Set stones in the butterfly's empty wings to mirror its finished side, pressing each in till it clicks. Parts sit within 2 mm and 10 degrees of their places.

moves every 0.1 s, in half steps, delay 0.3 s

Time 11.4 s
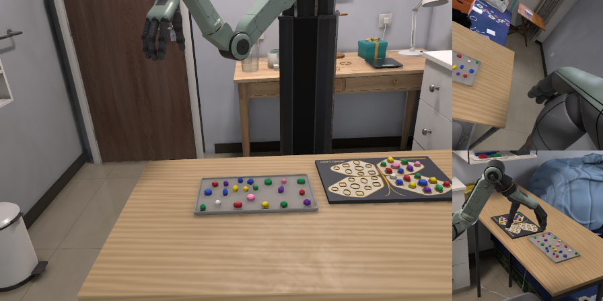C526 R454550541500600500460500409115t519487648i527625649m505626650r484626645e504561602

hold
Rm500498500
Ri497500500m500477498r500488501
Ri495500500m501448482r500451492
Ri493500499m502435455r502429465
Rm502451449r503438437
Rm502478462r503470443
Rm501495484
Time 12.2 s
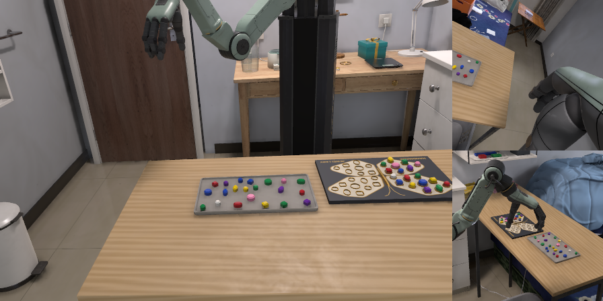C526 R454550541500600500460500409100t519487648i524625649m506588641r483595644e504561602

Rm501498492r500500491
Rm500499494r500500498
B504500499
Rm500500498 B513500495
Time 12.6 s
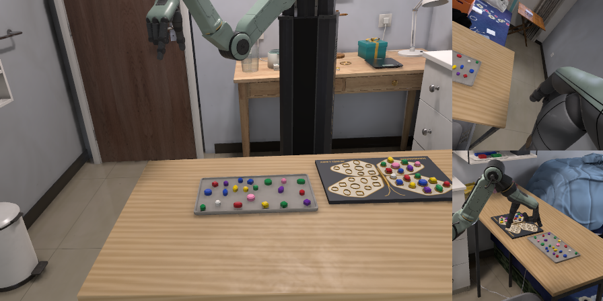C526 R454550541500600500460500409081t520487647i520621650m508553595r486549581e504561602

B525500491
B536500486
B545499483
B552499480
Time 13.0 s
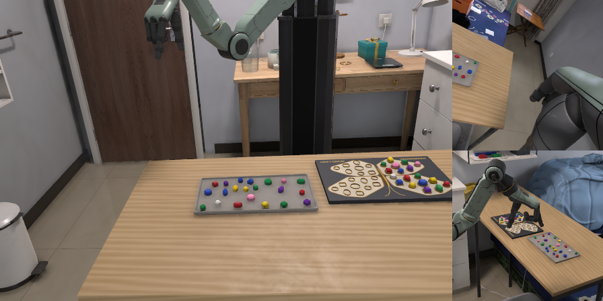C526 R452549539500600500459499409080t520487647i520621650m508552589r486549580e503561600

B554499481
B554499481
B551499482
B544499484
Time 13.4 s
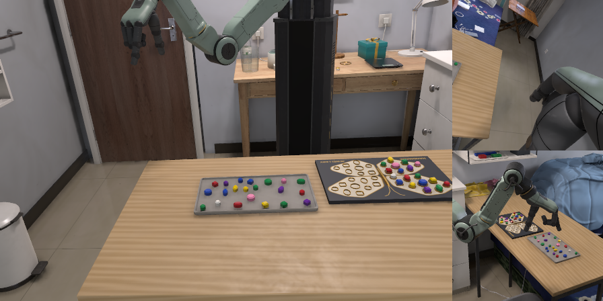C526 R436550527500600500454500411080t520487647i520621650m508552589r486549580e491561587

B535500488
B524500492
B511500495
hold
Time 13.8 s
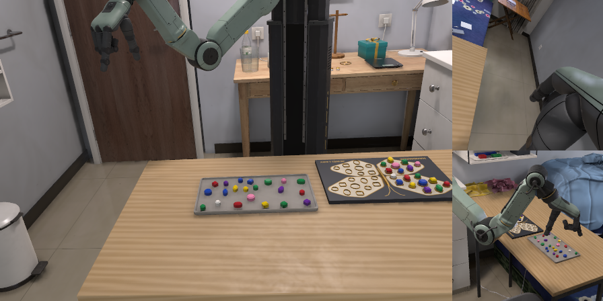C526 R419551515500600500449500414080t520487647i520621650m508552589r486549580e477561572

hold
hold
hold
R517504481500494500500t500501500i499500500
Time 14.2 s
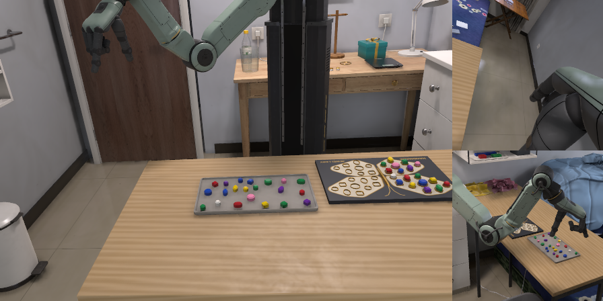C526 R416550513500600500448500414080t520487647i520621650m508552589r486549580e473560567

R540506464500488500500t500504501i500497500
R564508446500482500500t500507501i500494500
R578510434500476500500t500509501i500491500
R582514427500472500500t500511501i500490500
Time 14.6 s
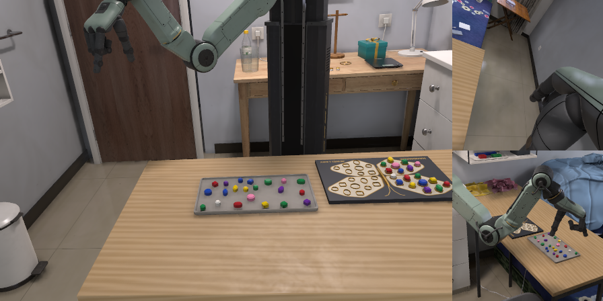C526 R417550512500600500450500413080t520487648i520620650m508552589r486549580e474561567

R583516429500472500500t500511500i500489500
R586514432500470500500t500511500i500489497
R588514436500470498500t500510499i500489491
R589516438500474498500t500509496i501490486
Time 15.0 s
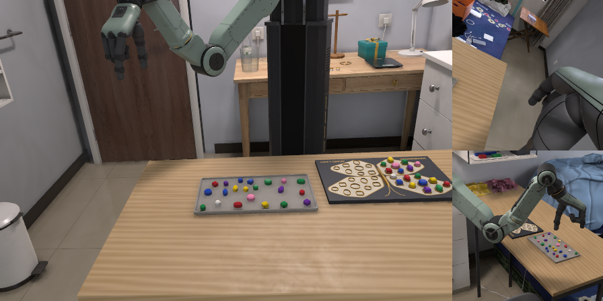C526 R435553496500600500468500405063t520499649i520609650m508552589r486549580e481563560

R589518438500476498500t500510490i502491484
R591520439500478500500t501511483i502491489
R592524443498480500500t502509483i502491494
R594526447498480498500t502508489i502490498
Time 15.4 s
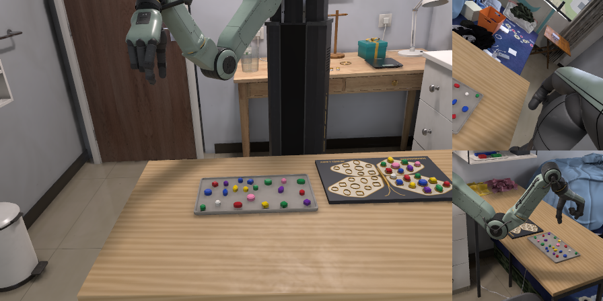C526 R454557482500600501489501401042t520512647i520594639m508552589r486549580e490565552

R595526451500480498500t501508496i501494500
R596530457500478498500t500510499i500495500
R597534463498478500500i500497500
R598536468498480500500t500505500
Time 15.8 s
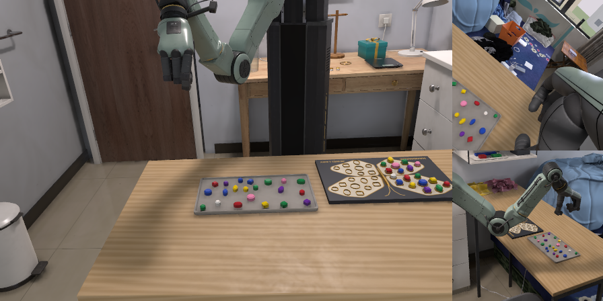C526 R475562469500600500505500400024t522524629i523582630m508552589r486549580e500568546

R599538474500480498500t500501500
R598540479500482498500t500501500
R598544481500482500500t500498500i500499500
R598544483500480500500t501501499i501497499m500500498r500500498
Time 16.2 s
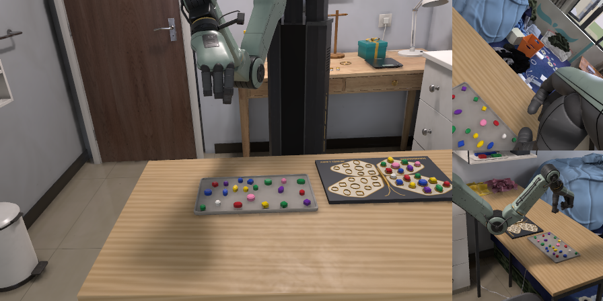C526 R496570460499600500521500402013t522533629i523578630m508552589r486549580e511572543

R599546487500476498500i500499500m500501500r500500499
R600546489498472498500t500503499i500498499m500500499r500500499
R600548491500472498500t500501501i500502501m500500501r500500501
R598548491500474498500
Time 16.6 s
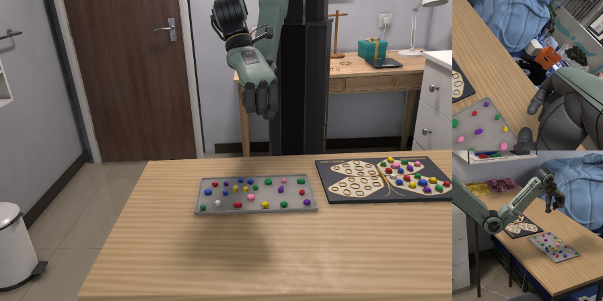C526 R518579456499600501535501406013t522533628i524577630m508552589r486549579e523577544

R598548491500474498500i500502501
R598548493500476500500
R593546496498478500500
R575538497498482498500
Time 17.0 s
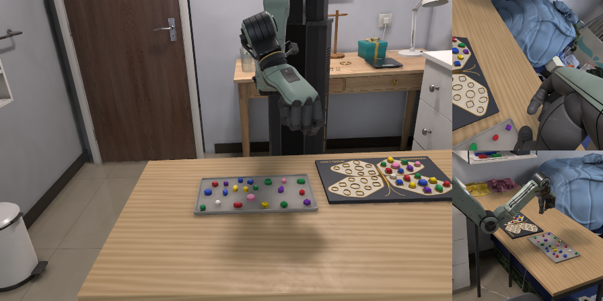C526 R540590453500600501554501416012t522534629i524578631m508552589r486549580e532580545

R551526499500488498500
R524512500
hold
hold
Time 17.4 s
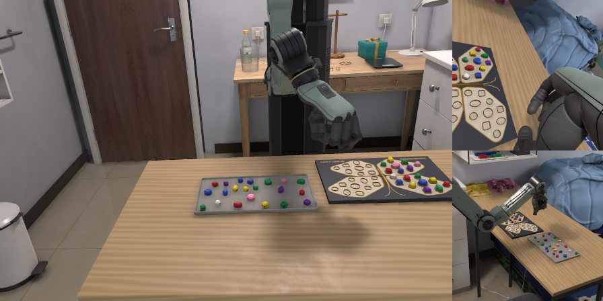C526 R559599451500600500566501425012t523535629i524578631m508552589r486549580e540582546

hold
hold
hold
R478496504500506500500
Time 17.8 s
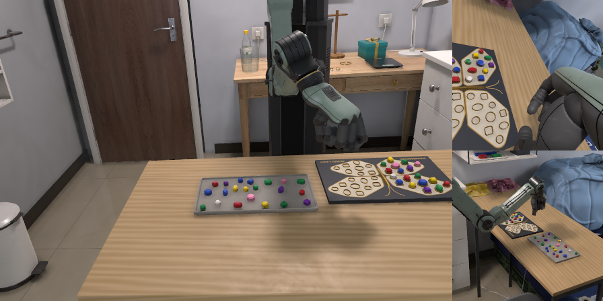C526 R560600452500600500567500426012t523535629i524578631m508552589r486549580e541582547

R453490510500516500500
R428486519500526500500
R411484526500532500500
R406482529500536500500
R406480529500536500500
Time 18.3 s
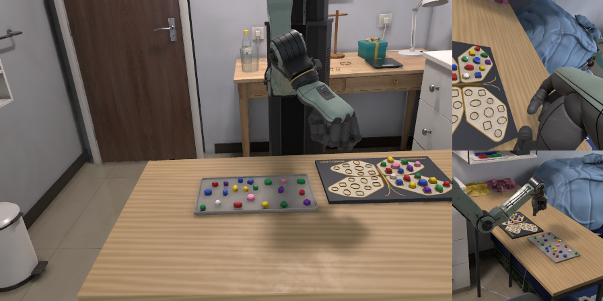C526 R557600452500600500564500424012t523535629i524578631m508552589r486549580e540583548

R406480531500536502500
R406482533500536502500
R407482535502536500500
R407480537502536500500
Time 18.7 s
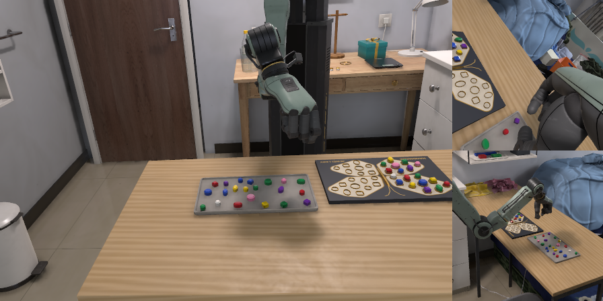C526 R535595459501600500540499409012t523534629i524578631m508552589r486549580e534587554

R409480538500536502500
R411482538502536502500
R414482540502536502500
R418482539500534502500
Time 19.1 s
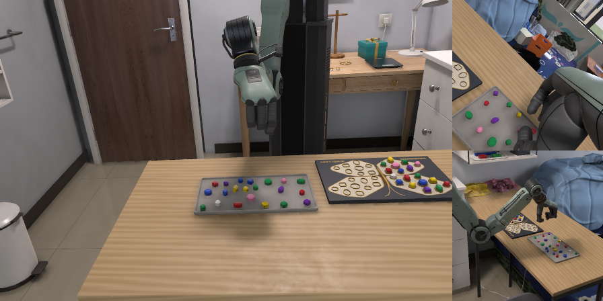C526 R515591467501600499514499401012t523534629i524578631m508552589r486549580e528588559

R435486534500528502500
R455490522502518502500
R477494510502510502500
hold
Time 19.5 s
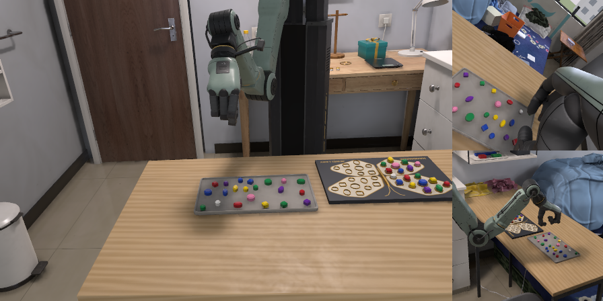C526 R496587476501600499487499401012t523534629i524578631m508552589r486549580e523589562

R500500500
hold
R502502500500498500500i500499500
R515516495500496500500
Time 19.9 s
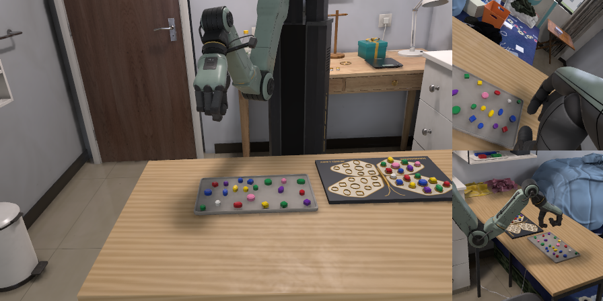C526 R490586479500600500477500403012t523534629i524578631m508552589r486549580e521589563

R533532490500494500500
R552550483500490500500
R565562478500486500500
R569568478500484500500
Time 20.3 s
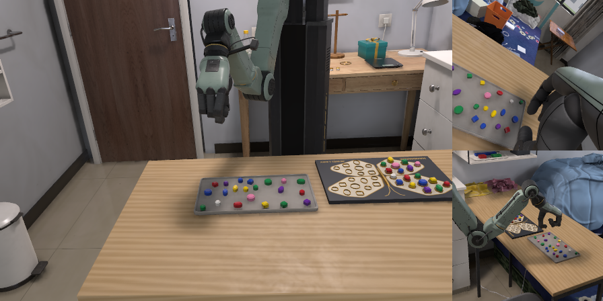C526 R491587479500600500479500402012t523534629i524578631m508552589r486549580e522590564

R569570478498484500500
R571572477498484500500
R571570477500484498500
R571568477500484498500
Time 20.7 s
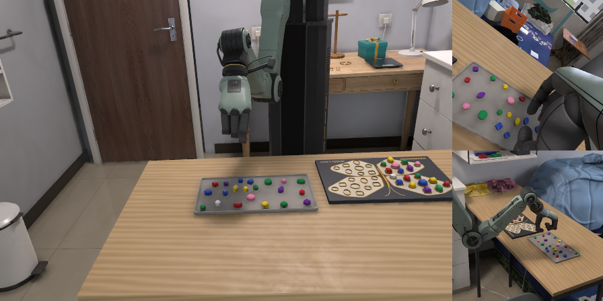C526 R506602474500600501490501401012t523534629i524577631m508552589r486549580e529593568

R569562478498484498500
R556548482498488500500
R538530487498494500500
R521514494
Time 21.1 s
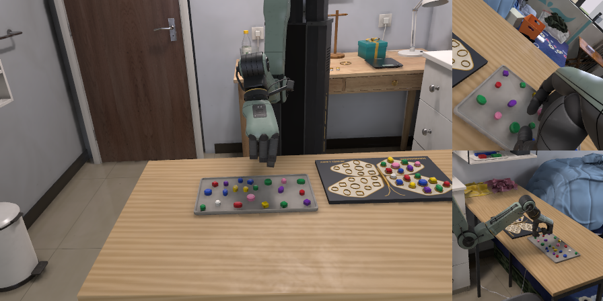C526 R522617468500600501502501400012t523534629i524577631m508552589r486549580e536596572

R506504499
hold
hold
R500500500
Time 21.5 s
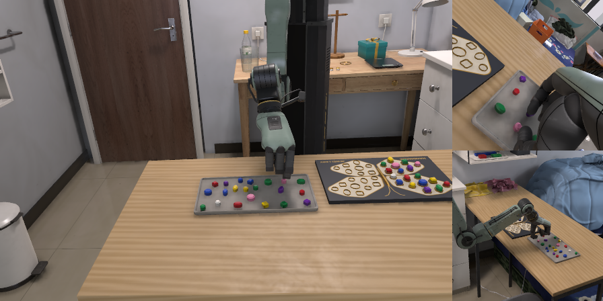C526 R529623466499600500506500400012t523534629i524577631m508552589r486549580e539597574

R500504500t500502500i500498500
R500520498t499505500i500495500
R500534498500498500500i500495500
R500530498i501495500
R498518500i501495500
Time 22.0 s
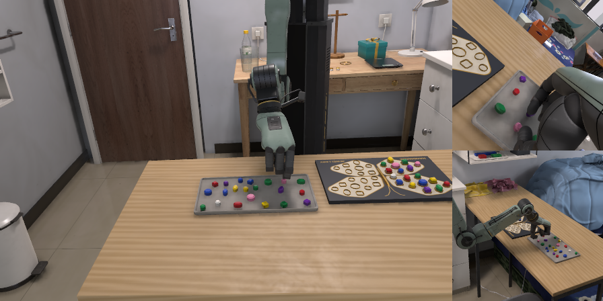C526 R529623466500600500506500400012t523534629i524577631m508552589r486549580e539597574

R500508500t501501500i501495500
R500502500t500502500i500495500
Rt500504500i500495500
Rt500500499i500499499
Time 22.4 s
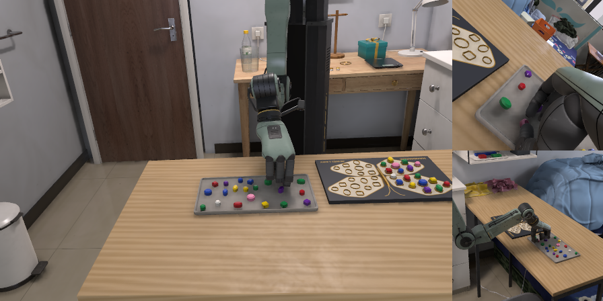C526 R529629465500600500507500400003t522539629i524571631m508552589r486549580e539597576

Rt501503498i501497498m500500498r500500498
Rt501503497i501497497m500500496r500500496
Rt501504498i501496498
Rm500500496r500500496
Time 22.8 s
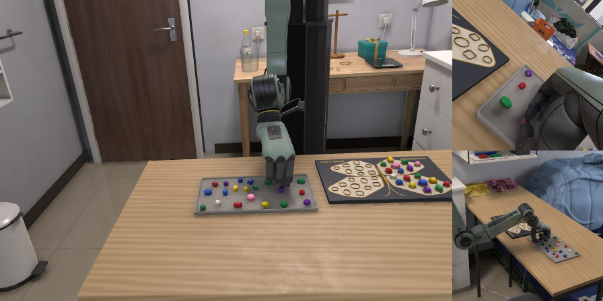C526 R529629465500600500507500400001t522540630i524567632m508552589r486549580e539597576

R500498500m500500496r500500497
R500480500m500500496r500500497
R506462501m500500496r500501497
R528460509
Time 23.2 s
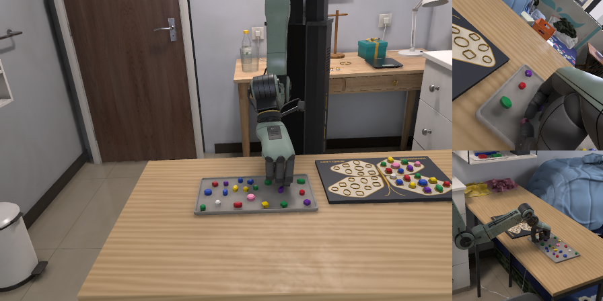C526 R529629465500600500507500400000t522540629i525567630m508552586r486549576e539597576

R552470519m500501497r500501497
R576484527
R589494533500498500500
R595500534r500501499
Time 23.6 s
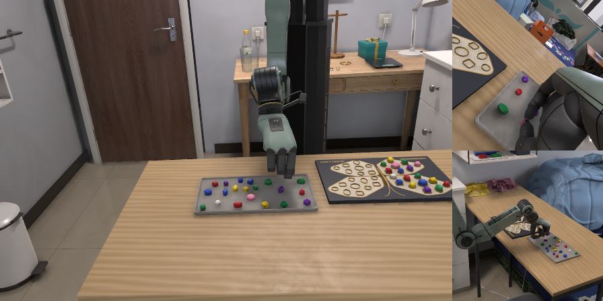C526 R531623466500600500507500400000t522540629i525567631m508552580r486549572e539597575

R593500534502496498500
R589502533
R580504529
R554516519
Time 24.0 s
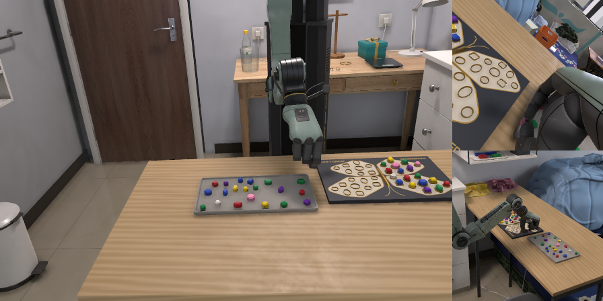C526 R547621472499600499508499400001t522540629i525567631m508553578r486550570e545599581

R524524508
R507520503
hold
hold
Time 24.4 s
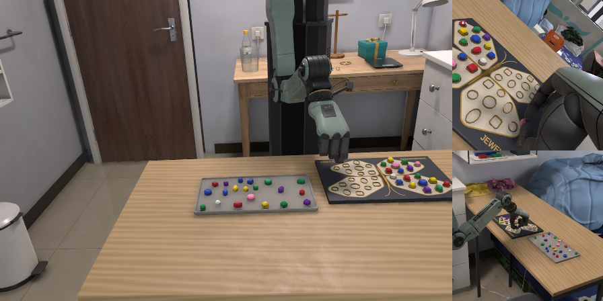C526 R567622478500600500509500400001t522540629i525567631m508553578r486551569e549600586

hold
R500506500
R498512498
R498514500
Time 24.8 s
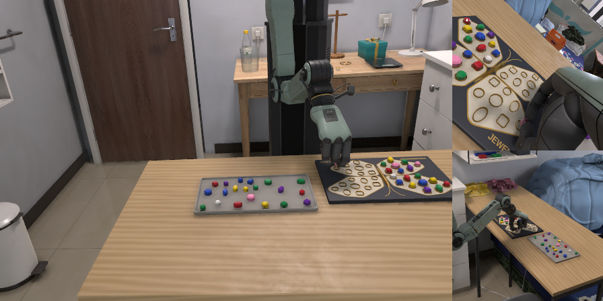C526 R568625479500600500509500400001t522540629i525567631m508553578r486551569e549600587

R500512500
hold
R500504500
hold
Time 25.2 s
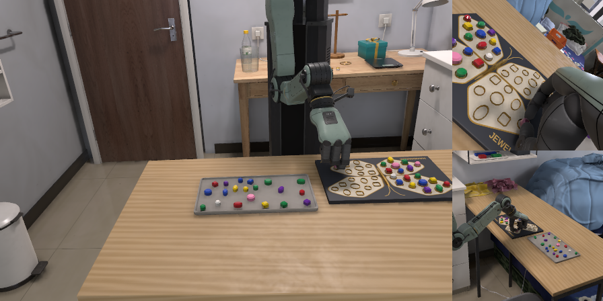C526 R567627478500600500509500400001t522540629i525567631m508553578r486551569e548601587

hold
R500502500t500502499i500498499
Rt500501500i500499500
Rt500499500i500501500
R500500500
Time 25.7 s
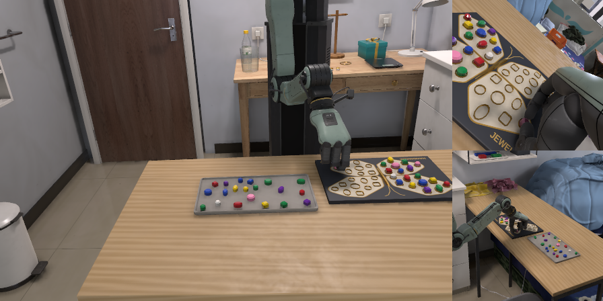C526 R568628478501600500509500400001t522540628i525567630m508553578r486551569e548601588

R500490500t500498500i500502500
R502482498t500498500i500502500
R508486488t500497500i499506500m500499504r500499504
R511496484t500499500m500500507r500499506
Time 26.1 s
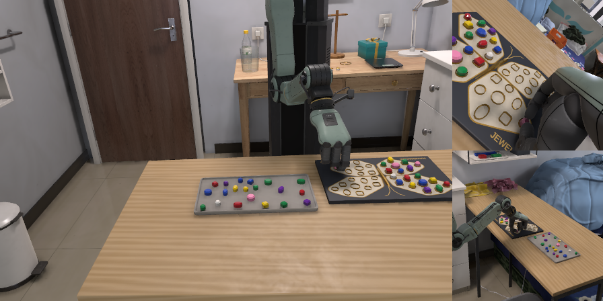C526 R568628478500600500509500400002t522540628i525568630m508553578r486551569e548601588

R508504488m500499508r500499507
R503508495t500501500m500500507r500499506
R500512500r500499504
R498516500m500500503r500499503
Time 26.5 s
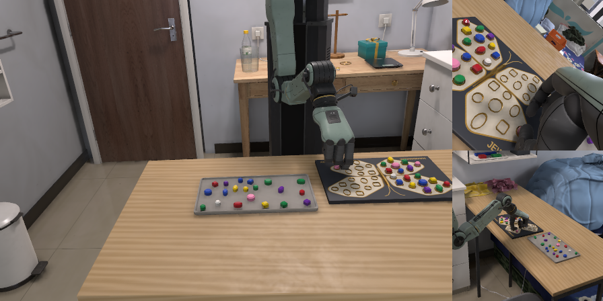C526 R569626476500600500510500400007t522537628i524573630m508553583r486550574e549600585

R498522500
R500528500t500500502
hold
R500524498
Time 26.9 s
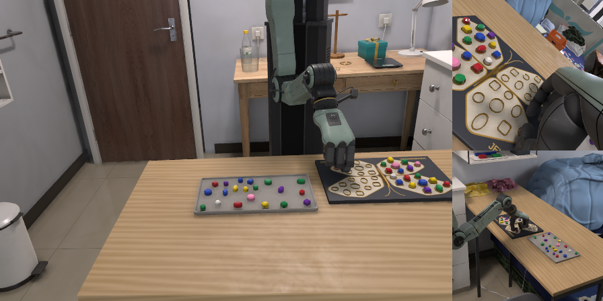C526 R569627476501600500510500400005t522539627i524574631m508552589r486548579e549600585

Rt501500504
Rt501500505
R498520498t501496506i499503500
R498500498t501495507i499504500
R495480495500498502500t501494506
R478472479500494500500t501493505
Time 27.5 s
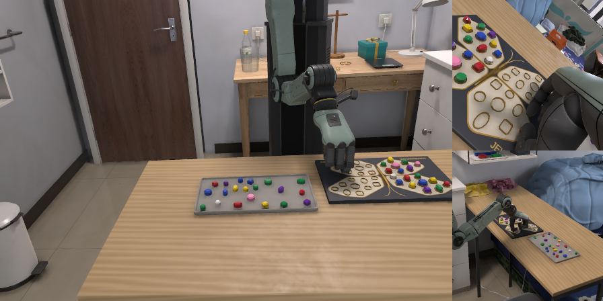C526 R569627476500600500509500400005t521539626i524574631m508552589r486548580e549600585

R459470463498490500500t500497500
R438480446500482500500t500501497
R427490432500474500500
R422496426500472500500
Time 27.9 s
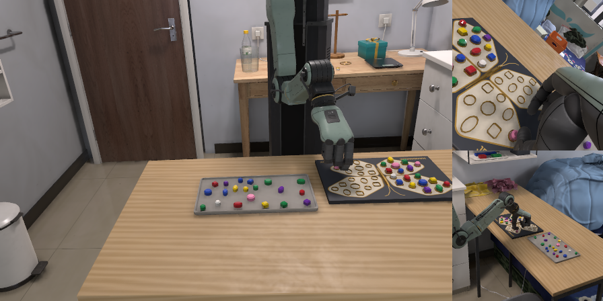C526 R566623473500600500513500401013t523533632i523578631m508552589r486548580e549600582

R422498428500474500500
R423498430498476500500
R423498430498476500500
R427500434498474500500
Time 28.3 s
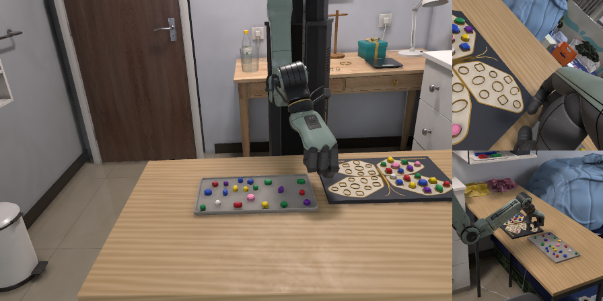C526 R550621458500600501531501405012t523535629i523578631m508552589r486548580e543595568

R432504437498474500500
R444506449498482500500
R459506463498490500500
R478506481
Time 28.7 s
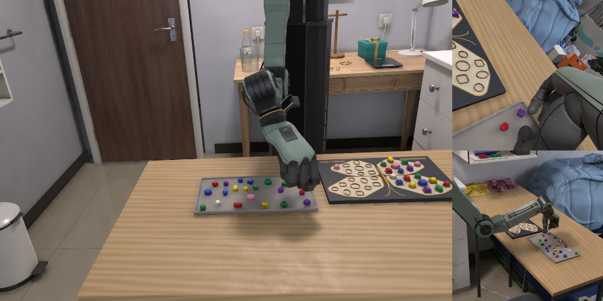C526 R533621444500600500549500413011t523535629i523578631m508552589r486548580e534585551

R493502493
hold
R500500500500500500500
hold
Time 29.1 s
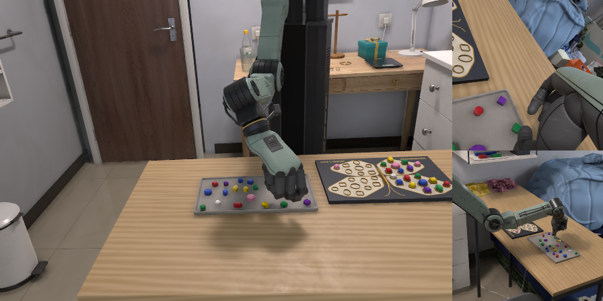C526 R526623437500600500556500417011t523535629i523578631m508552589r486548580e527576541

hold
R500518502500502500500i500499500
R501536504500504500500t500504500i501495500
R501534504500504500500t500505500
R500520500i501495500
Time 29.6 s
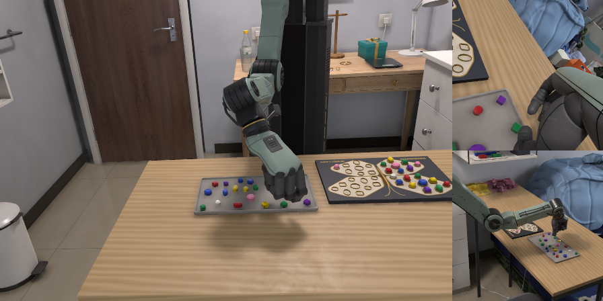C526 R525623437500600500555500417011t523535629i523578631m508552589r486548580e527576541

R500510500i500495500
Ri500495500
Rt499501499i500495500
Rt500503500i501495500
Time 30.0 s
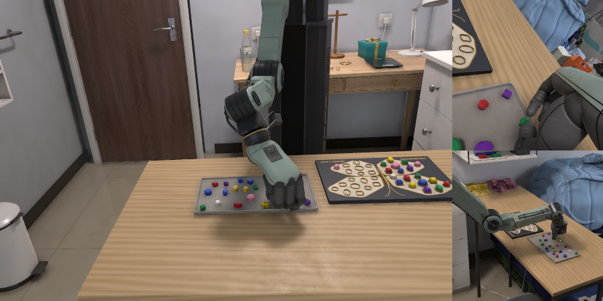C526 R525629437500600500554500416004t523539629i524573631m508552589r486548580e528577543

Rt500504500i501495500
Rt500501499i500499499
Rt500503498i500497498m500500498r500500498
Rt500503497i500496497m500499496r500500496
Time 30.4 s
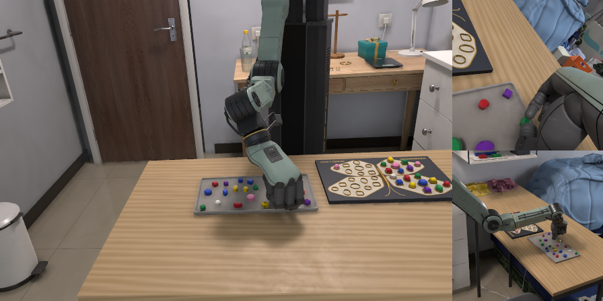C526 R525629437500600500554500416001t522540629i525568631m508552589r486548580e528577543

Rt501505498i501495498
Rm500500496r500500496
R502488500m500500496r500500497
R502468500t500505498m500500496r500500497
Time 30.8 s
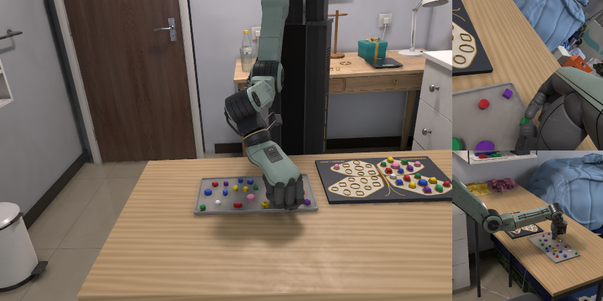C526 R525629437500600500554500416001t522540629i524568631m508552587r486548577e528577543

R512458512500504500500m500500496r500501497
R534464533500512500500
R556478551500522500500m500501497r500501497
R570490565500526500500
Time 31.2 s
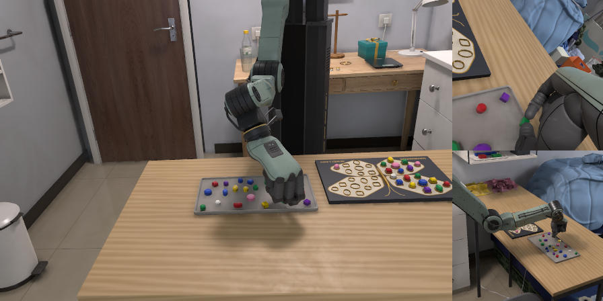C526 R526625437500600500553500415000t522540629i525568631m508552582r486548573e528577543

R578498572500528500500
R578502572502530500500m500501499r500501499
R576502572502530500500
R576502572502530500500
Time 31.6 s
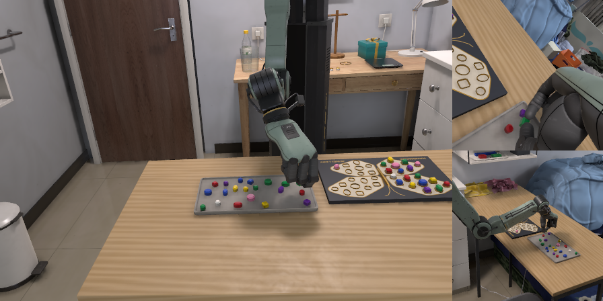C526 R537621447500600499541499409001t522540629i525568631m508553579r486550570e535587554

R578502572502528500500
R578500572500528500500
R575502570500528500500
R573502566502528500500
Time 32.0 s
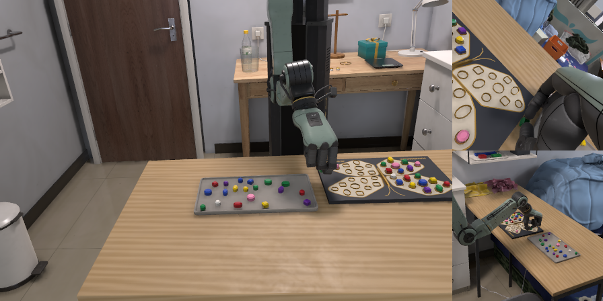C526 R556621465500600500516500401001t522540629i525568631m508554578r486551569e545596571

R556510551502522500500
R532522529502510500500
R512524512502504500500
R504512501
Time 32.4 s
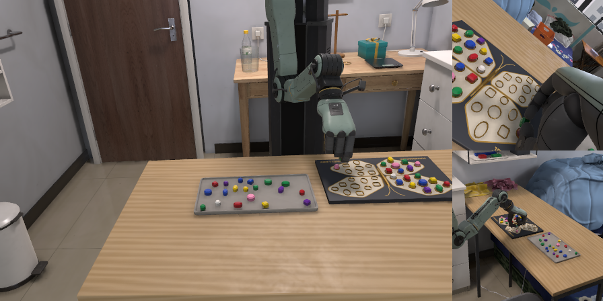C526 R572621479500600499495499400001t522540629i525568631m508554578r486551569e551600585

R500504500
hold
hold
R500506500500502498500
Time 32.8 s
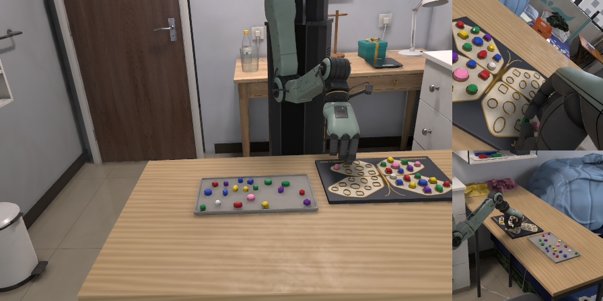C526 R575625482500600500491500400001t522540629i525568631m508554578r486551569e551601589

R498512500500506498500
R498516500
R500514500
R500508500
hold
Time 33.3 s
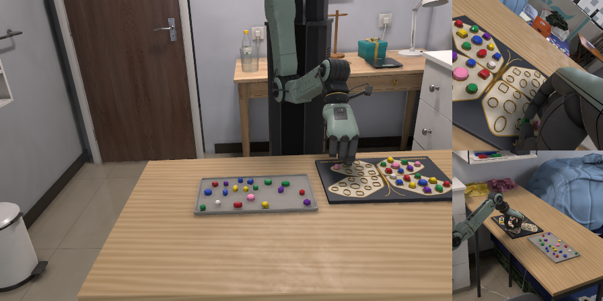C526 R575626482501600500489500401001t522540629i525568631m508554578r486551569e551601589

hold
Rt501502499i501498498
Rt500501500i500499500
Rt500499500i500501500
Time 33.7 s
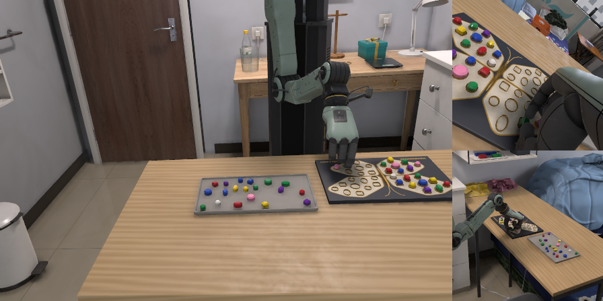C526 R575628482501600499489500401001t522540629i525568631m508554578r486551569e551601590

hold
Rt500498500i500502500
Rt500498500
Rt500495500i499505500
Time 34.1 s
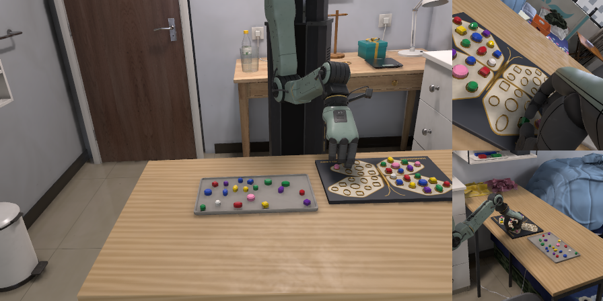C526 R575628482501600499489500401002t522540629i525568631m508554578r486551569e551601590

Rt500497500i499504500
Rt500499500i499505500m500499504r500499503
Rt501502500i500502500m500499507r500499506
R498494502m500500507r500499507
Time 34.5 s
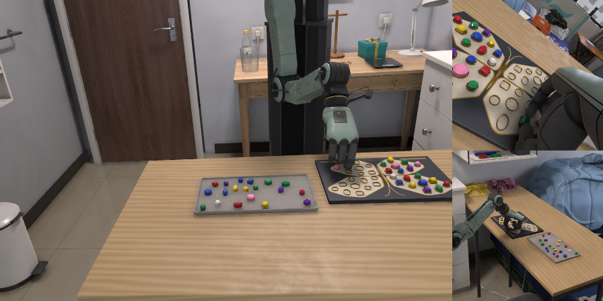C526 R575628482500600500489500401005t522538629i525570631m508554578r486551569e551601590

R495482509t500502500m500500507r500499506
R495482509i500500499r500499505
R499490504t500501500m500500504
hold
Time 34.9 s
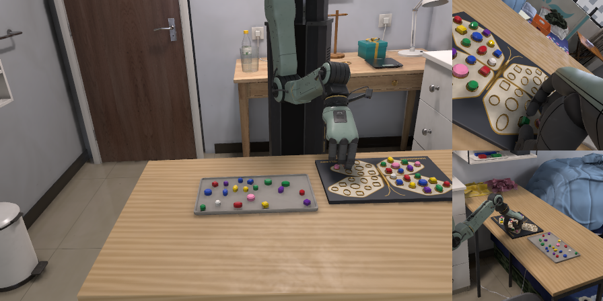C526 R575628482500600500489500401007t522537629i524575631m508553584r486549574e551601590

R500500500
hold
hold
R507500483
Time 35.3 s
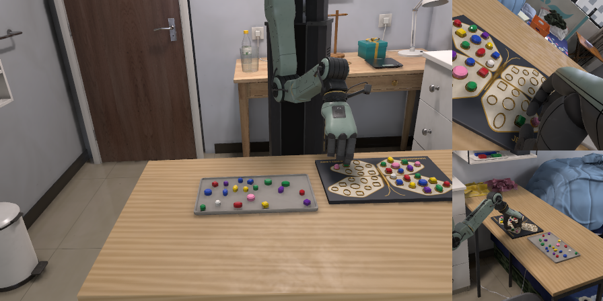C526 R574625483501600500489500401006t522538629i524575630m508553589r486548579e551601590

R513502469
R510506476
R503508491
R500512502
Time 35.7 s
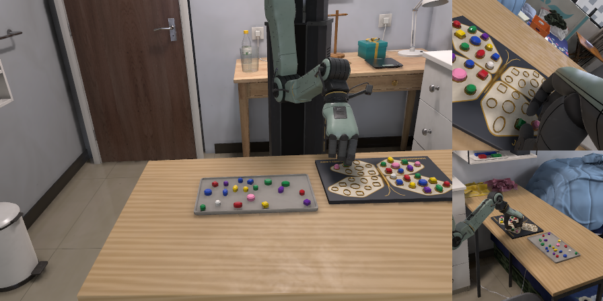C526 R575625481501600500489500401006t522538629i524575630m508553590r486548579e551601589

R498516502
R500522500
R500528500
R498526500
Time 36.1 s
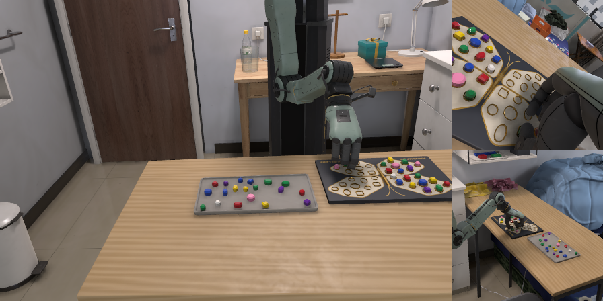C526 R576627479501600499489500401005t522540627i524575630m508553590r486548579e552600587

Rt501498504
R498524498t501498505
Rt501497506
R498520500t501494506i500503500
R498500500t501493507
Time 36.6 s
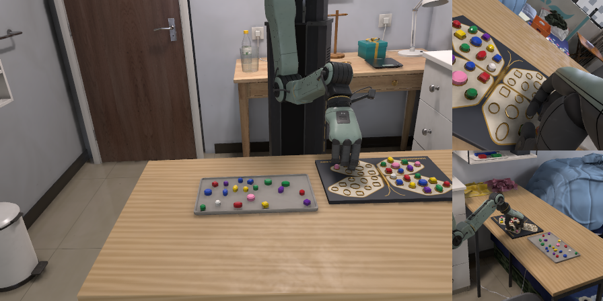C526 R576628479501600499489499401005t522540625i524575630m508553590r486548579e552600587

R495480497t500491507i499503500
R478470488500490502500t500491505
R458472479500478500500t500497500
R449480476500470500500t500502497
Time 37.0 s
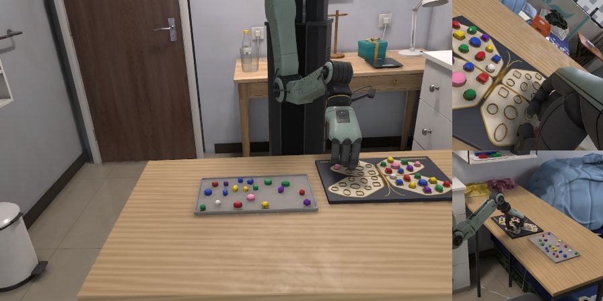C526 R576626479501600500489500401009t523537629i524577630m508553590r486548579e552600586

R451490474498464500500t500504497
R453496474500462500500
R453498474500464500500t500502499
R449498475500464500500
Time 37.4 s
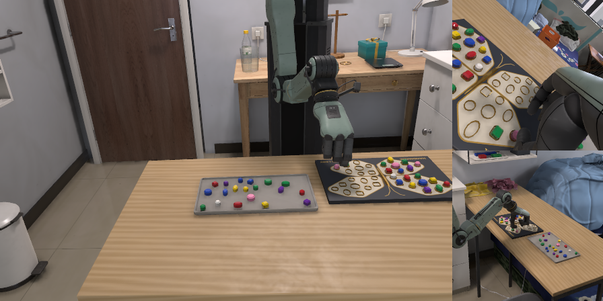C526 R567621475500600500507500400014t523532630i523578630m508553590r486548579e550599582

R446500473500462500500
R446500471500462500500
R444500471500464500500
R444498471500464500500
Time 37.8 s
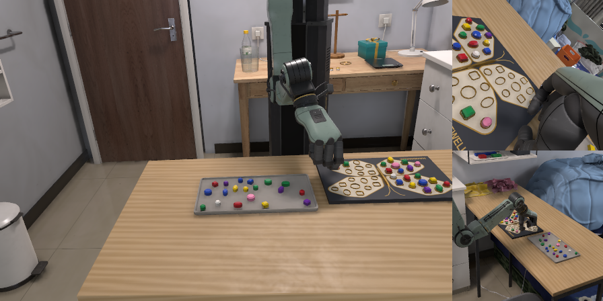C526 R556621469500600500535500406011t523535629i523578630m508553590r486548579e545598576

R446498471500462500500
R448500473500462500500
R453502474500464500500
R455504475500464500500
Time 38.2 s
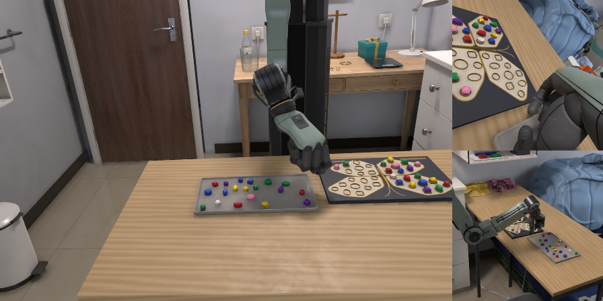C526 R544621463500600500560500420011t523535629i523578630m508553590r486548579e538593565

R455504477500466500500
R458504479498474500500
R462506480498482500500
R478506488500492500500
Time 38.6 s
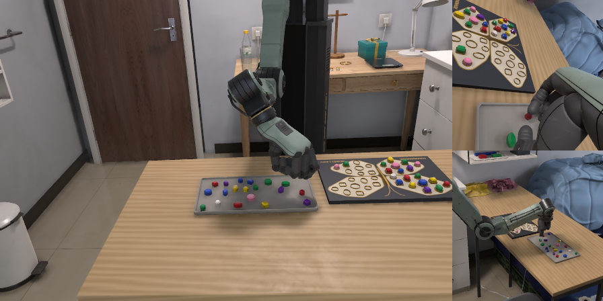C526 R533622457500600500580500440011t523535629i523578630m508553590r486548579e530585553

hold
hold
hold
R500518500t500502500i501497500
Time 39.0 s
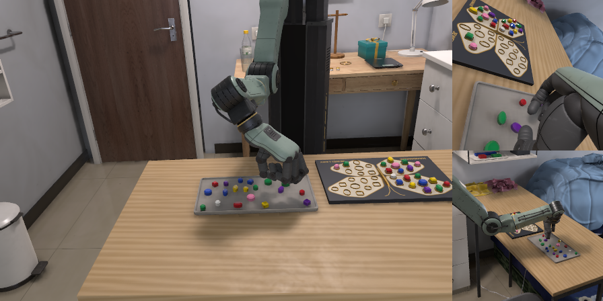C526 R527623454501600500586500450011t523535629i523578630m508553590r486548579e524579545

R500536502t500504500i501495500
R500532502
R500520500i500495500
Ri500495500
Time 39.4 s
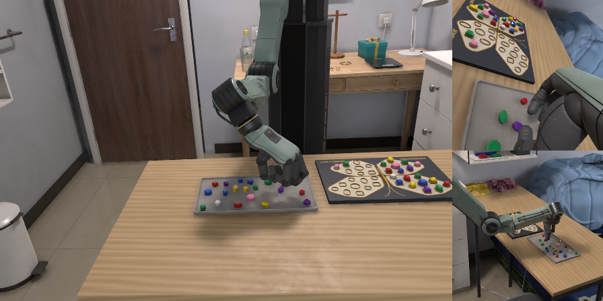C526 R527625454500600500586500450010t523536629i524577630m508553590r486548579e525579545

Rt499501499i500495500
Rt500502500i501495500
Rt500504500i501495500
Rt500504500i501495500
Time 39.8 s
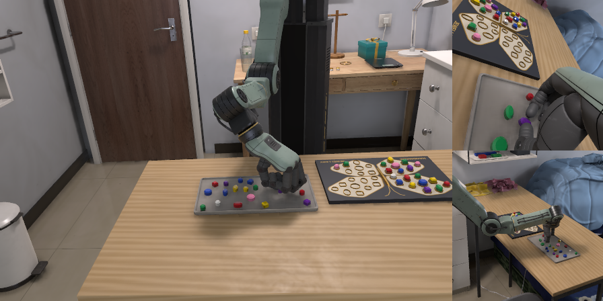C526 R527629454500600500586500449003t523539629i524570631m508553590r486548579e525579546

Rt500500499i500499499
Rt500503498i500498498m500500498r500500499
Rt501504497i500497497m500499496r500500496
R500498500t501505498i501496498
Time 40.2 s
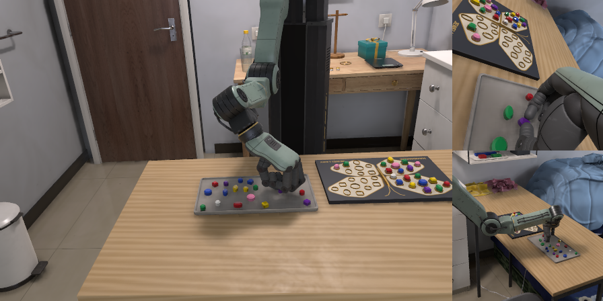C526 R527629454500600500586500449000t522540630i525567631m508553590r486548579e525579546

R500480500m500500496r500500496
R507462503500498500500m500500496r500500497
R528460511500492500500m500500496r500500497
R552470521500486500500m500500496r500501497
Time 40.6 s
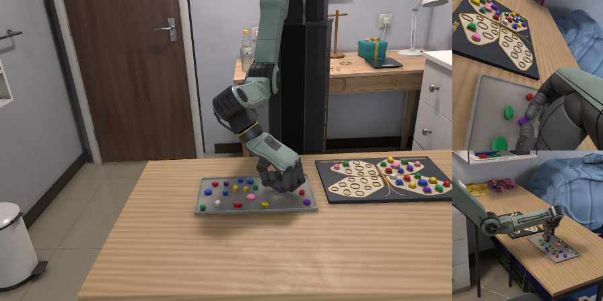C526 R527629454500600500586500449000t522540629i525567630m508552586r486548576e525579546

R574484530500478500500
R589494533500474500500m500500497r500501497
R594500536502474500500
R594500536502474500500m500501498r500501498
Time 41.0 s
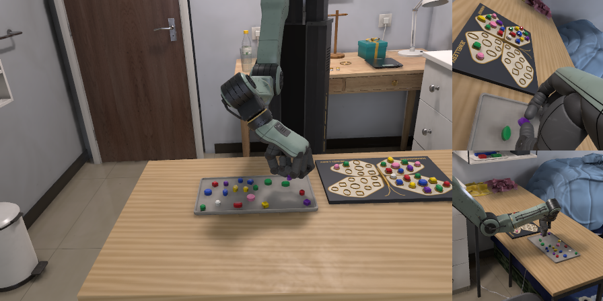C526 R535621457500600499590500456000t522540629i525567631m508552581r486549572e527580547

R594500536500472500500
R594502536500472500500
R591502533502474498500
R581504530502478498500
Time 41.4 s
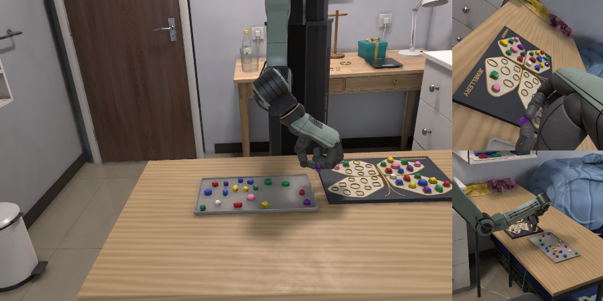C526 R556621465499600500597501476000t522540629i525567631m508553578r486550569e536584549

R552514521502486498500
R524524510500492500500
R507518503
hold
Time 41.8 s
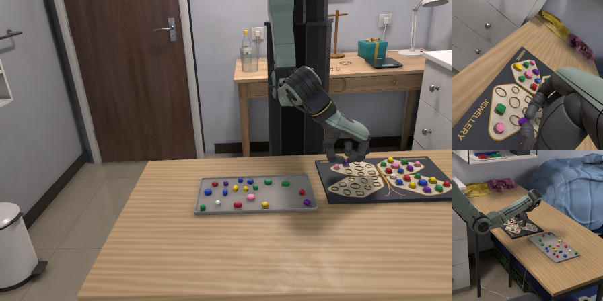C526 R574622471499600500600501494001t522540629i525567631m508553578r486550569e544586551

R500500500
R500500500502500498500
hold
hold
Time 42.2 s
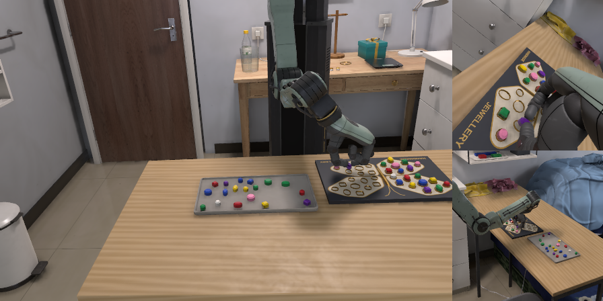C526 R576625472499600500600501496001t522540629i525567631m508553578r486550569e546586552

hold
R500498500
hold
R500498500
hold
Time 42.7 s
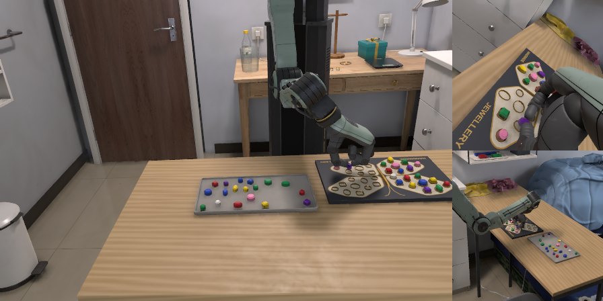C526 R576625472500600500600500496001t522540629i525567631m508553578r486550569e545586552

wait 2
R498506500
R498514500
R500516500498498500500
R500514500
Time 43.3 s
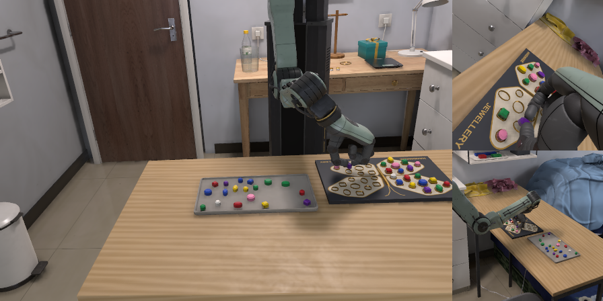C526 R576624472500600500600500496001t522540629i525567631m508553578r486550569e545586552

R500508500
hold
hold
Rt501502499i500498499
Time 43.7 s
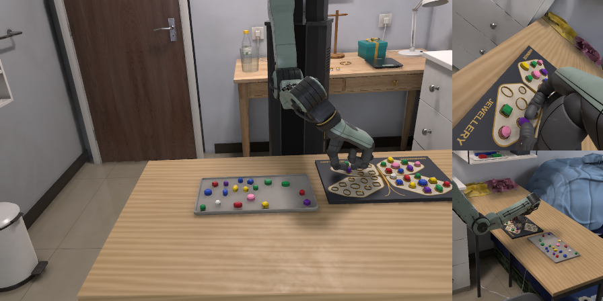C526 R576627472500600499600500497001t522541629i525567631m508553578r486550569e545586552

Rt499500500i500499500
Rt500499500i500501500
hold
Rt500498500i500502500
Rt500498500i500502500
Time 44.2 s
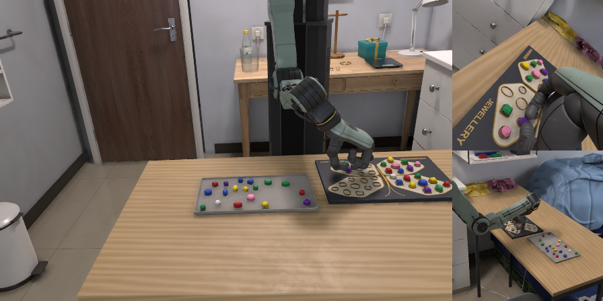C526 R576628472500600499600500497001t522540629i525567631m508553578r486550569e545586552

Rt500495500i499506500m500500501r500500501
R500500500t500497500i499507500m500499505r500499505
Rt500499500i499505500m500499508r500499507
Rt500501500m500499508r500498508
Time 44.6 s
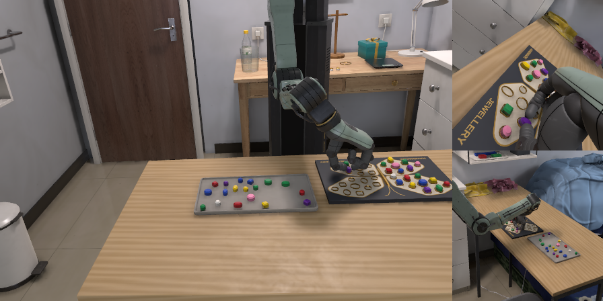C526 R576628472500600499600500497004t522538629i525569631m508553578r486550569e545587553

R498494498m499500506
R491484495r500499503
R489482494m500500502r500500502
R495490497
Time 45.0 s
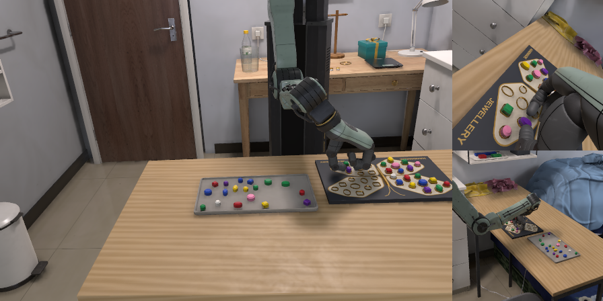C526 R576628472500600499600500497008t522537629i524575631m508552586r486549577e545587553

Rm500500501
hold
hold
hold
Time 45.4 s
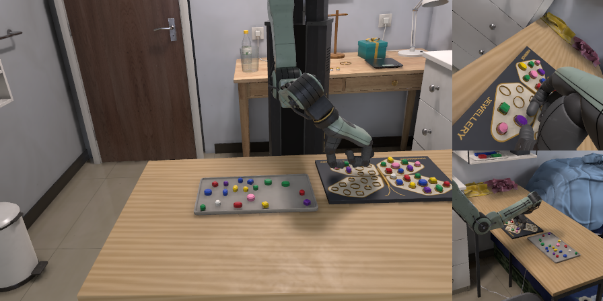C526 R574625471500600499600500497008t522537629i524575631m508552589r486548580e545586551

hold
R498502500
hold
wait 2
R518500509
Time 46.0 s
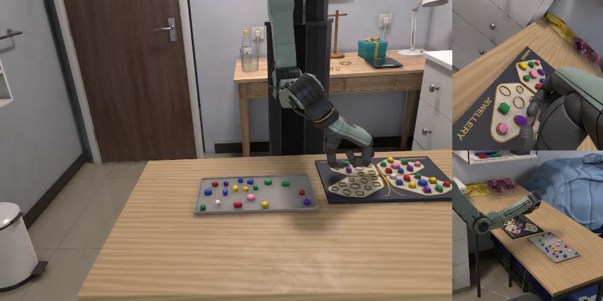C526 R574625471500600499600500497008t522537629i524575631m508552589r486548580e545586551

R531502517
R524508512
R509512505500502500500
R500510500502508500500
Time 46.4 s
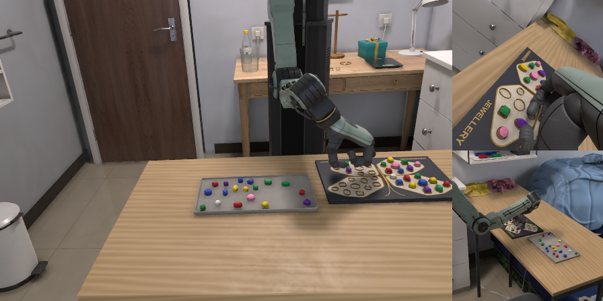C526 R577625472500600499600500497008t522537629i524575631m508552589r486548580e545586552

R498508498502512500500t501500501
R500512498500508500500t501500501
R502518500t501499502
R502524502
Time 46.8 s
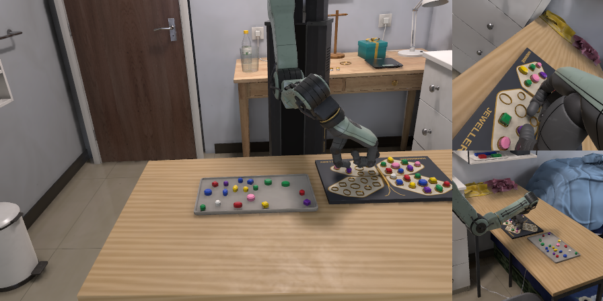C526 R579627473500600500600500493007t522538627i524575631m508552589r486548580e547587554

R502528502
hold
Rt501498505
Rt501498506
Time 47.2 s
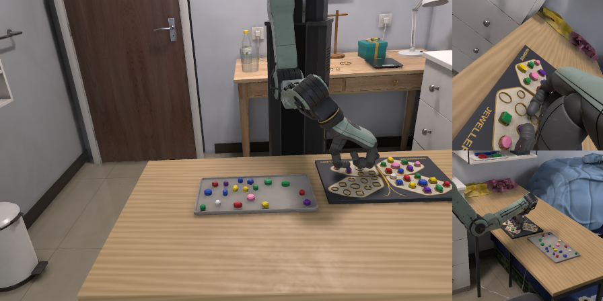C526 R578627473500600499600500491006t522538626i524575631m508552589r486548580e546588555

hold
R502520502t500495507i499503500
R502502502t501490508i499506500
R500480500502502500500t501488508
R476472492502510500500t501487506
R450474482500520498500t500495500
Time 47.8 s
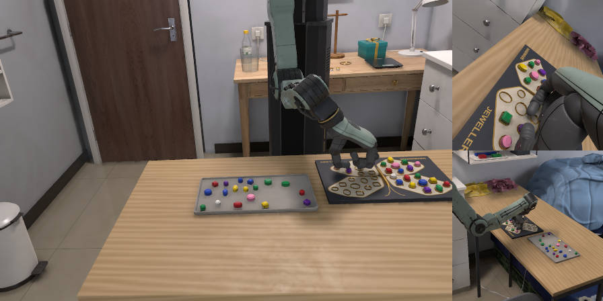C526 R578627473499600499600501491006t522539626i524575631m508552589r486548580e547588555

R442482480500530498500t500502496
R448490481500534500500t500505495
R450496480500536500500
R448498481500536500500
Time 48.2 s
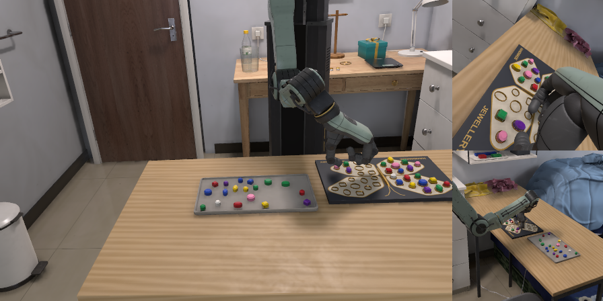C526 R574623471499600500599501483021t523526634i523581631m508552589r486548580e545588554

R444498481500536500500
R442498480498536500500
R441500478498536500500
R443500478500536502500
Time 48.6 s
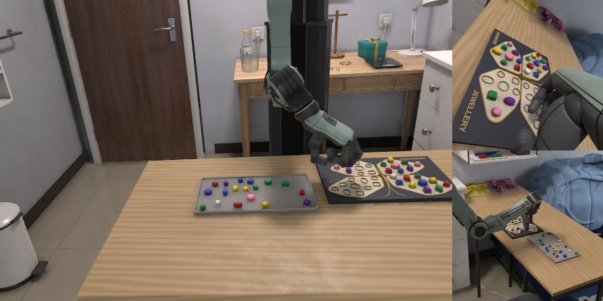C526 R562621467500600500590500457017t523531629i523581631m508552589r486548580e540589557

R441500478500536502500
R439500478498536500500
R439502478498536500500
R442500480500536502500
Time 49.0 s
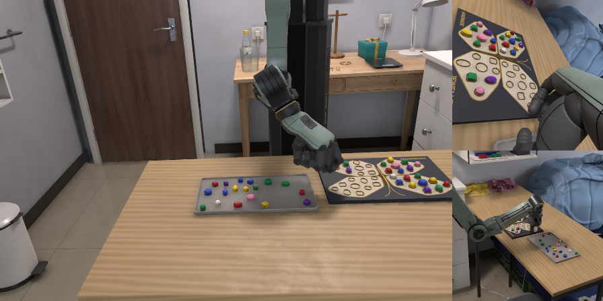C526 R549621463500600500575500434016t523531629i523581631m508552589r486548580e537590559

R441500478500536502500
R441500478498536500500
R439500478498538500500
R442500480500536502500
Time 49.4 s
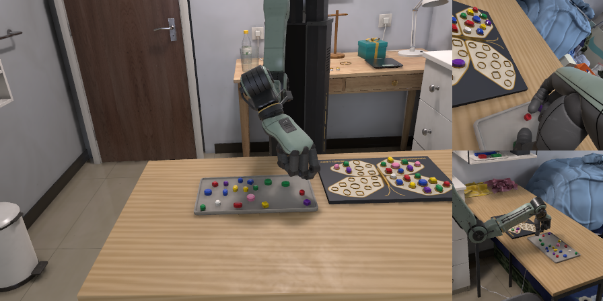C526 R537621459500600500557500418016t523531629i523581631m508552589r486548580e534590560

R444500479500536502500
R448500481498536502500
R452502482498536500500
R454504482500532500500
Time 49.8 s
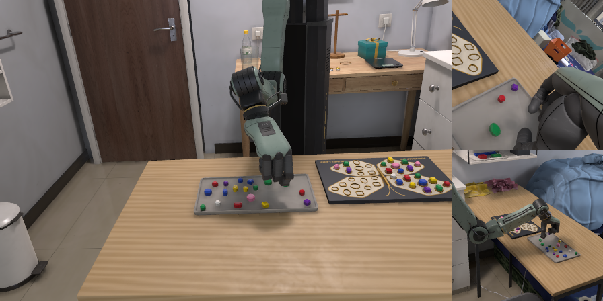C526 R524621454501600500531500405016t523531629i523581631m508552589r486548580e531590560

R454506484500526502500
R461508487498518502500
R478506492
R493500497
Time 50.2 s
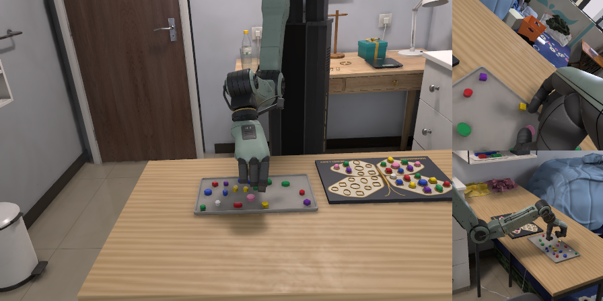C526 R511622450501600500502500400016t523531629i523581631m508552589r486548580e530588558

hold
hold
hold
R500500500
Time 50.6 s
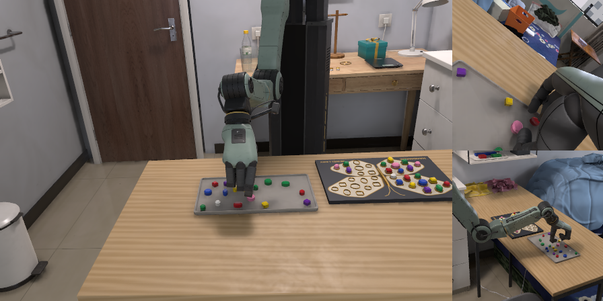C526 R505623448500600500494500400016t523531629i523581631m508552589r486548580e529588557

R500510500t499502500i500496500
R502530498t500503500i501495500
R502536500i501495500
R500526500t500503500i501495500
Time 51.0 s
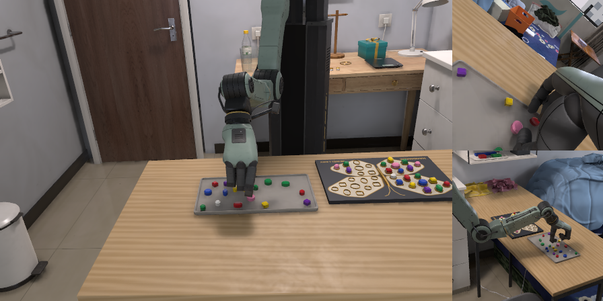C526 R505623448500600499494499400016t523531629i523581631m508552589r486548580e529588557

R500514500500502500500t500503500i501495500
Ri500495500
Rt500503500i500495500
Rt500503500i500495500
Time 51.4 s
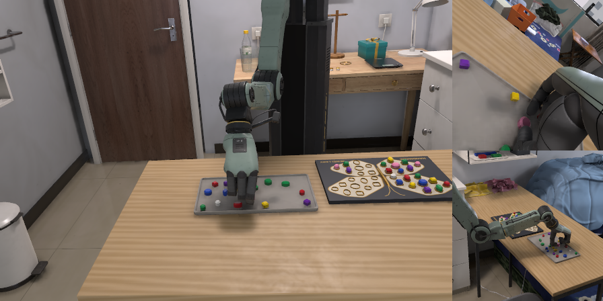C526 R505629448500600500494500400011t523534629i524576631m508552589r486548580e529588558

Rt500499500i500499500
Rt500501498i501498498m500500499r500500499
Rt500503498i501497498m500500496r500500496
hold
Rt500504499i500496499m500500496r500500496
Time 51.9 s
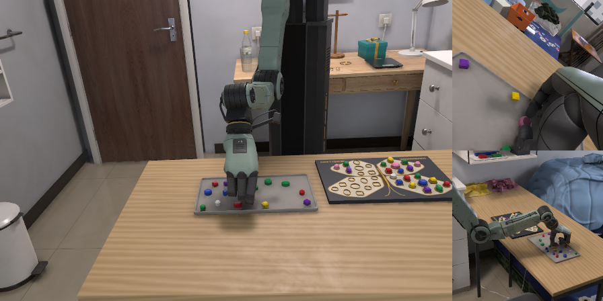C526 R505629447500600500493500400006t522536629i524571631m508552589r486548580e529588558

R500488500m500500496r500500497
R500468500r500500497
R519458507500498500500m500500496r500501497
R550464520500496500500i501496498m500500496r500501497
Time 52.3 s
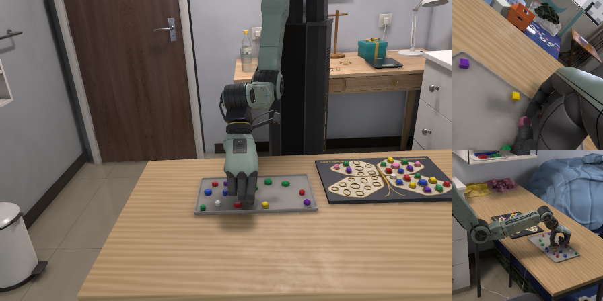C526 R505629448500600500493500400005t522537629i524570631m508552585r486548575e529588558

R577478531500494500500
R592492537502494500500m500501498r500501498
R598500538502494500500
R602502539500494500500
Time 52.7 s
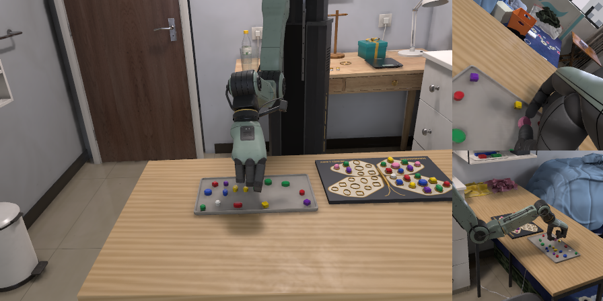C526 R513621450500600499495499400006t522537629i524570631m508552580r486549572e531589559

R600500539500492500500
R600500539502492500500
R600500539502494498500
R600502539502494498500
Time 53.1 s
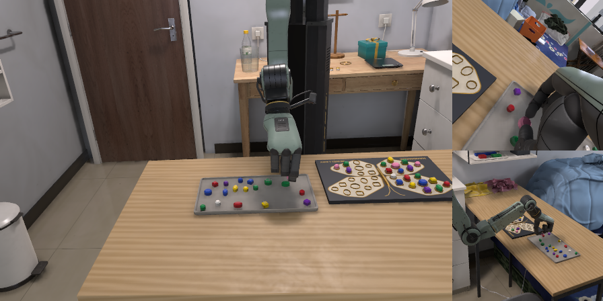C526 R535621458499600499500499400006t522537629i524570631m508553578r486550570e540594568

R600500539502492498500
R600500539500492500500
R598502538500494500500
R596500536502494498500
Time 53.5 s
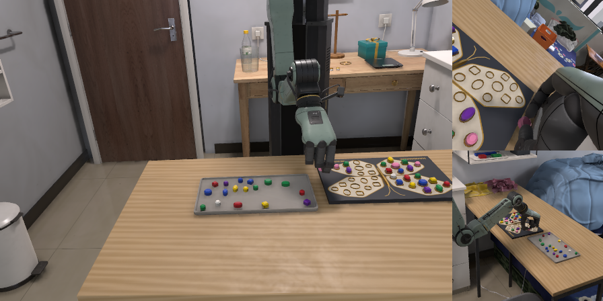C526 R557621467499600500505500400006t522537629i524570631m508553578r486550570e546597575

R576508529502494498500
R544522519
R518524509
R504512501
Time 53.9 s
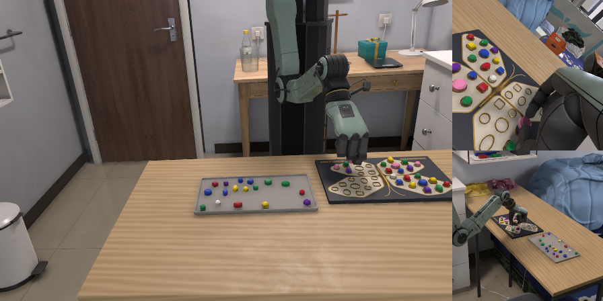C526 R579621474500600500510500400006t522537629i524570631m508553578r486550570e552599580

hold
R500500500500498500500
R500500500
hold
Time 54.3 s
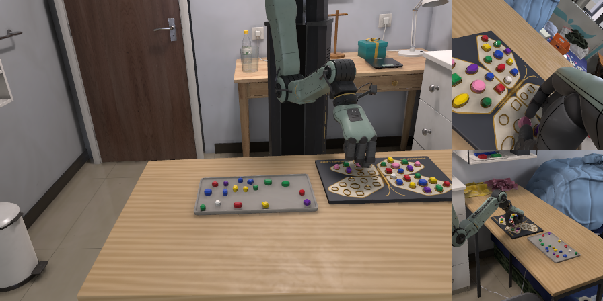C526 R583625476500600500510500401006t522537629i524570631m508553578r486550570e553599583

R498504500
R498510500
R498514500
R500514500
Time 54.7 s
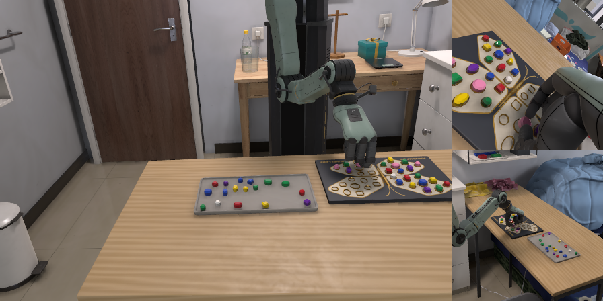C526 R583625476500600500511500401006t522537629i524570631m508553578r486550570e553599582

R500510500
hold
hold
Rt501502499i500498499
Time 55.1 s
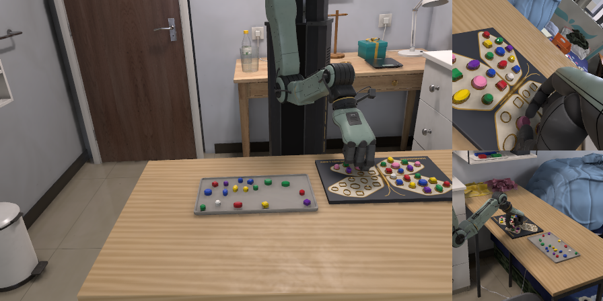C526 R582627476500600500511500401006t522537629i525570631m508553578r486550570e552600583

R500502500t500501500i500499500
Rt500499500i500501500
R500500500
R502492500t500498500i500502500
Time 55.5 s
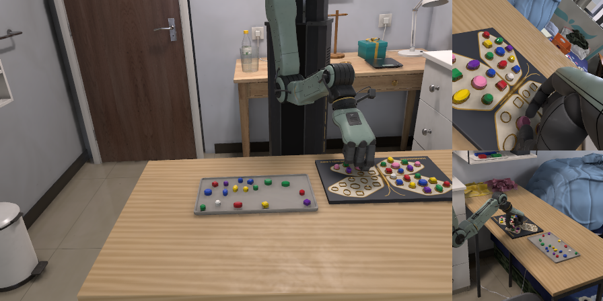C526 R582628476500600500511500401006t522537629i524570630m508553578r486550570e552600583

R503484495t500498500i500502500
R508488486t500496500i499507500m500499505r500499504
R510496478t500497500i499507500m500500507r500499506
R509502482t500499500m500499508r500499507
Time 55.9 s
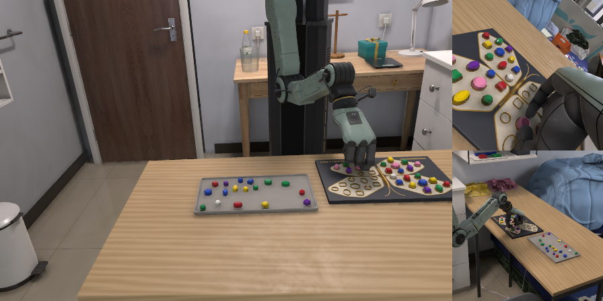C526 R582627476500600500511500401007t522536629i524571630m508553578r486550570e553599583

R503508495t500502500m500500506r500499506
R500512500m500500504
R498518502
R498524500r500500501
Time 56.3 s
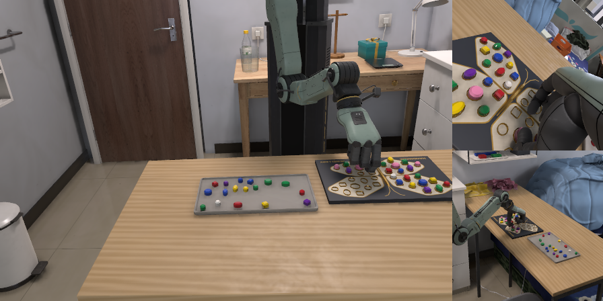C526 R584626472500600500511500401014t522532629i523578631m508552586r486549576e554598579

R500530498m500500501
hold
R499528496
hold
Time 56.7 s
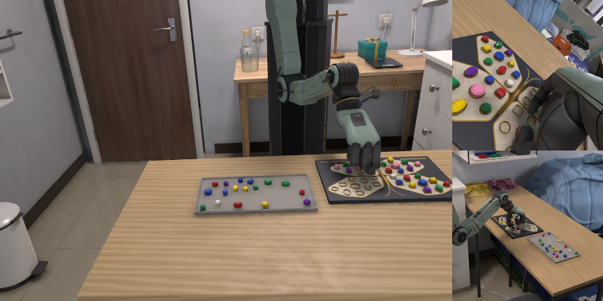C526 R584627473500600500511500401012t522534627i523579631m508553589r486548579e554598580

hold
R499502496t501498503
R495480495500502500500t501500502i500497499m500500499r500500499
R473470495498506500500t500502500i500496498m500500496r500500496
R443470498498512500500t500503499
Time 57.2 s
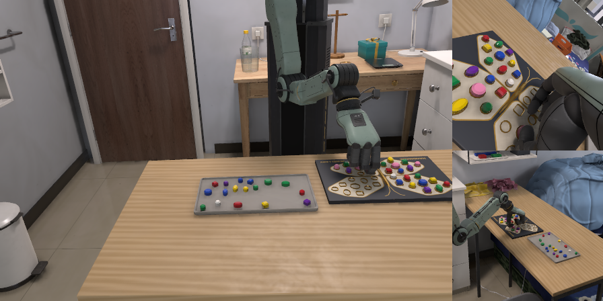C526 R584627473500600500511500401012t522535626i523579631m508552589r486548580e554598580

R420478498498522500500t500500501i500501501m500500502r500500501
R406488494500530500500t500499501m500500503
R399498493500532500500
R397500494500530500500m500500501
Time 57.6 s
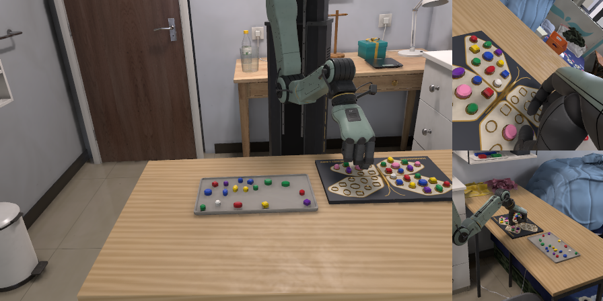C526 R578622472500600500507500400009t522536628i524575629m508552586r486548577e553598579

R397498494500530502500
R397498494500530502500
R397502494500530502500
R395502492500530502500
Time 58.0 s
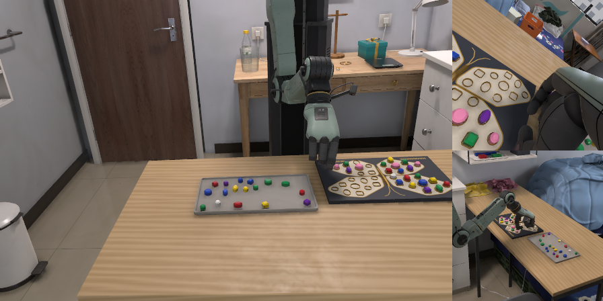C526 R557621471501600500484500401011t522535629i524577631m508552589r486548579e548599580

R395500492500530502500
R397500494500530502500
R397500494500530502500
R397500494500530502500
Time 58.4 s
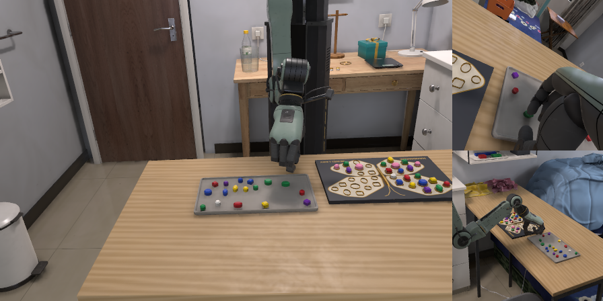C526 R533621470501600500462500408011t522535629i524577631m508552589r486548579e544598579

R397500494500530502500
R397500494498532502500
R401500493498532502500
R410502494500530502500
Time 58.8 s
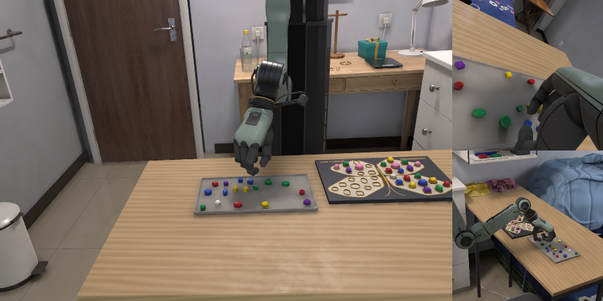C526 R510621469501600500442501419011t522535629i524577631m508552589r486548579e539597574

R428506494500520502500
R451510497498510502500
R475506498498506502500
hold
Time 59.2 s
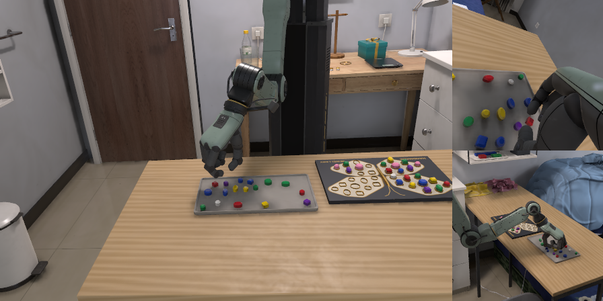C526 R489621469501600500424501435011t522535629i524577631m508552589r486548579e533594568

hold
hold
R502520500500500500500t500502500i500498500
R502536500t500505500i501495500
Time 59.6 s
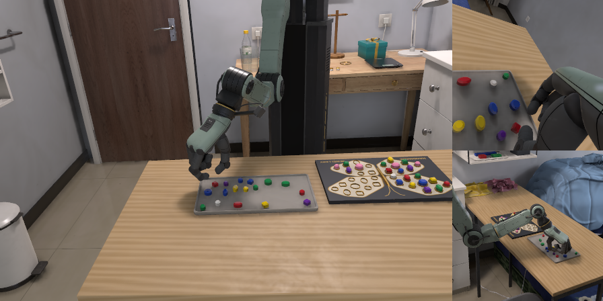C526 R482623468500600500421500439011t522535629i524578631m508552589r486548579e531593567

R502534500500502500500
R502518500i501495500
R502508500i500495500
Ri500495500
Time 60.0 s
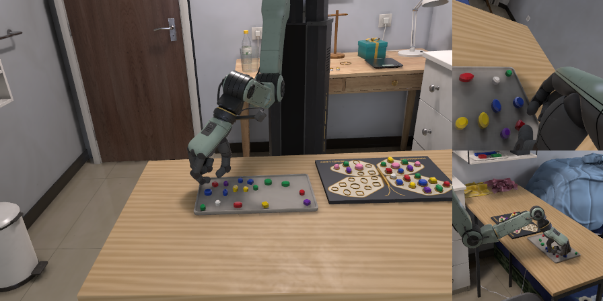C526 R482627468500600500421500439008t522537629i524576631m508552589r486548579e531594568

Rt500501500i500495500
Rt500503500i501495500
Rt500500499i500499500
Rt500502498i500498498m500500499r500500499
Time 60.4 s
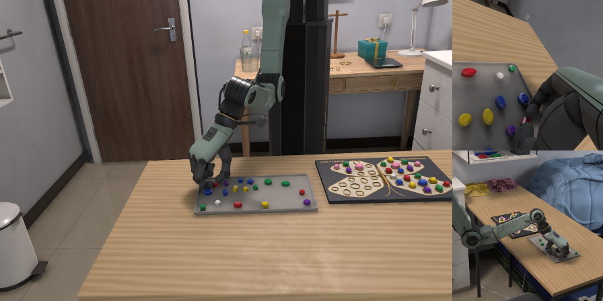C526 R482629468500600500420500440001t522540629i524569631m508552589r486548579e532594568

Rt500504498i500497497m500500496r500500496
hold
R500496500i501496498m500500496r500500496
R500478500m500500496r500500497
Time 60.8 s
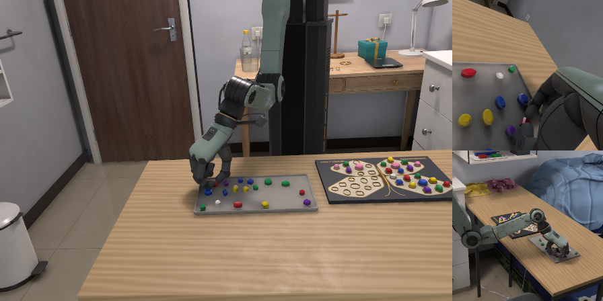C526 R482629468500600500420500440001t522540629i525568631m508552589r486548579e532594568

R506458501500498500500m500500496r500500497
R537460502500492500500t501505498m500500496r500501497
R569472502500484500500
R594486504502480500500m500500497r500501497
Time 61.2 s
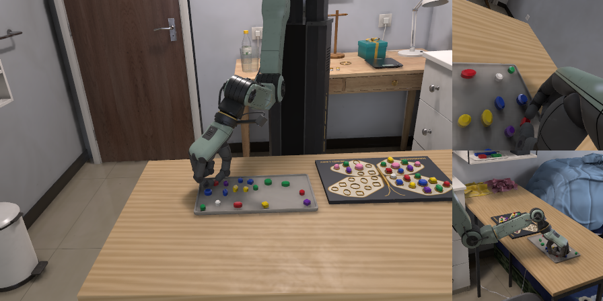C526 R482627468500600500420500440001t522540629i525568631m508552584r486548574e532594568

R604496504502478500500
R608502503500476498500m500501498r500501498
R608502503500476498500
R608500503502476500500
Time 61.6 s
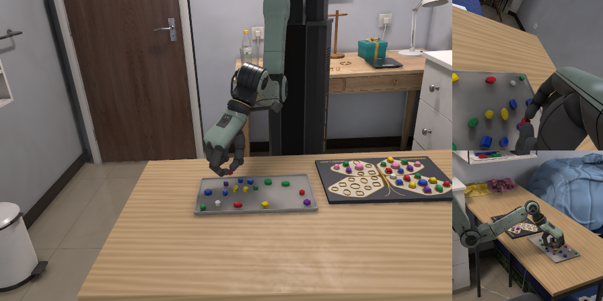C526 R496621468500600500427499432001t522540629i525568631m508552580r486549571e536595570

R608500503502476500500
R608502503500476498500
R608500503500476498500
R608500503500476498500
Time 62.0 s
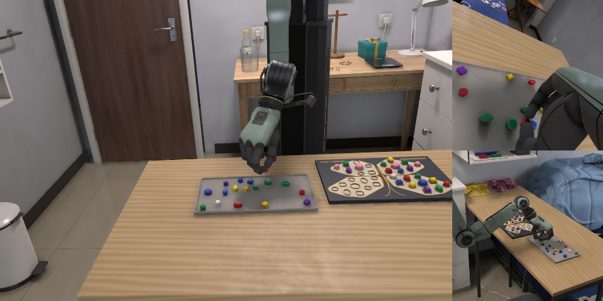C526 R520621469499600500440499420001t522540629i525568631m508553578r486550569e542597574

R608500503502476498500
R608500503502476498500
R608500503500476498500
R608502503500476498500
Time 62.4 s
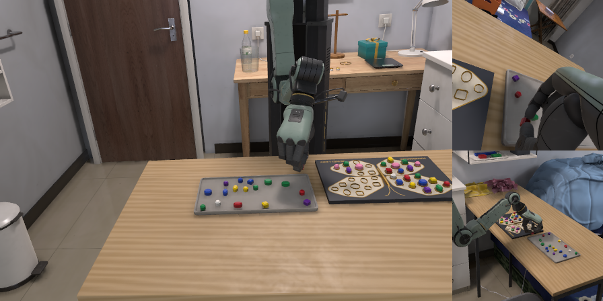C526 R544621469499600500456499410001t522540629i525568631m508553578r486550569e548598577

R608500503500478498500
R604500504500478498500
R596502501500478498500
R565514501500486498500
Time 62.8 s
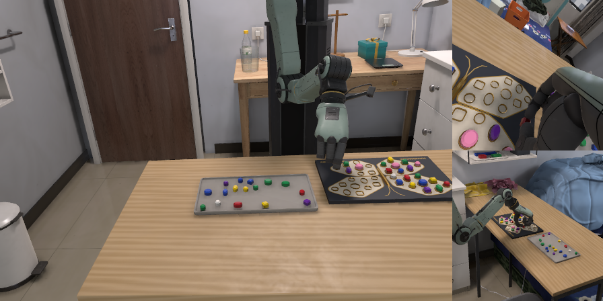C526 R568621469499600500473500404001t522540629i525568631m508553578r486550569e553597576

R533526500500494498500
R510520500
hold
R498500500500498500500
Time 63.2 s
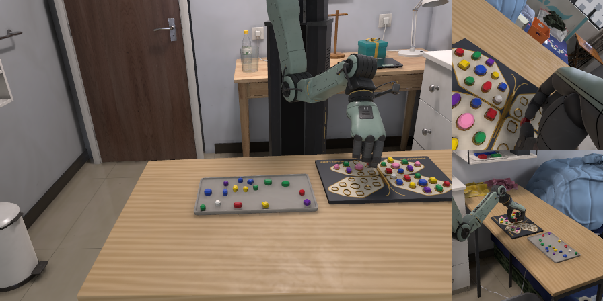C526 R588622469499600500487500401001t522540629i525568631m508553578r486550569e558596575

hold
hold
R498506500500502500500
R496514501500504500500
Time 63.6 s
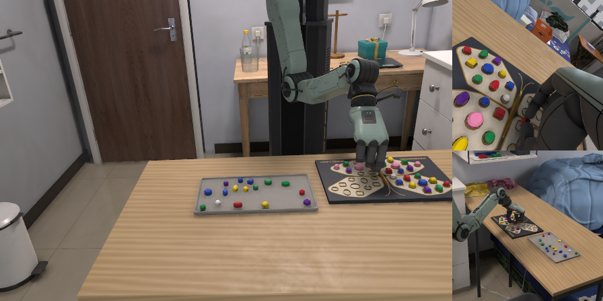C526 R589625469500600500488500401001t522540629i525568631m508553578r486550569e558597575

R498516500
R500512500
R500506500
hold
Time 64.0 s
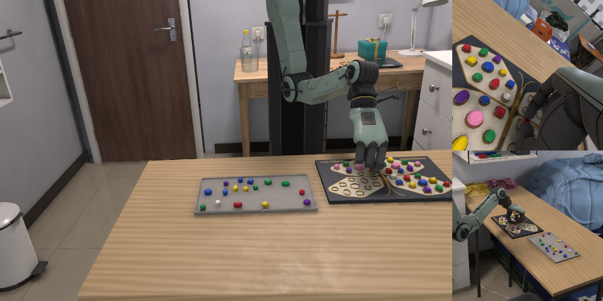C526 R589626469500600500487500401001t522540629i525568631m508553578r486550569e558597576

hold
Rt500502499i500498499
Rt500500501i500499500
Rt500499500i500501500
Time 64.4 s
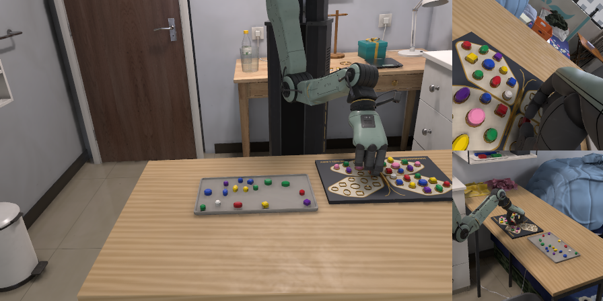C526 R589628469500600500487500401001t522540629i525568631m508553578r486550569e558597576

hold
Rt500498500i500502500
Rt500498500i500502500
Rt500496500i500504500
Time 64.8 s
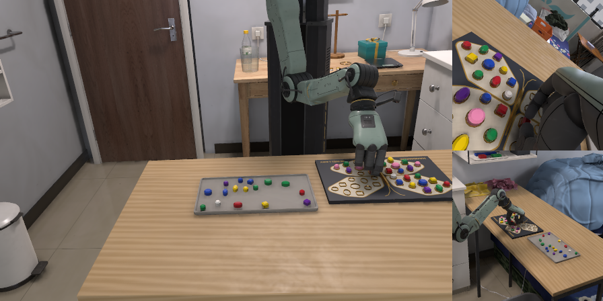C526 R589628469500600500487500401002t522540629i525568631m508553578r486550569e558597576

R500500500t500498500i499505500m500499504r500499503
Rt501500500m500500507r500499506
Rt500502500i499502500m500500507r500498508
R499494504m500500507r500499506
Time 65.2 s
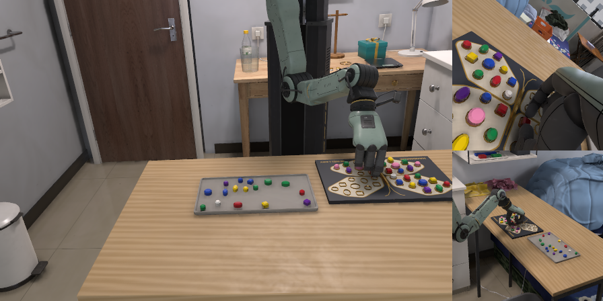C526 R589628469500600500487500401006t522537629i525572631m508553578r486550569e558597576

R494482509m500500503r500499504
R494480509m500500503r500500503
Rm500500502
hold
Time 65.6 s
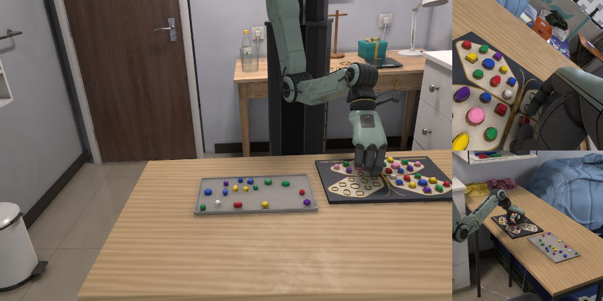C526 R589627470500600500487500401006t522538629i524575631m508553587r486548577e558597576

hold
hold
R507500483
R513502469
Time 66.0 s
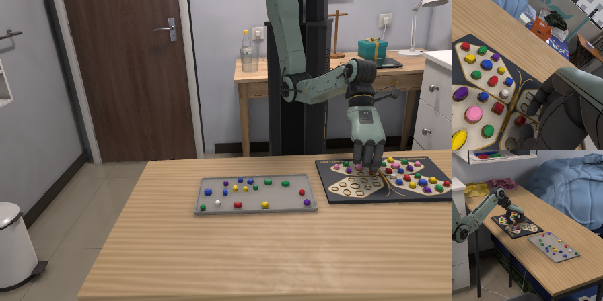C526 R588625471500600500487500401006t522538629i524575631m508552589r486548580e558597577

R508508476
R503512493500502500500
R498508502500506498500
R498508502500508498500
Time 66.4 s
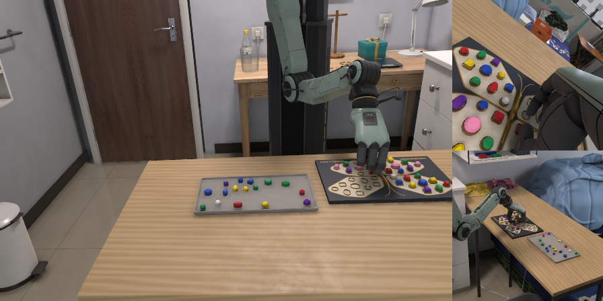C526 R590626467500600500487500401006t522538629i524575631m508552589r486548580e559596574

R498512500500506500500
R500518500
R498524502
R498528500t501499503
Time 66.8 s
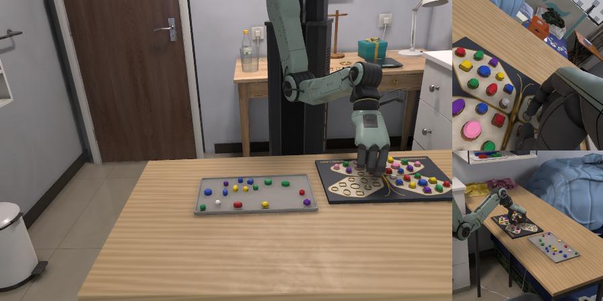C526 R590627466501600500483500402005t522539628i524575631m508552589r486548580e559596573

hold
R498526498
hold
hold
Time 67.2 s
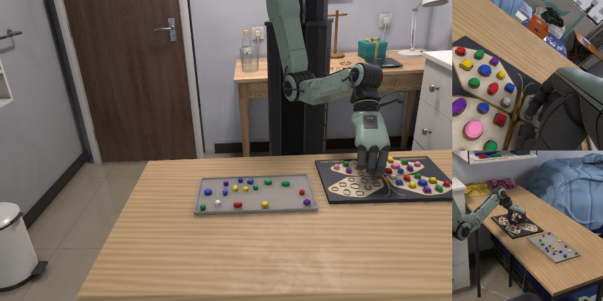C526 R590627467501600499482499402005t522539626i524575631m508552589r486548580e560596573

R498502500t502494506i500503500
R494480499
R471470499t501492505
R446470503500498500500t500498500
R420480506500494500500t499501498
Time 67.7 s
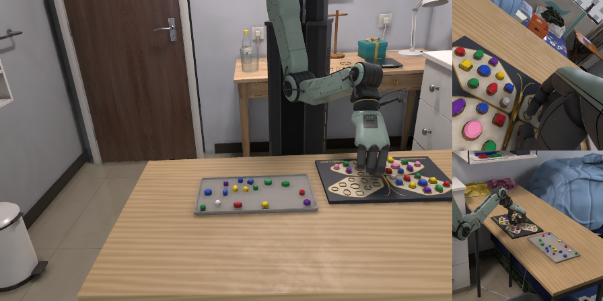C526 R589626466501600500482500402008t523538629i524576631m508552589r486548580e560596573

R403490503500492500500t499502497
R398496500500492500500t499502498
R399500502500494500500
R399500504500494502500
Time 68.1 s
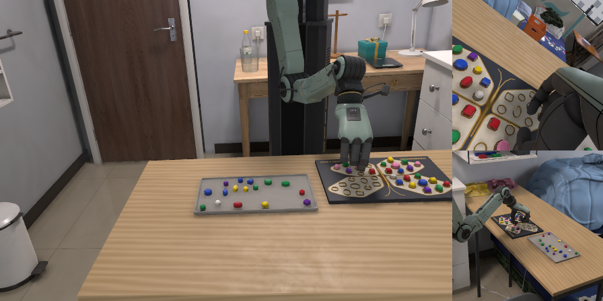C526 R576621467500600500485500401012t523534630i524578631m508552589r486548580e556596574

R399500504500494502500
R399500502500494500500
R399500502500492500500
R399500502500492502500
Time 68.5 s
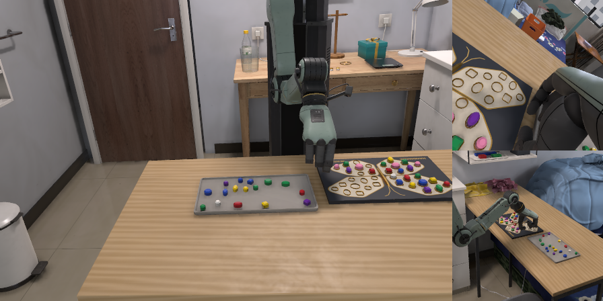C526 R553621468500600500490500400011t522535629i524578631m508552589r486548580e548598577

R399500502500494502500
R399500502500494500500
R399502502500494500500
R401502501500494502500
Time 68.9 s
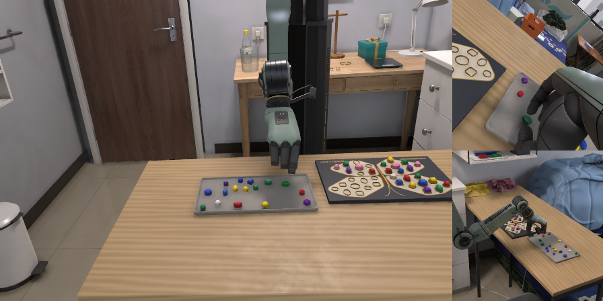C526 R534621469500600500496500400011t522535629i524578631m508552589r486548580e541598577

R407504502500494502500
R427508503500496500500
R450508503500498500500
R476506502
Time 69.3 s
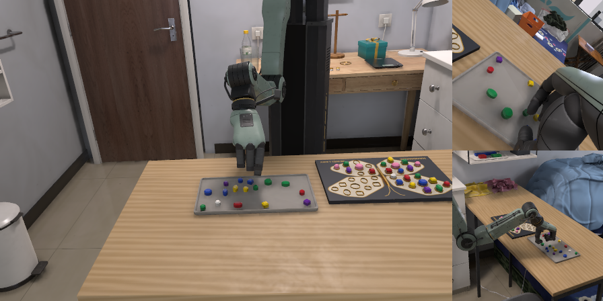C526 R509621470500600500501500400011t522535629i524578631m508552589r486548580e533596574

hold
hold
hold
R500500500
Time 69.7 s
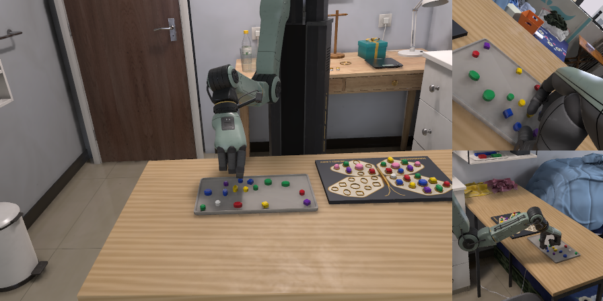C526 R500623470501600500503500400011t522535629i524578631m508552589r486548580e529595573

R500510498t500503500i500496500
R499528496t500504500i500494500
R500534498498498500500
R500526500t500503500i501494500
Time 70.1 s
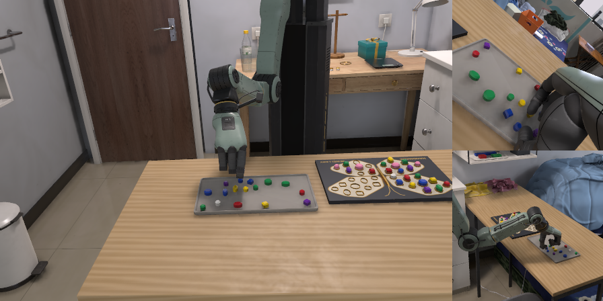C526 R500623470500600500503500400011t522535629i524578631m508552589r486548580e529595573

R500514500i501494500
Ri501494500
Rt500502499i501494499
Rt500500499i500499499
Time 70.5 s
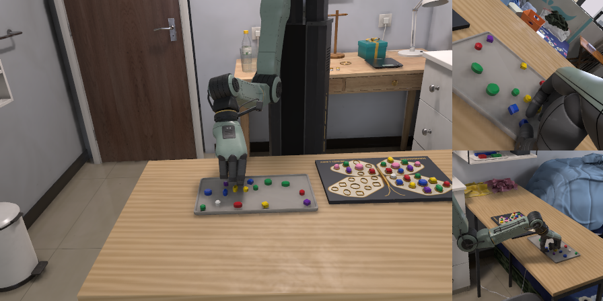C526 R500629470500600500504500400003t522539629i524571631m508552589r486548580e529596574

Rt500502498i500498498m500500499r500500499
R500502500t500504498i500497498m500500496r500500496
hold
Rm500500496r500500496
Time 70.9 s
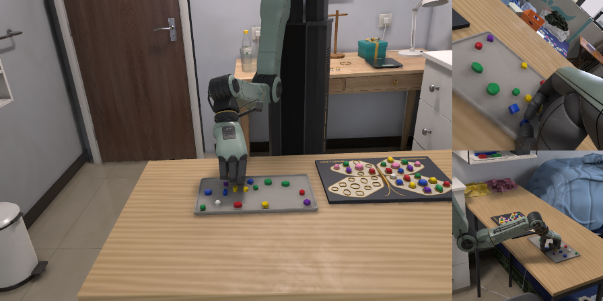C526 R500629470500600500504500400001t522539629i525566631m508552589r486548580e529596574

Rm500500496r500500497
R500490500t501504499m500500496r500500497
R502468500m500500496r500500497
R520456500500498500500m500500496r500501497
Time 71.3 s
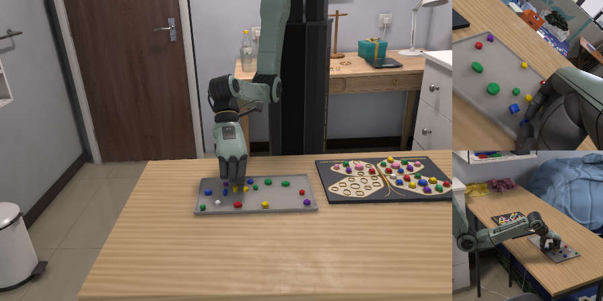C526 R500629470500600500504500400001t522540628i525566630m508553585r486548575e529596574

R553464501500494500500
R581480500502488500500
R599492499502486500500m500501498r500501498
R608498499500484500500
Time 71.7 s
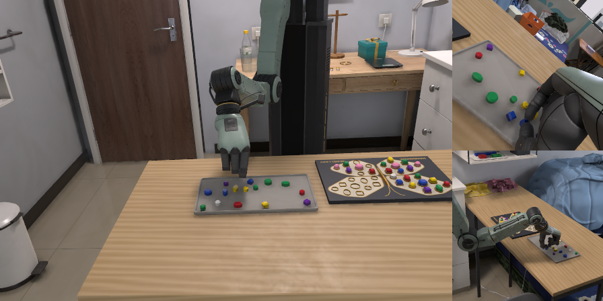C526 R503623470500600499505499400001t522540629i525566631m508553580r486549572e529595573

R608500499500484500500
R608500499500484500500
R608500499500484498500
R606500500500486498500
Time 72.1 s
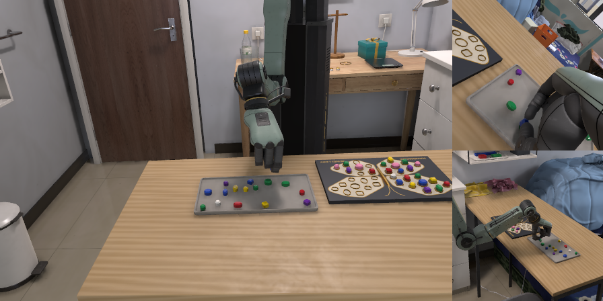C526 R525621469499600500516500401001t522540629i525566631m508554578r486550570e536597575

R608500499500486498500
R608500499500484498500
R606500500500484498500
R606500500500484498500
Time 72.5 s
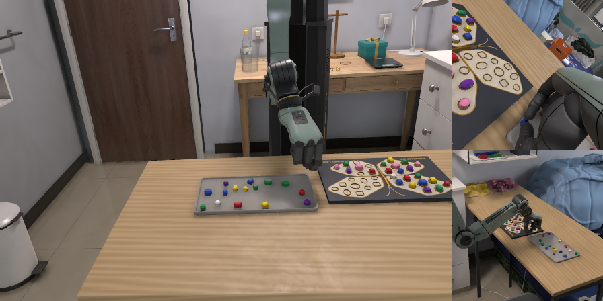C526 R549621469499600500527500404001t522540629i525566631m508554577r486550569e542597575

R602500500500486498500
R581508500500488500500
R547522500
R518524501500498498500
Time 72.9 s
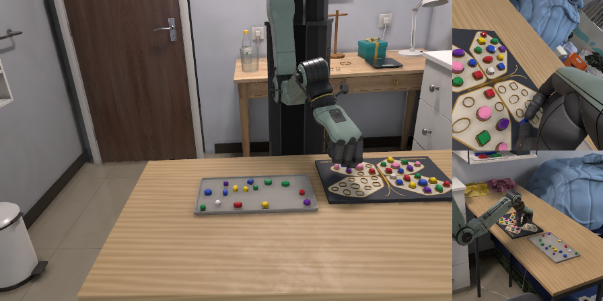C526 R572621468499600500538500408001t522540629i525566631m508554577r486550569e548597574

R504512501
hold
hold
R498508500
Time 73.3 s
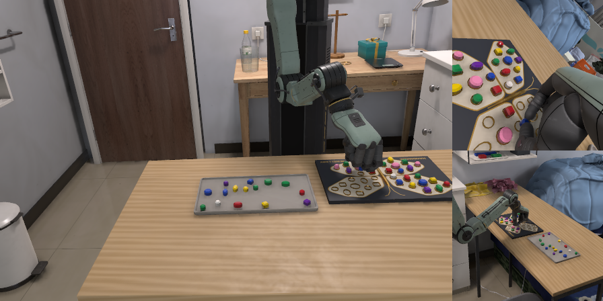C526 R582625468499600500542500409001t522540629i525566631m508554577r486550569e551596573

R498514500
R498514500
R500512500
R500508500500498500500
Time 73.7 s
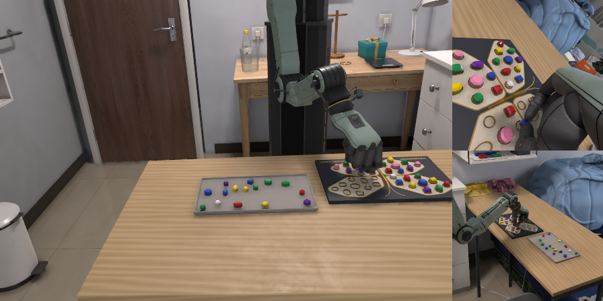C526 R582626468500600500542500409001t522540629i525566631m508554577r486550569e551597573

hold
hold
Ri500497499
R498502502t500501500i500499500
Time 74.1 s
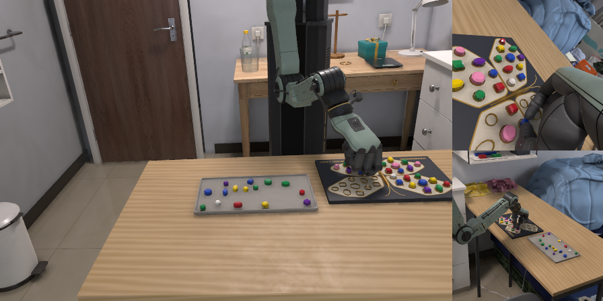C526 R582628468500600500543500410001t522540629i525566631m508554577r486550569e551597574

Rt500499500i500501500
R500500500
R500492500t500498500i500501500
R502484498t500498500i500502500
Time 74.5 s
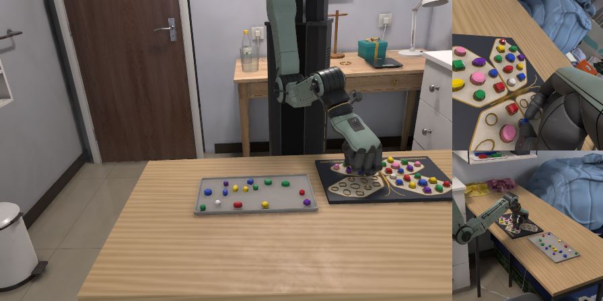C526 R582628468500600500543500410001t522540629i525566631m508554577r486550569e551597574

R511488492t500496500i499507500m500499505r500499504
R516496489t500497500i499507500m500500507r500499506
R513502492t500499500i499506500m500500507r500499507
R505506495t500501500m500500507r500499506
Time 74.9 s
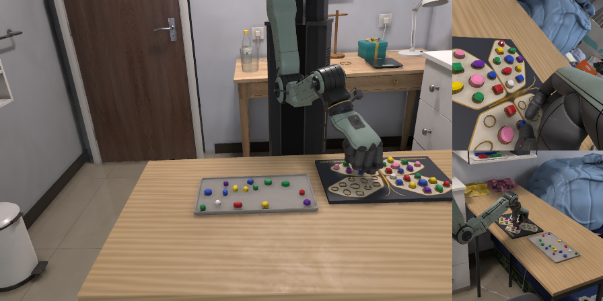C526 R582626468500600500543500410004t522538629i525568631m508554577r486550569e551597573

R500512500t500502500m500499505r500499504
R498518500m500500503r500500503
R500524500m500500502
R500528500r500500501
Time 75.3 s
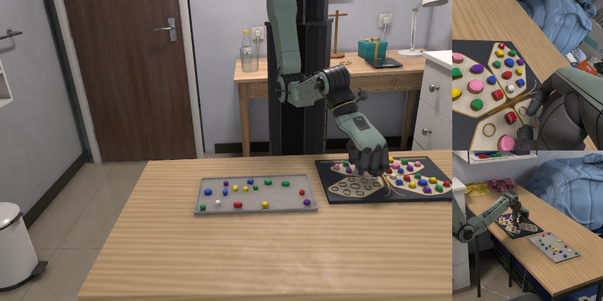C526 R584626466500600500543500410008t522537628i524575631m508553587r487549577e552596572

R500528498
hold
hold
R502500498t500497505i500502500
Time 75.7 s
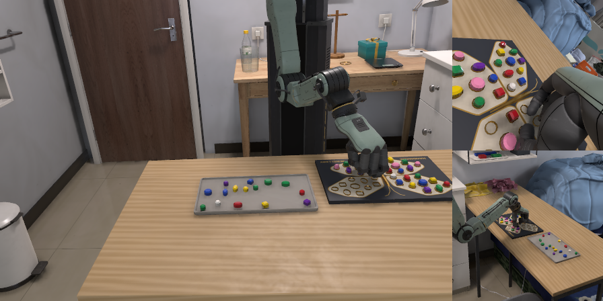C526 R584627467500600499543500410007t522538626i524575631m508553589r487549580e552596572

R497478494t500496506
R476470488500504500500t500495505
R447470485500508498500t500498500
R421480479500514498500t500500498
R408490472500518500500
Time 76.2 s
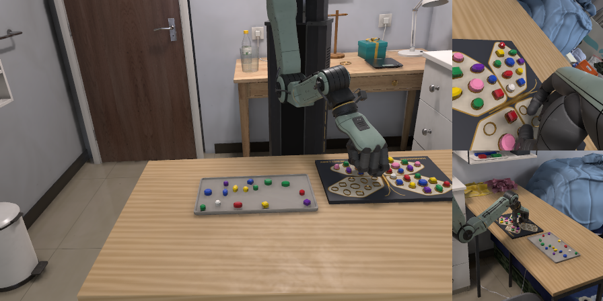C526 R584626466500600500543500410010t522536630i524577631m508553589r487548580e552596571

R403498468500520502500
R403498468500520502500
R403498468500518500500
R401500469500518500500
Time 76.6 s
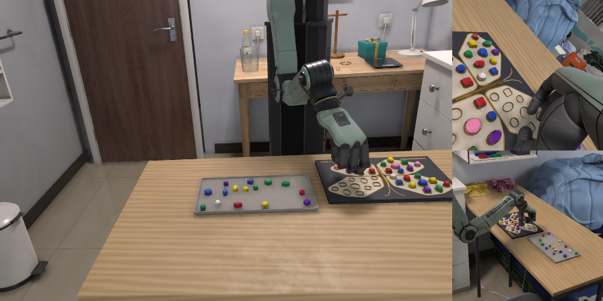C526 R568621462501600500534500406011t522535629i524577631m508553589r487548580e548595568

R401500469498518502500
R403500470498518502500
R405500470500518502500
R403500468500520500500
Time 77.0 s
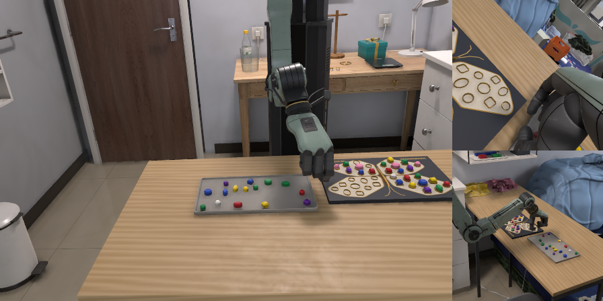C526 R546621455501600501520500402011t522535629i524577631m508553589r487548580e542593564

R403498468498520500500
R403500470498518502500
R403502470498518502500
R410504471500520502500
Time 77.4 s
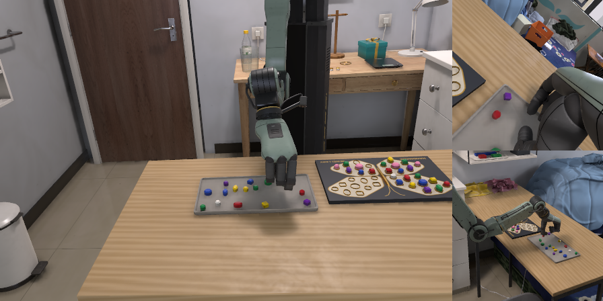C526 R525621448501600500506500400011t522535629i524577631m508553589r487548580e535589558

R429506478500514502500
R452508484498508500500
R478506492
hold
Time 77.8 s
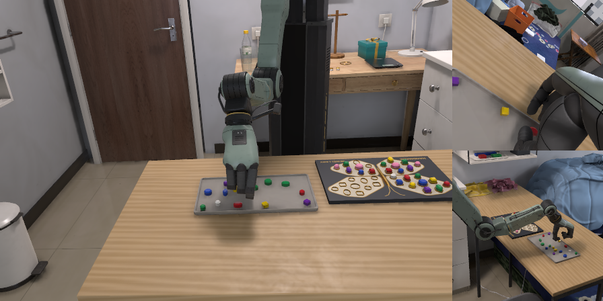C526 R503622442501600501491501400011t522535629i524577631m508553589r487548580e527584552

hold
hold
R500500500
hold
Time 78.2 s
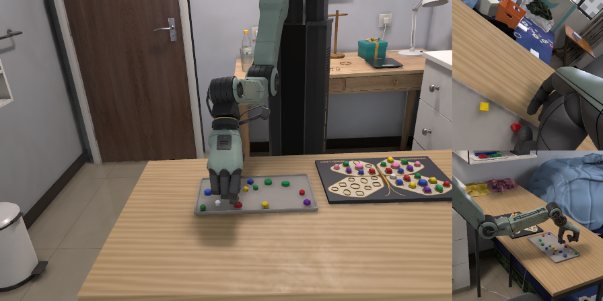C526 R497623440501600500488500401011t522535629i524577631m508553589r487548580e524582550

R500510502t500504499i500496500
R500528502t500505499i500495500
R500536502
R498526500500500502500i501495500
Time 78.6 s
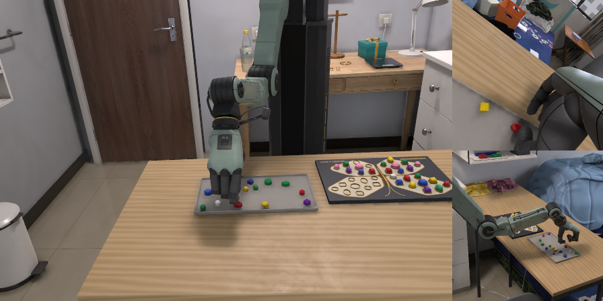C526 R497623440500600500488500401011t522535629i524577631m508553589r487548580e524582550

R498514500t500501500i501495500
Rt500501500i501495500
Rt500502500i501495500
Rt500503500i500495500
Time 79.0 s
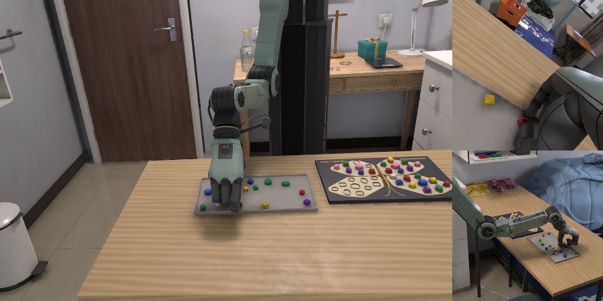C526 R497629441500600500488500401004t522539628i524572631m508553589r487548580e525583551

Rt500499500i500499500
Rt500502499i500498498m500500499r500500499
Rt501504498i501497497m500499496r500500496
R500502500t500504498
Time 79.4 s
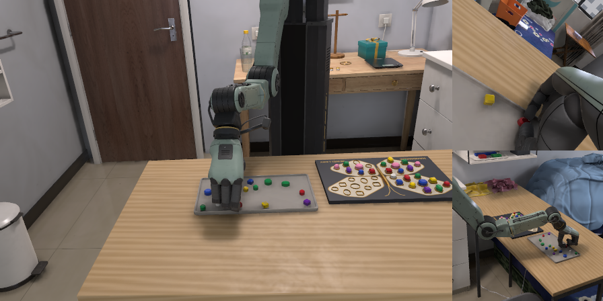C526 R497629440500600500488500401001t522540629i525567631m508553589r487548580e525583551

Rt500505498i500496498m500500496r500500496
R502490500i500496499m500500496r500500497
R502470500m500500496r500500497
R511458502500494500500m500500496r500500497
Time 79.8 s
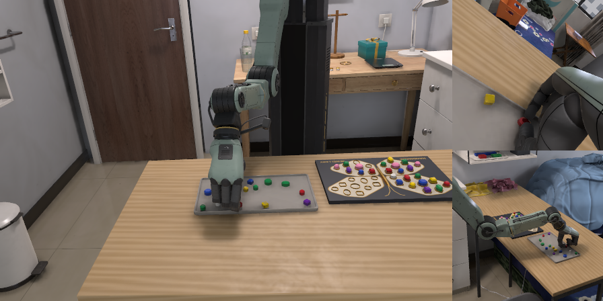C526 R497629441500600500488500401000t522540628i525567630m508552586r487548576e525583551

R530462507500484500500i501496498m500500496r500501497
R549476512500476500500
R561492514500470500500m500501498r500501498
R570500516502464498500
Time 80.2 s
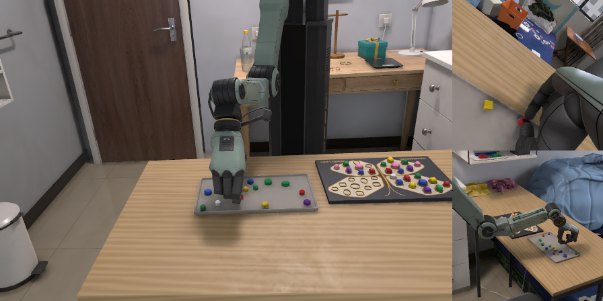C526 R498623441499600500491500400000t522540629i525567631m508552581r487549572e525583551

R572500516502464498500m500501499r500501498
R570498516500464500500
R572500518500464500500
R572500518502464498500
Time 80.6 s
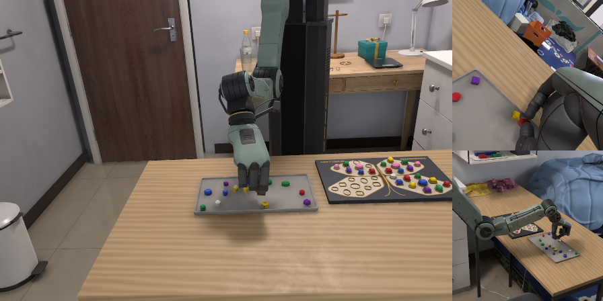C526 R513621444500600500515500401001t522540629i525567631m508553578r487550570e528585552

R572500516502464498500
R571500514502464498500
R570500516502464498500
R570500516500464498500
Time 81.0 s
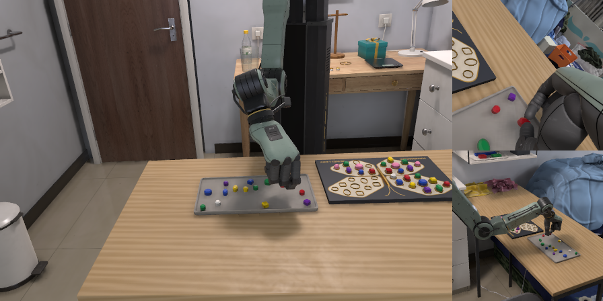C526 R526621447499600500538500408001t522540629i525567631m508553578r487550569e531586553

R570500516500466500500
R572500516500464500500
R572500516500464498500
R572500518502464498500
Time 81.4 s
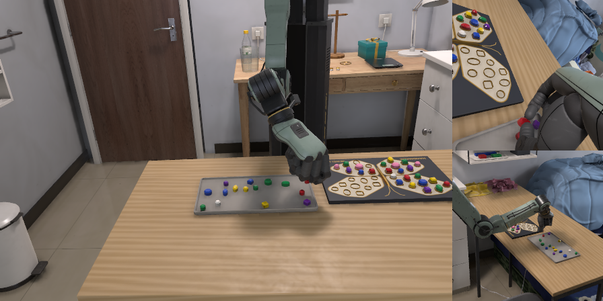C526 R544621451499600500565500424001t522540629i525567631m508553578r487550569e535586552

R570500518502464500500
R570500516502466500500
R572498516500466498500
R570500516500466498500
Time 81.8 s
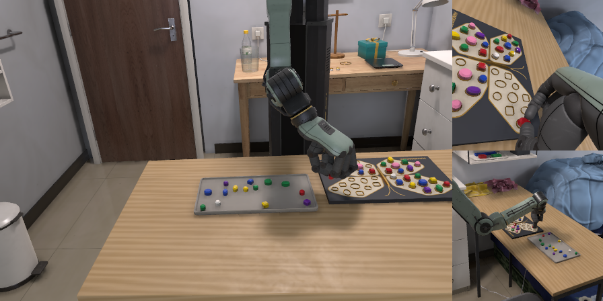C526 R560621454499600500583500445001t522540629i525567631m508553578r487550569e540585550

R564502515502466500500
R549510512502474500500
R528520507500486500500
R513522504
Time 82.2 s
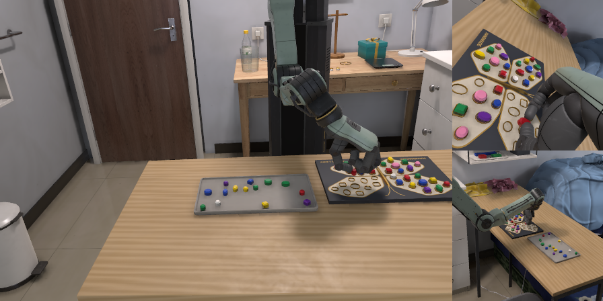C526 R574621457500600500594500465001t522540629i525567631m508553578r487550569e545582547

hold
R498502500500500498500
hold
hold
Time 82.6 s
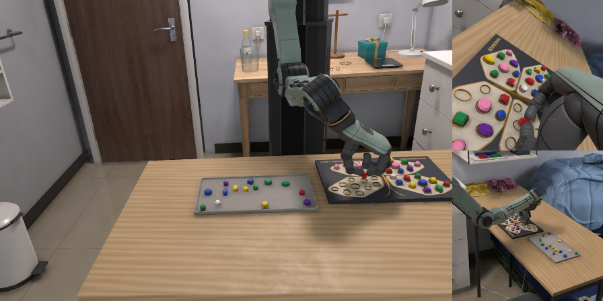C526 R582625459499600500598501478001t522540629i525567631m508553578r487550569e548581545

R502508500500496500500
R502514500500490500500
R502514498
R500512498
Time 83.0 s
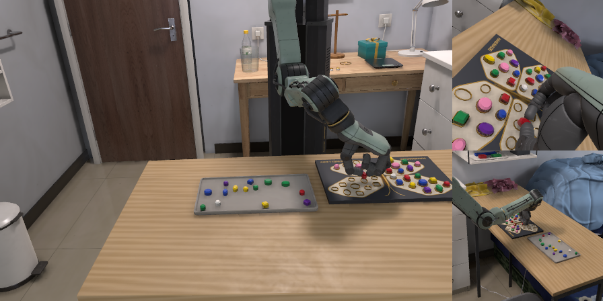C526 R582625459500600500598500478001t522540629i525567631m508553578r487550569e548581545

hold
hold
R500500500
hold
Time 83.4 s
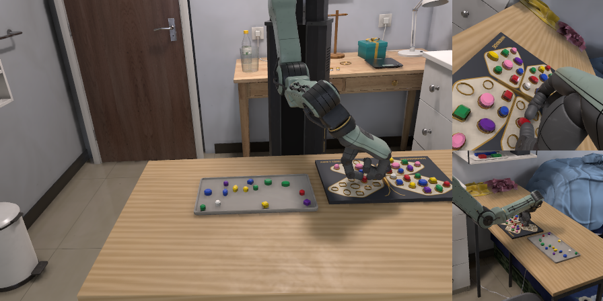C526 R582628458500600500598500483001t522540629i525567631m508553578r487550569e548580544

hold
hold
Rt500503499i500497499
Rt500501500i500499500
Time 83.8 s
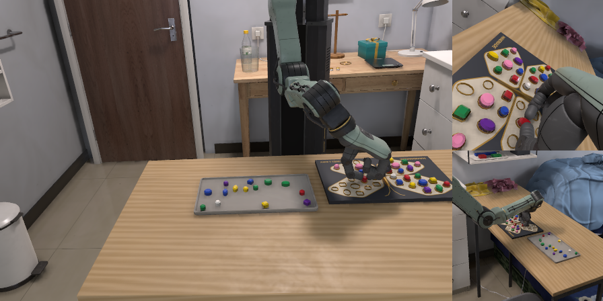C526 R582628458500600500598500482001t522540629i525567631m508553578r487550569e548580544

Rt500499500i500501500
hold
Rt500498500i500502500
Rt500498500i500502500
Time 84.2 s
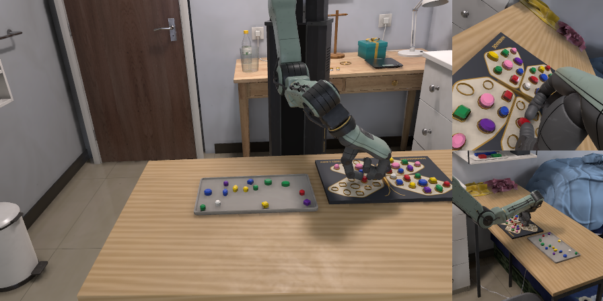C526 R582628458500600500598500482001t522540629i525567631m508553578r487550569e548580544

Rt500496500i499506500m500500502r500499502
Ri499507500m500499506r500499506
Rt500499500m500500507r500498507
Rt500501500m500500507r500499507
R498496498m499500506r500499505
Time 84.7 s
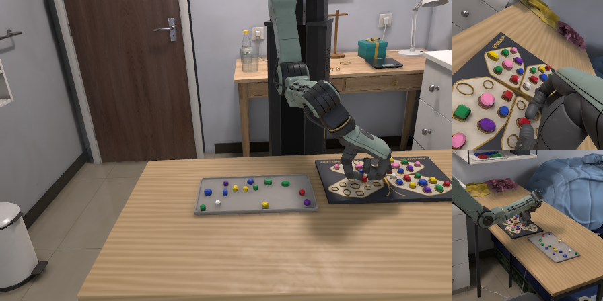C526 R582628458500600500598500482004t522538629i525569631m508553578r487550569e548580544

R491488497
R487484498r500500502
Rm500500501
R498498500
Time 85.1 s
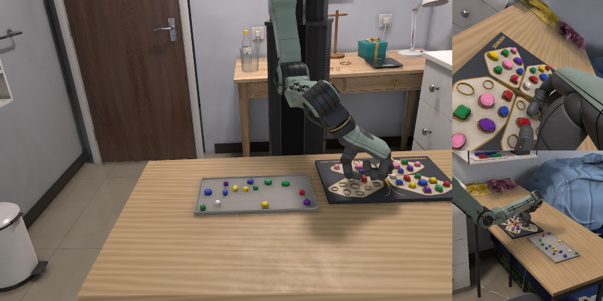C526 R582627458500600500598500482008t522537629i524575631m508553587r487548578e548580544

hold
hold
hold
R517500507
R533502513
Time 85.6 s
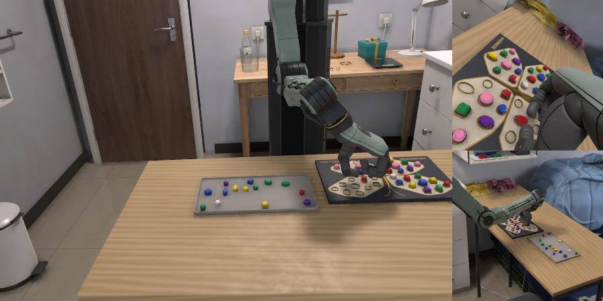C526 R580625458500600500598500482008t522537629i524576631m508552589r487548579e547580543

R526508510
R509512503
R500510500500504500500
R498508498502508500500
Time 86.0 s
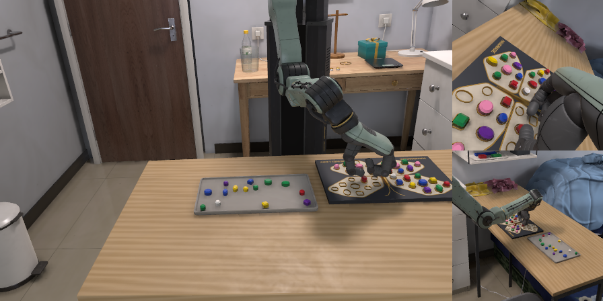C526 R584626459500600500598500483008t522537629i524576631m508552589r487548579e549581544

R500512500
R500518500500502500500t500499502
R500524500
R500528500
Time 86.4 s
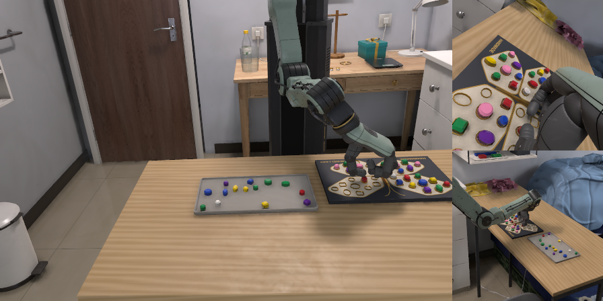C526 R585627459500600500598500479007t522538627i524576631m508552589r487548579e549581545

R502528500
hold
hold
R502502500t499496506i499501499
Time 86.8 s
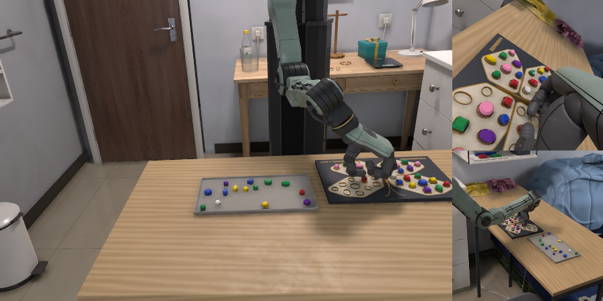C526 R584627459500600499598500479006t523539625i524576631m508552589r487548579e549581545

R498480500t499495507i499502500
R472470493502508498500t500494505
R441470490500518498500t500498500i500501500
R427480489500528500500t500501497
R425490487500534500500
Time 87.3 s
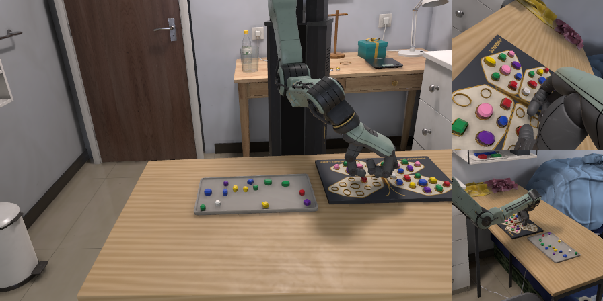C526 R585626459499600500598501479010t522536630i523576631m508552589r487548579e549582545

R420496484500538500500
R416500482500538500500
R409500481500538500500
R407500482500538502500
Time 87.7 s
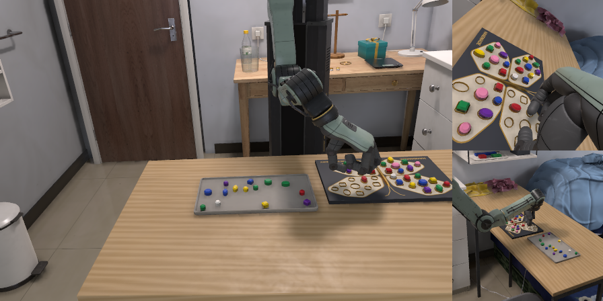C526 R570621457500600500592500460011t522534629i523577631m508552589r487548579e543583548

R408500484500538502500
R410502483498538502500
R410500483498538502500
R409500481500536500500
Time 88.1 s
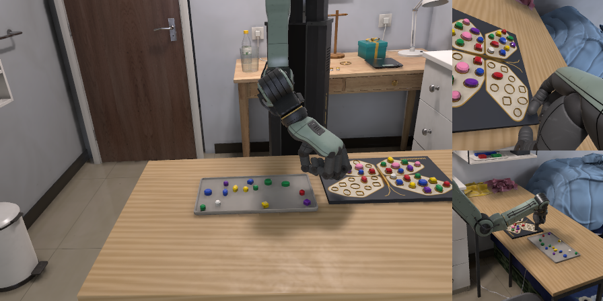C526 R553621454501600500578500438011t522535629i523577631m508552589r487548579e537585551

R409500481500536500500
R409500481500538502500
R410500483500538502500
R409500481498538502500
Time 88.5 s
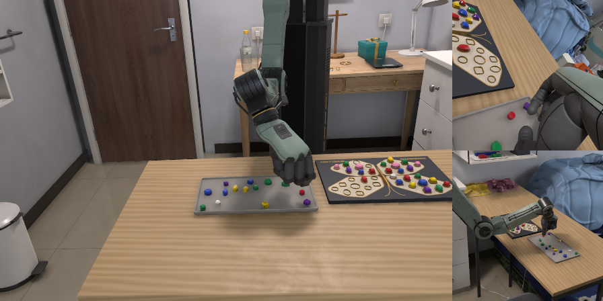C526 R530621450501600500554500416011t522535629i523577631m508552589r487548579e531585553

R409500481498538502500
R407500482500538502500
R410500483500538502500
R414500483498538502500
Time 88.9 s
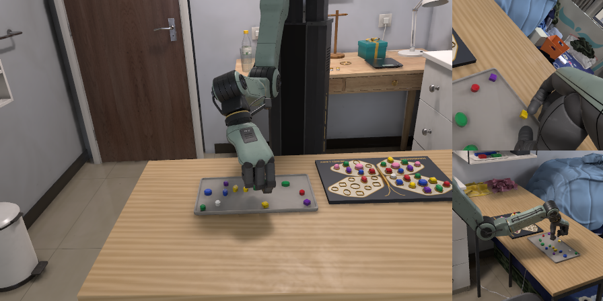C526 R510621446501600500528500404011t522535629i523577631m508552589r487548579e525584552

R422500483498536502500
R430502486498534502500
R439506488500526502500
R452510490500516502500
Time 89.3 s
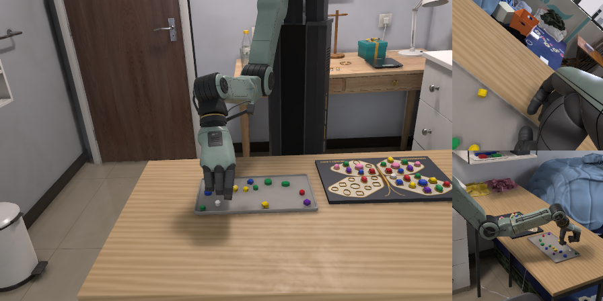C526 R490621443501600501499501400011t522535629i523577631m508552589r487548579e519580550

R474506492
hold
hold
hold
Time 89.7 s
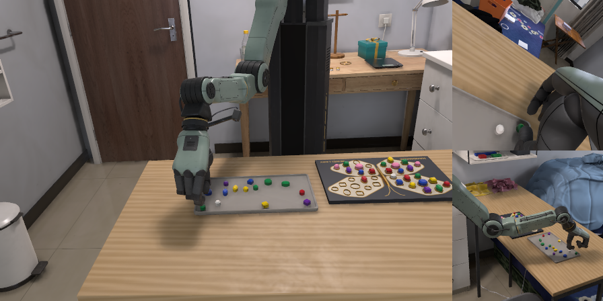C526 R476622440501600500479501402011t522535629i523577631m508552589r487548579e515577547

R500500500
hold
R500510500t500503500i500496500
R500528500t500505500i500495500
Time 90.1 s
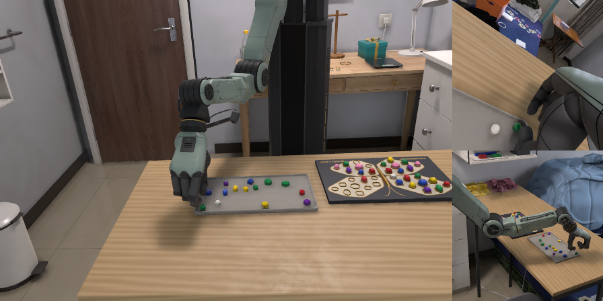C526 R475623440500600500479500402011t522535629i523577631m508552589r487548579e515577547

R502534502
R500526500i500495500
R500514500i500495500
Rt500501500i501495500
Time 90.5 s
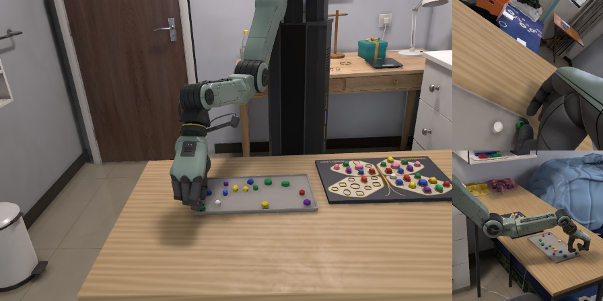C526 R475626440500600500479500402008t522537629i524575631m508552589r487548579e515577547

Rt500502500i501495500
Rt500504500i501495500
Rt500505500i500497500
Rt500502498i500498498
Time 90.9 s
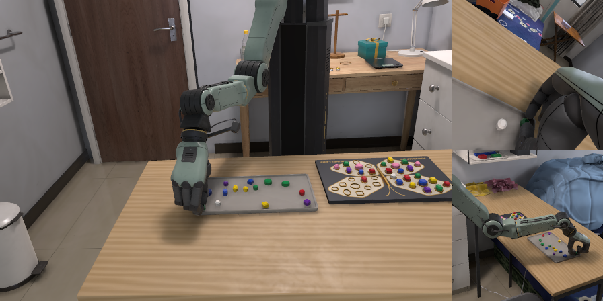C526 R475629440500600500479500402001t522540629i524569631m508552589r487548579e515577547

Rt501503497i501496497m500500496r500500497
Ri501496497r500500496
R500502500t501505498i501495498
Rm500500496r500500497
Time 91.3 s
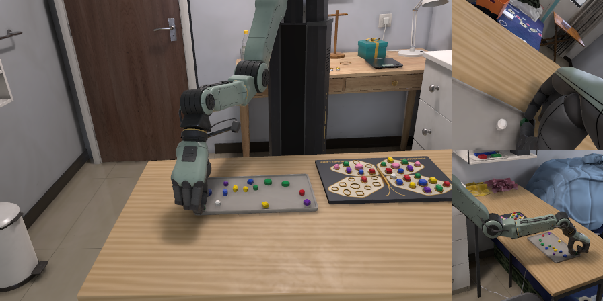C526 R475629440500600500479500402000t522541630i524568632m508552589r487548579e515577547

R500498500r500500497
R500480500
R506462501m500500496r500501497
R532458507500498500500
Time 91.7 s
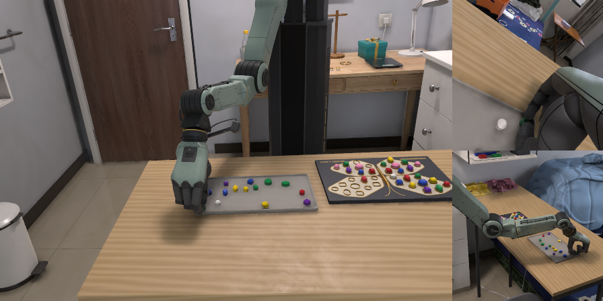C526 R475629440500600500479500402000t522541629i525567631m508553584r487548575e515577547

R559470514500494500500m500500496r500501497
R582484518500490500500
R595496522500488500500
R600500523500488500500m500501499r500501499
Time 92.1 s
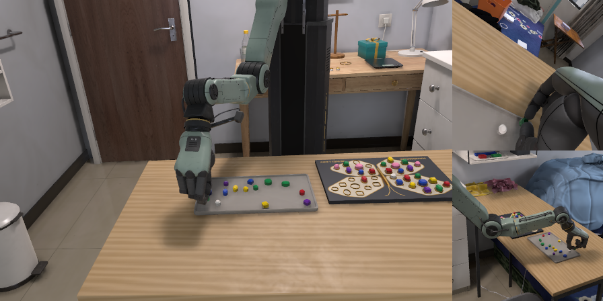C526 R480622441500600500480500402000t522541629i525567631m508553580r487549572e517578548

R602500525502488498500
R601500523502486498500
R601500523502486500500
R601500523500488500500
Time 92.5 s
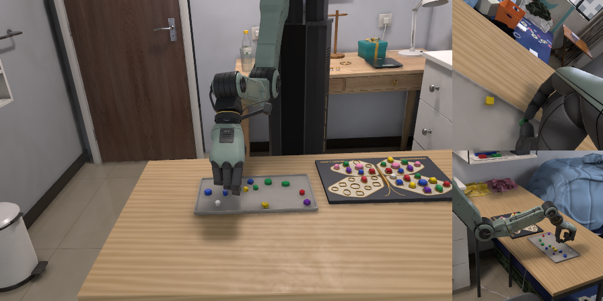C526 R500621446499600499488499401000t522541629i525567631m508553578r487550570e526585554

R600502523500488498500
R600502525502486498500
R600500523502488498500
R600500523500488498500
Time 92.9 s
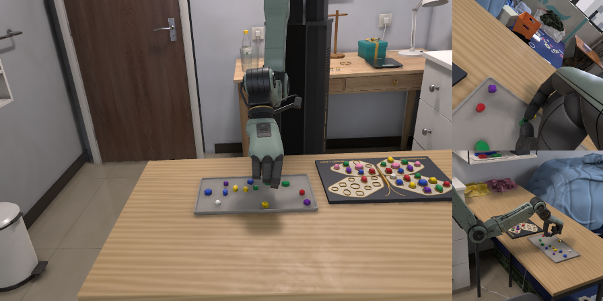C526 R523621450499600499498499400000t522541629i525567631m508554577r487551569e535590560

R600500523500486500500
R600500525502488500500
R600500523502488498500
R595500522500488498500
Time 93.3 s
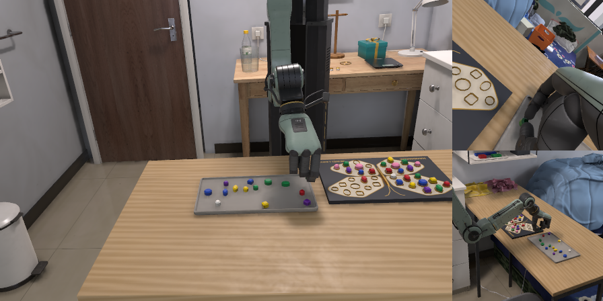C526 R545621455500600500508500400000t522541629i525567631m508554577r487551569e542593565

R585504522500488500500
R557514514
R527524505500496498500
R509520503
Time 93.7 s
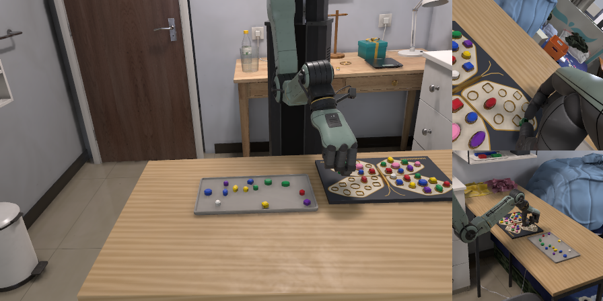C526 R567621460499600500517500401000t522541629i525567631m508554577r487551569e549595569

hold
hold
hold
R498506500
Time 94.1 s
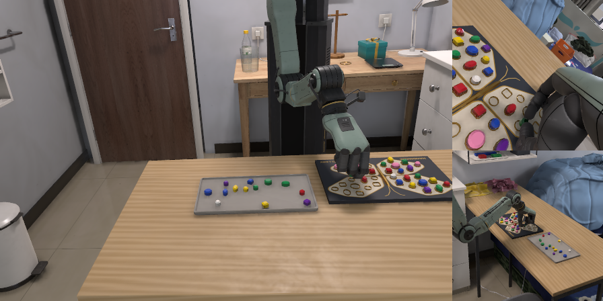C526 R573625461500600500520500402000t522541629i525567631m508554577r487551569e551596571

R498512500502500500500
R500514500
R500512498
R500508500
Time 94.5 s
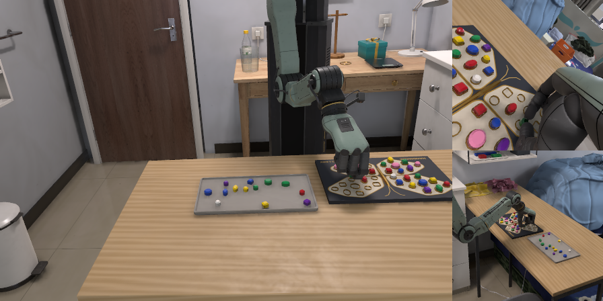C526 R573626461500600500520500402000t522541629i525567631m508554577r487551569e551596571

hold
hold
Rt501504498i500497499
R500500500t500501500i500499500
Rt500499500i500501500
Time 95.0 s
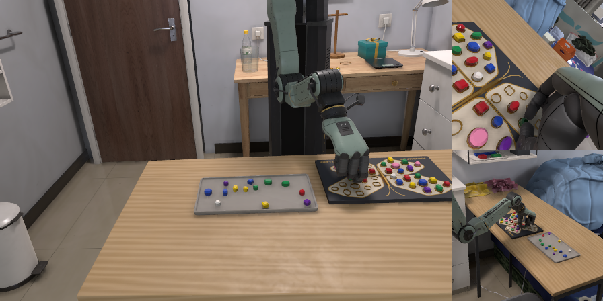C526 R573628461500600500520500402000t522541629i525567631m508554577r487551569e551596571

hold
R500492500t500498500i500502500
R502484498i500502500
R508486490t500497500i499505500m500499504r500499503
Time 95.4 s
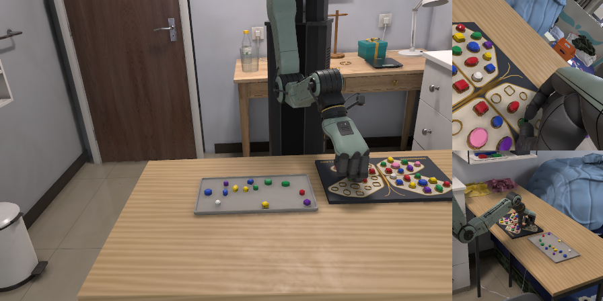C526 R573627461500600500520500402001t522540629i525567631m508554577r487551569e551596571

R516496485t500497500i499506500m500500507r500499506
R512504488t500499500m500499509r500499507
R503506495m500500507r500499506
R500512500m500499504r500499504
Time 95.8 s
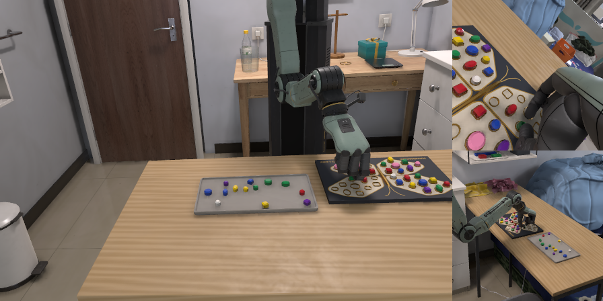C526 R573625460500600500520500402004t522538629i525569631m508553578r487550570e551595570

R498516502m500500503r500499503
R500524502
R500528500t501500501
R500526498t501500502m500500501
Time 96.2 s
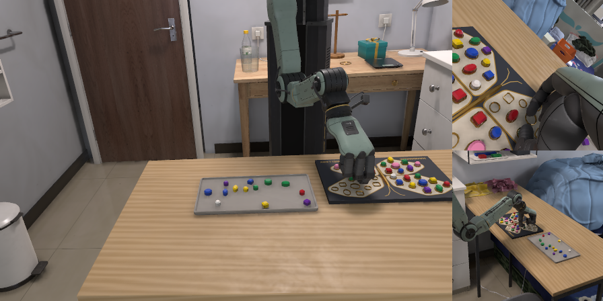C526 R575626459500600501520501402007t522538629i524574631m508552587r487549577e552595568

hold
R500524498
Rt501500504
R500520498t501497505i499503499
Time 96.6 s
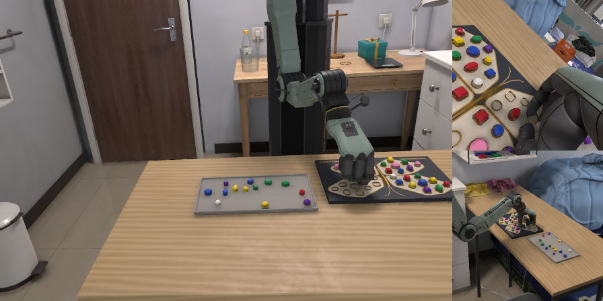C526 R575627459500600500520500402006t522538626i524575631m508552589r487548579e552595569

R500500498t501495506
R495478497
R476470490500498500500t501494504i500501500
R452472484498496500500t500498500
R429480476498492500500t500501498
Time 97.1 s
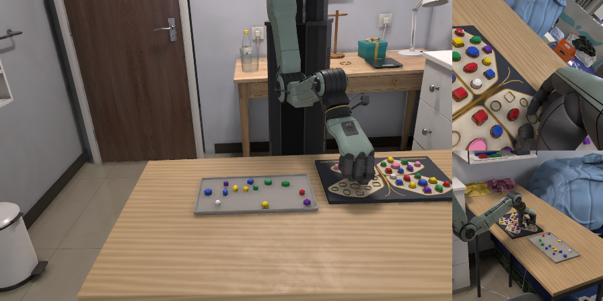C526 R575626459500600501520501402009t522537629i523577630m508552589r487548579e552595568

R415488468500488498500
R409494465502488500500
R407500466500488500500
R407500468500488500500
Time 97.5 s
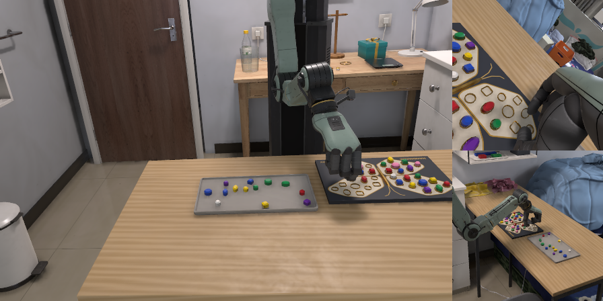C526 R565621456500600500523500403012t523534631i523577630m508552589r487548579e548593565

R407498468500490500500
R409498467498490500500
R409502467498490500500
R411504467500488500500
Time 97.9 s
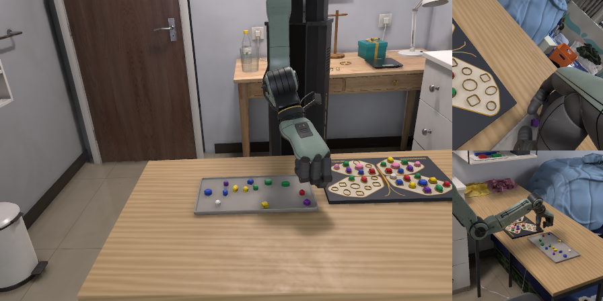C526 R542621448500600501533501406011t523535629i523577630m508552589r487548579e540589557

R416504470500488502500
R433506477498492502500
R457508485
R481504493500500500500
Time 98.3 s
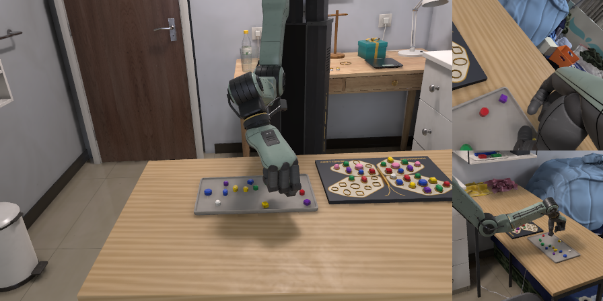C526 R522621441501600501542500409011t523535629i523577630m508552589r487548579e529582548

R495500497
hold
hold
hold
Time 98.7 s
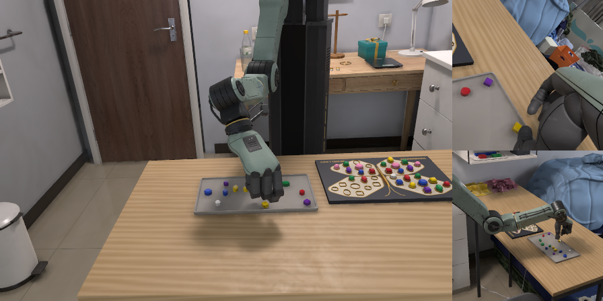C526 R514622438501600501544500410011t523535629i523577630m508552589r487548579e524577544

hold
hold
R502500500
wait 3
R500520502500498500500t499503499i500497500
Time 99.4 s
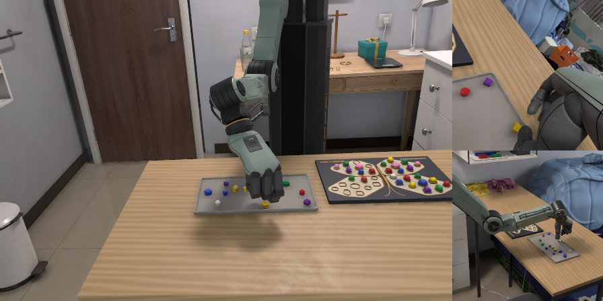C526 R514623438500600500544500410011t523535629i523577630m508552589r487548579e524577544

R498538502t499505499i500496500
R498534502i501495500
R500518500t500503500i500495500
R500508500i500495500
Ri500495500
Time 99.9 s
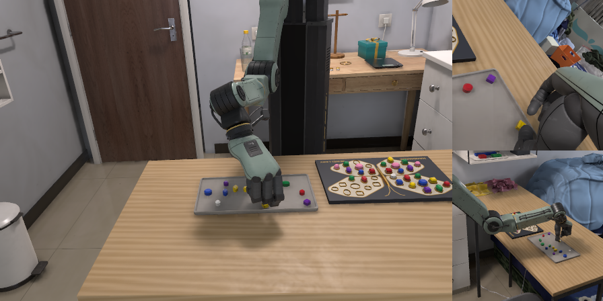C526 R514627438500600501545500410008t522537629i524575630m508552589r487548579e524577544

Rt500502500i500495500
Rt500503500i500495500
Rt500499500i500499500
Rt501502498i501498498m500500499r500500499
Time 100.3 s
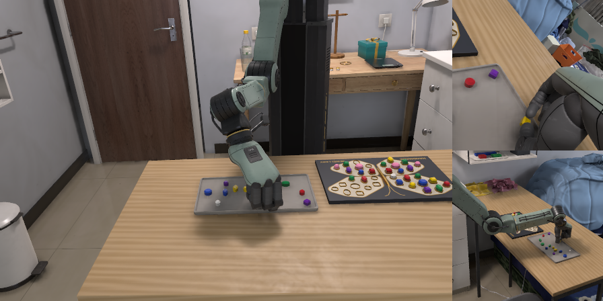C526 R514629438500600500544500410002t522540629i524570631m508552589r487548579e524577544

Rt501504497i501497497m500500496r500500497
Rt501504498r500500496
R500496500t500505499i500496499m500500496
R502478500m500500496r500500497
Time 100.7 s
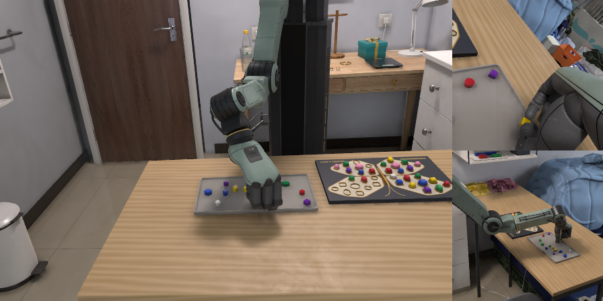C526 R514629438500600500544500410001t522540629i525568631m508552589r487548579e524577544

R507462503m500500496r500500497
R530460511500508500500m500500496r500500497
R556470521500516500500t501504498m500500496r500501497
R580484529500522500500
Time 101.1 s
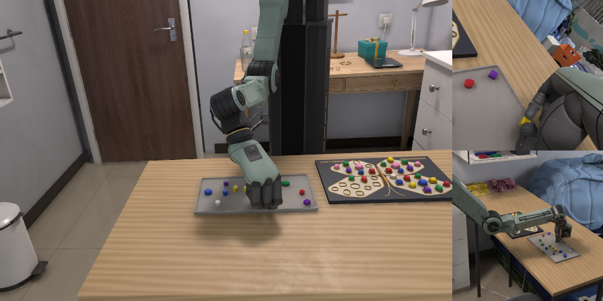C526 R514627438500600500544500410001t522540629i524568631m508552584r487548575e524577544

R593496534500526500500
R598502536500528500500m500501498r500501498
R598500536500528500500
R598500536502528500500
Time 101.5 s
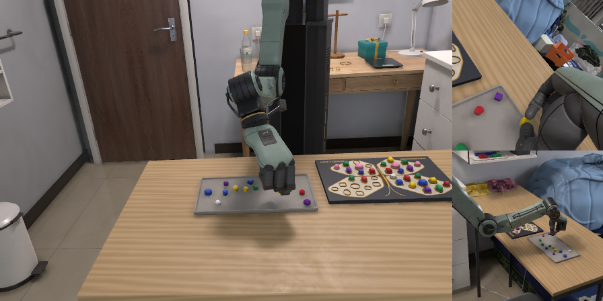C526 R525621442500600500535500406001t522540629i524568631m508552579r487549571e531583550

R596502536502526500500
R593502534500526500500
R585504532500524500500
R556514521500516500500
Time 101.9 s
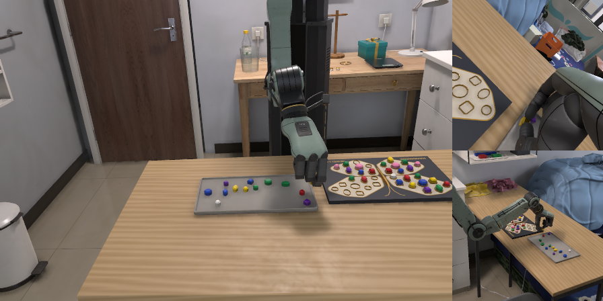C526 R544621449500600499516500401001t522540629i524568631m508553578r487550570e543591560

R526524510
R507520503
R500508500502500498500
hold
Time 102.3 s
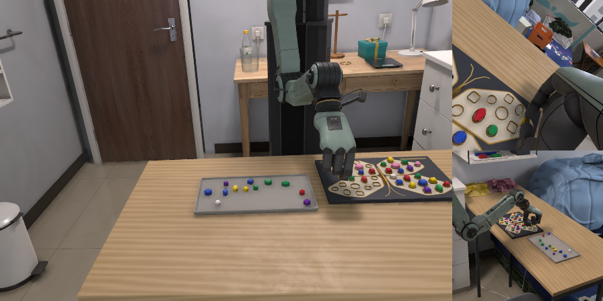C526 R564622455500600500497500400001t522540629i524568631m508553577r487550569e551594567

hold
R500508502
R498514502500498500500
R498516500
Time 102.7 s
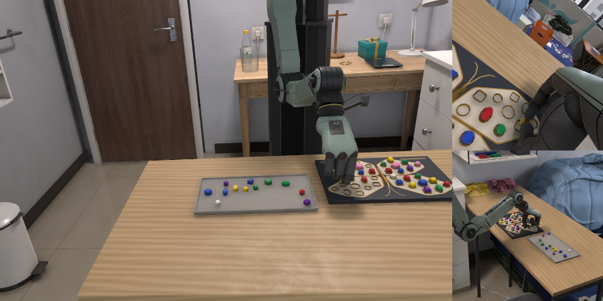C526 R565625456500600500496500400001t522540629i524568631m508553577r487550569e551594567

R500512500
hold
hold
R500500500
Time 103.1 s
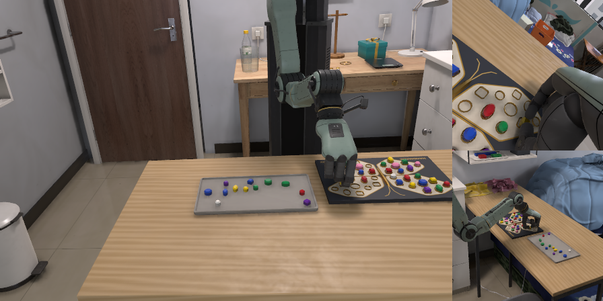C526 R565627456500600500497500400001t522540629i524568631m508553577r487550569e551595568

hold
hold
hold
Rt500503499i500498499r500501500
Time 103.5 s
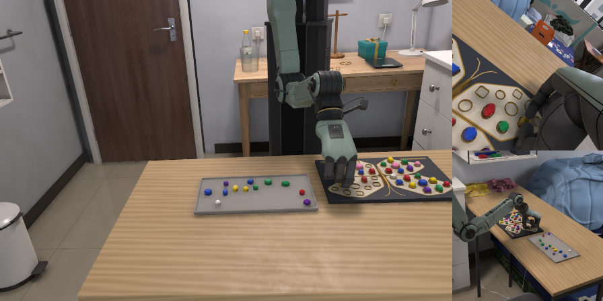C526 R565627456500600500497500400001t522540629i524568631m508553577r487550569e551595568

Rt500501500i500499500r500501500
Rt500499500i500501500r500499500
Rr500499500
Rt500498500i500502500
Rt500498500
Rt500496500i499506500m500499504r500500503
Rt500498500m500500507r500499506
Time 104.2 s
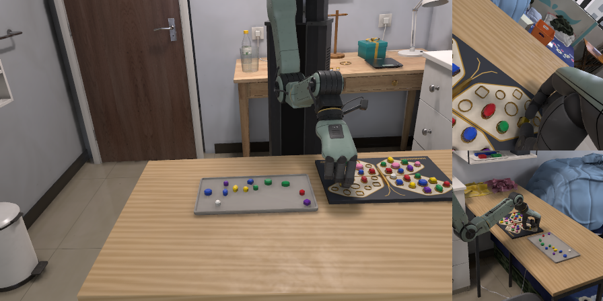C526 R565628456500600500497500400002t522540629i524568631m508553577r487550570e551595568

Rt500500499m500500507r500499507
Rm500500507r500499506
R498496502t500502500m500500503r500500504
R497488507t500501500m500500503r500500503
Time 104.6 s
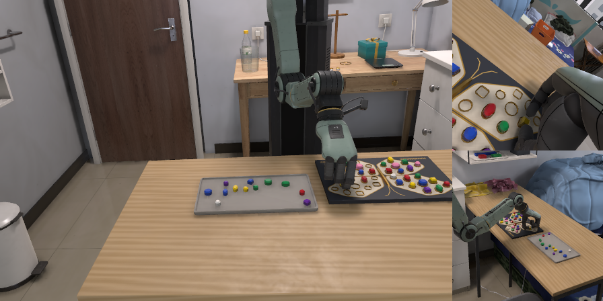C526 R565628456500600500497500400008t522537629i524574631m508553582r487549574e551595568

R495484509m500500502
R497490507
Rm500500502
R500500500500500502500
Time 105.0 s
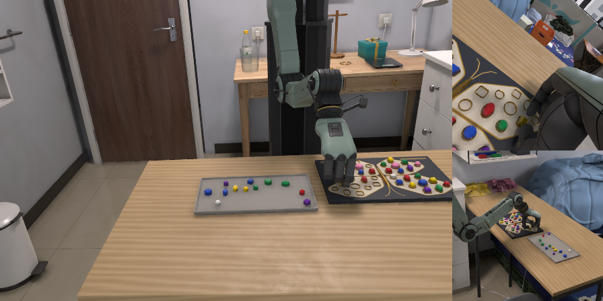C526 R565626457500600500497500400006t522538629i524575631m508553587r487549579e551595569

hold
R500500500
R503500493
R511502480
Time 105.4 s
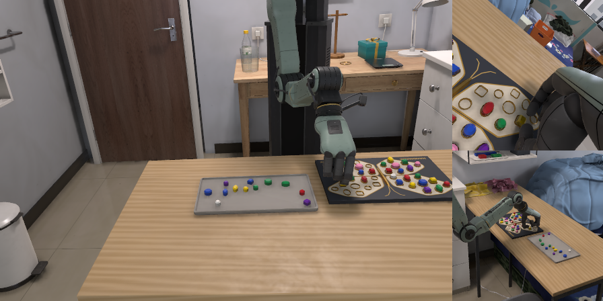C526 R565625458500600500497500400006t522539629i524575631m508553589r487548579e551595569

R514502473
R509506482
R503508495
R500514502
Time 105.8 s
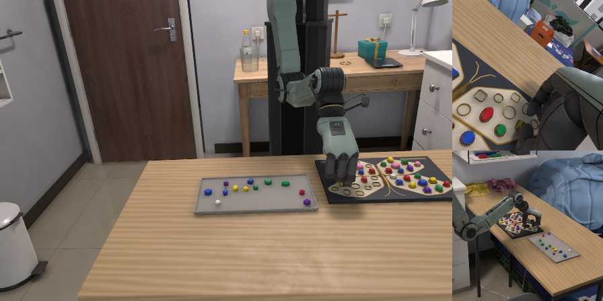C526 R566625455500600500497500400006t522539629i524575631m508553589r487548579e551594567

R498518502
R498526500
R498528500t500499502
R498526500
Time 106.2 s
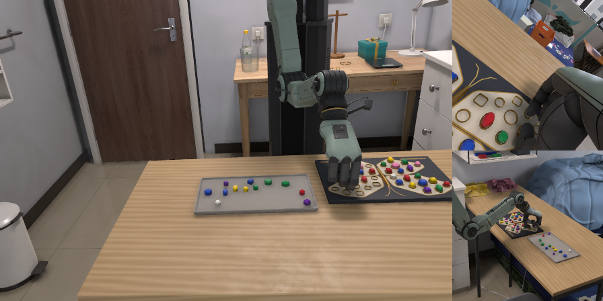C526 R567627453500600500497500400005t522539627i524575631m508553589r487548579e552593565

hold
Rt500498504
Rt501498505
R500516500t501494506i500503499
R498494500t501493506
R491478497t501492506
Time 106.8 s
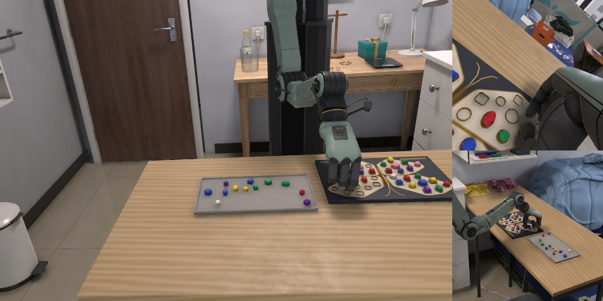C526 R567627454500600500497500400005t522540625i524575631m508553589r487548579e552593566

R471476497500502500500t500493504
R446482495498504500500t500499499
R426492493500506500500t500502497
R417496488500508500500
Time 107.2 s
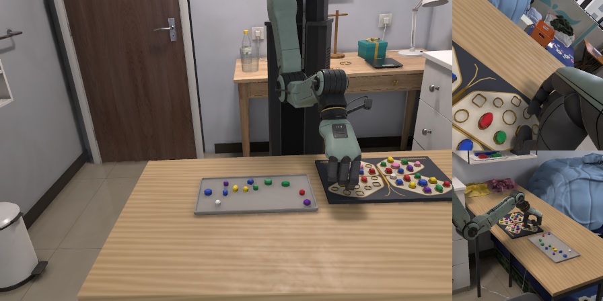C526 R566625453500600501497501400012t523534631i524577630m508553589r487548579e551593565

R414498487500510500500
R425500489500508500500
R444500494500506500500
R465498496
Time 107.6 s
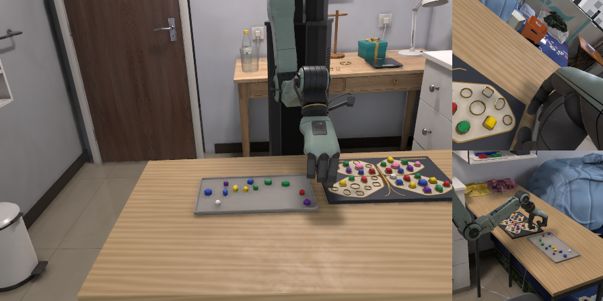C526 R551623452500600500492500400012t523534629i524578630m508553589r487548579e547593564

R485498497
hold
hold
R502520500
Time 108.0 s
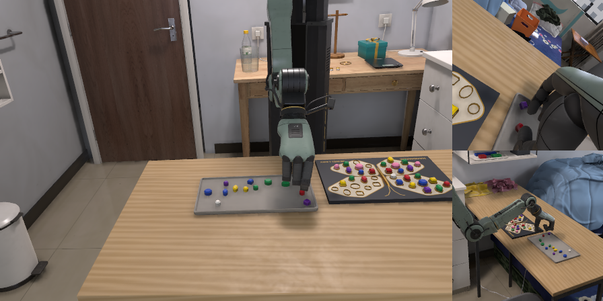C526 R539623450500600500488500401012t523534629i524578630m508553589r487548579e543592562

R500538500t499504500i500496501
R500536502
R500518500i500495500
R500508500t500503500i501494500
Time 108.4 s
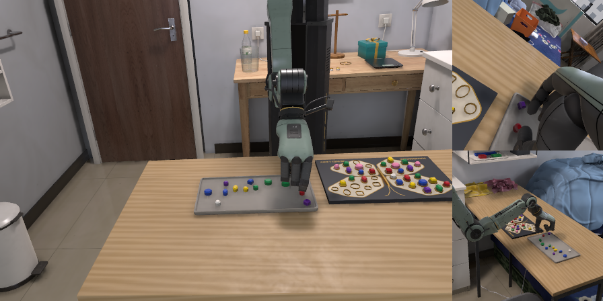C526 R538623450500600500488500401012t523534629i524578630m508553589r487548579e543592562

Ri501494500
Ri500495500
Rt500502500i500494500
Rt500504500i501494500
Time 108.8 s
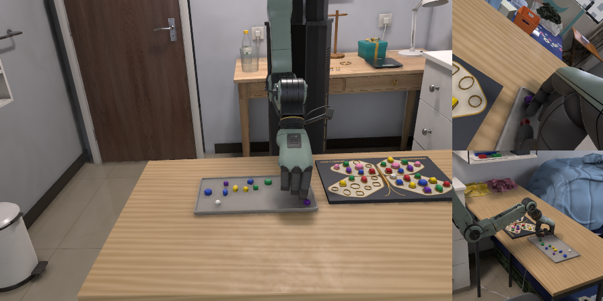C526 R538629450500600500488500401005t522538629i524572631m508553589r487548579e543593564

Rt500500499i500499499
Rt501503498i501498498m500500498r500500499
Rt501504497i501497497m500499496r500500496
Rt501505498i501496498
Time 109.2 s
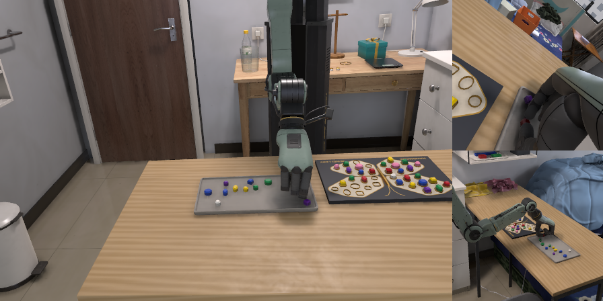C526 R538629450500600500488500401001t522540630i524567632m508553589r487548579e543593564

Rm500500496r500500496
R500490500m500500496r500500497
R502468500m500500496r500500497
R518458501m500500496r500501497
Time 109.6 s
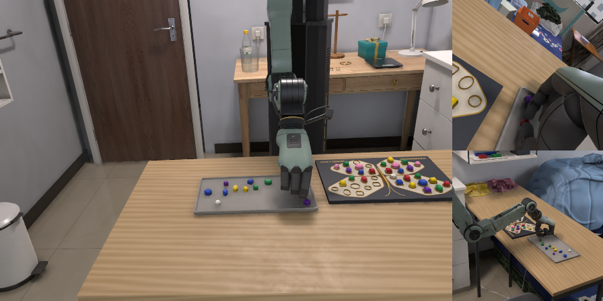C526 R538629450500600500488500401000t522540629i525567631m508552587r487549577e543593564

R550464505500498500500
R576478507500494500500m500501497r500501497
R590492506500494500500
R576508507500496500500
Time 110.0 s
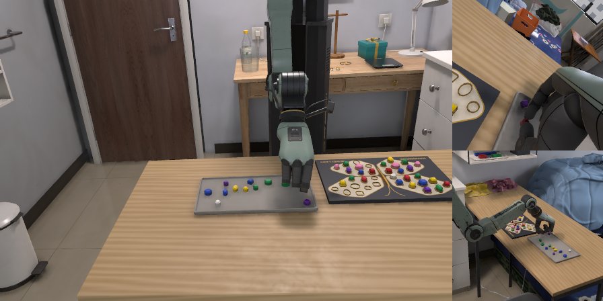C526 R540624450500600500488500401000t522540629i525567631m508552582r487549573e543592563

R545522504500496500500m500501499r500501499
R518524501
hold
R500502500
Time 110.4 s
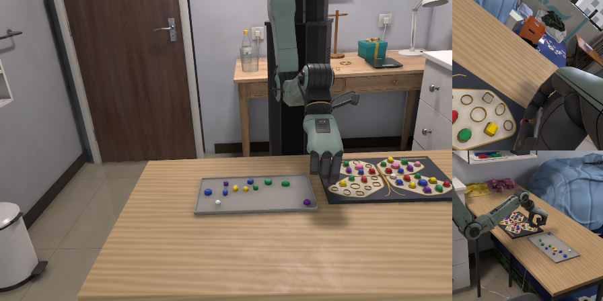C526 R557622451499600500491500400001t522540629i525567631m508553579r487550570e549592563

hold
hold
R498506500
R498514500
R498516502
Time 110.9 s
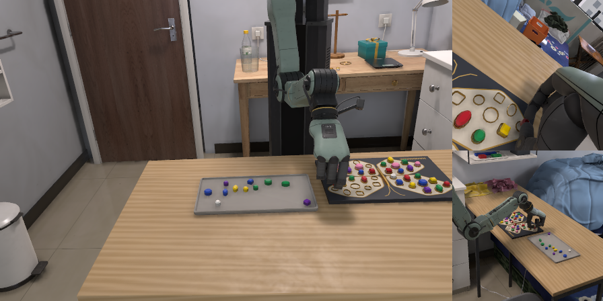C526 R559625451500600500492500400001t522540629i525567631m508554578r487551569e550593564

R498514502
R500508500
hold
hold
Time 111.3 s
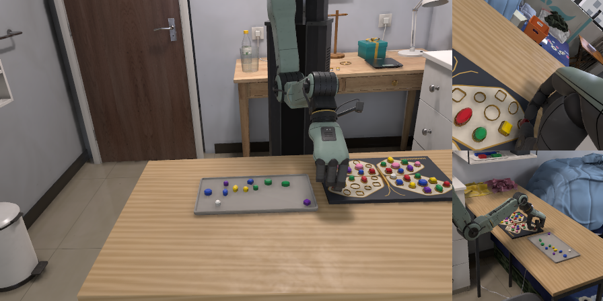C526 R559627451500600500492500400001t522540629i525567631m508554578r487551569e549593565

R500502500t500502499i500498499
Rt500501500i500499500
Rt500499500i500501500
R500500500t500499500
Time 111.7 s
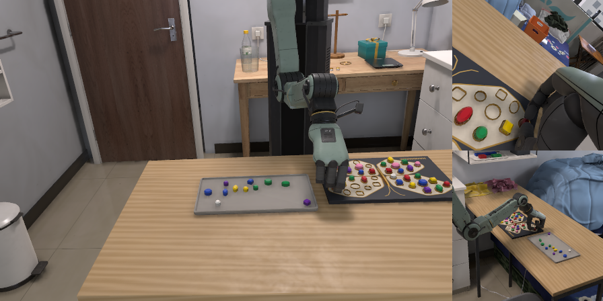C526 R559628451500600500492500400001t522540629i525567631m508554578r487551569e549593565

R500492500t500498500i500502500
R502484498t500498500i500502500
R504486489t500496500i499507500m500499504r500499503
R507496483t500498500m500499507r500499506
R506504487t500499500m500499509r500499507
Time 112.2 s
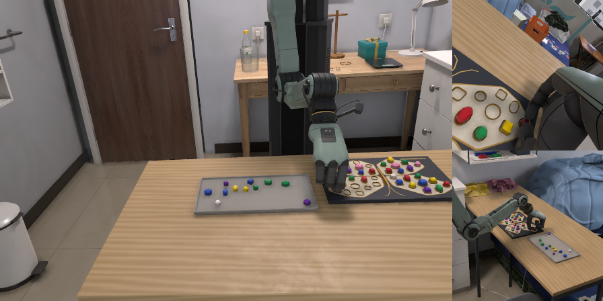C526 R559627451500600500492500400003t522539629i525568631m508554578r487551569e549593564

R503506493t500502500r500499506
R500512500m500500504r500499505
R498518502m500500502
R498524502
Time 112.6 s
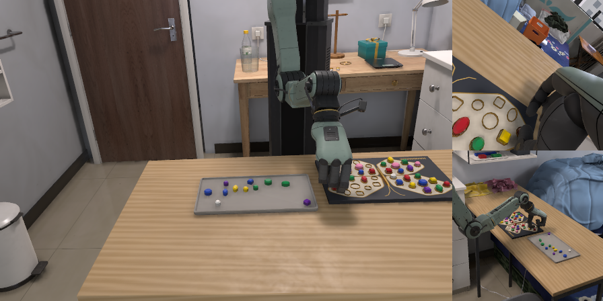C526 R560626449500600500492500400008t522536629i524574631m508553584r487550574e550592562

R498528500
R500528498
R498526498t501499504
hold
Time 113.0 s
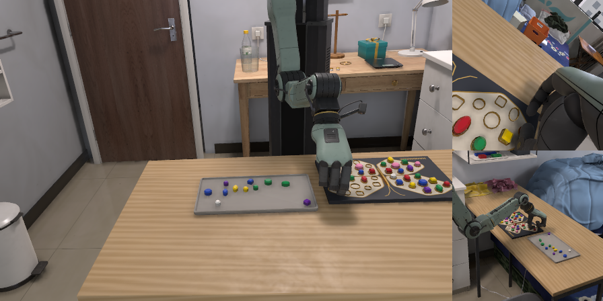C526 R560627449500600499492499400006t522539627i524575631m508552588r487549579e550592562

Rt501499505
R498522498t501496506i499503500
R498502498m500500501
R494480501t501495506
R473472511t501494504
R449470521t500498500
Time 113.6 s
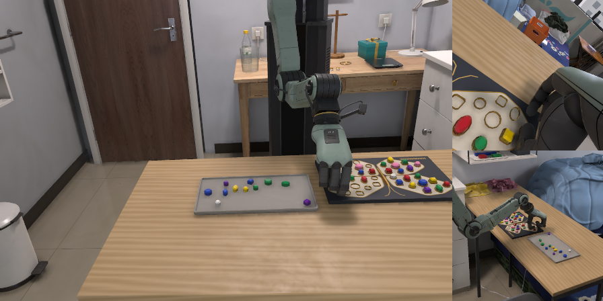C526 R561627449500600499492499400007t522538626i524575631m508552589r487549579e550592562

R428480531500502498500t499501498
R413488536t499502497
R409500536502502500500
R413504534
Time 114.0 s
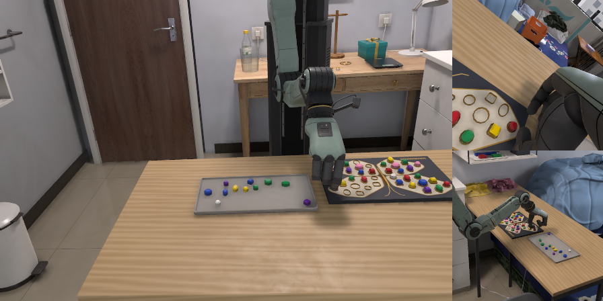C526 R555622451500600500492500400013t523533632i523578631m508552589r487549579e548593563

R432508528500502502500
R452508519
R477508510
hold
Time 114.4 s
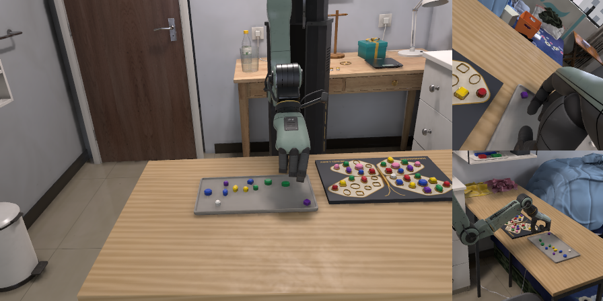C526 R536621459501600500491500400011t522535629i523578631m508552589r487549579e542595570

R500500500
hold
hold
hold
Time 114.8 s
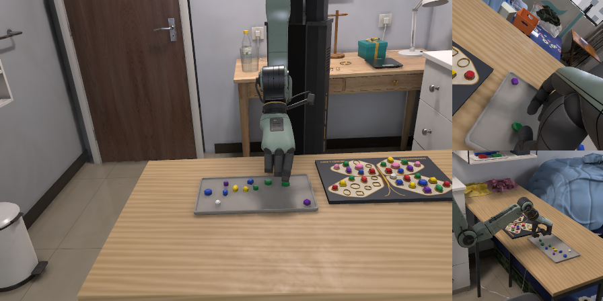C526 R529623462500600500490500400011t522535629i523578631m508552589r487549579e540596572

R500520498t500503500i500496500
R499536496t500504500i501494500
R500534498
R500520500t500503500i501494500
Ri500494500
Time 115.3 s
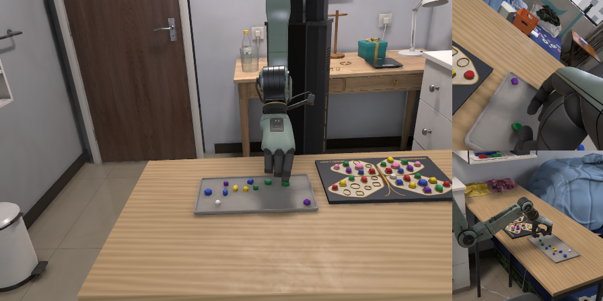C526 R529623462500600500490500400011t522535629i523578631m508552589r487549579e540596572

Ri500494500
Rt500496500i501494500
Rt500499499i500499499
Rt500503499i500498498m500500499r500500499
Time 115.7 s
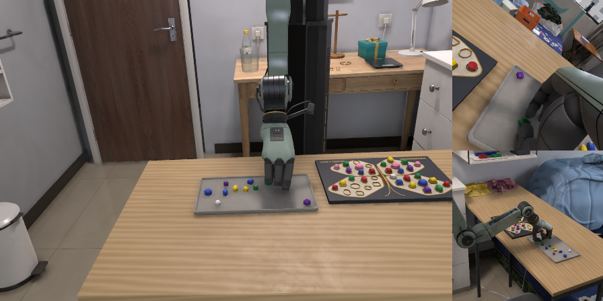C526 R529629462500600500490500400002t522540629i524570631m508552589r487549579e540597573

Rt501506498i501497497m500499496r500500496
Ri501497499
Rm500500496r500500496
R500498500m500500496r500500497
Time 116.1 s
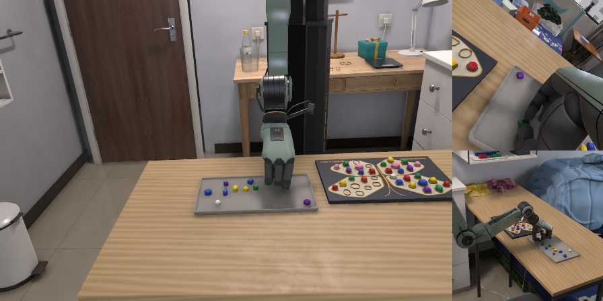C526 R529629462500600500490500400002t522538629i525565631m508552589r487549579e540597574

R500480500i500496498m500500496r500500497
R502460500500498500500m500500496r500500497
R510460496500490500500
R517472493500480500500m500501497r500501497
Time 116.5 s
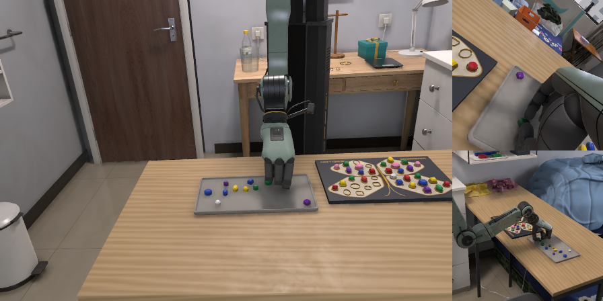C526 R529629462500600500490500400000t523540629i525566631m508552585r487549575e540597574

R523486490500472500500
R527496489502466500500
R528498487502464498500m500501499r500502499
R528498487500464498500
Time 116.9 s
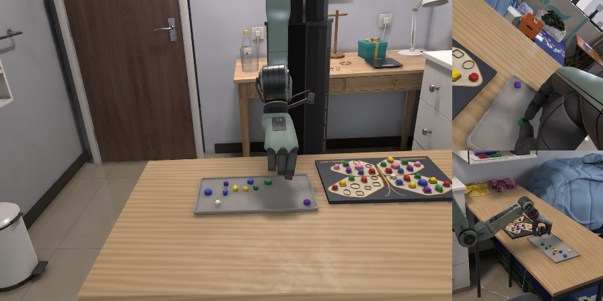C526 R531621461500600500498500400001t523540629i525566631m508552580r487549571e540596571

R529500489500464500500
R529500489500464500500
R530500489500464498500
R530498489500464498500
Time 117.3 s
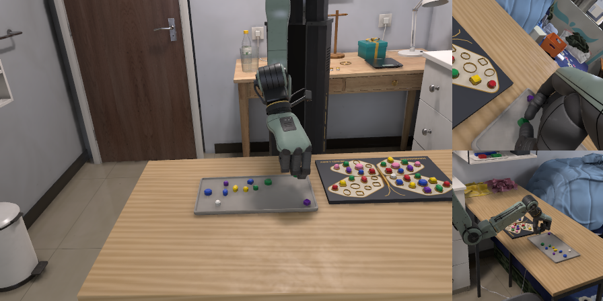C526 R537621458500600500525500403001t523540629i525566631m508554578r487551569e539593566

R529500489500464498500
R529500489500464500500
R529500489500464500500
R530498489500464498500
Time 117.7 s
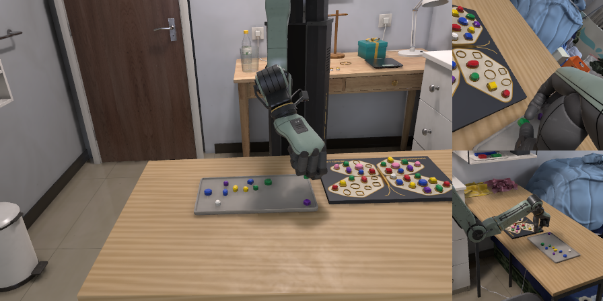C526 R543621456500600500547500412001t523540629i525566631m508554578r487551569e538590560

R530498489500464498500
R529500489500466500500
R529500489500464500500
R530498489500464500500
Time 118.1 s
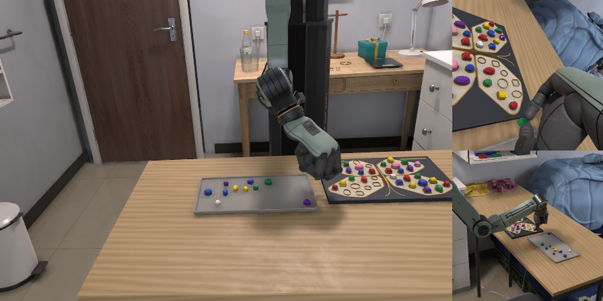C526 R551621453500600500573500431001t523540629i525566631m508554578r487551569e537586552

R530498489500464500500
R529500489500464498500
R529500489500464498500
R529500489500466500500
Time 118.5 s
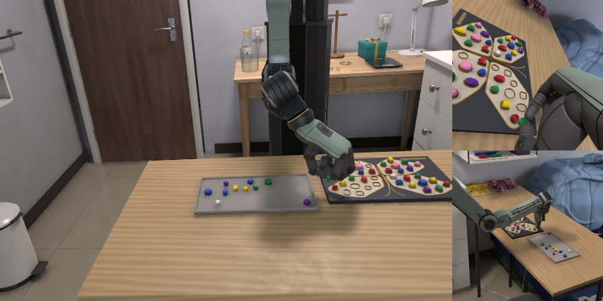C526 R557621450500600500589500454001t523540629i525566631m508554578r487551569e538580544

R527500489500466500500
R523504490500470500500
R515514493500480500500
R510522496500490500500
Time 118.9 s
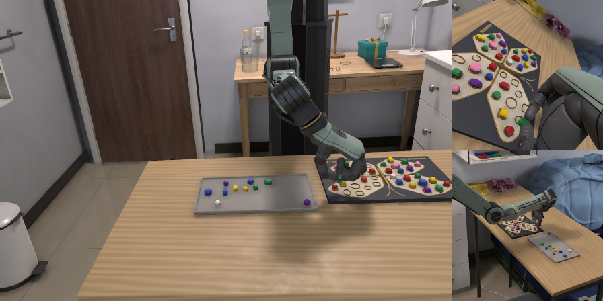C526 R564621447500600500598500480001t523540629i525566631m508554578r487551569e539571534

R504516499
hold
hold
hold
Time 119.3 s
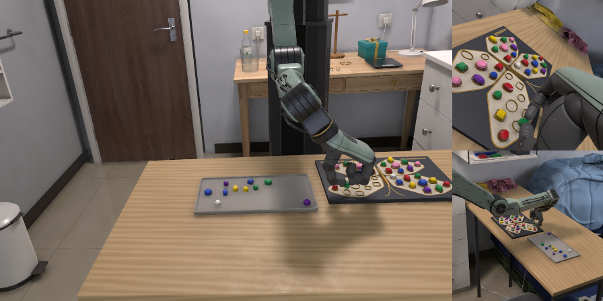C526 R567624446500600500600500496001t523540629i525566631m508554578r487551569e541564528

R500508500500498500500
R500514500500494500500
R500516500t499504499
R500514500
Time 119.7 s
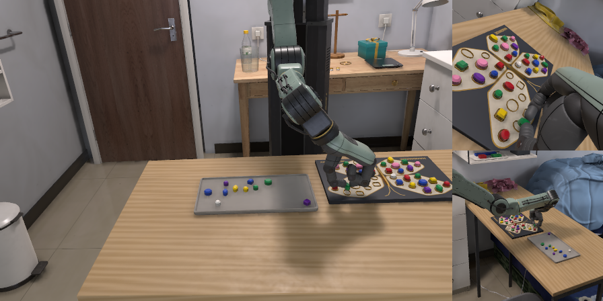C526 R567625446500600500600500496001t523540629i525566631m508554578r487551569e541564528

hold
hold
Rt500503499
Rt500501500i500499500
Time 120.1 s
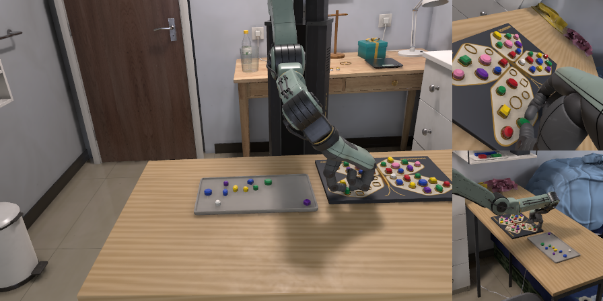C526 R567628446500600500600500499001t522539629i525566631m508554578r487551569e541562526

Rt500499500i500501500
hold
Rt500498500i500502500
hold
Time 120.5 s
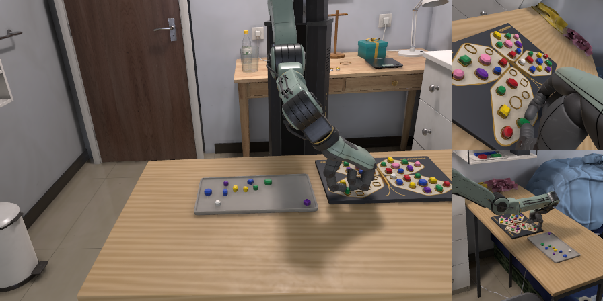C526 R568628446500600500600500499001t522539629i525566631m508554578r487551569e541562526

Rt500496500i499504500
Rt501494500i499508500m500499503r500499503
Rt501496500i499508500m500499506r500498506
Rt500499500m500499508r500499506
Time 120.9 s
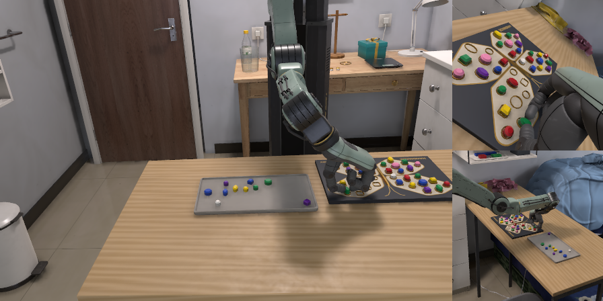C526 R567628446500600500600500499004t522538629i525567630m508554578r487551569e541562526

R500498500t500502500m500500507r500499506
R493488497t500503500m499500505r500499505
R487480494
Rm500500502
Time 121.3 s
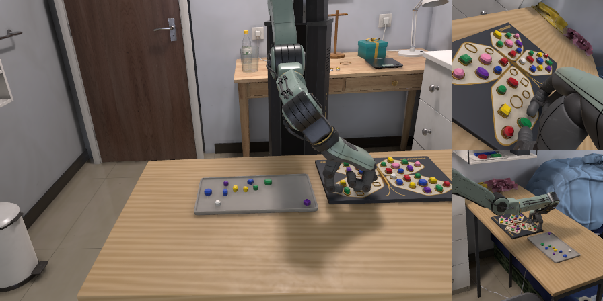C526 R567628446500600500600500499012t522533629i524576630m508553584r487550574e541562526

R496496501r500500501
Rm500500501
hold
R504500501
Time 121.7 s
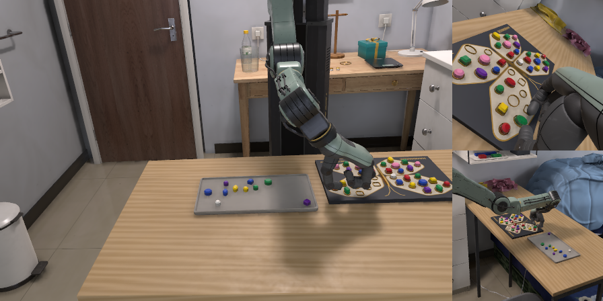C526 R566625445500600500600500499009t522536629i524576631m508552589r487549579e540561526

R518500509
R531502515
R524508512
R509512505
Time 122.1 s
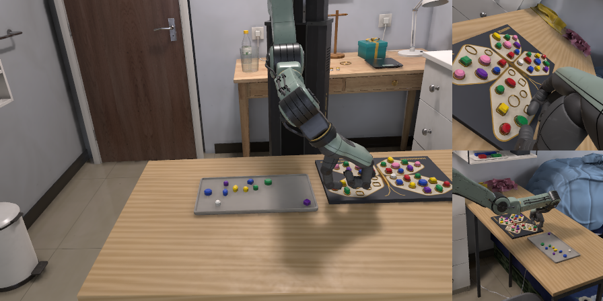C526 R566625445500600500600500499009t522536629i524576631m508552589r487549580e540562526

R500510500500504500500
R500508498500508500500
R500512500
R500518500
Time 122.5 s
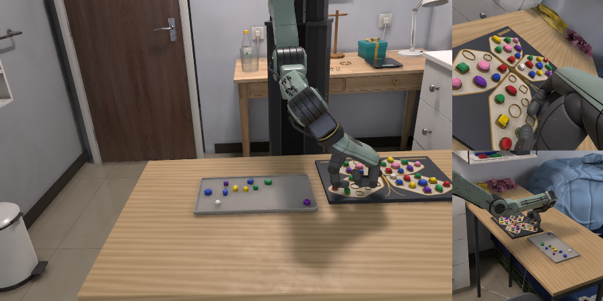C526 R571626447500600500600500499009t522537629i524576631m508552589r487549580e543565528

R500524500t499499502
R500528500
hold
R502526502
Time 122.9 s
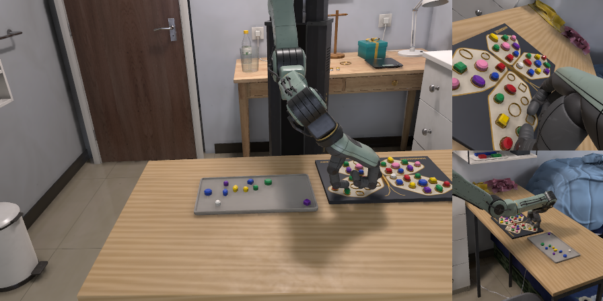C526 R570627447500600499600500495008t523537627i524576631m508552589r487549580e543566529

Rt498497504
Rt498497505
R504520501t498494507i500501500
R504500501
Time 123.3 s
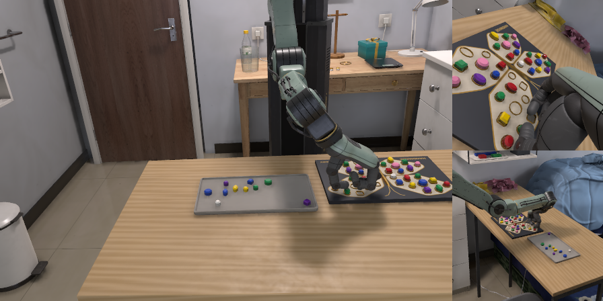C526 R570628447499600499600501495007t523538625i524576631m508552589r487549580e543566529

R500480500502502498500t498493507
R483474495502512498500t498494505
R466476490502522498500t500498500
R457482487500530500500t501502497
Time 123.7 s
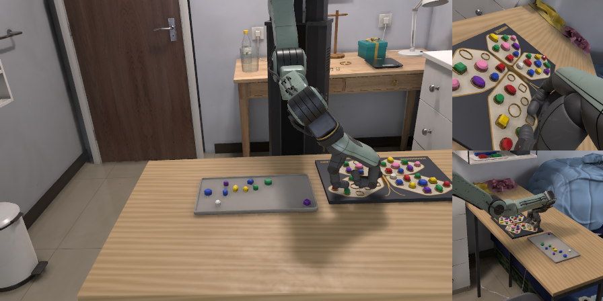C526 R571626447499600499600501495010t522536630i524577631m508552589r487549580e543566529

R455488486500534500500t501504496
R459496487500536500500t501503497
R461498487500538500500
R459498489500538500500
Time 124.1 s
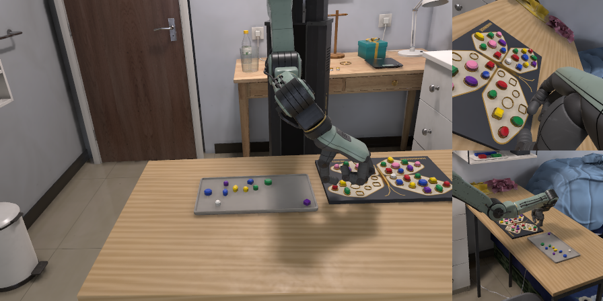C526 R563622445500600500597500477013t522533631i524577631m508552590r487549580e540569532

R457498487498538500500
R459502487500536500500
R461502487500536500500
R459504487500536502500
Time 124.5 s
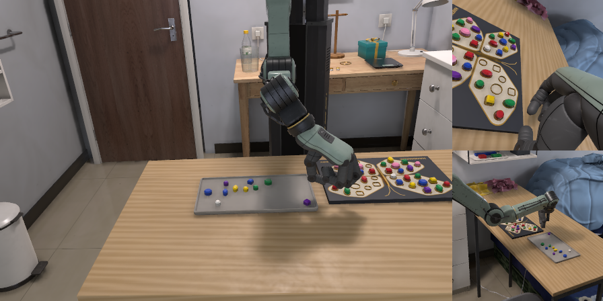C526 R554621442500600500587500450011t522535629i524577631m508552590r487549580e536573537

R459504487498536502500
R463506488498528500500
R470508491500518500500
R483504493500510500500
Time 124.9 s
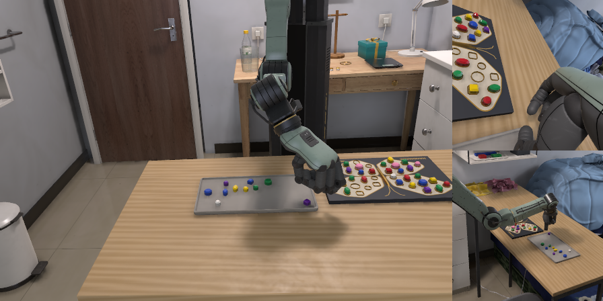C526 R545621439500600501569500428011t522535629i524577631m508552590r487549580e534577541

hold
hold
hold
R500520502498500502500t500502500i500496500
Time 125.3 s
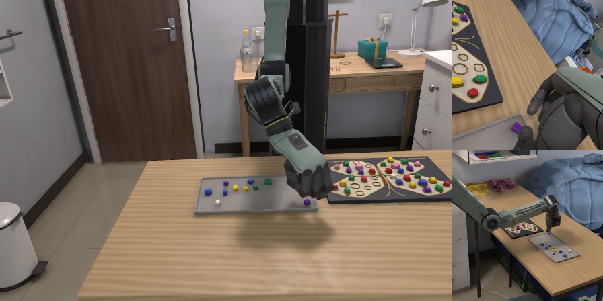C526 R539623438501600501560500420011t522535629i524577631m508552590r487549580e533578542

R500538502t500504500i500495500
R500534502i500495500
R500518500t500503500i501495500
Rt500502500i501495500
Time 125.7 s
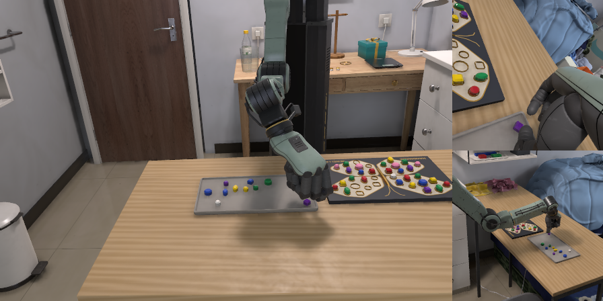C526 R540626438500600500560500420009t522536629i524576631m508552589r487549580e533579543

R500502500t500502500i501495500
R500500500t500502500i500495500
Rt500504500i500495500
Rt500501499i500499499
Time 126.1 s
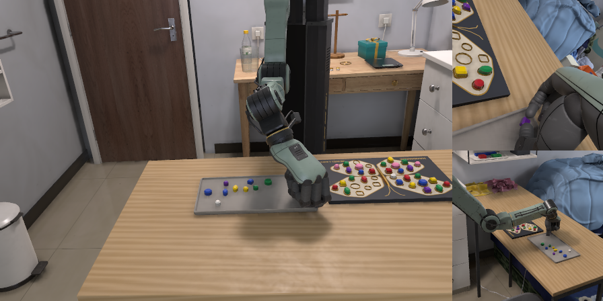C526 R540629438500600500560500420002t522540629i525569631m508552589r487549580e533579544

Rt501503497i501497497m500500497r500500497
Rt501503497m500500496r500500496
Rt501505498i501495498
R500496500m500500496r500500497
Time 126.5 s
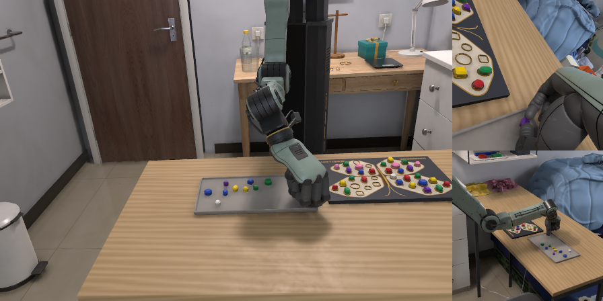C526 R540629438500600500560500420001t522540629i524568631m508552589r487549580e534579544

R500480500m500500496r500500497
R502464500t500505498r500500497
R515462503500508500500m500500496r500500497
R527468505500516500500m500500496r500501497
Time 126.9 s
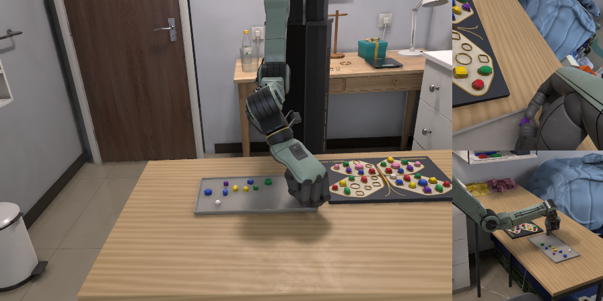C526 R540629438500600500560500420001t522540629i525567631m508552584r487549575e533579544

R540484509502524500500
R551494511502530500500
R555500513500532500500m500501499r500501498
R555498513498534500500
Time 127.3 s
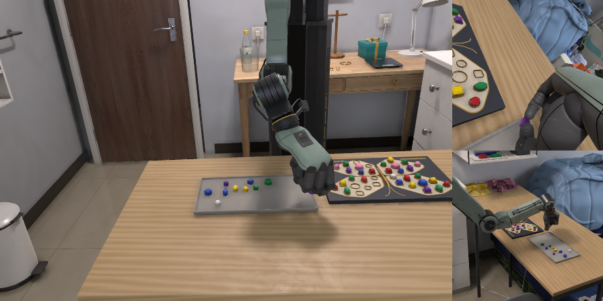C526 R544621439500600500553500415001t522540629i525567631m508553579r487549571e535580545

R553500513498534500500
R553502513500532500500
R555500511500532500500
R555500511500534500500
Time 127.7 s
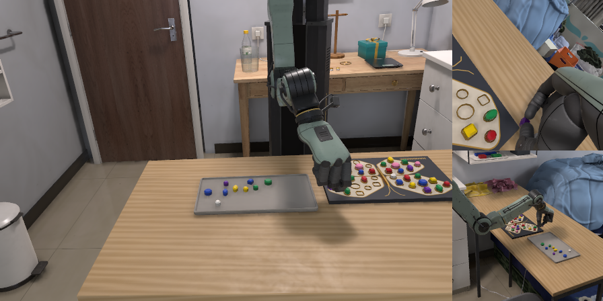C526 R556621441500600500529500404001t522540629i525567631m508553578r487551569e543586551

R551502511500532500500
R543506511500528500500
R528516507500516500500
R513524504500506500500
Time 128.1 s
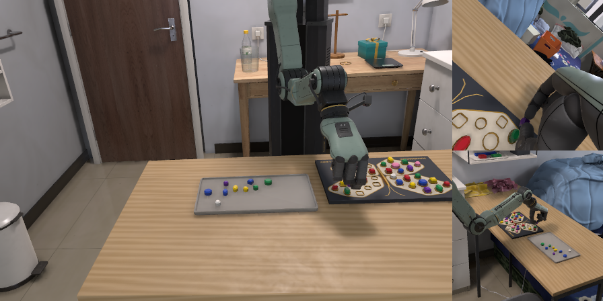C526 R568621444500600500504500400002t522540629i525567631m508553578r487551569e551588555

R504518501
R502506500
R500500500
hold
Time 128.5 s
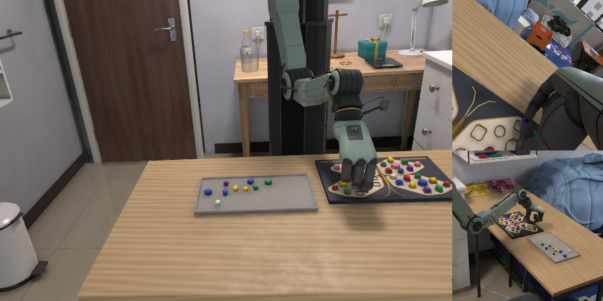C526 R573625445500600500493500400002t522540629i525567631m508553578r487551569e555589557

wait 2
R500506500500506500500
R500512500500512500500
R500514500502510502500
R498512500
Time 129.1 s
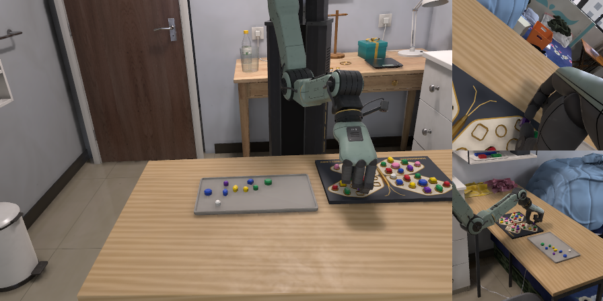C526 R573625445500600499494499400002t522540629i525567631m508553578r487551569e555589558

R498506500500500500500t501505498
hold
hold
R500504500t501504499i501496498
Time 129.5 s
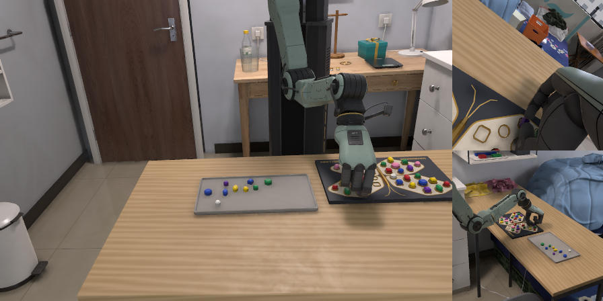C526 R573628445500600501487500401001t522540629i525567631m508553578r487551569e556589557

Rt500501500i500499500
Rt500499500i500501500
hold
Rt500498500i500502500
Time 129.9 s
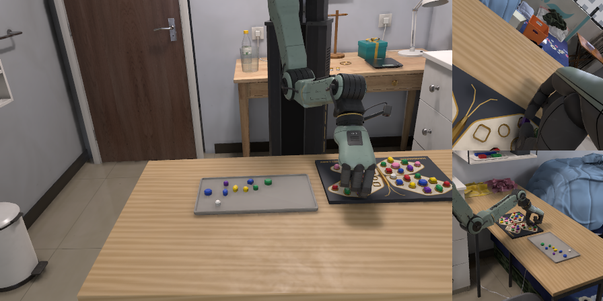C526 R573628445500600500488500401001t522540629i525567631m508553578r487551569e556589558

hold
Rt500496500i499504500
hold
Rt500498500i499504500m500500502r500499502
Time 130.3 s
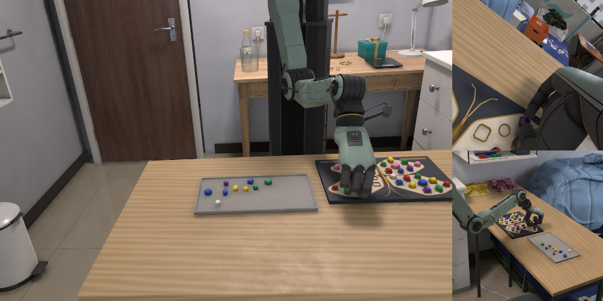C526 R573628445500600500488500401003t522539629i525568631m508553578r487551569e556589558

Rt500501500i500503500m500499506r500498506
R500496500t500503500m500499509r500498507
R497488505m500499508r500499507
R494480509m500500505r500500505
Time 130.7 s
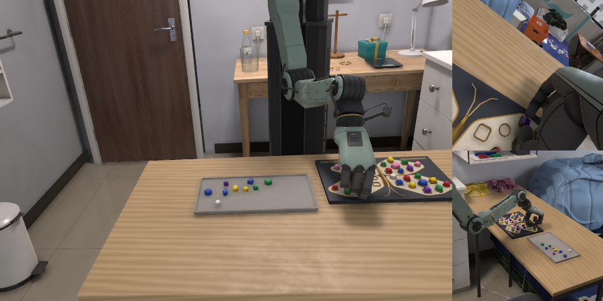C526 R573628445500600500488500401008t522536629i524572631m508553578r487551569e556589558

R495484509m500500503
Rr500500502
hold
hold
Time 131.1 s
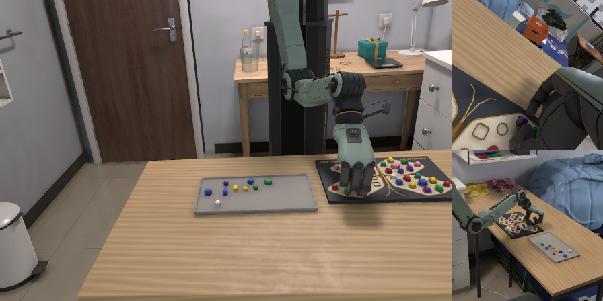C526 R572626446500600500488500401006t522538629i524574631m508552588r487548577e555589558

R507502483
R513502469
R510506476
R503514493
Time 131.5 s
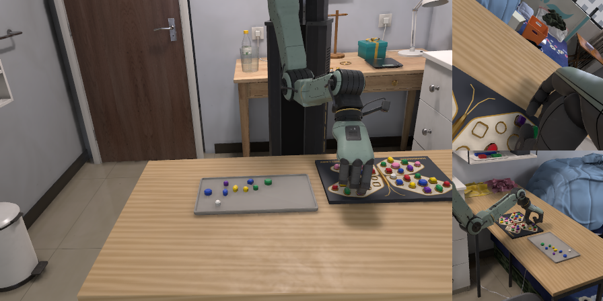C526 R572625446500600500488500401006t522538629i524575631m508552589r487548579e555589558

R500510500498496500500
R500508502500494500500
R500512502500496500500
R498518500
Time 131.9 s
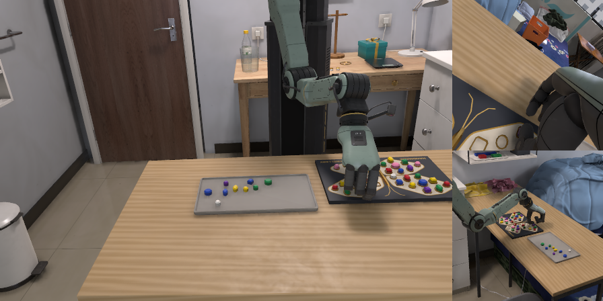C526 R574626442500600500488500401006t522539628i524575631m508552589r487548579e556587554

R498524502
R498528502t501499502
R498528500t501499503
hold
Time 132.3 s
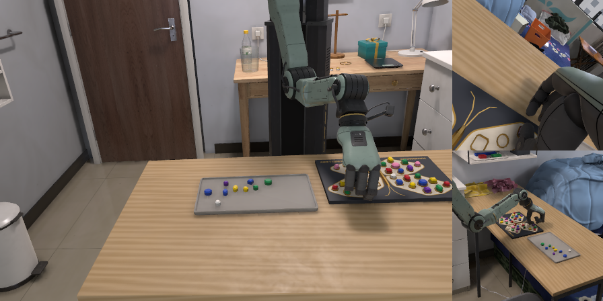C526 R574627442500600500490500400005t522539627i524575631m508552589r487548579e556587555

Rt501499504
Rt501499505
R498520500t501495506i499502499
R498500500t502490507i499506499
R494480499t502488507
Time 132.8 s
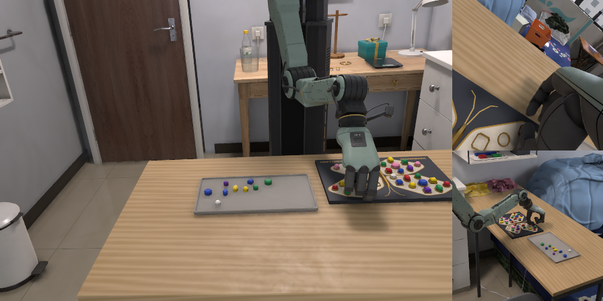C526 R574627442500600500491500400005t522539626i524575631m508552589r487548579e556587555

R470472505t501487505
R441470510500502500500t500495500
R413480515500504500500t499502496
R397490514500506500500t499504496
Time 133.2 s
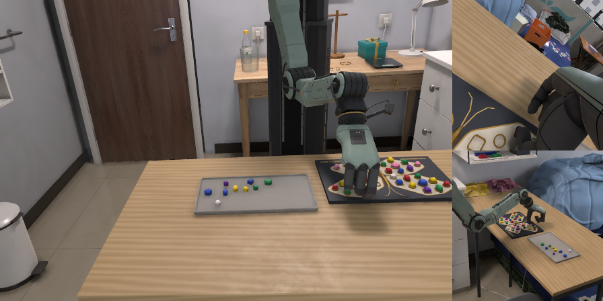C526 R573626442500600500491500400014t523533632i523579630m508552589r487548579e556587554

R393498515500506500500t499504497
R393498515500504500500
R391498517500504500500
R391500517500506500500
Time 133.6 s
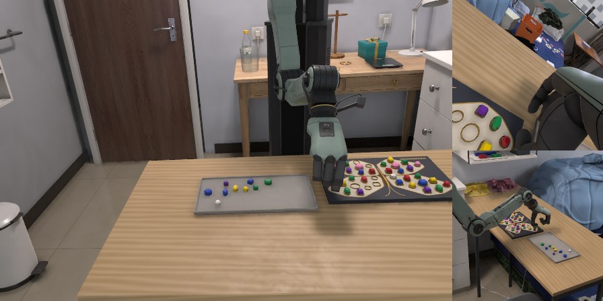C526 R556621445500600500488500401018t523530630i523580630m508552589r487548579e549589557

R393500515500506500500
R393502515502506502500
R393500515
R391500517500504500500
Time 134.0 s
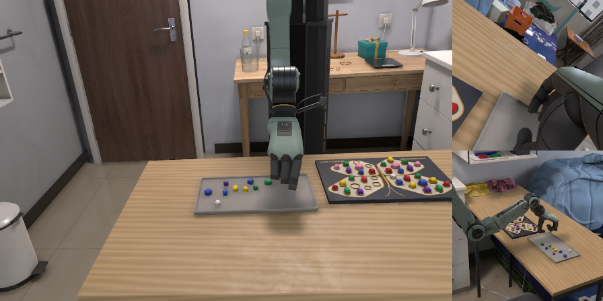C526 R529621449500600500484500401016t522532629i523580630m508552589r487548579e541591561

R391500517500506500500
R393500515500506502500
R395500514500506502500
R399504516500506500500
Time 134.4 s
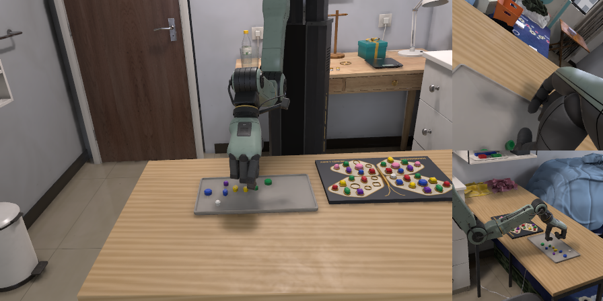C526 R509621453500600500481500402016t522532629i523580630m508552589r487548579e532591561

R419506512
R445508508
R472506505500502502500
hold
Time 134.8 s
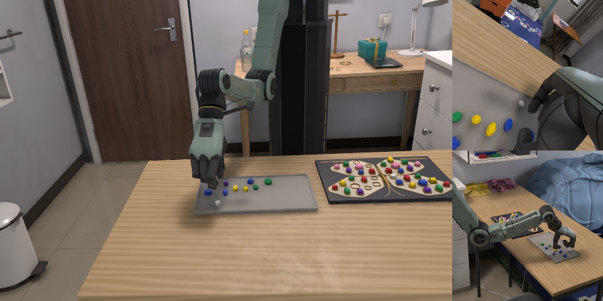C526 R483621457501600500476500403016t522532629i523580630m508552589r487548579e523589561

R500500500
hold
hold
hold
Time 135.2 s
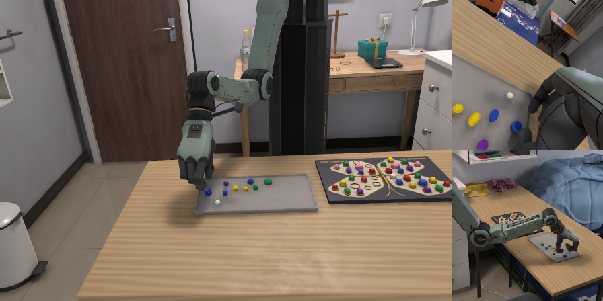C526 R478622458500600500476500403016t522532629i523580630m508552589r487548579e520588561

R502520498t500502500i500497500
R502540498t500504500i500495500
R502536500
R500520500498500500500t500503500i501495500
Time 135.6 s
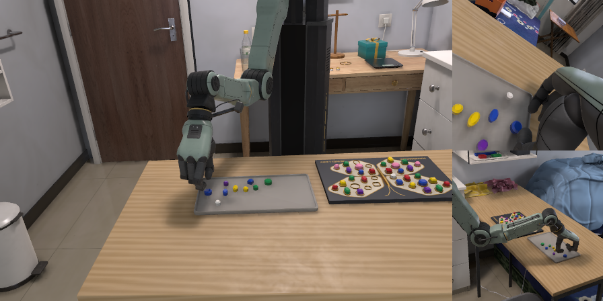C526 R477623458500600500475500403016t522532629i523580630m508552589r487548579e520588561

R500510500t500502500i501495500
Rt500502500
Rt499503500i500495500
Rt500503500i500495500
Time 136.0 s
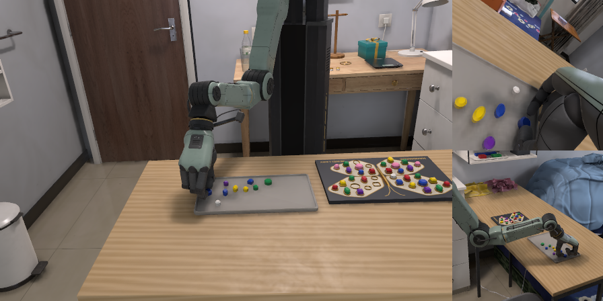C526 R478629457500600500476500403009t523536629i524575630m508552589r487548579e521588562

Rt500499500i500499500
Rt500502498i500498498m500500498r500500498
Ri501497498m500500496r500500496
Rt501505498i501496498
R500496500m500500496r500500496
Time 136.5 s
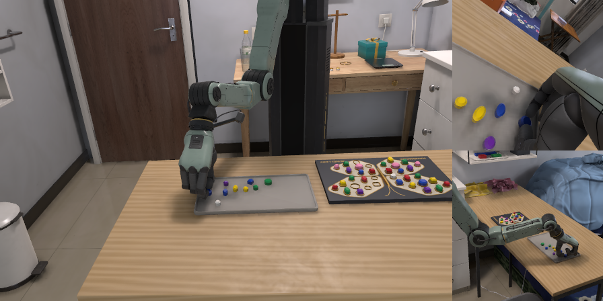C526 R478629457500600500476500403006t522537630i524571631m508552589r487548579e521589562

R502478500m500500496r500500497
R508458499500498500500t500504499m500500496r500500497
R536458498500490500500m500500496r500501497
R571472498500482500500
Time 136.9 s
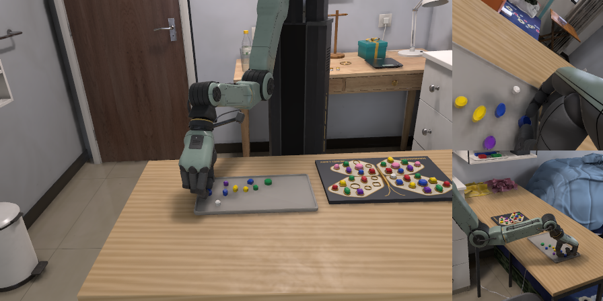C526 R478629457500600500476500403005t522537628i524571630m508552585r487548576e521589562

R595488497500478500500m500501497r500501498
R605496498502476500500r500501498
R609500495502474500500
R609502497500474498500
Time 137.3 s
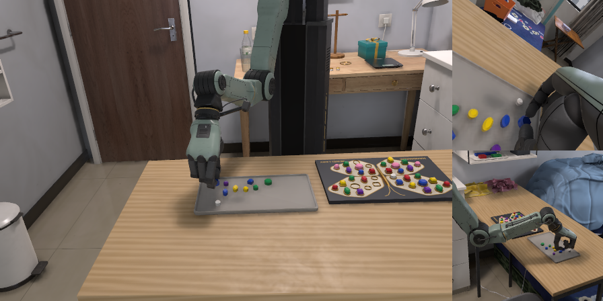C526 R486621457500600499483499402005t522537629i524571630m508552580r487549571e523589562

R609500497500474498500
R609500497500474500500
R609500495500476500500
R609502495502474498500
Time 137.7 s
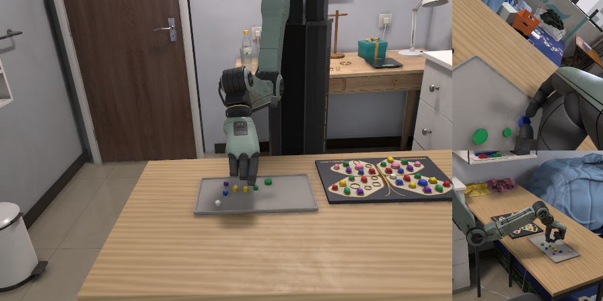C526 R507621456499600500499500400006t522537629i524571630m508553578r487550570e531591563

R609500497502474498500
R609500497500474498500
R609500497500474498500
R607500495500476498500
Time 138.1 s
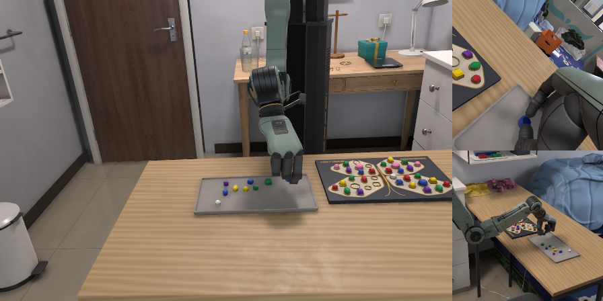C526 R534621455499600500521500402006t522537629i524571630m508553578r487550570e538592563

R605500496500476498500
R597502497500476498500
R565514499500484498500
R532526498500492498500
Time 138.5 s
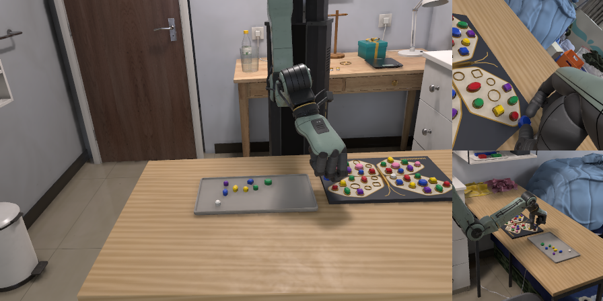C526 R558621453499600500539500408006t522537629i524571630m508553578r487550570e544591561

R510520500
hold
hold
hold
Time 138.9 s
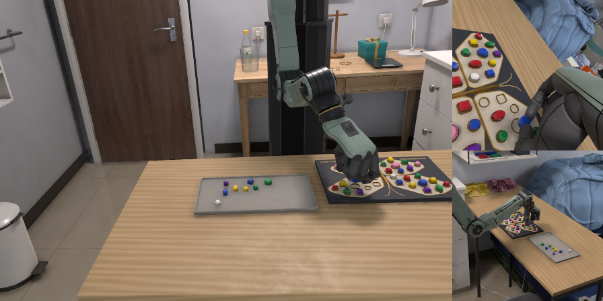C526 R573624452499600500551500414006t522537629i524571630m508553578r487550570e549590559

R500506500
R498512500
R498514500
R500510500
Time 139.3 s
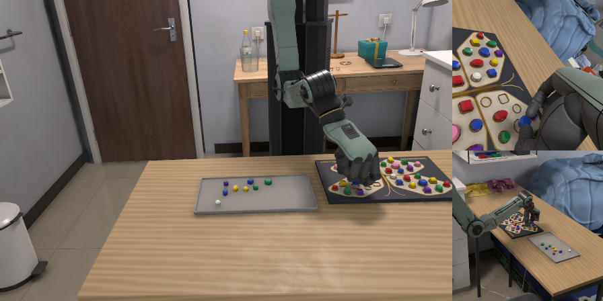C526 R573625453500600500551500414006t522537629i524571630m508553578r487550570e548590559

R500506500
hold
hold
R500502502t500502499i500498499
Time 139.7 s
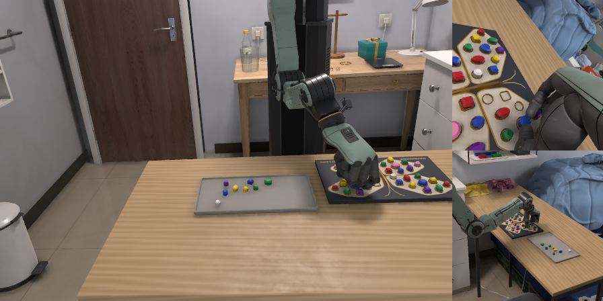C526 R573628452500600500551500414006t522537629i524571630m508553578r487550570e548591560

Rt500501500i500499500
Rt500499500i500501500
R500500500
R502492500t500498500i500502500
R504482497t500498500i500502500
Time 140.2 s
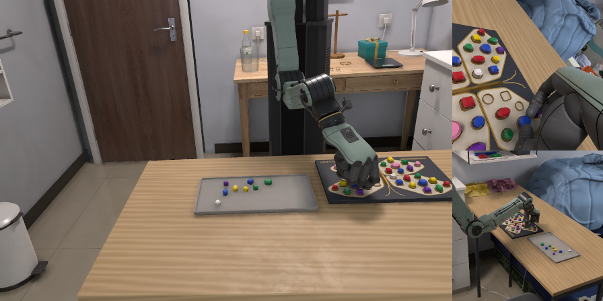C526 R573628453500600500551500414006t522537629i524571630m508553578r487550570e548591560

R512486490t500497500i499506500m500499504r500499504
R520496484t500499500i499505500m500500507r500499506
R514504489m500499508r500499507
R505506495m500500507r500499506
R500512500
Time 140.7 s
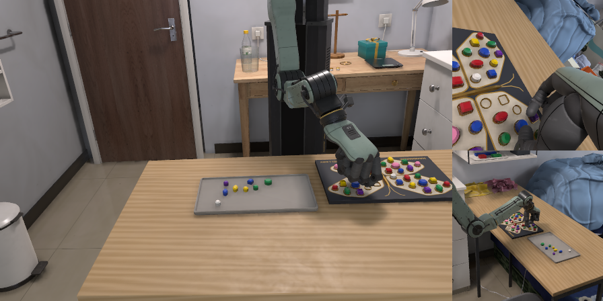C526 R574625452500600500551500414009t522535629i524574630m508553579r487550570e549590558

R498516500m500500503r500500503
R498524502r500500501
R500528500
R502528498
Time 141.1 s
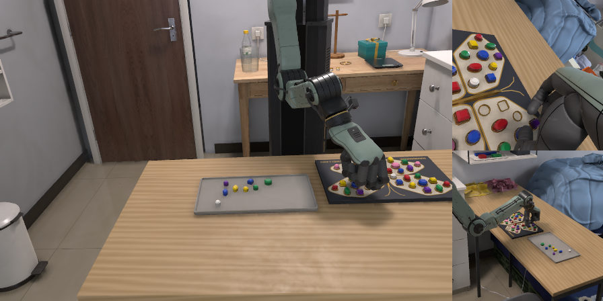C526 R576626450500600500551500414011t522535628i523578630m508552587r487548578e550589557

R502526498
hold
Rt500498504
R502522498
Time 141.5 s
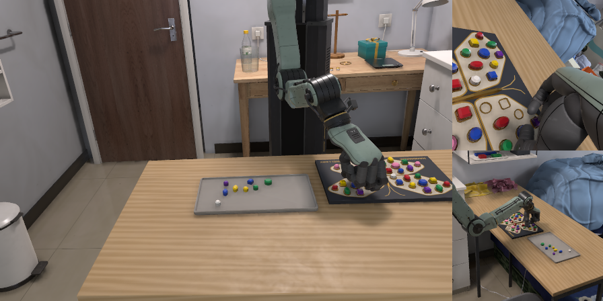C526 R576627450500600500551500414010t522536626i523578630m508552589r487548579e550589557

R502502498500500500500t500497505
R496480499
R470470501500504500500t500497504
R440470506498510500500t500500501
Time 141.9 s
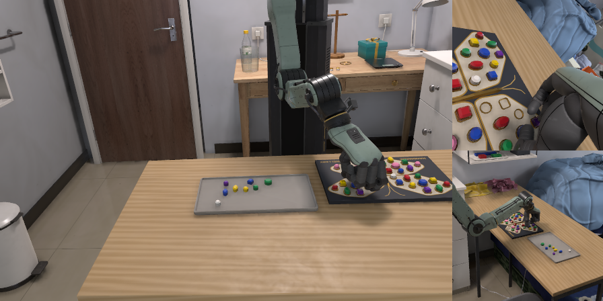C526 R576627450500600500551500414010t522536626i523578630m508552589r487548579e550589557

R413480511498518500500t500501498
R396488510500524500500
R392496509502526500500t500501498
R392500507500524500500
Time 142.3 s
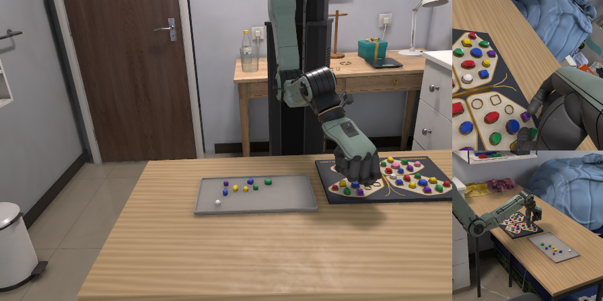C526 R570622451499600500548500412013t522533631i523578630m508552589r487548579e548590557

R390500509500524500500
R390500511500524500500
R392500509500522502500
R392500509500524502500
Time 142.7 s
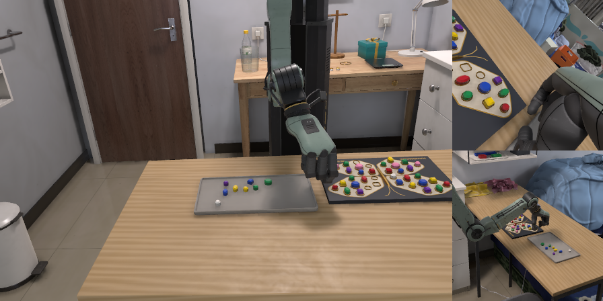C526 R546621453500600500531500405011t522535629i523578630m508552589r487548579e541592562

R392502509500526502500
R396504508500524502500
R418506506500518502500
R444510506500510500500
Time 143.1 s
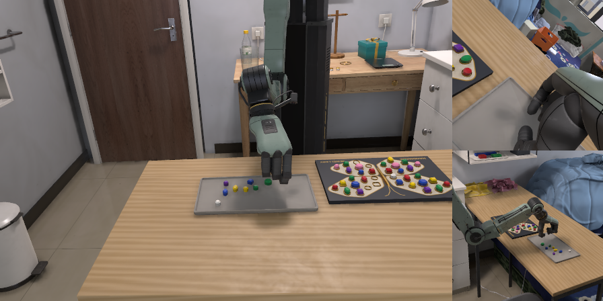C526 R522621456500600500513500401011t522535629i523578630m508552589r487548579e534592564

R474508503
R494502501
R500500500500500502500
hold
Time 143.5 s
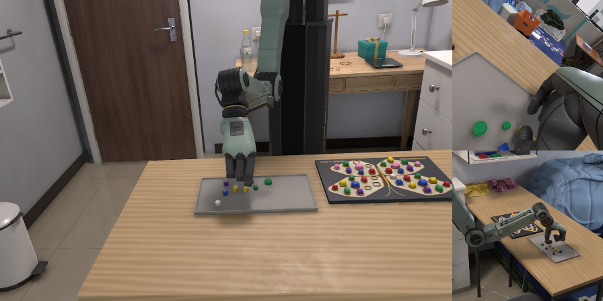C526 R505622458500600500500500400011t522535629i523578630m508552589r487548579e529592565

R500504500t500501500i500498500
R500520500t500504500i501495500
R500536500
R502532500t500504500i501495500
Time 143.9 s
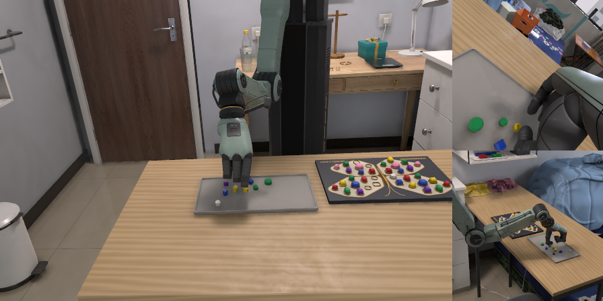C526 R503622458500600500499500400011t522535629i523578630m508552589r487548579e528591565

R500520500i500495500
R500508500i500495500
Rt500502500i500495500
Rt500503500i501495500
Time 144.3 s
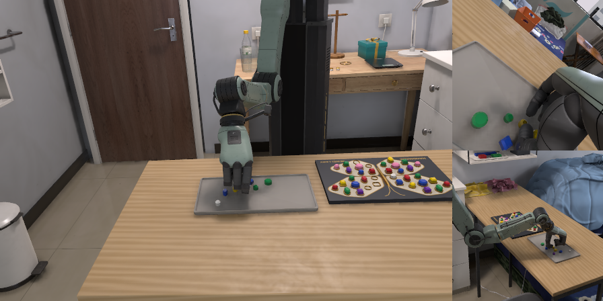C526 R503628458500600500499500400005t522538629i524573630m508552589r487548579e529592566

Rt500504500i501495500
Rt500501499i500499499
Rt500503497i500497497m500500497r500500497
Rm500500496r500500496
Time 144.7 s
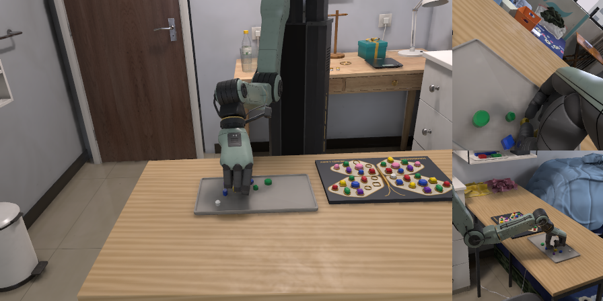C526 R503629458500600500499500400000t522540629i525568631m508552589r487548579e529592566

Rt501505498i501496499
R500496500m500500496r500500497
R500480500m500500496r500500497
R506462499t500505498m500500496r500500497
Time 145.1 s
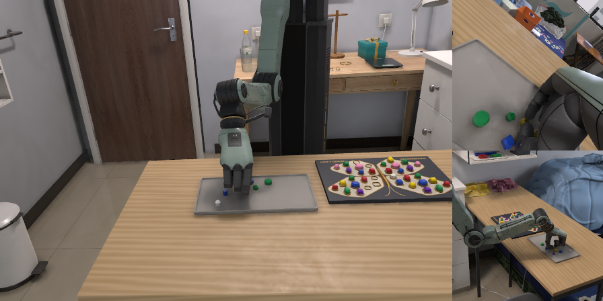C526 R503629458500600500499500400000t522540628i525567630m508552587r487548577e529592566

R532460496500496500500m500500496r500500497
R562470495500492500500
R586484493502490500500m500501497r500501498
R598496491502488500500
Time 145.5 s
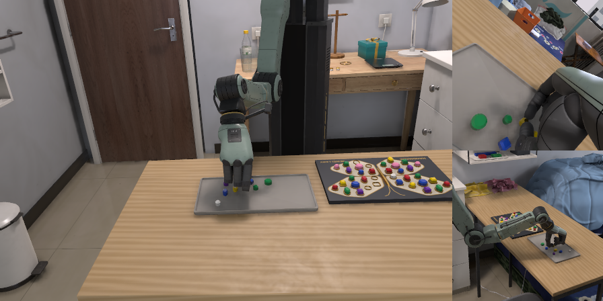C526 R503625458500600500499500400000t523541629i525567631m508552582r487548573e529592565

R602502490500488500500
R604500490500488500500i500495497r499502499
R602500492500488500500
R602500492500488498500
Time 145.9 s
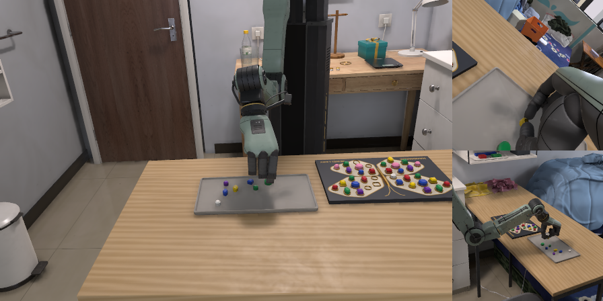C526 R520621456500600500506500400000t522541629i525567631m508553579r487549571e534592564

R604500492500486498500
R602500490500486500500
R602500490500488500500
R602500490500488498500
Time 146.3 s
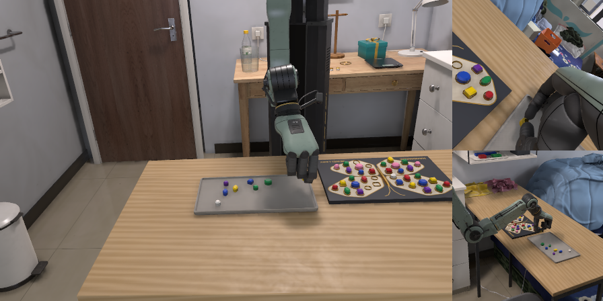C526 R540621454499600500514500401000t522541629i524567631m508553578r486551570e542592563

R598500491500488498500
R588504493500490498500
R558514496500494498500
R528526499500496498500
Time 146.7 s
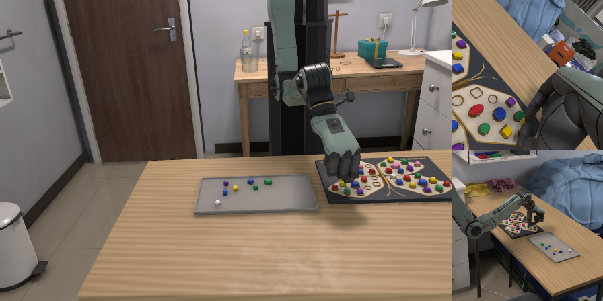C526 R563621451499600501524501403000t522541629i524567631m508553578r486551570e549591560

R510518500
hold
R498500500498500500500
hold
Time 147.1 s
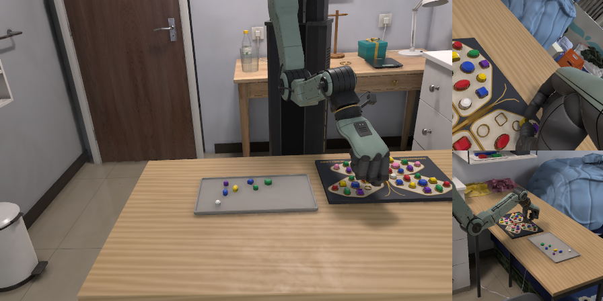C526 R580624450499600501530501405000t522541629i524567631m508553578r486551570e553590559

Rt502504498
R498506500
R498512500
R498514502
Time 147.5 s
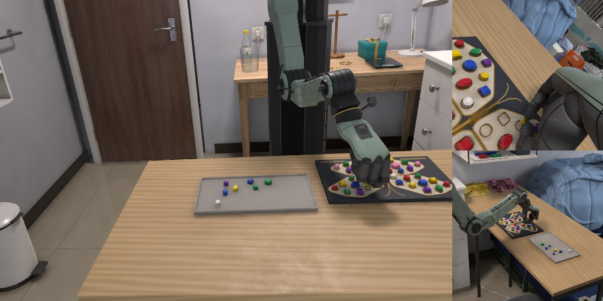C526 R580625450500600500530500405000t522541629i524567631m508553578r486551570e553590559

R500512500
R500508500
hold
hold
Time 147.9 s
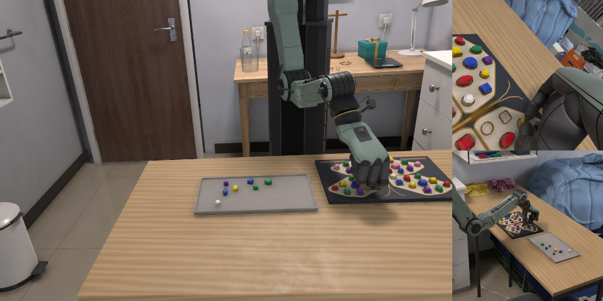C526 R580627450500600500530500405000t523541629i525567631m508553578r486551570e553590560

Rt500502499i501498499
R500502502t500501500i500500501
Rt500499500i500501500
hold
R500494500t500498500i500502500
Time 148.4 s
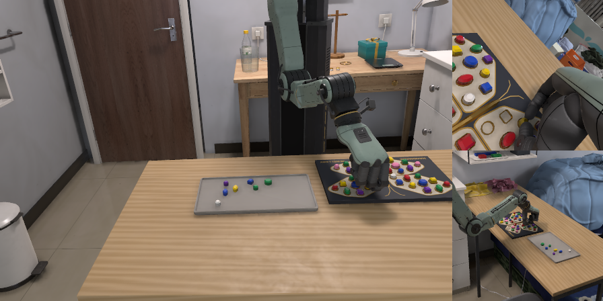C526 R580628450500600500530500405001t523540629i525567631m508553578r486551570e553590560

R502484498t500498500
R508486490t500496500i499505500m500500502r500499502
R516496487t500498500i499506500m500499506r500498505
R512504490t499500500m500499508r500499506
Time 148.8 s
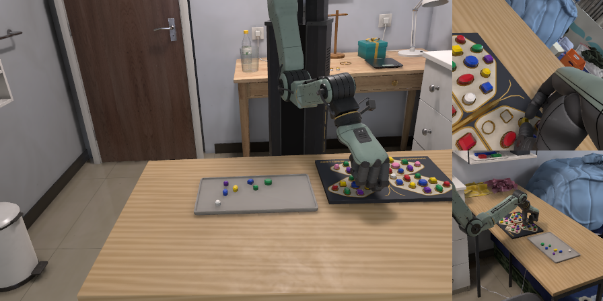C526 R580627450500600500530500405002t523539629i525568631m508553578r486551570e553590560

R503506495t499502500m500500507r501499506
R500512500m500500505r501499505
R498518502
R498524502
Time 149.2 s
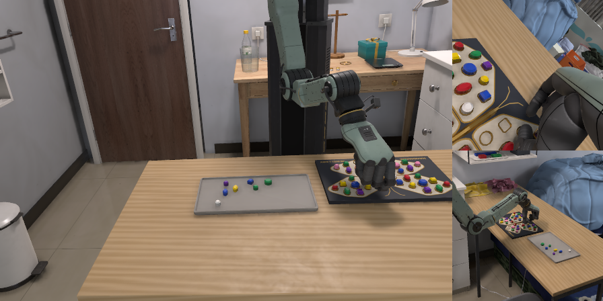C526 R582626448499600500530500405007t523537629i524574631m508552584r486549574e554589557

R500528500t500499502
R500528498
Rt500499504
Rt500499505
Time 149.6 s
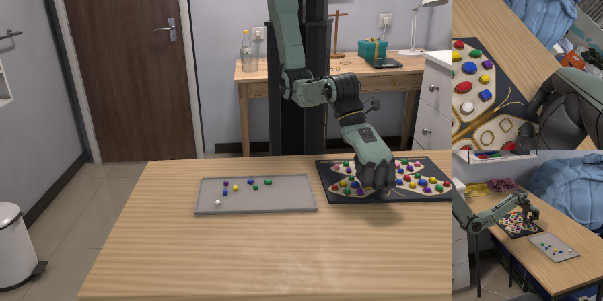C526 R582627448500600499530499405005t522540626i524575631m508552588r487548579e554589558

hold
R498522498t500495506i500502500m500500501
R498502498t500494506i499503499r500500501
R494482501t500493506
R473472507500506500500t500492505
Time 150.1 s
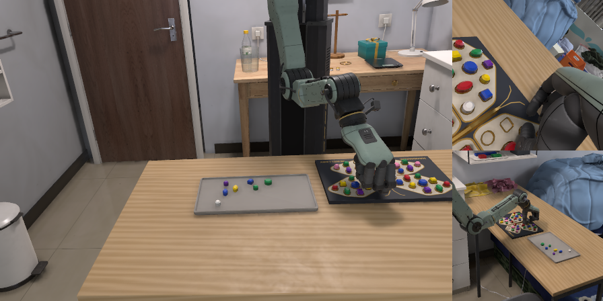C526 R582627448500600499530500405005t522539626i524575631m508552588r487548579e554589558

R446470516500514500500t500497500
R423478522500524500500t500501497
R412490522500532500500t500503497
R406498521500534500500
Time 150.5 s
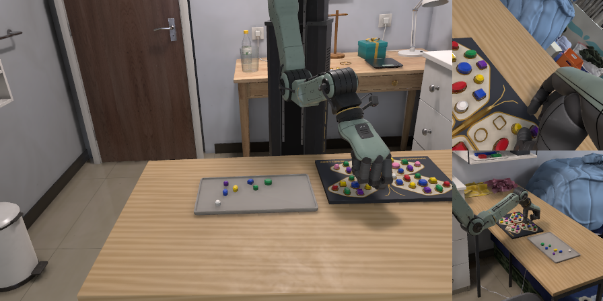C526 R578623449499600500527500404013t522532632i523578630m508552589r487548580e553590558

R401500524500534500500
R399498526500534500500
R399500526500534502500
R397500526502534502500
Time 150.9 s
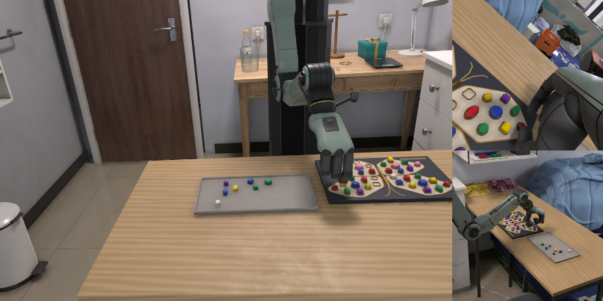C526 R558621454500600500504500400011t522535629i523578630m508552589r487548580e549593564

R397500524502534502500
R399500524500534502500
R401502526500534502500
R407502523500534502500
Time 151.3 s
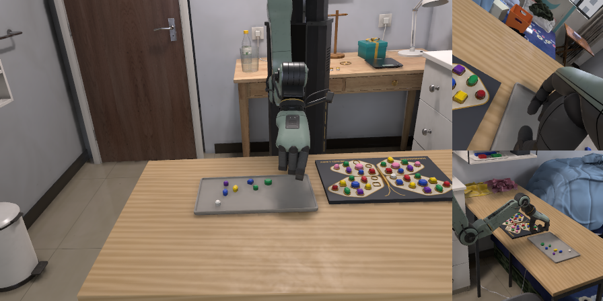C526 R536621460500600500478500402011t522535629i523578630m508552589r487548580e544595570

R416504521500532502500
R434508516500522502500
R451508511500512502500
R475506506
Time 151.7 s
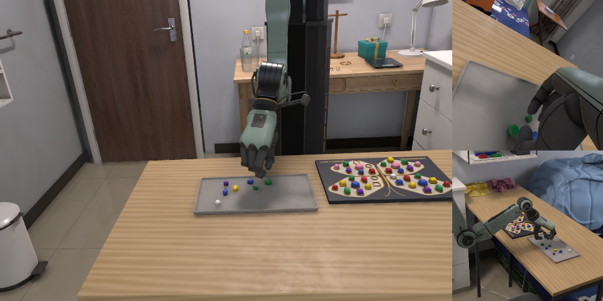C526 R515621466500600500454500411011t522535629i523578630m508552589r487548580e540596573

R492502503500502500500
hold
hold
R502520498i500499500
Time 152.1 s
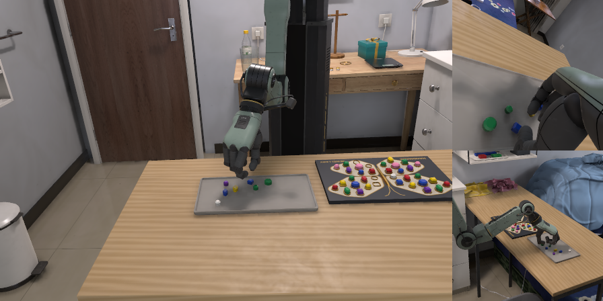C526 R506623468500600500447500415011t522535629i523578630m508552589r487548580e537597574

R502538498t500504499i501496500
R502536500
R502520500i501496501
R500508500t500502500i500496500
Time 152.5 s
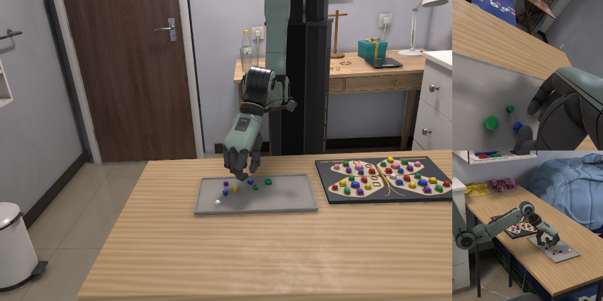C526 R506625468500600500446500416010t522535629i523577630m508552589r487548580e537597574

Ri500495500
Rt500502500i500495500
Rt500503500i501495500
Rt500503500i501495500
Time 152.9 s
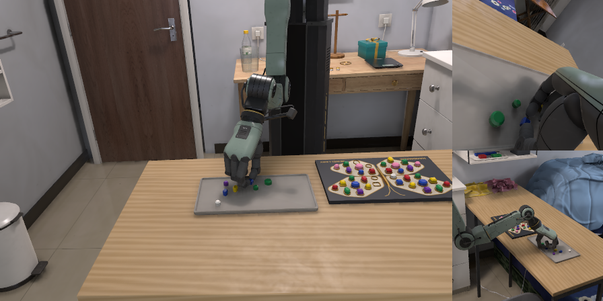C526 R506629468500600500446500416004t523539628i524572631m508552589r487548580e538597576

Rt500500499i500499500
Rt500502498i500497498m500500498r500500498
Rt500503498m500500496r500500496
R500496500t501505499i501496498
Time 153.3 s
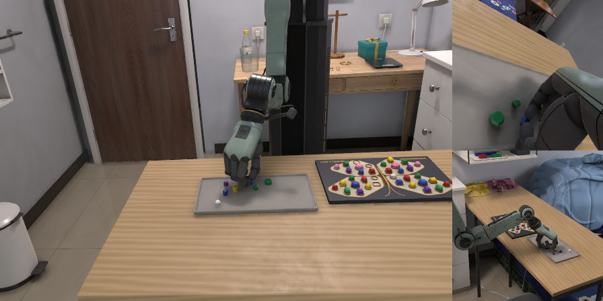C526 R506629468500600500446500416001t523540629i525568631m508552589r487548580e538597576

R502478500m500500496r500500496
R508460499500498500500m500500496r500500497
R535460494500494500500t500504498m500500496r500500497
R567472488500488500500m500500496r500500497
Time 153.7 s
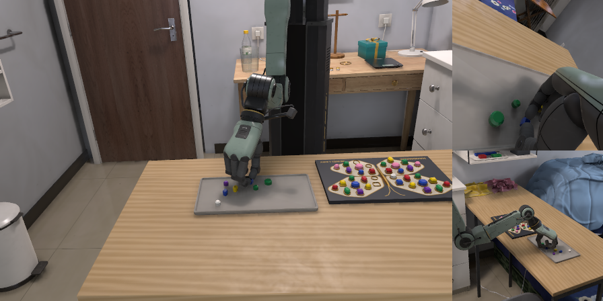C526 R506629468500600500446500416001t522540629i525568631m508552586r487548576e538597576

R589486486502484500500
R601496484502484500500m500501497r500501497
R607500483500484500500
R607500483500482500500
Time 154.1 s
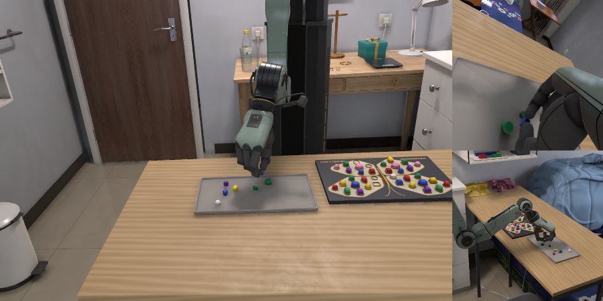C526 R514622467500600499450499413001t522540629i525568631m508552581r487549573e539597574

R607500483500482500500r499502499
R605500484500482498500
R605500484500482498500
R605500484500482498500
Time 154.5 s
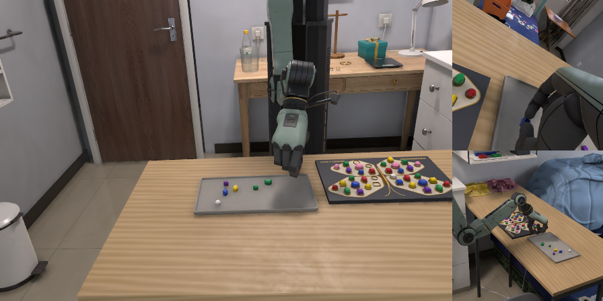C526 R540621462499600500464500407001t522540629i525568631m508553578r487550570e545596572

R607500483500482498500
R607500483500482498500
R603502484500482498500
R591502486500484498500
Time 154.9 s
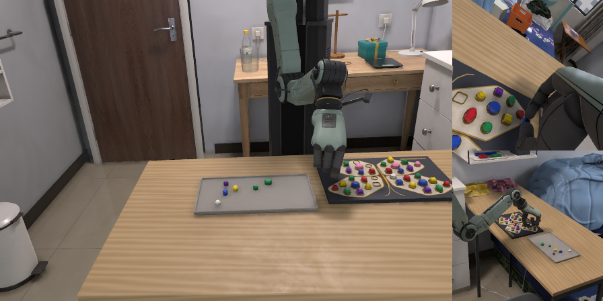C526 R563621458499600500477500403001t522540629i525568631m508553578r486551569e552595568

R561514491500490498500
R532524496500494498500
R510520500
hold
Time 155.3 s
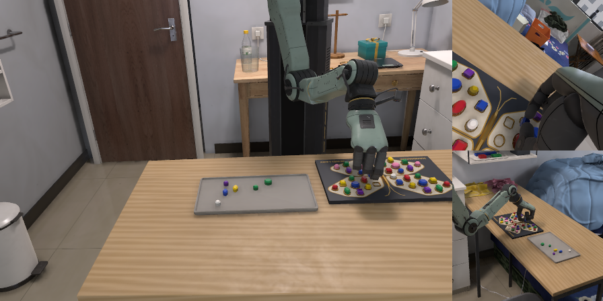C526 R584622454499600500489500401001t522540629i525568631m508553578r486551569e559592563

hold
hold
hold
hold
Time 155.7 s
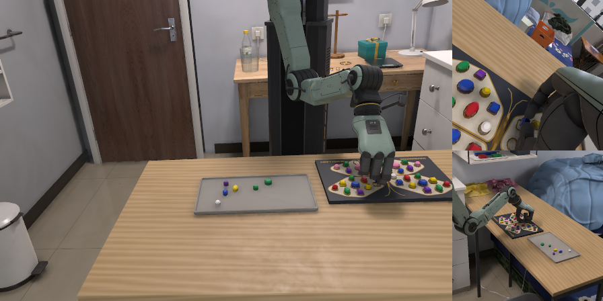C526 R587625454500600500490500400001t522540629i525568631m508553578r486551569e560591563

hold
R498500500
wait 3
R500506500500504500500
R500512500500506500500
R500512500500504500500
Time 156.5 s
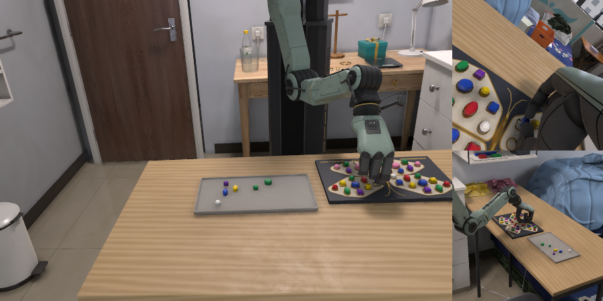C526 R586625454500600500490500400001t522540629i525568631m508553578r486551569e560591563

R500510500
Rt501505498
hold
hold
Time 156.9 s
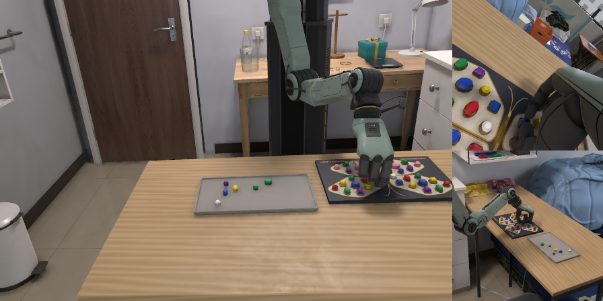C526 R586627454500600500487500401001t522540629i525568631m508553578r486551569e560592564

Rt501502499i500498499
Rt499500500i500499500
Rt500499500i500501500
R500502500
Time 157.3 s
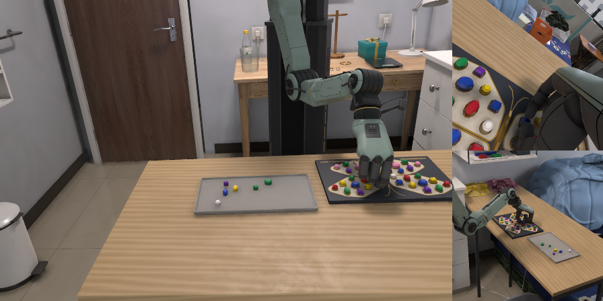C526 R586628454500600500487500401001t522540629i525568631m508553578r486551569e560592564

Rt500498500i500502500
Rt500498500i500502500
Rt500496500i500504500
Rt500498500i499505500m500499503r500499503
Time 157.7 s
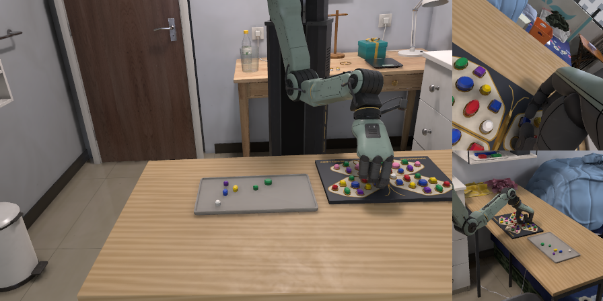C526 R586628454500600500487500401002t522540629i525569631m508553578r486551569e560592564

Rt500499500m500499507r500499506
Rt500502500m500500507r501498508
R496494503m500500507
R493482507i500500499m500500505r500499505
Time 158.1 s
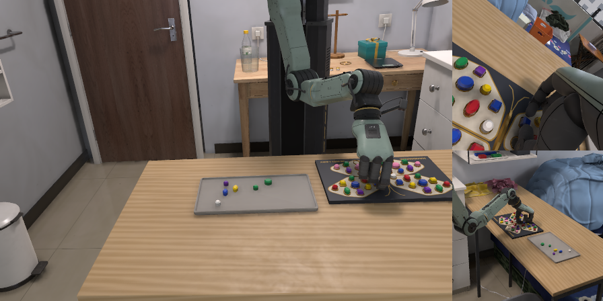C526 R586628454500600500487500401007t522537629i524573631m508553580r486551571e560592564

R495480509
hold
hold
hold
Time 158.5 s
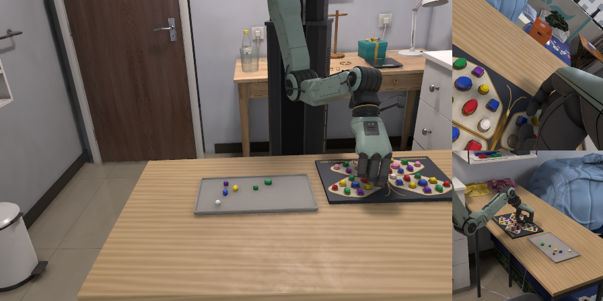C526 R586626455500600500487500401006t522538629i524575631m508552588r487549578e560592564

hold
hold
R505500485
R511502470
R510508476
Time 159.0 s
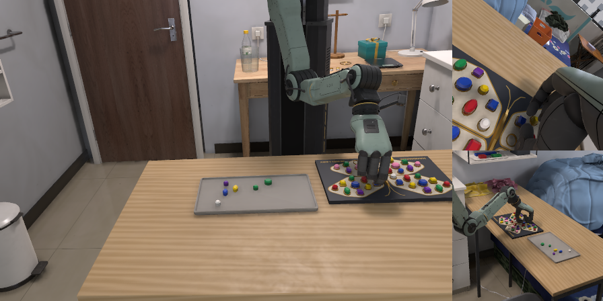C526 R586625455500600500487500401006t522539629i524575630m508552589r486549579e560592564

R505512491500502500500
R498510500498506500500
R496506503498508500500
R498512502500506500500
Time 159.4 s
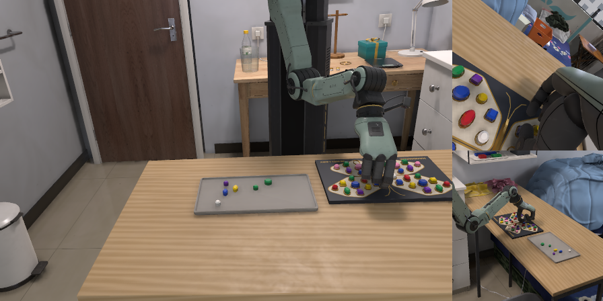C526 R587626451500600500487500401006t522539629i524575630m508552589r486549579e561590561

R500518500t500499501
R498522500t500499502
R498528500
R498528500
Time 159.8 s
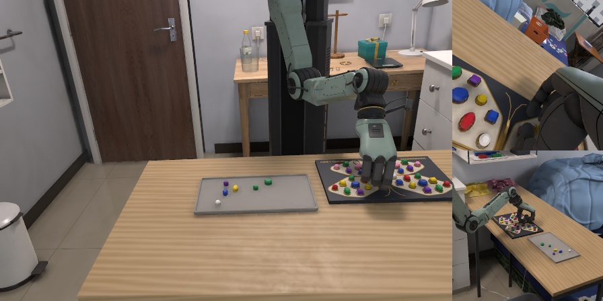C526 R587627451500600500483500401005t522539627i524575630m508552589r486549579e561590561

Rt501499504
hold
hold
R496502501t502495505i500503500
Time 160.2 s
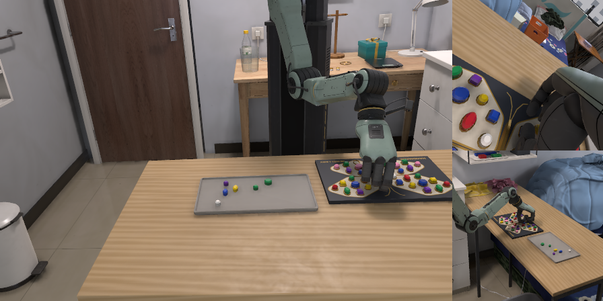C526 R588627451500600499483499401005t522539626i524575630m508552589r486549579e561590561

R492480501t502494506
R471470497t501492504
R444470496t500497500
R420480496t499501497i499500500
R403490493
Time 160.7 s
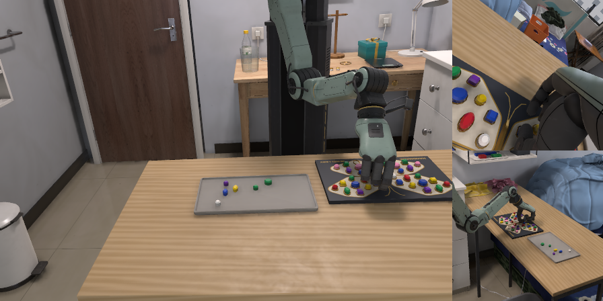C526 R587626451500600500483500401010t523536630i524577630m508552589r486549579e561590560

R397496490t499502498
R397498490
R397498492
R397500492
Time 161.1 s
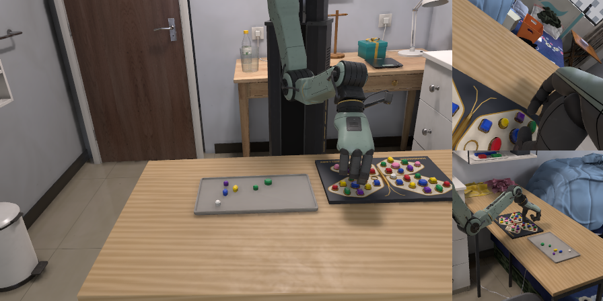C526 R570621450500600500483500401012t523534629i523577630m508552589r486549579e555591561

R397500490
R399500489
R399500489
R397498492
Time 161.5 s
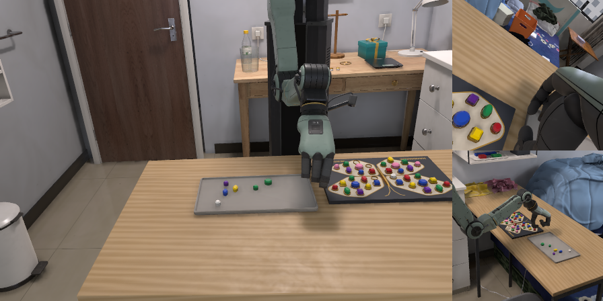C526 R548621448500600500483500401011t522535629i523577630m508552589r486549579e547591560

R397498492
R397500492
R397500490
R399500491
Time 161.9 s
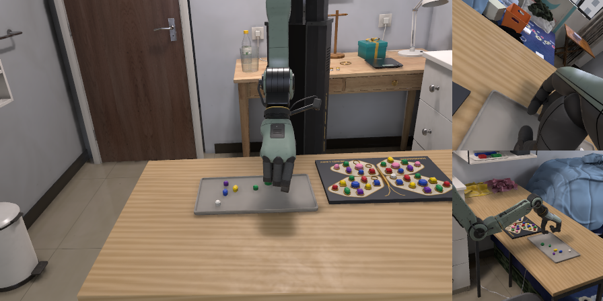C526 R525621447500600500483500401011t522535629i523577630m508552589r486549579e538589558

R401500491
R405504492
R424508493
R448508495
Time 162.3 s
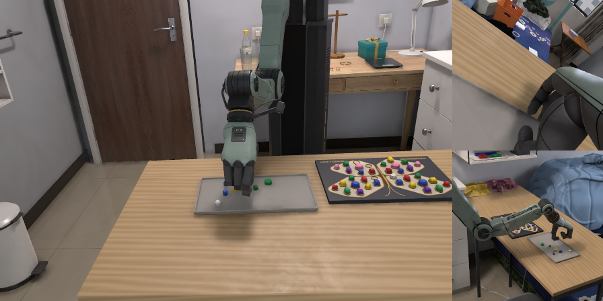C526 R505621445500600500483500401011t522535629i523577630m508552589r486549579e528586554

R475506498
hold
hold
hold
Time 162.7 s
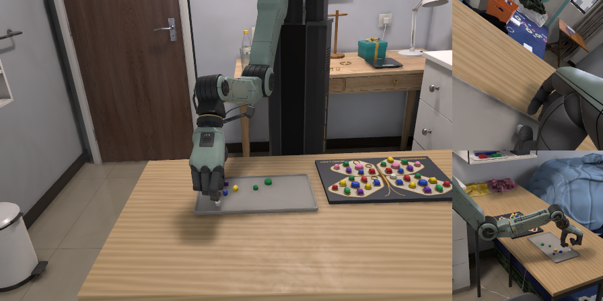C526 R486622444500600500483500401011t522535629i523577630m508552589r486549579e520582551

hold
hold
hold
R502500500
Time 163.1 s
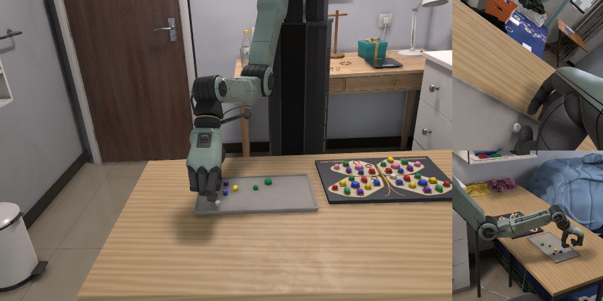C526 R484622444500600500483500401011t522535629i523577630m508552589r486549579e520582551

hold
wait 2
R500520502t500503500i500497500
R500536502t500504500i501495500
R500534500
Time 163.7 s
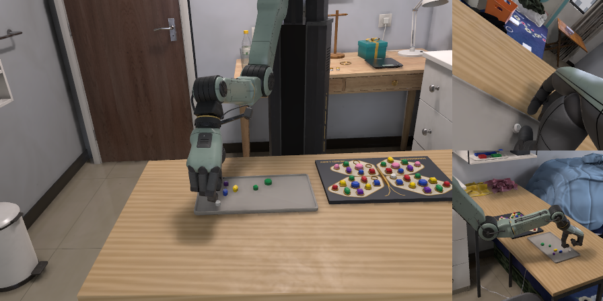C526 R485622444500600500483500401011t522535629i523577630m508552589r486549579e520582551

R500520498t500503500i501495500
R500510500i500495500
Ri500495500
Rt500502500i500495500
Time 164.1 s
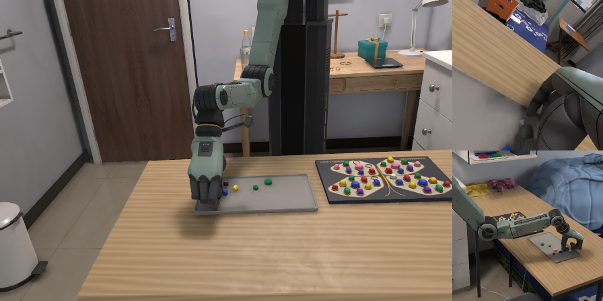C526 R485629444500600500483500401005t522538629i524573630m508552589r486549579e520582552

Rt500503500i501495500
Rt500499500i500498500
Rt500502499i500499499
Rt500504498i500497498m500500496r500500496
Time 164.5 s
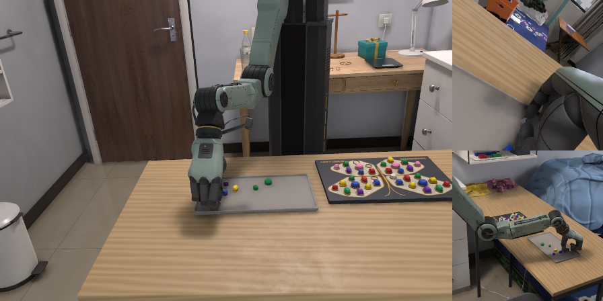C526 R485629444500600500483500401001t522540629i524568631m508552589r486549579e520582552

hold
R500496500t501505498i501496498
R500478500m500500496r500500497
R506460501m500500496r500500497
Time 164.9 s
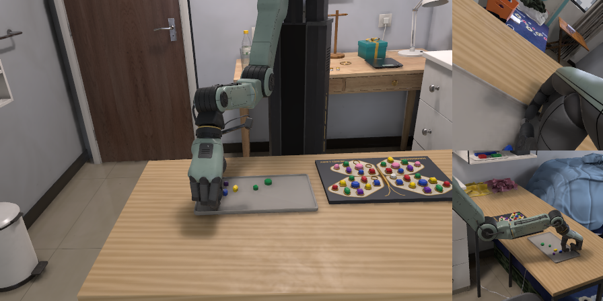C526 R485629444500600500483500401000t522540629i525567631m508552587r486549578e520582552

R536460506500496500500r500500497
R567472513500490500500m500500496r500501497
R590486517500486500500
R601496519502484500500m500501497r500501497
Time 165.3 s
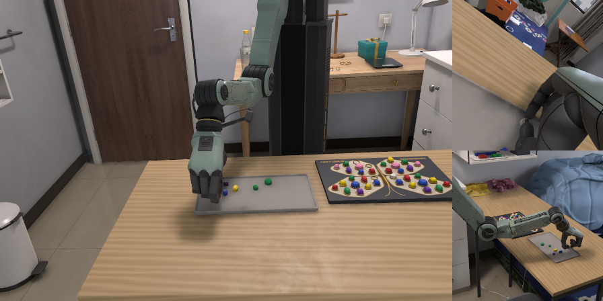C526 R486623444500600500483500401000t522540629i525567631m508552582r486549573e520582552

R605502520502482500500
R605500520500482498500
R605500520502484498500
R605500520502484500500
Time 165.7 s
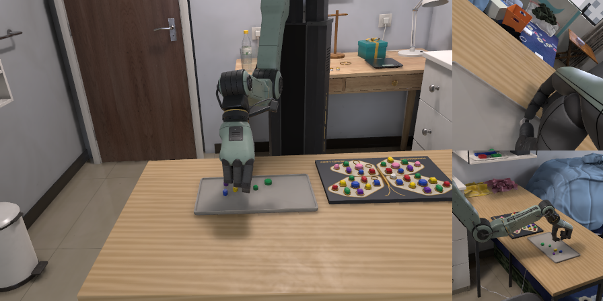C526 R506621447499600500494500400000t522540629i525567631m508553579r486550570e528587556

R605502520500484500500
R605502520500484498500
R605500520502484498500
R605500518502482498500
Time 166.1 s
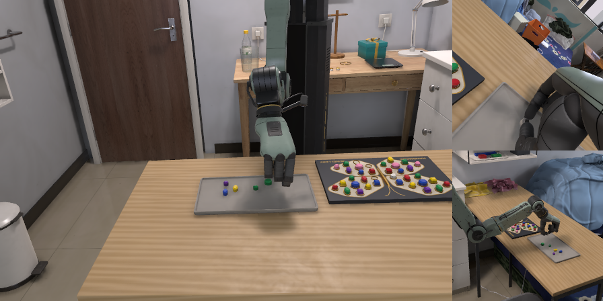C526 R527621451499600500505500400001t522540629i525567631m508553578r486550569e536591561

R605500520500482498500
R605500520500484500500
R605500520500484500500
R603500520502484498500
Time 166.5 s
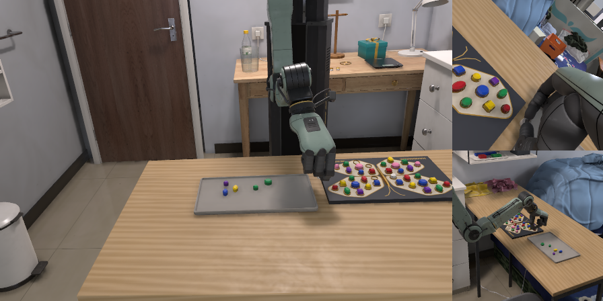C526 R553621455499600500519500402001t522540629i525567631m508553578r486550569e544593564

R601500519502484498500
R592502516500486498500
R563516511500490498500
R532526507
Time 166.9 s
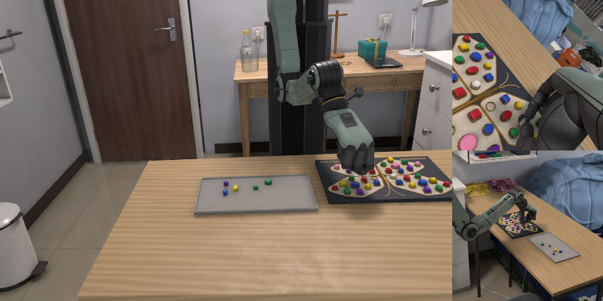C526 R576621459499600500531500405001t522540629i525567631m508553578r486550569e551594566

R511518502500498498500
hold
hold
R498500500500500500500
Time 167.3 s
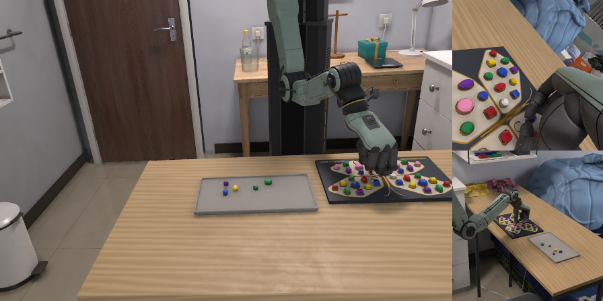C526 R588624461499600500537500407001t522540629i525567631m508553578r486550569e555594567

hold
hold
hold
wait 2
R498506500
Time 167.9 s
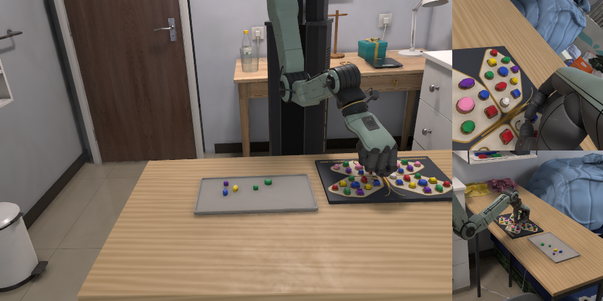C526 R588625461500600500537500407001t522540629i525567631m508553578r486550569e555594567

R498514500
R500516500
R500512500
hold
R500504502
Ri500497499r500501500
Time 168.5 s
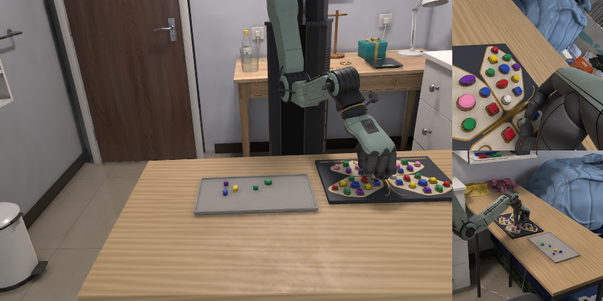C526 R588627461500600500537500407001t522540629i525567631m508553578r486550569e554594568

Ri500496499
Rt500503499i500497499
Rt500501500i500499500r500499500
R500502500t500499500i501500500r500499500
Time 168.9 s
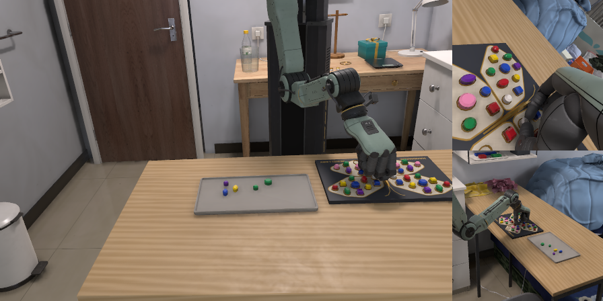C526 R588628461500600500537500407000t522541629i525567631m508553578r486551569e554594568

Ri500501500
R500500500t500498500i500502500
R500492500t500498500
R502484498t500496500i499504500m500500501r500500501
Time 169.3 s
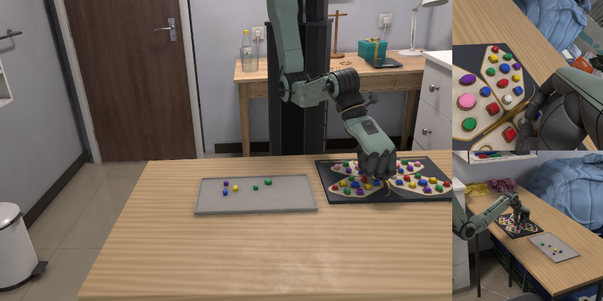C526 R588627461500600500537500407001t522540629i525567631m508553578r486550569e554594568

R509486492t500497500i499506500m500499505r500499505
R516496487t500499500m500500507r500499507
R512502490t500501500m500500507r500499507
R504506497m500500506r500499505
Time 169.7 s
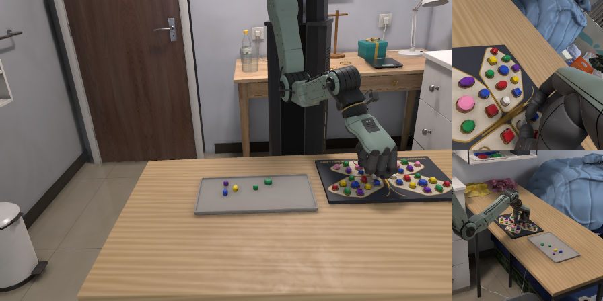C526 R588626461500600500537500407005t522537629i524570631m508553579r486550570e555594568

R500512500m499500504r500500503
R500518502r500500502
R500524502t500500501m500500502
R500528500m500500501
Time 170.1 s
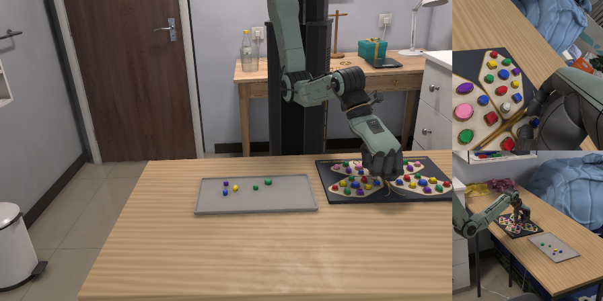C526 R590626459500600500537500407007t522538628i524575631m508553587r486548578e556593566

R500528498
Rt501500503
hold
Rt501500504
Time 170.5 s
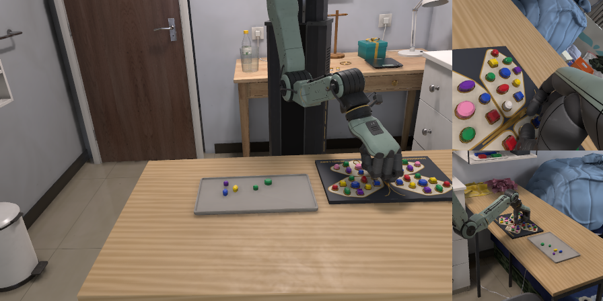C526 R590627460500600499537499407006t522538626i524575631m508553589r486549579e556593566

R500520498t501496506i500503500
R502500498t501495506
R496480499t501494507
R471472499500502500500
R443470500500506500500t500498500
R417480500500512500500t500501497
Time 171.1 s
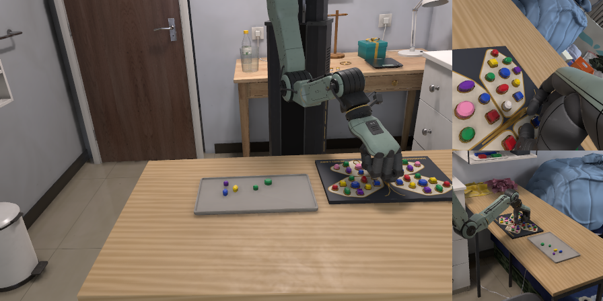C526 R590627459500600500537500407008t522538628i524577631m508553589r486549579e556593566

R402490499500518500500
R396496498500518500500t499502498
R396498496500516500500
R396500498500516500500
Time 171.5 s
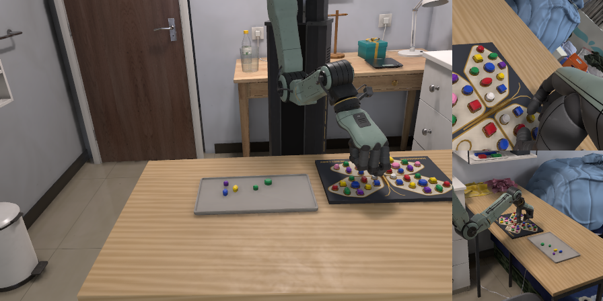C526 R582622459500600500534500406013t523533632i524578631m508553589r486549579e552594566

R396500498500516502500
R396500498500516502500
R396500498500516502500
R396500498500518502500
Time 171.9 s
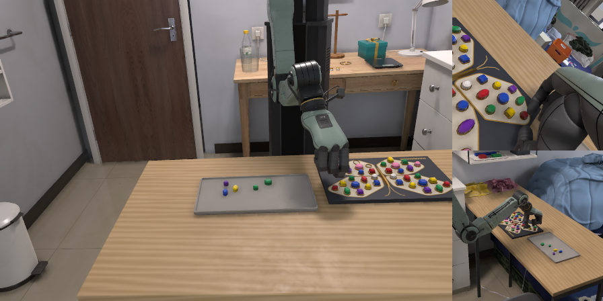C526 R556621459501600500520500402011t522535629i524578631m508553589r486549579e545595568

R396500498500518500500
R398502498500518500500
R404504497500516502500
R424506497500512502500
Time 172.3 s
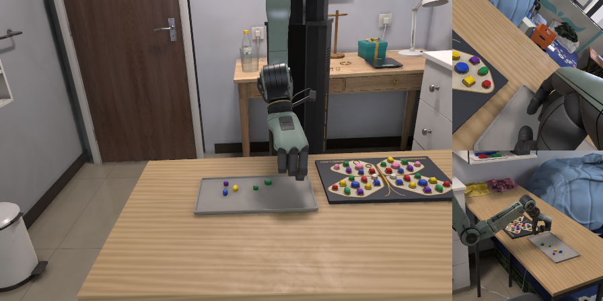C526 R533621459500600500507500400011t522535629i524578631m508553589r486549579e539595568

R447508499
R474506501500502502500
hold
hold
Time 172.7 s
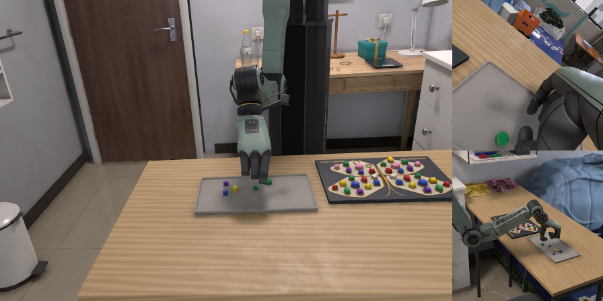C526 R514622459501600500496500400011t522535629i524578631m508553589r486549579e533593567

hold
hold
hold
hold
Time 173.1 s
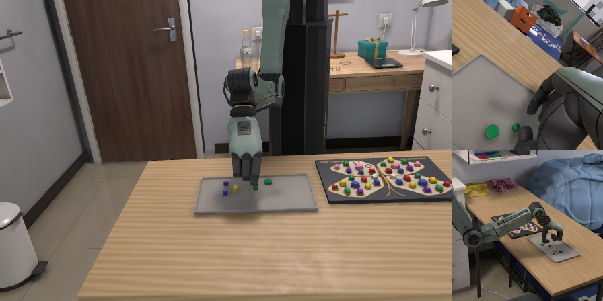C526 R509623459500600500495500400011t522535629i524578631m508553589r486549579e532593567

R502500500
hold
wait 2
R500520500t500503500i500496500
R500538500498502500500t500504500i500495500
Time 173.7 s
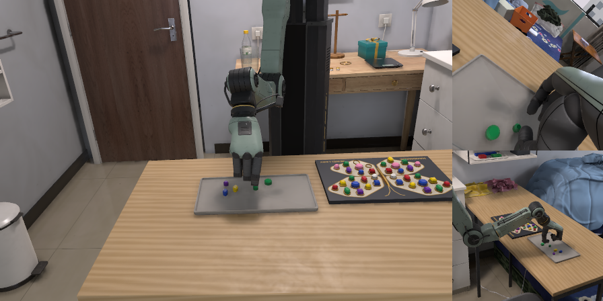C526 R509623459500600500495500400011t522535629i524578631m508553589r486549579e532593567

R500534502i500495500
R498518500t500503500i500494500
R498508500i500494500
Rt500502499i501494499
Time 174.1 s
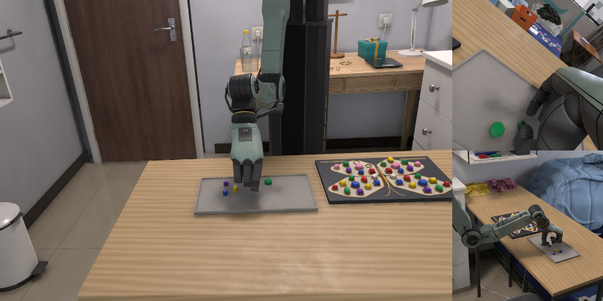C526 R509628459500600500494500400007t522538629i524574631m508553589r486549579e532594568

Rt500503499i501494499
Rt500498500i501494500
Rt500501499i500498499
Rt501503498i501498498m500500496r500500497
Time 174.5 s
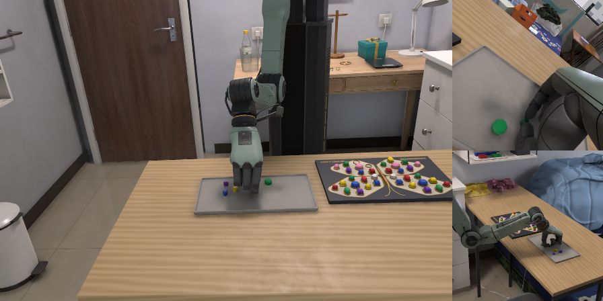C526 R509629459500600500494500400001t522540629i524568631m508553589r486549579e533594569

Rt501505498i500499498
Rt501506498i501497499r500500496
R502496500m500500496r500500497
R502478500r500500497
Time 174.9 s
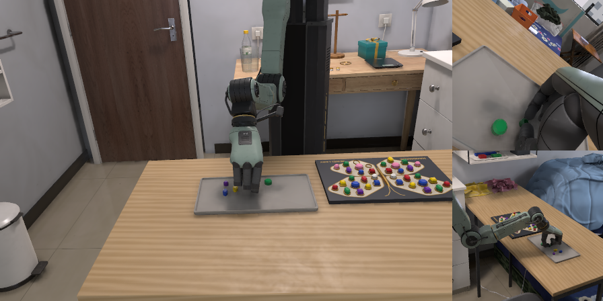C526 R509629459500600500494500400001t522540629i525566630m508553587r486549578e533594569

R508460501500498500500i500496498m500500496r500501497
R534460508500494500500m500500496r500501497
R566472517500490500500
R589486523502488500500m500501497r500501497
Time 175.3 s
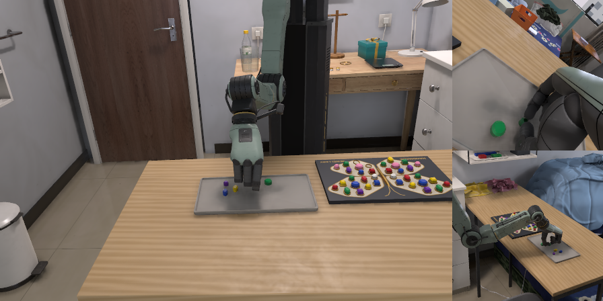C526 R510626459500600499494499400000t522541629i525567631m508553583r486549574e533594569

R602496525502486500500
R606500526500484500500
R606500528500484498500
R604500526500484498500
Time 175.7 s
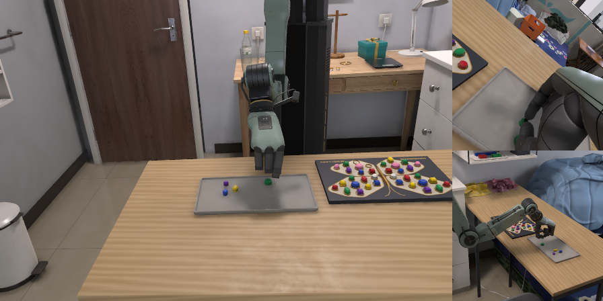C526 R525621463499600500502500400000t522541629i525567631m508553579r486550570e537595571

R604500526502484498500
R604500526502484498500
R606500524500486498500
R606500526500486500500
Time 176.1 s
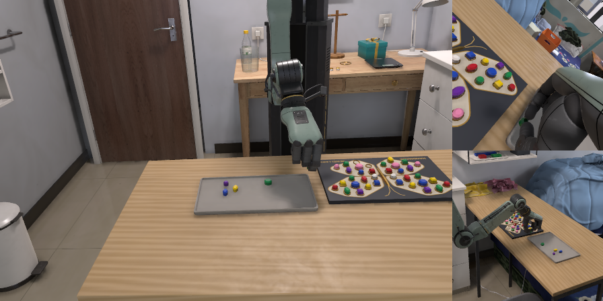C526 R549621468499600499514499401000t522541629i525567631m508554578r486550569e543598576

R604500526502484500500
R600500525502484498500
R591504522500486498500
R562516517500490498500
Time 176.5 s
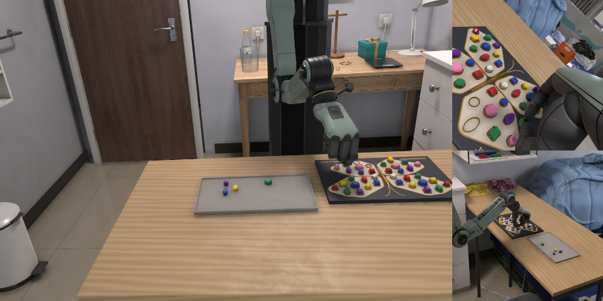C526 R569621473499600499523500403000t522541629i525567631m508554578r486550569e549599580

R532526509
R511520502
hold
hold
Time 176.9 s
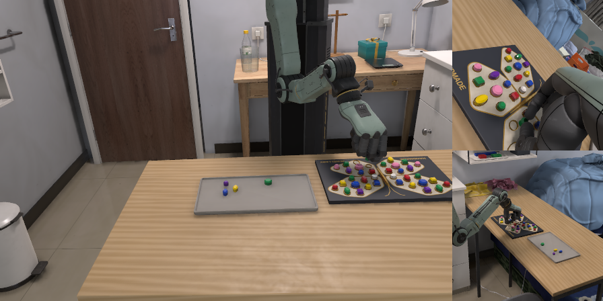C526 R589623478499600500533500406000t522541629i525567631m508554578r486550569e553599581

R500498500
hold
hold
R498506500
R498512500
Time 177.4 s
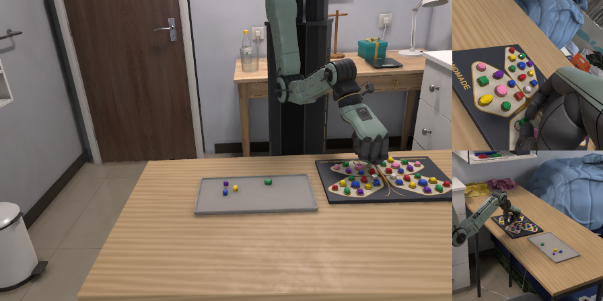C526 R590625478500600500533500406000t522541629i525567631m508554578r486550569e553599582

R500516500
R500514500
hold
hold
Rt500503499
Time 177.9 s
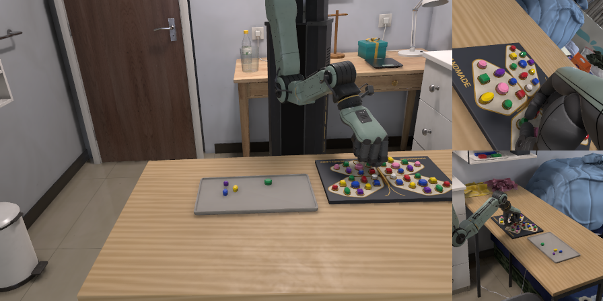C526 R590627478500600500533500406000t522541629i525567631m508554578r486550569e553599583

R500502500t500501500i500499500
Rt500499500i500501500
R500500500
R500492500t500499500i500502500
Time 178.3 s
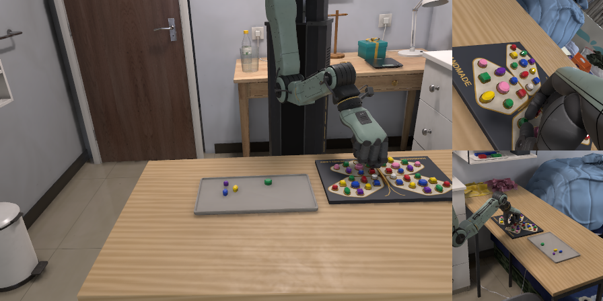C526 R590628478500600500533500406001t522540629i525566631m508554578r486550569e553599583

R504484497t500498500
R511486492t500496500i499507500m500498504r500499504
R516496489i499507500m500500507r500499506
R513504492t500499500m500500507r500498508
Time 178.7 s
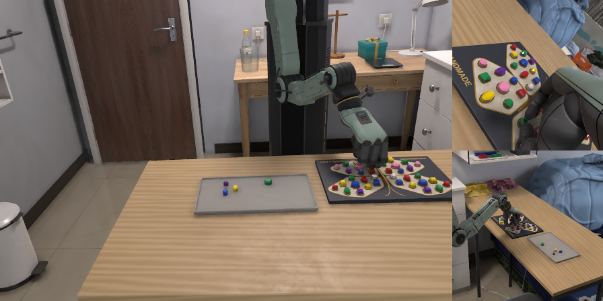C526 R590627478500600500533500406002t522540629i525567631m508554578r486550569e553599583

R506508497t500501500m500500507r500499506
R500512500t500502500r500499504
R498516502m500500504
R498524500m500500502r500500501
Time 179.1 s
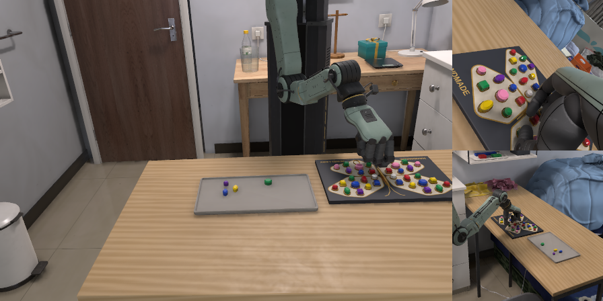C526 R592626476500600500533500406008t522536629i524574631m508553583r486549574e554599580

R500528498
R500528498
Rt501501504
hold
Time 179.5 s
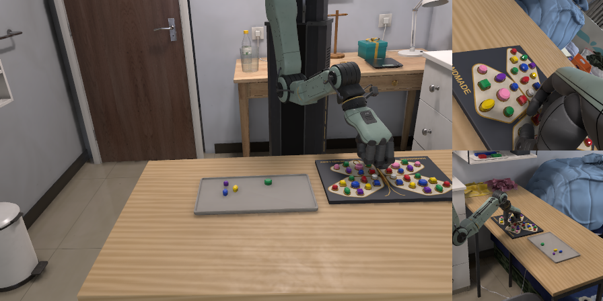C526 R592627476500600499533499406007t522538627i524575631m508553589r486548579e554599581

Rt501500505
R500520498t501497505i500503499
R500500498t501496506
R495480497500498500500
R474472492500494500500t501495504i500501500
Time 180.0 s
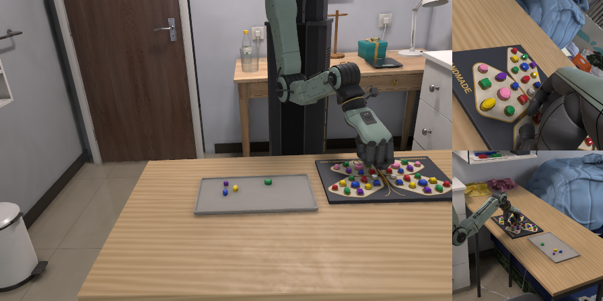C526 R592627476500600499533499406007t522538626i524575631m508552589r486548579e554599581

R450472491500488500500t500498500
R429480488500478500500t500500498
R418488484500470500500t499501497
R409496479500468500500
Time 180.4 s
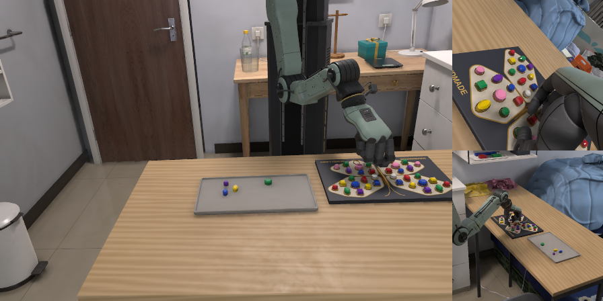C526 R590624475500600500535500406012t523534632i524578630m508552590r486548579e554598579

R403500481500468500500
R401498481500468500500
R401498481500468500500
R401500479502468502500
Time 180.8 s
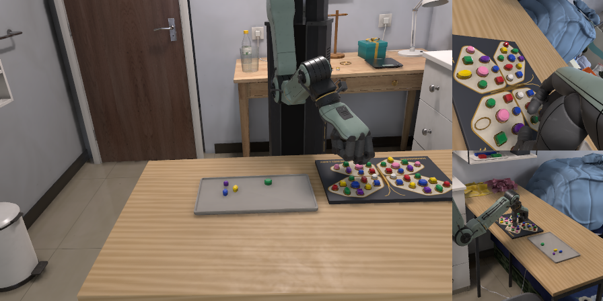C526 R573621472500600500554500416011t522535629i524578630m508552590r486548579e548597575

R401500479502468502500
R401500481500468500500
R403500481500468500500
R403500481500470502500
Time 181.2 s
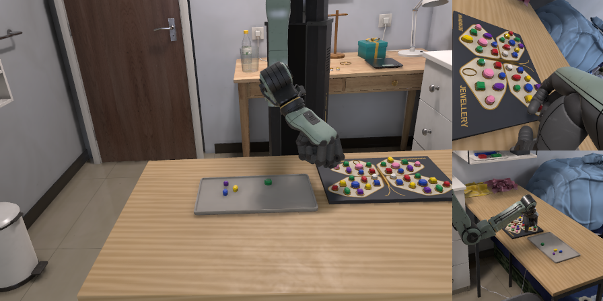C526 R551621469500600500573500431011t522535629i524578630m508552590r486548579e538593565

R403498481500470502500
R403500481500468502500
R407500482500468502500
R418500484500472502500
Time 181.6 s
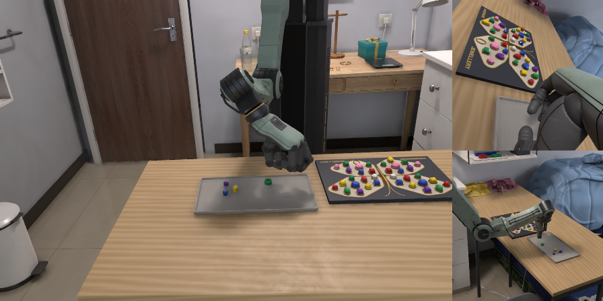C526 R529621465500600500587499451011t522535629i524578630m508552590r486548579e527585554

R426502485500474500500
R439506488500480500500
R452508490500486502500
R470508493
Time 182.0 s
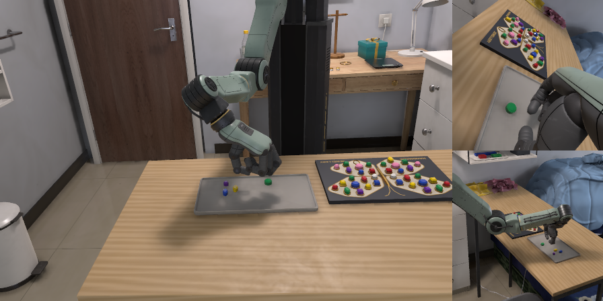C526 R509621461500600500596500473011t522535629i524578630m508552590r486548579e514572542

R489502496498498502500
hold
hold
R500504502
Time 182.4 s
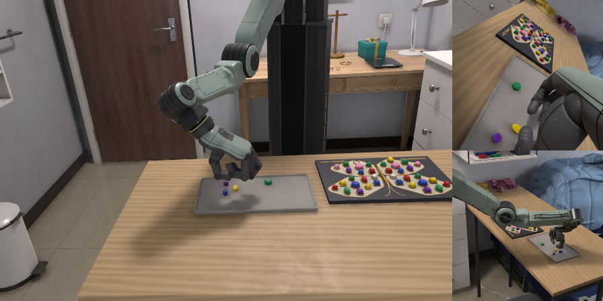C526 R498623459500600500599500484011t522535629i524578630m508552590r486548579e507560534

R500520502500504500500t500503500i500497501
R500536502500506500500t500504500i500496501
R500534502i500496500
R500520500500502500500t500503500i500495500
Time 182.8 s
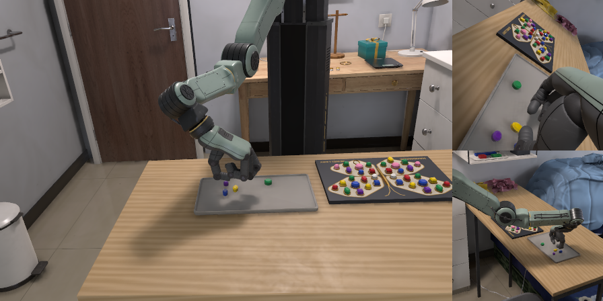C526 R498623459500600500599500484011t522535629i524578630m508552590r486548579e507560535

Ri500495500
Ri500495500
Rt500502500i501495500
Rt500503500i501495500
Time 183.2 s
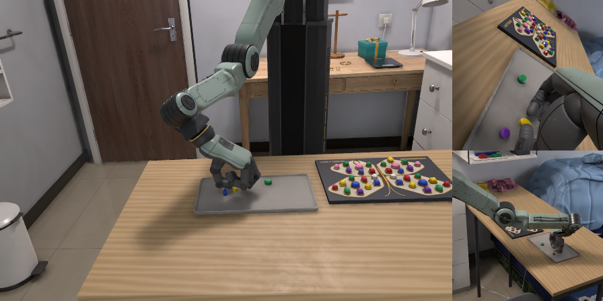C526 R498629459500600500598500481005t522539629i524574631m508552590r486548579e507561535

Rt500504500i501495500
Rt500500499i500499499
Rt500502498i500497498m500500498r500500499
Rt501503497i501497497m500500496r500500496
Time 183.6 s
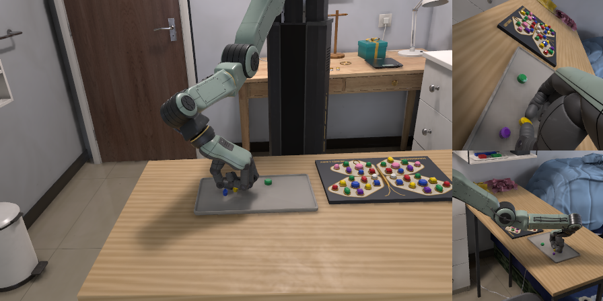C526 R498629459500600500598500481001t522540629i525568631m508552590r486548579e507561535

R500498500t501505498i501496498
R500480502m500500496r500500496
R507460503m500500496r500500497
R532460509500498500500m500500496r500500497
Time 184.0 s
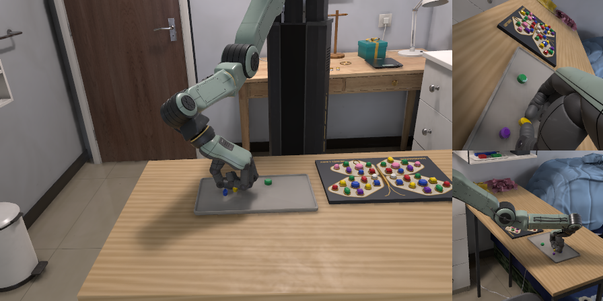C526 R498629459500600500598500481000t522540629i525567631m508552589r486548579e507561535

R562472517500496500500m500500496r500501497
R586486527502496500500
R597496532502496500500m500500497r500501497
R601502533500496500500
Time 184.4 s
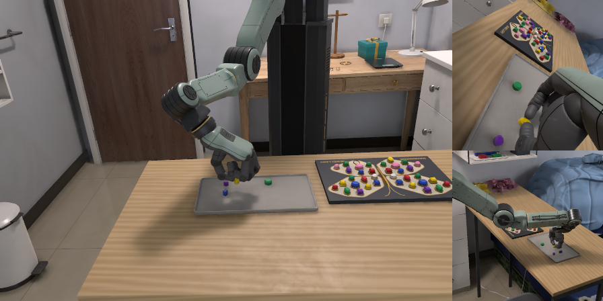C526 R500623460500600500598500482000t522541629i525567631m508552583r486548573e509565537

R603502533500494498500
R603500531502494498500m500501499r500501499
R601500531
R601502531502496498500
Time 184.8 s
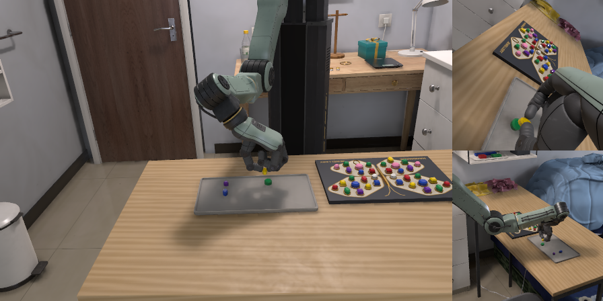C526 R521621466499600499599501484000t522541629i525567631m508553579r486550570e521577545

R601502533500494498500
R599500531
R599500531502496498500
R601500531502494498500
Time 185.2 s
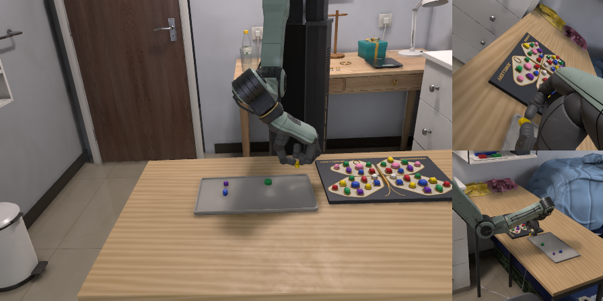C526 R543621473499600500599501488001t522541629i525567631m508553578r486550569e532585552

R601500531
R597500530500496500500
R586504527500496500500
R558516518500496498500
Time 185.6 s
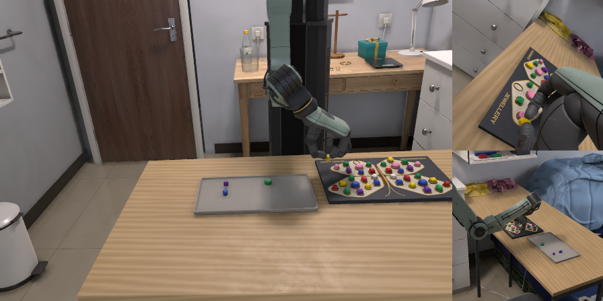C526 R566621479500600500600500492001t522541629i525567631m508553578r486551569e542590558

R528526509
R509518503
hold
R500500500
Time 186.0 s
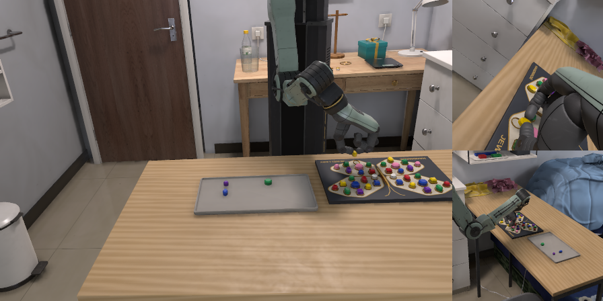C526 R583622484499600500600501494001t522541629i525567631m508553578r486551569e548592562

hold
hold
R498506500500494500500
R498512500500490500500
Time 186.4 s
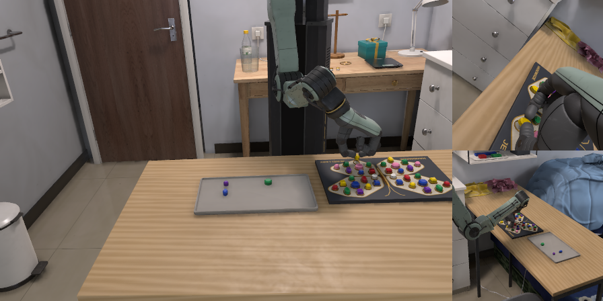C526 R585625485500600500600500495001t522541629i525567631m508553578r486551569e549592563

R500514498
R500512498500498500500
R500508500
hold
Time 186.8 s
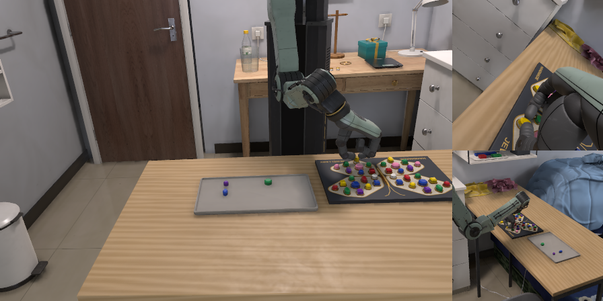C526 R585626485500600500600500499001t522541629i525567631m508553578r486551569e549592563

hold
R500500500
hold
hold
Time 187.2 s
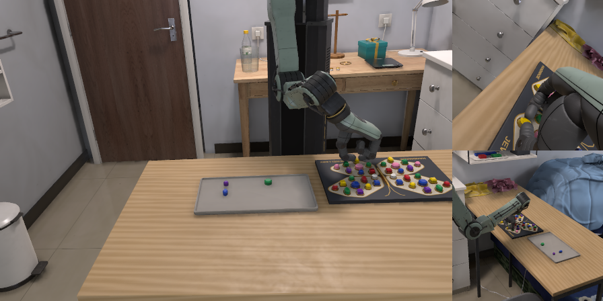C526 R585628485500600500600500500001t522541629i525567631m508553578r486551569e549592562

hold
Rt500503499i500497499
Rt500501500i500499500
Rt500499500i500501500
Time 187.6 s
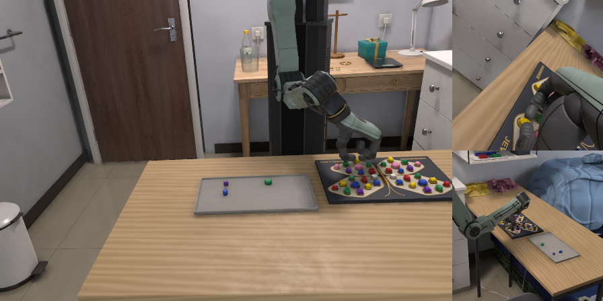C526 R585627485500600500600500500001t522541629i525567631m508553578r486551569e549592562

hold
Rt500498500i500502500
Rt500498500i500504500m500500502r500499502
Rt500497500i499506500m500499506r500498506
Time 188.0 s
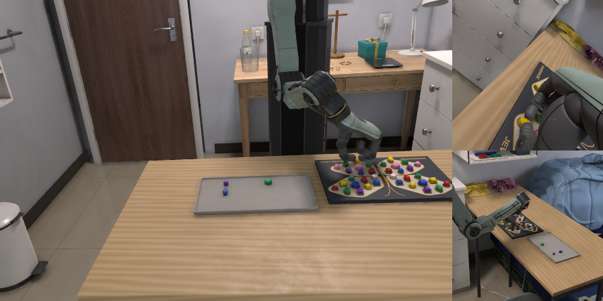C526 R585627485500600500600500500001t522540629i525567631m508553578r486551569e549592562

Rt500499500m500499508r500498507
Rm500500507r500499507
Rt500501500m500500505r500500505
R498496498m500500504
R493488495m500500502
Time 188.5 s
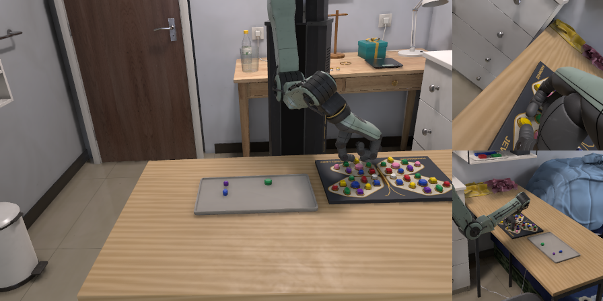C526 R585628485500600500600500500006t522538629i524572631m508553582r486549573e549592562

R491484494m500500501r500500501
Rm500500501
R498498500
hold
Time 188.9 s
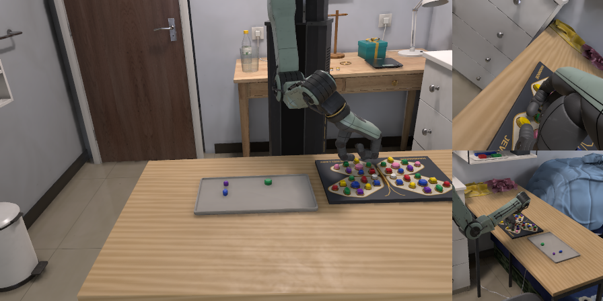C526 R585626484500600500600500500006t522538629i524574631m508552589r486549579e549592562

hold
R516502509
R529504517
R522508512
R509510505
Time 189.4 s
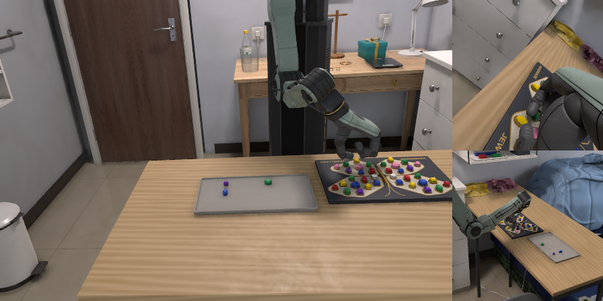C526 R584625484500600500600500500006t522538629i524574631m508552590r486548580e548591561

R500508498500508500500
R500508498500516500500
R500512500500512498500
R500518500
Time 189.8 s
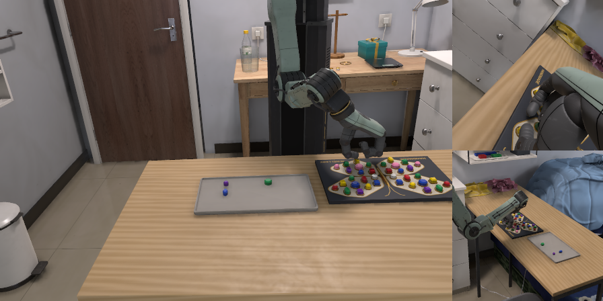C526 R588626486500600500600500500006t522539628i524574631m508552590r486548580e550592563

R500524500t500499502
R502528500
hold
hold
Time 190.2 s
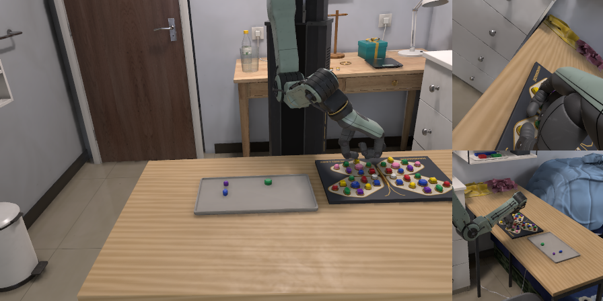C526 R588627486500600499600500492005t522539627i524574631m508552590r486548580e549593565

R504500499t500495506i499503499
R502474500t500490507i499506500
R502452498502500500500t501489503i499509499
R497434494t500489501i499509500
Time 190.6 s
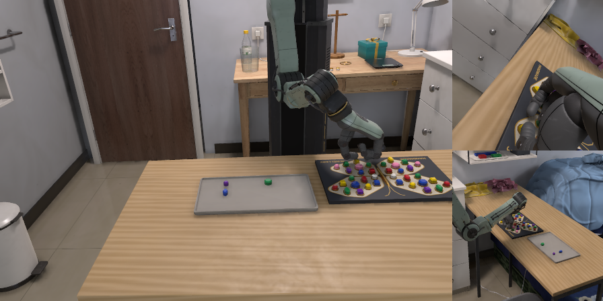C526 R588628486500600499600500492005t522540625i524574631m508552590r486548580e549593565

R492430475t500494499
R487432451t500498498
R482444430
R478454419
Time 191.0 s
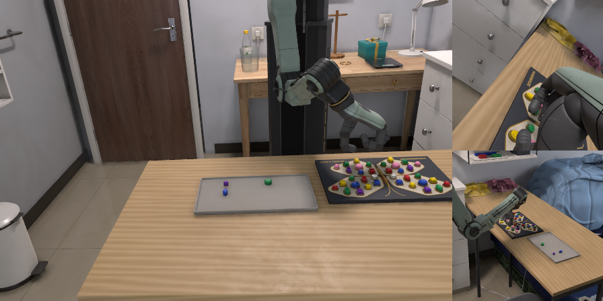C526 R588618485500600500600500492020t523529631i523583630m508552590r486548580e550592562

R475456417
R477456417
R477456417
R478458421
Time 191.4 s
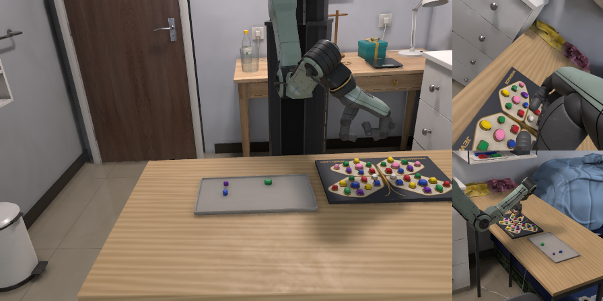C526 R585607474500600500600500492023t523527629i522586630m508552590r486548580e549583547

R483466436
R488476455
R492488479
R497496494
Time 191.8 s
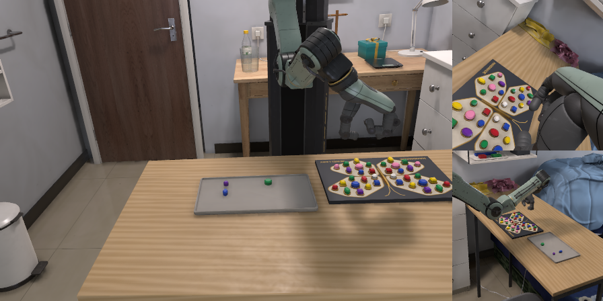C526 R579597455500600501600500492023t523527629i522586630m508552590r486548580e546568531

hold
hold
hold
hold
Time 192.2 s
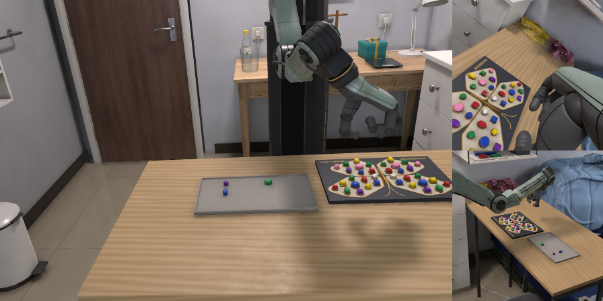C526 R576593447500600501600500492023t523527629i522586630m508552590r486548580e546562526

hold
hold
hold
hold
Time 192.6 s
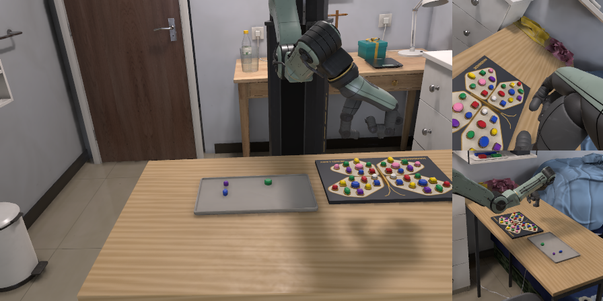C526 R577593447500600500600500492023t523527629i522586630m508552590r486548580e546562526

hold
hold
hold
hold
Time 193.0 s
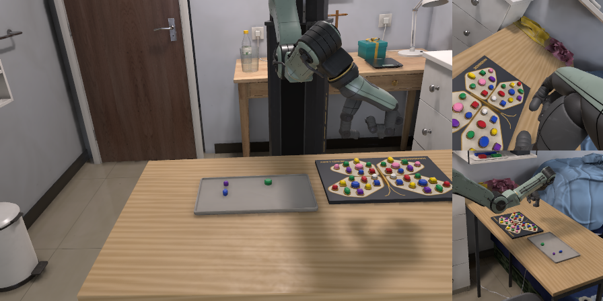C526 R577593447500600500600500492023t523527629i522586630m508552590r486548580e546562526

done
